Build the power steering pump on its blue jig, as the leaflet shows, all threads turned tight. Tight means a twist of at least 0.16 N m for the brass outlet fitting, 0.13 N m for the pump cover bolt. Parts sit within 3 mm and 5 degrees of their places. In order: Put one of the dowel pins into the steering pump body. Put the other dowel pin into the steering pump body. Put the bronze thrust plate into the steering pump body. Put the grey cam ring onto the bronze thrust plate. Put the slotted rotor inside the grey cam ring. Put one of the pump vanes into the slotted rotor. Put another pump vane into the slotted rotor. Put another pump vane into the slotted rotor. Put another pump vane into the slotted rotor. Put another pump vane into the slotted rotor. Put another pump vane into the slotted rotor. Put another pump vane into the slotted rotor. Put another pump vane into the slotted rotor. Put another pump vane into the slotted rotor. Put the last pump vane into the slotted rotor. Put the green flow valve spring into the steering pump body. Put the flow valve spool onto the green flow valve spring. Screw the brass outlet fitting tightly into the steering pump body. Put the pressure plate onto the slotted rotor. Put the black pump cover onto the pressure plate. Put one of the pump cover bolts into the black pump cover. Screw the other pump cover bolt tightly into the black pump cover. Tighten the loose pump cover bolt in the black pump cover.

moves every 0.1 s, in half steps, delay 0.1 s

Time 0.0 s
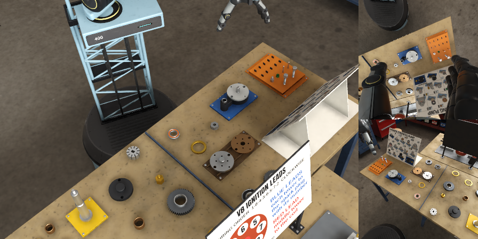C552 R544796595500600500595500532152t500408676i530590678m500590678r470590678e445672618

hold
Ri500503499r500503499
Ri500513494r500513494
Ri500520490r500520490
Ri500527483r500527483
Ri500521485r500521485
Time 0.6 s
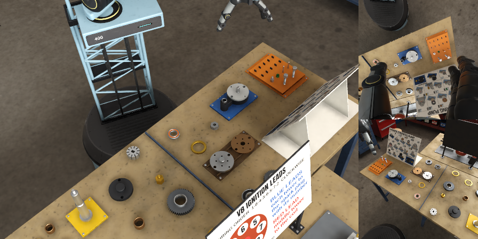C552 R544796595500600500595500532152t500407676i530615665m500590678r470615665e445672618

Ri500513489r500513489
Ri500507494r500507494
hold
hold
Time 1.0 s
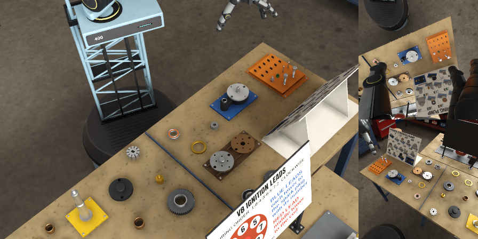C552 R544796595500600500595500532152t500407676i530625657m500590678r470625657e445672618

R508510502500502500500t500504500m500497500
R520524506500504500500t500507500m500493500
R540548512500506498500t500510500m500490500
R558572516500510496500t500510499m500490499
R572586520502514496500t500509499m500490499
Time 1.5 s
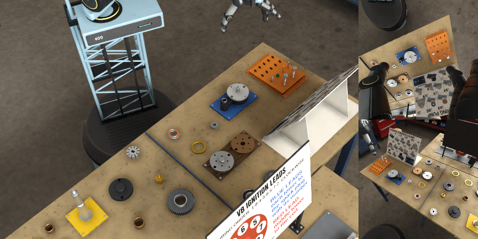C552 R550803597500600500596500528141t500416676i530625657m500581679r470625657e454676615

R578594524502514496500t500508500m500490500
R580596524500514494500t500507500m500490500
R578596522500514494500t500506500m500490500
R578594524500514494500t500507500m500489500
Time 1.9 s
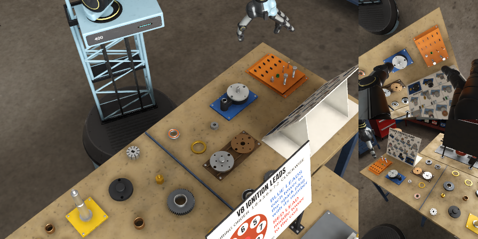C552 R567823602502600501598498517119t500426676i530625657m500568678r470625657e473689612

R578596524500514494500t500507500m500489500
R580596524500514494500t500508500m500489500
R580594522498514494500t500509500m500489500
R578594522498514494500t500509499m500489500
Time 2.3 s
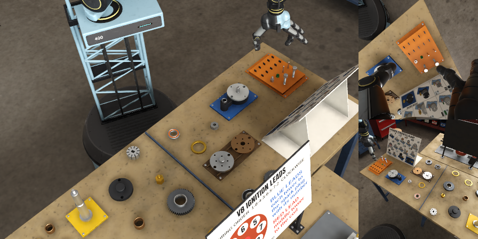C552 R584844607504600501600496507098t500434676i530625657m500554678r470625657e491706613

R576592524500512492500t500509499m500488500
R562580518500510492500t500509500m500488500
R542562510500508494500t500509500m500488500
R522540508t500509500m500489500
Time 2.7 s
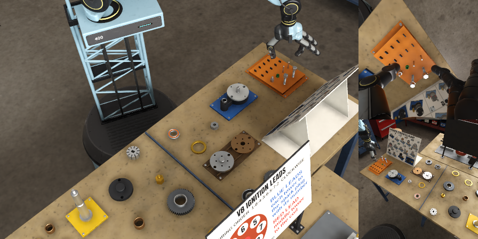C552 R598862611507600500600493498074t500444676i530625657m500540678r470625657e503721616

R508520502t500510500m500489500
R502508500t500511500m500488500
Rt500512500m500488500
Rt500512500m500495500
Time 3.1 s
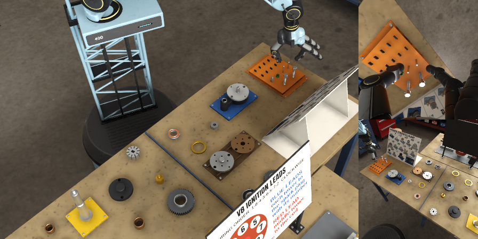C552 R600867612508600500600492497045t500457676i530625657m500525678r470625657e505723616

Rt500512500m500495500
Rt500512500
Rt500512500
Rt500505500
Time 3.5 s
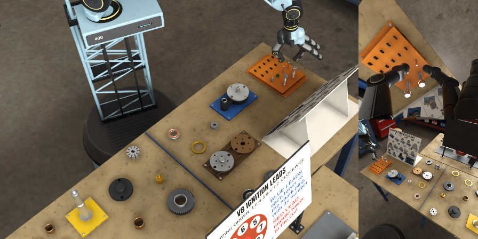C552 R600867612509600500600491497026t500471676i530625657m500520678r470625657e505723616

Rt500504498i500497503m500491497r500497503
R498504500t500501500i500500501m500499500r500500501
R498516500t500504500m500502500
R498526498t500503501m500504501
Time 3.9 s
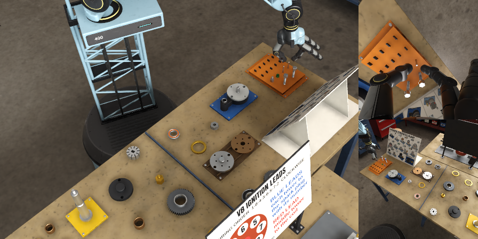C552 R600867612509600500600491497019t500474675i530624657m500516677r470624657e505724616

R498530498t500504501
R498524500t500503499i500499500m500493498r500499500
Rt500501500i500501499m500501500r500501499
R500502500t500501500i500503497m500502501r500503497
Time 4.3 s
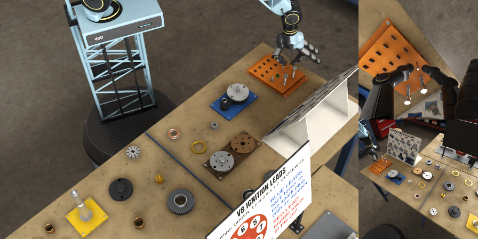C552 R600873612508600500600492497015t500478676i530621660m500516677r470621660e507727616

hold
hold
Rt500503500i500503497m500497500r500503497
Rt500505500m500495500
Rt500505500m500495500
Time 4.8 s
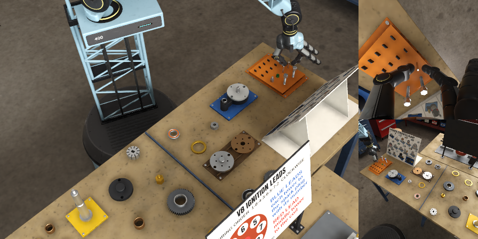C552 R600873612509600500600491497014t500480676i530622660m500517678r470622660e507727616

Rt500505500i500503497m500495500r500503497
Rt500505500m500495500
Rt500505500m500495500
Rt500505500m500494500
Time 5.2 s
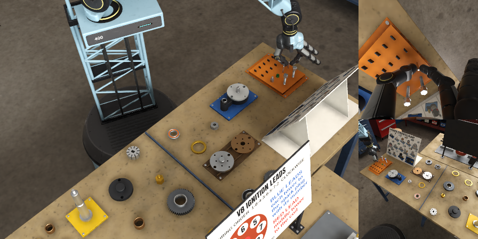C552 R600873612509600500600491497004t500485676i530621660m500512679r470621660e507727616

Rt500502499i500503497m500495498r500503497
Rt500505497i500500499m500490495r500500499
Rt500508496i500496503m500486493r500496503
Ri500494505r500494505
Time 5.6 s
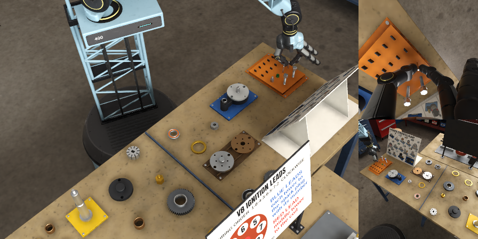C552 R600873612509600500600491497001t500486676i530616664m500510678r470616664e507727616

Rt500509496i500495504m500487494r500495504
Ri500496503r500496503
hold
hold
R500490500i500498501r500498501
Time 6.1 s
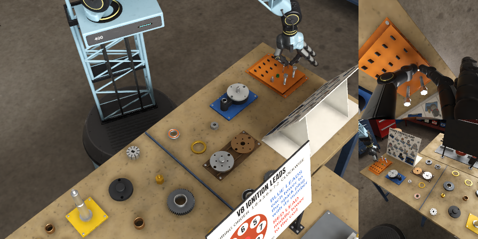C552 R600873612509600500600491497001t500487675i530610669m500510678r470610669e507727616

R500482500
R498474500
R496468500t500508497i500496502r500496502
R492452496
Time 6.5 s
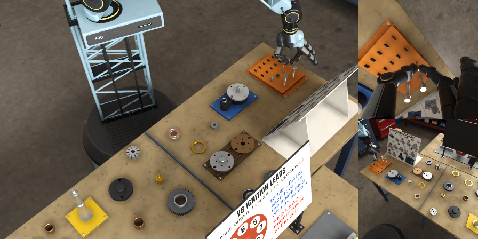C552 R600869612509600500600491497001t500487675i530608670m500510678r470608670e505724616

R480438490i500495503r500495503
R448440476i500495503r500495503
R416450460
R394470450500502502500
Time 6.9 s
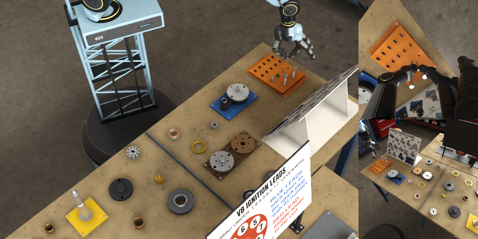C552 R592858608509600500600491497001t500486676i530602674m500510678r470602674e495711613

R384488448
R382500448500500502500
R382502446
R382502444
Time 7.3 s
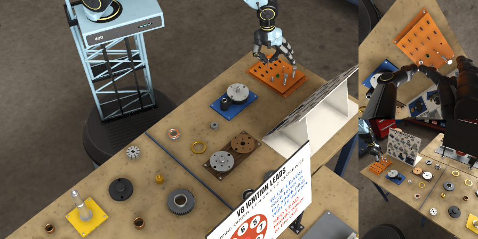C552 R568855597509600500600491497001t500486676i530600674m500510678r470600674e482699607

R382502446
R386502446
R392502450
R416508462
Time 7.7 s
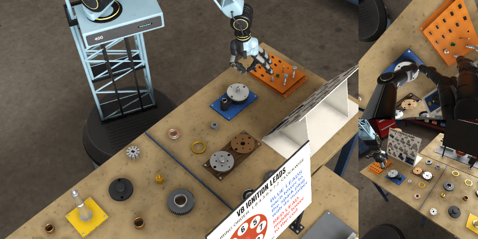C552 R543855585509600500600491497001t500486676i530600674m500510678r470600674e469691600

R446514476
R476514488
R492510496
hold
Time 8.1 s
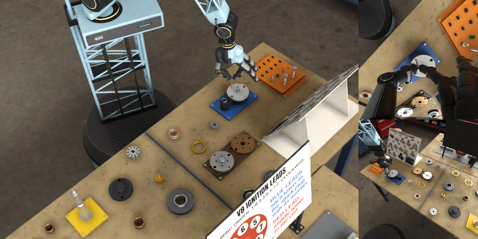C552 R533858580509600500600491497001t500486676i530600674m500510678r470600674e467691597

R502500500498500502500
hold
hold
hold
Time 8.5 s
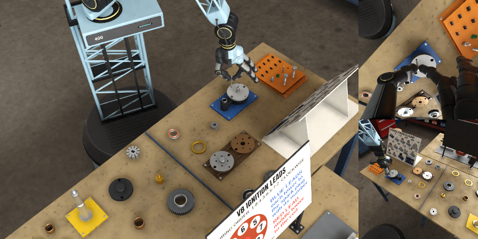C552 R534858580508600499600492497001t500486676i530600674m500510678r470600674e468691598

R498504500500500498500
R498508500
R498510498502500498500
R500510498502500498500
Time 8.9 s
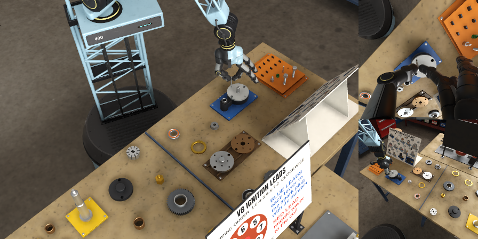C552 R533859580509600499600491497001t500486676i530600674m500510678r470600674e468692597

R500512498
R500512500500500498500
R500512500
R498512500
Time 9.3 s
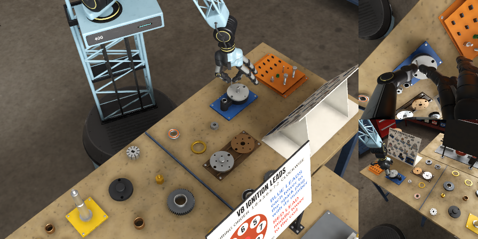C552 R534862580510600500599490497001t500486676i530600674m500510678r470600674e469693595

R498510500
R500508500
hold
R500500500
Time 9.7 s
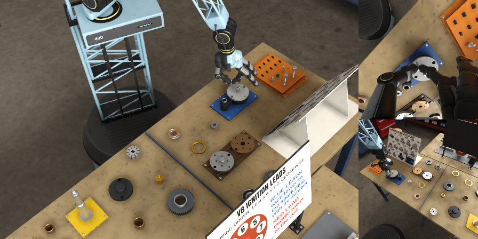C552 R533864580510599500599490497001t500486675i530600674m500510678r470600674e470694595

hold
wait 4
R500498500t500507498m500490496
Rt500503499m500496498
Rt500500499m500501500
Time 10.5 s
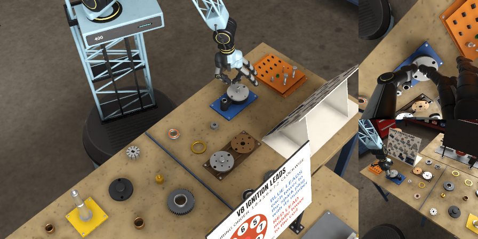C552 R533863580510599500599490497002t500486676i530600674m500511678r470600674e470694595

Rt500499500
R498496500t500499500
R498494500t500499500m500500499
R500488500t500497500m500502500
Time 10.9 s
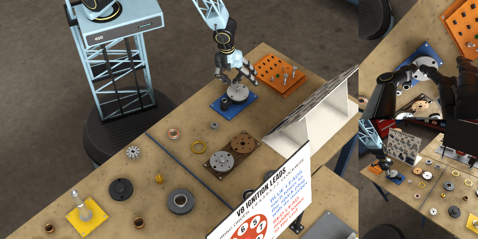C552 R533863580510599500599490497005t500485676i530600674m500512678r470600674e469694595

R502480500t500493500i500507496m500507500r500507496
R506466502t500493500i500514491m500507500r500514491
R516458508t500496500i500518488r500518488
R546466520500498502500i500515488m500502500r500515488
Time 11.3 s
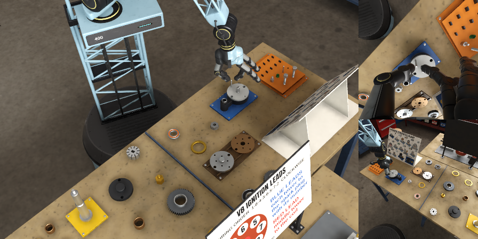C552 R535856581510599500599490497017t500478676i530613667m500519678r470613667e466690597

R578480532500496502500i500510492r500510492
R598502542500496502500i500505496r500505496
R606514546500496500500
R608520546500494500500i500504496r500504496
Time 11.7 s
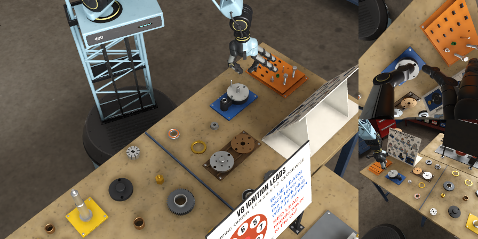C552 R554855589509600500600491500018t500478676i530622659m500519678r470622659e476696602

R608522546
R608522546500496500500
R608522546500496500500
R604526542498494498500
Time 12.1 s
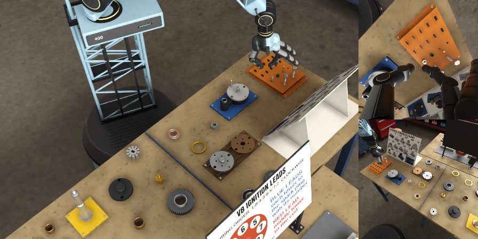C552 R577860599507600501600493503018t500478676i530624657m500519678r470624657e491708607

R594532538
R568540530500498498500
R540548516500498498500
R516542504
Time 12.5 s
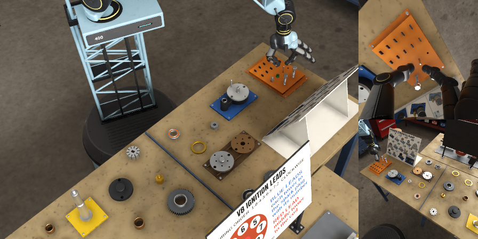C552 R593869606507600500600493505018t500478676i530625657m500519678r470625657e502721610

R502530502
R498514500
hold
hold
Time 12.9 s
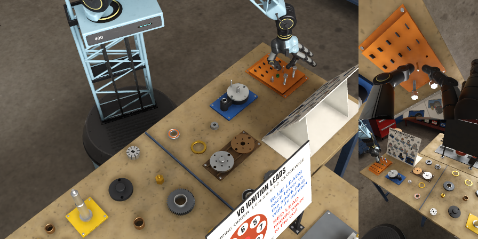C552 R593873606508600500600492506018t500478676i530625657m500519678r470625657e503724610

hold
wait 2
Rt500503500m500497500
Rt500505500m500495500
Rt500505500m500495500
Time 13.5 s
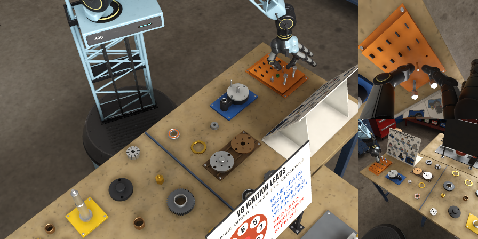C552 R593873606508600500599492506014t500480676i530625657m500517678r470625657e503724610

Rt500505500m500495500
Rt500505500m500495500
Rt500505500m500495500
Rt500505500m500495500
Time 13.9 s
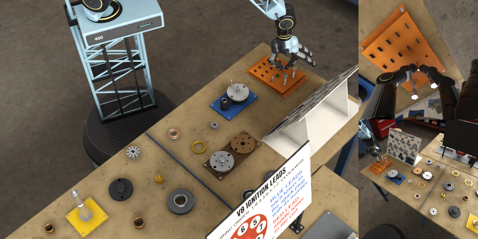C552 R593873606508600500599492506004t500486676i530625657m500512679r470625657e503723610

Rt500502499i500499501m500496498r500499501
Rt500504497i500495505m500491495r500495505
Rt500507496i500493506m500486493r500493506
Rt500508496i500493506m500487494r500493506
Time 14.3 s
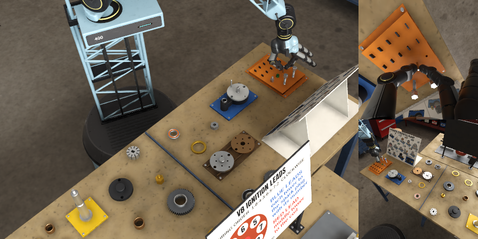C552 R593873606508600500599492506001t500486675i530619662m500510677r470619662e503724610

Ri500492506m500488495r500492506
Ri500492506r500492506
Ri500492506r500492506
Ri500492505r500492505
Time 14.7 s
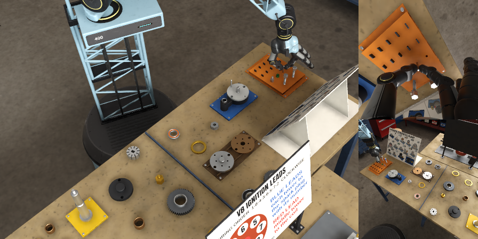C552 R593873606508600500599492506001t500486675i530611668m500511678r470611668e503724610

Ri500493505r500492505
hold
Ri500496502r500494503
Ri500502499
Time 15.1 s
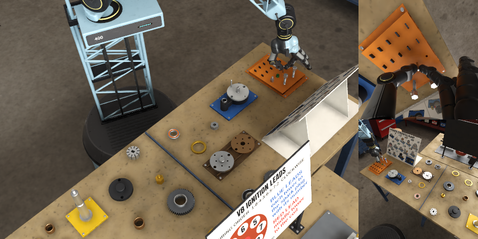C552 R593873606508600500599492506001t500486675i530604673m500511678r470603673e503724610

R500496500i500502498r500496502
R500488500i500499500r500496502
R500478500
R498472500i500495503r500497501
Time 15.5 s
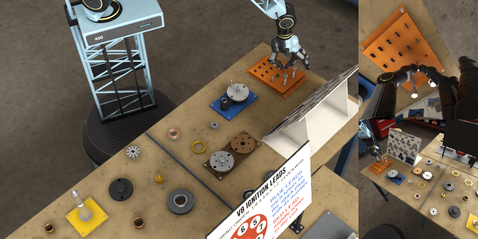C552 R593871606508600500599492506001t500487675i530604672m500511678r470598675e502722610

R492464494i500495503r500498501
R482454484i500496502r500498501
R458454464500502500500
R430466442500504500500
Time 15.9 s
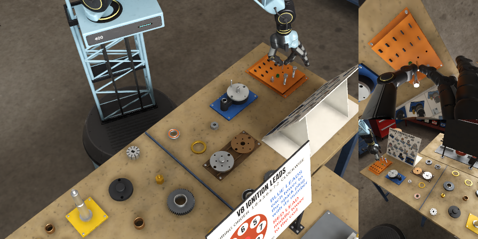C552 R589862602509600500599491505001t500487675i530599675m500511678r470596676e497715609

R410478426500506502500i500498500r500499500
R404484418502506502500
R404486418502506502500i500497501
R404488418500504500500
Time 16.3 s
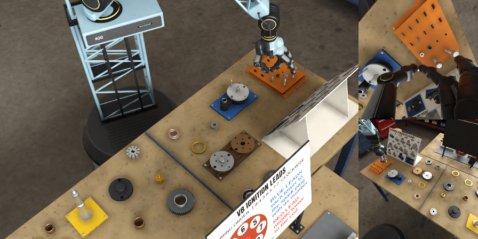C552 R570858585509600500600491501001t500487675i530596675m500511678r470594676e484705600

R404490422500504500500
R406490424500506502500
R422496434
R446504454500502502500
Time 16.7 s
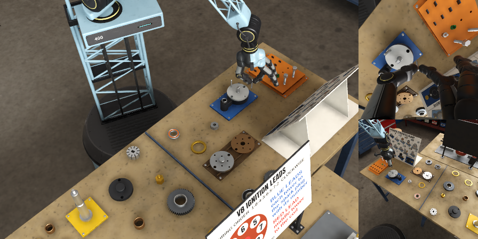C552 R550856569509600500600491498001t500487675i530595676m500511678r470594676e473698591

R470510474
R488510490
hold
hold
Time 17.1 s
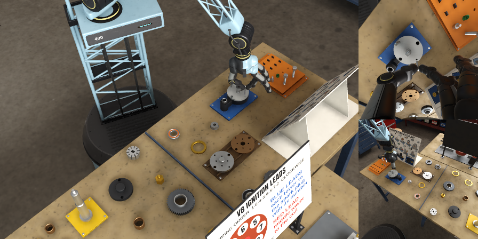C552 R547858566508600500600492498001t500487675i530595676m500511678r470594676e471699589

hold
hold
R500502500
R500508500500502498500
R498510500
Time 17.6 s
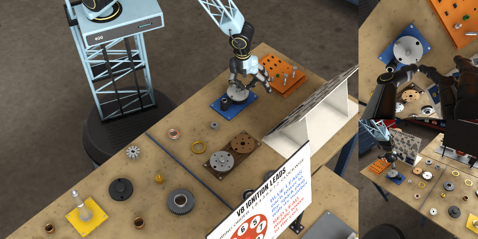C552 R547859566509600500600491497001t500487675i530595676m500511678r470594676e472699589

R498510502500500498500
R498510502
R498512500498500498500
R500512500
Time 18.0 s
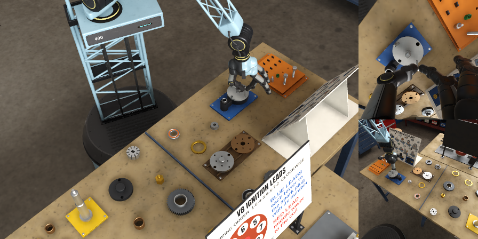C552 R546861566510600499599490497001t500487675i530595676m500511678r470594676e472700589

R500512500500500498500
R500512498
R498510498
hold
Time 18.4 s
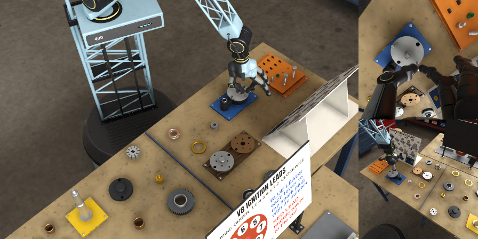C552 R546864566511599499599489497001t500487675i530595676m500511677r470594676e473701588

R500500500
R500500500
hold
hold
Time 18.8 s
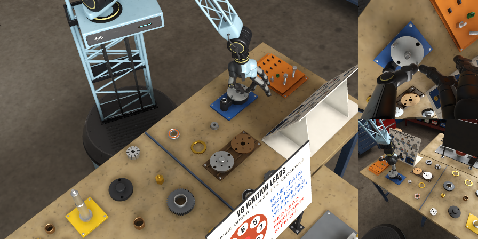C552 R546864566511599499599489497001t500487675i530595676m500511678r470594676e473701588

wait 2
Rm500490496
Rt500498502i500499500m500498500
Rt500470510i500498501m500526508r500498501
Rt500443508i500497502m500558507r500497502
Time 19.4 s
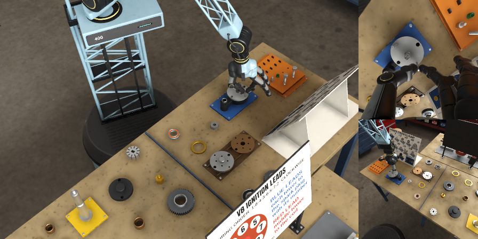C552 R546864566511599499599489497004t500485676i530594676m500512678r470594676e473701588

Rt500435501i500497502m500568500r500496502
Rt500448493i500497501m500542496
Rt500468491m500525494
Rt500485494m500516495
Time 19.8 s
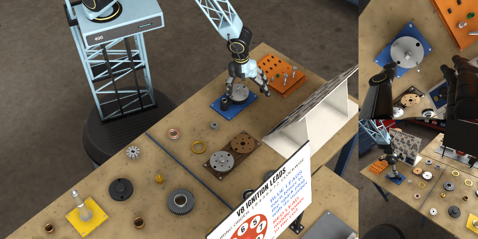C552 R546864566511599499599489497140t500416679i530590678m500579682r470591678e473701588

Rt500491496m500511496
R500498500t500496498i500499500m500504498r500499500
R498486494500502500500t500502499i500495500m500497499r500495500
R496472484500506502500t500506500i500492500m500492500r500492500
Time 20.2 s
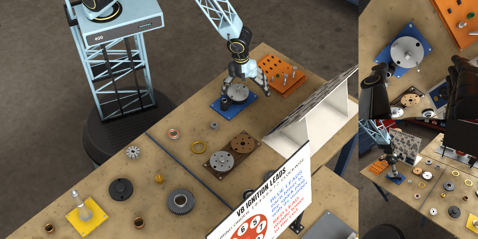C552 R546863566511599499599489497152t500409676i530589678m500589678r470590678e473701588

R494468458500518502500t500509500i500490500m500490500r500490500
R492476430502530504500t500510500i500490500m500490500r500490500
R488488404502540506500t500509499i500490499m500490499r500490499
R486498388502546506500t500507499i500490499m500490499r500490499
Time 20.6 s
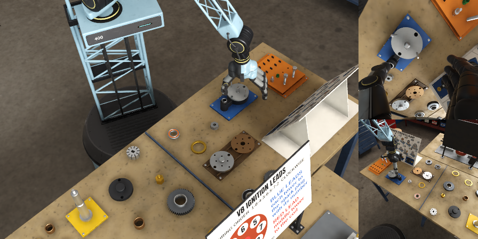C552 R545858555508600498598492480133t500420677i530576678m500576679r470576679e471701586

R484502384502548506500t500506500i500496500m500496500r500491500
R486504384502546506500t500506500i500496500m500496500r500496500
R486508386502546504500t500506500i500499500m500499500r500499500
R486516390502546504500t500499500i500496500m500496500r500498500
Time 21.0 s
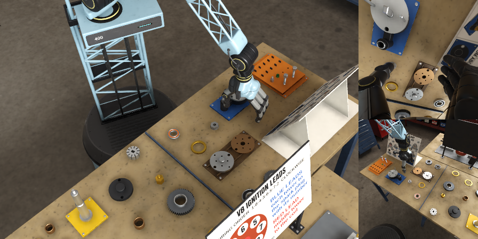C552 R542858530503600498585497448118t500428676i530569678m500569678r470567678e473709578

R486536406502538504500t500498499i500498500m500499500r500499500
R490552426502528502500t500501499i500498500m500498500r500499500
R494556456500518500500t500501500m500499500
R498546482500508500500t500505500i500497500m500497500r500498500
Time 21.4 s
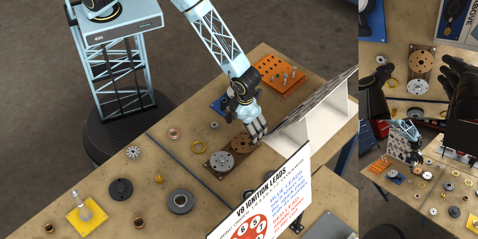C552 R540867512500600501569501427115t500428676i530566678m500567678r470566678e476721569

R500526498t500502500i500499500m500499500r500499500
Rt500502500m500499500
Rt500502500m500501500
hold
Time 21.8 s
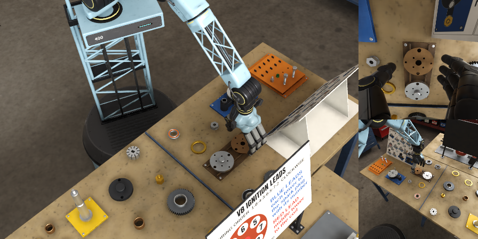C552 R540872510500600501567501426111t500431676i530565678m500565678r470565678e477723568

R500502502
R500516502
R500532500
R500542498
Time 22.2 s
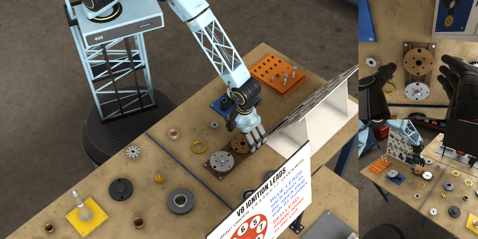C552 R540874511500600501567501426111t500432676i530565678m500566678r470565678e478725567

R500540500
R498526500
R500508500
hold
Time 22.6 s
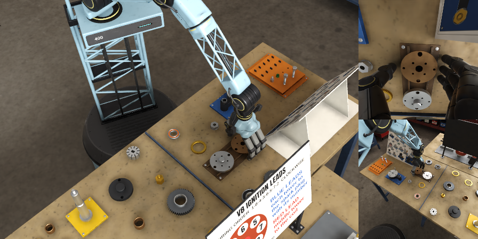C552 R540881511500600501568501426110t500432676i530565678m500566678r470565678e479729566

hold
Rt500501500i500498500m500498500r500499500
Rt500505500i500494500m500495500r500495500
Rm500495500
Ri500494500m500495500r500495500
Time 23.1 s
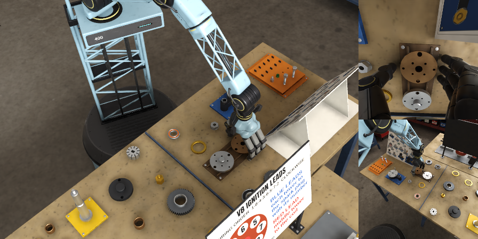C552 R540881511500600501568501426105t500434676i530562678m500563678r470563678e479729566

Rt500503500i500494500m500495500r500495500
Ri500494500m500495500r500495500
Rt500503500i500494500m500495500r500495500
Rt500504500i500494500m500499500r500495500
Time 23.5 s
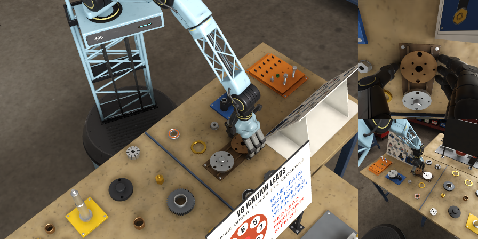C552 R540881511500600500568501426097t500437676i530555678m500558678r470557678e479729566

Rt500504500i500495500r500495500
Rt500504500i500495500r500495500
Rt500504500i500495500r500495500
Rt500504500i500500501r500495500
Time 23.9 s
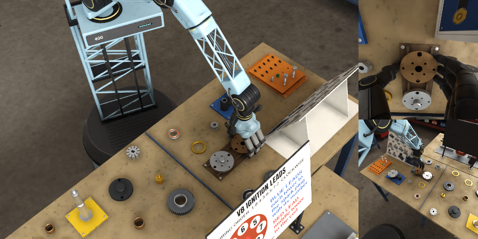C552 R540881511500600500568500426093t500441676i530550678m500558678r470552678e479729566

Rt500499500r500495500
Rt500499500r500495500
R500500500500500500500t500507500i500497500m500496500r500497500
Rt500515499i500493499m500492500r500493499
Rt500522498i500489499m500489500r500489499
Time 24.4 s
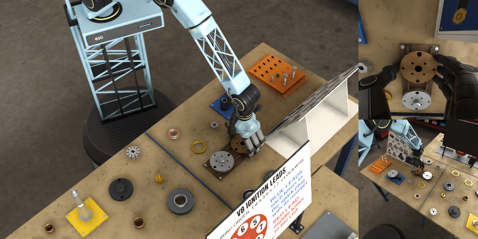C552 R540881511500600500568500426091t500443676i530550678m500557678r470550678e479729566

Ri500489499m500488500
Rt500520498i500487499m500485500r500487499
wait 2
R498492502
R498482504
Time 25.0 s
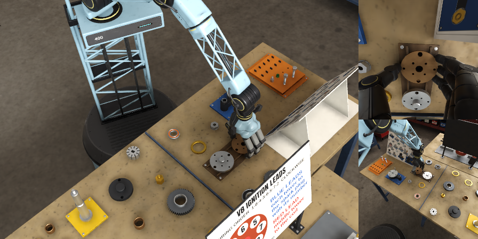C552 R540881510500600500568500426088t500446676i530549678m500558678r470549678e479728566

R498464512
R500448526
R500442558
R500446588
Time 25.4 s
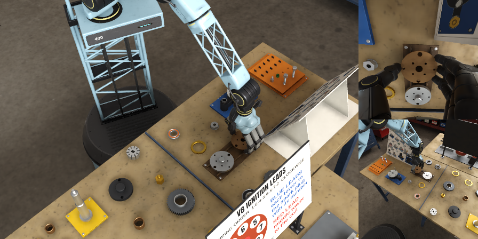C552 R540873515500600500568500426088t500446676i530548678m500557678r470548678e477720571

R500450606
R502458610
R502462610
R502462612
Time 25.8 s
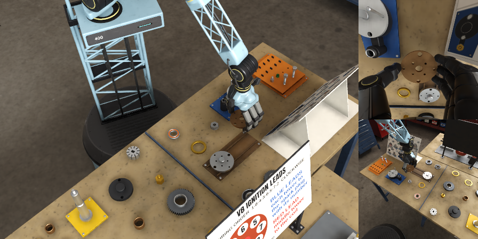C552 R540863540500600500568500426088t500446676i530548678m500557678r470548678e477706585

R500460612
R500462610
R502470604
R502480596
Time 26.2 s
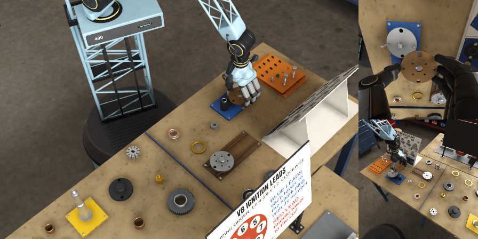C552 R540856560500600500567499426088t500446676i530548678m500557678r470548678e475696600

R500502568
R500522536
R500522512
R500510504
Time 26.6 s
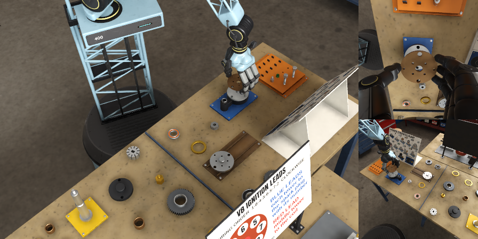C552 R540858573500600500567500426088t500446676i530548678m500557678r470548678e477696604

hold
hold
R500498498
hold
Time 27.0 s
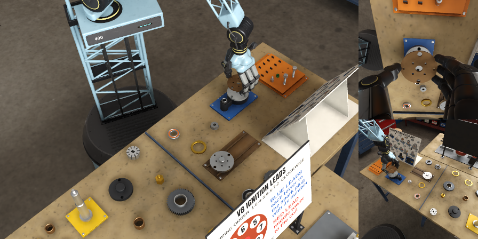C552 R540858573500600500568500426088t500446676i530548678m500557678r470548678e477696604

hold
R498502500
R498508502498502498500
R498510502
R498508502
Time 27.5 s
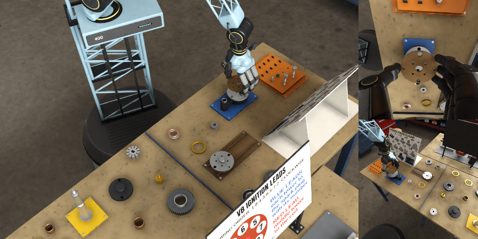C552 R540860574501600499567499426088t500446676i530548678m500557678r470548678e478696604

R498508500
R500508500
R500508500
R500510500
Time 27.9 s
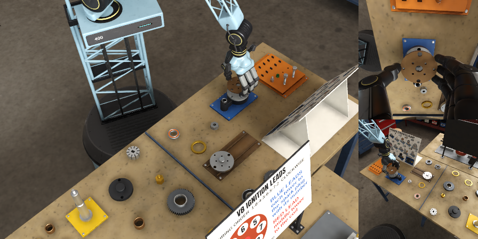C552 R540862573501600499567499426088t500446676i530548678m500557678r470548678e479698603

R498510500
R498510500
R498508500
R500508500
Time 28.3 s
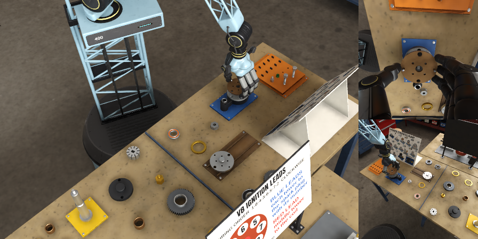C552 R540865573501600499567499426088t500446676i530548678m500557678r470548678e480699603

R500508500
R500508500
R500508500
R500510500
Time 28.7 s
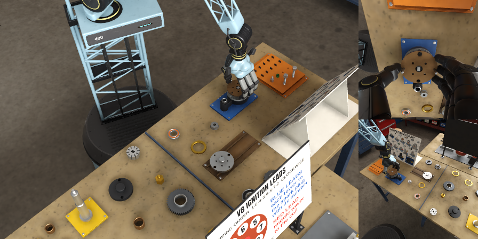C552 R540867573501600499567499426088t500446676i530548678m500557678r470548678e482701602

R500510500
R498510500
R498508500
R500508500
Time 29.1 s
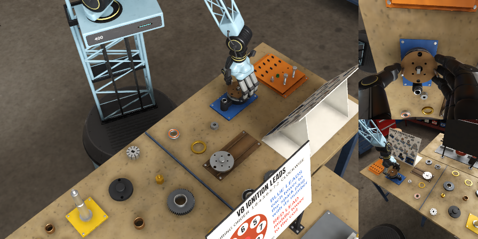C552 R540870573501600499567499426088t500446676i530548678m500557678r470548678e483702601

R500508500
R500508500
hold
hold
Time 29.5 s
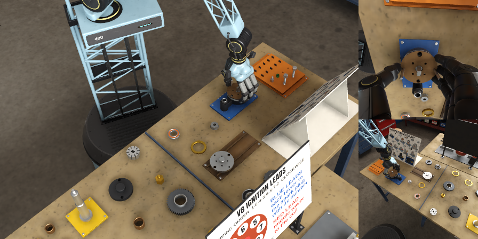C552 R540871573500600499567499426088t500445676i530547678m500557678r470548678e484703601

R500502500t500514499i500493499m500491499r500493499
R500500500t500503500i500498500m500498500r500498500
Rt500499500i500501500m500501500r500501500
hold
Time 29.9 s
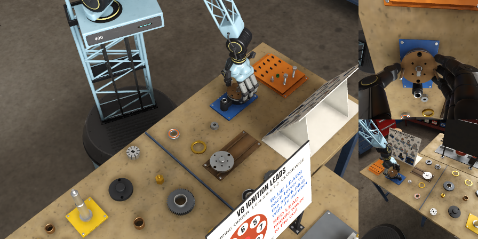C552 R540871573500600500567499426090t500444676i530548678m500557678r470548678e484703601

R498498500i500501500m500501500r500501500
R498494500t500499500i500501500m500501500r500501500
R500478500t500497500i500504500m500504500r500504500
R500460500t500493500i500511500m500508500r500510500
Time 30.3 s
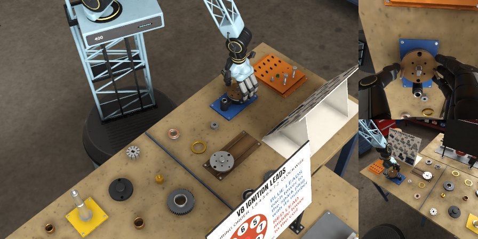C552 R540870573501600499567499426094t500442676i530550678m500559678r470550678e483702602

R498436502t500492500i500513500r500511500
R498420502t500496500i500509500m500504500
R500428500m500500499
R500450500m500498500
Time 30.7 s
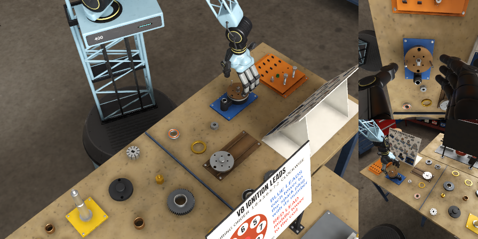C552 R540855574501600499567499426106t500436676i530562679m500566678r470561678e475693605

R500476498m500498500
Ri500500499m500498500
Rm500497500
R500500500
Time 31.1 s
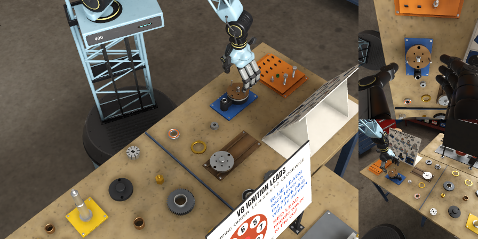C552 R540852573501600499567499426103t500437676i530561678m500563678r470561678e474692606

B501500500
B509500500
B523500500
B538500500
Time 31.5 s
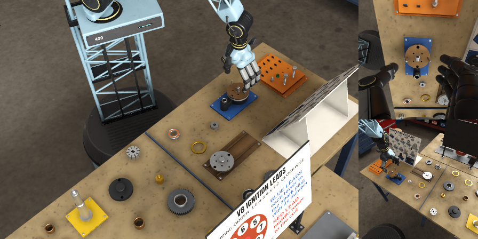C552 R542852568501600499567499426102t500437676i530562678m500562678r470561678e475692602

B549500500
B553500500
B551500501
B543500501
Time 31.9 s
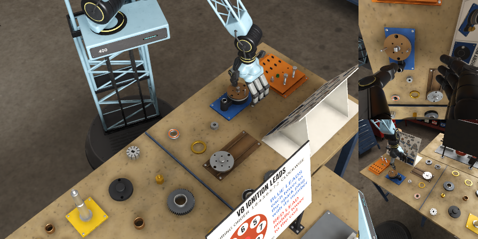C552 R549852547501600499567499426102t500437676i530562678m500562678r470561678e482692582

B529500500
B513500500
hold
hold
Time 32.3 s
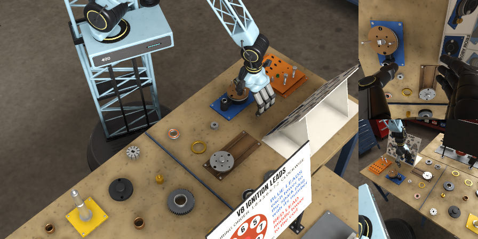C552 R550852542501600500567499426102t500437676i530562678m500562678r470561678e484692575

hold
hold
hold
hold
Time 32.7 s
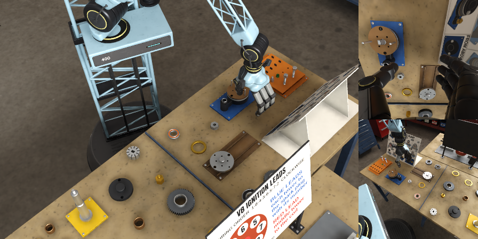C552 R550852542501600499567499426102t500437676i530562678m500562678r470561678e484692575

hold
R486502482500498500500t500498500i500502500m500502500r500502500
R470504462500496500500t500495500i500504500m500504500r500505500
R450508432500494500500r500504500
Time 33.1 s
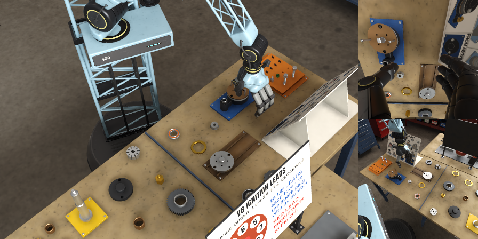C552 R548852538501600499568499427105t500435676i530563678m500563678r470563678e483692572

R436510412500492500500t500497500
R426512400500492500500
R422512396500492500500
R422512396500490500500
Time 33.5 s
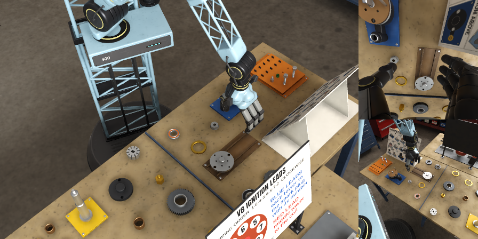C552 R533855518501600499572499431109t500433676i530565678m500565678r470565678e475693560

R422512396500490500500
R422512396500490500500
R422512396500492500500
R424512398500492500500
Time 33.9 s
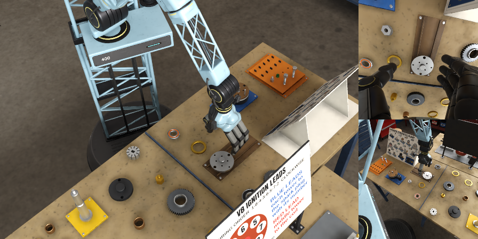C552 R516857496501600500577499437109t500433676i530565678m500565678r470565678e465696545

R424512396498490500500
R422512396498490500500
R422512396500492500500
R422512396500492500500
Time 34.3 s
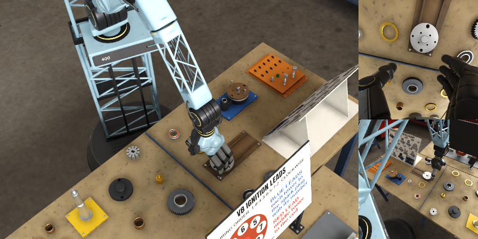C552 R500860473501600500582499442110t500433676i530565678m500565678r470565678e455701532

R422514398498490502500
R424512396498490500500
R424512396500490500500
R422512394498492500500
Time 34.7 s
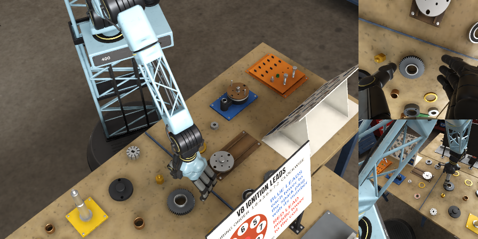C552 R484863451500600501586500449110t500433676i530565678m500565678r470565678e444709520

R422512398498492500500
R424512398498490500500
R422514396498490500500
R422514396498490500500
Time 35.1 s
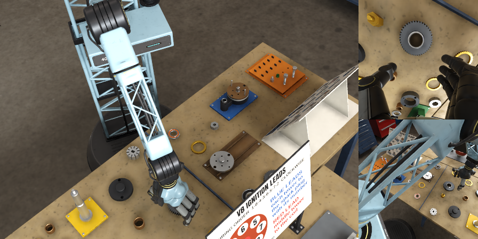C552 R468866428500600500589500455110t500433676i530565678m500565678r470565678e433720509

R424512396498492500500
R424512396498492500500
R424512396498490500500
R424512400498490500500
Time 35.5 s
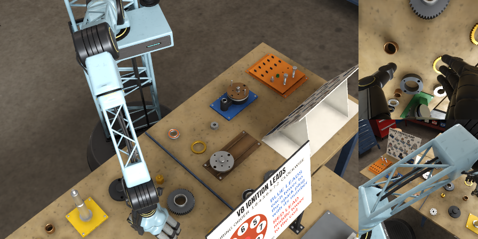C552 R451868406500600501592500462110t500433676i530565678m500565678r470565678e423735499

R428512406498492500500
R444510426498494500500
R464508450498496500500
R484502476498498502500
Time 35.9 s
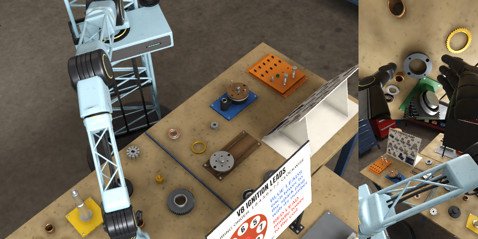C552 R439870390501600501594500466110t500433676i530565678m500565678r470565678e418752492

R496500492
hold
hold
hold
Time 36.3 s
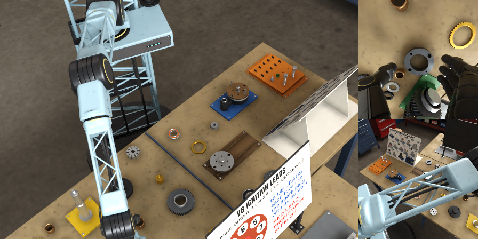C552 R439871389500600500594500466110t500433676i530565678m500565678r470565678e418753492

hold
R502520498
R502540496
R502554496
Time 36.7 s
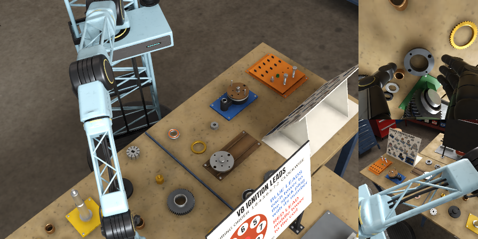C552 R439875388500600500594500466110t500433676i530565678m500565678r470565678e418756491

R500548496
R500528500
hold
R500498500
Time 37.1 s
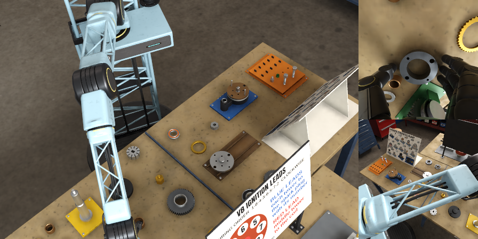C552 R439881388500600500594500466110t500433676i530565678m500565678r470565678e419761490

hold
Rt500504500i500497500m500498500r500499500
Rt500507500i500494500m500495500r500495500
Rt500506500m500495500
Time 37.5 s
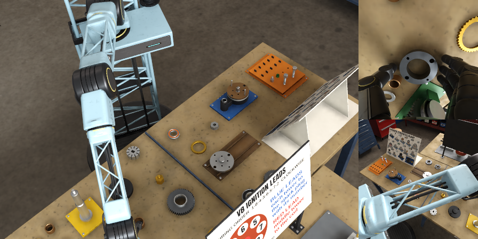C552 R439881388500600500594500466105t500436676i530563678m500563678r470564678e419761490

Rt500503500i500494500m500495500r500495500
Ri500494500m500495500r500495500
Rt500501500i500494500m500495500r500495500
Rt500502500i500494500m500495500r500495500
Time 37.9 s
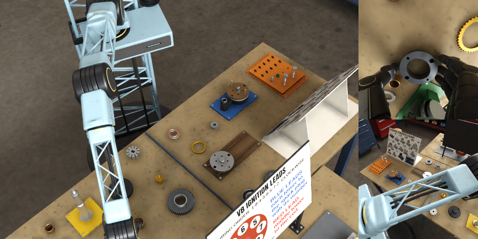C552 R439881388500600500594500466096t500438676i530555678m500557678r470557678e419761490

Rt500504500i500494500m500495500r500495500
Rt500504500i500495500m500500501r500495500
Rt500504500i500495500m500501500r500495500
Rt500504500i500495500r500495500
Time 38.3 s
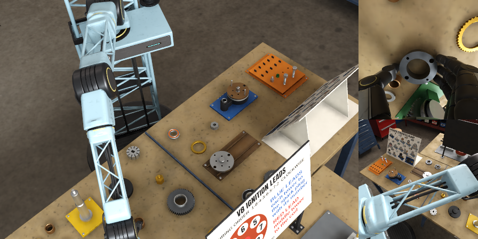C552 R439881388500600500594500466092t500442676i530549678m500557678r470552678e419761490

Rt500504500i500495501r500495500
Rt500499500i500500501r500495500
Rt500499500r500495500
Rt500505500i500497499m500497500r500498500
Rt500515499i500492499m500493500r500495499
Rt500523498i500488498m500489500r500491499
Rt500524498i500488499m500488500r500489499
Rt500524497i500486498m500487499r500488498
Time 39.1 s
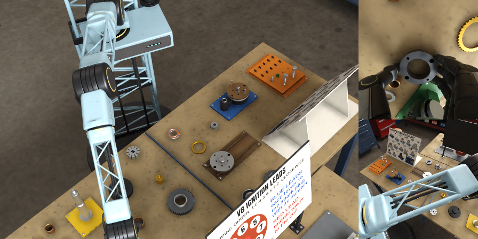C552 R439881388500600500594500466087t500445676i530547678m500556678r470547678e419761490

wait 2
Rm500487500r500488499
R500498500
R500492500
R502480502
R504460508
R510444520
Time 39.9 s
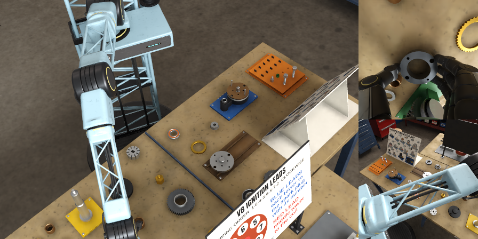C552 R439878388500600500594500466087t500445676i530547678m500556678r470547678e419758491

R526442548500496500500
R544450576
R554464596500494500500
R556476604502494500500
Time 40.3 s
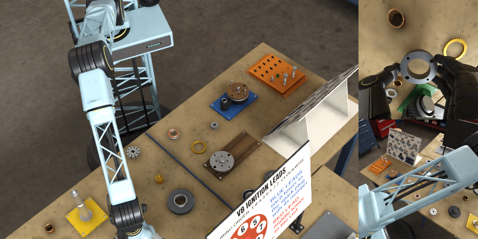C552 R447869403500600499595500469087t500445676i530547678m500556678r470547678e421737498

R558484606502494500500
R558486604502494500500
R560486606502494500500
R558486604502494500500
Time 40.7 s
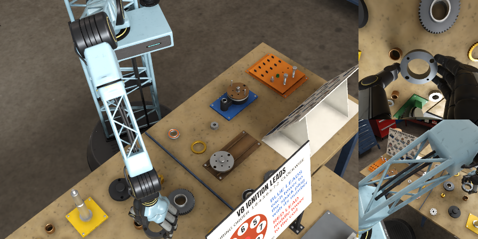C552 R459866425500600499596500473087t500445676i530547678m500556678r470547678e427720507

R558486604502494500500
R558486604502494500500
R558486606502494500500
R558486606502494500500
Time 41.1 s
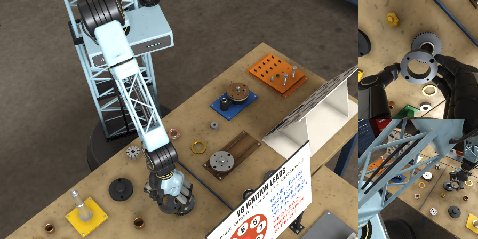C552 R472864448500600499597500478087t500445676i530547678m500556678r470547678e434709517

R558486606502494500500
R558486604502494500500
R558486604502494500500
R558486604502494500500
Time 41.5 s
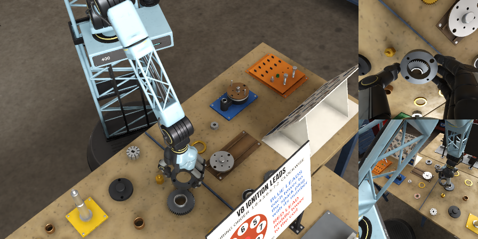C552 R484862470500600499598500482087t500445676i530547678m500556678r470547678e442700527

R558488606502494500500
R558486604500494500500
R558486604500494500500
R558486604502494500500
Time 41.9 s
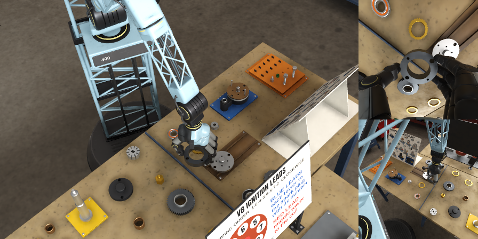C552 R496860493500600499599500486087t500445676i530547678m500556678r470547678e451694538

R556488604502494500500
R556486604502494500500
R558486606502494500500
R558486606500494500500
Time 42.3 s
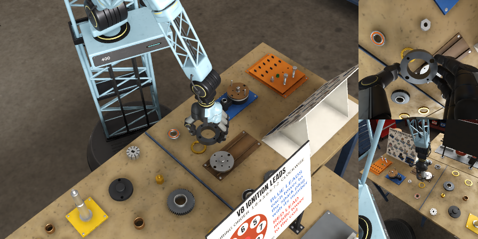C552 R509858516500600500600500491087t500445676i530547678m500556678r470547678e459689550

R558488604500492498500
R558486604502492498500
R556486604502494500500
R558486604502494500500
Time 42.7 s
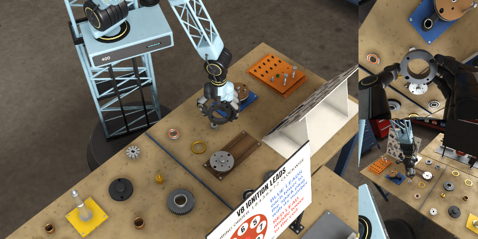C552 R521856538500600500600500496087t500445676i530547678m500556678r470547678e467686562

R560486606500494500500
R558486604500494500500
R556486602502494500500
R554488598502494500500
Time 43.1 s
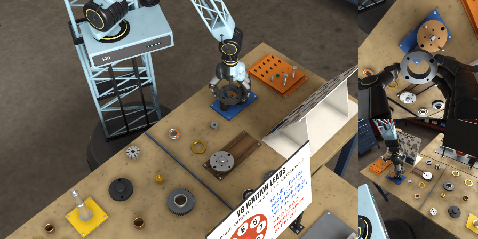C552 R533854560500600500600500500087t500445676i530547678m500556678r470547678e474685574

R542496578
R528506554500496498500
R512508524
R502504506
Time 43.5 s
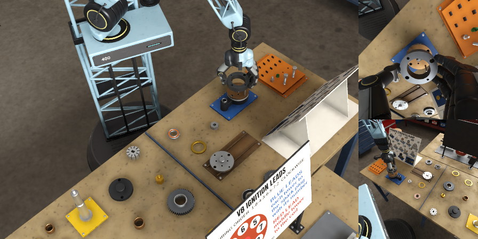C552 R540855573500600500600500503087t500445676i530547678m500556678r470547678e480687580

hold
hold
hold
R500498500
R500502498498500500500
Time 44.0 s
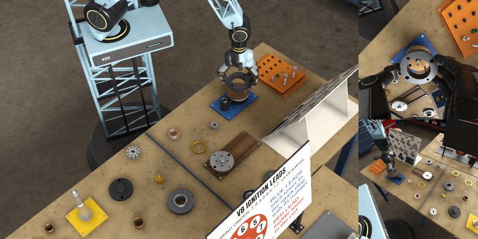C552 R540856573500600500600500503087t500445676i530547678m500556678r470547678e480687580

R502506498
R500506500
R498506500
R498506502
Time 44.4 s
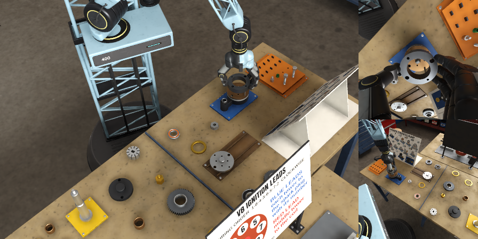C552 R540858573501600499600500503087t500445676i530547678m500556678r470547678e481688580

R496510502
R500496498500500500500
hold
hold
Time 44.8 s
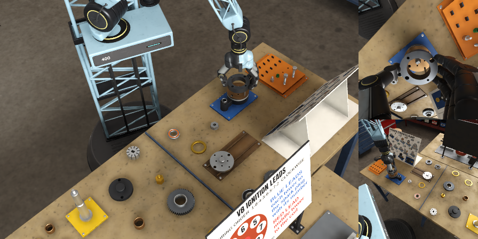C552 R540858573501600499600499503087t500445676i530547678m500556678r470546678e482688581

hold
R500494500
hold
R500492500
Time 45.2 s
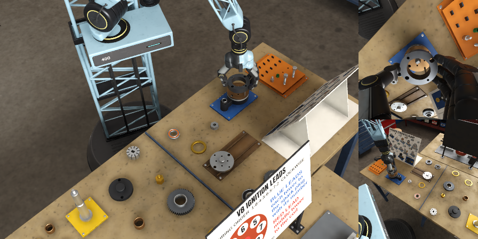C552 R540858573501600499600499503087t500445676i530547678m500556678r470546678e482688580

R500486500
R498480500
R498484500
hold
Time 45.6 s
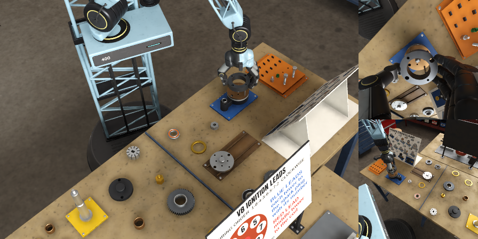C552 R540855573501600499600499503087t500445676i530547678m500556678r470546678e480687581

R500496500
hold
hold
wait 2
R500500500506500502500
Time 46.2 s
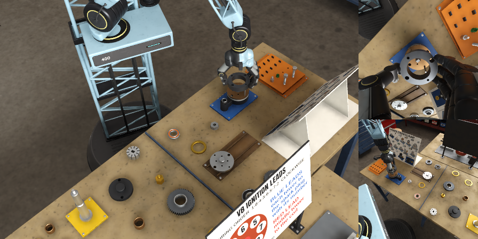C552 R540855573501600499600499503087t500445676i530547678m500556678r470546678e480687581

R500506498510500504500
R500508496510500504500
R500506498
R498506500
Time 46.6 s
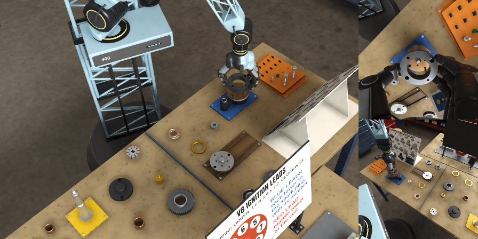C552 R540858572498600505600502503087t500445676i530547678m500556678r470546678e481689575

R498508502
R496510502500502500500
R500494498500500500500
R500492498
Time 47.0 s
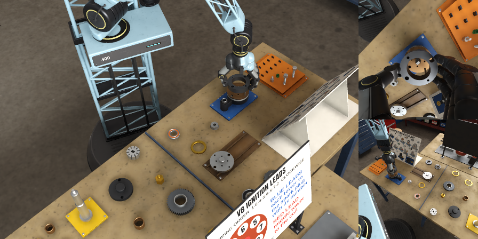C552 R540858573499600504600501502087t500445676i530547678m500556678r470546678e481689575

hold
hold
hold
hold
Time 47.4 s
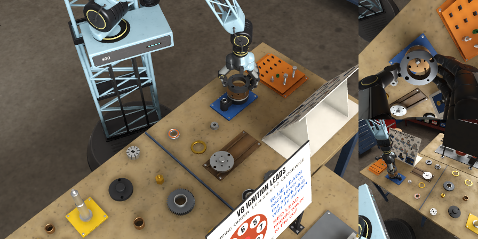C552 R540858572499600504600501503087t500445676i530547678m500556678r470547678e481689575

hold
R500498500
R500500500
R498500500
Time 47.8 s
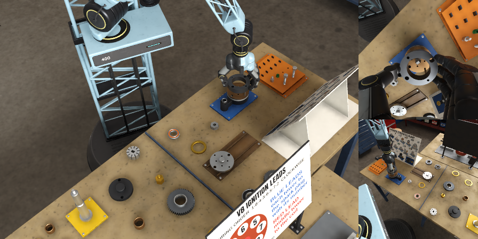C552 R540858572499600504600501503087t500445676i530547678m500556678r470547678e481689575

hold
hold
R500498500
R500496500
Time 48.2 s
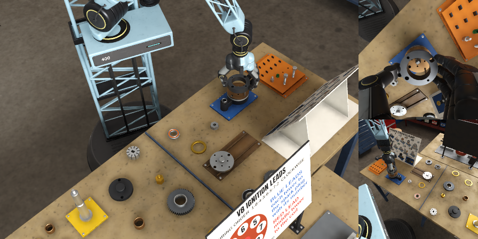C552 R540858572499600504600501503087t500445676i530547678m500556678r470547678e481689575

R498496500
R498494500
R502494502
hold
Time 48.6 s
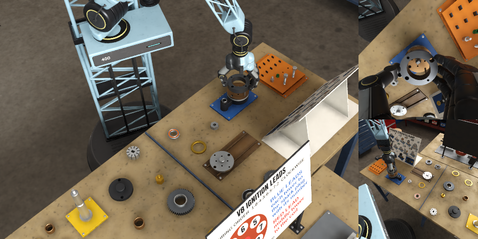C552 R540858572499600504600501503087t500445676i530547678m500556678r470547678e481689575

R502498500
hold
R498500500
R498500500
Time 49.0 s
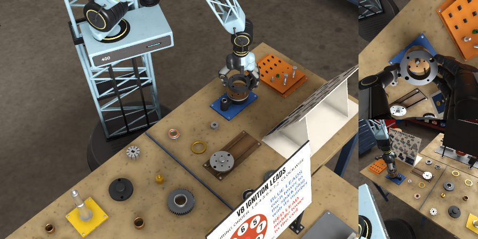C552 R541858572499600504600501503087t500445676i530547678m500556678r470547678e481690575

hold
hold
hold
R498500502
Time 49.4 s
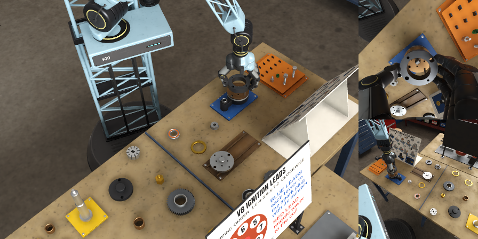C552 R541858572499600504600501503087t500445676i530547678m500556678r470547678e481689575

hold
hold
R500498498
R500494496
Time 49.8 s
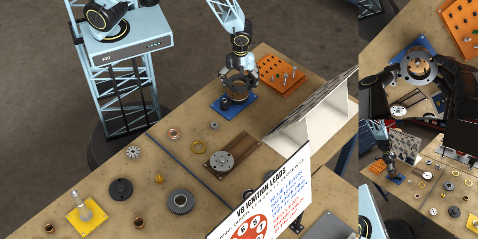C552 R540858573499600504600501503087t500445676i530547678m500556678r470547678e481689575

R500496498
hold
R500498502
R500500500
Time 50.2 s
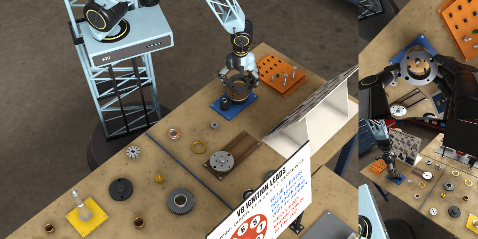C552 R541858572499600504600501503087t500445676i530547678m500556678r470547678e481689575

R498500500
R498500498
R500498496
R498496496
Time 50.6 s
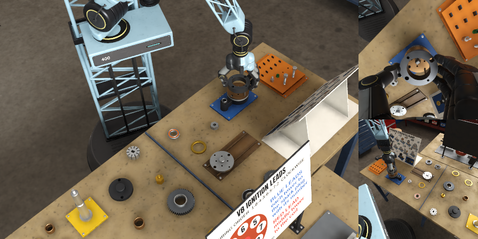C552 R540858572499600504600501503087t500445676i530547678m500556678r470547678e481689575

hold
R496494500
hold
R498496500
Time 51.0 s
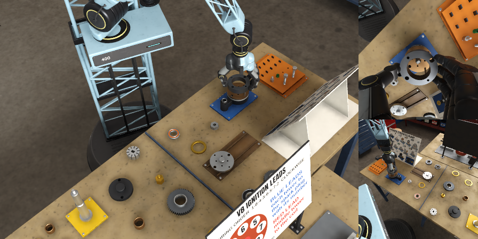C552 R540858572499600504600501503087t500445676i530547678m500556678r470547678e480689575

R500498500
R500500500
hold
hold
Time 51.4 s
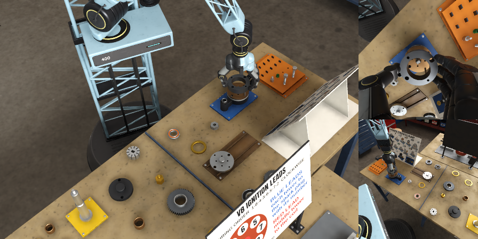C552 R540858572499600504600501503087t500445676i530547678m500556678r470547678e481689575

hold
R498496504
hold
hold
R502494502
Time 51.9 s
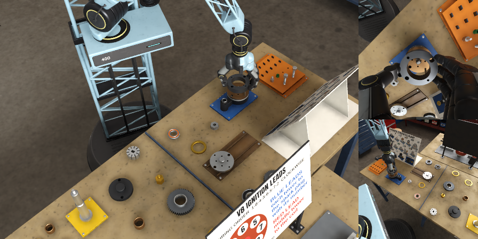C552 R540858572499600504600501503087t500445676i530547678m500556678r470547678e481689575

hold
R502496500
R500498500
R498500500
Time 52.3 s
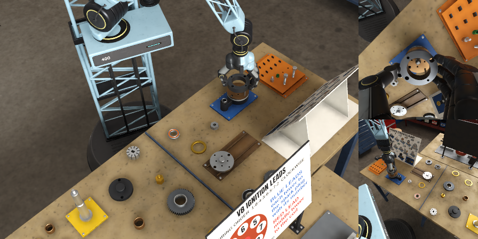C552 R540858573499600504600501503087t500445676i530547678m500556678r470547678e481689575

R498500500
R498500500
hold
R500496500
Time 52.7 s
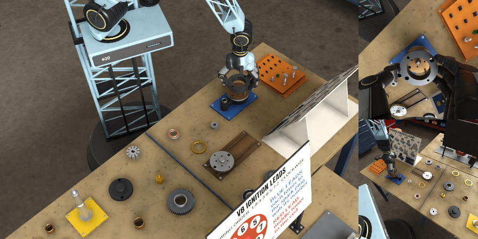C552 R540858573499600504600501503087t500445676i530547678m500556678r470547678e481689575

hold
hold
hold
R500500502
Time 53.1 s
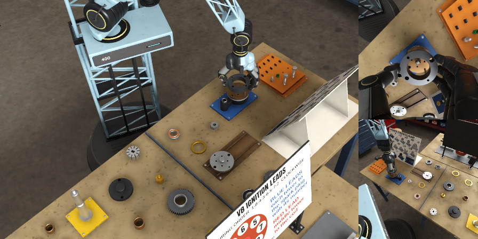C552 R540858573499600504600501503087t500445676i530547678m500556678r470547678e481689575

hold
R498500500
R498500498
hold
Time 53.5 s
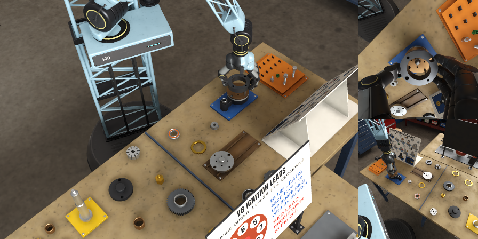C552 R540858573499600504600501503087t500445676i530547678m500556678r470547678e481689575

hold
hold
hold
R500498500
R502496500
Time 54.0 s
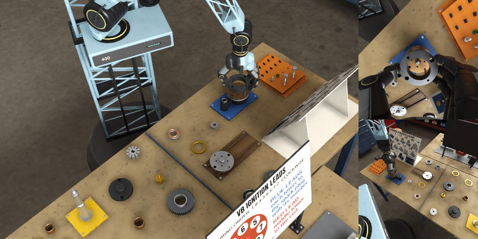C552 R540858573499600504600501503087t500445676i530547678m500556678r470547678e481689575

hold
hold
R500498500
R500500500
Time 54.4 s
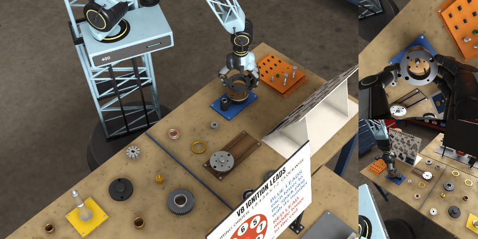C552 R541858573499600504600501503087t500445676i530547678m500556678r470547678e481689575

hold
R500498498
R502496496
hold
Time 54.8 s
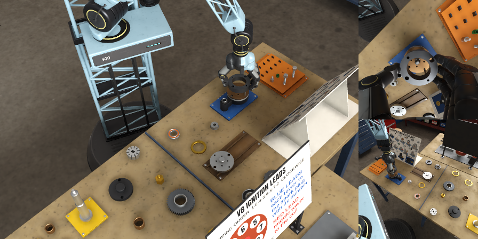C552 R541858572499600504600501503087t500445676i530547678m500556678r470546678e481690575

R500494496
hold
R500496498
R500494496
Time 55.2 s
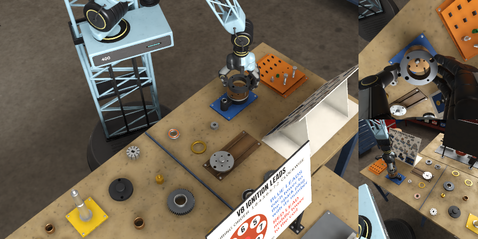C552 R541858572499600504600501503087t500445676i530547678m500556678r470546678e481690575

R498494498
R498496500
R500498500
hold
R500500500
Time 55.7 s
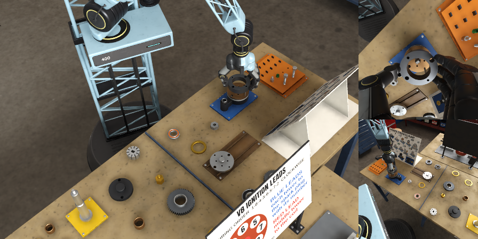C552 R541858572499600504600501503087t500445676i530547678m500556678r470546678e481690575

hold
R498500498
hold
hold
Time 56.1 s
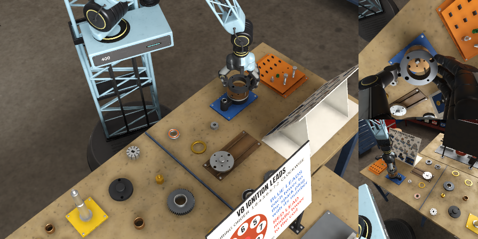C552 R541858572499600504600501503087t500445676i530547678m500556678r470546678e481689575

R498498500
hold
R498500500
R498498498
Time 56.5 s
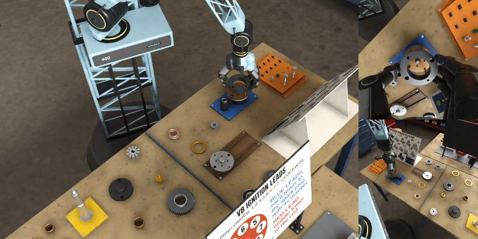C552 R541858572499600504600501503087t500445676i530547678m500556678r470546678e481689575

R498496496
R496496496
R496494498
hold
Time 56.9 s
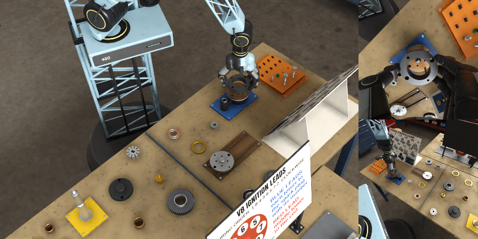C552 R540858572499600504600501503087t500445676i530547678m500556678r470547678e480689574

hold
R500498500
hold
R500500500
hold
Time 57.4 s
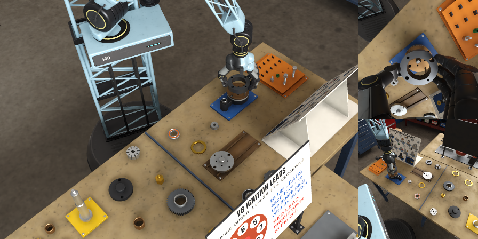C552 R540858572499600504600501503087t500445676i530547678m500556678r470546678e481689574

R498500500
hold
hold
R498498500
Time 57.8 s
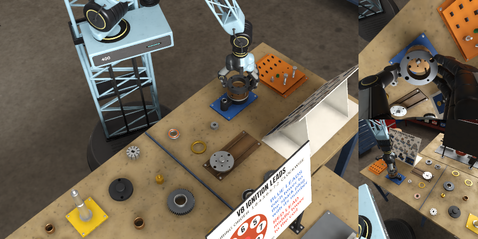C552 R540859572499600504600501503087t500445676i530547678m500556678r470547678e481690574

R500500500
R500500500
R500500500502500500500
hold
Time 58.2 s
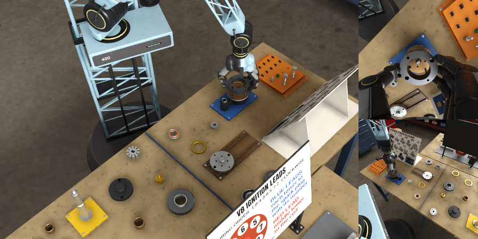C552 R540859572498600505600501503087t500445676i530547678m500556678r470547678e481690574

R498498498
R498498500500502500500
R498500500
R500500500502500500500
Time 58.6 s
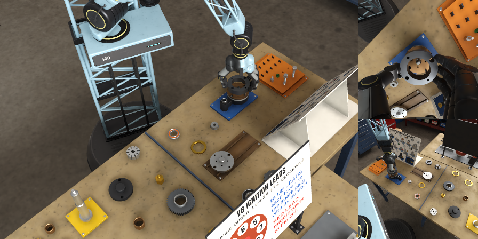C552 R540860572498600506600502502087t500445676i530547678m500556678r470547678e482691573

R500500500502500500500
hold
R500498500
R500500500502500500500
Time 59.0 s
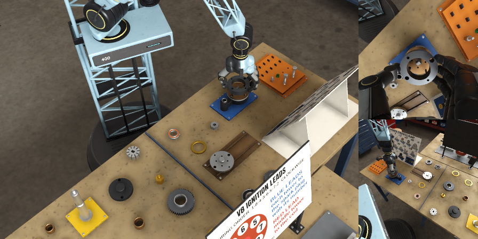C552 R540860572498600507600502502087t500445676i530547678m500556678r470546678e482691572

R500500500
R500500500
R500500500
hold
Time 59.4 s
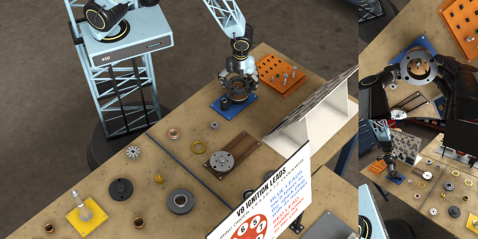C552 R540861572498600508600502502087t500445676i530547678m500556678r470546678e482692571

R498500500
R498500500502500500500
R500500500
R500500500502500500500
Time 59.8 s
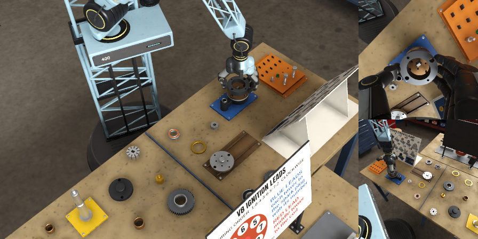C552 R540862572498600509600502502087t500445676i530547678m500556678r470546678e482693570

hold
R500498500
R500498498
R498500500
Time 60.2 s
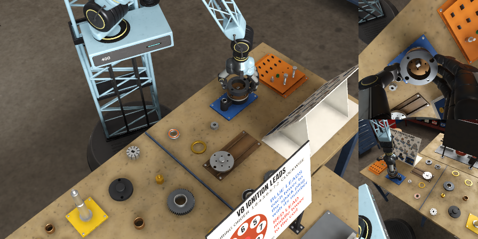C552 R540862572498600509600502502087t500445676i530547678m500556678r470546678e483693569

R498500500
R500500500
R500498500
R498498500
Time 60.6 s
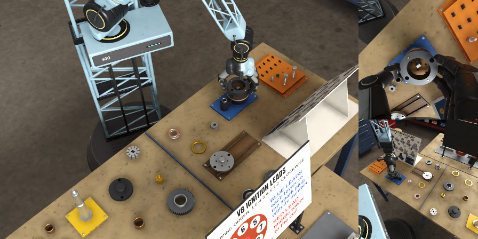C552 R540863572498600509600502502087t500445676i530547678m500556678r470546678e483694569

R498500500
R500500500
R500500500
hold
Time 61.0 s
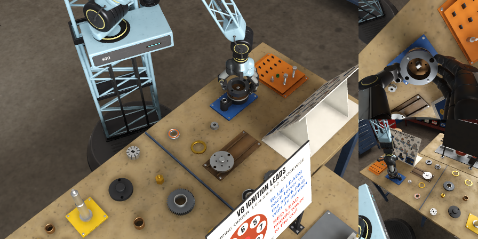C552 R540864572498600509600502502087t500445676i530547678m500556678r470546678e484694569

R498500500
hold
R500500500
hold
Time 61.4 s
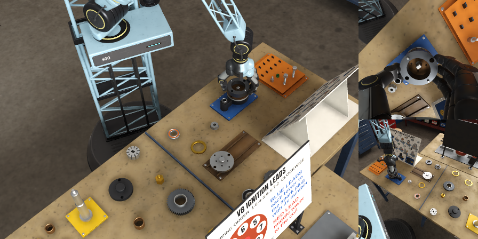C552 R540865572498600509600502502087t500445676i530547678m500556678r470546678e484694569

R500500500
hold
R500500500
R500500500
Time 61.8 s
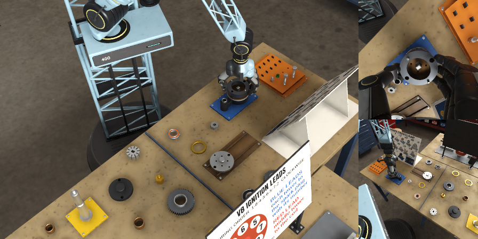C552 R540865572498600509600502502087t500445676i530547678m500556678r470546678e485695569

R498500500
hold
R500500500
R500500502
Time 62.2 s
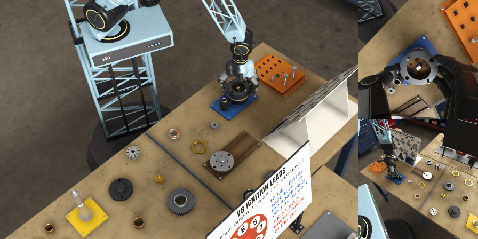C552 R540866572498600509600502502087t500445676i530547678m500556678r470546678e485695569

hold
R498498500
R498500500
hold
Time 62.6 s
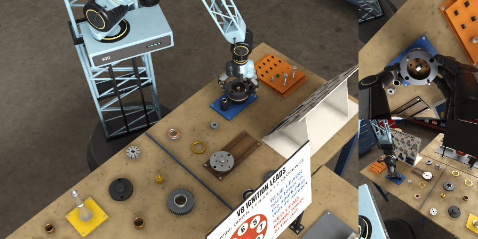C552 R540867573498600509600502502087t500445676i530547678m500556678r470546678e486696569

R500498500
R500500500
R500500500500502500500
R500502502
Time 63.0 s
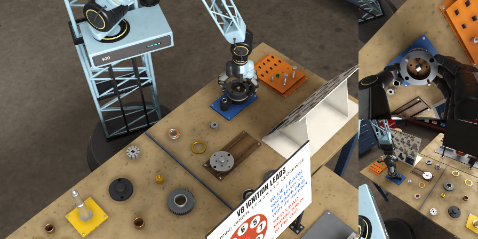C552 R540867573498600509600502501087t500445676i530547678m500556678r470546678e486696569

R500500502498502500500
hold
R498500500498500500500
R498500500498498500500
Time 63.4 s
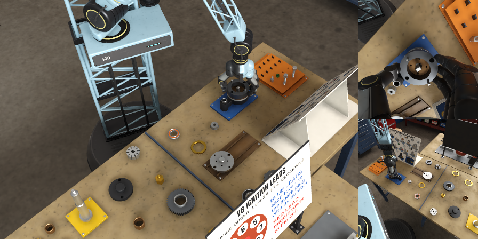C552 R540867573498600507600502501087t500445676i530547678m500556678r470546678e486695571

R498498500
R500496500500500500500
hold
hold
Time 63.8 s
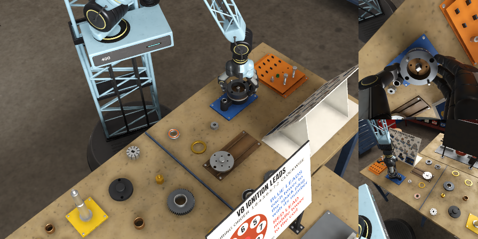C552 R540867573498600507600502501087t500445676i530547678m500556678r470546678e486695571

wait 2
R500500500t500522498i500488500m500488499r500494499
Rt500509502i500502503m500495501r500504502
Rt500492505i500533502m500509503r500528503
Rt500472503i500556492m500526502r500560490
Rt500465499i500566478m500530499r500562482
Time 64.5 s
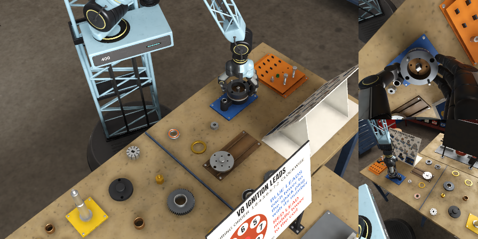C552 R540867573498600507600502501097t500442679i530566682m500562680r470565682e486695571

Rt500472496i500540482r500544480
Rt500487497i500522486m500511498r500521486
Rt500493498i500510492m500505499r500511491
Rt500495498
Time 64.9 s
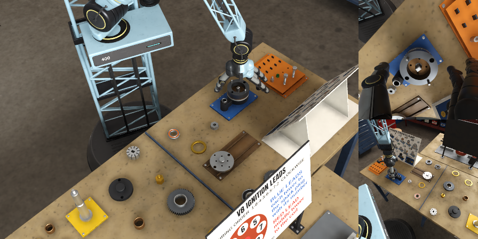C552 R540867573498600507600502501152t500411677i530620661m500590679r470620661e487695571

R498494500t500499499m500498500
R498478500t500505500m500494500
R492458496500502500500t500508500m500492500
R470440484500504500500t500510499m500491499
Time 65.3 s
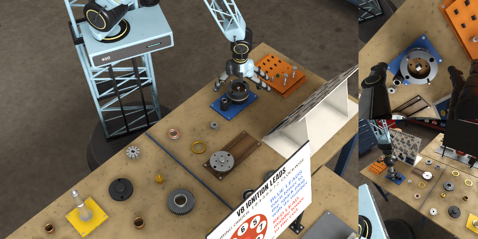C552 R540864573498600507600502501151t500412677i530624657m500586679r470625657e483692572

R446436470500506500500t500510499m500490499
R420456454500508500500t500508499m500490499
R402482442498510500500t500507500m500490500
R396504438498512500500t500506500m500490500
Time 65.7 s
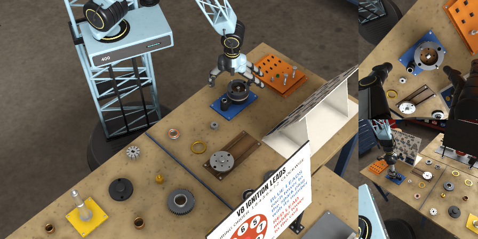C552 R527853565499600506600501496126t500423676i530624657m500573678r470625657e468683571

R396514438498512500500t500507500m500489500
R394518438498512500500t500507499m500489500
R394518438498512500500t500508499m500489500
R394518438498512500500t500508499m500489500
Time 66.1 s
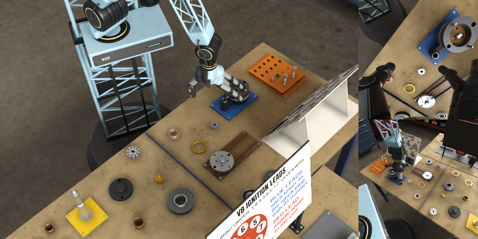C552 R504856551501600505599500487105t500431676i530624657m500560678r470625657e458681564

R396520438498512500500t500508500m500489500
R396520440498512500500t500509500m500495500
R394518440498512500500t500509500m500495500
R394518438496512500500t500510500m500495500
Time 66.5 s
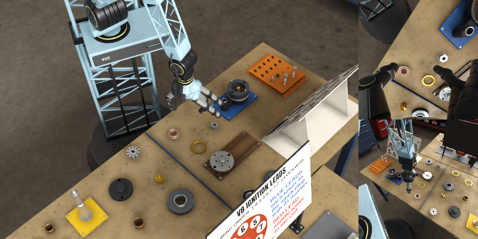C552 R482860538502600504598499478086t500440676i530624657m500549678r470625657e447681554

R394520438496512500500t500509500m500496500
R396520440496512502500t500505500
R396518440498512502500t500505500
R396518440498512500500t500500501
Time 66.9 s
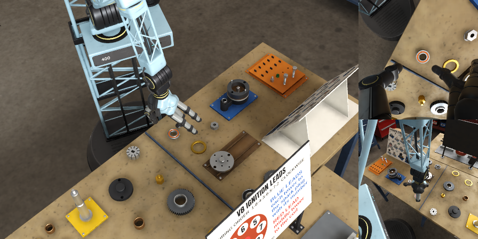C552 R460865525502600502595498470073t500449676i530624657m500545678r470625657e435684544

R394518438496512500500t500503500i500499501m500494500r500498501
R398518440496512502500t500502500i500501500m500499500r500501500
R408516446498512502500m500498500r500501500
R430512458498508500500t500502500m500502500
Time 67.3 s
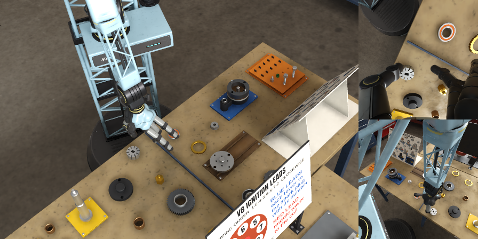C552 R436869510503600500592498460068t500451676i530625656m500543678r470625656e419687536

R452508474498506500500t500502500
R478504488
hold
Rr500502498
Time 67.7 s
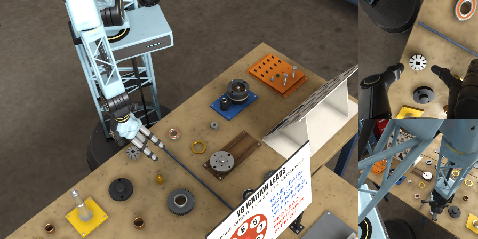C552 R429870507503600499591497458068t500453676i530624658m500544678r470623659e414689534

hold
R502502500
R502518498
R500534496
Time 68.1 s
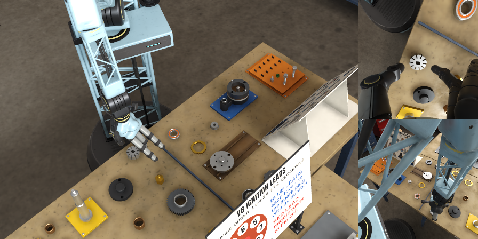C552 R429871507503600499591497458068t500453676i530624658m500544678r470623659e416690533

R500542496r500503497
R500536500
R500520500
hold
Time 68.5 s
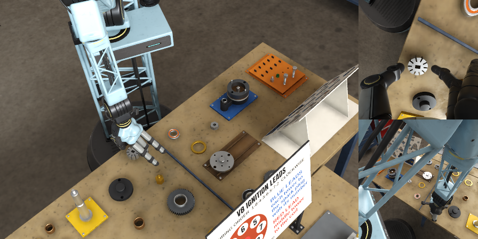C552 R430879506503600500591497458068t500453676i530624658m500544678r470623659e418695526

R498500500
hold
Rt500502500m500498500r500502498
Rt500505500m500495500
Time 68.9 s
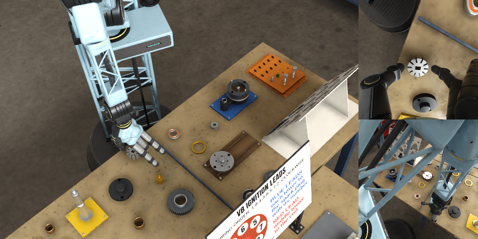C552 R429879506503600499591497458067t500453676i530624658m500544678r470622659e419695526

Rt500505500
Rt500505500m500495500
Rt500505500m500495500
Rt500505500m500495500
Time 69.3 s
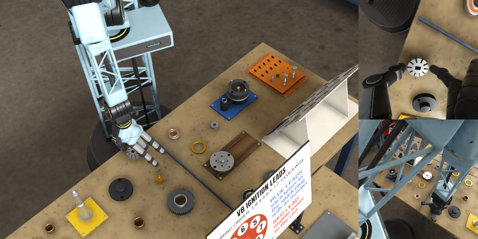C552 R429879506503600499591497458056t500458676i530624658m500538678r470621660e419695526

Rt500505500m500495500
Rt500505500m500495500
Rt500503499i500500499m500495499
Rt500509498i500497502m500487497r500499500
Rt500514496i500494505m500478493r500496503
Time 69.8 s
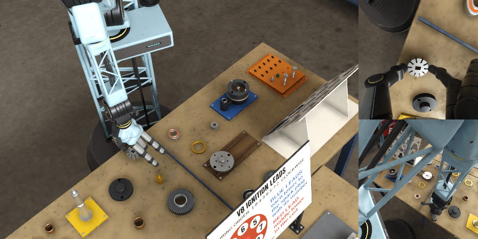C552 R429879506503600499591497458051t500461676i530622660m500535678r470621660e419695526

Rt500515496i500493505m500478493r500493505
Rt500516496i500494504m500477493r500495504
Ri500496503r500497502
Rr500499501
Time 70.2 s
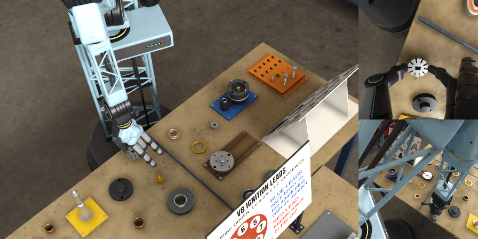C552 R429879506503600499591497458048t500462676i530608670m500534678r470610669e419696526

Ri500501499
Rr500497502
R500498500r500498501
R500490500
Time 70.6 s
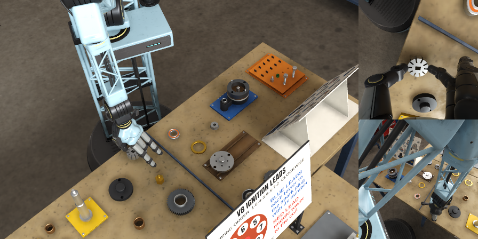C552 R429879506503600499591497458048t500462676i530604673m500534678r470608670e419695526

R504482502500498500500r500498501
R518476512500494500500r500496502
R536474522500488500500
R564472538500480500500i500505497r500496502
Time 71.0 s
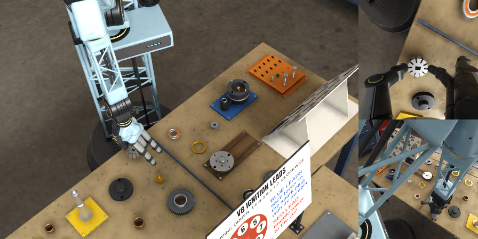C552 R432875508503600499592497461048t500462676i530603673m500534678r470604672e420692531

R586474552500472500500r500496502
R598476558500468500500
R600476560500468500500r500496502
R600476558500468500500
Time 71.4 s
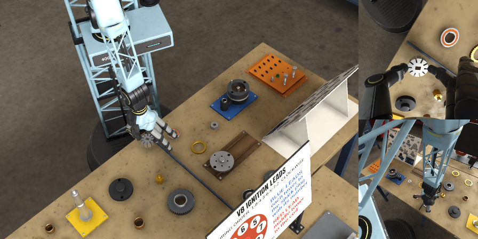C552 R450870519503600499598497481048t500463676i530607671m500534678r470600674e435687540

R598476560500468500500
R600476560500468500500r500498501
R598476560502468500500
R600476558502468500500
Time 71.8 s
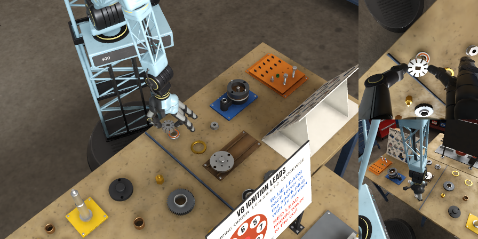C552 R474865533502600500600498508048t500463676i530608670m500534678r470597676e448683551

R598476558502468498500
R600476560500468498500
R600476558500468498500
R600476558502468500500
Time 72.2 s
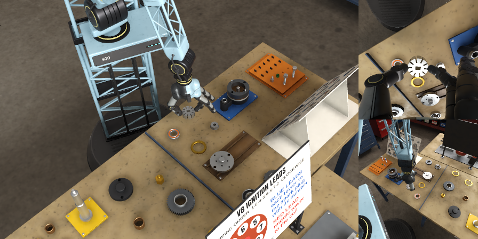C552 R493861544502600500596498528048t500463676i530608670m500534678r470597676e456682560

R598476558502468500500
R598476558500468498500
R600476560500468498500
R600476560502470498500
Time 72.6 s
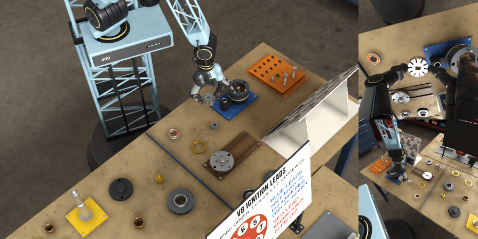C552 R514856557502600501586498550048t500463676i530608670m500534678r470597676e463682565

R598480558502470500500
R592486554500470500500
R584496550500472498500
R556514534502482498500
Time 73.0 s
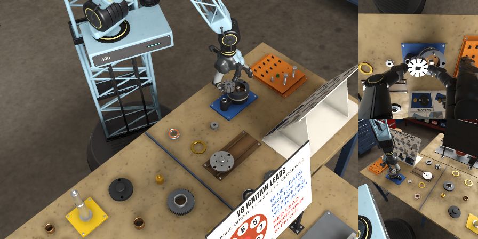C552 R534852570501600501573498569048t500463676i530608670m500534678r470597676e471686567

R530526516502490498500
R510522506500496498500
R502508502
R498500500
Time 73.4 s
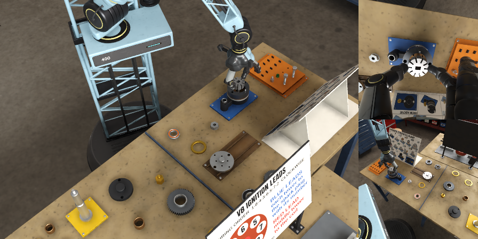C552 R540857573501600502568497573048t500463676i530608670m500534678r470597676e477690567

hold
hold
hold
hold
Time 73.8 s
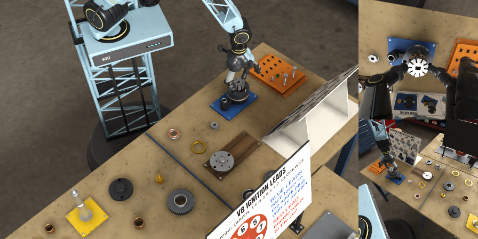C552 R540857573502600502568497573048t500463676i530608670m500534678r470597676e476690567

hold
R500500500
R500506500
R500510500500502500500
R500510500
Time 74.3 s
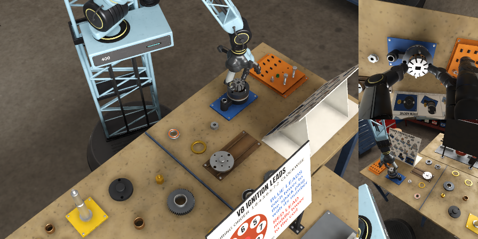C552 R540859573502600502568497573048t500463676i530608670m500534678r470597676e478691567

R500508500
R500508500
R500508500
R498506500
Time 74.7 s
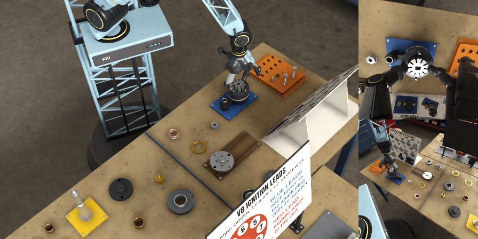C552 R540861573502600502569497573048t500463676i530608670m500534678r470597676e479692567

R500498500
hold
hold
hold
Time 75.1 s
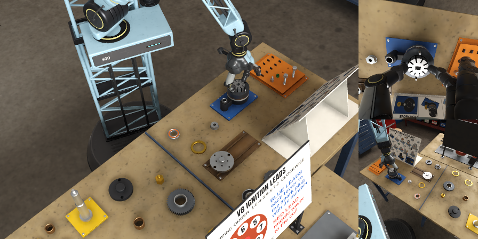C552 R540861573502600502569497573048t500463676i530608670m500534678r470597676e479692567

hold
hold
R498486500
R498476500
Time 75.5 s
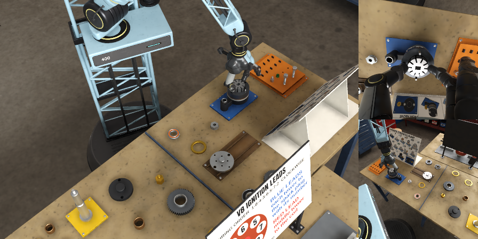C552 R540859573502600502569497573048t500463676i530608670m500534678r470597676e478691567

R498480500
hold
hold
hold
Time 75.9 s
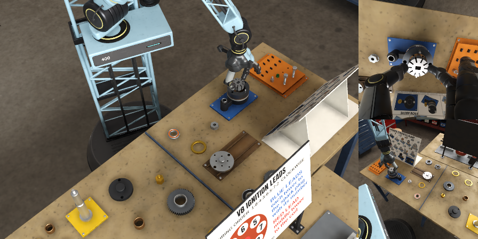C552 R540858573502600502569497573048t500463676i530608670m500534678r470597676e477690567

R498502500502502500500
R500506500504502500500
R500510498504502498500
R500508498
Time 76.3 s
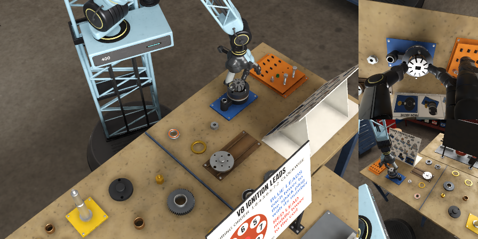C552 R540859573502600504570495572048t500463676i530608670m500534678r470597676e477691565

R498508500
R498510500
hold
hold
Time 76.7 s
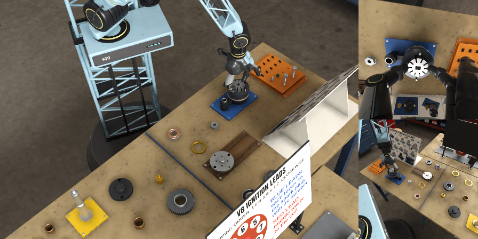C552 R540861573503600504570495572048t500463676i530608670m500534678r470597676e478692564

hold
R500500500t500511499i500501499m500481496r500500499
Rt500499504i500505496m500499503r500508495
Rt500470507i500510492m500528506r500517490
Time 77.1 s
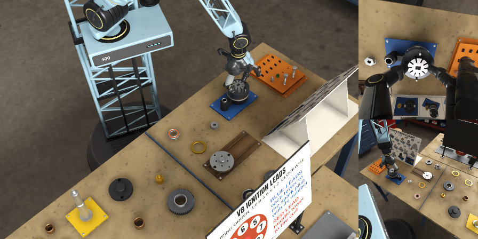C552 R540861573503600504570495572043t500464677i530607671m500530679r470601673e478692564

Rt500451502i500511492m500550503r500517490
Rt500448498i500518486m500549498r500519487
Rt500465493m500529495r500513490
Rt500483495i500509492m500517496r500509493
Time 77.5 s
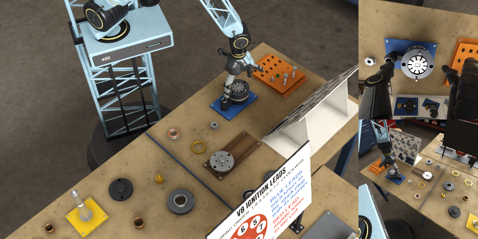C552 R540861573503600504570495572144t500415679i530621661m500583681r470622659e479693564

R500498502500500500500t500492497i500504496
Rt500497499i500503497
R502494504t500501499i500503497m500497499
R508486514t500506500m500492500
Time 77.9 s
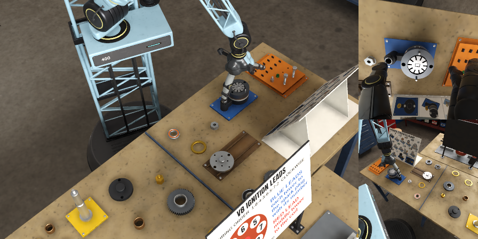C552 R541861573502600504570495572152t500409677i530621660m500589679r470625657e478692565

R514482524t500508499m500490499
R518484530502502498500t500510499m500490499
R522486534t500509499m500490499
R522488534t500508500m500490500
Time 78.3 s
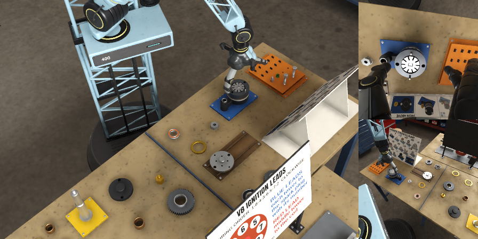C552 R544857579503600505570494571131t500421676i530621661m500575678r470625657e479691568

R522490536500502500500t500507500m500490500
R522490534502502498500t500507500m500490501
R520490534502502498500t500507499m500489500
R520490534t500507499m500489500
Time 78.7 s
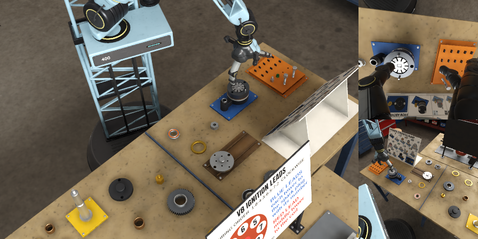C552 R549855587504600506571493570111t500429676i530621661m500563678r470625657e481691572

R522490536500502498500t500508500m500489500
R522490536t500508500m500489500
R522492536502502498500t500509500m500488497
R522496534t500509500m500488492
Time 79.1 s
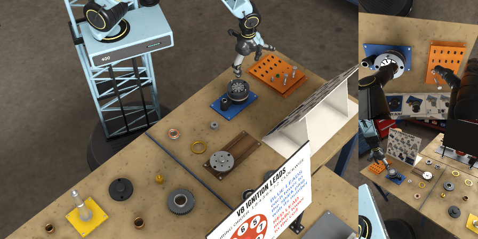C552 R554853595505600506572492569088t500438676i530621661m500549677r470625657e483690576

R522500534t500510500m500489487
R522504536502500498500t500509500m500490486
R520512534502502498500t500509499m500491490
R518518532t500510494m500491495
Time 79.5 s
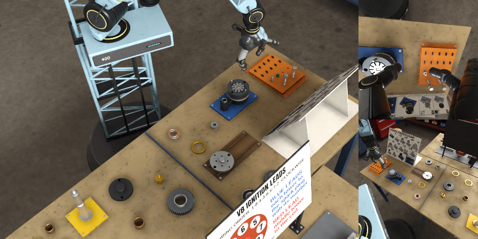C552 R558855602506600507573491568062t500448676i530621661m500533662r470625657e487692579

R518524528500502498500t500511489m500490498
R516528524t500511485m500490500
R510534520t500510487m500489500
R508538516502500498500t500509492m500494500
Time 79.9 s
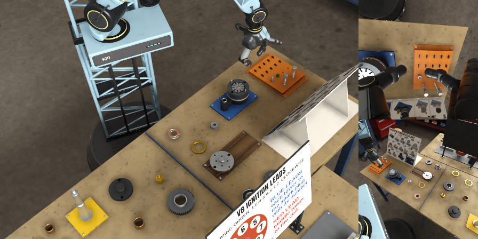C552 R561861607506600507573491567035t500463661i530621661m500522660r470625657e493697583

R508540512t500507497m500495500
R504540506t500506500m500496500
R504540506t500505501
R502540504t500506501
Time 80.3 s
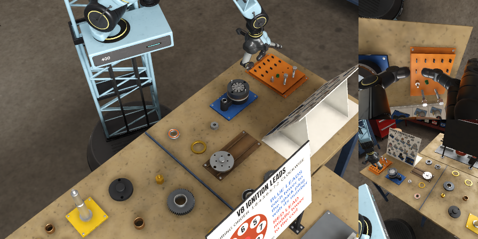C552 R563870610507599508573490567022t500471658i530621661m500516660r470625657e499702584

R502532502t500509500
Rt500506500
Rt500505500
R498498500t500505500
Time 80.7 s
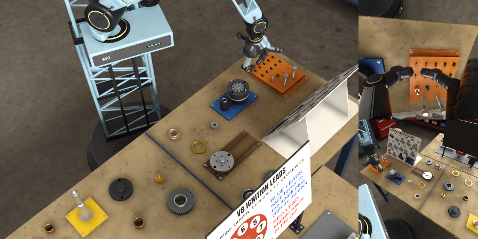C552 R563874610507599507573490567014t500478658i530621661m500515660r470625657e502705585

Rt500502500
Rt500501498i500503497m500496498r500499501
R500506500t500501499i500504496m500499500r500499500
R500522500m500499500
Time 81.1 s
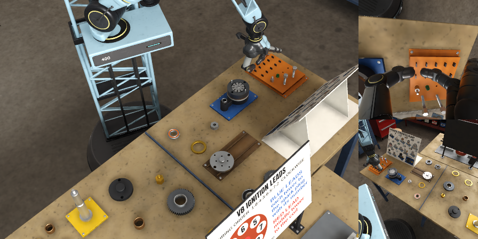C552 R563874610507599507573490567010t500480657i530620661m500513659r470624658e502705585

R500528500t500503499i500503497m500497499r500497502
R498520498t500502500m500501500r500502499
R498506498i500503497m500502501
Ri500503497
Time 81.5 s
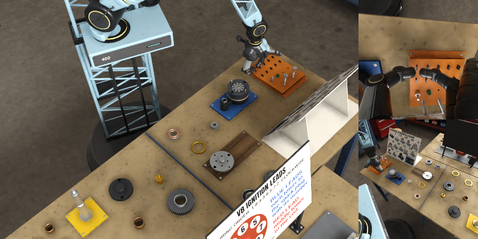C552 R563879610507599507573490567008t500482657i530618663m500514659r470625657e505708585

Ri500506494
hold
hold
R500506500
R500514500
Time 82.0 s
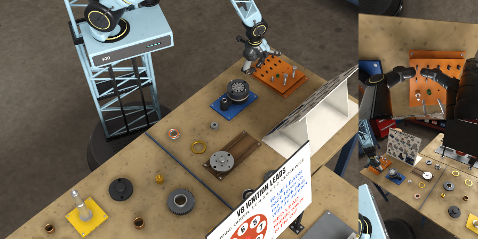C552 R563879610507599507573490567009t500482657i530619662m500515660r470625657e505708585

R500516500
R498514500
hold
hold
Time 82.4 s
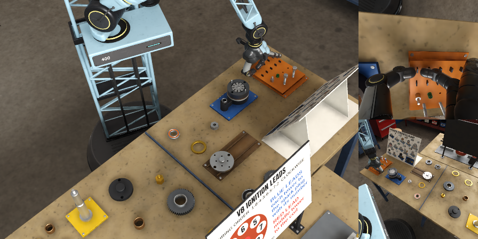C552 R563882610507599508573489567009t500482657i530619662m500514660r470625657e506710585

R500502500
hold
Rt500502500m500499500
Rt500505500m500496500
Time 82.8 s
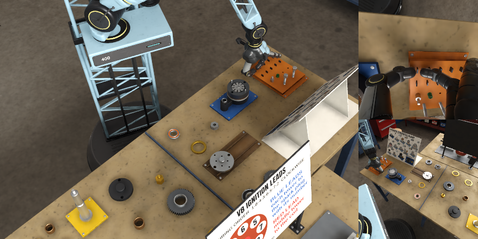C552 R563882610508599508573489567008t500483657i530619662m500514660r470625657e506710585

hold
Rt500504501m500496501
Rt500504500m500496501
Rt500504500
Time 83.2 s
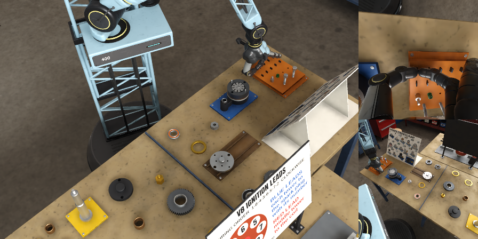C552 R563882610508599508573489567000t500488658i530619662m500509660r470625657e506710586

Rt500502498i500505496m500496497r500499501
Ri500503497r500497503
Rt500503498i500501499m500495497r500496504
Ri500499500r500496503
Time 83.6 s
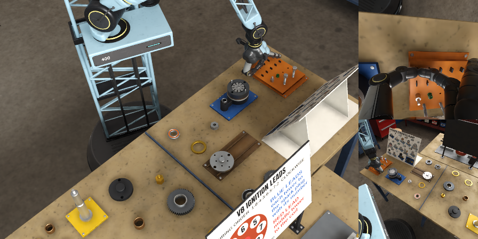C552 R563882610507599507573489567000t500488658i530618663m500508659r470622659e507710586

Ri500501499r500497503
hold
hold
R500492500
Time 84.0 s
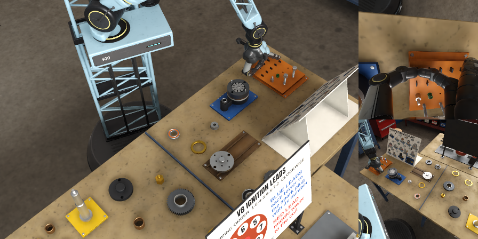C552 R563882610507599507573490567000t500488658i530615665m500508659r470618662e507710586

R500484500
R498474500i500503497r500499501
R498468500500502500500
R492458492500504500500t500504498i500502498m500494498r500498501
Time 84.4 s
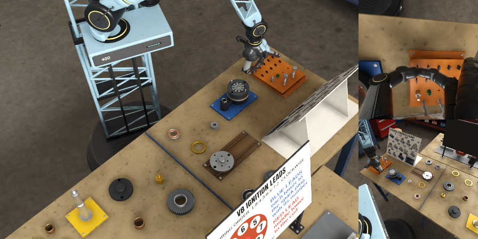C552 R563877610507599507574490567000t500488658i530614666m500508659r470618663e504707585

R484450478498506500500i500502498m500493497r500498502
R464446452498514502500t500505497i500503498m500493496r500498502
R446448432498520504500t500506497i500503498m500492495r500495504
R436454416498524506500i500502498m500491495r500497502
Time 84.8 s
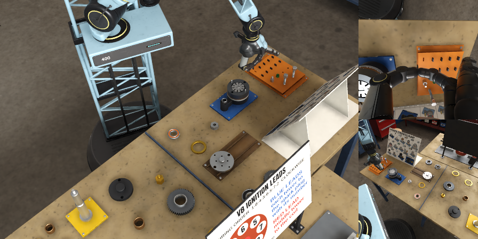C552 R554865598507600505581491558000t500489658i530614666m500508660r470613667e493697582

R432460414496526506500t500507496m500490494r500498501
R436468418496526506500i500499501m500489494
R442476428498522506500t500508495i500494504m500488493r500501499
R460494446498514504500
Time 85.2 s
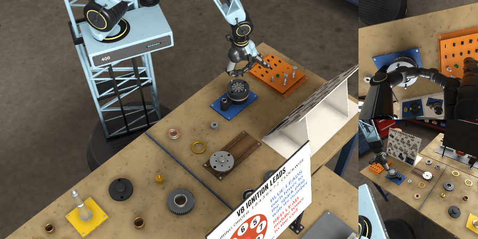C552 R542859583504600502589495544000t500489658i530612667m500508660r470608670e481689577

R478510468498508504500i500496503m500487492r500503498
R490514488t500509494i500495503m500486491r500503498
R496508496500502502500
Ri500499501r500501499
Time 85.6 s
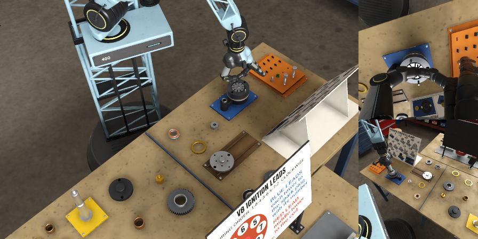C552 R539861579503600502591497541000t500489658i530604672m500508660r470607671e481689576

Ri500498501
R502502502
Ri500499500
R498500500i500499500
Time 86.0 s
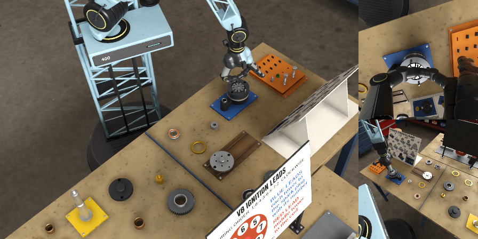C552 R540861579503600502591497541000t500489658i530603673m500508660r470603673e482690576

R496502500i500497501
R492506498i500496502
R492508498i500495502
R494510500
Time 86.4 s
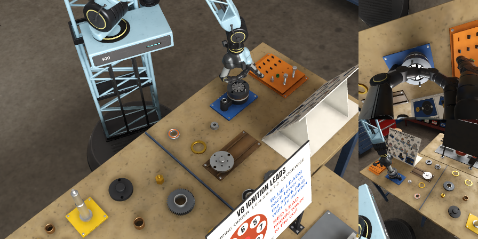C552 R538862579503600502591497541000t500489658i530599675m500508660r470603673e482690576

R498510500i500496502
R500510500
R500510500
R500510500
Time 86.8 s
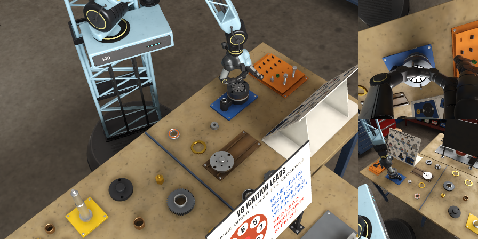C552 R538864579503600502591497541000t500489658i530595676m500508660r470603673e484691576

R500506500
R500498500
hold
hold
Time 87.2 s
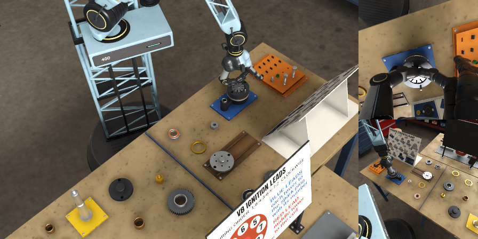C552 R538864579503600502591497541000t500489658i530595676m500508660r470603673e484691576

hold
hold
hold
Rt500506497m500490494r500503498
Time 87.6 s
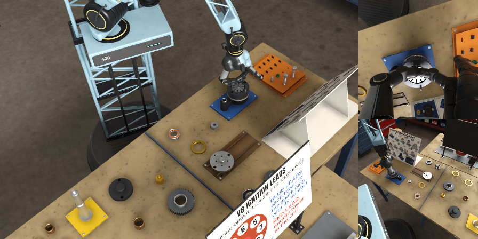C552 R538864579503600502591497541000t500489658i530595676m500508660r470603673e484691576

R500498500t500502499m500497498r500501499
Rt500499500m500501500r500501500
hold
R500498500t500498500m500501500
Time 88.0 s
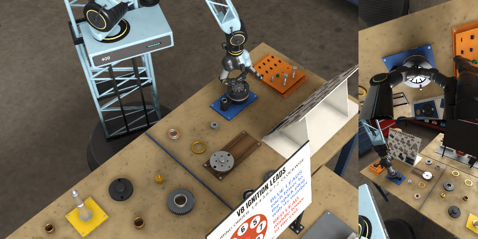C552 R538864579503600502591497541000t500488658i530595676m500509660r470602674e484691576

R500494502t500496500i500514492m500505500r500512492
R506482506500498498500t500495500i500522487m500506500r500516489
R518474514500494498500i500523485r500515489
R544486532502486498500i500515489r500511491
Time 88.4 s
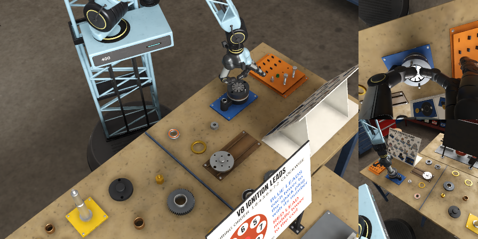C552 R540861580504600502590496543007t500484658i530615665m500514660r470617664e482690576

R572508552502478496500i500509493
R592530564502474494500i500505496r500504496
R598540570504472494500i500503498r500504496
R590550564504474494500r500505496
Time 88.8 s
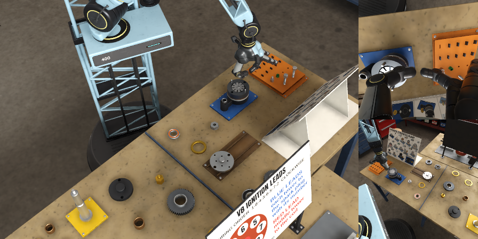C552 R558866593506600505581493558009t500483658i530624658m500515660r470620661e493698578

R576558554504478494500i500501499
R552562540502486494500
R526560520500492496500r500501499
R508542506
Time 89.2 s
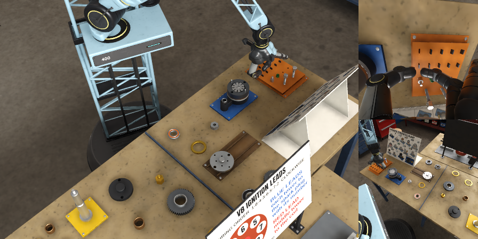C552 R569879602507600507574490567009t500483658i530624657m500515660r470625657e505711579

R502524500
hold
hold
hold
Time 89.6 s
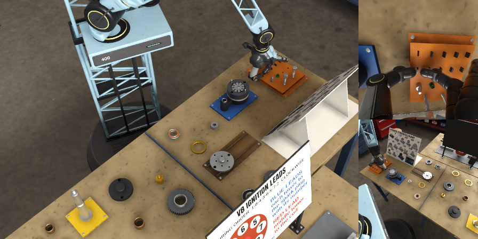C552 R570882602508599507573489567009t500483658i530624657m500515660r470625657e507713580

R500502500
hold
hold
Rt500501500
Rt500504500m500497501
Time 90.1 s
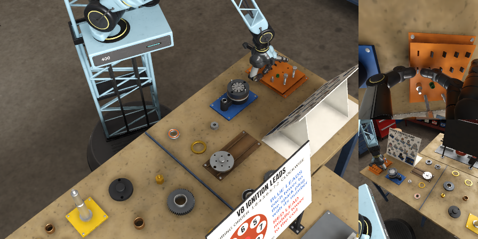C552 R570882602508599507573489567008t500483658i530624657m500514660r470625657e507713580

Rt500505500m500496501
Rt500505500m500495500
Rt500504500m500495500
Rt500504500m500496500
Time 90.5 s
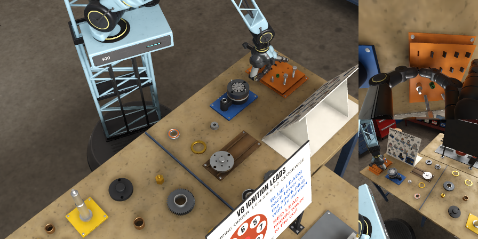C552 R570882602508599507573489567000t500488658i530624657m500510660r470625657e507713580

Rt500502498i500498501m500496497r500497502
Ri500496503m500496497r500495504
Rt500503498i500494505m500494497r500493506
Ri500495504
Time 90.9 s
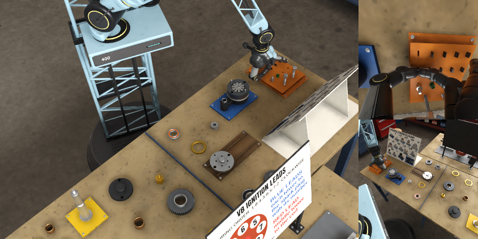C552 R570882602508599507573489567000t500488658i530621660m500509659r470620661e507713580

R498494500i500495504r500495504
R498486500i500496503m500495498r500496503
R500478500
R500472500t500504498i500497502r500497502
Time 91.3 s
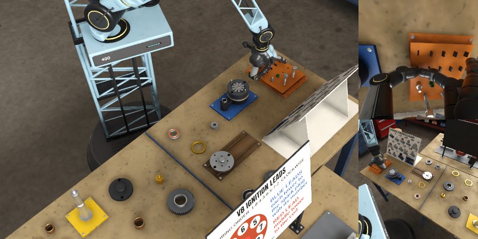C552 R570879602508599507573489567000t500489658i530616664m500508660r470615665e506711580

R492462494500498500500i500496503m500494497r500496502
R480448486500496502500t500504497i500495503m500493496r500496503
R454442466500490502500t500505497i500495503m500492496r500496503
R428442444498482504500i500495503r500496503
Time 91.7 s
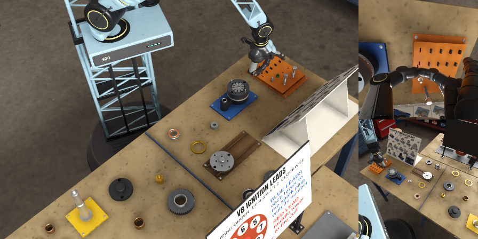C552 R565869598508599507571490570000t500489658i530610668m500508660r470611668e498703576

R408448430496476504500t500506497i500496503m500491495r500495503
R402452424496474504500t500507496i500496503m500490494
R404462426496476506500i500496503m500489494r500496502
R410472430496478506500i500495503m500488493r500495503
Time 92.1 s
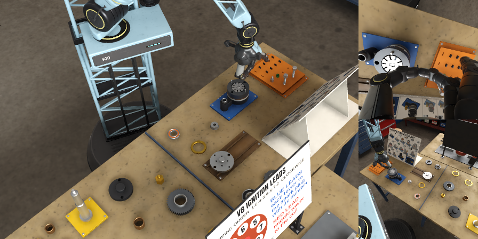C552 R546859583505600505557494582000t500489658i530606671m500508660r470606671e480692567

R430492446496482504500t500508495i500495502r500495503
R456516468498490504500i500496502m500487492r500495503
R480526486500496504500t500509494i500496502m500486491r500496502
R496518496500498502500i500496502r500496502
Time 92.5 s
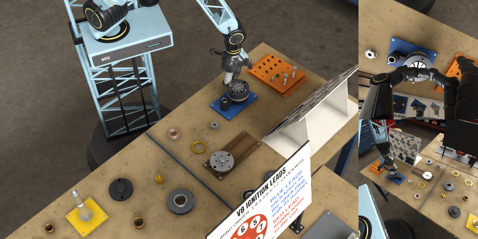C552 R535860575502600504550496587000t500489658i530600674m500508660r470600674e475691563

hold
Ri500497502r500496501
hold
hold
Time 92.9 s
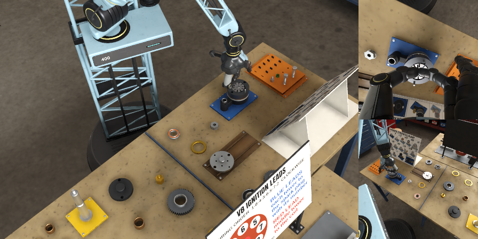C552 R535861575502600503549496587000t500489658i530596676m500508660r470595676e476691563

hold
R500502502
R500504506
R500504510
R500506506
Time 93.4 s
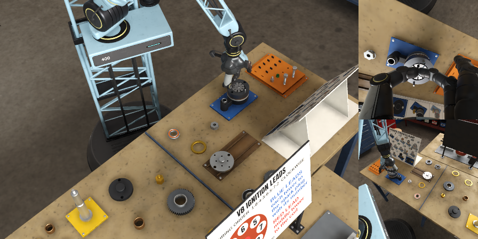C552 R535862576502600503549496587000t500489658i530596676m500508660r470595676e477692563

R500510502
R500512500
R500512500
R500510500
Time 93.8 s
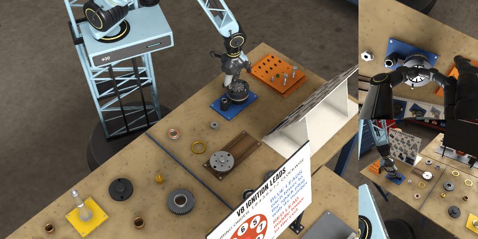C552 R535864576502600504549496587000t500489658i530596676m500508660r470595676e479693563

R500510500
hold
hold
hold
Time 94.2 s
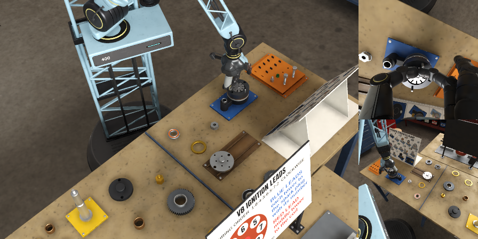C552 R535866576502600503549496587000t500489658i530596676m500508660r470595676e480694563

Rt500505497m500492496
Rt500501500m500499500
R500498500t500499500m500501500
hold
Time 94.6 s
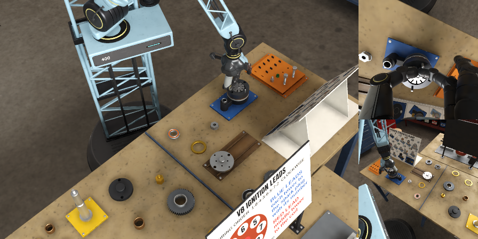C552 R535865576502600503549496587000t500489658i530596676m500508661r470595676e480694563

R500498500t500498500m500502500
R500494500t500496500i500512493m500505500r500512494
R504482506500502500500t500494500i500520488m500506500r500520489
R512472516500504500500t500496500i500520487
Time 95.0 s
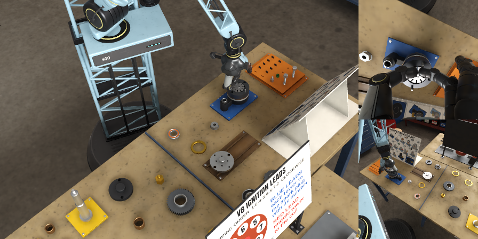C552 R536864577502600503550496587004t500485658i530606671m500512660r470605670e479693564

R534480540502510498500i500516489r500514491
R558498566504516498500i500510492r500511492
R572516582504518498500i500506495r500509493
R578524590502520498500i500503498
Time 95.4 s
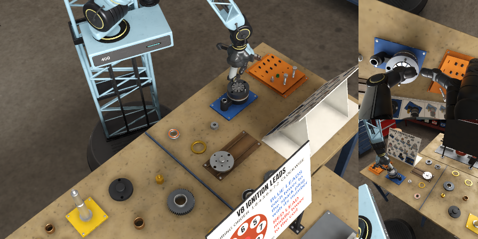C552 R546863589503600505558494581008t500483658i530621661m500515660r470622660e485694570

R578528592504522496500i500505496r500503497
R576532588504520496500i500503497
R570540580504518496500
R560550570502516496500
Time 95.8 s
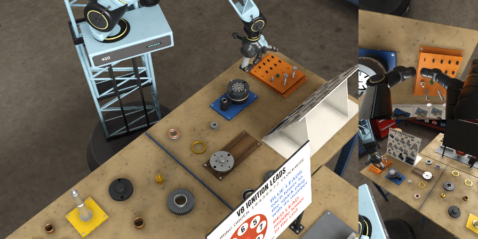C552 R562870608505600507570491571009t500483658i530624657m500515660r470624657e499703582

R540554546502510496500
R520554522500506496500
R506538506
R500522502
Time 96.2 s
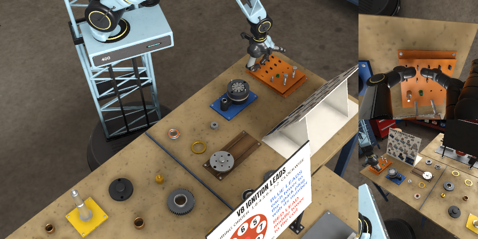C552 R568881615507600507574490567009t500483658i530624657m500515661r470625657e508711589

R500508500
hold
hold
hold
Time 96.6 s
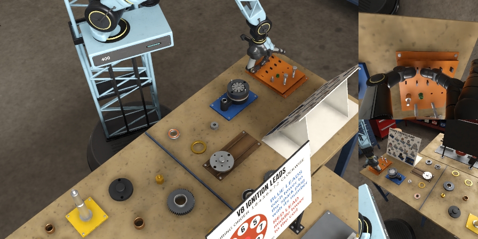C552 R568882615508599507574489567008t500483658i530624657m500514660r470625657e509712589

Rt500501500
Rt500505499m500496500
hold
Rt500505500m500496501
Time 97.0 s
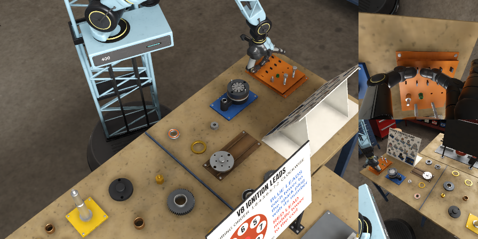C552 R568882615508599507574489567001t500487658i530624657m500511660r470625657e509712589

Rt500504500m500496500
Rt500504500m500496500
Rt500501499i500499501m500497498r500499501
Rt500501498i500495504m500496497r500495504
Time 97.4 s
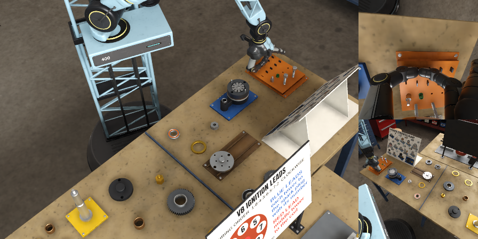C552 R568882615508599507574489567000t500489658i530624657m500510660r470625657e509712589

Rt500503498i500493506m500494497r500494505
Ri500493506r500494505
R500494500i500495504m500495498r500495504
R500486500i500496503r500495504
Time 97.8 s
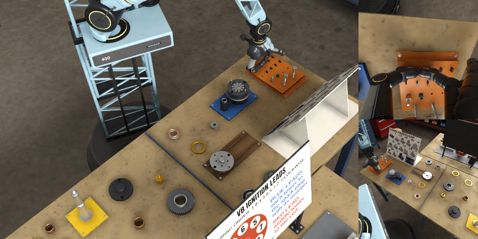C552 R568881615508599507574490567000t500489658i530617664m500508659r470618663e509711589

R498478500
R498472500t500503498i500498502m500495498r500497502
R494460492500494500500t500504498i500497502m500494497r500497502
R486450482500488500500r500496503
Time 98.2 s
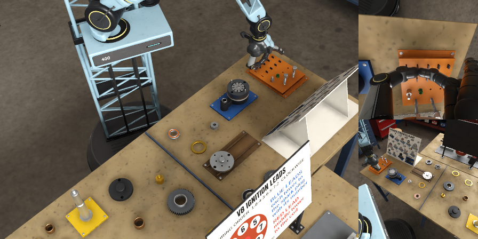C552 R568874614508599507572490569000t500489658i530613667m500508660r470613666e505707588

R468448458500474502500t500505497i500499500m500493496r500496503
R448454436498460504500i500496502m500492496r500495503
R438460418498450504500t500506496i500494504m500491495r500495503
R432466414498446504500i500493504r500495503
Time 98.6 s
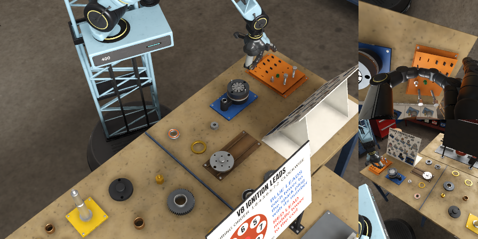C552 R557864600504600507548492588000t500489658i530608669m500508660r470607670e493700574

R430468412496446502500t500507496i500494503m500490494r500496503
R430470412496446502500i500495503m500489494r500495503
R432470414496446502500t500508495i500496502m500488493r500495502
R434480416496448504500i500496502m500487493
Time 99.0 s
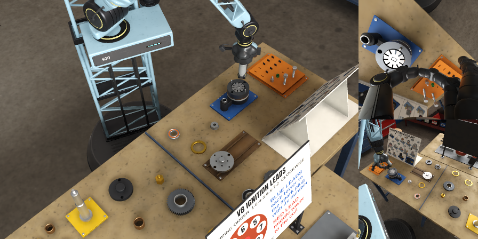C552 R544858583502600506514494599000t500489658i530602672m500508660r470602673e478695559

R442492426496454502500t500509495i500495502m500486492r500496502
R462512450498470502500t500509494i500496502r500496502
R480526474498484502500i500496502r500496502
R494524490
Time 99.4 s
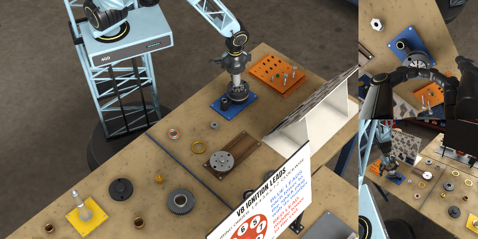C552 R535860572500600504490496599000t500489658i530597675m500508660r470597675e471696551

R498510498
R498502500i500498501m500486491r500498501
hold
hold
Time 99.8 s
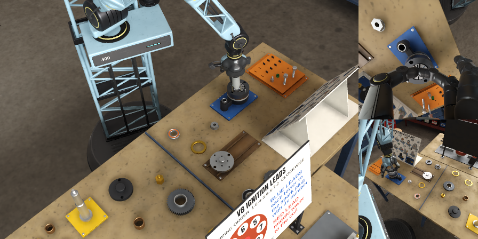C552 R535861572499600504489496599000t500489658i530595676m500508660r470595676e472696551

hold
hold
R498500504
R496502510
R496506510
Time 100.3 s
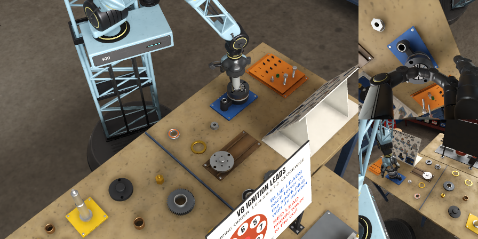C552 R535861572499600504489496599000t500489658i530595676m500508660r470595676e472696551

R498508504
R500510500
R500510500
hold
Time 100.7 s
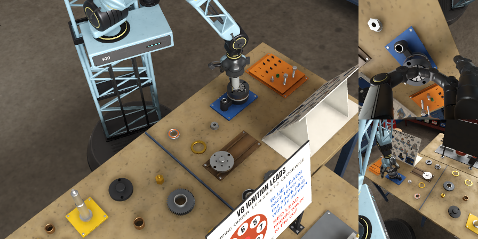C552 R534863573499600503489496599000t500489658i530595676m500508660r470595676e474697551

hold
hold
Rt500506496m500491494
R500498500t500501499m500498499
Rt500499500m500501500
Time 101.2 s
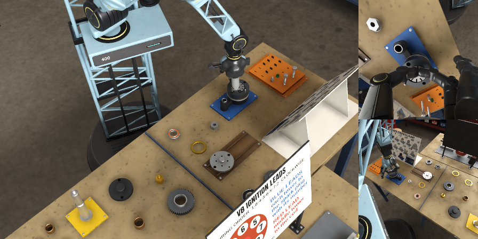C552 R534864573499600503489496599000t500489658i530595676m500508660r470595676e474697551

hold
R500498500t500498500i500502499m500502500r500502499
R502496502t500495500i500515492m500505500r500515492
R510492508500506500500t500495500i500520489m500506500r500517491
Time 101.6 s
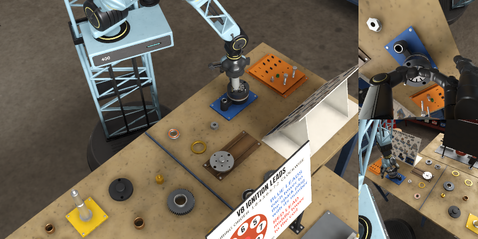C552 R535863573499600503489496599000t500487658i530596675m500510660r470596676e474697551

R524490520502516500500i500520488r500516490
R548496538502532500500i500514490r500515489
R568504556504546498500i500510492r500513490
R586512572504556498500
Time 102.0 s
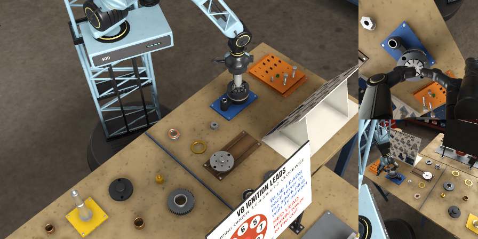C552 R544863581501600505511495599009t500483658i530620661m500515661r470620661e480698557

R596514578504562498500i500504497
R598516580504562498500i500502498r500502498
R596520580504562496500
R586536572504556496500i500501499
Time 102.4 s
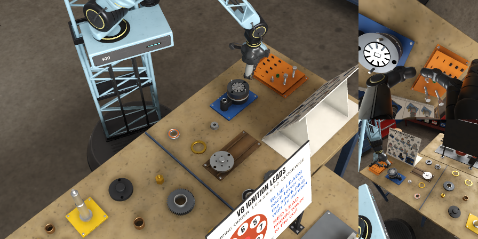C552 R565866598504600507555492583009t500483658i530622659m500515661r470624657e496704571

R572554560504546496500i500504496
R546562536502530496500
R520558516500514496500
R504542504
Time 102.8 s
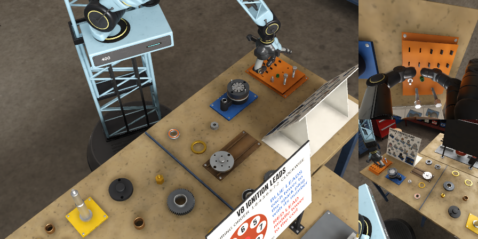C552 R575877607507600507573490568009t500483658i530622659m500515661r470625657e508714581

R498526498500500498500
hold
R498502500
hold
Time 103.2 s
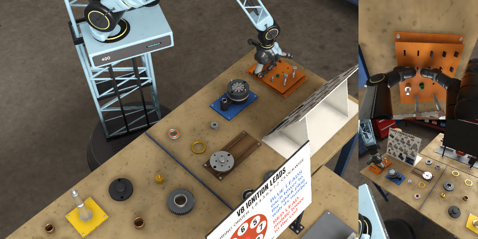C552 R575882607508599507573489567009t500483658i530622659m500515660r470625657e509715582

hold
Rt500502500i500503498m500499500
Rt500505500m500495500
hold
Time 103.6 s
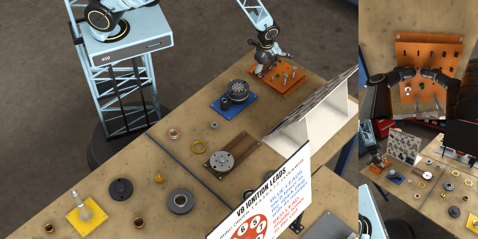C552 R575882607508599507573489567007t500484658i530623658m500514660r470625657e509715582

Rt500505500m500496501
Rt500504500m500496501
Rt500500499m500498499
Rt500501498i500496503m500496497r500496504
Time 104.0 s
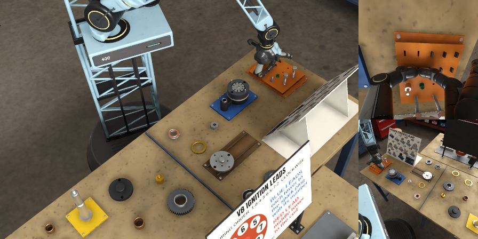C552 R575882607508599507573489567000t500488659i530625657m500510661r470625657e509715582

Rt500503498i500494505m500494497r500495505
Ri500494505r500493506
Ri500495504r500496503
Ri500495504
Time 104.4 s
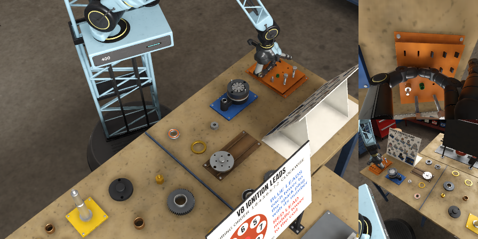C552 R575882607508599507573489567000t500488658i530619662m500508660r470619662e509715582

R500492500r500497502
R500484500
R498476500
R498468498t500504498i500498501m500495497r500497502
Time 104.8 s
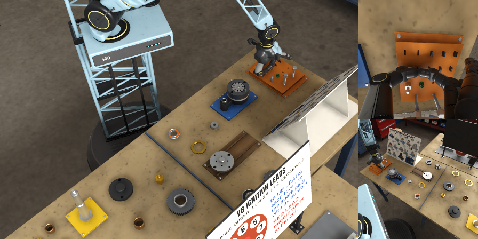C552 R575880607508599507573489567000t500488658i530615665m500508660r470616664e508714582

R490454488500498500500i500497502m500494497r500496503
R476446472498494502500t500505497i500496503m500493496r500495503
R452446444498486502500i500496503r500495503
R432452424498480504500t500506497i500495503m500492496r500495503
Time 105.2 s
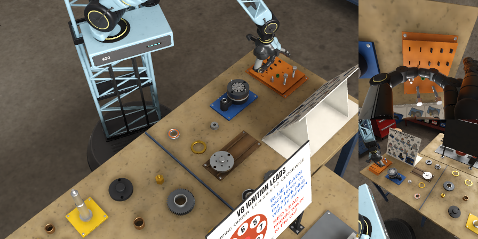C552 R572870603507600506571490570000t500489658i530611667m500508660r470611667e500705577

R420458408496478504500i500495503m500491495r500496503
R418462406496476504500t500507496i500495503m500490494r500496503
R420468410496476506500i500496503m500489494r500496503
R426476416496478506500i500496502m500488493r500495502
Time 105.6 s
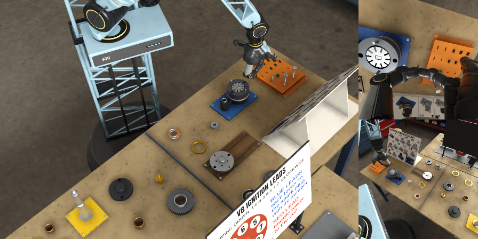C552 R555861584505600505558494581000t500489658i530606671m500508660r470606671e484696565

R446494438496484504500t500508495i500496502r500496502
R468510462498492502500i500496502m500487492r500496502
R486516484500496502500t500509495i500496502m500486492r500496502
R494510494t500509494i500495502r500495502
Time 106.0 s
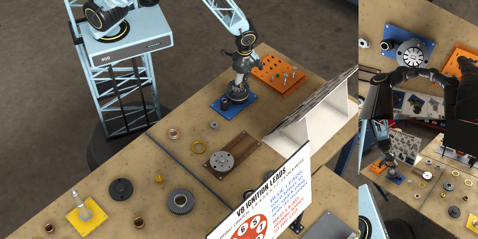C552 R545860572502600503550496587000t500489658i530601673m500508660r470601673e479695560

R498502500498500502500i500495502r500496502
Rm500486491r500497501
Rr500498501
R500500498i500499501
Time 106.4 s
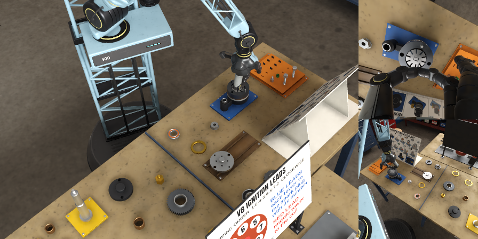C552 R545861572501600503549497587000t500489658i530596676m500508660r470595676e480695560

hold
hold
R500500498
R498502494
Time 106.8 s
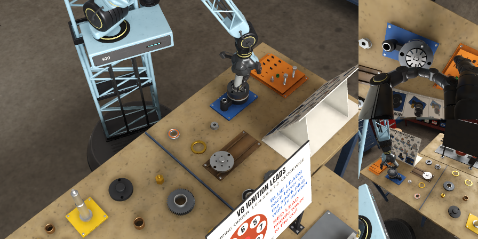C552 R545861572501600503549497587000t500489658i530595676m500508660r470595676e480696560

R498504490
R498504490
R498506494
R498510500
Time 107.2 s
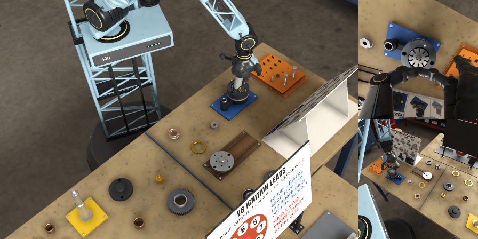C552 R545862570501600503549497587000t500489658i530595676m500508660r470595676e480696559

R500512502
R500512500500500498500
R500510498
hold
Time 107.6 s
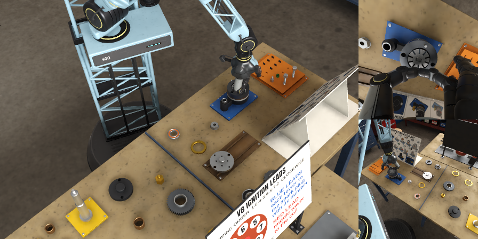C552 R545864570502600503549497587000t500489658i530595676m500508660r470595676e481697559

R498496500
hold
hold
hold
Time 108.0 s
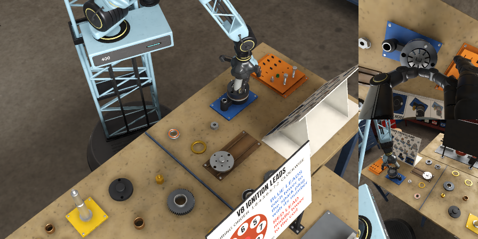C552 R545864570502600503549497587000t500489658i530595676m500508660r470595676e481697559

hold
R500500500
R500500498t500505497m500493496
Rt500501500m500499500
R500498500t500499500i500505497m500502500r500505497
Rt500495500i500517491m500505500r500516492
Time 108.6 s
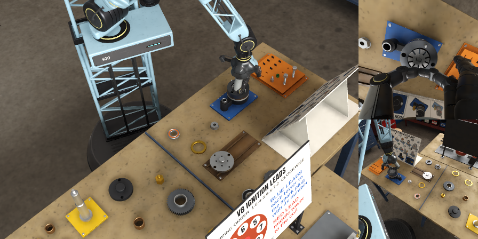C552 R545864570502600503549497587000t500489658i530595676m500508660r470595676e481697559

R500498500t500494500i500517490m500506500r500517491
R498496500i500516490m500505500r500516490
R502488504i500514490r500513490
R506476512500502500500i500511491r500511491
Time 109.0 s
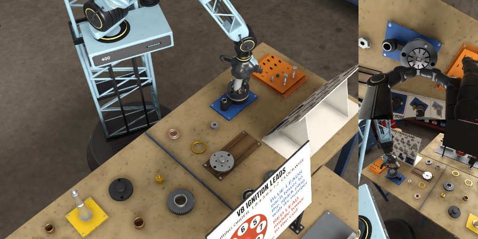C552 R545863570502600503549497587008t500483658i530615665m500514660r470614665e480696559

R520480534502506500500i500507494r500508494
R538498566504512500500
R554520590504516498500i500502498r500502498
R562532602504518498500
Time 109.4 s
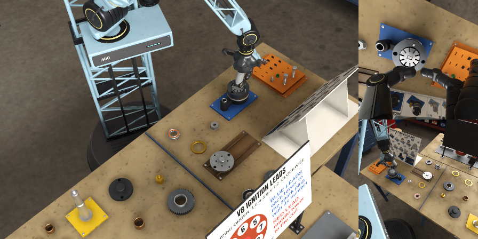C552 R551861580502600504555495583009t500483658i530624658m500515660r470624657e486697566

R562538606504518498500
R564540604502518496500
R562542606504518496500
R560542604504518496500
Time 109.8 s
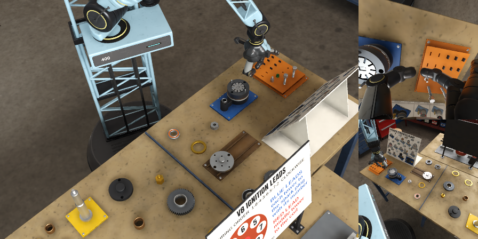C552 R564870603504600506566493575009t500483658i530624657m500515660r470624657e501706579

R550542586502516496500
R536544560502510496500
R518538532502506496500
R506526510
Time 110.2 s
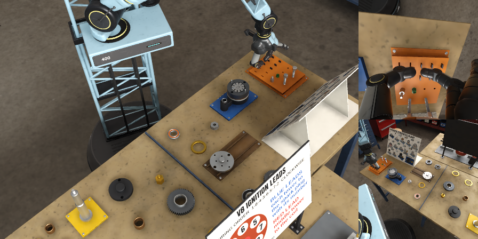C552 R573879619506600507573490568009t500483658i530624657m500515660r470624657e510714590

R500514502
hold
hold
hold
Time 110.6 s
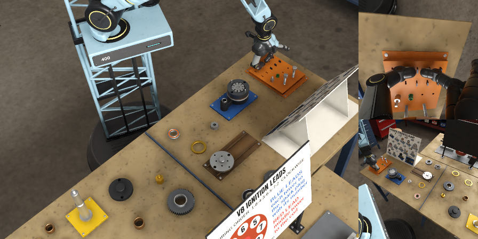C552 R574882620508599508573489567009t500483658i530624657m500514659r470624657e511715591

hold
Rt500502500m500499501
Rt500505500m500496501
hold
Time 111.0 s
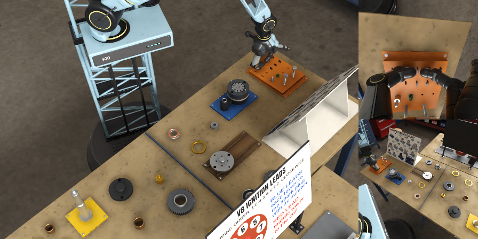C552 R574882620508599508573489567005t500484658i530624657m500513659r470624657e511715590

Rt500505500m500496501
Rt500505500m500496501
Rt500500499m500499500
Rt500501497i500497503m500496497r500497503
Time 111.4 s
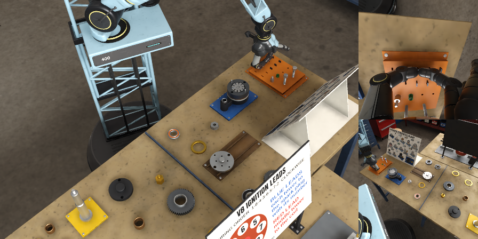C552 R574882620508599508573489567000t500488659i530624657m500510660r470624657e511714591

Ri500495504r500495504
Rt500504498i500494505m500495498r500494505
Rt500503499i500493505m500496499r500493505
Ri500495504r500495504
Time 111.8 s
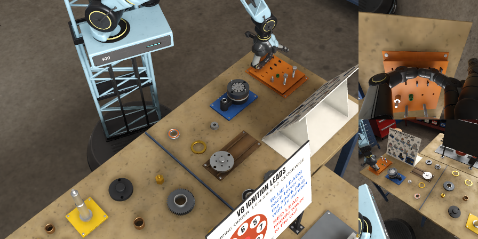C552 R574882620508599508573489567000t500488657i530618662m500508659r470618662e511715591

Ri500496503r500496503
hold
R500498500
R500492500
R500484498
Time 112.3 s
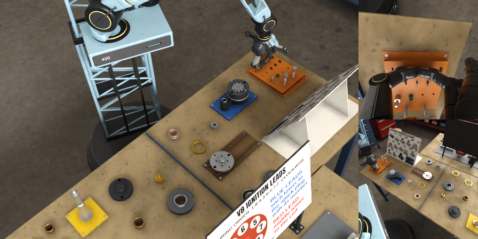C552 R574882620508599508573489567000t500488657i530614665m500508659r470615665e511714591

R500474498
R496468496t500503499i500498502m500495498r500498502
R486466480500504500500t500504499i500496503m500494497r500496503
R472464458498508502500t500504498i500495503r500495503
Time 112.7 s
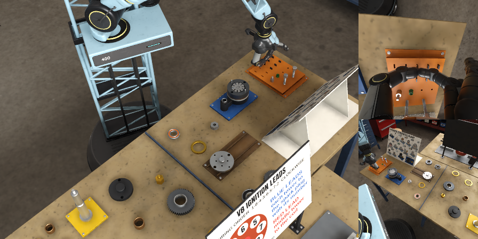C552 R573876619508599507573489567000t500488657i530614666m500508660r470614666e507710589

R454462428498512504500t500505498i500495503m500492496r500495503
R440460408498516504500t500505497i500496503m500491495r500496503
R430458396498518504500t500506497i500496503m500490494r500496503
R430458394498520504500i500495503r500495503
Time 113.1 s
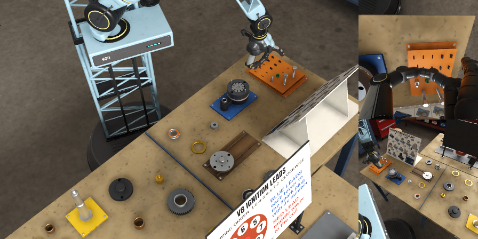C552 R563868603507600505580491559000t500489658i530608669m500508660r470608669e496700581

R430458394498520504500t500507496m500489493
R432460394498518506500i500496502m500488492r500496502
R434466398498518506500t500508496i500496502m500487492r500496502
R442480410498516504500t500508495i500495502m500486491r500495502
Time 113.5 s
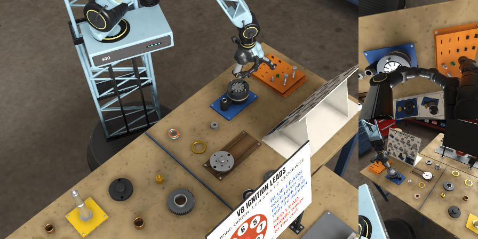C552 R547858577505600503589495546000t500489658i530602673m500508660r470602673e481691572

R460506438498512504500t500509495i500495502r500495502
R478524466i500496502r500496502
R494524488498502502500
R498510496i500497501r500497502
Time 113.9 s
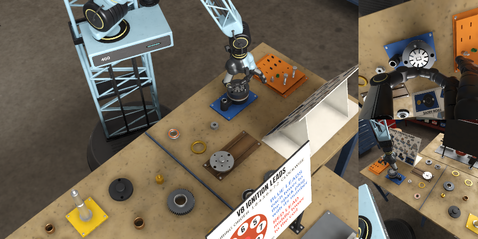C552 R541861568503600502591496541000t500489658i530597675m500508660r470597675e480691568

hold
R500500500
hold
hold
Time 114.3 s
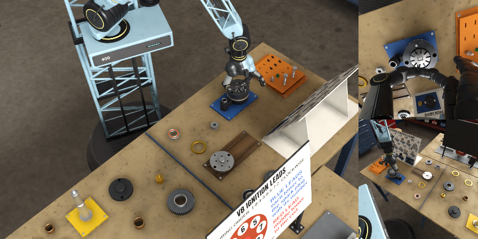C552 R541861568503600501591497541000t500489658i530595676m500508660r470595676e480692568

R500500500
R504502500
R508504500
R508506500
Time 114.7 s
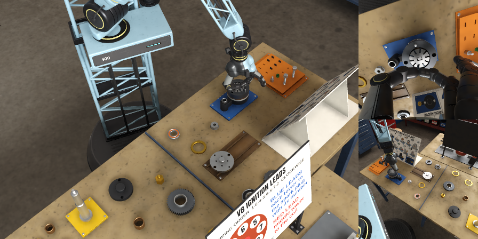C552 R542862568503600501591497541000t500489658i530595676m500508660r470595676e481692568

R504508500
R500510500
R498512500
R500512502
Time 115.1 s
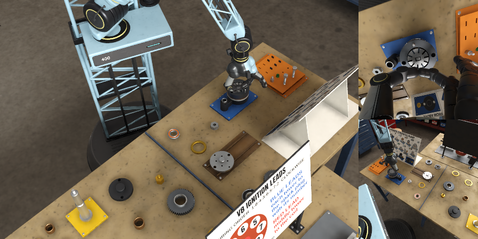C552 R542864568503600501591497541000t500489658i530595676m500508660r470595676e483694568

R500510502
R500508500
Rt500508495i500500501m500485490
R500502500
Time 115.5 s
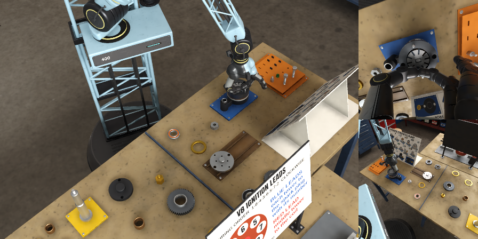C552 R543866568503600501591497541000t500489658i530595676m500508660r470595676e484695568

hold
hold
Rt500505497m500491494
R500498500t500501499m500498499
Rt500499500m500501500
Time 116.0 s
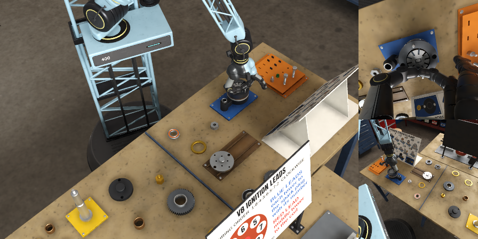C552 R543866568503600501591497541000t500489658i530595677m500508660r470595676e484695568

hold
R498498500t500498500m500502500
R500494502t500496500i500513493m500504500r500512494
R510484512500498500500t500494500i500517491m500506500r500519490
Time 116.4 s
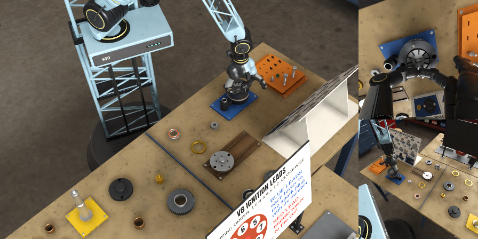C552 R543865568503600501591497541000t500487658i530597675m500510660r470598675e484694568

R524478526500494498500t500496500i500519489r500518489
R548486554502488498500i500515489r500512491
R570500578502484498500i500510492r500507495
R584510594502480496500r500508494
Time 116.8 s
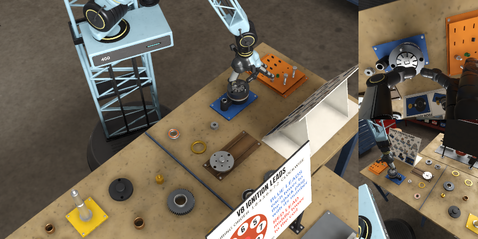C552 R552863579504600503588495548008t500483658i530616664m500515660r470613667e487695572

R588514600502478496500
R586514600502480494500i500505496r500505496
R586520596504480494500i500505496r500505496
R578536588504482496500i500505496r500505495
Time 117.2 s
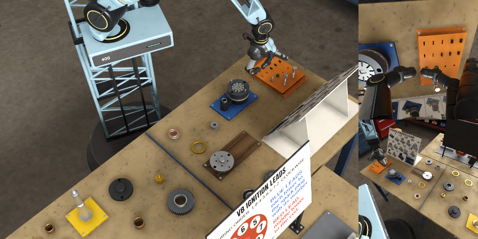C552 R573867603506600506578491562009t500483658i530621661m500515660r470621661e499704580

R566554574502484496500i500505495
R542564550502490496500r500505496
R520562524i500504496
R506544504i500503497
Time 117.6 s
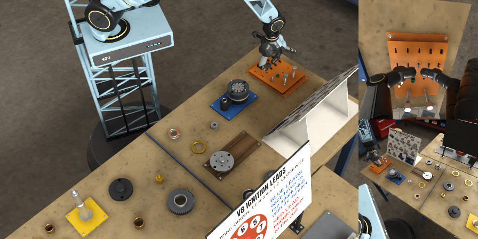C552 R581879612507600507574490567009t500483658i530621661m500515660r470622659e511716584

R500524500500498498500i500503497
R500508500r500502498
Ri500503497
Ri500503497
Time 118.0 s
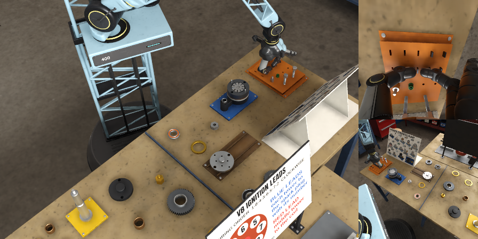C552 R581882612508599507573490567008t500483658i530619662m500514660r470623659e512718585

R498502500i500503497
Ri500506495
hold
Rt500502500m500498501r500502498
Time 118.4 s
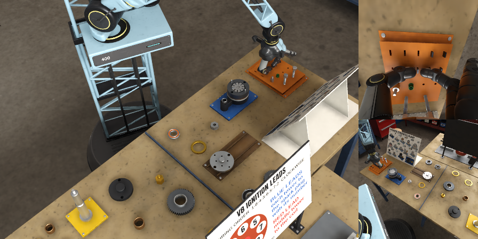C552 R581882612508599507573489567008t500483658i530622660m500514660r470623659e512718585

Rt500505500i500503497m500496500
Rm500495500
Rt500505500m500495500
Rt500504500m500496501
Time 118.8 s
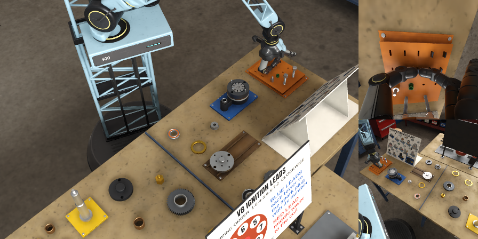C552 R581882612508599507573489567000t500487658i530622660m500510660r470622660e512718585

Rt500501499i500502498m500498499
Rt500501498i500500499m500496497r500500499
Rt500503498i500499501m500494497r500499501
Rm500495498r500499501
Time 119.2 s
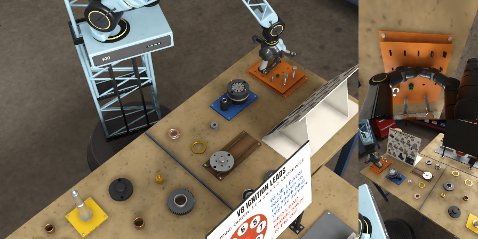C552 R581882612508599507573489567000t500488658i530618662m500509659r470619662e512718585

Ri500501499
Rr500499500
R498492500i500499500
R498484500i500498502r500499500
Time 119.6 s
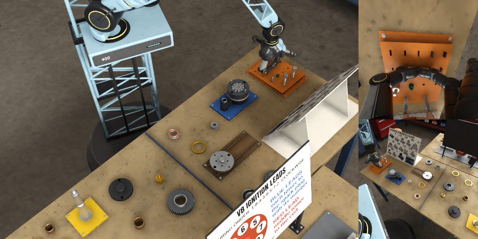C552 R581881612508599507573490567000t500489658i530618662m500508660r470618663e512718585

R500476500i500496503r500496503
R500468498500502500500
R494456494500504500500t500504498i500499501m500494497r500495504
R484448486500508500500r500495503
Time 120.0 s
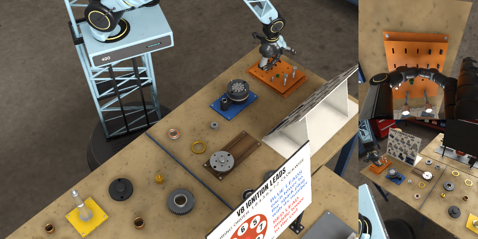C552 R580875612508599507574490566000t500489658i530612668m500508660r470614666e508713584

R464446464500522502500t500505497i500504497m500493496r500495503
R444452444498536504500i500501499m500492495r500495503
R430462428498544504500t500506497i500498501m500491495r500496503
R422472422498548504500t500506496i500498502m500490494r500495503
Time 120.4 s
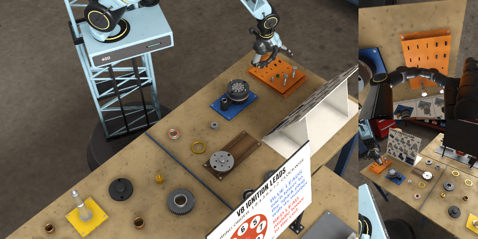C552 R570864601508600504587491548000t500489658i530614665m500508660r470608669e498701584

R418480418500552504500t500507496i500495504m500489494r500495503
R418482420500552504500i500494504m500489493r500495503
R418480420498550506500i500497502m500488493r500496502
R420482420498550506500t500508495i500499501m500487492r500496502
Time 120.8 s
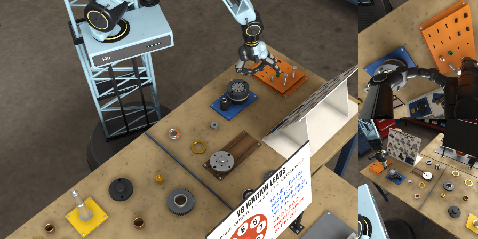C552 R552860583506600501599494511000t500489658i530609670m500508660r470602673e487692582

R428486428500546504500t500509495i500497502m500486492r500496502
R438494436500538504500m500486491r500496502
R456506456500526504500i500498501r500496502
R474516474500516504500t500509494i500498501r500496502
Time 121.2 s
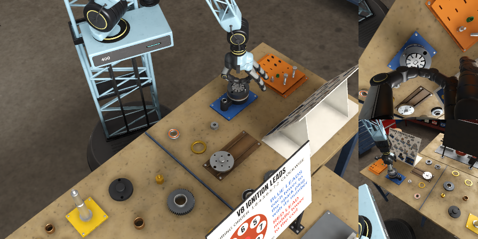C552 R539859570504600500598496483000t500489658i530606671m500508660r470598675e481688579

R490516490i500497501
R498510498i500496502
Ri500496502
R500500500i500495503
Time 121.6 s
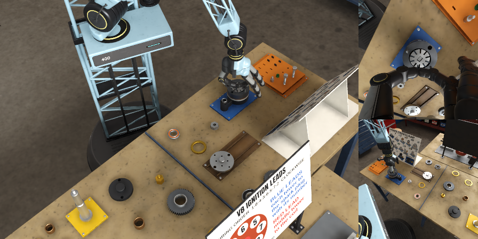C552 R538861569503600500598497480000t500489658i530602673m500508660r470595676e482689579

hold
hold
R500500500
R504502498
R506504494
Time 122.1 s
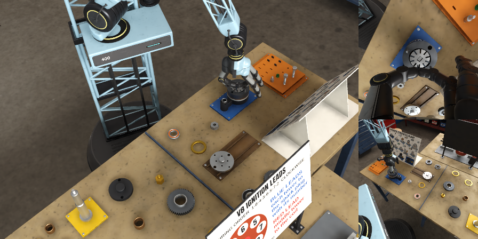C552 R538861568503600499598497480000t500489658i530598675m500508660r470595676e483689579

R504508494
R502510498
R500510500
R498498500
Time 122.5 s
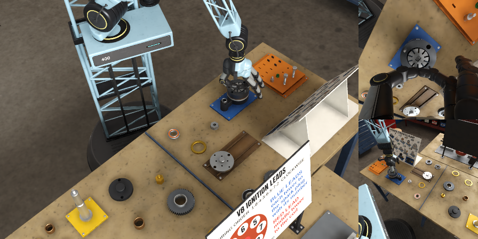C552 R539863568503600499598497480000t500489658i530598675m500508660r470595676e484691578

hold
hold
hold
hold
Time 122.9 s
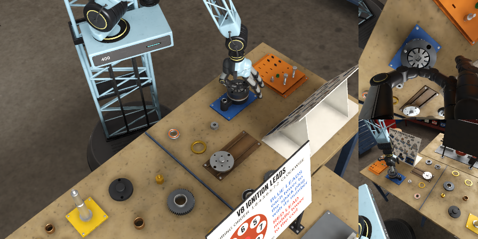C552 R539862568503600499598497480000t500489658i530598675m500508660r470595676e484690578

hold
R500500500
R502500500
R504500498
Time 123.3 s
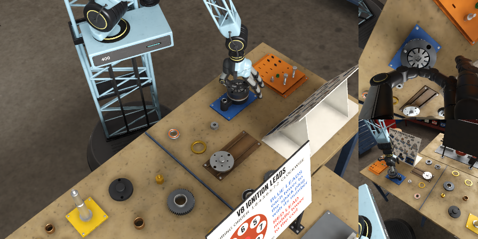C552 R539863568503600499598497480000t500489658i530598675m500508660r470595676e484690578

hold
R500502500
R496502502
R494502502
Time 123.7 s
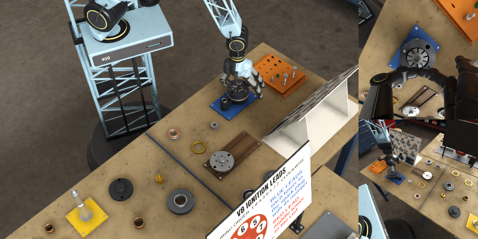C552 R539863568503600499598497480000t500489658i530598675m500508660r470595676e484690578

hold
hold
R500500498
R502502498
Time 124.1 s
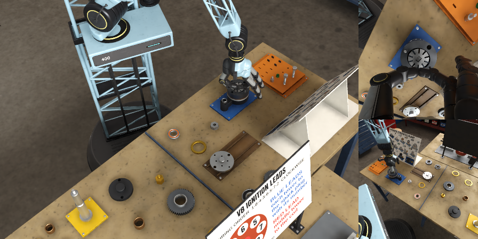C552 R539863568503600499598497480000t500489658i530598675m500508660r470595676e484690578

R502504500
R500504500
hold
hold
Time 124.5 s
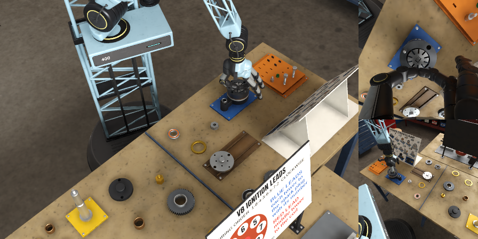C552 R539864568503600499598497480000t500489658i530598675m500508660r470595676e484691578

Rt500508495m500487491
R500498500t500503498m500494497
Rt500499500m500500501
Rm500501500
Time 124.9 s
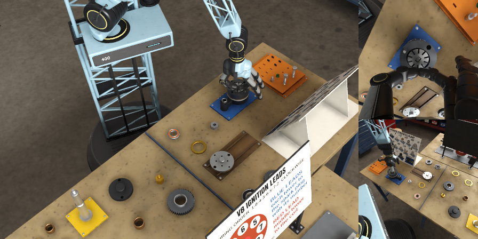C552 R539863568503600499598497480000t500489658i530598675m500508660r470595676e484691578

R500498500t500499500
R500494500t500496500i500511494m500504500r500512494
R504482506500498500500t500494500i500518488m500506500r500517491
R512474518500492498500t500495500i500517488r500517490
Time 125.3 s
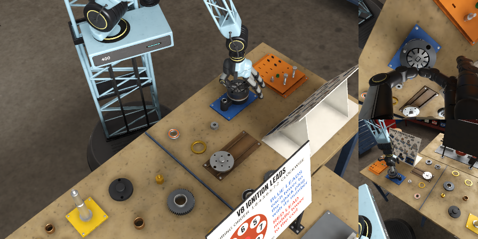C552 R540862568503600499598497480003t500485658i530608670m500512661r470605671e483690578

R530484546500478498500i500514489r500515490
R548504572500466498500i500510492r500512491
R566524590500458498500i500507494r500509492
R572534598500454496500r500505495
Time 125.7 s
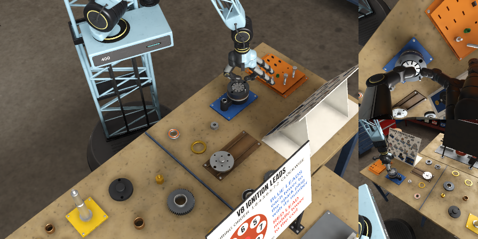C552 R549862582505600500600495503009t500483658i530622659m500515661r470622660e488692583

R572538600500452496500r500503497
R572538600500452494500i500501499
R572538602502452494500
R570536600502452496500
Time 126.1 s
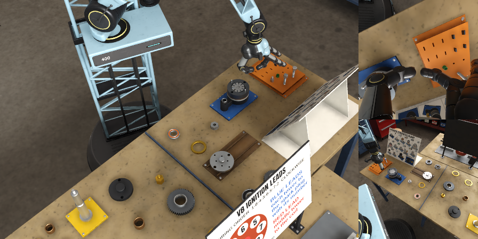C552 R564870604507600503592493538009t500483658i530624657m500515661r470621660e500702589

R568536596502454496500r500505496
R564536590502458496500
R548532568502468496500r500503497
R530528544502480496500
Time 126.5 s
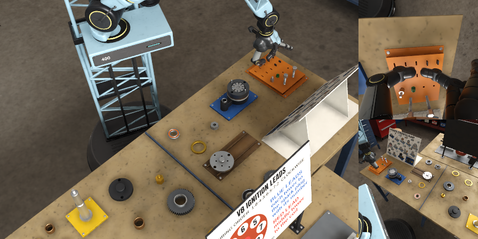C552 R578878623507600506576491564009t500483658i530624657m500515661r470625657e511713593

R514524518502490496500
R504518506
hold
Rm500501500
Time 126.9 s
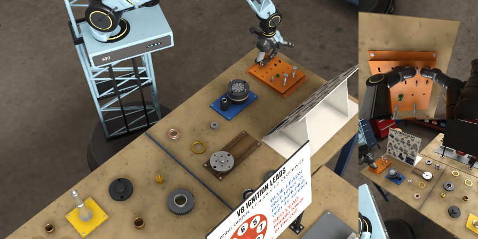C552 R579882625508599507573489567009t500483658i530624657m500514660r470625657e513717594

hold
hold
R500500498
Rt500501500
Rt500504500m500496501
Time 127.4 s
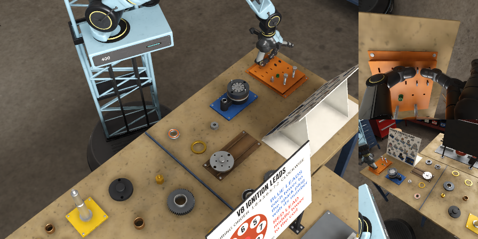C552 R579882625508599507573489567008t500483658i530624657m500515660r470625657e513717593

Rt500505500
Rt500505500m500495501
Rt500504500m500495500
Rt500504500
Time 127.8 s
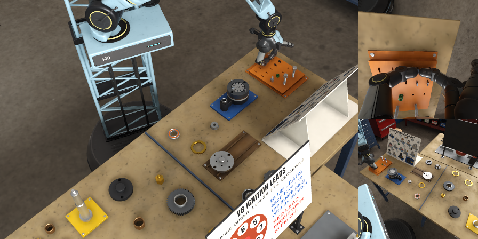C552 R579882625508599507573489567000t500488658i530624657m500510661r470625657e513717593

Rt500501498i500499501m500496497r500499501
Rt500501498i500497503m500495497r500495504
Rt500503498i500496504m500494497r500493506
Ri500494505r500493506
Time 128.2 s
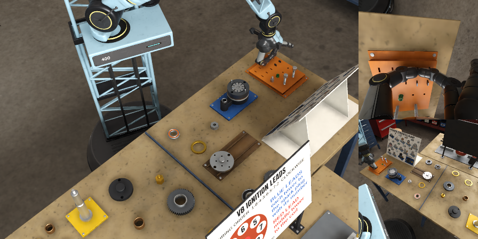C552 R579882625508599507573489567000t500488658i530622659m500508660r470621660e513717594

R500494500i500493505r500494504
R500486500
R500478500i500497503r500498502
R498472500t500504498i500497502m500495497r500498502
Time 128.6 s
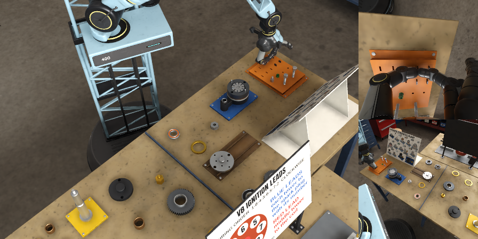C552 R579879625508599507573489567000t500488658i530616664m500508660r470615664e512715593

R492466494500508502500i500496503m500494497r500496503
R484462482500518502500
R468462460500536502500t500505497i500496503m500492496r500496502
R454466440498556502500i500495503m500492495r500496503
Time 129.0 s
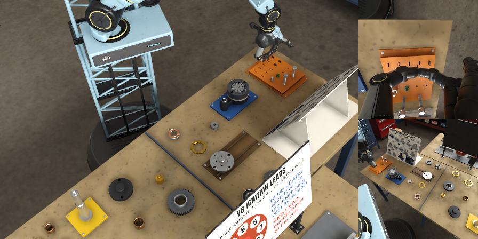C552 R576872621508599506582490556000t500488658i530612667m500508660r470611668e507708593

R442470426498572504500t500506496m500491495r500495503
R436472422500578504500t500507496i500496502m500490494r500495503
R434472418500580504500i500495503r500496502
R434472416500580504500t500508495i500495503m500489493r500496502
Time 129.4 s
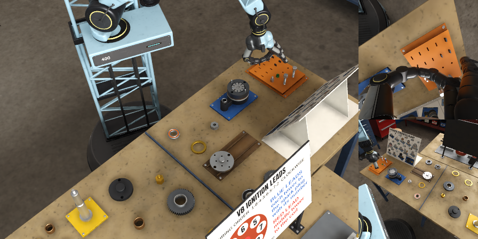C552 R563865604508600501600492503000t500489658i530606671m500508660r470605671e497697596

R434472418500578506500i500495503m500488493r500495502
R436472416500578506500i500495502m500487492r500495503
R440476422502576506500t500509494i500495502m500486492r500495503
R444482430502568504500i500496502r500496502
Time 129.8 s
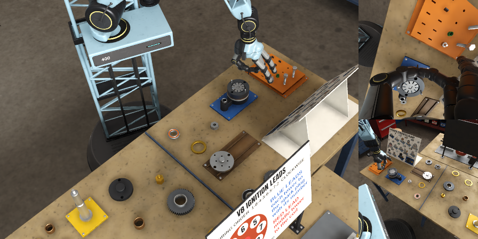C552 R550859586505600498585495447000t500489658i530599674m500508660r470600674e489690596

R458496446500550504500i500497502r500496502
R474512464500532502500
R488516482500516502500
R496512494
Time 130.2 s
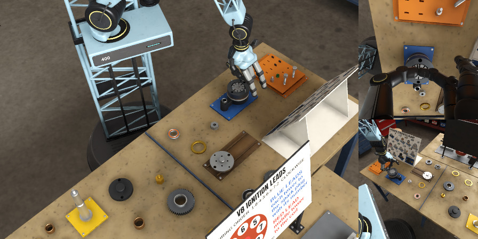C552 R543861578503600498567497426000t500489658i530596676m500508660r470596676e488689594

hold
Ri500498500r500499500
hold
hold
R498500500
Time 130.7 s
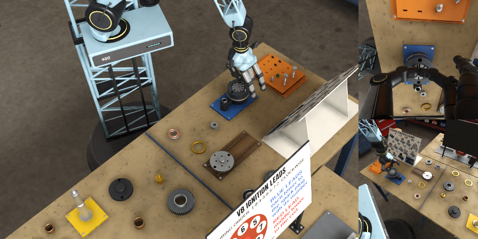C552 R543861578502600498567497426000t500489658i530594676m500508660r470595676e489690594

R502500498
R506502494
R506504492
R504506494
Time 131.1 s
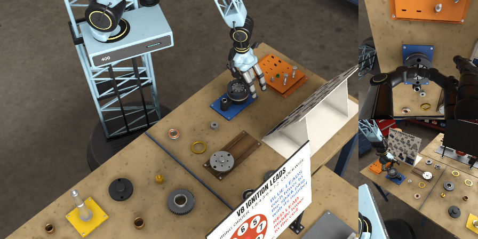C552 R544862577502600498567497426000t500489658i530594676m500508660r470595676e489690594

R502508498
R500510500
R500512502
R498512500
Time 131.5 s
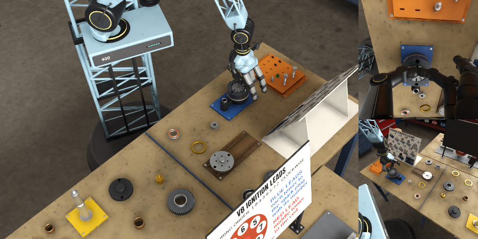C552 R545864576502600498567497426000t500489658i530594676m500508660r470595676e491692593

R500512500
R500508500
hold
hold
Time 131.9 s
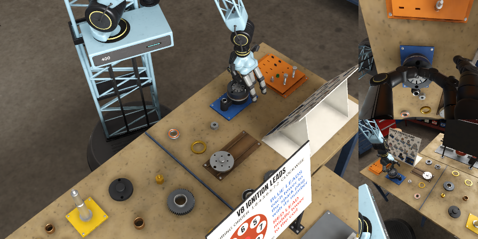C552 R545866577502600498567497426000t500489658i530594676m500508660r470595676e492693593

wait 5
R500498500m500488492
Rt500504498m500494497
Rt500499500m500499500
Rm500501500
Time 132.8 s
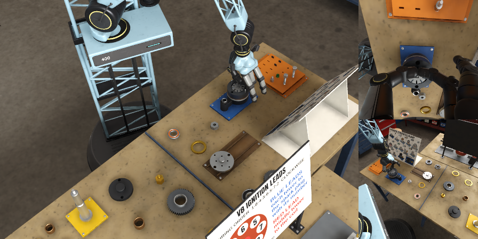C552 R545865577502600498567497426000t500488658i530594676m500507661r470595676e492693593

R500498500t500499500
R500494500t500498500i500506498m500504500r500505498
R504486506500494500500t500495500i500518491m500506500r500517491
R512482512498486500500i500520489m500506500r500520489
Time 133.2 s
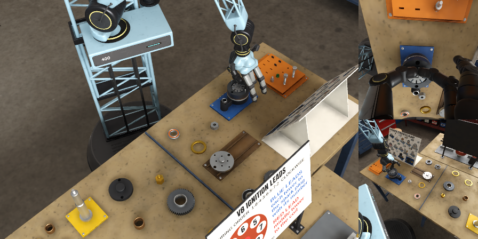C552 R545865577502600498568497426000t500487658i530598675m500510661r470598675e491692593

R528488528498470498500i500518488r500519488
R544496542498454498500i500513490r500514490
R556506552498440498500i500509492r500509493
R564512562498432498500i500506495
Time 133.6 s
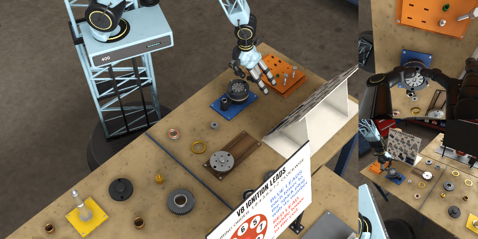C552 R552863583504600497585495447008t500483658i530620661m500515661r470621661e493693595

R566516564500428496500r500503497
R568514564500428496500
R566514562500428496500
R566516564500428496500
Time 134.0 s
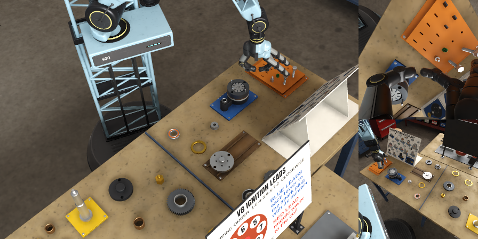C552 R568866599507600500600493505009t500483658i530624657m500515661r470624657e500700594

R566518562502430496500
R564522560502432496500
R560530554502438496500
R550540548502446496500
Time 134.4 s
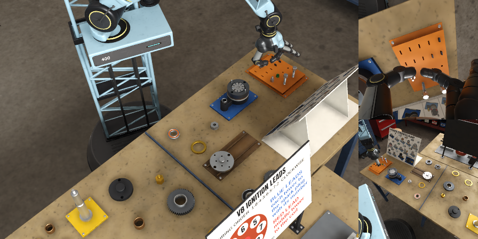C552 R580870611508600504587491548009t500483658i530624657m500515661r470625657e508710589

R534548532502464496500
R516548516502482498500
R504536506
R500522500
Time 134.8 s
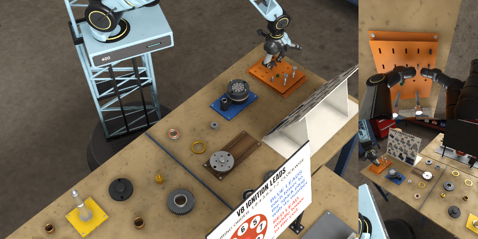C552 R587880617507600507573490567009t500483658i530624657m500515661r470625657e514720587

hold
Rm500501500
hold
R498502500500500500500
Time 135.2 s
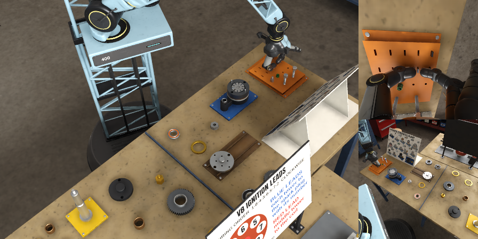C552 R586882617508599507574489567008t500483658i530624657m500514660r470625657e514721587

Rt500502500m500499501
Rt500505500m500496501
R500500500t500505500
Rt500505499m500495500
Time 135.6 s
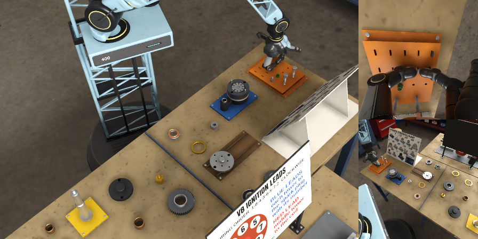C552 R586882617508599507574489567002t500486658i530624657m500511660r470625657e514721587

Rt500504500m500495500
Rt500500499m500498499
Rt500501498i500496503m500496497r500496504
Rt500503498i500494505m500494497r500493506
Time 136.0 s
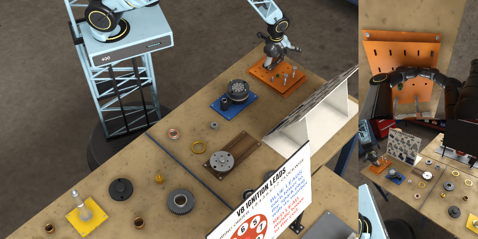C552 R586882617508599507574489567000t500488658i530623658m500509660r470624657e514721587

Ri500494505m500495498
Ri500495504r500497502
Ri500496504r500497502
Ri500496503r500496503
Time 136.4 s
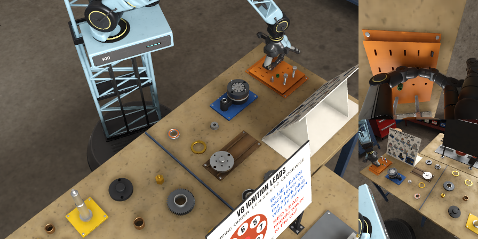C552 R586882617508599507574489567000t500488657i530617663m500508659r470617663e514721587

Ri500496503m500495498r500495503
Rt500504498i500500499m500494497r500495504
Ri500504497r500495503
Rt500505497m500493496r500495503
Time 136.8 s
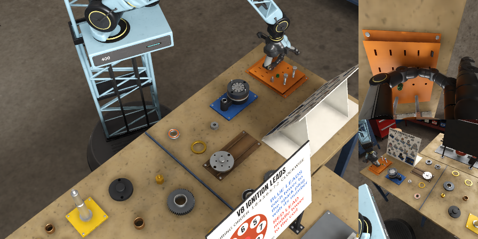C552 R586882617508599507574489567000t500489657i530611668m500508659r470612667e514721587

Ri500504497m500492496r500495503
R500500500t500506497i500502498r500496502
R500492500i500501499m500491495r500496503
R500484500t500507496i500501499m500490494r500496503
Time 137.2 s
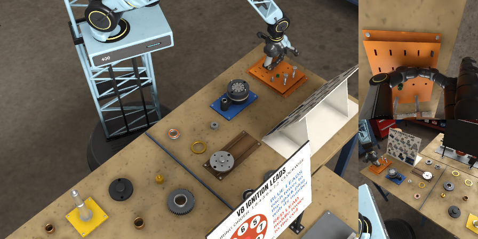C552 R587881617508599507574490567000t500489658i530609669m500508660r470605671e514720587

R498474500i500502499m500489494r500496503
R498468500t500508495i500502499m500488493r500496502
R494456494500506500500
R484446484500514500500t500509495i500499501m500487492r500497501
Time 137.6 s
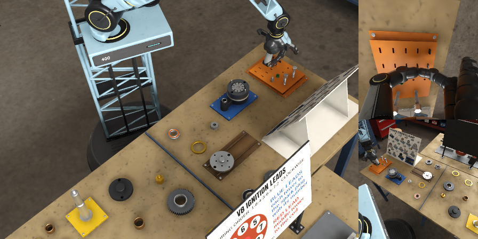C552 R586874616508599507575489566000t500489658i530610669m500508660r470601673e511715587

R464446466500532502500i500498501r500495502
R442452448500550502500
R430464432498562504500
R422472426498570504500i500496502r500498501
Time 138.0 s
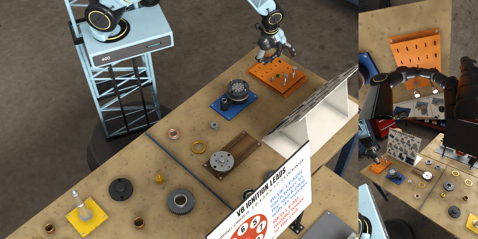C552 R575864606509600504592490537000t500489658i530608670m500508660r470597675e501702589

R420478424500572504500i500495503r500498501
R420478422500572504500i500495503
R418480422500572506500i500495503
R420480424500572506500
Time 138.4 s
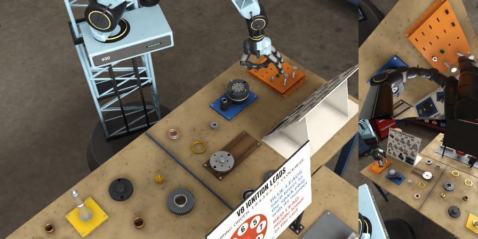C552 R558860589507600499598493484000t500489658i530602673m500508660r470595676e491692591

R420480424500572504500
R424482424502570504500
R432492432502562504500
R444506444502550504500
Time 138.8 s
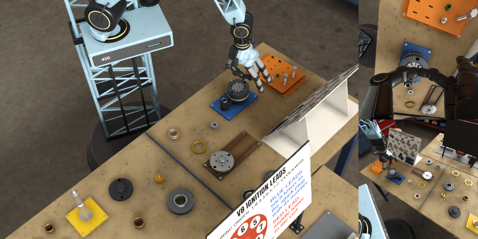C552 R542856573504600498578495437000t500489658i530600674m500508660r470595676e483686590

R464520468500530502500
R482528482500516502500
R494522494
R498512498
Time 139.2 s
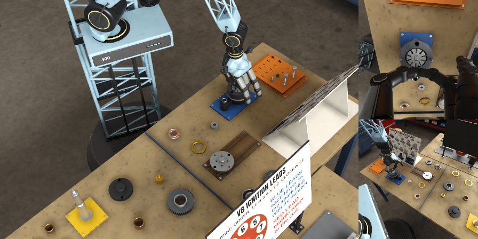C552 R537861568502600498567497426000t500489658i530600674m500508660r470595676e485688587

R500502500
hold
hold
hold
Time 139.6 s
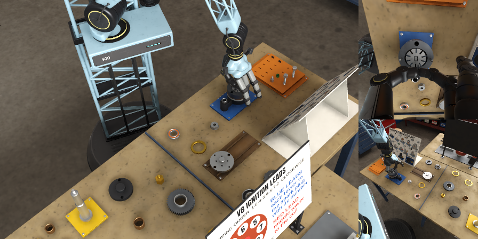C552 R537861568502600498567497426000t500489658i530600674m500508660r470595676e485689588

R498500500
R496502502
R492504504
R492506506
R496508504
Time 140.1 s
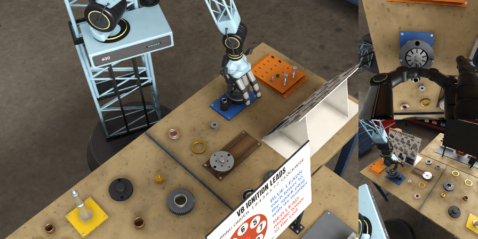C552 R536862569502600498567497426000t500489658i530600674m500508660r470595676e485689588

R498512502
R500512500
R500512500
R500510500
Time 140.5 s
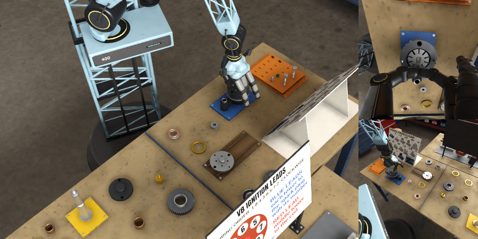C552 R536865569502600498567497426000t500489658i530600674m500508660r470595676e487690587

R498508500
hold
hold
Rt500508495m500487492
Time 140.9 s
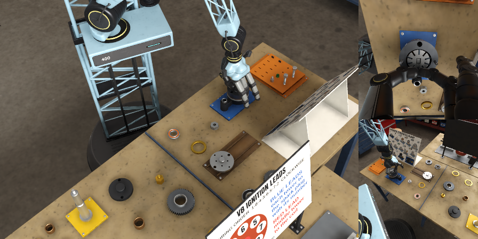C552 R536866569502600498567497426000t500489658i530600674m500508660r470595676e488691587

Rt500504498m500494497
R500498500t500499500m500499500
Rm500501500
Rt500499500
R500498500t500498500i500502499m500502500r500502499
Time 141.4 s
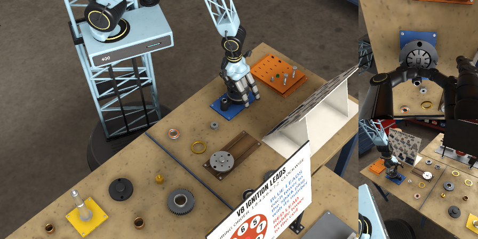C552 R536865569502600498567497426000t500488658i530600674m500509660r470595676e488691587

R500494500t500495500i500512493m500505500r500514493
R504480506500504500500t500495500i500514491m500506500r500520489
R512470516498512500500i500511492r500519488
R530474538498528500500i500505496r500514489
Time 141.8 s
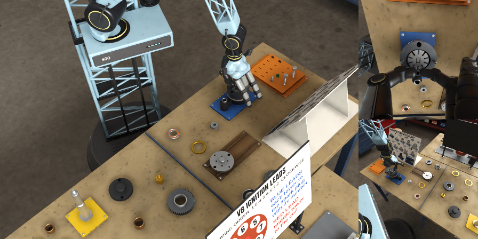C552 R538861572502600497562496422008t500484658i530611668m500515660r470615665e486689590

R546486558498542498500i500513489r500510492
R556500566498550498500r500507494
R556506568498550500500i500512490r500504497
R556510570498550500500i500507494r500502498
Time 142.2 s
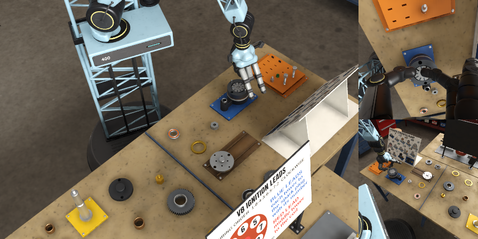C552 R548861584502600495534495406009t500483658i530620661m500515660r470624658e492691606

R558512572498552500500
R560512574498554500500i500503497
R564514578496558500500
R568514586496562500500i500503497
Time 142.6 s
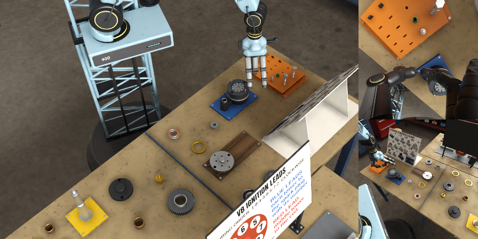C552 R561863600499600493494493400009t500483658i530622659m500515660r470624657e499698626

R572514592496566500500
R576516592496570500500
R576522590498568500500
R568534584498560500500
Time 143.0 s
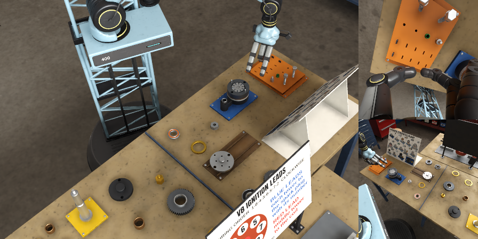C552 R576867620494600492446490416009t500483658i530622659m500515660r470624657e506712647

R554544566498550500500
R532550540500530500500
R514546516500512498500
R504528502500504498500
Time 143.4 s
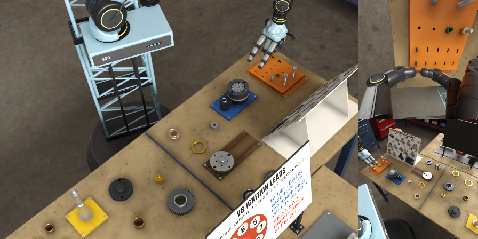C552 R584877629491599492427489433009t500483658i530622659m500515660r470624657e511725656

R500510500
hold
hold
hold
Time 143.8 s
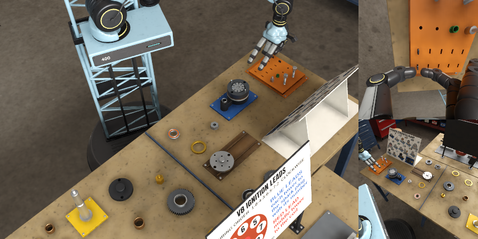C552 R584878630492599493426489433009t500483658i530622659m500515660r470624657e512726656

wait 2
R500506498
R500514496
R500516496
R500514498
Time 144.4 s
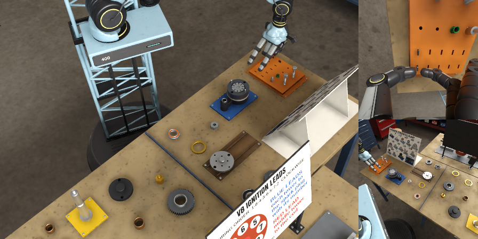C552 R584880629492599493427489433009t500483658i530622659m500515660r470624657e513727655

hold
hold
hold
Rt500502500i500503498m500498500
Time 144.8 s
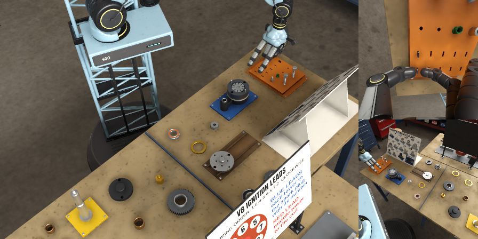C552 R585882629492599493426489433009t500483658i530622659m500515660r470624657e513728655

Rt500505500m500495500
Rm500495500
R498500500t500504500m500495500
Rt500504500m500495500
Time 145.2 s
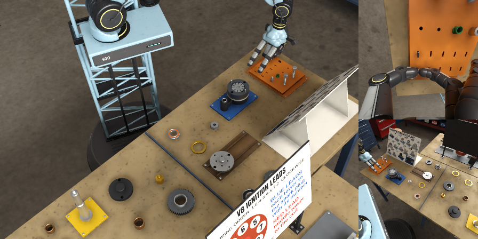C552 R585882629492599493426489433000t500487658i530624657m500510660r470624657e513728655

Rt500501499m500497498r500500501
Rt500503497i500494505m500493495r500496504
Rt500507495i500493506m500488492r500493506
Rt500508495i500492506r500493506
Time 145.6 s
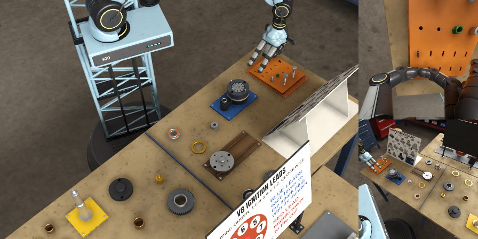C552 R584882629492599493426489433000t500488658i530620660m500508658r470621660e513728655

R500498500i500492506m500489494r500492506
R500492500t500509495i500492506r500492506
R498484500i500492505m500488494r500492506
R498474500i500492505r500492505
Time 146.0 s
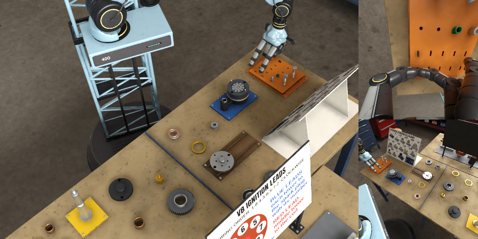C552 R584880629492599493426489433000t500488658i530611668m500508659r470612667e513727655

R498470498500498500500t500509494i500492505r500492505
R492472490502488500500i500492505r500492504
R482476480502476500500i500492504r500492504
R470474464500456498500i500492504r500493503
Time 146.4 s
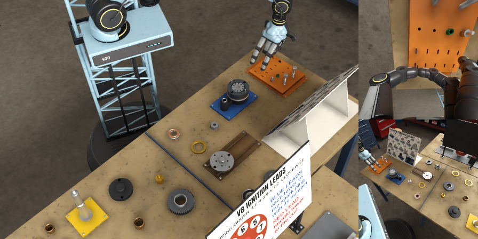C552 R583875627493599493433490427000t500488658i530601673m500508660r470602673e510721653

R458476450500440498500i500494503r500493503
R450476440502428500500
R446478436502422500500
R444476436502420500500
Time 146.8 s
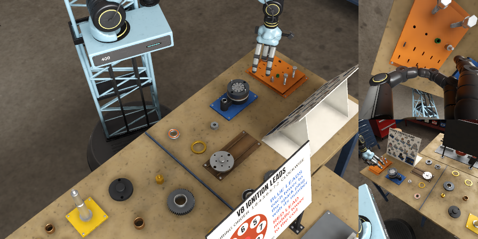C552 R572869613499600492485491402000t500488658i530595676m500508660r470595676e506709639

R444476436502420500500
R444476434502420502500
R444478434504422502500
R446478436504424502500
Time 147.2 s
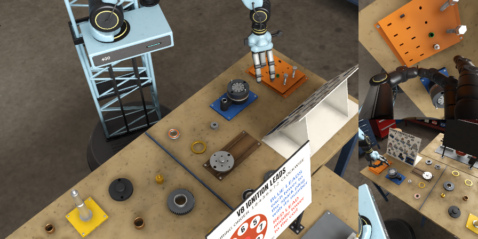C552 R561865601502600494536493407000t500488658i530595676m500508660r470595676e499697619

R450478438502426502500
R452480442502430502500
R454482444502432504500
R454484444502434504500
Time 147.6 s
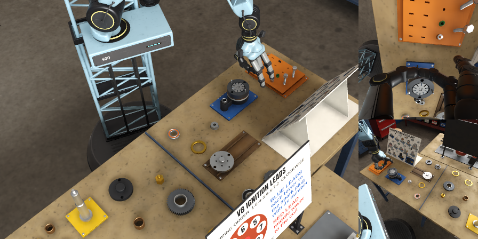C552 R551861589504600497579495439000t500488658i530595676m500508660r470595676e491691600

R454486446502434502500
R460494452500442502500
R472508466500460502500
R486516482502478502500
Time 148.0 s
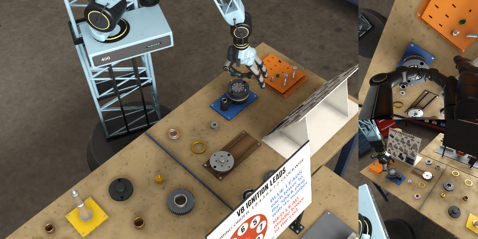C552 R543860579504600499597496476000t500488658i530595676m500508660r470595676e485689586

R494514492
R498506498
hold
R500500500498500500500
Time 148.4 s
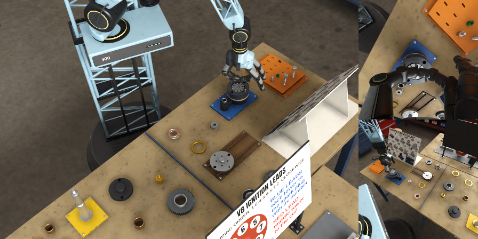C552 R543861578503600500598497480000t500488658i530595676m500508660r470595676e486690584

hold
hold
R498502502
R494504504
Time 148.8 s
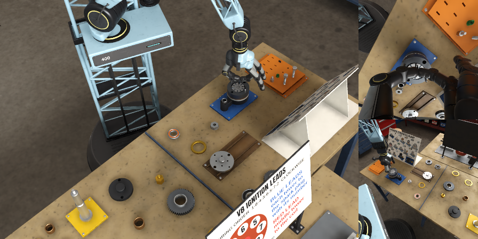C552 R542862578503600499598497480000t500488658i530595676m500508660r470595676e486690585

R494506506
R496508504
R498510500
R500508498
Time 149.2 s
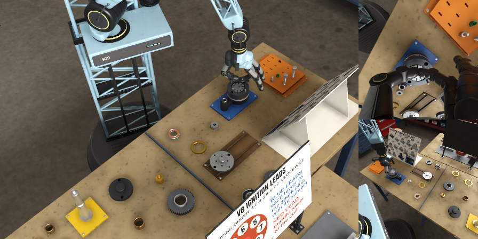C552 R542863579503600499598497480000t500488658i530595676m500508660r470595676e487690585

hold
R498500500
R500500500
hold
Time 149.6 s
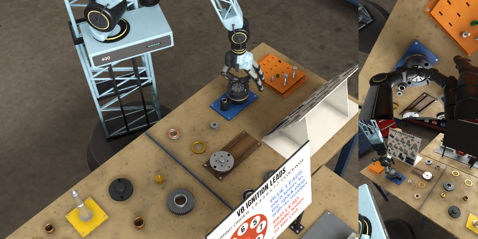C552 R542864579503600499598497480000t500489658i530595676m500508660r470595676e487691585

hold
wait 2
R500498500t500507496m500492496
Rt500502499m500498499
Rt500499500m500501500
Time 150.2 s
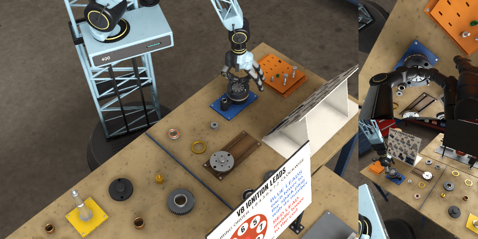C552 R542863579503600499598497480000t500489658i530595676m500508660r470595676e487691585

hold
R500498500t500498500m500501500
R500494500t500496500i500511494m500504500r500511494
R506492506500508500500t500495500i500519490m500506500r500520489
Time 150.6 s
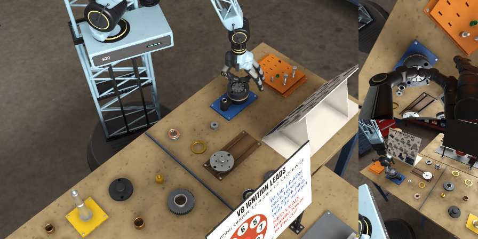C552 R542863579503600499598497480000t500487658i530597675m500509660r470597675e487690585

R516494514500522498500i500520488r500520488
R532502528500542498500i500515489r500514490
R546510540500558498500i500506495r500511492
R556516548500568498500i500506495m500501500r500508494
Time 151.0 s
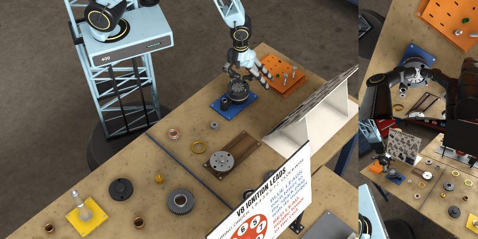C552 R546863583504600498591496459008t500483658i530614666m500514660r470617663e491692593

R558518550498572498500r500505496
R558520552498574498500i500506495
R560518554498574498500r500503497
R562520552498576498500
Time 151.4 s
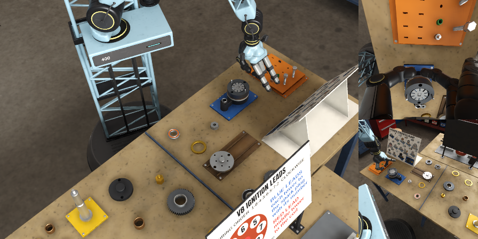C552 R559867594503600496556495417009t500483658i530617664m500515660r470622660e500698611

R562520552496578498500i500505496
R564522554496580498500i500505496
R564522556496580498500i500505496
R564522554496578500500i500504496
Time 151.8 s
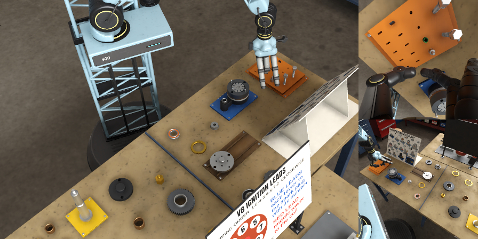C552 R572871605500600493500493400009t500483658i530622660m500515660r470622660e508710632

R564520554496578500500
R562522552498576500500i500503497
R558522548498572500500i500503497
R544522536498556500500
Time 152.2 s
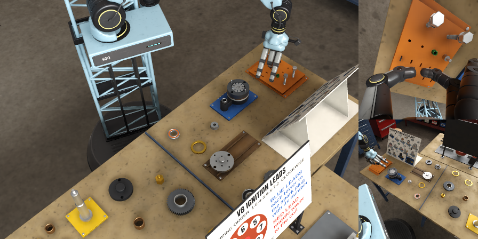C552 R586876616494599492445490417009t500483658i530621660m500515660r470622659e514725648

R530522526498536500500
R516520512500520498500
R504516502i500503497
R500510500
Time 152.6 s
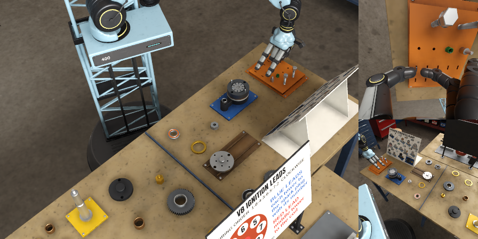C552 R592881621492599492426489433009t500483658i530620661m500515660r470622659e517732651

hold
Ri500503497
hold
Ri500503497
Ri500503497
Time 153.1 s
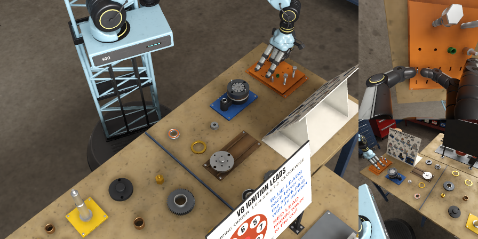C552 R591882621493599493427490433009t500483658i530617663m500515660r470622659e517732651

Rt500502500i500507494m500498500r500503497
Rt500505500m500495500
hold
Rt500504500m500495500r500503497
Rt500504500m500495500
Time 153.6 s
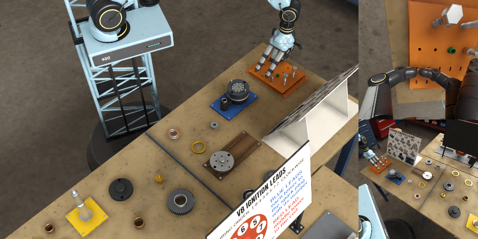C552 R591882621493599493427490433001t500487658i530624658m500511660r470621660e517732651

Rt500500499m500498499r500503497
Rt500501498i500498502m500497497r500501499
Rt500503498i500496503m500495497r500499500
Ri500496503
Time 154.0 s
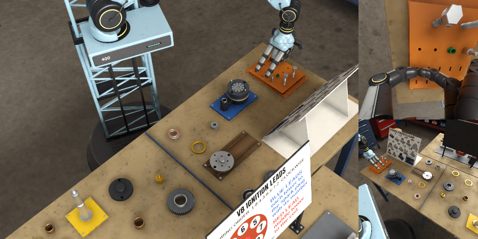C552 R591882621493599493427490433000t500487657i530622659m500508659r470619662e517732651

Ri500497502r500501499
Ri500494504r500503498
R498498498t500504498i500494505r500503498
R498492498i500494505m500495498r500501499
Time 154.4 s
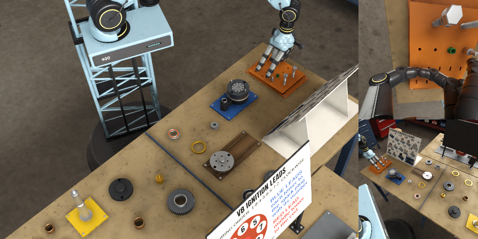C552 R591881621493599493427490433000t500488658i530616664m500507659r470618663e517731651

R500482500t500505497i500494504r500499501
R500472500t500506497m500494497r500498501
R496464498500498500500i500496502m500493496r500499500
R486456488500494500500t500506497i500496503m500491495r500499500
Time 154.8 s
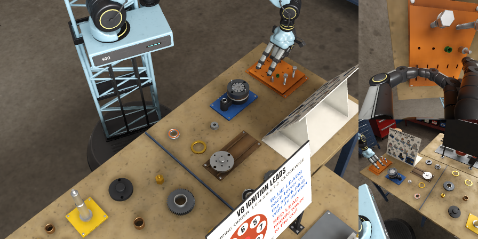C552 R591876621493599493427490432000t500488658i530609668m500508660r470612668e515728651

R472450474500486500500t500507496i500495503r500501499
R450448450502470500500i500495503m500490494r500503498
R428454428502458500500t500508495i500495503m500489493r500503498
R416458416502454498500i500495503m500488493
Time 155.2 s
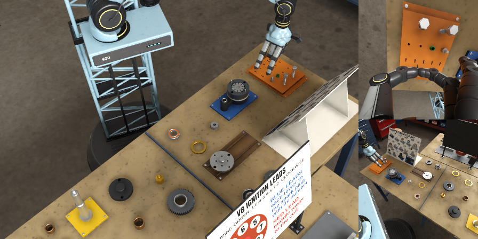C552 R582866611495600492442491419000t500489658i530604672m500508660r470610669e508714643

R412462416504452498500t500509495i500495502m500487492r500501499
R412464414504450500500i500496502r500499500
R412466412502450500500i500496502m500486492
R412466414502452500500
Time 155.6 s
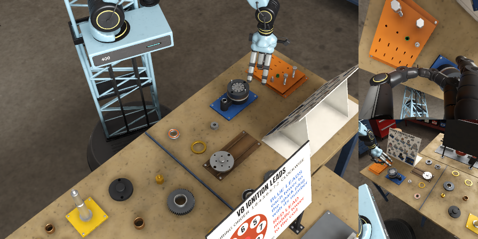C552 R563858592499600494476494403000t500489658i530598675m500508660r470604673e498697625

R414472418504452502500
R424488424504456502500t500509494i500498501m500486491r500505497
R438508438502466502500
R462528464502480502500
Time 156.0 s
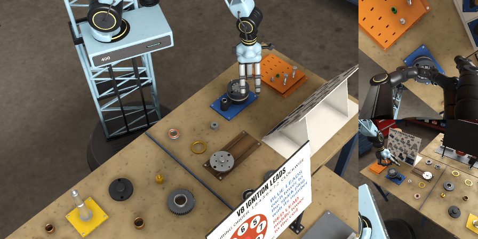C552 R547856577501600496507496400000t500489658i530596676m500508660r470606672e490689607

R482536484500492502500
R496526494
R500512498
R500502500500500500500
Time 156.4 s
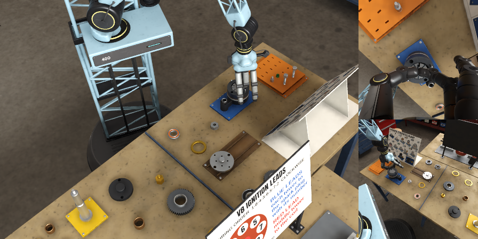C552 R545861574500600496511496401000t500489658i530596676m500508660r470608670e492692604

hold
hold
hold
R502502498
R504504498
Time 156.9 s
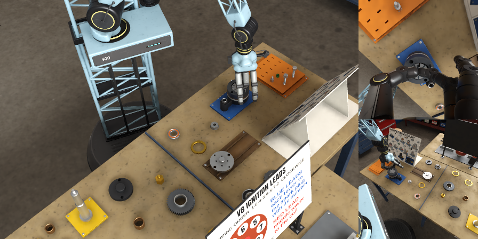C552 R545861574500600496511496401000t500489658i530596676m500508660r470608670e493692604

R502508498
R500510500
R500500500
hold
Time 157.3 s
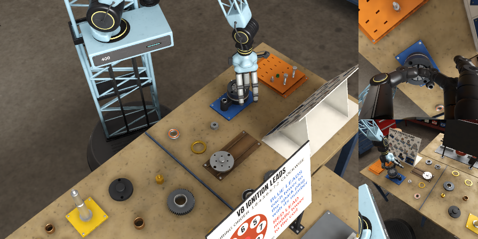C552 R546862574500600496511496401000t500489658i530596676m500508660r470608670e493692604

R498500500
hold
hold
hold
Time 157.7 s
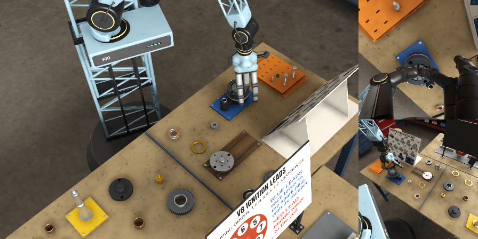C552 R545862574500600496511496401000t500489658i530596676m500508660r470608670e493692604

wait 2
R500500502
R500500504
hold
R500502498
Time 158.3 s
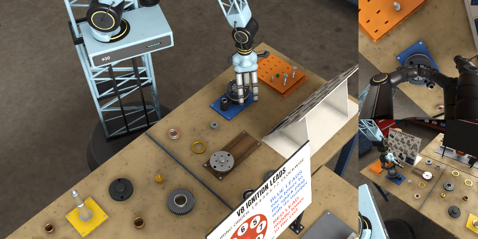C552 R546862575500600496511496401000t500489658i530596676m500508660r470608670e493692604

R500502494
hold
hold
hold
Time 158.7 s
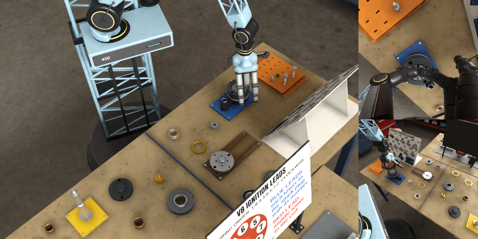C552 R546862574500600496511496401000t500489658i530596676m500508660r470608670e493692604

R498504500
R498508502
R500500500
hold
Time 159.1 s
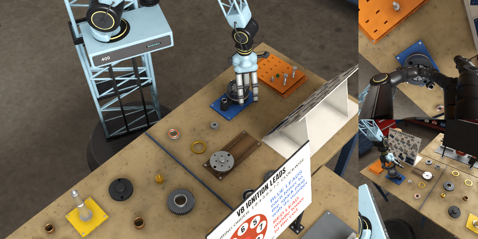C552 R546862574500600496511496401000t500489658i530596676m500508660r470608670e493692604

hold
hold
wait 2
R498496502
R498492502
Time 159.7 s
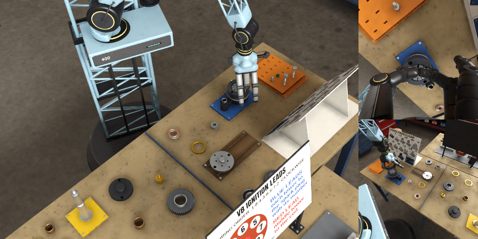C552 R546862574500600496511496401000t500489658i530596676m500508660r470608670e493692604

R496492502500500498500
R496496504
hold
hold
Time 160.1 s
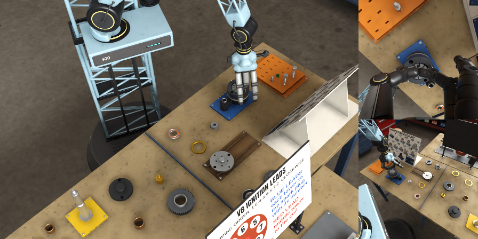C552 R545861575501600496511496401000t500489658i530596676m500508660r470608670e492691604

hold
hold
R500502498
R502504494
R502504492
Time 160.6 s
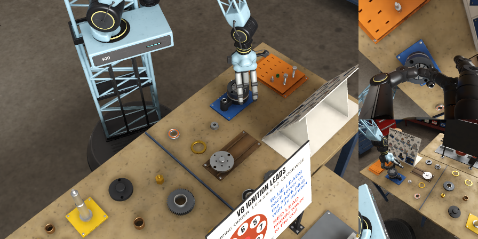C552 R545862574501600496511496401000t500489658i530596676m500508660r470608670e493692604

R502506494
R500510498
R500512500
R500508500
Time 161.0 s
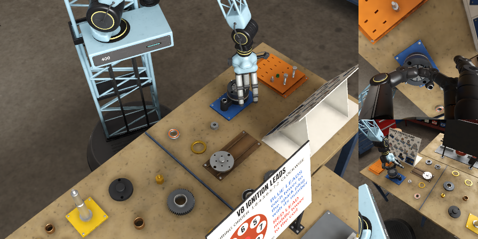C552 R546864574501600496511496401000t500489658i530596676m500508660r470608670e494693603

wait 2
R498498500t500507495i500499500m500488492
Rt500503498m500495497
R500498500t500499500i500501500m500500501
Ri500501500m500501500
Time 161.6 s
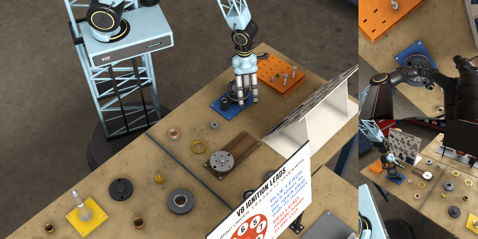C552 R545864574501600496511496401000t500489658i530595676m500508660r470608670e494693603

R500498500t500499500
R502496502t500496500i500513493m500505500r500507495
R514492510500502500500t500493500i500517490m500507499
R534492522500506500500t500490500i500516490m500510500r500506495
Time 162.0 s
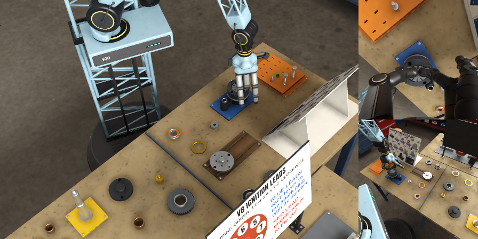C552 R547863574501600496511496401004t500485658i530606671m500512660r470613667e494693604

R566504542498514500500t500491500i500516489m500509500r500506495
R594514556496518500500i500513490
R608522566496520500500r500508494
R612524570496522500500i500503497r500506495
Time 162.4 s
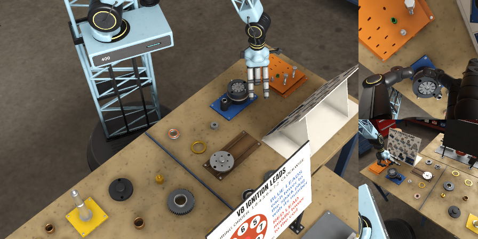C552 R565865585500600494499494400021t500477658i530621661m500521660r470615665e503701616

R606532566496522500500i500505496r500505496
R596542560496518500500r500505496
R568554542498512498500
R538560522498506498500i500501499r500505496
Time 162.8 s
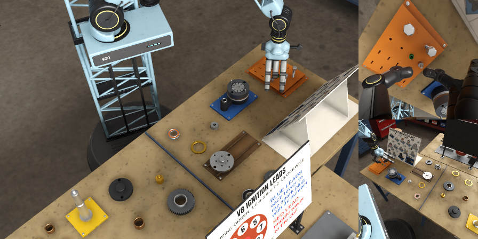C552 R584874598498600492485492401022t500476658i530625657m500521660r470621661e514717629

R514550508r500504496
R502534502
R500516500r500504496
hold
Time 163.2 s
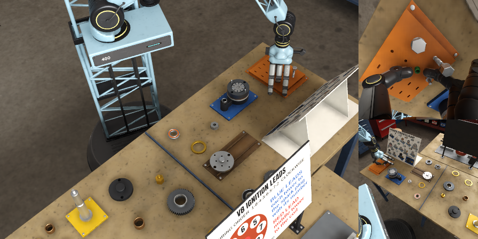C552 R586882599498600491484491402022t500476658i530625657m500521660r470621660e518723630

hold
R498500498
hold
hold
Rr500505496
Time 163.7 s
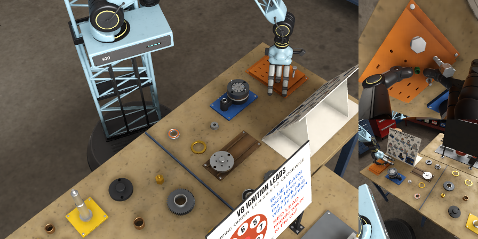C552 R586882599499600491484491402022t500476658i530625657m500521660r470622660e517723629

R498500498
Rr500502498
hold
R500500500
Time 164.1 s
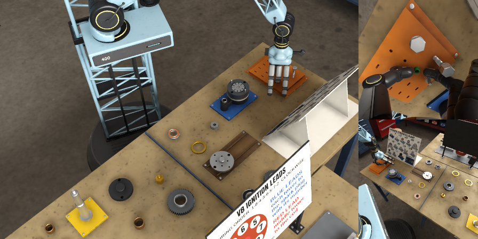C552 R586882599499600491484491402021t500477658i530625657m500520660r470625657e517723629

hold
Rt500503500m500496500
Rt500505500m500495500
Rm500495500
Rt500504500m500495500
Rt500499500m500495500
Rt500498500m500495500
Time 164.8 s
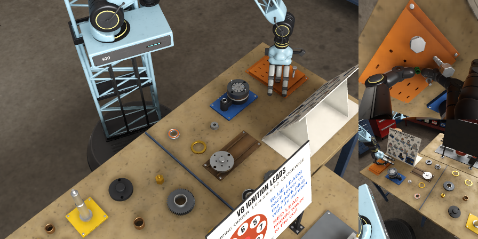C552 R586882599499600491484491402011t500481658i530625657m500515661r470625657e517723629

Rt500500499i500499501m500498498r500499501
Rt500504498i500495504m500496497r500494505
Ri500493506m500496497r500493506
Rt500505498i500493506m500495497r500492506
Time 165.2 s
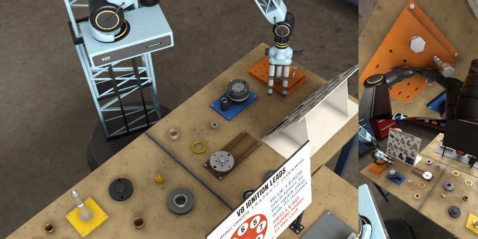C552 R586882599499600491484491402010t500480657i530621661m500513660r470620661e517723629

Ri500492506r500492506
Ri500492506r500492506
Ri500492506r500492505
Ri500492505r500492505
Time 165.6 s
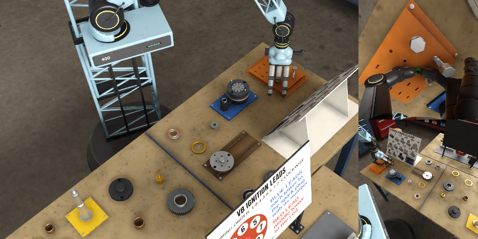C552 R586882599499600491484491402009t500481657i530612668m500513660r470610668e517723629

Ri500493505r500492505
Rr500492505
Ri500496502r500492504
Ri500502499
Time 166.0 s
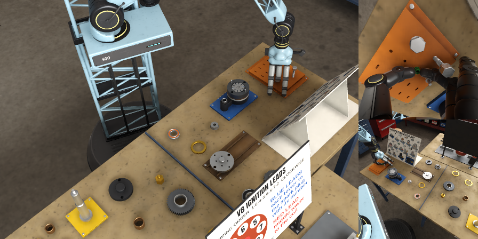C552 R586882599499600491484491402009t500481657i530606672m500513660r470602673e517723629

Ri500502498r500496502
R500498502i500499500r500496501
hold
Ri500495502
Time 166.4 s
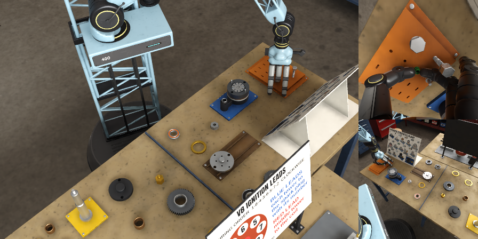C552 R586882599499600491484491402009t500481657i530604672m500513660r470595676e517723629

Ri500495502
R498492500i500495502
R498482500i500494503
R500474500
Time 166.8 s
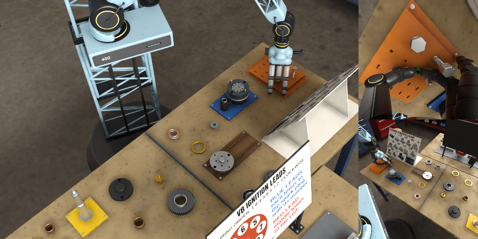C552 R586881599499600491484491402009t500481657i530598675m500513660r470594676e517722629

R498468500
R494454496500498500500
R486442492500492500500
R462440476500476500500
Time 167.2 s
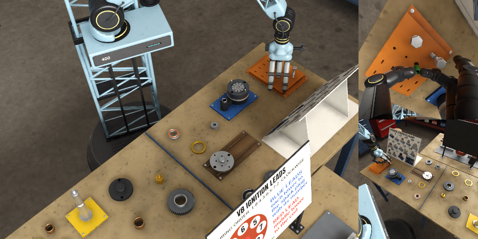C552 R585871598499600491487491401009t500481657i530594677m500513660r470594676e512715629

R438444460500460500500
R416458444500446500500
R404472438500438502500
R400484436500436502500
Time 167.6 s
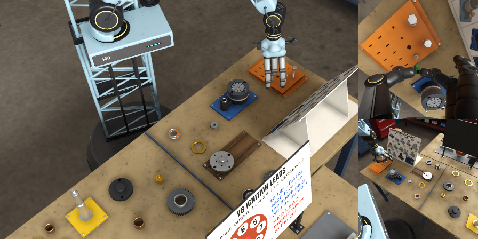C552 R571862589503600491518491402009t500481657i530594677m500513660r470594676e501699616

R402488436500436502500
R408490440500440502500
R416490446502446502500
R420492448502448502500
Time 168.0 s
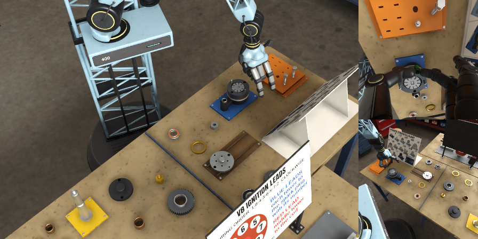C552 R551860576506600493560491421009t500481657i530594677m500513660r470594676e490690599

R422492448500450502500
R424492450500452500500e450476442
R426498454500452500500e456482444
R430506454500454502500e462490444
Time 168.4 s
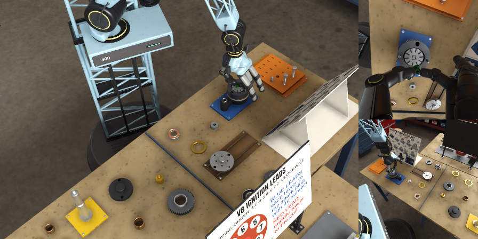C552 R535858565508600496585491449009t500481657i530594677m500513660r470594676e479685585

R444518462500464502500e480502452
R466530476502480500500e502514464
R486528492502492502500e512516478
R496518496500498502500e510510490
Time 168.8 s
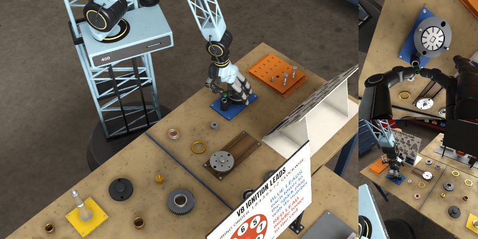C552 R525863559508600498595492469009t500481657i530594677m500513660r470594676e478687577

hold
hold
hold
hold
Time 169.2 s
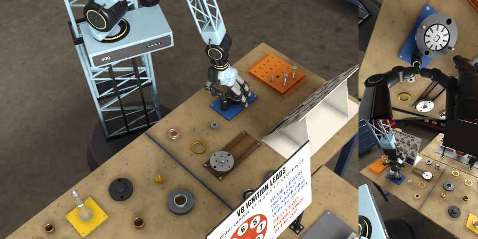C552 R525864558508600498595492470009t500481657i530594677m500513660r470594676e479687576

R498504502498500498500
R498508502498498494500
R500510502
R500510500500500496500
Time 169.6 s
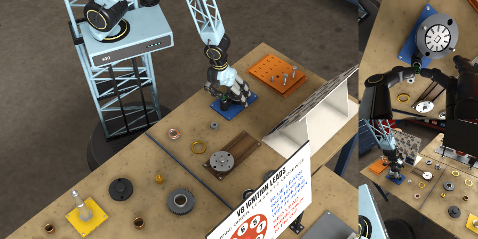C552 R525866559510599497595489470009t500481657i530594677m500513660r470594676e479688576

R500510500
R500512500
R500512500
R500510500
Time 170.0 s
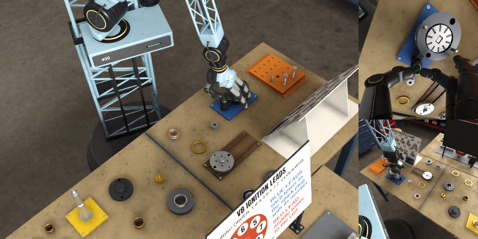C552 R525868559511599497595489470009t500481657i530594677m500513660r470594676e481690575

R498510500
R498508500
hold
hold
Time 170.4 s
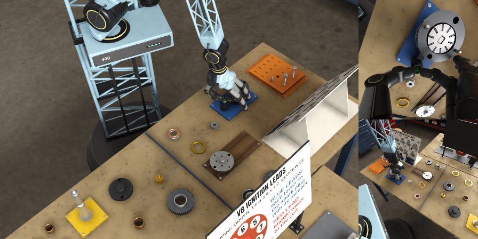C552 R525870559511599497595488470009t500481657i530594677m500513660r470594676e482691574

R500498500m500495498
R500498500t500502499m500498499
R500498500t500499500m500501500
hold
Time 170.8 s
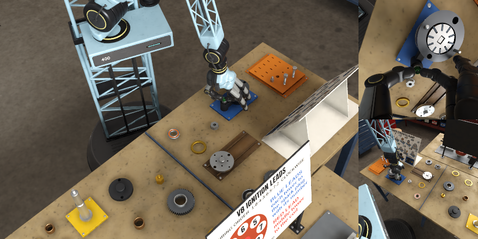C552 R525869559511599497595488470010t500481657i530594677m500514660r470594676e482690574

R500498500t500499500
R500496500t500499500m500501500
R500494500t500497500i500504498m500503500r500504498
R500490500t500498500i500513493m500504500r500512494
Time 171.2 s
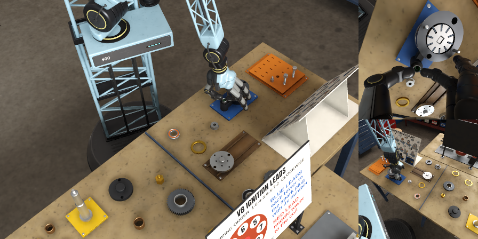C552 R525869559511599497595488470013t500479657i530595676m500516660r470595676e481690574

R502474502t500499500i500517491r500516491
R508458506500504502500i500516490r500520488
R532452520500514502500i500516489
R560462538500524502500i500513490r500510494
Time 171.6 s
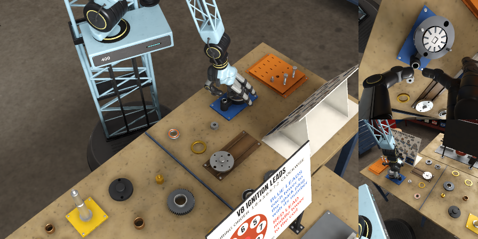C552 R528861561511599497593489466017t500478657i530615665m500519660r470616664e478686580

R584484552502530504500i500509493r500508494e536508558
R594504556502534504500i500504496e556526550
R598518558502536504500i500502498r500503497e568538556
R602524562502538504500i500501499r500502498
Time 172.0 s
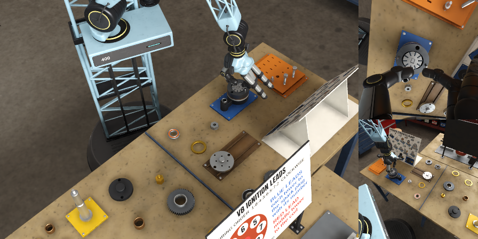C552 R547861572506600496582492444017t500478657i530621660m500519660r470623658e488690592

R606526566502540502500i500505496
R604526564502540502500
R600528560502536502500i500502498
R594534556502534500500
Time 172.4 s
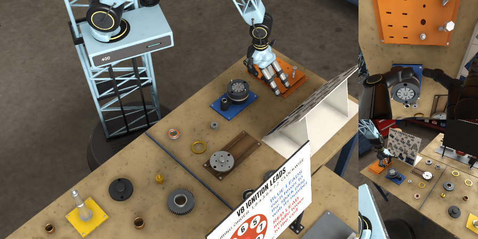C552 R569866586502600496562496422017t500478657i530625656m500519660r470624657e503702606

R572542542502526500500
R544548526502516500500
R518544512502508498500
R504534504
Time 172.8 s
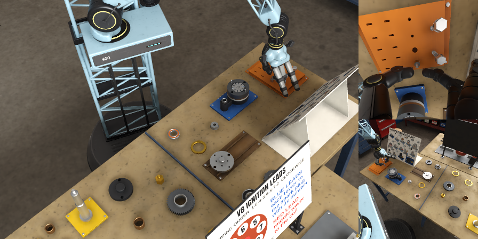C552 R580876593501600497550497414017t500478657i530625657m500519660r470624657e512713611

R500518500
hold
hold
hold
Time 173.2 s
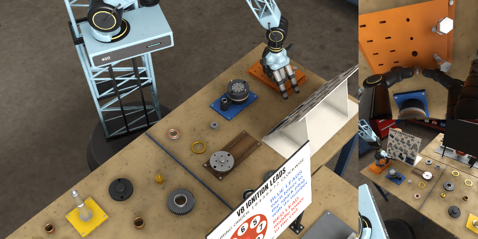C552 R580879593502600498550497414017t500478657i530625657m500519660r470624657e513714611

Rt500503501m500497500
Rt500505501m500495500
Rm500495500
Rt500504500m500495500
Rt500504500m500495500
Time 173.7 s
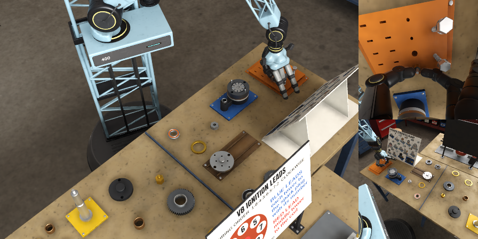C552 R580879593502600498551497414009t500482658i530625657m500514660r470624657e513714611

Rt500504500m500495500
Rt500500499m500499499
Rt500501498i500497502m500496497r500498502
Rt500503497i500493506m500494496r500493506
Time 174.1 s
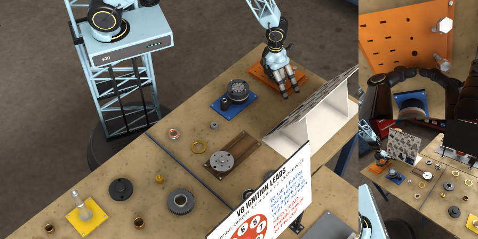C552 R580879593502600498551497414005t500484658i530624658m500512660r470624657e513714611

Ri500493506m500493496
Rt500505498i500492506m500493497r500492506
Ri500492506r500492506
Ri500492506m500493497r500492506
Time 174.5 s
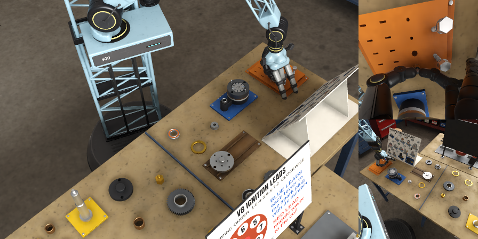C552 R580879593502600498551497414003t500485658i530613666m500511660r470613666e513714611

Ri500492505r500492505
Ri500492505r500492505
R498496500i500492505r500492505
R498488500i500492505r500492505
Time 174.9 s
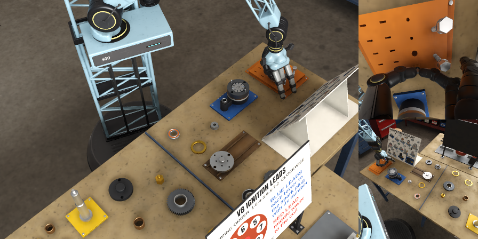C552 R580878593502600498551497414003t500485658i530605672m500511660r470605671e513714611

R500480500
R500474500
R496464498
R492450496
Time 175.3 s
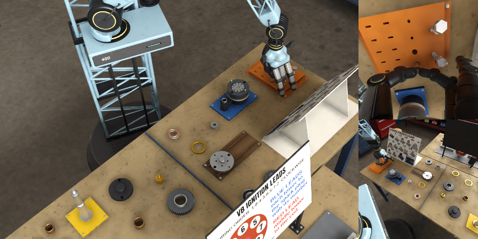C552 R580873593502600497551497414003t500485658i530599675m500511660r470599675e510710611

R476438488
R448436470
R422444452500498500500
R406462440
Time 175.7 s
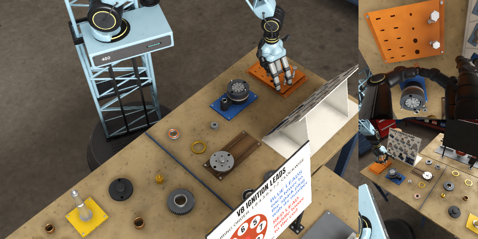C552 R570860586503600497551496414003t500485658i530599675m500511660r470599675e500698608

R398478438500498502500
R396486438
R396488436
R394488436500498502500
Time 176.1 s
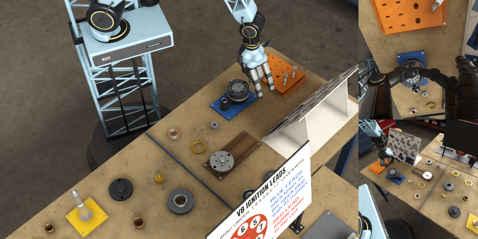C552 R548856573502600497552496415003t500485658i530599675m500511660r470599675e489689599

R398492438
R404500442
R420510450
R448526468
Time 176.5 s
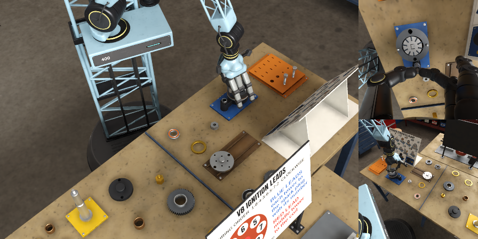C552 R526857560502600498553497415003t500485658i530599675m500511660r470599675e479684589

R476530486
R492522496
R498508498
hold
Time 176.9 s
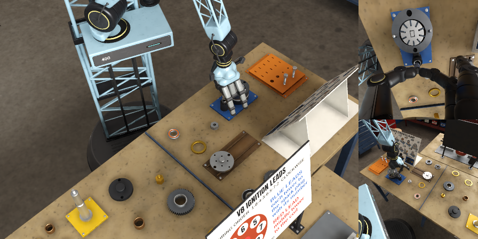C552 R525861559502600498553497415003t500485658i530599675m500511660r470599675e481686586

R500500500
R500500500500498500500
hold
hold
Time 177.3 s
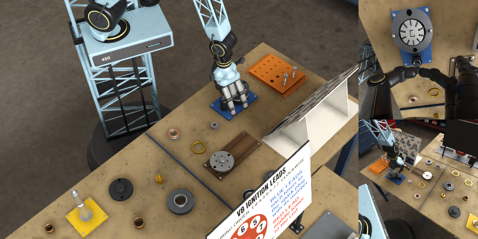C552 R525861558502600498553497416003t500485658i530599675m500511660r470599675e481686586

R500502500
R500506500496502498500
R500510500494502496500
R500510502
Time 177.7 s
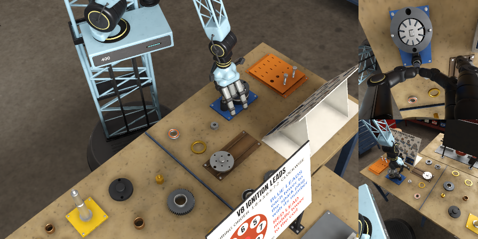C552 R525862558503600495553494415003t500485658i530599675m500511660r470599675e483687587

R500510500
R500512498
R500512500
R498510500
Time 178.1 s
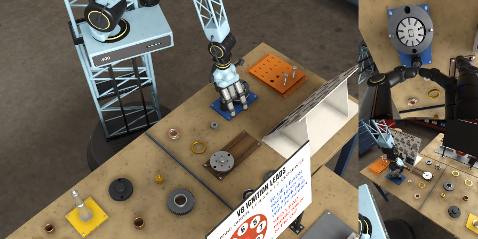C552 R525865558503600495553494415003t500485658i530599675m500511660r470599675e485688586

R498510500
R500510500
R500512500
R500512500
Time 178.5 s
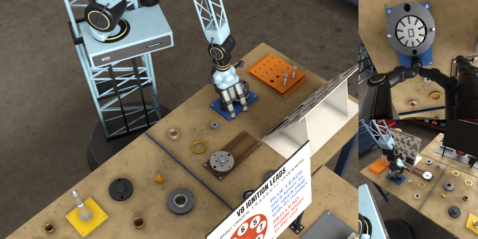C552 R525867558503600495553494415003t500485658i530599675m500511660r470599675e486690585

R500512500
R500508500
hold
hold
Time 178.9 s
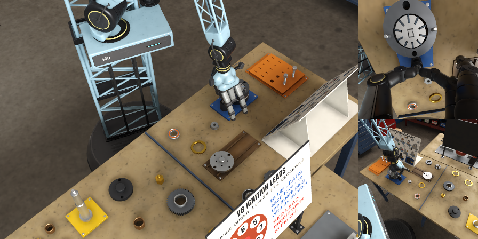C552 R525869558503600495553494415003t500485658i530599675m500511660r470599675e488691584

Rt500503498
Rt500501499m500497498
R500498500t500499500m500501500
hold
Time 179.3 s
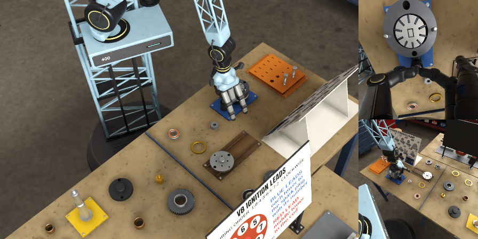C552 R525869558503600495553494415005t500484658i530599675m500512660r470599675e487691585

R500496500t500499500m500501500
Rt500499500
R498494500t500497500m500502500
R496492498t500494500i500506497m500507500r500506497
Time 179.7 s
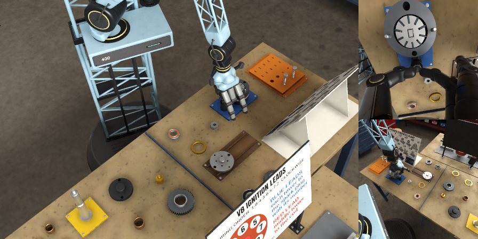C552 R525868558503600495553494415009t500482658i530599675m500514660r470600675e487691585

R488488484500502500500t500491500i500514491m500510500r500514491
R472488466500508500500t500490500i500514491m500511500r500514491
R450494440502516500500t500488502i500513491m500511500r500512491
R430502416502522502500t500492501i500513490m500508500r500513490
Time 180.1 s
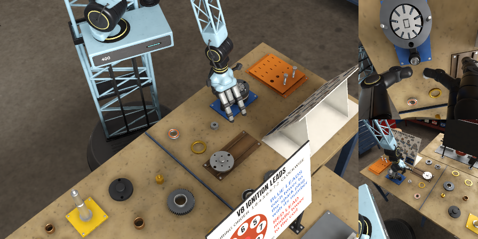C552 R519866551503600495548494412030t500472658i530614666m500525660r470614666e483689580

R418506400502526502500i500510492r500510492
R416508398502526500500i500507494r500507494
R416508398502526500500t500500499
R414508396502528502500
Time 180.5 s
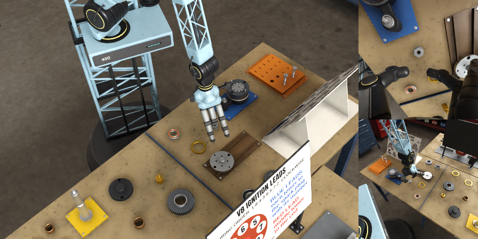C552 R502868530502600496530496405039t500467658i530624658m500530660r470624658e474690563

R416506398502528502500
R416506398502526500500
R414506396502526500500
R414508396500526500500
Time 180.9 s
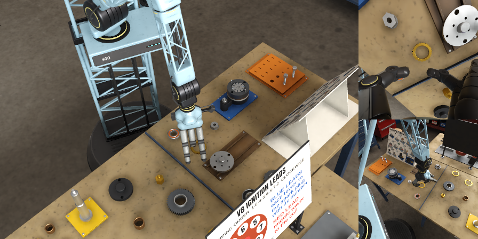C552 R484869507501600498510498401039t500468658i530625657m500530660r470624657e463692548

R416508398500528502500
R416506398502528502500
R418506400502526500500
R422506406500524500500
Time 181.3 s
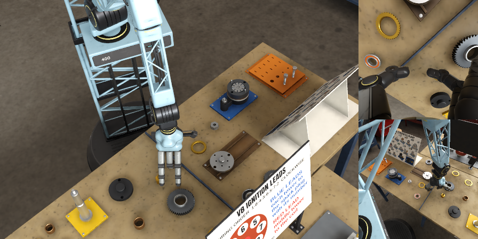C552 R466871486500600500490500401039t500468658i530625657m500530660r470625657e453697535

R440504428500518500500
R460504452500512500500
R480502476
R492500492498502500500
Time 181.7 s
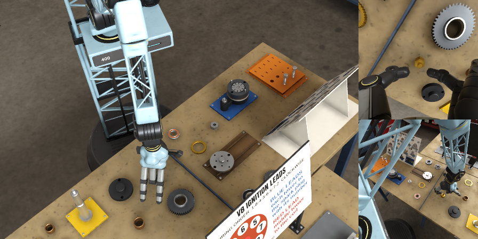C552 R456872474500600501480501402039t500468658i530625657m500530660r470625657e447700529

hold
hold
R502514500500496500500
R502530498500492500500
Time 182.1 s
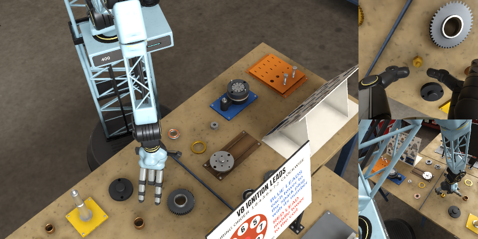C552 R456873474500600500481500402039t500468658i530625657m500530660r470625657e447701528

R500544498
R500546498500496500500
R500544500
R502536500
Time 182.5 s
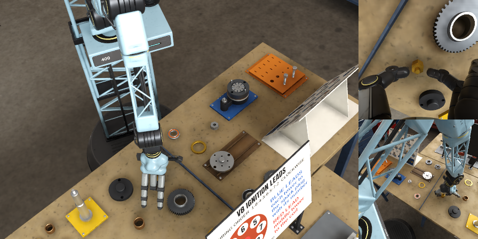C552 R456882473500600500484500401039t500468658i530625657m500530660r470625657e448708522

R500520500
hold
hold
hold
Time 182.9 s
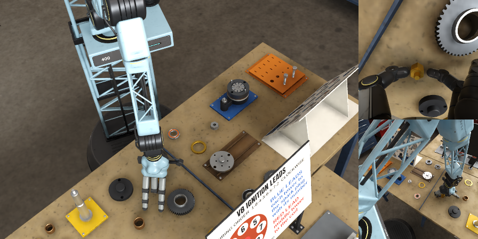C552 R457885473500600500484500401039t500468658i530625657m500530660r470625657e448710521

Rt500502500m500498500
Rt500506500m500495500
Rm500495500
Rm500495500
Rt500498500m500495500
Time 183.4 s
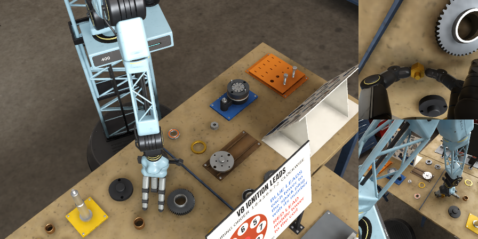C552 R457885473500600500484500401029t500473658i530625657m500525660r470625657e448710521

Rm500495500
Rt500499500m500499499
Rt500502499i500498502m500497498r500498502
Rt500505498i500494505m500494496r500493506
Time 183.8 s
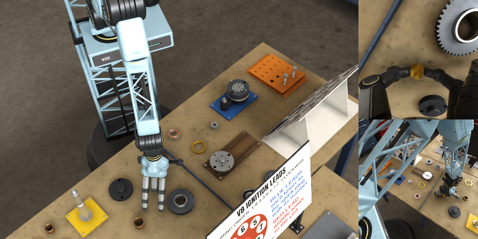C552 R457885473500600500484500401027t500471658i530624658m500521660r470624658e448710521

Rt500506498i500493506m500492496r500493506
R500500500i500492506r500492506
Rt500506498i500492506m500491497r500492506
Rt500506498i500492506r500492506
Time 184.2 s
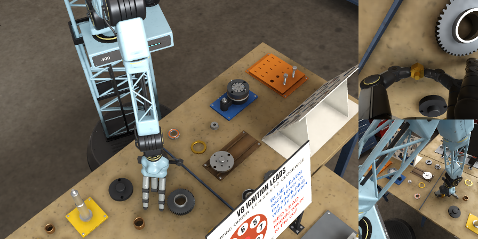C552 R457885473500600500484500401024t500473657i530615665m500520659r470615665e448710521

Ri500492505r500492505
Rt500506498i500492505r500492505
Ri500492505r500492505
R500496502i500492505r500492505
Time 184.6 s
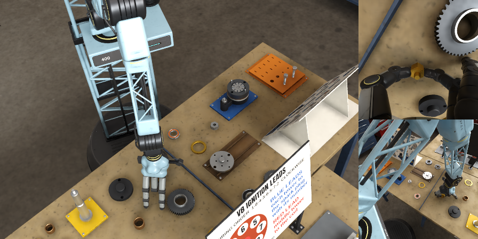C552 R457884473500600499484499401024t500473658i530608670m500520660r470608670e448709521

R500490502i500492505r500492505
R500484502
R500474500
R502454500500498500500
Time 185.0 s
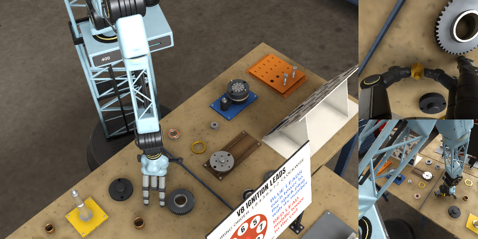C552 R456881474500600500484500401024t500473658i530600674m500520660r470601674e448707523

R508434508500496500500
R524416528500492500500
R542412552502484500500
R562430576502476500500
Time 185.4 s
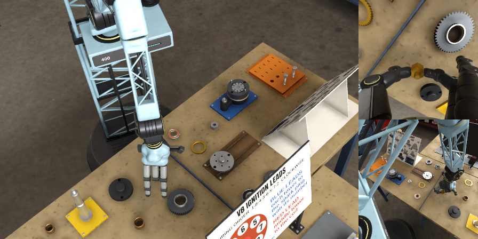C552 R463863481501600500493500400024t500473658i530600675m500521660r470600674e448694536

R574458592502472502500
R580482598500470502500
R582496600500470500500
R582500600502470500500
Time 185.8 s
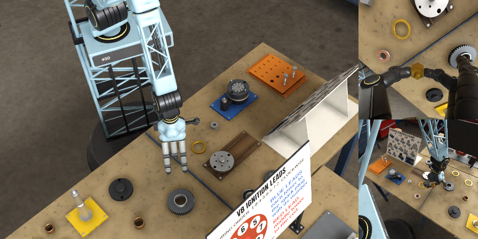C552 R478859500500600499513499401024t500473658i530600675m500521660r470600674e454687550

R580502600502470500500
R582504600502470500500
R582504600502470500500
R582502598500470500500
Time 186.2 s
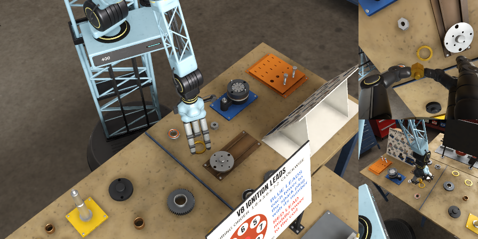C552 R495860521500600500534500406024t500473658i530600675m500521660r470600674e464686560

R582502600500468500500
R582502602502468498500
R580504600502470498500
R576504594500472500500
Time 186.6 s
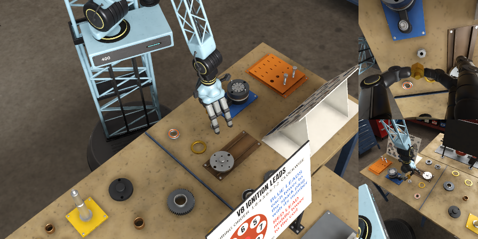C552 R512861543500600500555500417024t500473658i530600675m500521660r470600674e473686571

R574504590500474500500
R556508568502480498500
R534514542502486498500
R514512518
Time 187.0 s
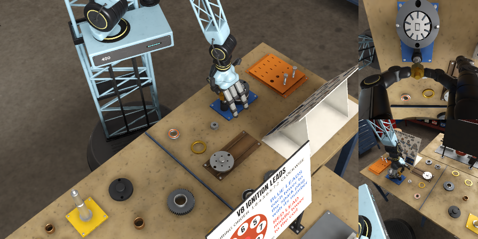C552 R524863558500600500567500426024t500473658i530600675m500521660r470600674e481688579

R504508506
R500502500
hold
hold
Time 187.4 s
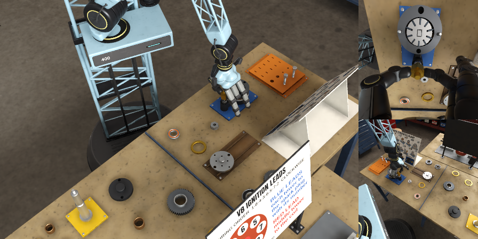C552 R525864559500600500568500426024t500473658i530600675m500521660r470600674e482688579

hold
R500502500
R500506500
R500510500
R498510500
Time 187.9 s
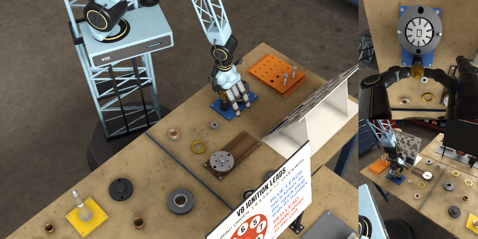C552 R525865559501600500568500426024t500473658i530600675m500521660r470600674e482689578

R498510500
R498512500
R500512500
R500510500
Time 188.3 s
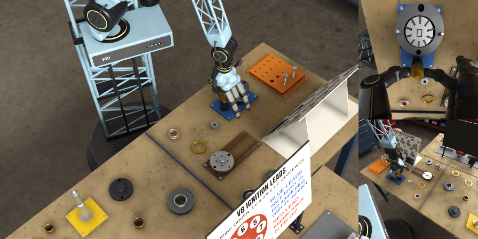C552 R525868559500600500568500426024t500473658i530600675m500521660r470600674e484691577

R500510500498498498500
hold
R500502500500500500500
R500500500500500500500
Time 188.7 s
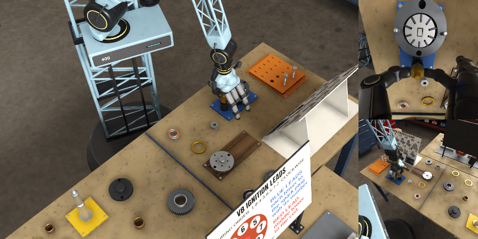C552 R525869558501600500568499427024t500473657i530600675m500521660r470600674e485692577

hold
hold
hold
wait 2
R504500506500504502500t500504498m500493497r500499500
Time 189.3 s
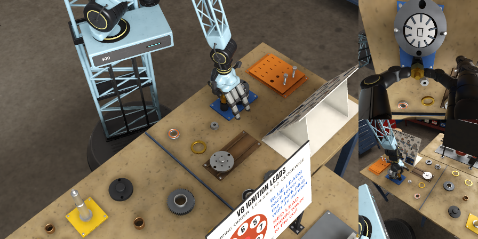C552 R525869558501600500568499427024t500473657i530600675m500521660r470600674e485692577

R508500512502506504500t500501499m500498499r500499500
R506500530t500499500m500501500r500501500
R496500538r500501500
R470500510t500498500
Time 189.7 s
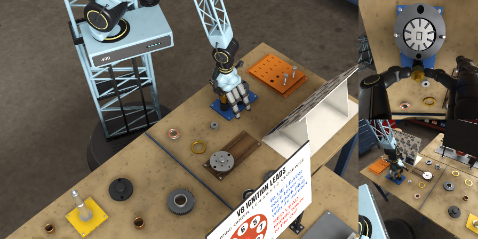C552 R526869562500600501566501425030t500473657i530600675m500526661r470601674e486692580

R452500470t500498500m500495498
R472502446t500496500m500493496
R514500450t500496500i500509494m500494496r500509494
R552500490t500498501i500514491m500500499r500516489
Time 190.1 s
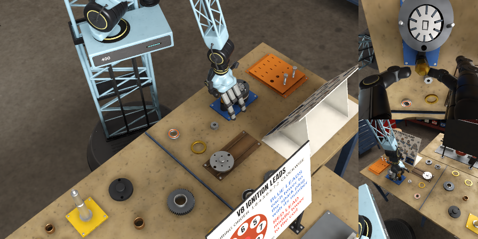C552 R522869556500600501567501425032t500470657i530600674m500526660r470600674e484692574

R554500532i500519487m500503501r500518488
R526502554i500515489r500515489
R480502550t500508498i500510492r500509493
R444500510t500504499i500505495r500504496
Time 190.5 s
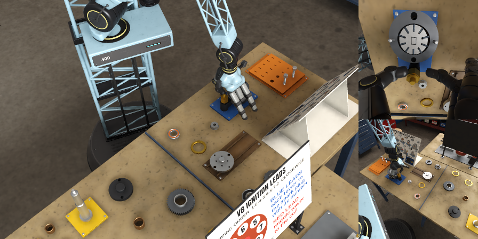C552 R528869562499600500567501425037t500467658i530620661m500528660r470621660e487692581

R444498468t500501500i500503497r500503497
R478502444i500502498r500503497
R520500448m500492497r500505496
R552500490m500497499
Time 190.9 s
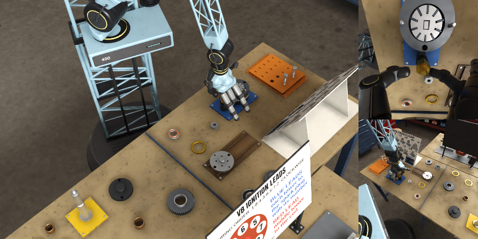C552 R523869555500600501567501425036t500469658i530624657m500529660r470622659e484692574

R554500532r500503497
R528502554
R482502548t500507498
R444500510
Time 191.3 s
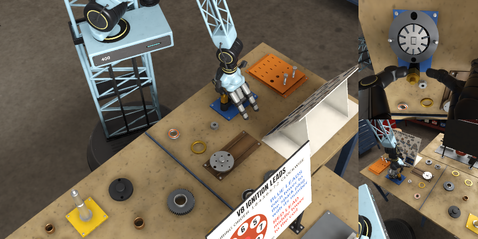C552 R528870562499600500567501425037t500468659i530624657m500528660r470625657e487692580

R444498468t500501499
R478502446m500496499
R520500450m500493498
R552498490
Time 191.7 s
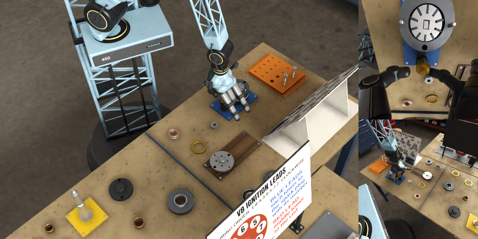C552 R522869556500600500567500425037t500470657i530624657m500530660r470625657e484692574

R554500532m500499500
R528502552t500505499
R482502548t500507499
R444500510
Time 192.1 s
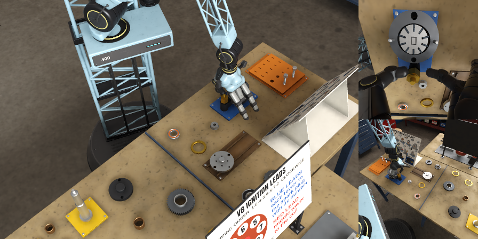C552 R528870562499600500567501425037t500468658i530624657m500528660r470625656e487692580

R444498468t500501500
R478502446
R522502450m500493497
R552500490m500497499
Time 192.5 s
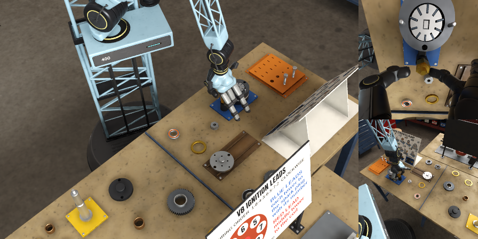C552 R522869556500600500567500425037t500470658i530624657m500529661r470625656e484692574

R554500532m500499500
R528500552
R482502548t500507498m500501500
R446500510
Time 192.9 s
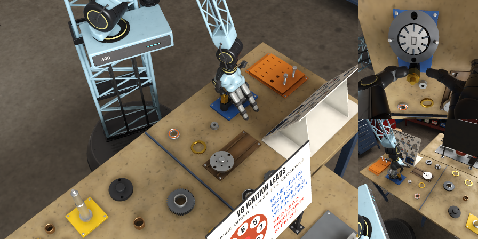C552 R528870562499600500567501425037t500468658i530624657m500528660r470625656e487692580

R444498470t500501500
R478502446m500496499
R520500450m500492498
R552498488m500496499
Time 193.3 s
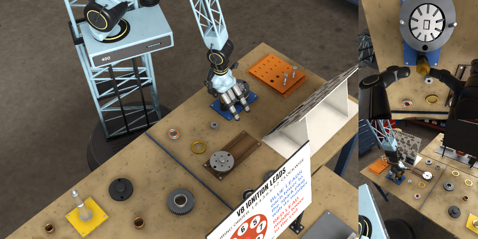C552 R522869556500600500567500425037t500470658i530624657m500530660r470625656e484692574

R554500532m500499500
R528502554
R482502548t500507497
R446500510t500504498
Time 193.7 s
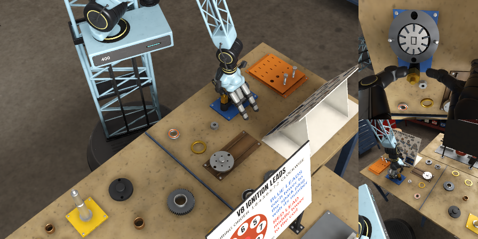C552 R528870562499600500567501425037t500468659i530624657m500528660r470625656e487692580

R444498468t500501500
R478502446
R520502450m500493497
R552500490m500497499
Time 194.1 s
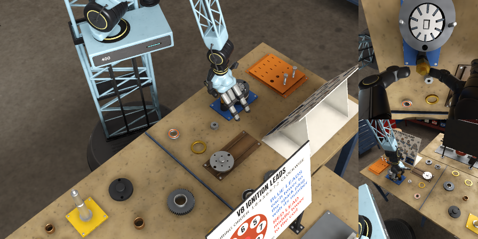C552 R522869556500600500567500425037t500469658i530624657m500530661r470625656e484692574

R556500532m500499500
R528500552
R482502548t500507497
R444500510t500504498
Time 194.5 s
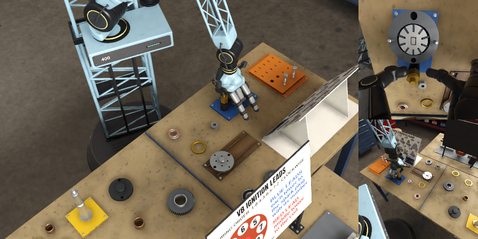C552 R528870562499600500567501425037t500468659i530624657m500528660r470625656e487693580

R444498470t500501500
R478502446
R520500450m500493497
R552500490m500497499
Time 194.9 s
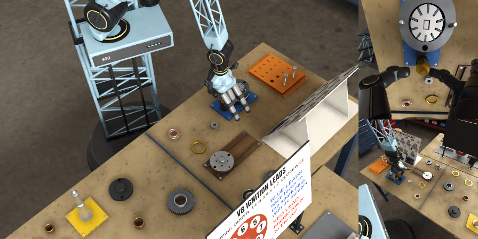C552 R522870556500600500567500425037t500469658i530624657m500529660r470625656e484692574

R554500532
R528500552m500500501
R482502548t500507497m500501500
R444500510t500504498
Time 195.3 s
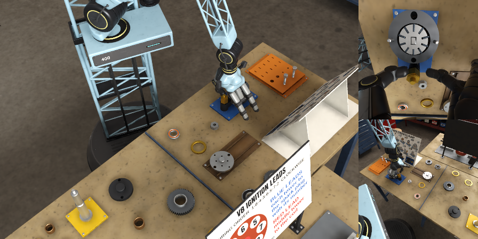C552 R528870562499600500567501425037t500468659i530624657m500528660r470625656e487693580

R444498468t500501500
R478502446m500495499
R522500450m500492498
R554500490m500497499
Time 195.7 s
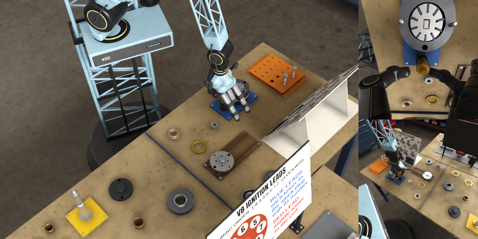C552 R522870556500600500567500425037t500469658i530624657m500530660r470625656e484693574

R554502532
R526502552
R482500548t500507497
R446498512t500504498
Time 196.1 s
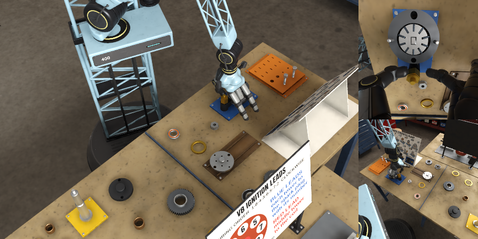C552 R528870562499600500567501426037t500468659i530624657m500528660r470625656e487693580

R444498470t500501499
R476504444m500496499
R520502448m500492498
R554498490t500500501m500497500
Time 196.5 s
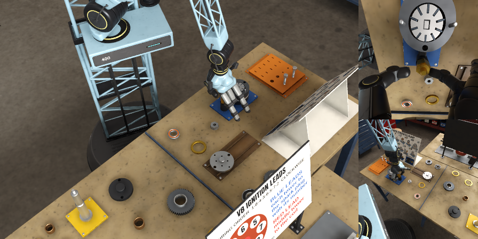C552 R522870555500600500567500425037t500470657i530624657m500530660r470625656e485693574

R556500534
R528502554
R480502548t500507498m500501500
R444500510
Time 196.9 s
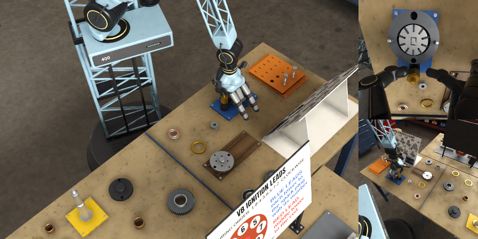C552 R527870563499600500567501425036t500469658i530624657m500528660r470625656e487693580

R444498468t500501500
R478502446m500495498
R518500446m500492498
R526500466m500497499
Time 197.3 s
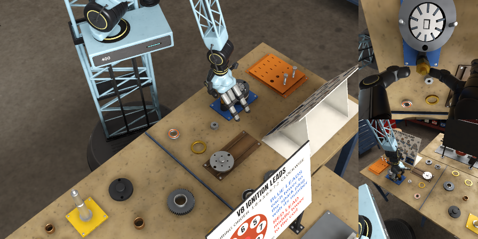C552 R522870556500600500567500425037t500470658i530624657m500530660r470625656e484693574

hold
R506500498t500502499
Rt500503498
R510500502
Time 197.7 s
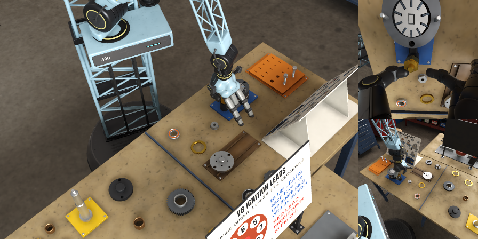C552 R524870553499600501567501426038t500467659i530624657m500528660r470625656e485693573

R534498522498500498500t500504498
R552498544t500505498
R532500556t500508497
R486502548t500510496
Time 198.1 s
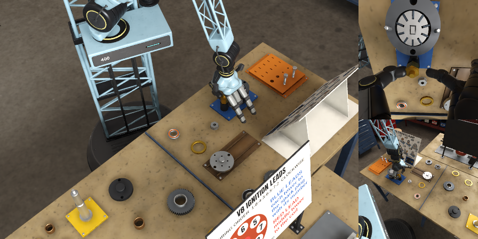C552 R530870559500600500567500426040t500465659i530624657m500528660r470625656e488693579

R446500510t500505499
R444498470t500500501
R480502446t500498501
R520500448t500498501
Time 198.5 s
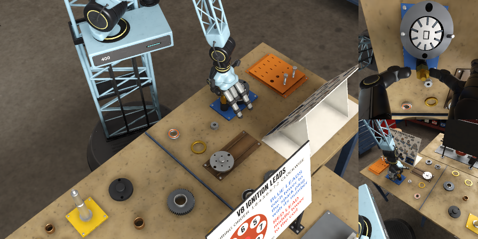C552 R521870559500600500567500426037t500471657i530624657m500532661r470625656e485692575

R552498488
R558500532t500501500
R532502552t500507498
R484502548t500509497
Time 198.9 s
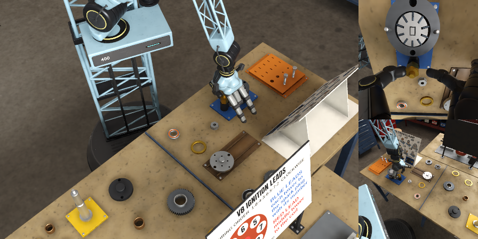C552 R530870559500600500567500426041t500464659i530624657m500528660r470625656e488694579

R444500510t500504499
R444498470t500501500
R480502446
R522502450
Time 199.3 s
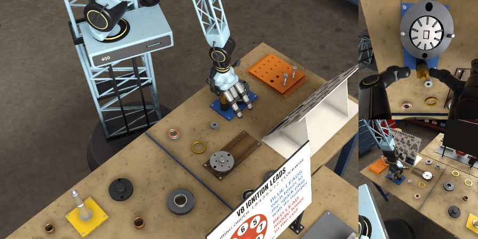C552 R521870559500600500567500426039t500470658i530624657m500532661r470625656e485692575

R552500488
R558500530t500501500
R530502552t500507498
R488500550t500510497
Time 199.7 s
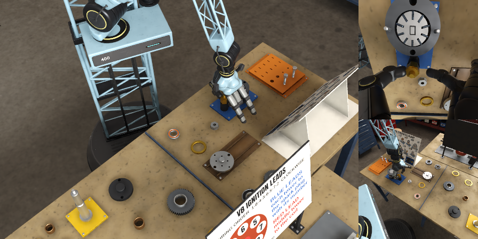C552 R529870559500600500567500426042t500463660i530624657m500528660r470625656e488694578

R446500512
R444498468t500501500
R480502444
R520502450
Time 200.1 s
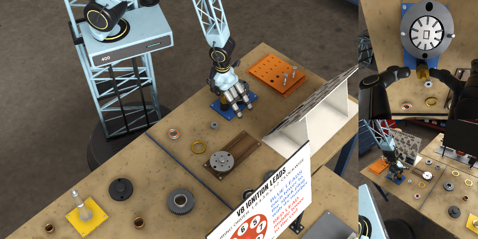C552 R521870558500600500567500426039t500470658i530624657m500532661r470625656e485692575

R552500490
R556500528
R526500528t500506498
R488498510t500510497
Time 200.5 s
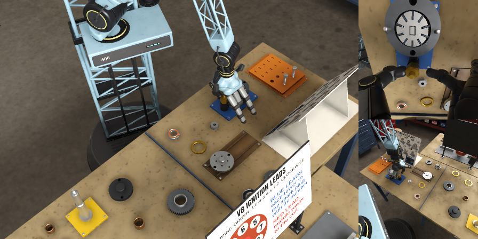C552 R529870559500600500567500426041t500465659i530624657m500528660r470625656e488694577

R470500500t500508497
Rt500506498
R498500500
Rt500503499
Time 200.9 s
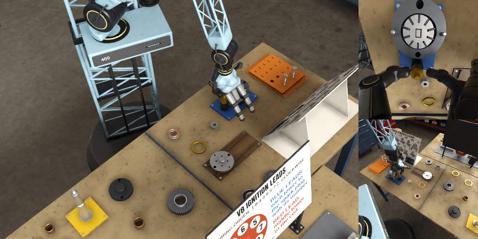C552 R525870559500600500567500426035t500470657i530624657m500528660r470625656e486693577

hold
hold
R502500500500474500500t500501500m500502501
R500500498500454500500t500499500m500502500
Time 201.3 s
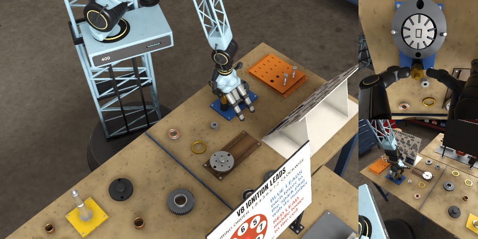C552 R525870559500600500568500427034t500471657i530624657m500528660r470625656e486693576

R500500498500464500500
Rt500499500
Rt500499500
Rt500499500
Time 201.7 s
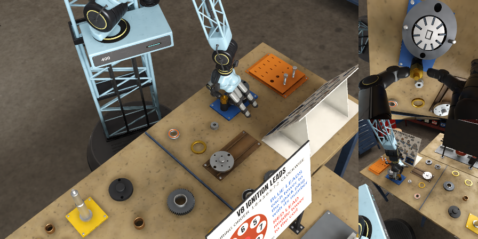C552 R526870559500600500582500443037t500470657i530624657m500530660r470625656e485693574

Rt500500501m500498500
Rm500495500
hold
Rm500495500
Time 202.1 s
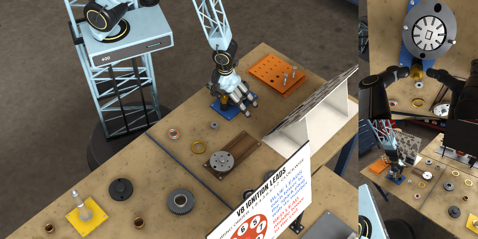C552 R525870559500600500582500443034t500469658i530624657m500526660r470625656e485693574

Rm500495500
Rm500495500
Rm500495500
Rm500495500
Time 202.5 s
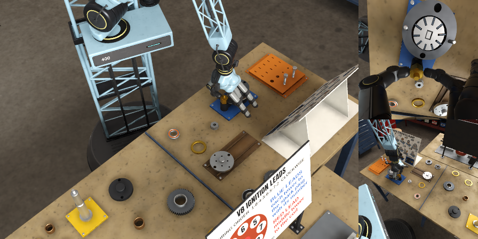C552 R525870559500600500582500443027t500469659i530624657m500520660r470625656e485693574

Rm500495500
Rt500506498i500498502m500494497r500497503
Rt500511495i500494505m500487492r500493506
Rt500515493i500493506m500481488r500493506
Rt500513494i500492506r500492506
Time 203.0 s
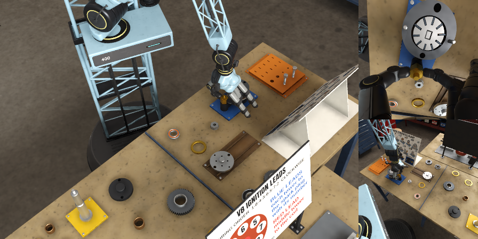C552 R525871559500600500582500443023t500472657i530619661m500518659r470620661e485693574

Rt500514494i500492506m500480489r500492506
Ri500492506r500492506
Ri500492505r500492505
Ri500492505r500492505
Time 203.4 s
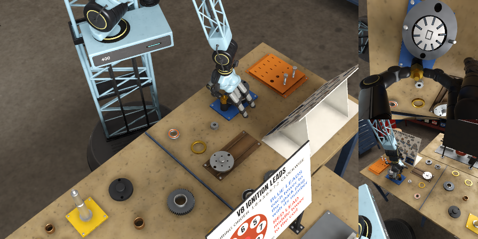C552 R525871559500600500582500443023t500472658i530611667m500518659r470611667e485693574

R500498500500502500500i500492505r500492505
R496498500500514500500i500492505r500492505
R494498500500526500500i500491504r500493504
R494498500500532500500
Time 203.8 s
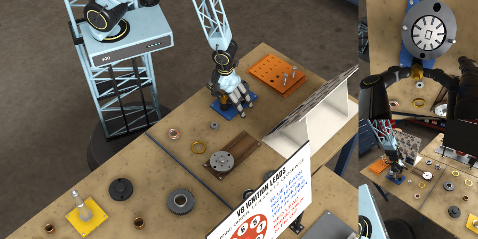C552 R525870559501600500578499437023t500473658i530601673m500519660r470602674e486693575

R494498500500532502500i500495502
R494498500500534502500
R494500500502532500500
R494500500502526500500
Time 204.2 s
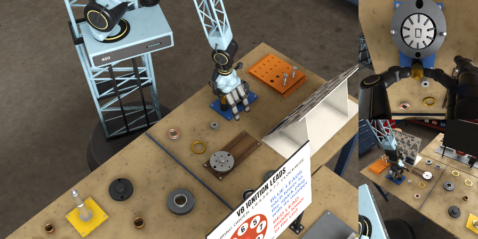C552 R525870559500600499561499421023t500473658i530595676m500519660r470599675e487693578

R494500500500518500500
R500500500500492500500
hold
hold
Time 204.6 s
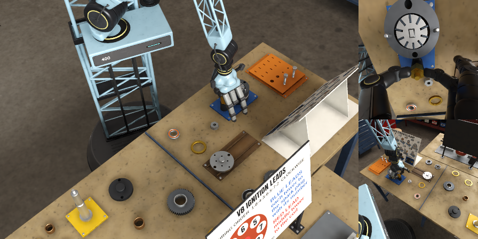C552 R525870558501600500560499420023t500473658i530595676m500519660r470599675e487693577

hold
hold
R500498500t500507497m500488494r500499500
Rt500501500m500499500r500499500
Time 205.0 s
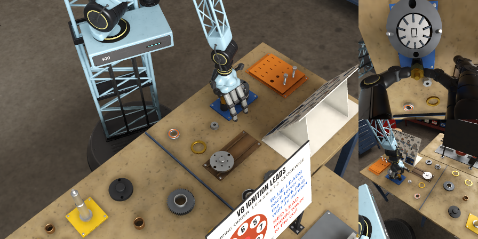C552 R525870559501600500560499420024t500473658i530595676m500520660r470598675e487693578

Rt500499500m500501500r500501500
R500498500r500501500
R500496500t500499499
R500494500t500499499m500500499
R498492500t500496500m500504500
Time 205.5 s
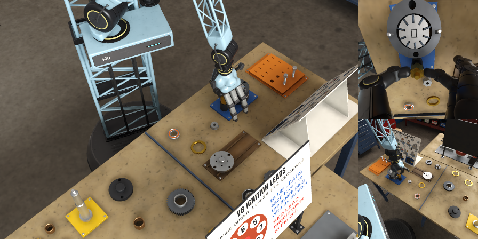C552 R525870559501600500559500420028t500470658i530595676m500521660r470599675e486692578

R498490500t500496500m500505500
R498486500i500502499m500504500r500502499
R500478500t500501500i500515492m500503500r500513492
R500460496500498500500t500503500i500517491r500515491
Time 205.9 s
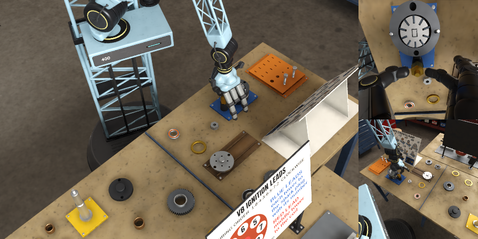C552 R525867559501600500559500419036t500467658i530599674m500526660r470602673e484690579

R498446488500492500500i500516490r500515490
R494444466500476500500i500515489r500512491
R492452440500458500500i500513490r500510492
R492478420500446502500t500501500r500508493
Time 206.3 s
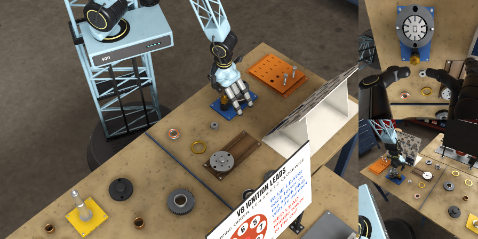C552 R524855552501600500572499431034t500470658i530620661m500527660r470620661e474684577

R490500412500440502500i500505496
R490518406500434502500
R488528398500430500500r500504497
R486534394500428500500
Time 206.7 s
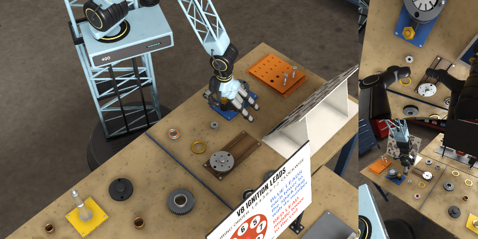C552 R522858532500600500596500473034t500471658i530625657m500527660r470622659e469689559

R486536390500426500500r500502498
R486538390498424500500
R486538390498422500500
R488534396500428500500
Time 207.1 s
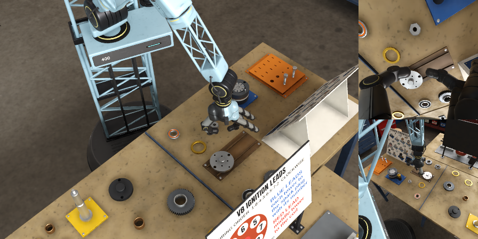C552 R519867505499600500593501537034t500471658i530625657m500527660r470624657e463700538

R490530406500436498500
R490524426498448498500
R492518450498464498500
R496510472498480500500
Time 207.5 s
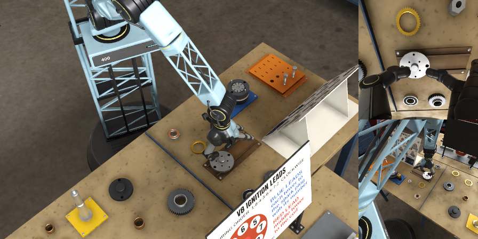C552 R518872492500600501576500564034t500471658i530625657m500527660r470624657e455710524

R500504488
hold
hold
hold
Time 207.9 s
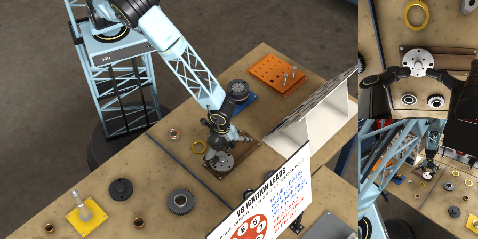C552 R518872490500600500574500567034t500471658i530625657m500527660r470624657e455711523

R500514500
R502530502
R502538502
R500534500
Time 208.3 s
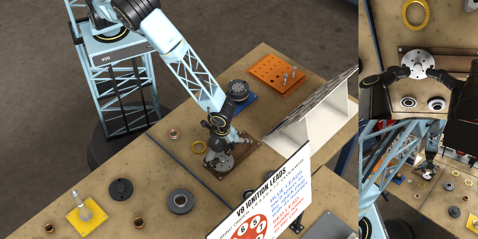C552 R518877491499600500574500567034t500471658i530625657m500527660r470624657e458714522

R500520500
hold
hold
hold
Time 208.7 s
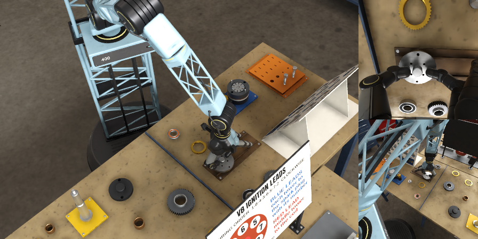C552 R518880491500600500574500567034t500471658i530625657m500527660r470624657e459716521

Rt500503500m500496500
Rt500505500m500495500
Rm500495500
Rt500504500m500494500
Rt500498500m500495500
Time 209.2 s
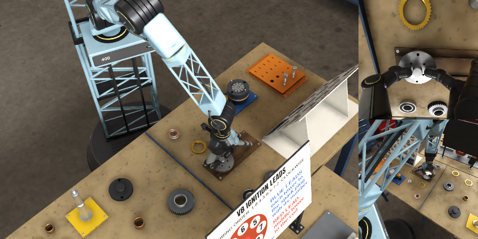C552 R518880491500600500574500567025t500474658i530625657m500522660r470624657e459716521

Rm500494500
Rt500501499m500497498
Rt500507497i500495505m500489494r500495504
Rt500512494i500493506m500483489r500493506
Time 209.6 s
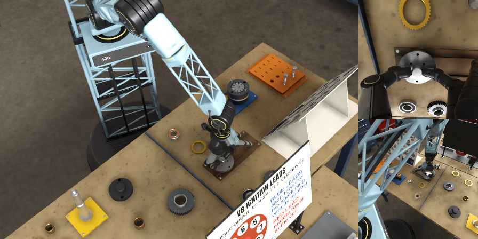C552 R518880491500600500574500567021t500474658i530625657m500518660r470624657e459716521

Rt500512494i500493506m500481489r500492506
Rt500513494i500492506m500480489r500492506
Ri500492506r500492506
Ri500492506r500492505
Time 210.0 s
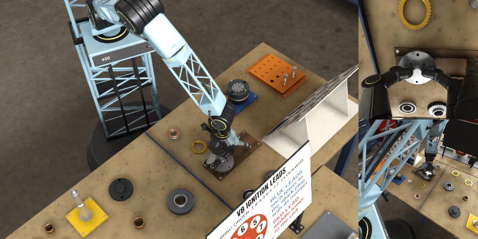C552 R518880491499600500574501567018t500476657i530614666m500517659r470613666e459716521

Ri500492505r500492505
Ri500492505r500492505
R500494500i500494504r500492505
R500488500i500494504r500492505
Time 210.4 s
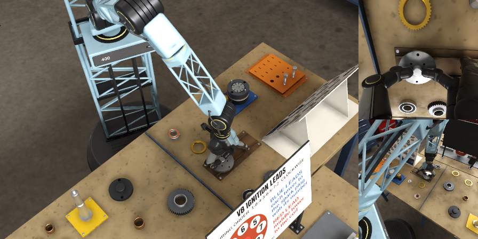C552 R518880491500600500574500567018t500476657i530606671m500517660r470605671e459715521

R500472504
R502452510i500499500r500496502
R508436534
R518436568
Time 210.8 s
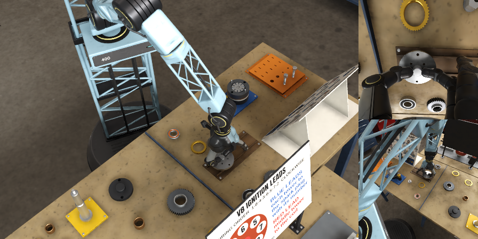C552 R519873492500600500574500567018t500476657i530601674m500517660r470598675e456709525

R528444594i500497501r500499500
R530458606500500500500
R530466610i500496502r500498501
R530468610i500496502
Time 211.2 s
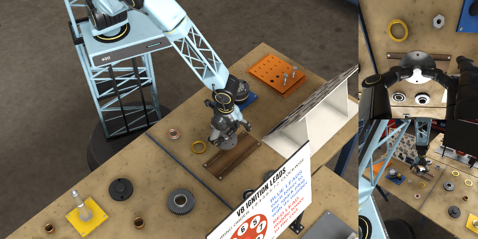C552 R525862515500600499575500567018t500476657i530599675m500517660r470596676e461699538

R530468610
R530470610
R530470610
R530468612
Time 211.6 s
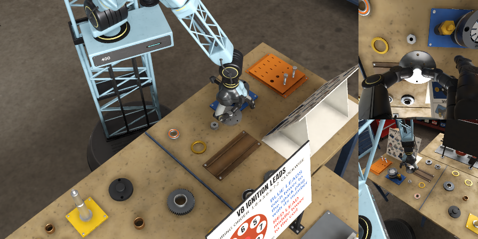C552 R530857536500600499575500567018t500476657i530596676m500517660r470595677e466691552

R530468612
R530470610
R530480606
R528496600
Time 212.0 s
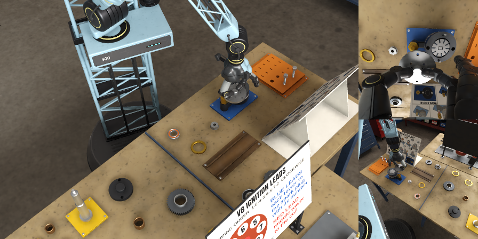C552 R537851560500600499575501567018t500476657i530596676m500517660r470595677e470687565

R520514576
R512532542
R504532516
R500518504
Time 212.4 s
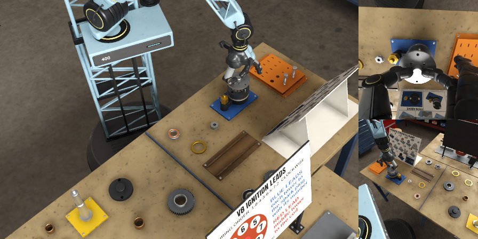C552 R541857573500600499575501567018t500476657i530596676m500517660r470595677e478690570

R498504502
Rt500513494i500499500m500479488
Rt500515493
hold
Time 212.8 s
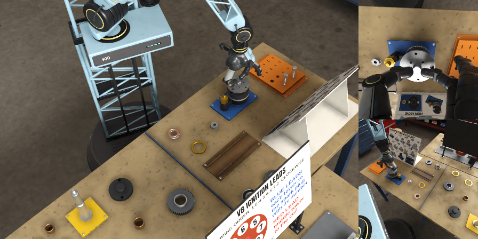C552 R540858574500600500575500567016t500477658i530595676m500516660r470595677e478690569

R500498500
R502498500498506502500
R502496500496518506500
R502498502494520508500
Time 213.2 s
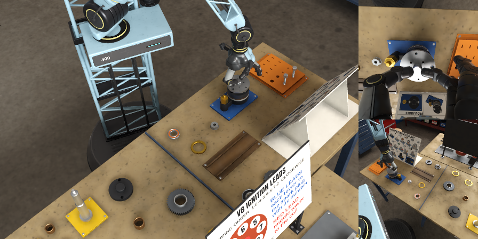C552 R541857574499600499577502564016t500477659i530595676m500516660r470595677e480690571

R500502502
R500506500
R500506498
R500508500500502500500
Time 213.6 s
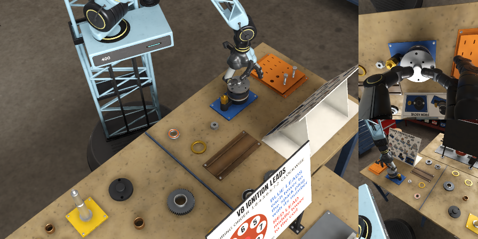C552 R541859574495600497581506558015t500478659i530595676m500516661r470595677e482691573

R500508500
R500508500500500500500
R500508500
R500506500
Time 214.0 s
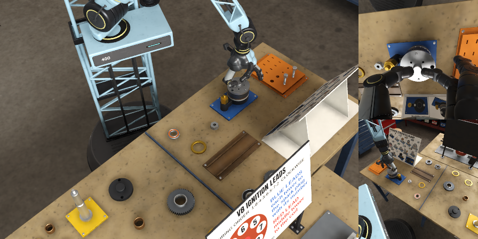C552 R541861574495600497581506558015t500478659i530595676m500516661r470595677e484693573

R500496500
hold
hold
hold
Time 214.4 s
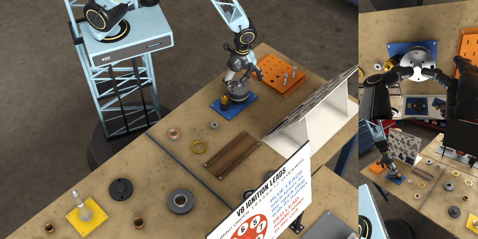C552 R541861574495600497581506558015t500478659i530595676m500516661r470595677e484693573

hold
hold
R498476500
R498458500
R498464500
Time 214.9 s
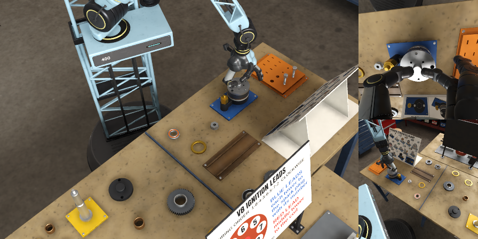C552 R541857574495600497581506558015t500478659i530595676m500516661r470595677e481690573

hold
hold
hold
Rt500514490m500479488
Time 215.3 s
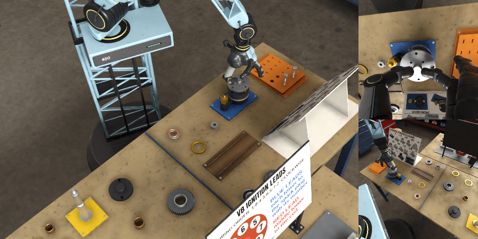C552 R541856574495600497581506558015t500478659i530595676m500516661r470595677e480689573

R498498502
R498504502502500500500
R498506500
R500506498
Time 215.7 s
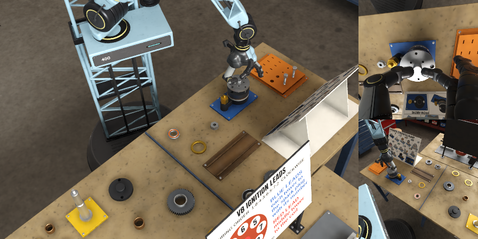C552 R541857574495600498581505558015t500478658i530595676m500517662r470595677e481690572

R500506500
R498508502500500502500
R498508500
R498508500
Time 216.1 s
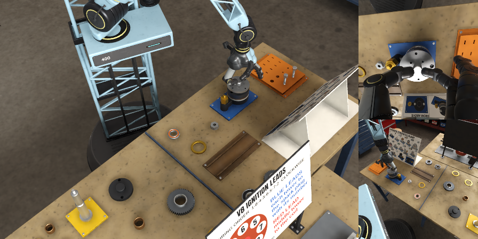C552 R541859574494600498581506558015t500479658i530595676m500517662r470595677e482692572

R498508500
R498510500
hold
R500502500
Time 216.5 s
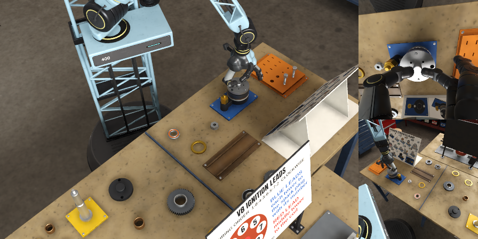C552 R540861574494600498581506558015t500478659i530595676m500516661r470595677e484693572

R500496500
hold
hold
hold
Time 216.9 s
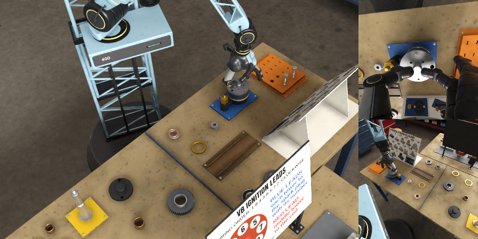C552 R541861574494600498581506558015t500478659i530595676m500516661r470595677e483693572

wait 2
R500498500
hold
R500500500
hold
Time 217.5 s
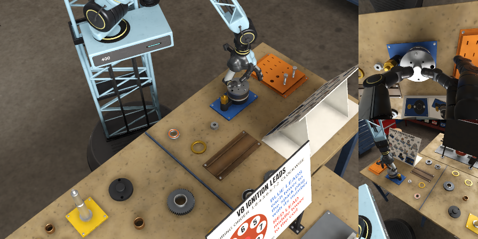C552 R541861574495600498581506558015t500478659i530595676m500516661r470595677e484693572

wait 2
R500498500
R500496500
hold
R498494498
R498494500
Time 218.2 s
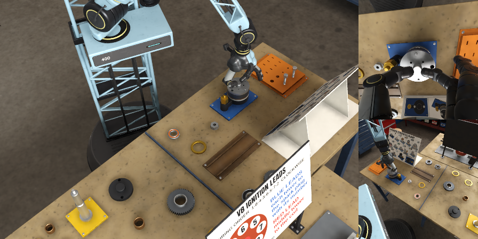C552 R541861574495600498581506558015t500478659i530595676m500516661r470595677e483693572

R498496502
R498498502
R498500502
hold
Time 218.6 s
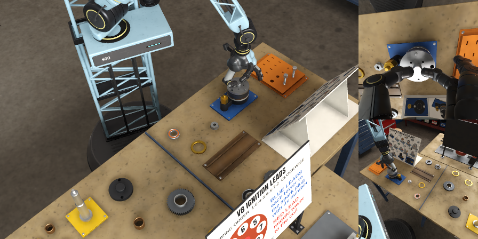C552 R540861574495600498581506558015t500478659i530595676m500516661r470595677e483693572

R498500500
R498500502
R498500502
R500500500
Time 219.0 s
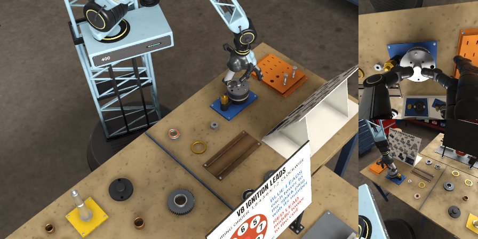C552 R540861574495600498581506558015t500478659i530595676m500516661r470595677e484693572

R500502500
hold
R500500500
R500498502
R502496504
R502496502
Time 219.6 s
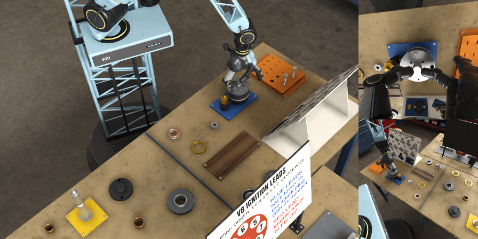C552 R541861574494600498581506558015t500477659i530595676m500516661r470595677e484693572

R504494500
R502494500
R500498500
R498500500
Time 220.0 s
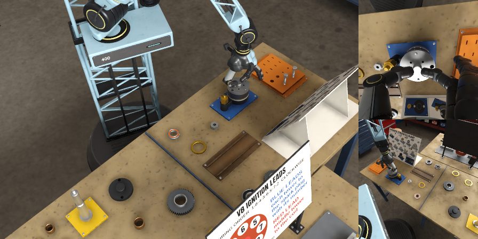C552 R541861574494600498581506558015t500477659i530595676m500516661r470595677e484693572

R498500500
R500500500
hold
R500496498
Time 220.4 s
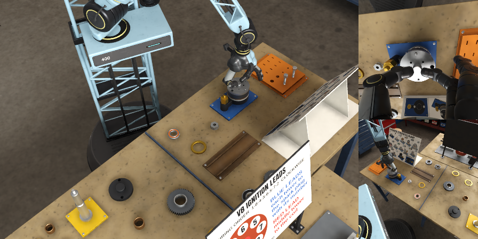C552 R541861574495600498581506558015t500477659i530595676m500516661r470595677e484693572

R498496496
R500496496
R498494498
R496496498
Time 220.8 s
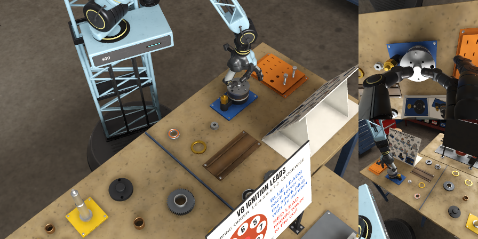C552 R541861574495600498581506558015t500478659i530595676m500516661r470595677e483693571

R498498500
R500500500
hold
R500500500
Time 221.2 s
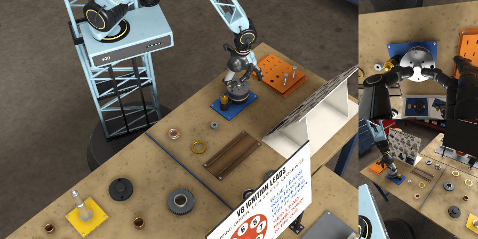C552 R541861574495600498581506558015t500477659i530595676m500516661r470595677e484693571

R500502500
R498500498
R496498500
hold
R496496500
R496494502
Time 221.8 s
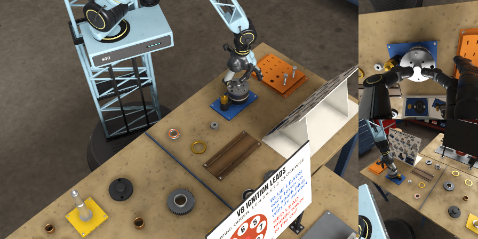C552 R540861574495600498581506558015t500478659i530595676m500516661r470595677e483693572

R498496502
hold
R498500500500500500500
R498500500
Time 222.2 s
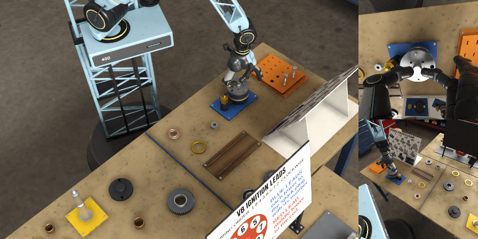C552 R540861574495600498581506558015t500477659i530595676m500516661r470595677e483693572

R500500500
R498500502
R496502502
R496500502m500480489
R498500500
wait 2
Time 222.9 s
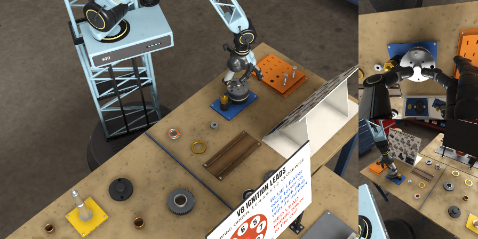C552 R540861574495600498582505558015t500478659i530595676m500516661r470595677e483693572

R496498502
R498496506
R498496500
R498498498
R500500498
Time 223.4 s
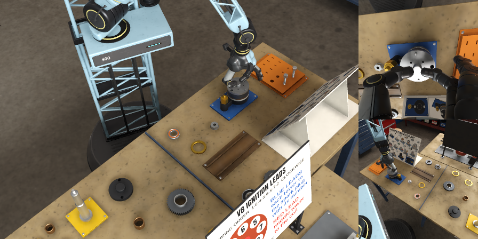C552 R540861574495600498582505558015t500478659i530595676m500516661r470595677e483693572

R500502500
hold
hold
R500500504
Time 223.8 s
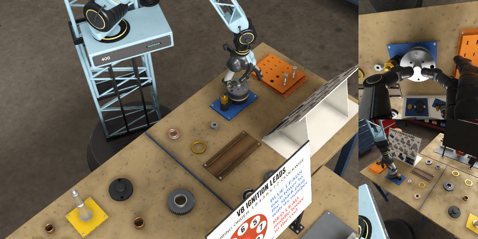C552 R540861574495600498582505558015t500478659i530595676m500516661r470595677e483693572

R502498506
hold
R504494504
R502496500
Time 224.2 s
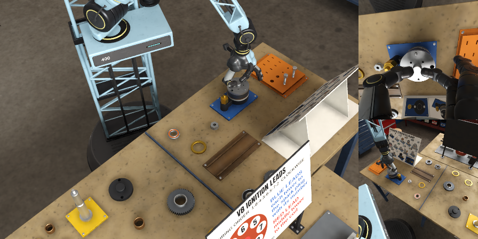C552 R541861574495600498582506558015t500477659i530595676m500516662r470595677e483693572

hold
R500500500
R500500500
R500502500
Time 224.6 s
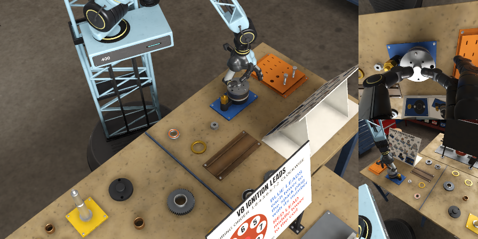C552 R541861574495600498582505558015t500477659i530595676m500516661r470595677e483693572

R502498500
R504496500
R502498500
hold
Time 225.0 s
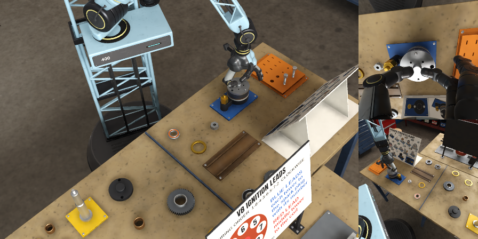C552 R541861574495600498582505558015t500477659i530595676m500516661r470595677e484693572

R500500500
R500502500
hold
R502498500
R504498498
R502498498
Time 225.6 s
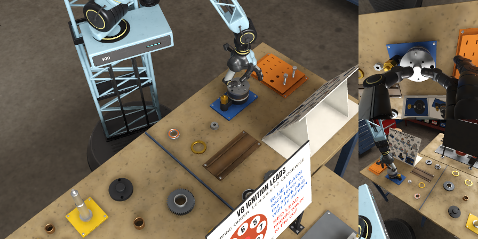C552 R541861574495600498582505558015t500477659i530595676m500516661r470595677e484693572

R500498498
R500500500
R500500500
R500502500
R500500498
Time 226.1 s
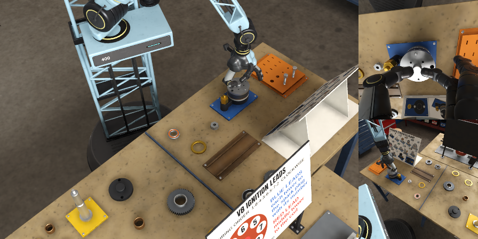C552 R541861574495600498582505558015t500477659i530595676m500516661r470595677e484693572

R502498498
hold
R500498500
hold
R500500500
hold
R500498496
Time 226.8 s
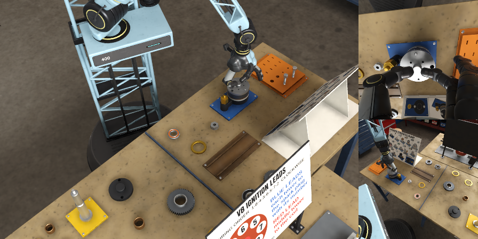C552 R541861574495600498582505558015t500477659i530595676m500516661r470595677e484693572

hold
R502496496
R500494494
R498494496
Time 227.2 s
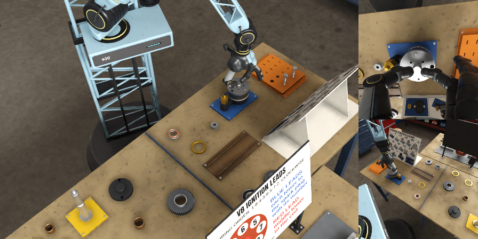C552 R541861573495600498581505558015t500477659i530595676m500516661r470595677e483693571

R498498500
R496506502t500509498m500487493
R498504502
R500496500t500498504i500530481m500502504r500530480
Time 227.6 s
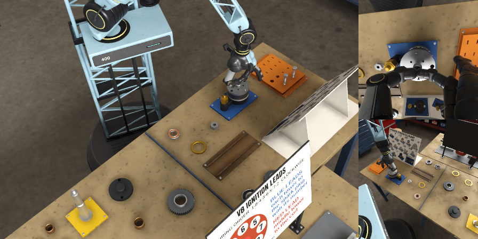C552 R540861573495600498581506558000t500487654i530595676m500505657r470595677e483693571

Rt500500503
Rt500503503
R500502500
Rt500505500
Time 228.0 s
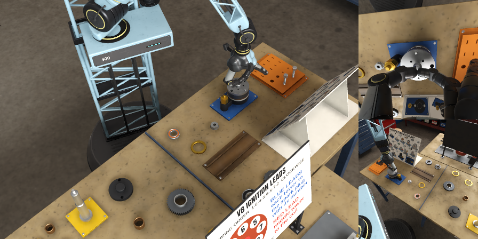C552 R541861573495600498581506558000t500488658i530624658m500508660r470624657e483692571

R500494500t500501498i500499501m500496498r500497502
R500478500t500501498i500496503r500493506
R500466500i500495504
R498476500t500501499i500495504r500494505
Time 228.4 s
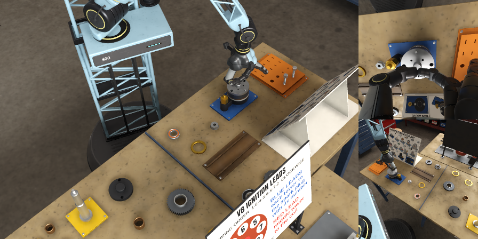C552 R541857573495600498581506558000t500488658i530620661m500507660r470619662e480690572

Ri500493505r500493505
Ri500493505r500494504
Ri500494504r500496503
Ri500496503r500498502
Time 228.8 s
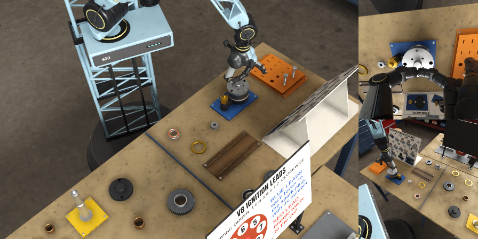C552 R541856573495600498581506558000t500487658i530613666m500507660r470612667e480690572

Rt500501499r500498501
Rt500500501m500499500r500498501
Rt500491509i500495503m500507506r500495503
Rt500464521i500489506m500533522r500490506
Rt500438520i500484508m500570519r500484508
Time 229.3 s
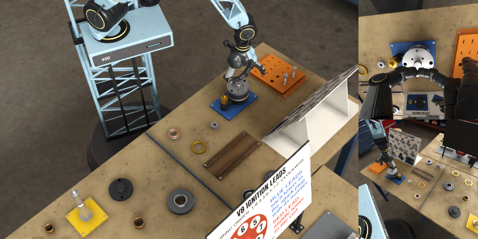C552 R541856573495600498581506558006t500483663i530608669m500511665r470608669e480690572

Rt500431509i500485508m500566511r500484508
Rt500454500i500490505m500546498
Rt500479495m500522495
Rt500491496
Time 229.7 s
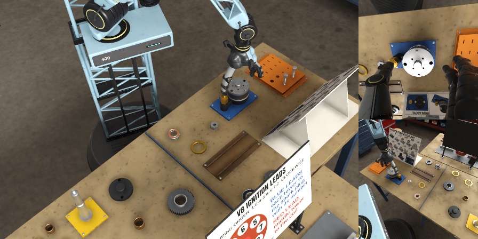C552 R541856573495600498581506558147t500413679i530592678m500584681r470591678e480690572

hold
R498494498t500498498i500497500m500500499r500498500
R492480494t500504499i500494500m500495499r500494500
R478470482t500508500i500491500m500492500r500491500
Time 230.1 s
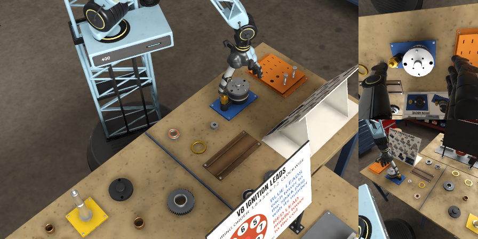C552 R540855573495600498581506558152t500410676i530589678m500588679r470589679e478689572

R450476458t500509499i500490499m500491499r500490499
R426490434502500498500t500509499i500490499m500490499r500490499
R412504422t500508500i500490500m500490500r500490500
R406510418t500507500i500490500m500490500r500490500
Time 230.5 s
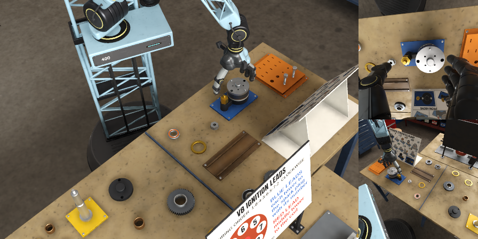C552 R529851562496600498581504558131t500421676i530575678m500575678r470575678e467684567

R406514420500498500500t500507500i500494500m500494500r500495500
R406514418t500507499i500495500m500495500r500495500
R404514418500500498500t500501500i500499500m500499500r500499500
R404514418t500502501i500495501m500495501r500495501
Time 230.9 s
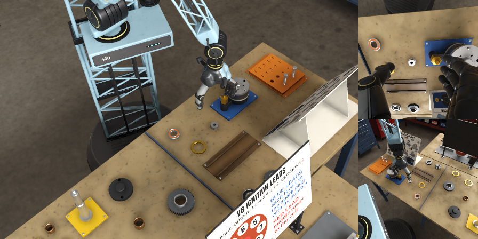C552 R509854545497600499581503559116t500429676i530567678m500568678r470567678e456683558

R406514418t500498500i500498500m500498500r500498500
R406514418500498500500t500503500i500499500
R406514418t500504500i500499500m500499500r500499500
R406512418500500498500t500512500i500495500m500495500r500495500
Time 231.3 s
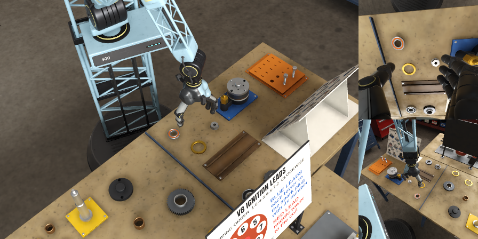C552 R489857527498600500581502559113t500429676i530565678m500565678r470565678e443683548

R408512418t500502499i500501500m500501500r500501500
R406514418i500502500m500502500
R406514418500500500500
R406514420
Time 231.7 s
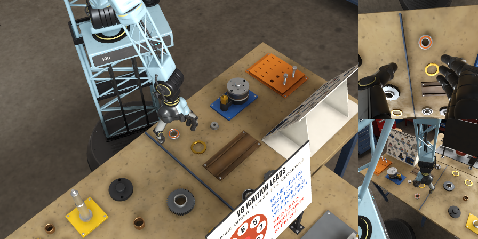C552 R469860509499600500581501559109t500433676i530565678m500565678r470565678e427686538

R406512418
R406514420500500498500
R406514418
R404514418
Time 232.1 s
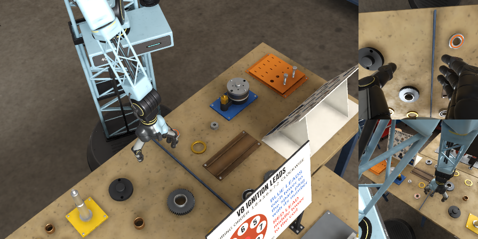C552 R449863492500600501580499559110t500432676i530565678m500565678r470566678e410692530

R406512418500498500500
R408514420
R410518422498500498500
R422520432
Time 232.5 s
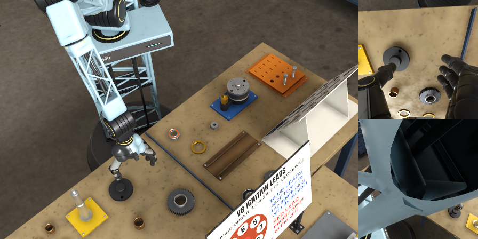C552 R429866474501600502580498560110t500432676i530565678m500565678r470566678e393699524

R446526452
R470526474
R490516490
hold
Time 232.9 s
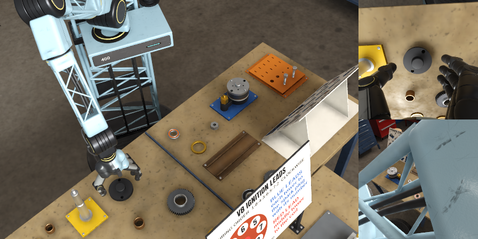C552 R419871465502600501580498560110t500432676i530565678m500565678r470566678e388705520

R502500502500500500500
hold
R500500500
R500504500
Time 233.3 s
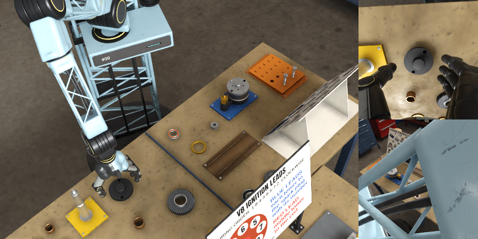C552 R419872465502600501580498560110t500432676i530565678m500565678r470566678e388705520

R504524500
R504542500
R504550500
R500542502
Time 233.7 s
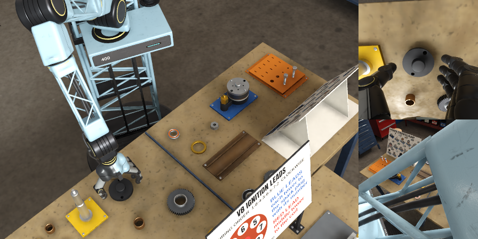C552 R419879465502600501580498560110t500432676i530565678m500565678r470566678e389710516

R500524502
hold
hold
R500504500500500500500t500501501
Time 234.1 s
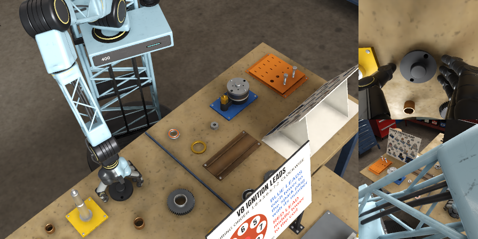C552 R419882465501600501580498560111t500432675i530565678m500566678r470566678e390711514

hold
hold
R500506498t500504500i500498500m500498500r500498500
Rt500506500i500495500m500495500r500496500
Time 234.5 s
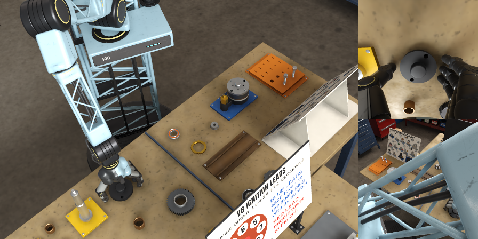C552 R419882465501600501580499560111t500432676i530566678m500566678r470566678e391711514

R500508498
Ri500495500m500495500r500495500
Ri500494500m500495500r500495500
Rm500494500r500495500
Rt500505500i500494500m500494500r500494500
Rt500506500i500494500m500494500r500494500
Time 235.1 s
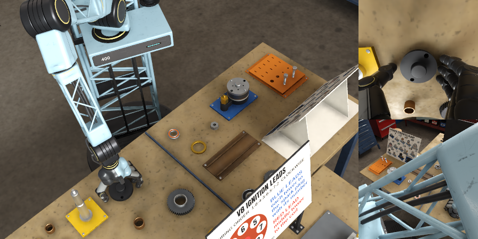C552 R419882465501600501580499560101t500434675i530559677m500559677r470559678e391711514

Ri500494500m500494500r500494500
Rt500506501i500494501m500494501r500494501
Rt500506501i500494501m500494501r500494501
Rt500507501i500494501
Rt500507500m500499500r500495500
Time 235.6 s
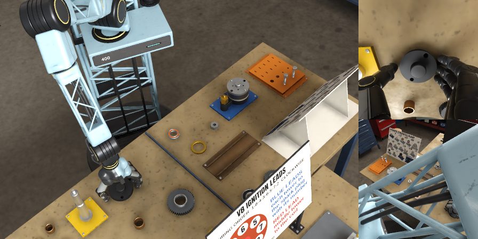C552 R420882465502600501580498560096t500437676i530555678m500556678r470555678e390711514

Rt500507500i500495500r500495500
Rt500507500
Rt500507500r500495500
Ri500495500
Rt500506500i500495500r500495500
Rt500506500i500495500r500495500
Ri500495500r500495500
Rt500506500i500495500r500495500
Rt500502500i500495500r500495500
Ri500495500r500495500
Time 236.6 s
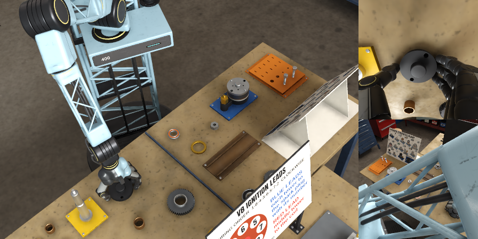C552 R420882465502600501580498560091t500442675i530549678m500556678r470548678e390711514

Rt500501501i500495500r500495500
R498506500i500495500r500495500
R498500500r500495500
R500490502i500500501r500500501
R512476512500502500500t500510500i500497500m500496500r500497500
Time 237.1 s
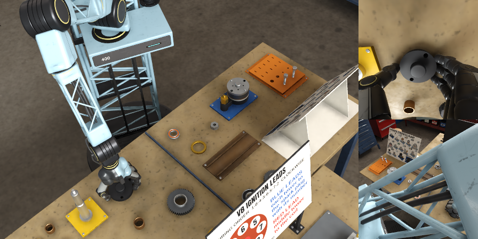C552 R420881465501600501580498560092t500441676i530547678m500556678r470546678e391711515

R530464526500506498500t500519499i500493499m500491500r500493499
R558466550500514498500t500523498i500490499m500489500r500489499
R576474568500520500500t500521497i500488499m500488499r500488498
R590478580502522500500t500516497i500488499m500489499r500488499
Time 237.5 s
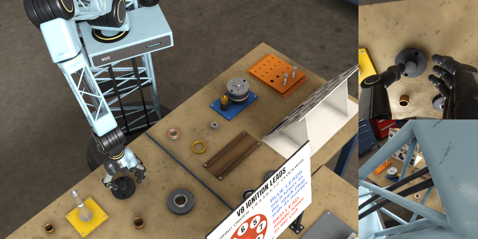C552 R430874474502600500585498552061t500460675i530538677m500545678r470536677e400702520

R592480582502522500500t500514497i500488499m500488499r500488499
R588480578500522500500t500512498i500489499m500489499r500489499
R590480578500522500500t500495503i500503502m500501501r500503502
R592480580502522500500t500495504i500503502m500501501r500503502
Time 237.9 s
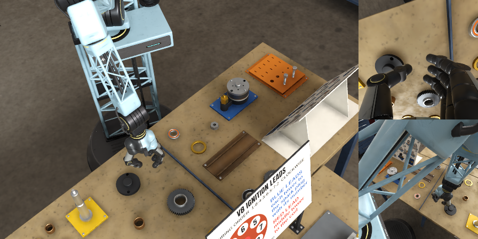C552 R449870492502600500593498537037t500473673i530527677m500534677r470525676e419694528

R590482580502522500500t500498503i500499501m500499501r500500501
R588482580502522500500m500496500r500496500
R588480580500520498500t500504500i500495500m500496500r500496500
R588480578500520498500t500505500i500495500m500496500r500496500
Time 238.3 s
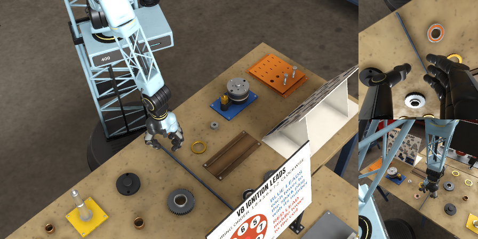C552 R468866509502600500598498522039t500471676i530526678m500532678r470525678e436688539

R586480576502520500500i500496500m500496500r500496500
R586482576502522500500t500504500i500495500m500496500r500496500
R586482576502522500500t500504500i500495500m500496500r500496500
R584482576502520500500t500504500i500495500m500496500r500496500
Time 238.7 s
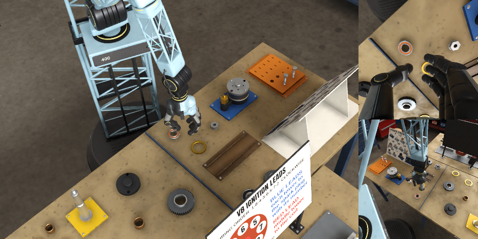C552 R487861526502600500600498505029t500476676i530520678m500528678r470520678e451684551

R584482574500520498500t500504500i500495500m500496500r500496500
R586482576500520498500t500504500i500495500m500496500r500496500
R584480578500520500500t500504500i500495500m500496500r500496500
R586480576502522500500t500504500i500495500m500496500r500496500
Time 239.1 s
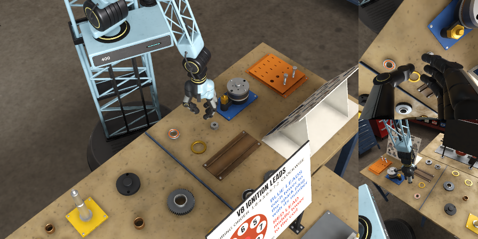C552 R505858542502600499600498490020t500480676i530515678m500523678r470515678e462682566

R588480576502522498500t500504500i500495500m500496500r500496500
R588480578500522498500t500504500i500495500m500496500r500496500
R590480580500522500500t500504500i500495500m500496500r500496500
R590482580500520500500t500504500m500496500r500496500
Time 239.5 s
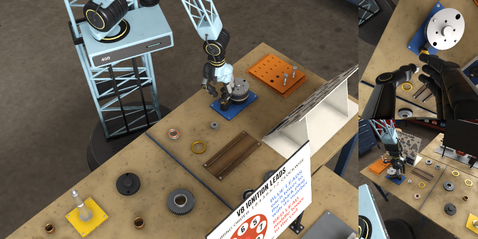C552 R524853559502600499596498473011t500485676i530509678m500518678r470511678e471681580

R586486574502520500500t500504500m500496500r500496500
R568496562502516498500t500504500m500496500
R546512542500512498500t500504500m500496500
R522518520m500496500
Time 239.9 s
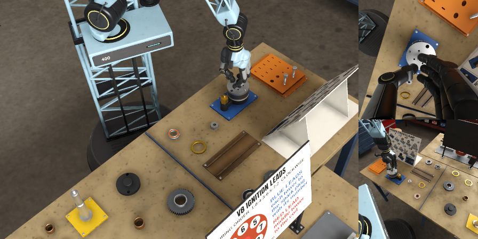C552 R538853572501600499592498462001t500489676i530507678m500514678r470507678e479684589

R508512506m500496500
R500506500m500496500
Rm500495500
Rt500504498i500498499m500498499r500498499
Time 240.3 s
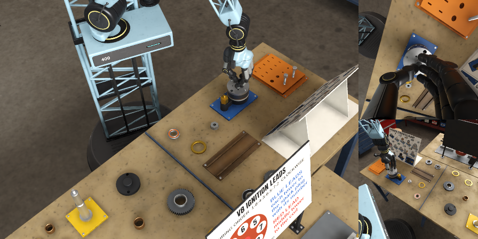C552 R539855573502600499592498461000t500490676i530507678m500511678r470507678e481685589

Rt500505498i500497499m500498499
Rt500503499i500498500m500499499r500499500
Rt500497502i500507503m500504501r500508503
Rt500480507i500540509m500524506r500526508
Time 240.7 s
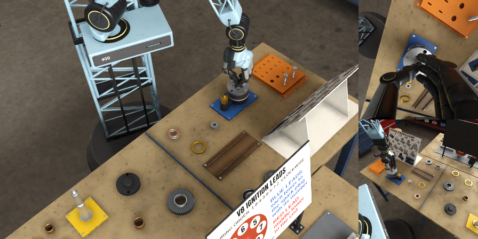C552 R539855573502600499592498461000t500491676i530506678m500512679r470507678e481685589

Rt500447509i500584500m500541507r500571504
Rt500433503i500601480m500559501r500593488
Rt500438495i500572476m500545498r500585474
Rt500463492m500536493
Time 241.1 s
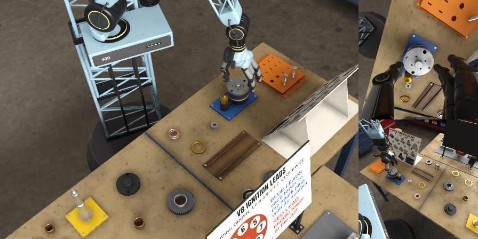C552 R539855573502600499592498461117t500429684i530607670m500569684r470600674e481685589

Rt500478492i500516489m500522494
Rt500488495i500510492r500510492
Rt500494497i500507494m500504498
R490500492t500501499m500497500
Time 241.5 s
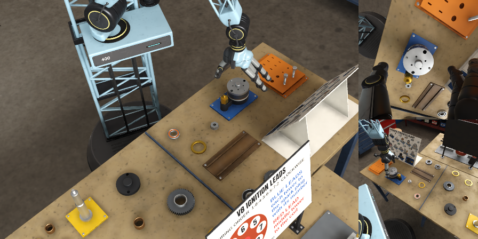C552 R539855573502600499592498461152t500409676i530623658m500590678r470624658e481685589

R476502480500496500500t500506500m500493500
R454506458500488500500t500509500m500491500
R430510438500484500500t500510499m500490499
R416512426500482500500t500509499m500490499
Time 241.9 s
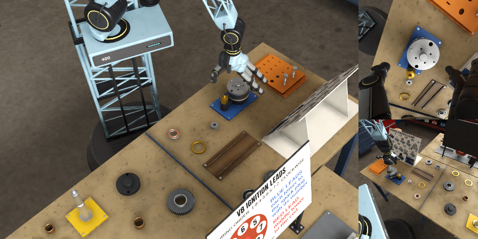C552 R530856565502600499595498468137t500418677i530625657m500578679r470625657e477684583

R412510424500480500500t500507499m500490499
R412510424500480500500t500506500m500490500
R412512424500480500500t500507500m500489500e460498446
R414512424500480502500t500507500m500489501e460502446
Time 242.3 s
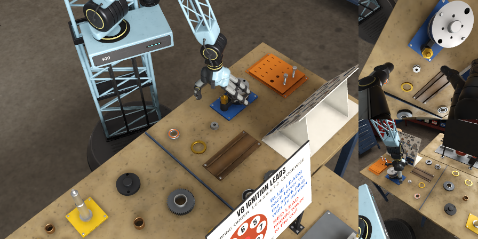C552 R512858548503600499599497483116t500426676i530625657m500565678r470625657e467683570

R416512426500480502500t500508499m500489500e454504442
R414512424500480500500t500508500m500489500e450504442
R410512422500480500500t500508500m500489500e456504450
R408512420500480500500t500509500m500489496e464506458
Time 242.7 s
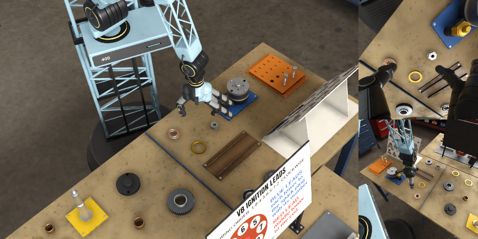C552 R493861532503600500600497499093t500435676i530625657m500552678r470625657e457684557

R408514418500480502500t500509500m500488491e466508462
R408512418500478502500t500510500m500489486e466510462
R410512422498478500500t500509500m500495492e464512460
R414512424498480500500t500509499m500496493
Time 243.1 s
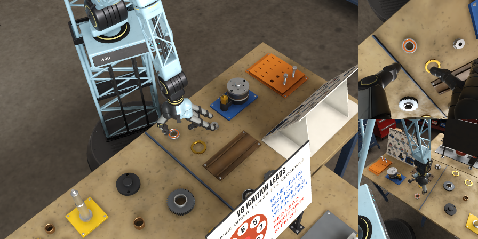C552 R474864514503600501599497515069t500446676i530625657m500537665r470625657e448686548

R414512424498480502500t500510494m500497495
R412512422500480502500t500511489
R410512422500480500500t500511485
R408512420500480500500t500508491m500498498
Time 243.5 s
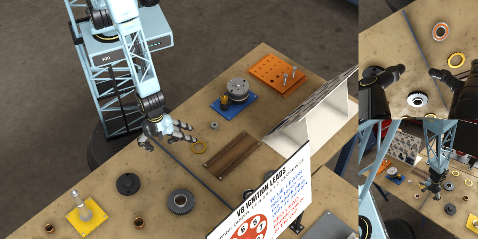C552 R453867496503600501595497532050t500461664i530625657m500534661r470625657e434689536

R408512418498478500500t500505501i500496504m500492497r500497502
R408512418498478500500t500496503i500501500m500501500r500499500
R410514420498480500500t500499497m500503501r500501499e434528462
R416518426500482502500i500501499m500504501e442532464
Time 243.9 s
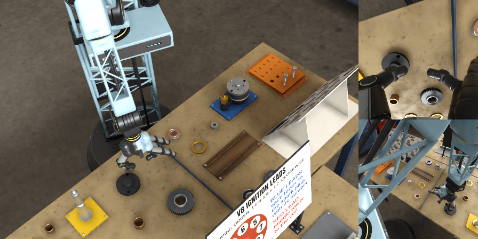C552 R436869480503600501589497545047t500462663i530624657m500533660r470623658e417695527

R438524446500486502500t500501496e456532466
R462528468498492500500t500501498i500501499e474528472
R484520486498496500500
R496508496t500501499
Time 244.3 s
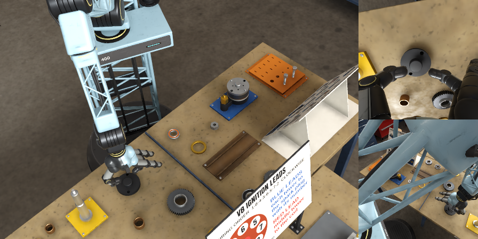C552 R426874472502600502586497552047t500463659i530623658m500534660r470625657e410701520

hold
hold
R500516498
R500532496
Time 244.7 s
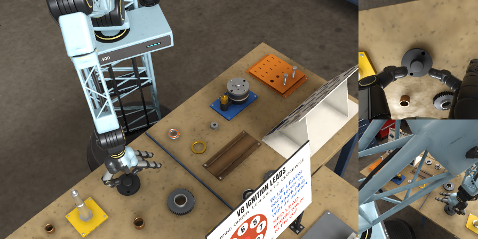C552 R426876472502600501586497552047t500464658i530623658m500534660r470625657e410702520

R500540496
R500534498
R500520500
hold
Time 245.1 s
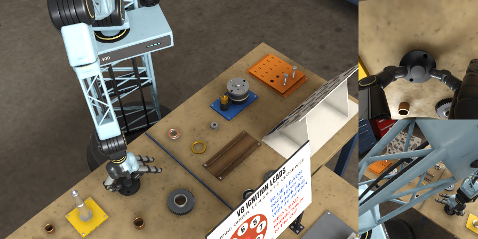C552 R426882471502600502586498552047t500464658i530623658m500534660r470625657e411707515

hold
Rm500498500
Rt500504500m500495500
hold
Rt500503500m500495500
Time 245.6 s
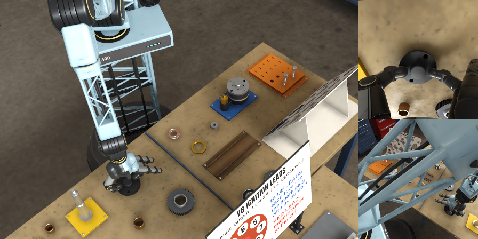C552 R426882471502600501586498552042t500465658i530623658m500531660r470625657e411707515

R500502500t500505500m500495500
Rt500505500m500495500
Rm500495500
Rt500499500m500499500
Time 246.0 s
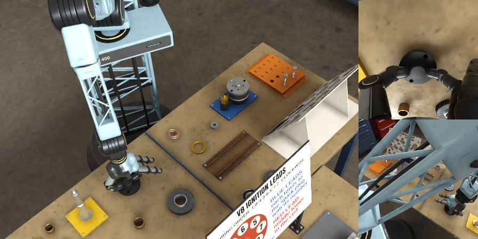C552 R426882471502600501586498552033t500470658i530623658m500526660r470625657e411707515

Rt500503498i500499500m500492496r500497503
Rt500508496i500496503m500484492r500493506
Rt500512495i500493506m500480490r500493506
Ri500494505r500492506
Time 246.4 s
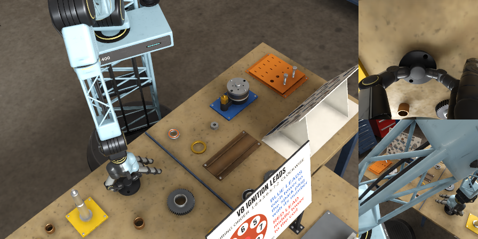C552 R426883471502600501586498552032t500470657i530616665m500525659r470619662e412707515

Rt500513495i500495504m500479490r500492506
Ri500495503r500492506
Ri500496503r500492505
R500500500r500492505
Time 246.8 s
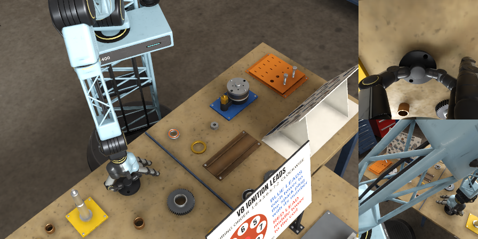C552 R426883471502600501586498552031t500470657i530607671m500525660r470610669e412707515

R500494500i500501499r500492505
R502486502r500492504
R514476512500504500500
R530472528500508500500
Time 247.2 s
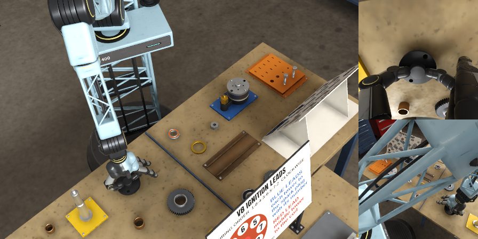C552 R427880472502600501586498551031t500470658i530604673m500525660r470600674e412705517

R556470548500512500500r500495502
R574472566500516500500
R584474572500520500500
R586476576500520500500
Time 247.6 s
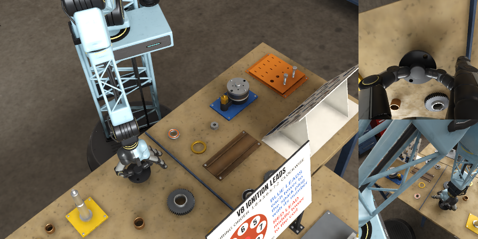C552 R442874485502600501591498540031t500470658i530603673m500525660r470595676e424697525

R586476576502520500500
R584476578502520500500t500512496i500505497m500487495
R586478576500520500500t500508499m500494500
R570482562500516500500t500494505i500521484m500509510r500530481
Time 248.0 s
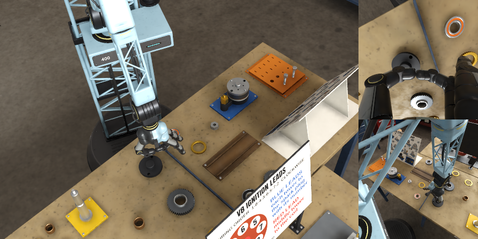C552 R460869501502600500597498526000t500484653i530606672m500504651r470595676e440691536

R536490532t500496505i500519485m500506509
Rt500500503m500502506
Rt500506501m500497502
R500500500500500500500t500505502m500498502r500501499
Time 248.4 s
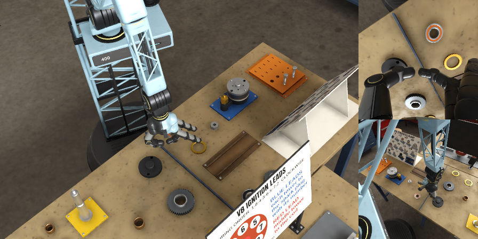C552 R464868505502600500597498523003t500483658i530621660m500508660r470624658e443690539

Rt500494510i500497502m500510509r500495504
Rt500465522i500491507m500540521r500485511
Rt500438519i500481512m500560520r500476515
Rt500438508i500477512m500559509r500481511
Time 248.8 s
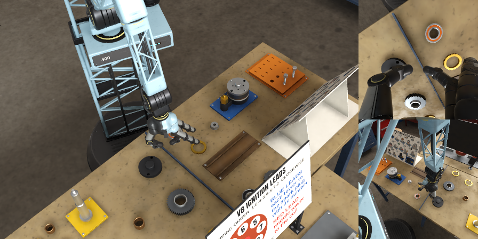C552 R464868505502600500597498522066t500455679i530608670m500545682r470605672e444690540

Rt500454497m500542497
Rt500475495m500524495
Rt500489497i500498500m500513496r500496501
Rt500495498r500495501
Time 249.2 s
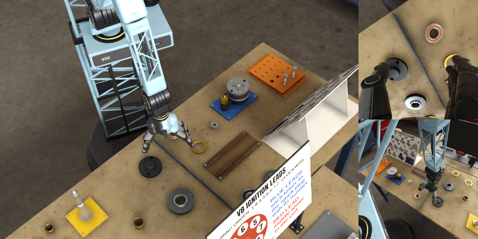C552 R464868505502600500597498522152t500409677i530591678m500588679r470595677e444690540

R498500500500502500500t500500499i500497500m500499499r500493501
R492502494500512500500t500504499i500494500m500495499r500492500
R484506486500524500500t500508500i500491500m500492500r500491500
R472510474500538500500t500510500i500490500m500491500r500491500
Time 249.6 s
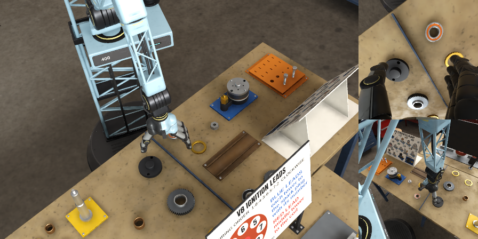C552 R463869504502600500599498514147t500413676i530584678m500583678r470584678e443690539

R460512466500552500500t500510500i500490500m500490500r500491500
R454514460500562500500t500508499i500490500m500489500r500490500
R452516458500566500500t500507499i500490500m500489500r500490500
R454516460500562500500t500506500i500490500m500496500r500490500
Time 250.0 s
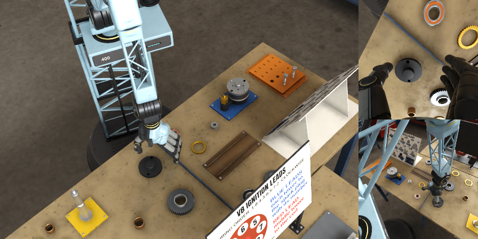C552 R454872496501600499595499470123t500424676i530571678m500570678r470571678e442693534

R458514468500554500500t500507500i500495500m500496500r500495500
R472508476500538500500t500507500i500497500m500496500r500496500
R482506484500524500500t500501500i500498500
Rt500497500i500500499m500501500r500499500
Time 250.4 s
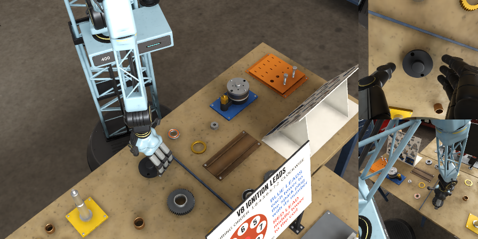C552 R447874490501600500581499442112t500430676i530565678m500565678r470565678e440696531

Rt500500499i500499500m500499500
Rt500502500m500500499
Rt500509500i500495500m500496500r500496500
R498504500t500503500i500499500m500499500r500499500
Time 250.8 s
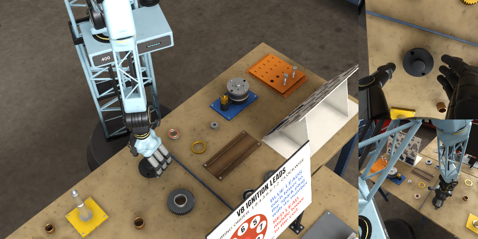C552 R447874490501600499582499442110t500432676i530564678m500564678r470564678e440696531

R498514500t500502500i500501500r500501500
R498526498m500501500r500502500
R500532498r500501500
R500528500
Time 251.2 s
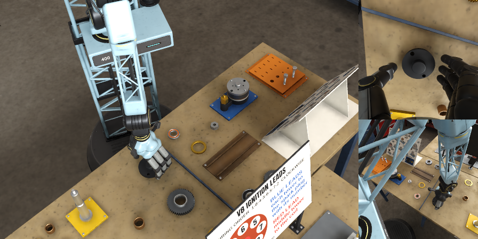C552 R447879490501600500582499442107t500433676i530564678m500564678r470564678e440700527

R500514500
hold
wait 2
R498502500
R498506500498502500500
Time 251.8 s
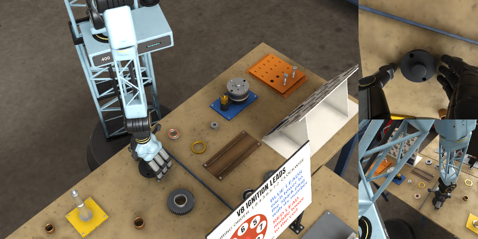C552 R447881490501600499582499442107t500433676i530564678m500564678r470564678e440701525

R500506500
R500500500500500500500
hold
hold
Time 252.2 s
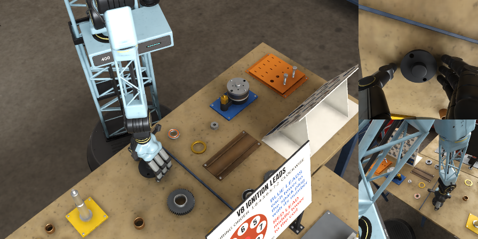C552 R447881490501600499581499442108t500433676i530564678m500564678r470564678e441701525

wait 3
Rt500501500i500499500m500499500r500499500
Rt500505500i500496500m500496500r500496500
Ri500495500m500495500r500495500
Rt500505500i500495500m500495500r500495500
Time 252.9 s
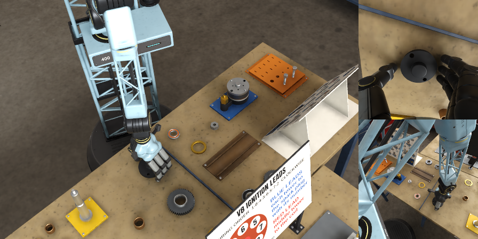C552 R447881490501600499581499442102t500436676i530561678m500561678r470561678e441701525

Ri500495500m500495500r500495500
Ri500495500m500495500r500495500
Rt500503500i500495500m500495500r500495500
R500500500t500504500i500495500m500500501r500495500
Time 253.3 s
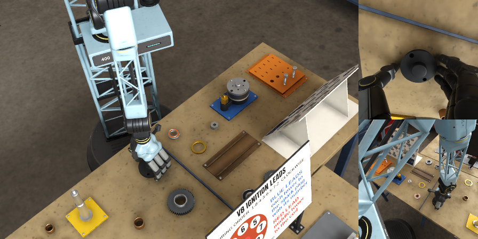C552 R447881490501600499581499442096t500438676i530555678m500557678r470556678e441701525

Rt500504500i500495500m500501500r500495500
Rt500505500i500495500m500501500r500495500
Ri500495500r500495500
Rt500504500i500495500r500495500
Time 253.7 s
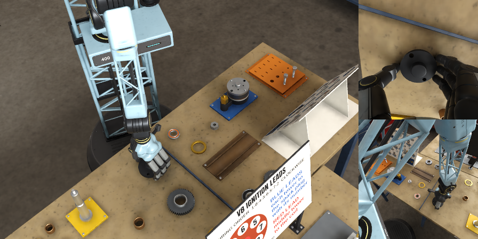C552 R447881490501600499581499442092t500442676i530550678m500558678r470550678e441701525

Rt500505500i500495500r500495500
Rt500499500i500499500r500495500
Rt500505500i500498500m500498500r500498500
Rt500514499i500493499m500493499r500494499
Rt500523498i500489499m500489500r500490499
Rt500523498i500488499m500489500r500489499
Rt500524497i500487498m500487499r500487498
hold
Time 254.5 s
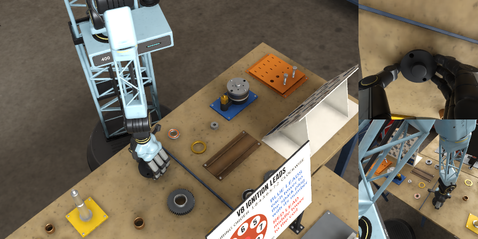C552 R447881490501600499581499442087t500445676i530546678m500555678r470546678e441701525

Ri500487499
Rm500488500r500488499
R500496500
R500494500
R500488500
R500482500
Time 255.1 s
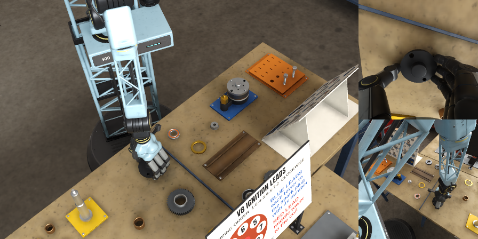C552 R447880490501600499581498442087t500445676i530547678m500556678r470546678e440700526

R500484500
R500490500
R500496500
hold
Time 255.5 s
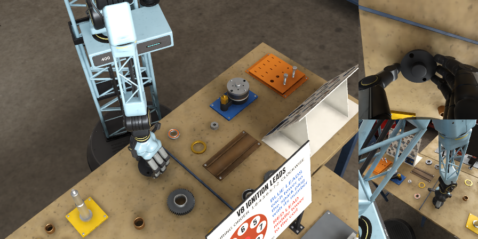C552 R447878490501600499581498442087t500445676i530547678m500556678r470546678e440699527

hold
R500494500
R500490500
R510484510500502500500
R526476524500506500500
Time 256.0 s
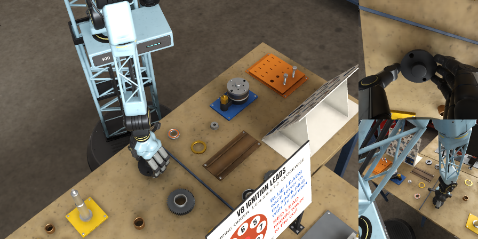C552 R447877490501600499581498441087t500445676i530547678m500556678r470546678e441698529

R546472542500510500500
R562472558500514500500
R572474564500516500500
R576476566500514500500
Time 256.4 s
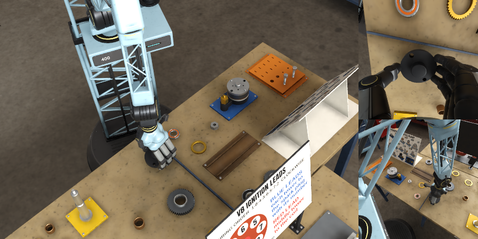C552 R457872500501600499576498435087t500445676i530547678m500556678r470546678e450692540

R576476568500514500500
R576476566502516500500
R572476566502516500500
R572476564500514500500
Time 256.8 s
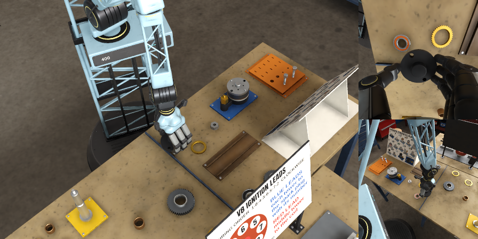C552 R474867514501600499568498426087t500445676i530547678m500556678r470546678e462688554

R572476564500514500500
R572476564502516500500
R570476562502514500500e520486554
R570476562500514498500e508484546
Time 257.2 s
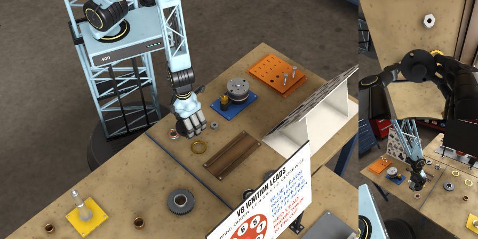C552 R491861529500600499558499419087t500445676i530547678m500556678r470546678e469684568

R568478564500514498500e516488554
R572478564500514500500e524492566
R574476564500516500500e526494570
R572474564500516500500e526494572
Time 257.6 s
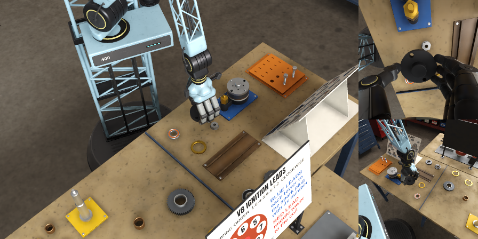C552 R504858541501600498550498413087t500445676i530547678m500556678r470546678e474682582

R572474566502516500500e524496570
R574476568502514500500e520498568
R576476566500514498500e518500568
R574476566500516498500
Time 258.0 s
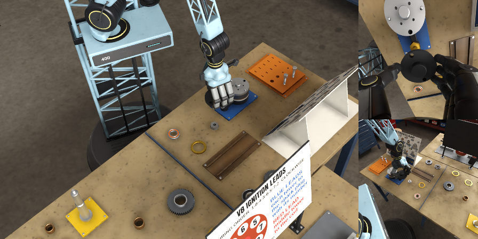C552 R522852557500600498538498407087t500445676i530547678m500556678r470546678e479682597

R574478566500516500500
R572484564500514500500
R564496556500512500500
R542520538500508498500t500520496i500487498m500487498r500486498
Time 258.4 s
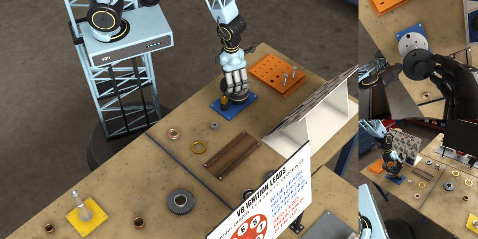C552 R535849570500600498528498404062t500461674i530537677m500546678r470537677e483684610

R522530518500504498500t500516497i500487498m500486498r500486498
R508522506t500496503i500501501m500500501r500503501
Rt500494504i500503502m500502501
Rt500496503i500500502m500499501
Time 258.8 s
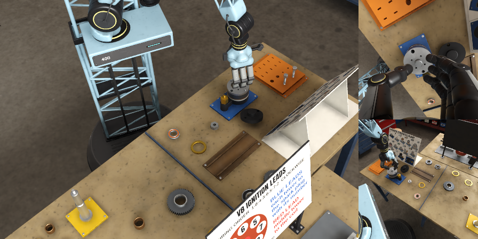C552 R540853573500600498525498403043t500472673i530529677m500538678r470530677e487686611

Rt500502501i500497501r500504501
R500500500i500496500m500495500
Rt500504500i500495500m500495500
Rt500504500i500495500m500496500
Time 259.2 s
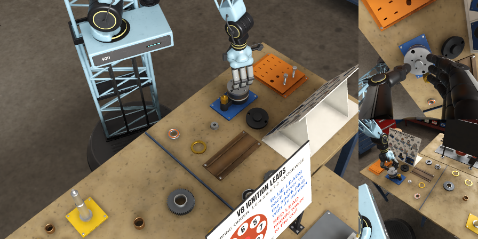C552 R540853574501600498525498403040t500471675i530527678m500534678r470536678e487686611

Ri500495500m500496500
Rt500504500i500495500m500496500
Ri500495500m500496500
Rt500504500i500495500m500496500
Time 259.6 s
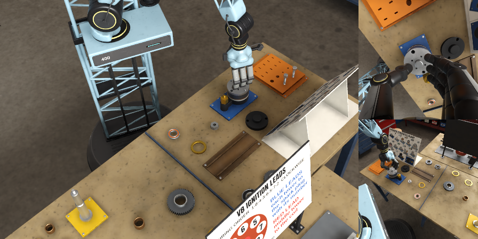C552 R540853574501600498525498403031t500475675i530521678m500529678r470536678e487686610

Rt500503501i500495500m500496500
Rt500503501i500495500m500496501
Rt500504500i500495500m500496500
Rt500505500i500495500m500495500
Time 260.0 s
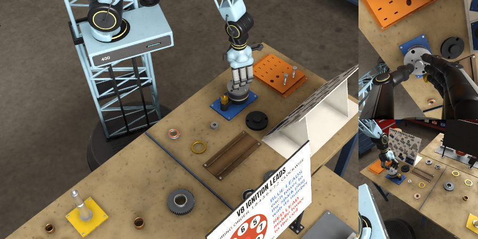C552 R540853574501600498525498403023t500479676i530515678m500525678r470536678e487686610

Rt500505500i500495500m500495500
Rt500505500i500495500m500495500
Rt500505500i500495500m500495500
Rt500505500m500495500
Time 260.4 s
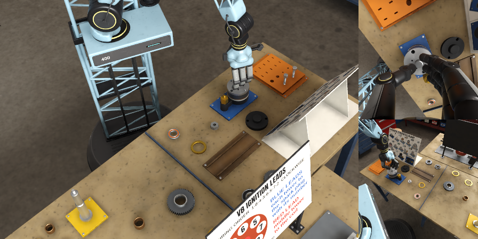C552 R540853573501600498525498403012t500484676i530509678m500519678r470536678e487686610

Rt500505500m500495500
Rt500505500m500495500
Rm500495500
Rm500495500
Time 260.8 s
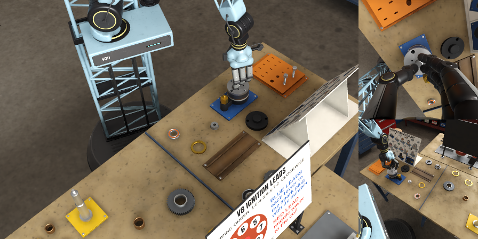C552 R540853573501600498525498403000t500490676i530507678m500513678r470536678e487686610

Rt500496500i500507500m500501500r500492501
R502492494500498500500t500490500i500511500m500505500r500483500
R506484486500492500500t500487500i500513500m500509500r500486500
R516486466500480500500t500487500i500512500m500511500r500495499
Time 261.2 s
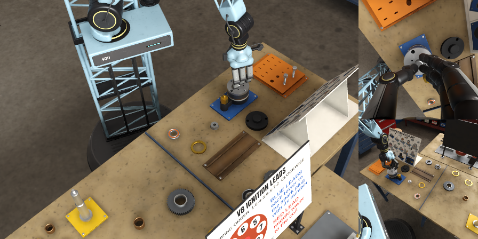C552 R540852573501600498527498404006t500485676i530514678m500514678r470525679e486686610

R528496444500468500500t500487500i500512500m500512500r500505500
R540508422500458500500t500488500i500512500m500512500r500509500
R546518408502450500500t500488500i500512500m500512500r500511500
R548532404502448500500t500488500i500511500m500511500r500511500
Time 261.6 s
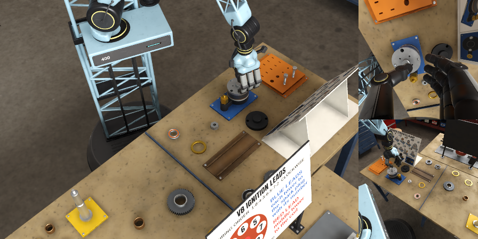C552 R547852560501600498551498414035t500470676i530529678m500529678r470528678e490690597

R544546410500450500500t500488500i500511500m500511500r500512500
R536564430500460500500t500488500i500511500m500511500r500512500
R526578452500472500500t500488500i500512500m500512500r500512500
R514574472500484498500t500487500i500512500m500512500r500511500
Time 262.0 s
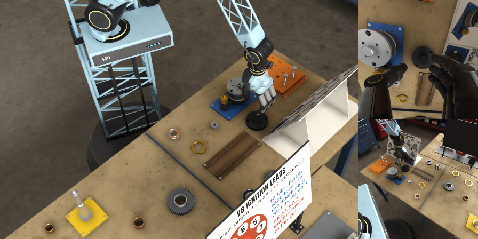C552 R556864543500600500576500435062t500457676i530542678m500542679r470543678e499703581

R506556490t500487500i500512500m500512500r500511500
R500530500t500487500i500511500m500511500r500511500
R498510502498500498500t500488500i500511500m500511500r500511500
Rt500491500i500509500m500509500r500509500
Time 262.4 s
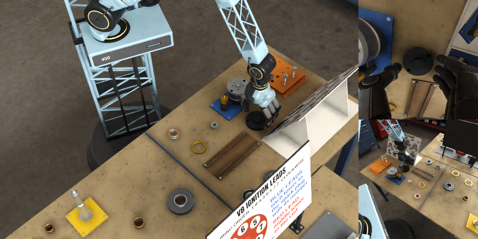C552 R557874540500600500579500439091t500442676i530556678m500556679r470556679e503708577

Rt500494499m500505499
hold
R500502500
R498512500m500501500
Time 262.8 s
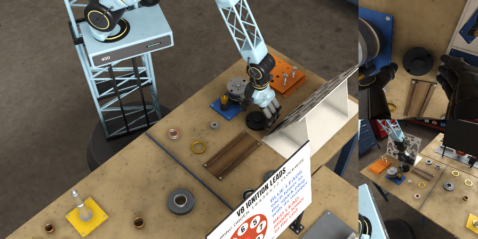C552 R557874540501600499579499439105t500435676i530563678m500563678r470563679e503708577

R498524500
R498532500
R500530500
R500518500
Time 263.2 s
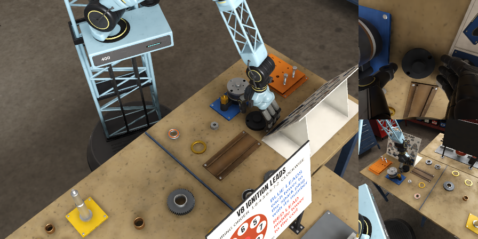C552 R557879541501600499579499439106t500435676i530563678m500564678r470563679e505712576

hold
hold
R498500500
hold
hold
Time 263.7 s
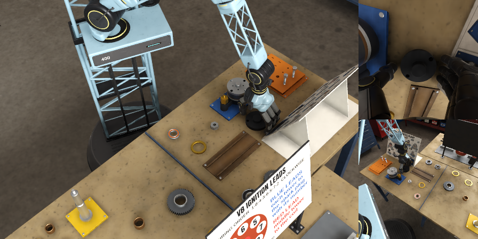C552 R557881541501600499579499439106t500435676i530563678m500564678r470563679e505713576

R500500500
R500504500
R500506500
R500504500
R500504500r500501499
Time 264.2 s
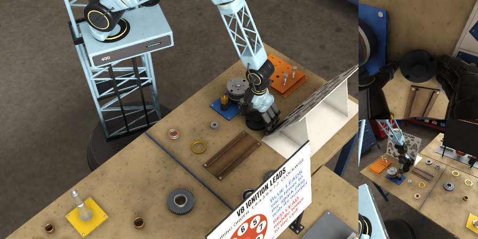C552 R557882541501600499579499439106t500434675i530563678m500564678r470562678e506713576

R500504500
R500500500r500502499
Rt500500501
Rr500502500
hold
Rr500502500
Rr500502500
Rt500502500i500498500m500498500r500498500
Rt500505500i500495500m500495500r500495500
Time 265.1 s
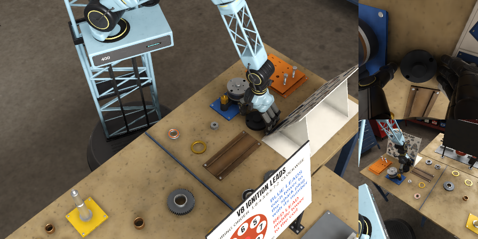C552 R557882541501600499579499439105t500435676i530563678m500563678r470562678e506713575

Rm500495500r500494500
Ri500495500m500495500r500494500
Ri500495500m500495500r500494500
Rt500503500i500495500m500495500r500494500
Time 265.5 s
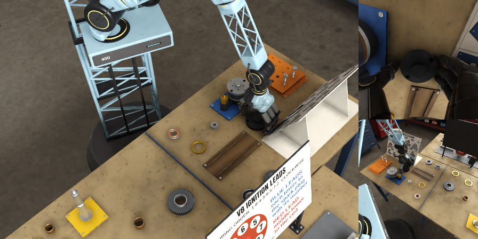C552 R557882541500600500579499439097t500437676i530557678m500557678r470556678e506713575

Rt500504500i500495500m500495500r500494500
Rt500505500i500495500m500500501r500495500
Rt500505500i500495500m500501500r500495500
Rt500505500i500495500r500495500
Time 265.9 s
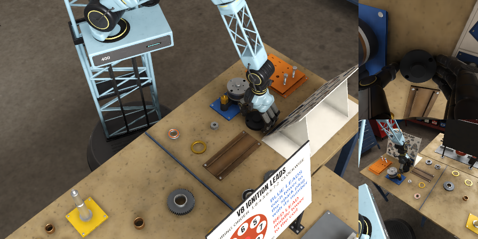C552 R557882541501600499579499439092t500441676i530552678m500556678r470549678e506713575

Rt500505500i500495500r500495501
Ri500495500r500495500
Rt500499500i500495500r500501500
Rt500499500i500495500r500501500
Rt500505500i500499500m500498500r500498500
Rt500512499i500496499m500494500r500494499
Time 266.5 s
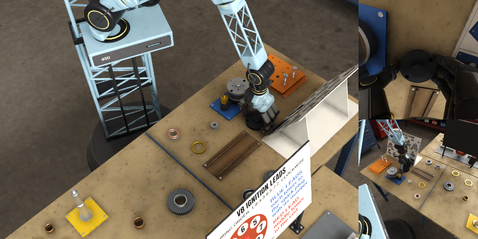C552 R557882541501600499579499439091t500442676i530547678m500556678r470547678e506713575

Rt500518499i500493499m500491500r500491499
Rt500517499i500492499r500491499
Rt500518499i500491499m500491500r500490499
hold
Ri500491499
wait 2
R500494500
R498486498
R486472488500502500500
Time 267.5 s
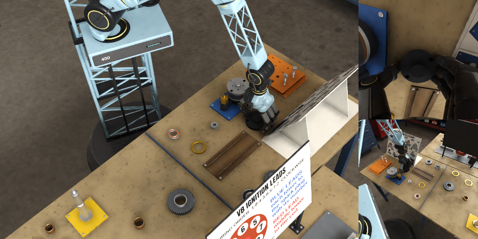C552 R557881541501600499579499439088t500444676i530546678m500555678r470546678e505712576

R472466472500504500500
R454474452500510500500
R442488436500514500500
R436498426500516500500
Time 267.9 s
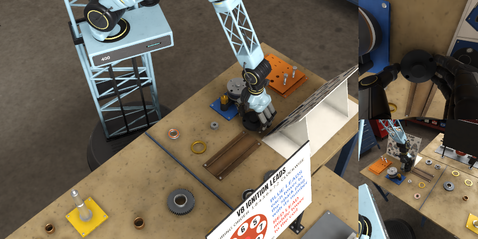C552 R550876533501600499576499435088t500444676i530546678m500555678r470546678e499708571

R440498424500514500500
R452496418500512500500
R464498416500510500500
R476504430500506500500
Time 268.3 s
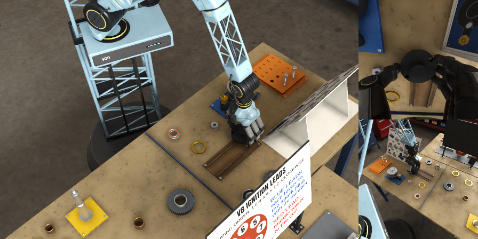C552 R539876516501600499569499428088t500444676i530546678m500555678r470546678e494709560

R486510452500504500500
R494508478
R498504492
R500500500
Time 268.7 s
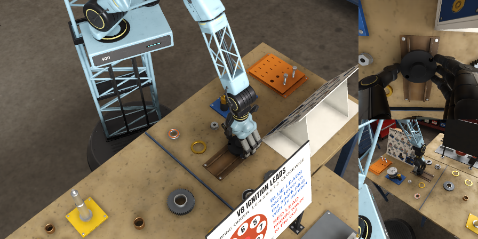C552 R536878507501600500567499426088t500444676i530546678m500555678r470546678e493711555

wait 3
R500500500t500509500i500495500m500495500r500495500
R500502500t500499500i500499500m500499500r500499500
Ri500501500m500501500r500501500
Rm500501500
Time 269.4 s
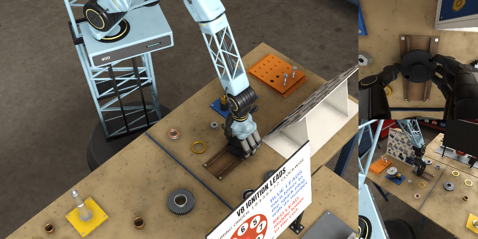C552 R536878507501600499567499426091t500442676i530547678m500557678r470548678e493711555

Rt500499500i500501500m500501500r500501500
Ri500502500m500502500r500501500
R500502500t500495500i500506500m500505500r500506500
R500504500t500492500i500512500m500508500r500514500
R500506500t500494500i500511500m500505500
R498508500t500498500m500502500r500507500
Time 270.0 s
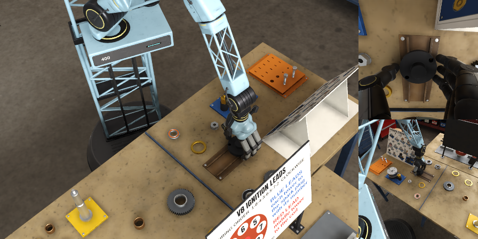C552 R536879507501600499567499426103t500437676i530556678m500563678r470557678e494712555

Rt500501500m500499500
Rm500498500
Rm500497500
Rm500498500
Rt500502500i500498500r500498500
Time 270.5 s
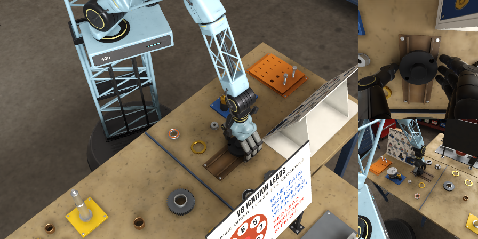C552 R536880507501600499567499426101t500437676i530560678m500561678r470561678e494712555

Rt500505500i500495500m500496500r500495500
Rm500495500
Rt500504500i500495500m500495500r500495500
Ri500495500m500495500r500495500
Rt500502500i500495500m500495500r500495500
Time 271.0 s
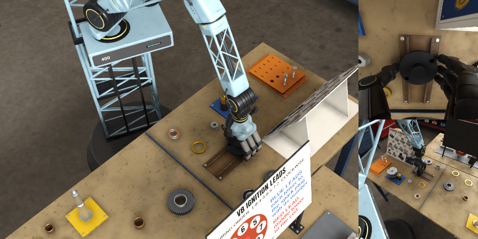C552 R536880507501600499567499426092t500441676i530555678m500557678r470555678e494712555

Rt500503500i500495500m500501500r500495500
Rt500499500i500495500m500501500r500495500
Ri500495500r500495500
Ri500495500r500495500
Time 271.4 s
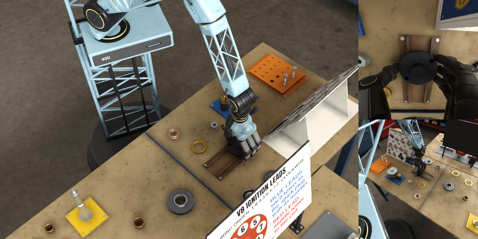C552 R536880507501600499567499426092t500442676i530549678m500557678r470549678e494712555

Ri500495500r500495500
Rt500501500i500499500r500499500
Rt500509500i500497500m500496500r500497500
Rt500517499i500493499m500492500r500494499
Rt500522499i500490499m500489500r500490499
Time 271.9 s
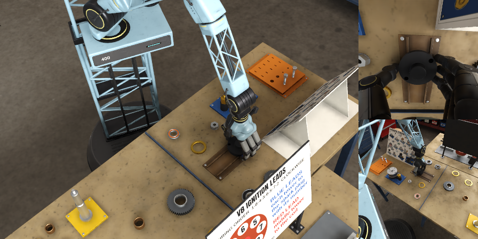C552 R536880507501600499567499426090t500442676i530546678m500556678r470546678e494712555

Ri500489499
Rt500521498i500487499m500488500r500488499
Ri500487498m500488499
hold
R500498500
R500492500
R500482502
R500464512500496500500
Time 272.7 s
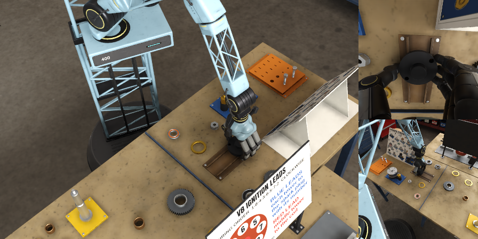C552 R536879507501600499567499426087t500444676i530545678m500555678r470545678e493711555

R502448528500490500500
R504440560500478500500
R506444590500466500500
R506450610500460500500
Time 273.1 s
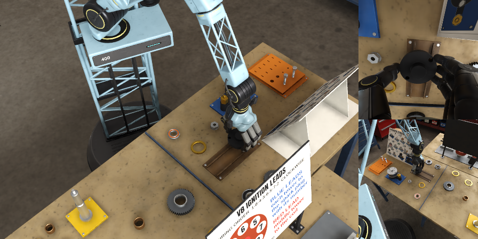C552 R537869516501600499576498434087t500444676i530545678m500555678r470546678e489701563

R508456616500458502500
R506458616500458502500e484454568
R508458616500458500500e480456566
R508456616500458500500
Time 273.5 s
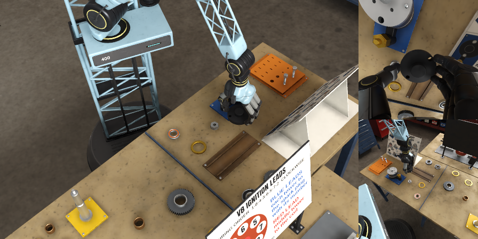C552 R538859541502600499592498461087t500444676i530545678m500555678r470546678e484691578

R506458614502458502500
R506466610502460502500
R506478600500464500500
R504502572500474500500
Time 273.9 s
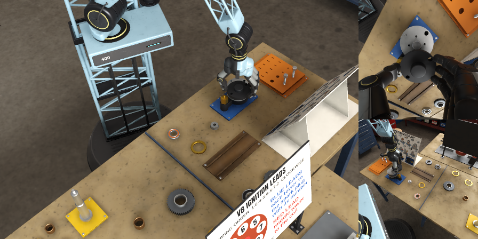C552 R539852565502600499600498491087t500444676i530545678m500555678r470546678e480684589

R502522538502486500500
R500522512
R500510502
R500500502500500500500
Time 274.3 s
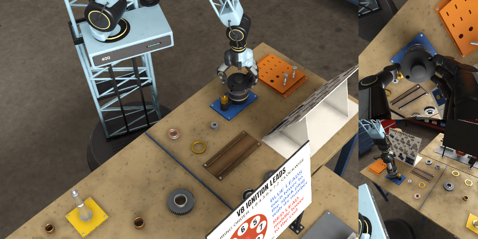C552 R540855572502600500600498500087t500444676i530545678m500555678r470546678e482685589

hold
hold
hold
R498498500
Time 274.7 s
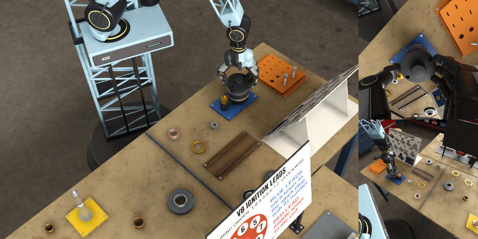C552 R540855573502600500600498500087t500444676i530545678m500555678r470546678e482686590

R498502498498500502500
R496506496498500504500
R498508498
R498510496
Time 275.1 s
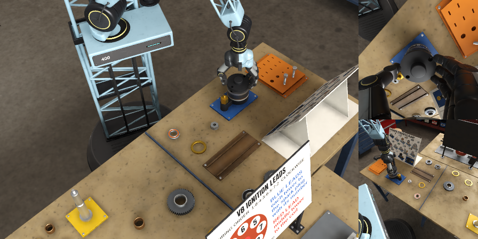C552 R540856573500600499600500500087t500444676i530545678m500555678r470546678e484686590

R498496498
hold
R498498498
hold
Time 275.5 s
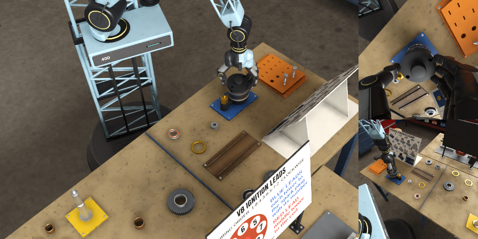C552 R540856572500600499600500500087t500444676i530545678m500555678r470546678e483686590

hold
hold
R498496498
R498494498
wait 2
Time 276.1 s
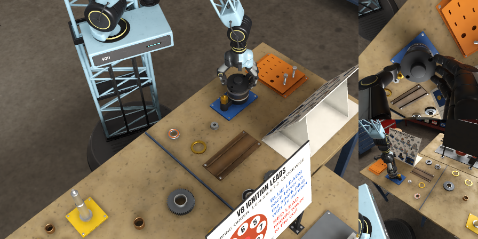C552 R539855572500600499600500500087t500444676i530545678m500555678r470546678e483686590

hold
R500498502498502498500
R500498504494506494500
R498502504494506494500
R498506504
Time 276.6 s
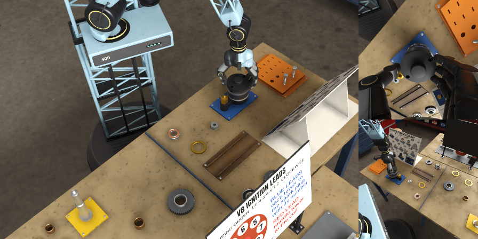C552 R540856572502600496600498498087t500444676i530545678m500555678r470546678e483685593

R500508500
R500510498
R498512498
R498510498
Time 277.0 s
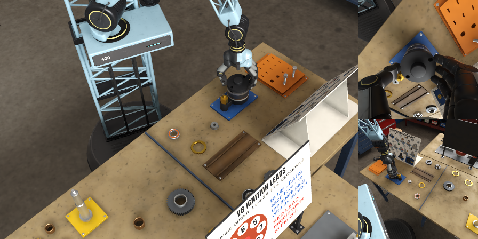C552 R540858573503600496600497497087t500444676i530545678m500555678r470546678e485687593

R498510498
R498508498
R500498500
hold
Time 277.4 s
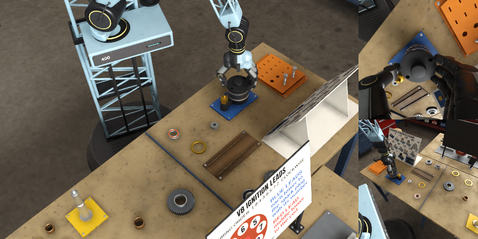C552 R540859573503600496600497497087t500444676i530545678m500555678r470546678e486687593

R498498498
R498498498
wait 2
R498496498
R498482498
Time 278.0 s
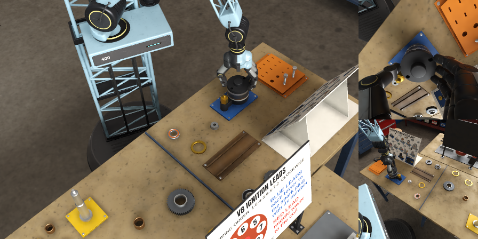C552 R540859573503600496600497497087t500444676i530545678m500555678r470546678e485687593

R498468498
R498472498
R498486498
Rt500521498i500489499m500488500r500487498
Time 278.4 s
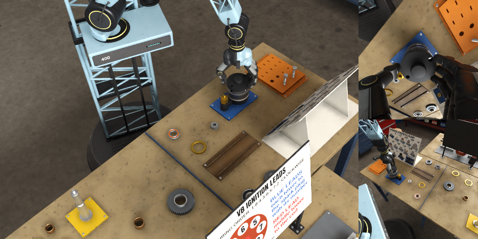C552 R539855573503600496600497497087t500444676i530545678m500555678r470546678e482685594

hold
hold
hold
hold
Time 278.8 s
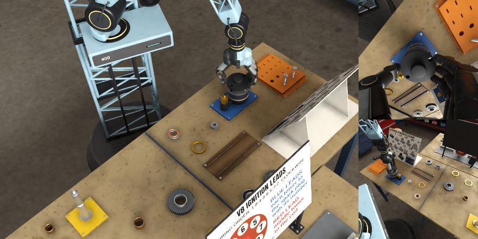C552 R539855573503600496600497497087t500444676i530545678m500555678r470546678e482685594

R500500500
R500502500502502502500
R500506500
R500508500
R500510502
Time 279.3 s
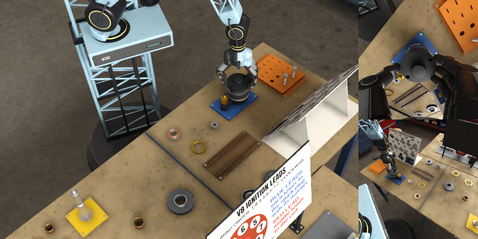C552 R540856573502600497600498496087t500444676i530545678m500555678r470546678e483686593

R500510500
R500512498
R500510500
R498508500
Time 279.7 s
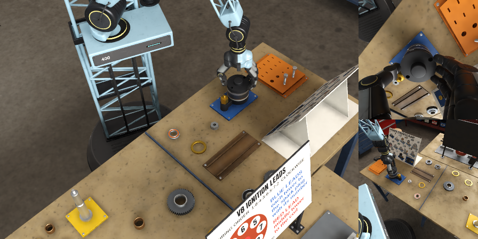C552 R540859573502600497600498496087t500444676i530545678m500555678r470546678e485687592

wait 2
R498502498t500518498i500490499r500492498
Rt500509502i500500501m500496502r500503502
Rt500492505i500528504m500506503r500535501
Rt500472503i500561491m500525502r500559492
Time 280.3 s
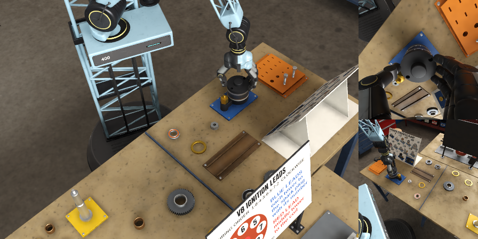C552 R539859573502600497600498496089t500444677i530548679m500556679r470549680e486688592

Rt500467500i500564483m500528500r500560483
Rt500474497m500521498r500542480
Rt500485496m500513497
Rt500494498i500511491r500512491
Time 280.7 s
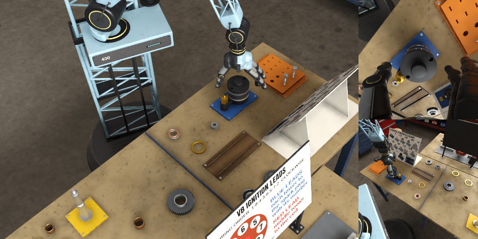C552 R539859573502600497600498496148t500413678i530615665m500584680r470617664e486688592

Rt500496498i500509493
R500496502t500499499i500507494m500499500
R502480502t500504499m500494500
R510462502502504500500t500507500m500491500
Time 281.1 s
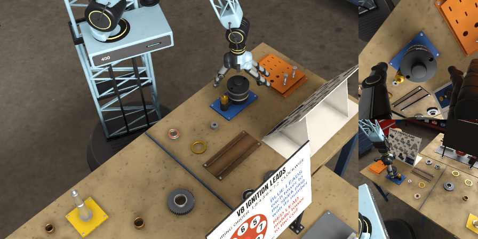C552 R540859573502600497600498496152t500409676i530624658m500588679r470623658e485687592

R532452508502514500500t500510499m500490499
R558454516502526500500t500510499m500490499
R588474526500536500500t500509499m500490499
R606496528502544500500t500507500m500490500
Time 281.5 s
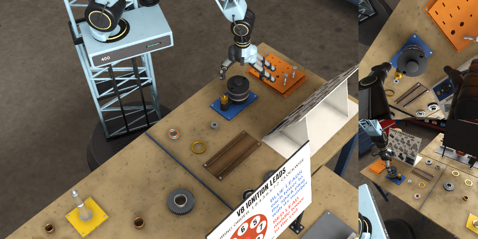C552 R551849576502600497598498479127t500422676i530625657m500573678r470623659e485686598

R614510530502548498500t500507500m500490500
R612516530500548496500t500507500m500490500
R610518532500546496500t500508499m500489500
R608522530502544496500t500508499m500489500
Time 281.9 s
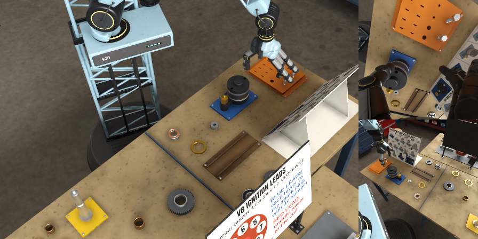C552 R572852582501600497586497449109t500429676i530625657m500562678r470623659e499697606

R596536524500540496500t500508500m500489500e562566538
R576546520500532496500t500508500m500489498e556564536
R546548516500520498500t500509500m500488493e542552520
R520542504500508498500t500510500m500489488
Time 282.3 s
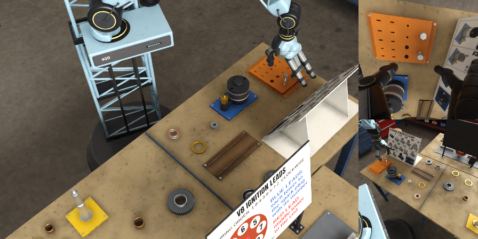C552 R591860587502600497569497428086t500438676i530625657m500548676r470623659e511710612

R504528498t500510500m500490485
R500512500t500509500m500490490
R498504500500500498500t500509495m500490495
Rt500511489m500490498
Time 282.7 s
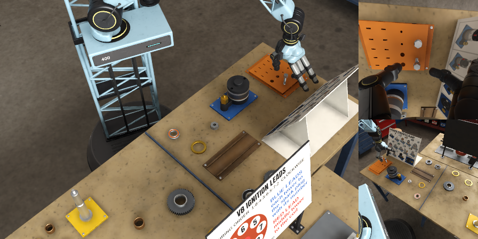C552 R593865588502600497568497427061t500449676i530625657m500533661r470623659e513713612

Rt500511485m500494499
Rt500510486m500495499
Rt500510492m500497500
Rt500508497
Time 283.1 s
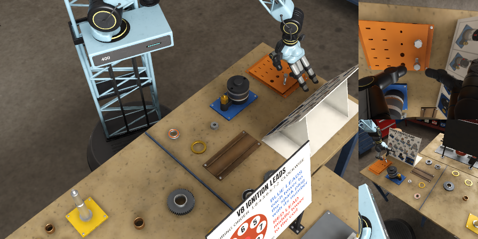C552 R593865588502600497568496426038t500464659i530625657m500525660r470623659e512713612

R500504500t500506499
R500516500t500505500
R498526500
R498530500t500504500i500499501m500497499r500500499
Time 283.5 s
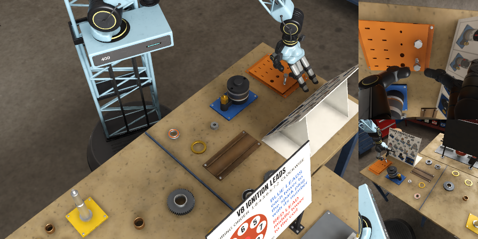C552 R593867588502600497568497426029t500471657i530625657m500523660r470623659e514715612

R500522500t500500501i500500499m500501500r500502498
R500512500t500499500m500499500r500502498
Rt500501500m500501500
Ri500505496r500505496
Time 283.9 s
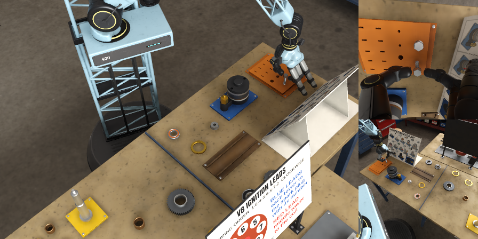C552 R593871588502600497568497426027t500472658i530621660m500523660r470621660e515717611

Ri500505496
Rt500503500i500504496m500497500r500503497
Rt500505500m500495500
hold
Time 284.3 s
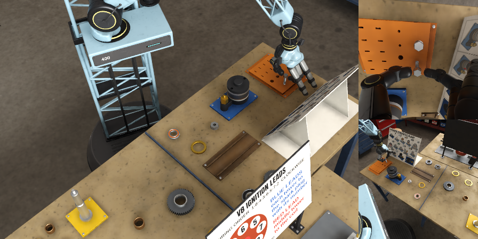C552 R593871588502600497568496426024t500475658i530624658m500522660r470625657e515717611

Rt500504500m500495500
Rt500503500m500495500
Rt500503500m500495500
Rt500499499m500499499r500499501
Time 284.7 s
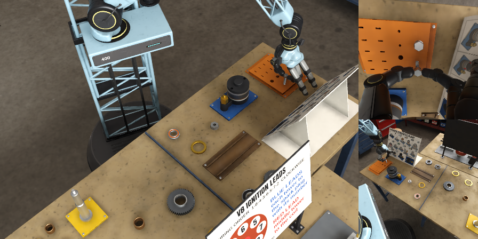C552 R593871588502600497568496426015t500479658i530624657m500517660r470625657e515717611

Rt500501499i500497503m500497498r500496503
Rt500503497i500494505m500494496r500493506
Rt500504498i500493506r500493506
Rt500505498i500492506m500493497r500492506
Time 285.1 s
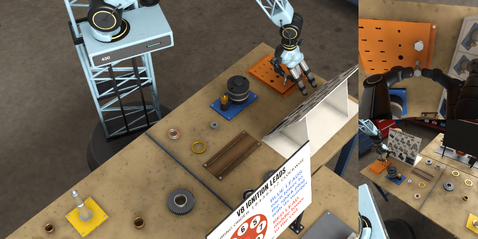C552 R593871588502600497568496426014t500479657i530621660m500515659r470620661e515717611

Ri500492506r500492506
Ri500492506r500492506
Ri500492505r500492505
Ri500492505r500492505
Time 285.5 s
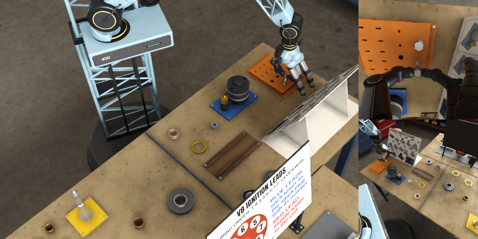C552 R593871588502600497568496426013t500479657i530611667m500515659r470611668e515717611

R500496500i500492505r500492505
R500488500i500492505r500492505
R500480500i500492504
R498472500
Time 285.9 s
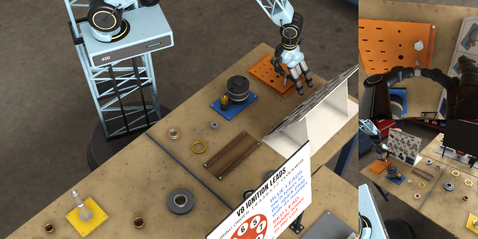C552 R593869588502600497568496426012t500480657i530600674m500515659r470600675e514715611

R492462498i500496502r500499500
R482450494i500497501
R460442486r500499500
R428440474r500497501
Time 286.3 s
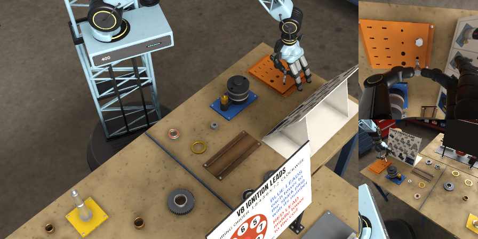C552 R590861587503600497568496426013t500480657i530595676m500515659r470598675e508707611

R404444466
R392448462
R390452462
R390454462
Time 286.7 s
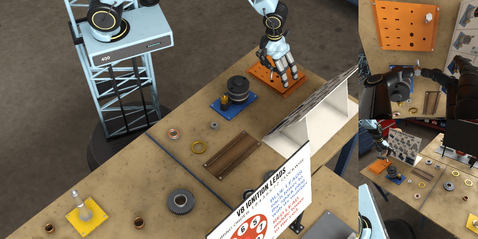C552 R570849579503600497568496426013t500480657i530595676m500515659r470596676e493691607

R390454460e424440490
R390454462
R394464464
R404482464
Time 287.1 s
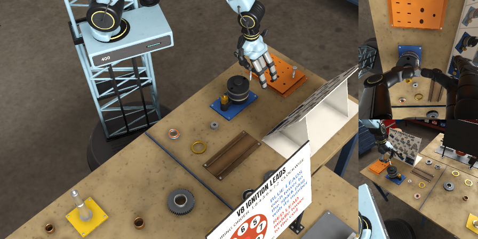C552 R544839570504600497568496427013t500480657i530595676m500515659r470596676e476679603

R426504472
R456526486
R482532494
R496522498
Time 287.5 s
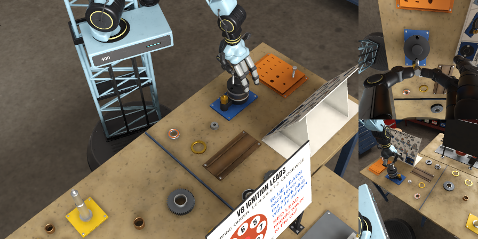C552 R533842566503600498568496426013t500480657i530595676m500515659r470596676e473678600

R498508498
R498502500
hold
hold
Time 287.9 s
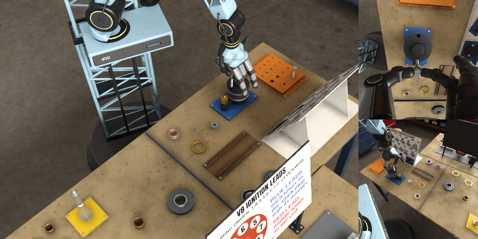C552 R533844566503600498568497426013t500480657i530595676m500515659r470596676e474678600

hold
R500500498
R500504496
R500510496502502498500
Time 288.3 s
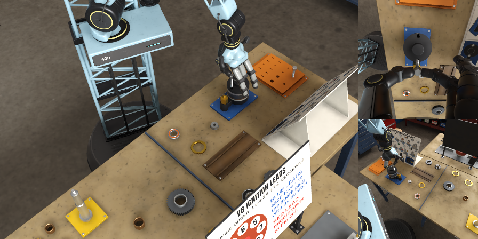C552 R533844566502600498568497426013t500480657i530595676m500515659r470596676e475679599

R498510496
R498510498
R500510500
R500510500
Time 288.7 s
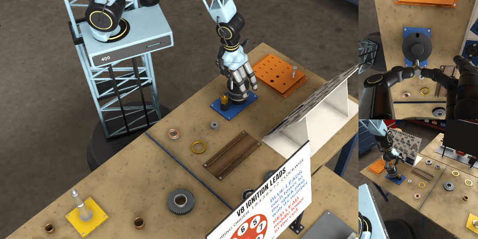C552 R533847565503600498567497426013t500480657i530595676m500515659r470596676e476680598

R500510500
R498512500
R500512500
R500510500
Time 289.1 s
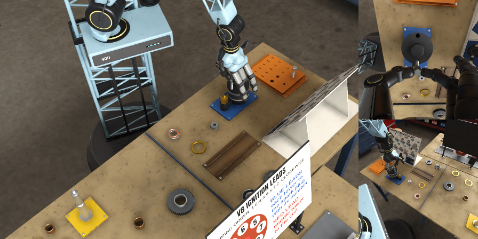C552 R533849565503600498567497426013t500480657i530595676m500515659r470596676e478681597

R500510500
R498510500
R500512500
R500512500
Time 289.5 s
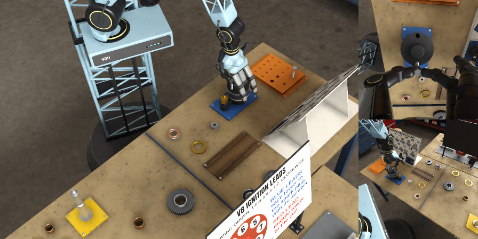C552 R533852565503600498567497426013t500480657i530595676m500515660r470596676e479682596

R500510500
R500510500
R500510500
R500512500
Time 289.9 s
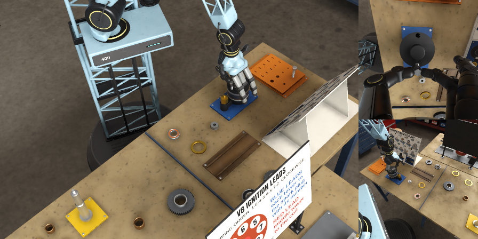C552 R533854565503600498567497426013t500480657i530595676m500515660r470596676e481684595

R500512500
R498510500
R498510500
R500512500
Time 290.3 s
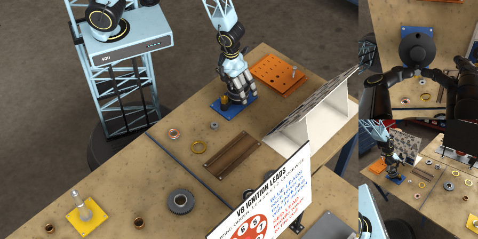C552 R533857566503600498567497426013t500480657i530595676m500515660r470596676e483685594

R500512500
R500510500
R500510500
R500508500
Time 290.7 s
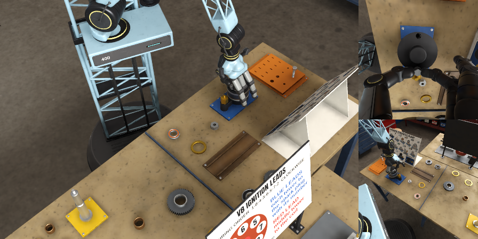C552 R533859566503600498567497426012t500479657i530595676m500515659r470596676e485687593

R500504498
R500500500
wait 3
Rt500505499m500493497r500499500
hold
R500500498t500502499m500496498
R500498498t500500499m500499500r500501500
Rt500499500m500501500
hold
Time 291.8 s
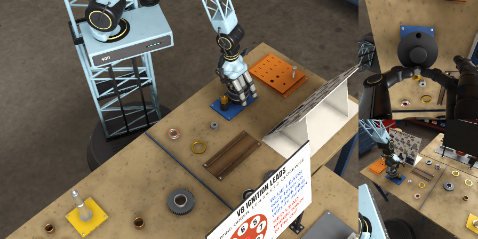C552 R533859566503600498567497426015t500478658i530595676m500516660r470596676e485686593

Rt500499499m500501499
R500496500m500502499
R500494500t500495500i500502499m500505500r500502499
R500490500t500494501i500515492m500507501r500515492
R500488500t500496501i500520489r500517490
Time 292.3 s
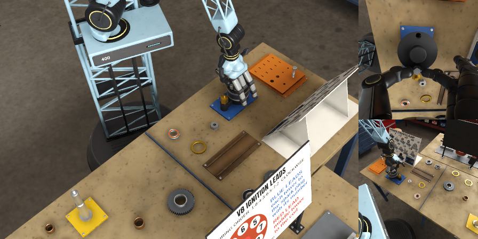C552 R533858566503600498567497426021t500475657i530596675m500519659r470597675e484686594

R500484500t500500501i500520488r500516490
R508480504t500502500i500515489r500515489
R524476512i500510492r500512491
R554482524
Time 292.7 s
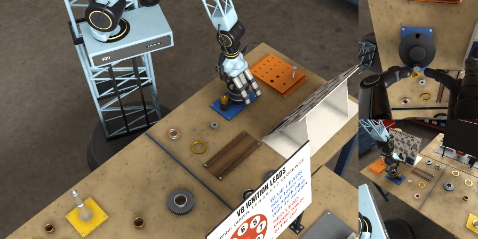C552 R534854566503600498567497426026t500474658i530619661m500523660r470619662e482684596

R588496538i500503497r500504497
R608512548500498502500i500502498
R616518552
R616518552r500501499
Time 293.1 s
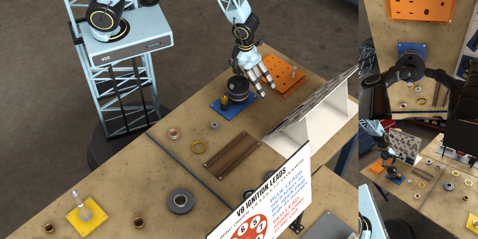C552 R553855575502600498568497426026t500474658i530624657m500523660r470623658e492691604

R616516552
R616516552
R618516552r500502498
R616518552e556564540
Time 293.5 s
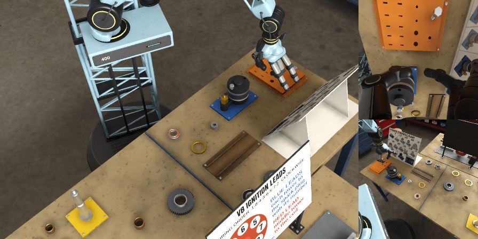C552 R578858586502600498568498426026t500474658i530624657m500523660r470623658e505703611

R614518550e554568540
R596520544498500498500e546562528
R568520528e534550516
R538518514r500503497
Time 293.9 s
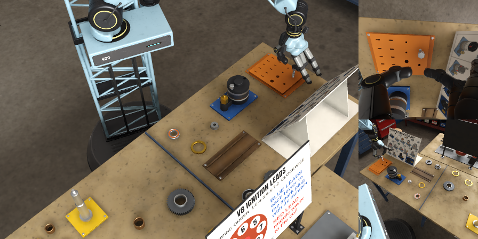C552 R601863596501600497568497426026t500474658i530624657m500523660r470623659e515717618

R514512506
hold
R498500500
hold
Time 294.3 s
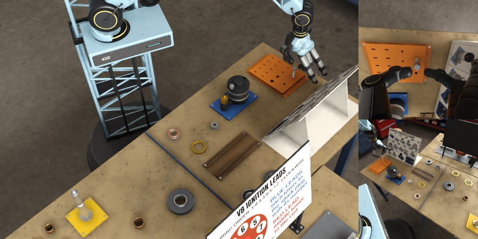C552 R604865598502600497567497426026t500474658i530624657m500523660r470622659e516719618

hold
hold
R498512500
R500524500
R500532500
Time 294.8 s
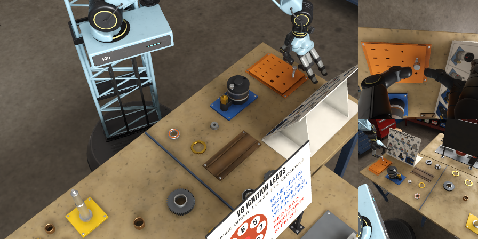C552 R604867598502600497567496426026t500474658i530624657m500523660r470622659e517721618

R500528500
R498516500
hold
hold
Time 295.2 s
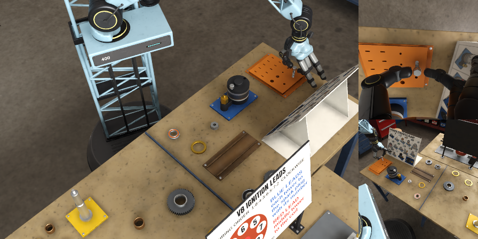C552 R604871598502600497567496426026t500474658i530624657m500523660r470622659e519723618

hold
Rt500503500m500497500r500502498
Rt500505500m500495500
Rm500495500
Rt500504500m500495500
Rt500503500m500495500
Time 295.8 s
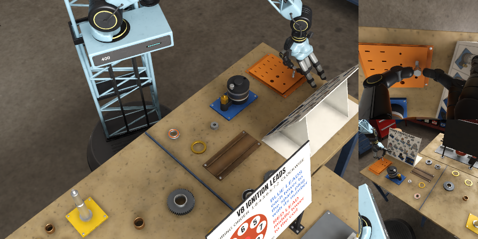C552 R604871598502600497567496426017t500478658i530624657m500519660r470621660e519723618

Rt500499500m500495500
R500500500t500500499i500499501m500498499
Rt500502498i500495505m500496497r500500499
Rt500505497i500493506m500494496r500495504
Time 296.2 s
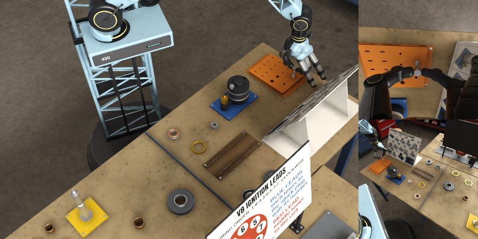C552 R604871598502600497567496426014t500478658i530623658m500516660r470620661e519723618

Rt500504498i500493506r500493506
Rt500505498i500492506m500493497r500494505
Ri500492506r500495503
Ri500492506r500496503
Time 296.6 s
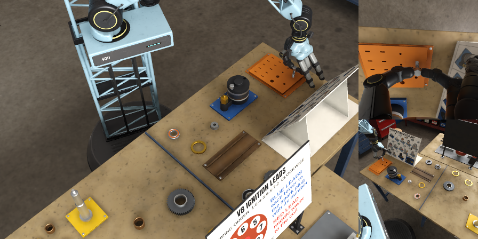C552 R604871598502600497567496426013t500479657i530615665m500515659r470612667e519723618

Ri500492505r500498501
Ri500493505
R500496500
R500488500i500496502r500497502
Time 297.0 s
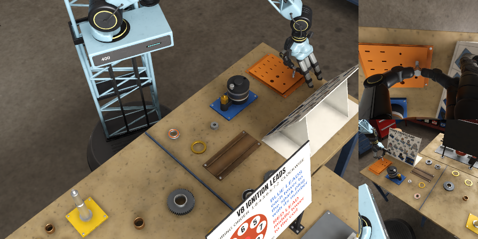C552 R604871598502600497567496426013t500479657i530607671m500515660r470608670e519723618

R500478500i500502499r500495503
R498470500i500502498
R488466496i500499500r500498501
R470464490i500498501r500498501
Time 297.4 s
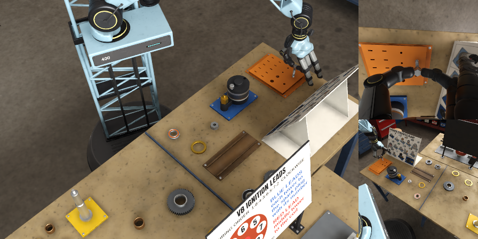C552 R604867598503600497568496426013t500479657i530606671m500515660r470603673e516719618

R442462480i500495502r500498501
R412456472
R392454466i500496502r500498501
R386452464i500494502r500498501
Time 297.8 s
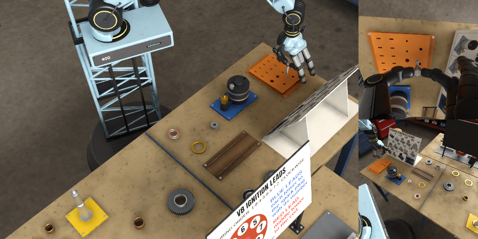C552 R590858593503600497567496426013t500479657i530600674m500515660r470602674e506704615

R386454462
R386454464e428430484
R386456464e428436486
R390458466e428442486
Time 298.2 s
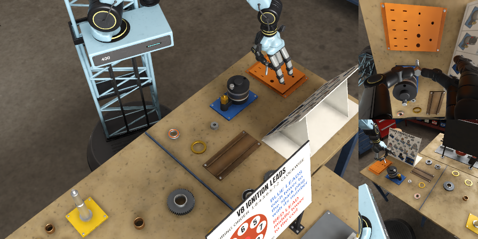C552 R565848585504600497567496426013t500479657i530594676m500515660r470600674e490688610

R408470470e440456486
R438486476e464476490
R466498486
R486504496
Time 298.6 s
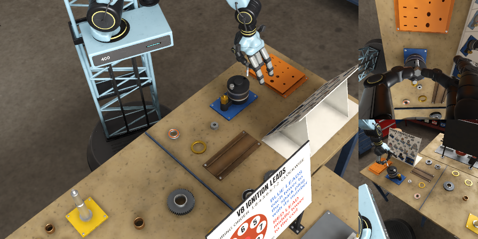C552 R548843579503600498567496426013t500479657i530594676m500515660r470600674e480682608

R498504500
R500502500500500502500
hold
hold
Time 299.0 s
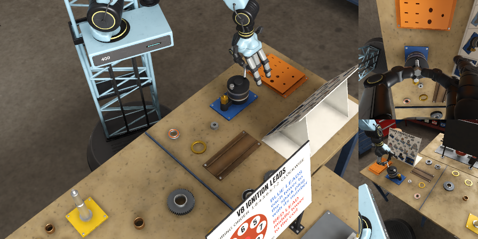C552 R548844579502600498568497426013t500479657i530594676m500515660r470600674e481682608

R500502498
R500506498502500498500
R500510498
R498510496502500498500
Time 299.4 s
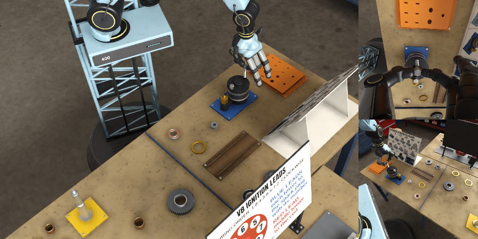C552 R548845579503600498567497426013t500479657i530594676m500515660r470600674e481682607

R498510498
R500510500
R500510502
R500510500
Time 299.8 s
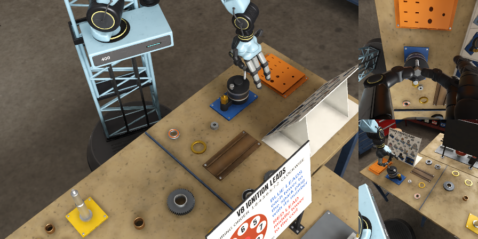C552 R548848579503600499567497426013t500479657i530594676m500515660r470600674e483684605

R498512500
R500512500
R500510500
R500510500
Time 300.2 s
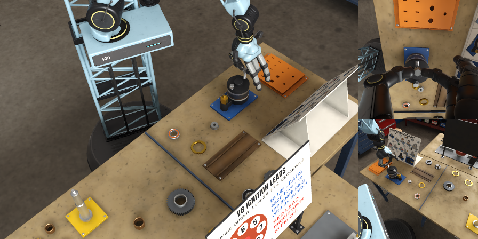C552 R548850579503600499567497426013t500479657i530594676m500515660r470600674e484685605

R498510500
R498512500
R500512500
R500510500
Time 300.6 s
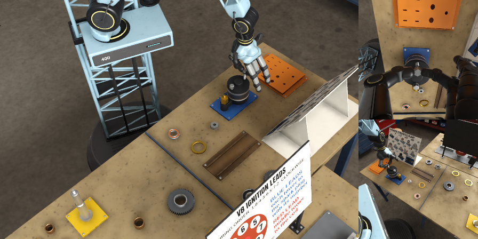C552 R548853579503600499567497426013t500479657i530594676m500515660r470600674e486686604

R500510500
R498510500
R500510500
R500510500
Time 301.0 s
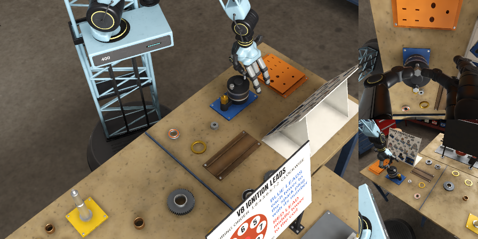C552 R548855579503600499567497426013t500479657i530594676m500515660r470600674e488687604

R500512500
R500512500
R500510500
R500510500
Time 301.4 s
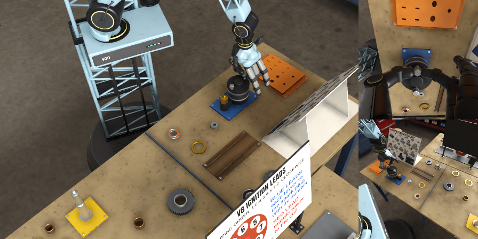C552 R548858579503600499568497426013t500479657i530594676m500515660r470600674e490689603

R500510500
R500512500
hold
R500498500
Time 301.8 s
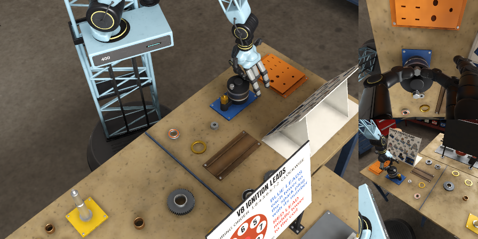C552 R548859579504600499568497426012t500479657i530594676m500515659r470600674e491690603

R500500498
R500500498
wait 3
R502500500502500504500r500499500
R504502506502500508500t500502499m500497499
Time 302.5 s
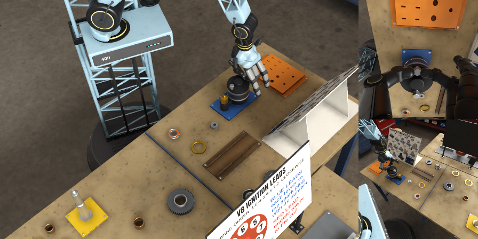C552 R548859579503600499568498426013t500479657i530594676m500515659r470599675e491690603

R502502518502500506500t500499500m500499500r500501500
R494500528m500501500
R476500510t500499500
R464502482t500498500m500497498r500499500
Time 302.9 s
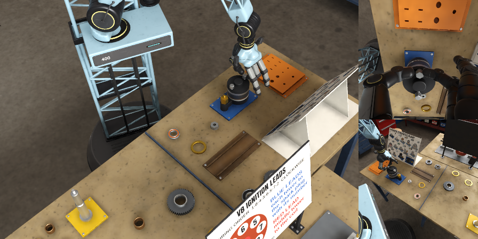C552 R547859582500600500568500426021t500478657i530594676m500523662r470601674e491690604

R484504462t500497500i500504498m500496498r500502498
R518502462t500498500m500495497r500503498
R540500488t500500501i500509496m500499499r500508495
R538500520i500513493m500501500r500513492
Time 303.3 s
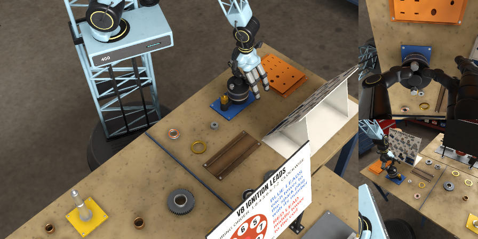C552 R547859576499600501568501426022t500473658i530599674m500519659r470604672e492691601

R518500540t500505500i500512493
R488502540t500508498i500509495
R458500512t500506498i500506497r500503498
R458496480t500502499i500508495r500506495
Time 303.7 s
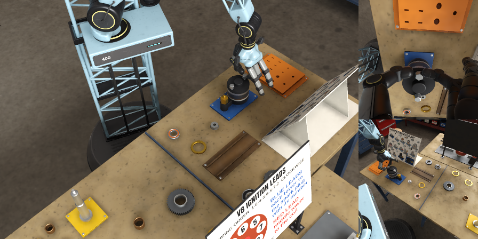C552 R546859581500600500568499427024t500478658i530614666m500526662r470615665e491690604

R486502458t500500499r500505496
R520502460t500499500m500493498
R540500488i500503497m500497499r500503497
R538500520i500504497m500499500r500503497
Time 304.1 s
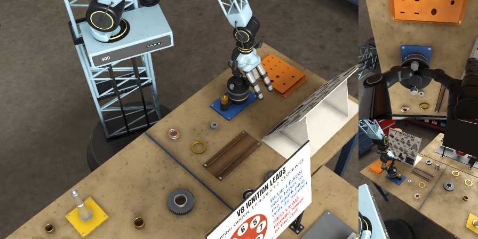C552 R548859576499600501568501427024t500472659i530619662m500519660r470620661e492691600

R520500540m500501500
R490502542t500507498
R460500512t500506498
R458496480t500502499i500501499r500502499
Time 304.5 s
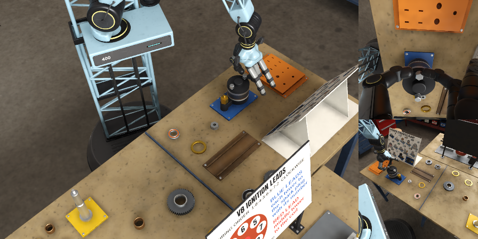C552 R547859582500600500568500427024t500477658i530622660m500525661r470622659e491690604

R486500458i500502498m500495499
R520502460t500499500m500493498
R540500488i500503497m500497499
R540500520i500504496m500499500
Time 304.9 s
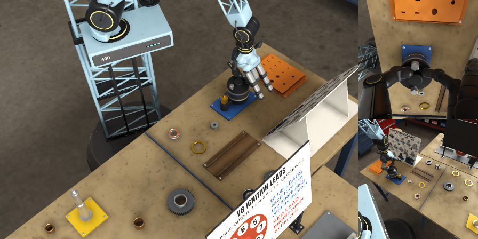C552 R547860576499600501568501427023t500474658i530621660m500520660r470624658e492691600

R518498540t500504499m500501500
R488502540t500508498i500503497
R460500512r500500499
R460496480t500502500
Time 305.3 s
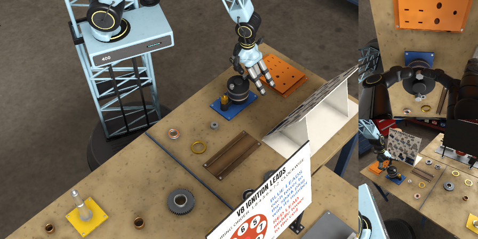C552 R547859582500600500568500426024t500478658i530620661m500525662r470623658e491690604

R488500460i500503497m500495498r500502498
R520502460t500499500m500493498e512514484
R540500488i500503497m500497499e520516504
R540500520i500503497m500499500
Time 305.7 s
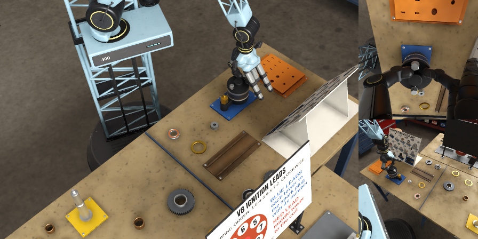C552 R547860576499600501568501426023t500474659i530619662m500520660r470622659e492691601

R520498540t500504499i500503497m500501500
R488502540t500508497i500506495
R460500512i500507494r500503497
R460496480t500502499i500507493
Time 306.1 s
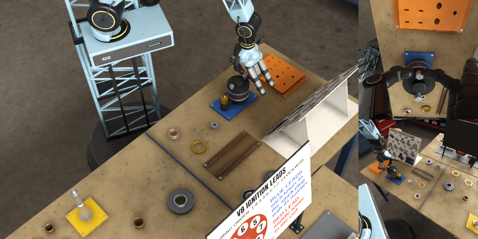C552 R547859582500600500568500427024t500478657i530622660m500525661r470622659e491690605

R486500458t500500501i500503497m500495498
R520502458t500499501i500502498m500493498
R540500486i500504496m500497499
R542498520m500499500
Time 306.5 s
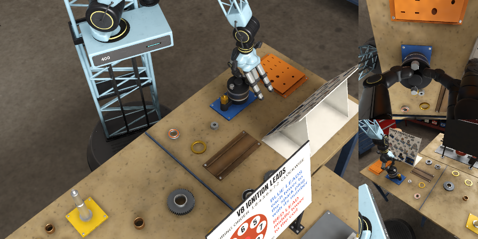C552 R547860576499600501568501426023t500474659i530622660m500520660r470622659e492691600

R518498542t500504498m500501500
R488502542t500508497i500503497
R460502512
R460496478t500502499i500503497
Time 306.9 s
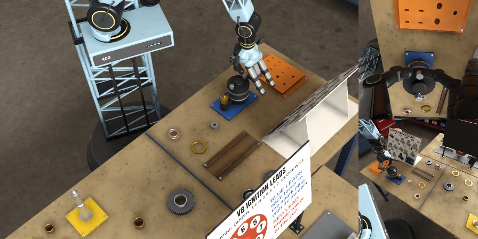C552 R547859582500600500568500427024t500478658i530621660m500525661r470622659e491690604

R486500458m500495499
R520500460t500499500m500493498
R540500488i500503497m500497499
R540500520m500499500
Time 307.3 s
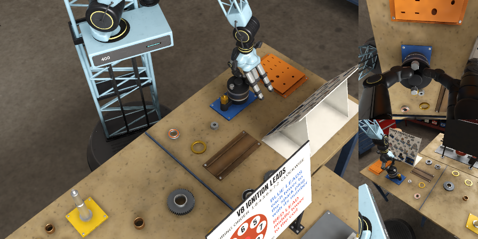C552 R547859576499600501568501427023t500473658i530621661m500520660r470622659e492691600

R522502542t500504500
R488504540t500507498i500503497m500501500
R460502512t500505499
R460496480t500502500i500503497
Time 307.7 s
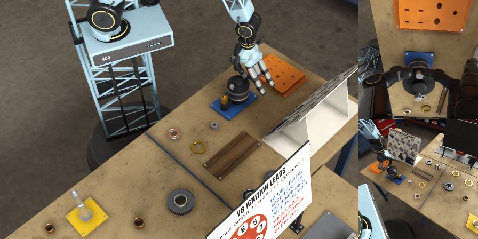C552 R547859582500600500568500426024t500477658i530619662m500525662r470622659e491690604

R486500458i500503497m500495498
R520500458t500499500i500506494m500493498
R540500488m500497499
R542500520m500499500
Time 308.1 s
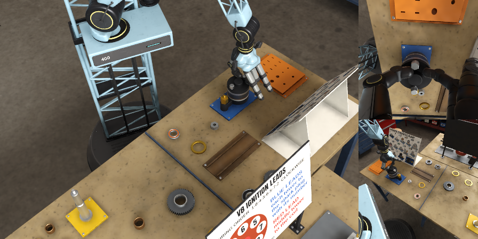C552 R547859576499600501568501426024t500473660i530618663m500520660r470622659e492691600

R518500542t500505498m500501500
R486500540t500509497
R460500512
R462498480t500502499
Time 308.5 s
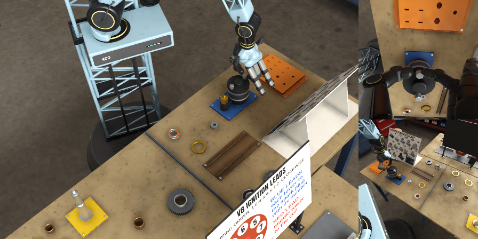C552 R546859582500600500568500426024t500478658i530619662m500525662r470622659e491690604

R488502460m500495498e498502480
R520500460t500499500m500493498e512512484
R540498488m500497499
R540498520m500499500
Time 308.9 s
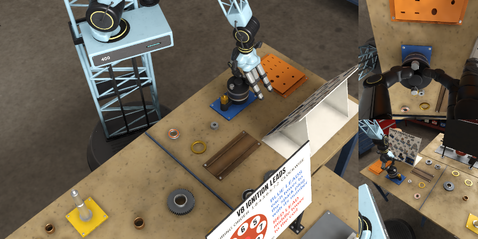C552 R548859576499600501568501427025t500472659i530619662m500519660r470622659e492691600

R522502542m500501500
R488504540t500507498
R458502512t500505499
R458496480t500502500
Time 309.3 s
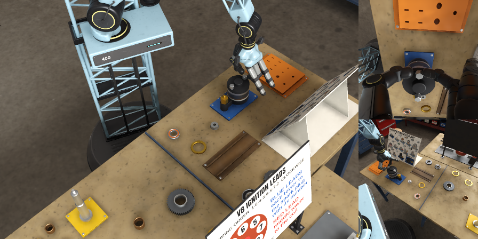C552 R547859582500600500568500426024t500478658i530619662m500525662r470622659e491690604

R488500458m500495498
R522500460t500499500m500493498
R540500488m500497499
R540500520m500499500
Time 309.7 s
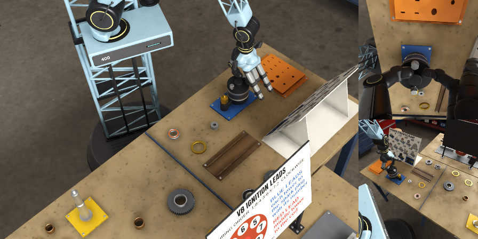C552 R547859576499600501568501426023t500473659i530619662m500520660r470622659e492691600

R520502542t500505499
R486504540t500508498
R458500512
R460496480t500501499
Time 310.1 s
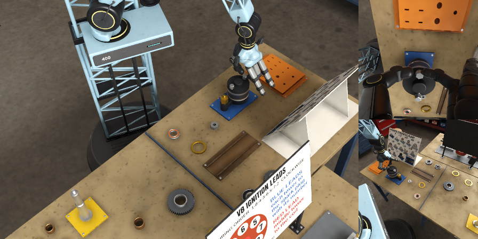C552 R546859582500600500568500427024t500478658i530619662m500525662r470622659e491690604

R488500460
R518500456t500499500m500493497
R522500472m500498499
R510500488
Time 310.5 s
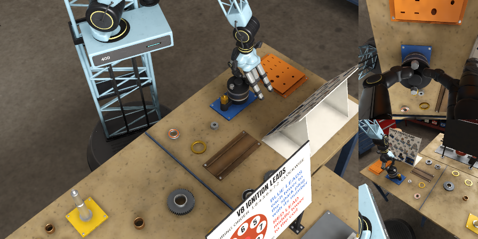C552 R547859575499600501568501426022t500474659i530619662m500520660r470622659e491691599

Rt500504499
Rt500505499
R508502498t500506499
R524504510t500507498
R538508526498500498500t500508498
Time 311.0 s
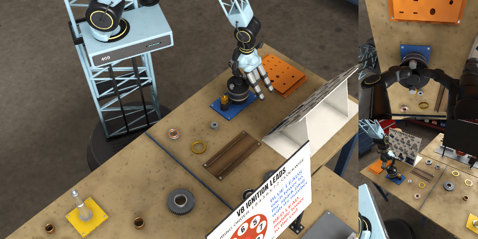C552 R547859575499600501568501426023t500473659i530619662m500520660r470622659e492691600

R524508542
R494508540t500511497
R462504510t500509497
R460498480t500501500
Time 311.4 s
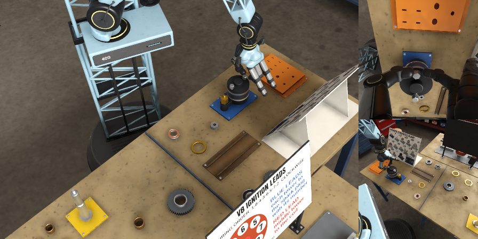C552 R548860582500600500568500427017t500480657i530619662m500520660r470622659e492691604

R488500460t500497501
R522500458t500496501
R540500488t500497501
R540498518t500500499
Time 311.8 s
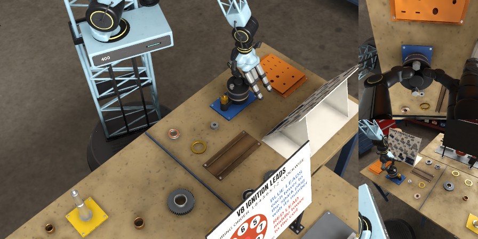C552 R547860575500600500568500427023t500474659i530619662m500520660r470622659e492692600

R522500540t500505498e506502534
R492502542t500509497e496494534
R462502512t500508497
R460498478t500503499
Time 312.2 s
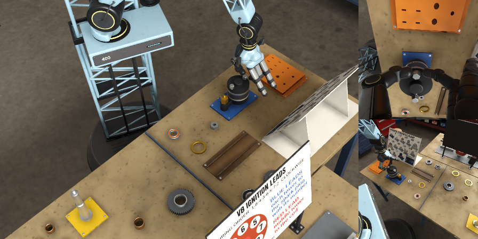C552 R548860582500600500568500427021t500477658i530619662m500521660r470622659e492691605

R488500458t500500501
R522500460
R540498488
R542498518
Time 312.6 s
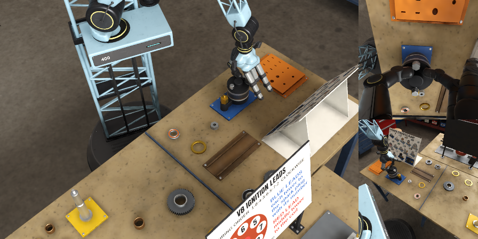C552 R547860575500600500568500427023t500474659i530619662m500520660r470622659e492692600

R522500536t500506498
R492504534t500509496
R466502508500502500500t500508496
R468498484t500504498
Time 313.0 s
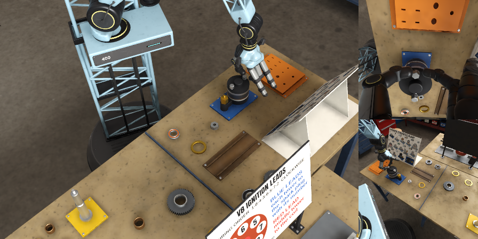C552 R548860581500600500568500427020t500477658i530619662m500520660r470622659e492691604

R492500470t500500501
R518500470t500498501
R530498490t500498501
R534502512
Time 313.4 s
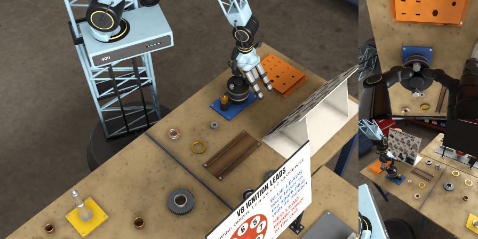C552 R547860576500600500568500426023t500474659i530619662m500520660r470622659e492691601

R516504528t500506499
R490504530t500507498
R470502508t500506499
R472498484t500502500
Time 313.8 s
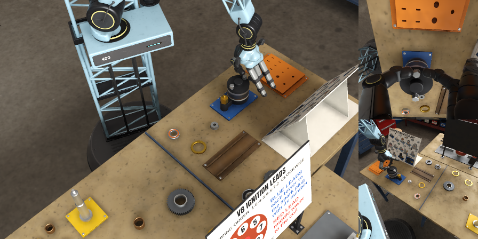C552 R548860581500600500568500426020t500477658i530619662m500521660r470622659e492691603

R492500470t500499500
R518500470t500499500
R532500492
R534500514
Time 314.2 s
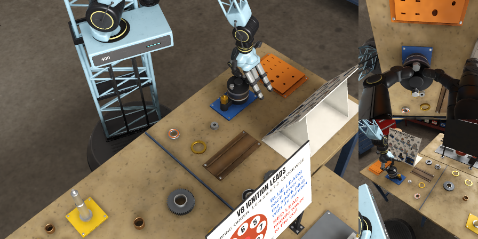C552 R547860576500600500568500426024t500473659i530619662m500520660r470622659e492691600

R514502528
R492502530t500508497
R472500508t500508497
R470498484t500502499
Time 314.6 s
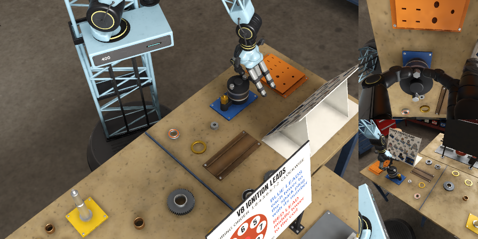C552 R547860581501600499568499426020t500478657i530619662m500521660r470622659e492691603

R492500470m500499500
R518500470t500498501
R532500492
R532500510
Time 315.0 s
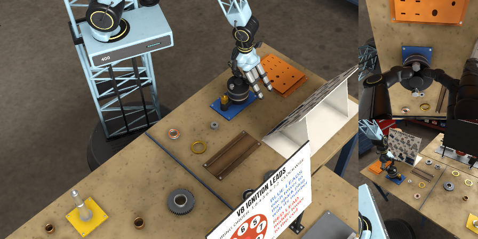C552 R547860576500600500568500426023t500474659i530619662m500520660r470622659e492691600

R516502516t500505499
R496504508t500507498
R490502502t500508498
Rt500507499
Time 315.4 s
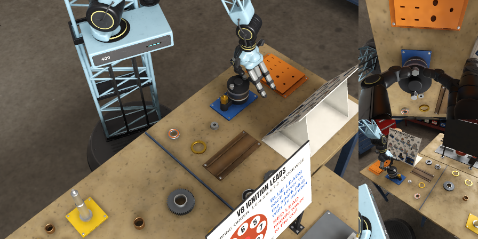C552 R548860579500600500568500426022t500475658i530619662m500520660r470622659e492691602

R500500500
Rt500505499
hold
Rt500504498
R500500500
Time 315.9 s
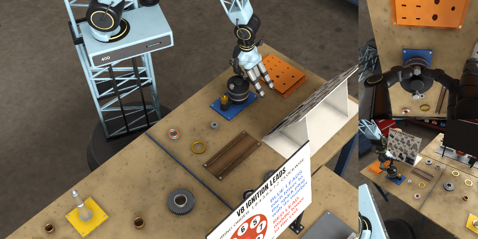C552 R548860579500600500568500426019t500478658i530619662m500520660r470622659e492691602

Rt500503498
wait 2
R500500500t500502499
hold
Rt500501499
hold
R500500500
Rt500501499
hold
Rt500500499
hold
R500500498500494500500t500497500m500502500
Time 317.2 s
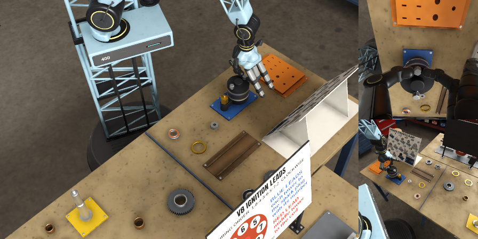C552 R548860579500600500567499426019t500478657i530619662m500520660r470622659e492691602

R502498496500482500500
R502498496500478500500t500497501m500502500
hold
R500500500500496500500
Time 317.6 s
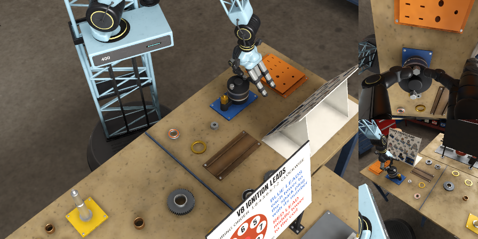C552 R548860579501600500575499434023t500475657i530619662m500522660r470622659e492691600

hold
hold
Rt500504500m500497500r500502498
Rt500506500m500495500
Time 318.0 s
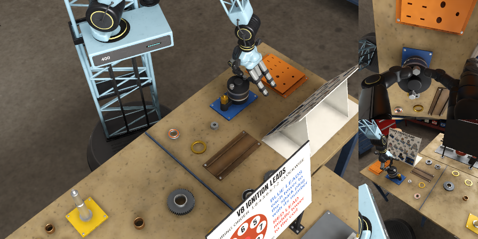C552 R548860579500600500576499435023t500475658i530619662m500522660r470622659e492691600

Rt500501500m500495500
Rm500495500r500503497
Rm500495500
R500500498m500495500
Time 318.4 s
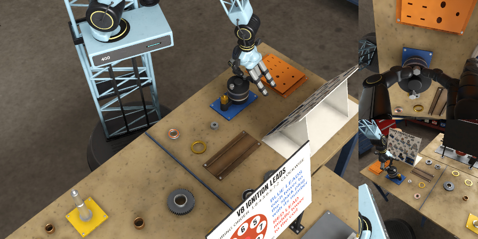C552 R548860579501600500576499435016t500476658i530619662m500516660r470621660e492691600

Rm500495500
Rm500498500
Rt500506498i500504496m500494496r500502498
Rt500511495i500501499m500487491r500499501
Rt500514493i500497502m500481487r500495504
Ri500495504r500493505
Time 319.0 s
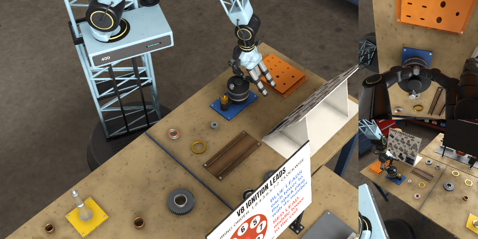C552 R548860579500600500576500435012t500477658i530617664m500512659r470619662e492691600

Rt500514493i500495503m500480489r500492506
Ri500497502r500492505
Rr500492505
Ri500501499r500493504
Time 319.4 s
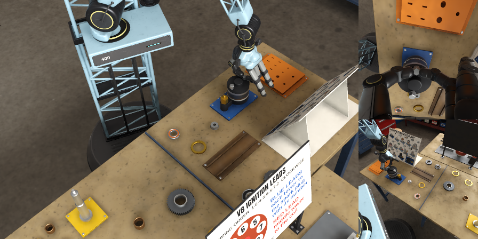C552 R548860579500600500576500435011t500478658i530607671m500512660r470609669e492691600

Rm500481488r500493504
R500500500500506500500r500493504
R498500502500518500500
R496500502500528500500
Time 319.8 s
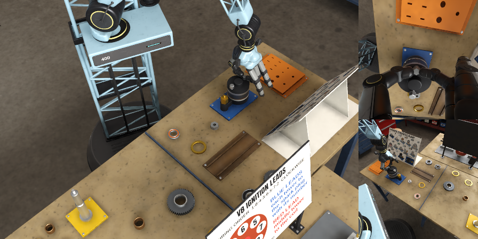C552 R548860579500600500574500432011t500478658i530603673m500512660r470601674e492691601

R496500502500532500500
R496500502500532500500
R498500502500534500500
R498502502500532500500
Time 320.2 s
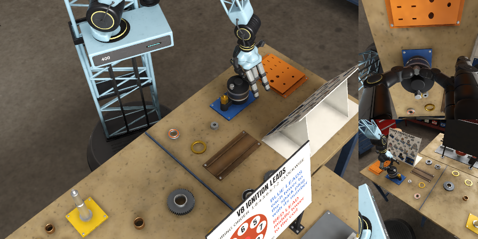C552 R548860579500600500556500417010t500479658i530603673m500512660r470599675e492691604

R498502502500532500500
R498502502500532500500
R498502502500532502500
R498502502500530502500
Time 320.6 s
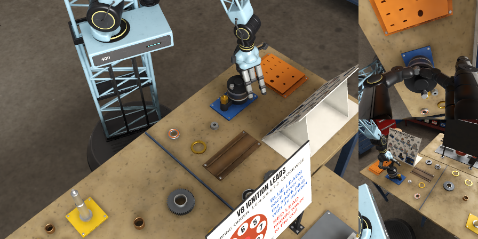C552 R548860579500600500535500406011t500479658i530603673m500513660r470599675e493692607

R498502502500522500500
R498502502500514500500
R500500500500500500500
hold
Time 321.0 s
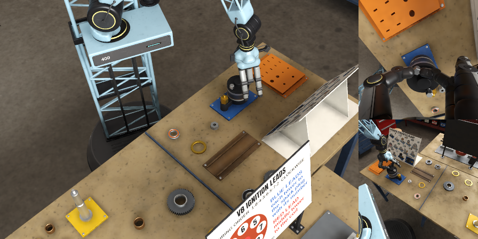C552 R547860579500600500523500403011t500479658i530603673m500513661r470599675e493692608

Ri500505497m500479486r500498500
hold
Rr500498501
Rt500512494m500480487r500498501
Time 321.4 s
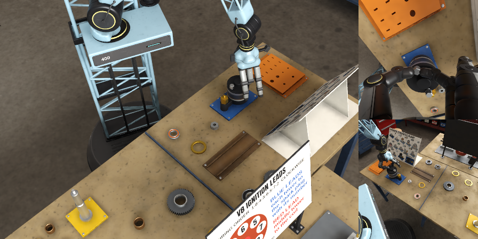C552 R547860579500600500525500403011t500479658i530607671m500513661r470597675e493692608

Rt500506497i500499500m500490494r500499501
R500498500t500499500i500498501m500499500r500501500
Rm500501500r500501499
Rt500499500i500499501
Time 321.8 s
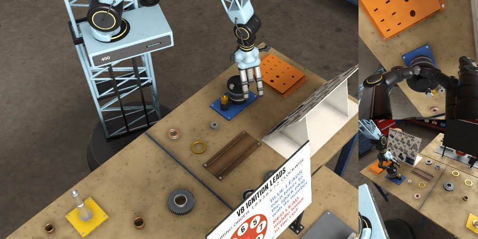C552 R548860579500600500525500403013t500478658i530606671m500514661r470597676e493692608

R498498500t500499500m500501500
Rt500498500i500500501m500501500
R500490500t500494500i500502498m500506499r500504498
R500482500t500493500i500511492m500510499r500514493
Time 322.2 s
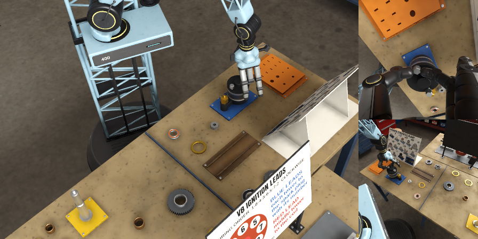C552 R547859579500600500525500403017t500476658i530602674m500516661r470598675e493691609

R496474496500496500500t500496500i500513491m500508499r500517490
R488472490500490500500t500499500i500519486m500504500r500516489
R474478478500476500500t500502500r500514489
R458490464500462500500i500508494r500510492
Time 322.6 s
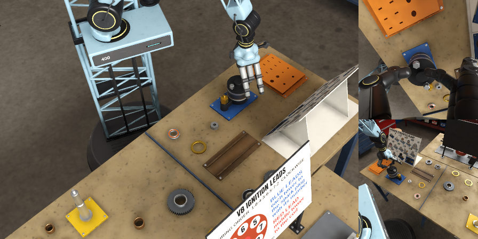C552 R545854577500600500533500406028t500472657i530619662m500524660r470617663e488687607

R452498456500454500500i500505495
R450506456500452500500i500504496r500504497
R458510464500460500500
R470514476500474502500
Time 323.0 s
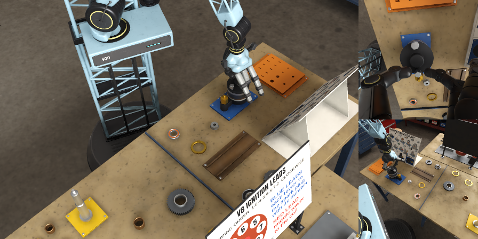C552 R535854568501600500562499422027t500474657i530624657m500524660r470625657e483685596

R484520488500486502500
R494528496
R498522498
R500510500
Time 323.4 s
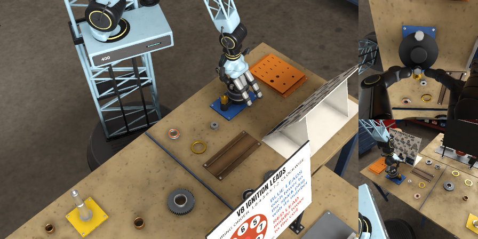C552 R533859566500600500567500426027t500474657i530624657m500524660r470625657e485687593

hold
hold
hold
R502500502t500504500m500497500
R504500508t500501500i500499501m500497499r500499501
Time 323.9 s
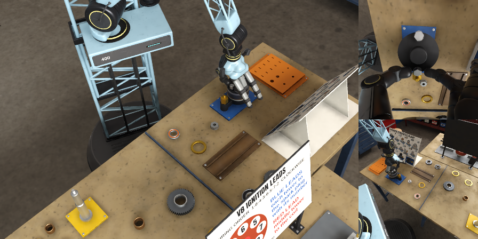C552 R533859566500600500567500426026t500474658i530624657m500523660r470625657e486687593

R500500520t500503499i500495505m500495498r500494505
R492500524t500502500i500501500m500499500r500499500
R476498504t500501500i500500499m500499500r500501499
R468500480t500501500i500499501m500493498r500499501
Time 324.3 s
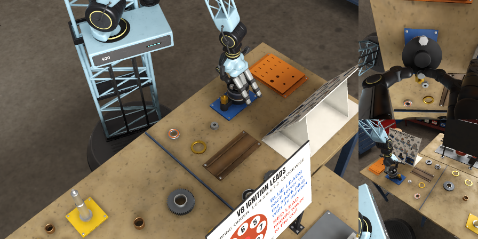C552 R532859569500600499567500426026t500477657i530623659m500526661r470623658e485686594

R488502460t500503498i500494505m500488495r500494505
R518502460i500493505r500492506
R540500488t500503499i500492506m500493498r500492506
R538500520t500500501i500508493m500505503r500507494
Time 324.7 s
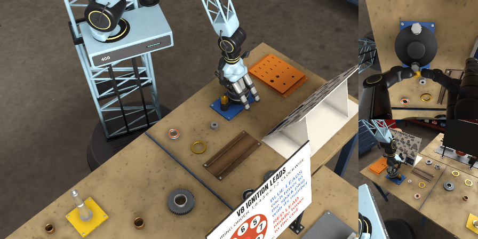C552 R533860563499600500567501426016t500475657i530614665m500514657r470616664e486688590

R520500538r500508494
R488502538r500508494
R460498512t500504500
R458496480t500501500r500501499
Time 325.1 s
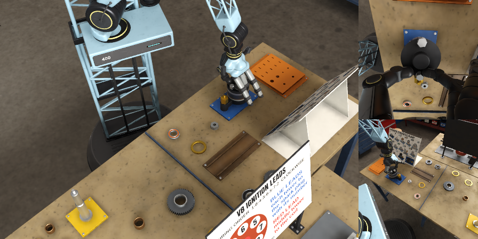C552 R532859569500600499567499426024t500478658i530624657m500525661r470625657e485686594

R486504458502500500500m500495499
R520502458m500492498
R540498488m500496499
R538500522m500499500
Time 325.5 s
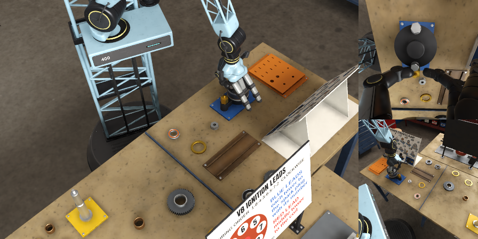C552 R533859563500600501567501426023t500474659i530624657m500520660r470625657e485688590

R518502540m500501500
R488502540t500507498
R460498512
R458498480t500501500
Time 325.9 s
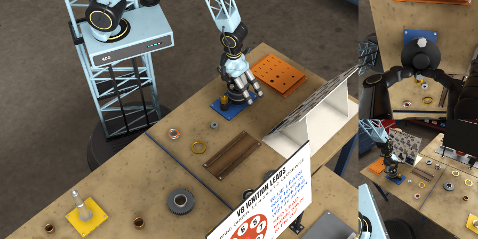C552 R532859569501600500567499426024t500478658i530624657m500525662r470625657e484686594

R486502458m500495498
R520502460m500493497
R540500488m500497499
R538500520e522510526
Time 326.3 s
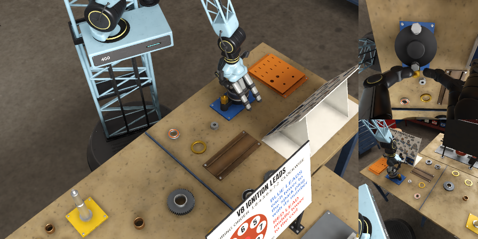C552 R533859563500600501567501426023t500474659i530624657m500520660r470625657e485688589

R518500540t500504499e510500536
R488502540t500507497
R460500512
R458498480t500501499m500501500
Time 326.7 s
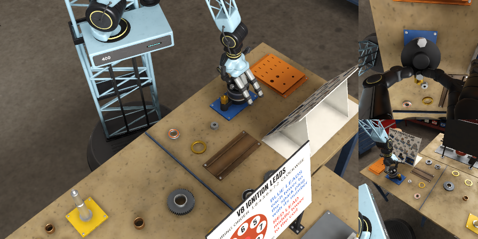C552 R532859569501600500567499426024t500478658i530624657m500524661r470625657e485686594

R486502460m500496498
R518502458m500493498
R540500486
R540500520t500501500m500499500
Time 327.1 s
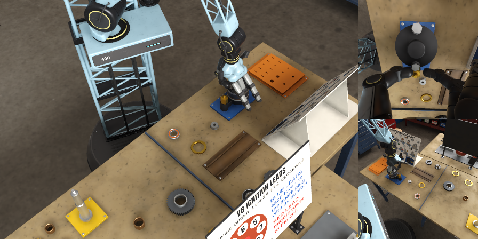C552 R534859564500600501567501426024t500472659i530624657m500520660r470625657e486688590

R518498542
R486500540t500507498
R460500512
R460500478t500502499
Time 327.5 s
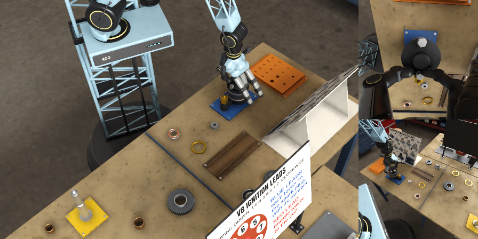C552 R532859569501600500567499426024t500477658i530624657m500525662r470625657e485686594

R486502458
R518500460m500493497
R538498488t500499500m500497499
R540500520t500501500m500499500
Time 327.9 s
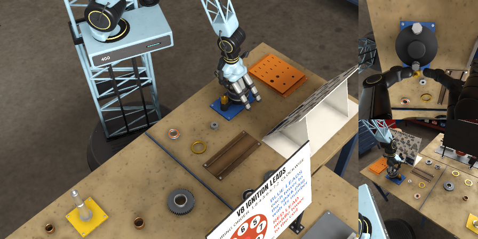C552 R534859564500600501567501426024t500472659i530625657m500520660r470625657e485688590

R518500540
R486502538t500507498m500501500
R460500512
R460498478t500501499
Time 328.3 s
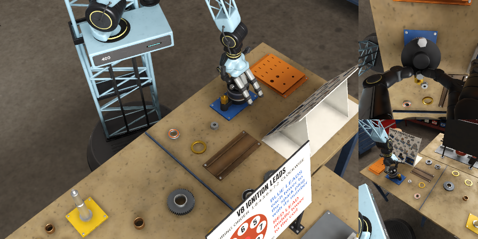C552 R532859569501600500567499426024t500478658i530625657m500525661r470625657e485686594

R486502458m500495499
R518500460t500499500m500493498
R540500488
R542500520t500501500m500499500
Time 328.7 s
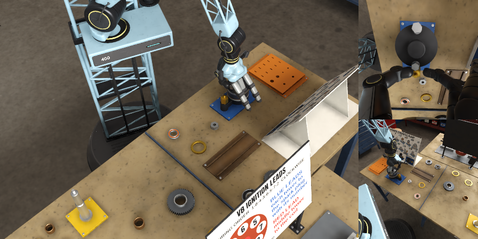C552 R533859563500600501567501426024t500473659i530625657m500520660r470625657e485688590

R516500540t500505498
R484500540t500508498m500501500
R458500512
R460498480t500501500
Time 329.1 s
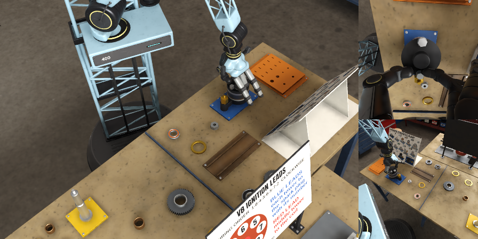C552 R532859569501600500567499426025t500478658i530625657m500526662r470625657e485686594

R486502458m500494498
R520500460m500492497
R542500488m500496499
R540502522m500499500
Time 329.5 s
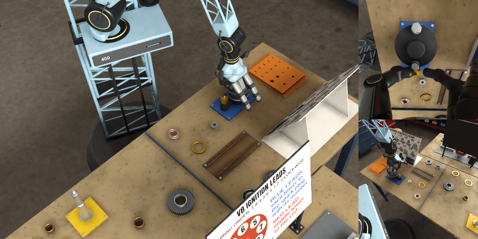C552 R533859563500600501567501426023t500473659i530625657m500519660r470625657e485688590

R518502540m500501500
R492502544t500506499
R462502514
R458498480t500501499
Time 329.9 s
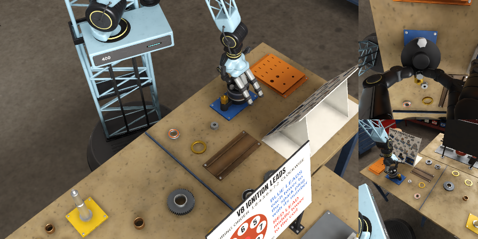C552 R533859569501600500568499426025t500478658i530625657m500526662r470625657e485686594

R484502458m500494498
R520500458t500499500m500492497
R540498488m500496499
R540500520m500499500
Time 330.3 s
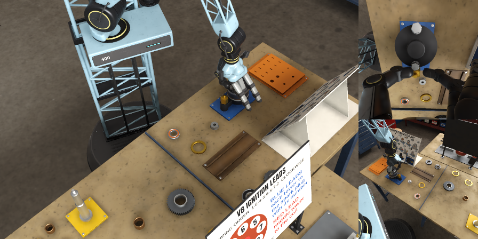C552 R533859563500600501567501426023t500473659i530625657m500519660r470625657e485688589

R520502542t500505499m500501501
R486504540t500507498
R458502512m500501500
R458498480t500501500
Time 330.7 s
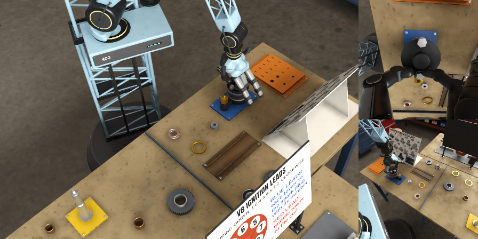C552 R532859569501600500567499426025t500478658i530625657m500525662r470625657e485686593

R486500460m500494497e498502482
R520500460m500492497e512512486
R540500488m500497499
R540500518
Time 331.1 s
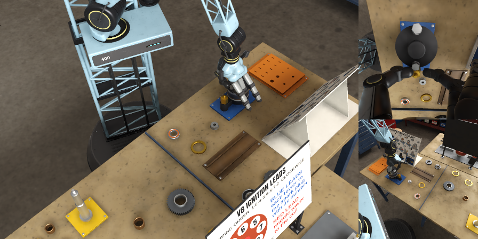C552 R533859563500600501567501426023t500473659i530625657m500520660r470625657e485688590

R518502538
R484504538t500507498m500501501
R458500512
R460498480t500501499
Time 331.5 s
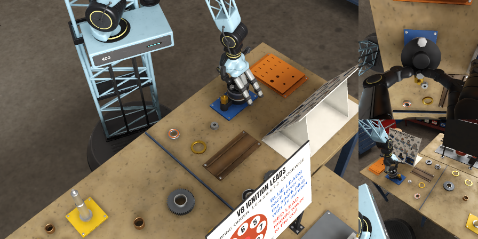C552 R532859569501600500567499426024t500478658i530625657m500526662r470625657e485686594

R486502460m500494498
R516502456t500499500m500492497
R522498472m500496498
R512500490m500500499
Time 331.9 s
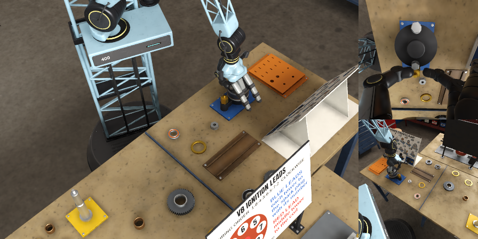C552 R532859562500600501567500426021t500475658i530625657m500519660r470625657e485688589

Rm500501500
Rt500504499
R508500502
R526502514t500505498
R540504530498500500500t500506498
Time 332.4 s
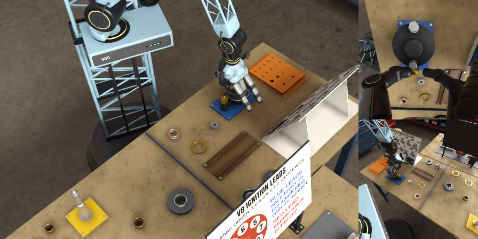C552 R532859562500600501567501426023t500474659i530625657m500520660r470625657e485688590

R528504546
R494506542t500510497
R460502510
R460498478t500501500
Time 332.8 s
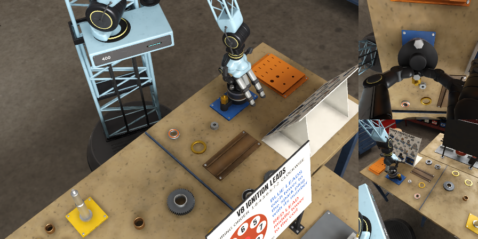C552 R534860570500600499568500426018t500480657i530625657m500521660r470625657e486687594

R488502460t500498501
R520502460t500497501m500495498
R540498488
R542498518t500501499m500499500
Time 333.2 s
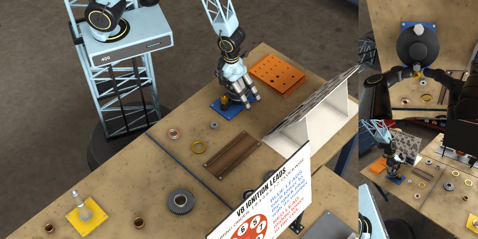C552 R533860563499600500568500426023t500474659i530625657m500520660r470625657e486688590

R520500538t500506498
R484502540
R458498512
R460498480t500501500
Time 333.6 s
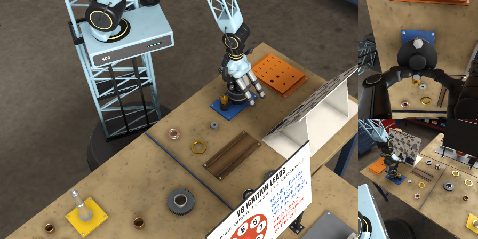C552 R534860570500600499568499426021t500477658i530625657m500522661r470625657e486687594

R488502460
R520502458m500494498
R540500486m500498499
R544500518
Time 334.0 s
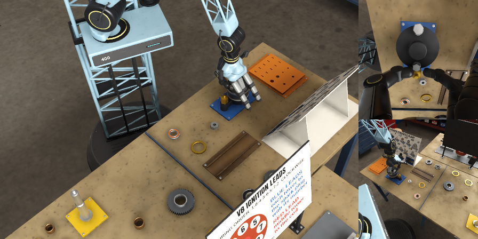C552 R534860563499600500568500426023t500474659i530625657m500520660r470625657e486688590

R520498538
R492500536t500506498
R466500510t500505498
R466498484t500502499
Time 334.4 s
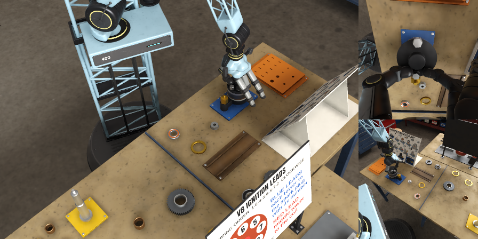C552 R534860569500600499568500426020t500477658i530625657m500520660r470625657e486687594

R490500470
R516502470t500499500
R530500490t500499500
R532500512
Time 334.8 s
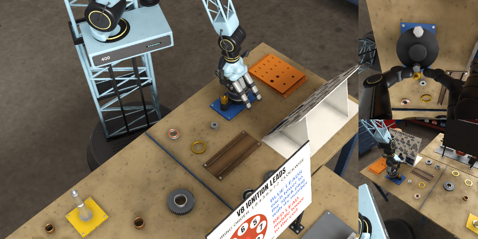C552 R533860564500600500568500426023t500474658i530625657m500520660r470625657e486688591

R516502528t500505499
R490502528t500506499
R468500508t500505499
R470498484t500501500
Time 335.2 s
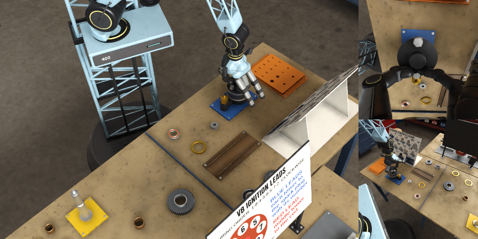C552 R534860569500600499568500426020t500477658i530625657m500520660r470625657e486687593

R492502470
R518502470
R530500490
R532498512
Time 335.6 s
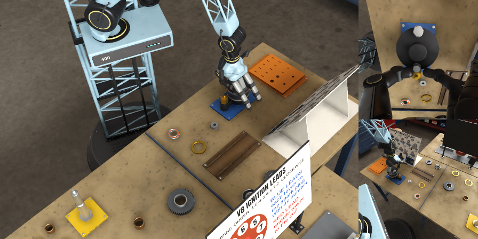C552 R533860564500600500568500426024t500473659i530625657m500520660r470625657e486688590

R516500528t500506498
R492502530t500507497
R470502510t500506498
R470498484t500501500
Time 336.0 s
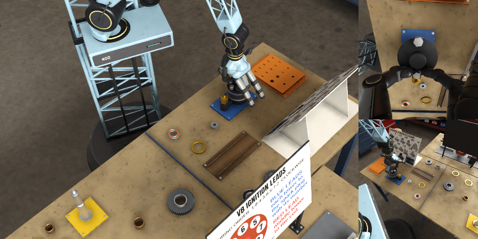C552 R534860569500600499568500426020t500478657i530625657m500521660r470625657e486687593

R492500468
R516500470
R530500492
R532500512e516508520
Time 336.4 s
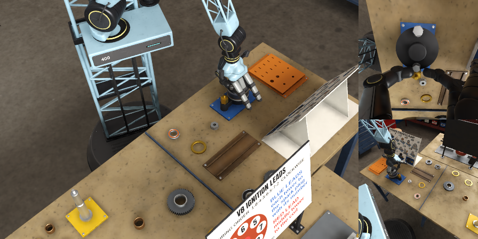C552 R533860564500600500568500426023t500474659i530625657m500520660r470625657e486688590

R516502516
R496502508t500506498
R488502500t500507498
hold
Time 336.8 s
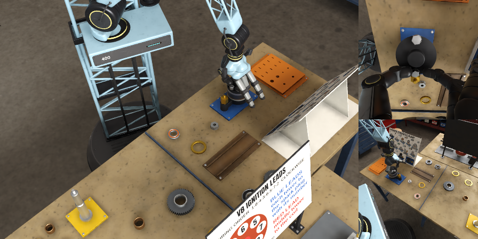C552 R534860566500600500568500426021t500476658i530625657m500520660r470625657e486688593

hold
Rt500504499
hold
hold
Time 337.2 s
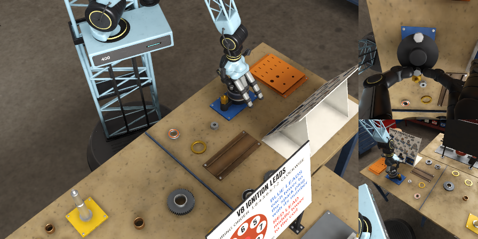C552 R534860566500600500568500426019t500478658i530625657m500520660r470625657e486688593

R498500496500490500500t500501499m500502500
R496500496500482500500t500500499
R496500496500486500500m500502500
Rt500499499
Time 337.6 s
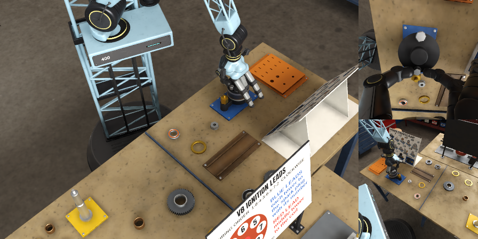C552 R533860566500600500574500432021t500478658i530625657m500522660r470625657e486688591

R500500500
Rt500499500
Rt500502500m500498500
Rt500505501m500495500
Rt500500501
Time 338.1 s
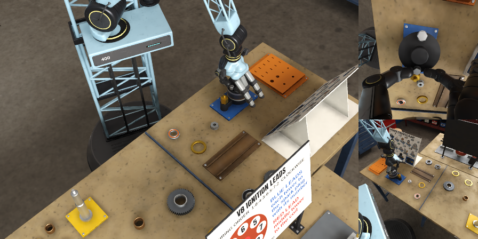C552 R533860566500600500574500433021t500477657i530625657m500521660r470625657e486688591

Rm500495500
Rm500495500
Rm500495500
Rm500495500
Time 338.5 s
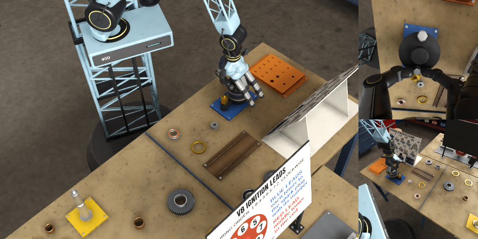C552 R533860566500600500574500433015t500477658i530625657m500515660r470625657e486688591

Rt500504498i500499501m500497498r500499501
Rt500509496i500494505m500490494r500493506
Rt500513494i500493506m500483489
Rt500513493i500492506m500481488r500492506
Rt500514493i500492506m500480488r500492506
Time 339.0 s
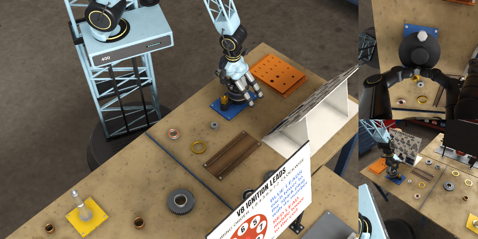C552 R533860566500600500574500433011t500479658i530618663m500514660r470618663e486688591

Ri500492506r500492506
Ri500492505r500492505
Ri500492505r500492505
R500500500500502500500i500492505r500492505
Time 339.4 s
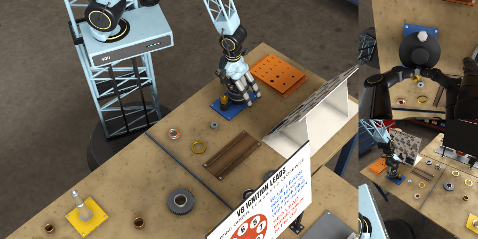C552 R533860566500600500574500433011t500480658i530609669m500514660r470609669e486688591

R500500500502514500500i500492505r500492505
R500500500502526498500i500492504r500492505
R500500500500530500500
R500500500500530500500i500495502m500479488r500497501
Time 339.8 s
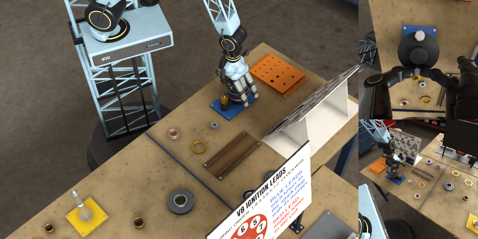C552 R533860566500600500563500422011t500480658i530598675m500514660r470599675e486688592

R500500500500532500500
R500500500500532500500
R500500500500530500500i500498501r500497501
R500500500500530500500
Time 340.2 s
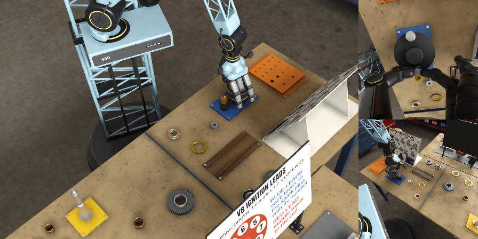C552 R533860566500600500546500411011t500480658i530596676m500514660r470597675e487688595

R500500500500532500500
R500500500500532500500
R500500500500532500500
R500502500500530500500
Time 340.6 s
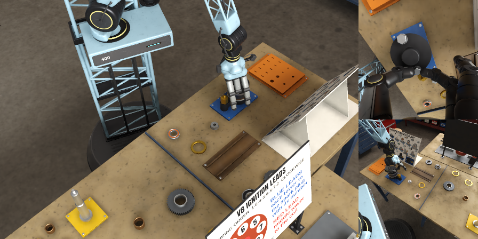C552 R533860566501600500525500403011t500480658i530595676m500514660r470595676e488688598

R500502500500518500500
hold
R500500500500500500500
hold
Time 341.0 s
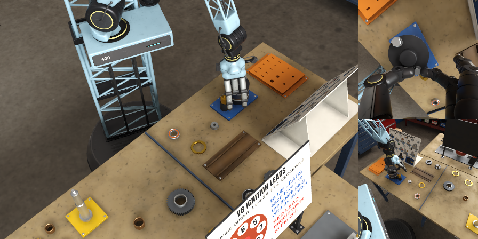C552 R533860566501600500515500401011t500480658i530595676m500514661r470595676e488688599

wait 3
Rt500510495m500482489
R500498500t500504498m500493496
Rt500499500m500499500
Rm500501500
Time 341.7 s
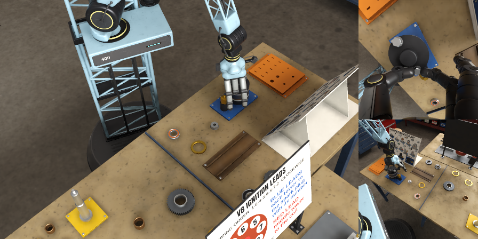C552 R533860566501600500516500401013t500479658i530595676m500515661r470595676e488688599

R500498500t500499500
R500494500t500499500m500501500
R498476500t500497500m500502499
R498456502t500493500i500509496m500508499r500509496
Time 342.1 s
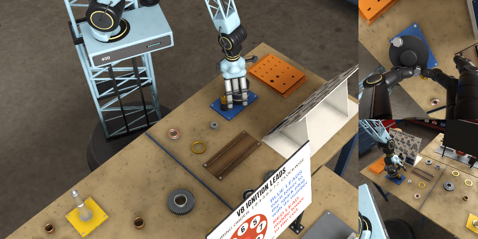C552 R533857566501600500515500401016t500478658i530595676m500516661r470595676e486687600

R494436512t500491500i500519490m500510499r500517491
R490422524t500490501i500522486m500511500r500517490
R486420538t500490501i500518487m500511500r500516489
R484428548t500493502i500511491r500514489
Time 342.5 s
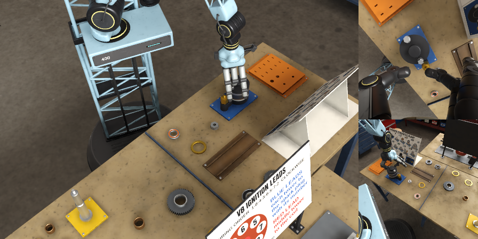C552 R531842571502600500515500401038t500467658i530617663m500529660r470613666e474678606

R486444544t500497500i500507494r500511492
R488458532
R494476518t500500499i500502498r500503498
R498492506r500501499
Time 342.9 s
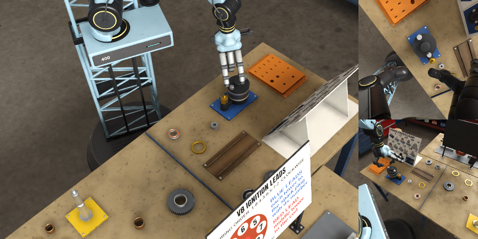C552 R529832578501600500515499401046t500464658i530623658m500533660r470624657e464672611

Ri500501499
hold
Rr500503497
hold
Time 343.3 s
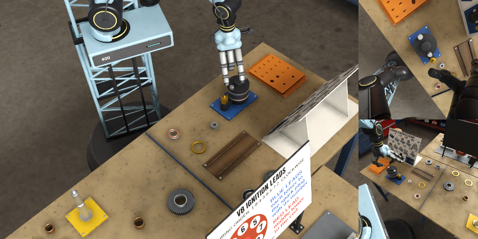C552 R529832578501600500515500401046t500464658i530624657m500533660r470622659e464672611

hold
hold
hold
hold
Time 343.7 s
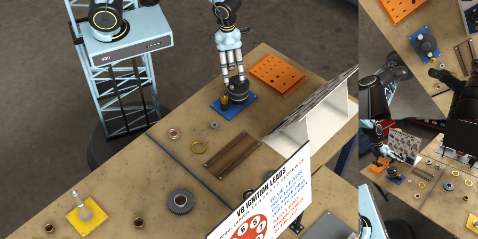C552 R529832578501600500515500401046t500464658i530624657m500533660r470622659e464672611

hold
hold
hold
hold
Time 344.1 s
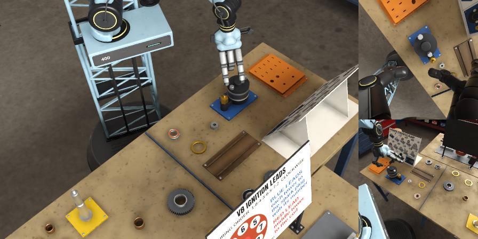C552 R529833578501600500515500401046t500464658i530624657m500533660r470622659e464672611

done
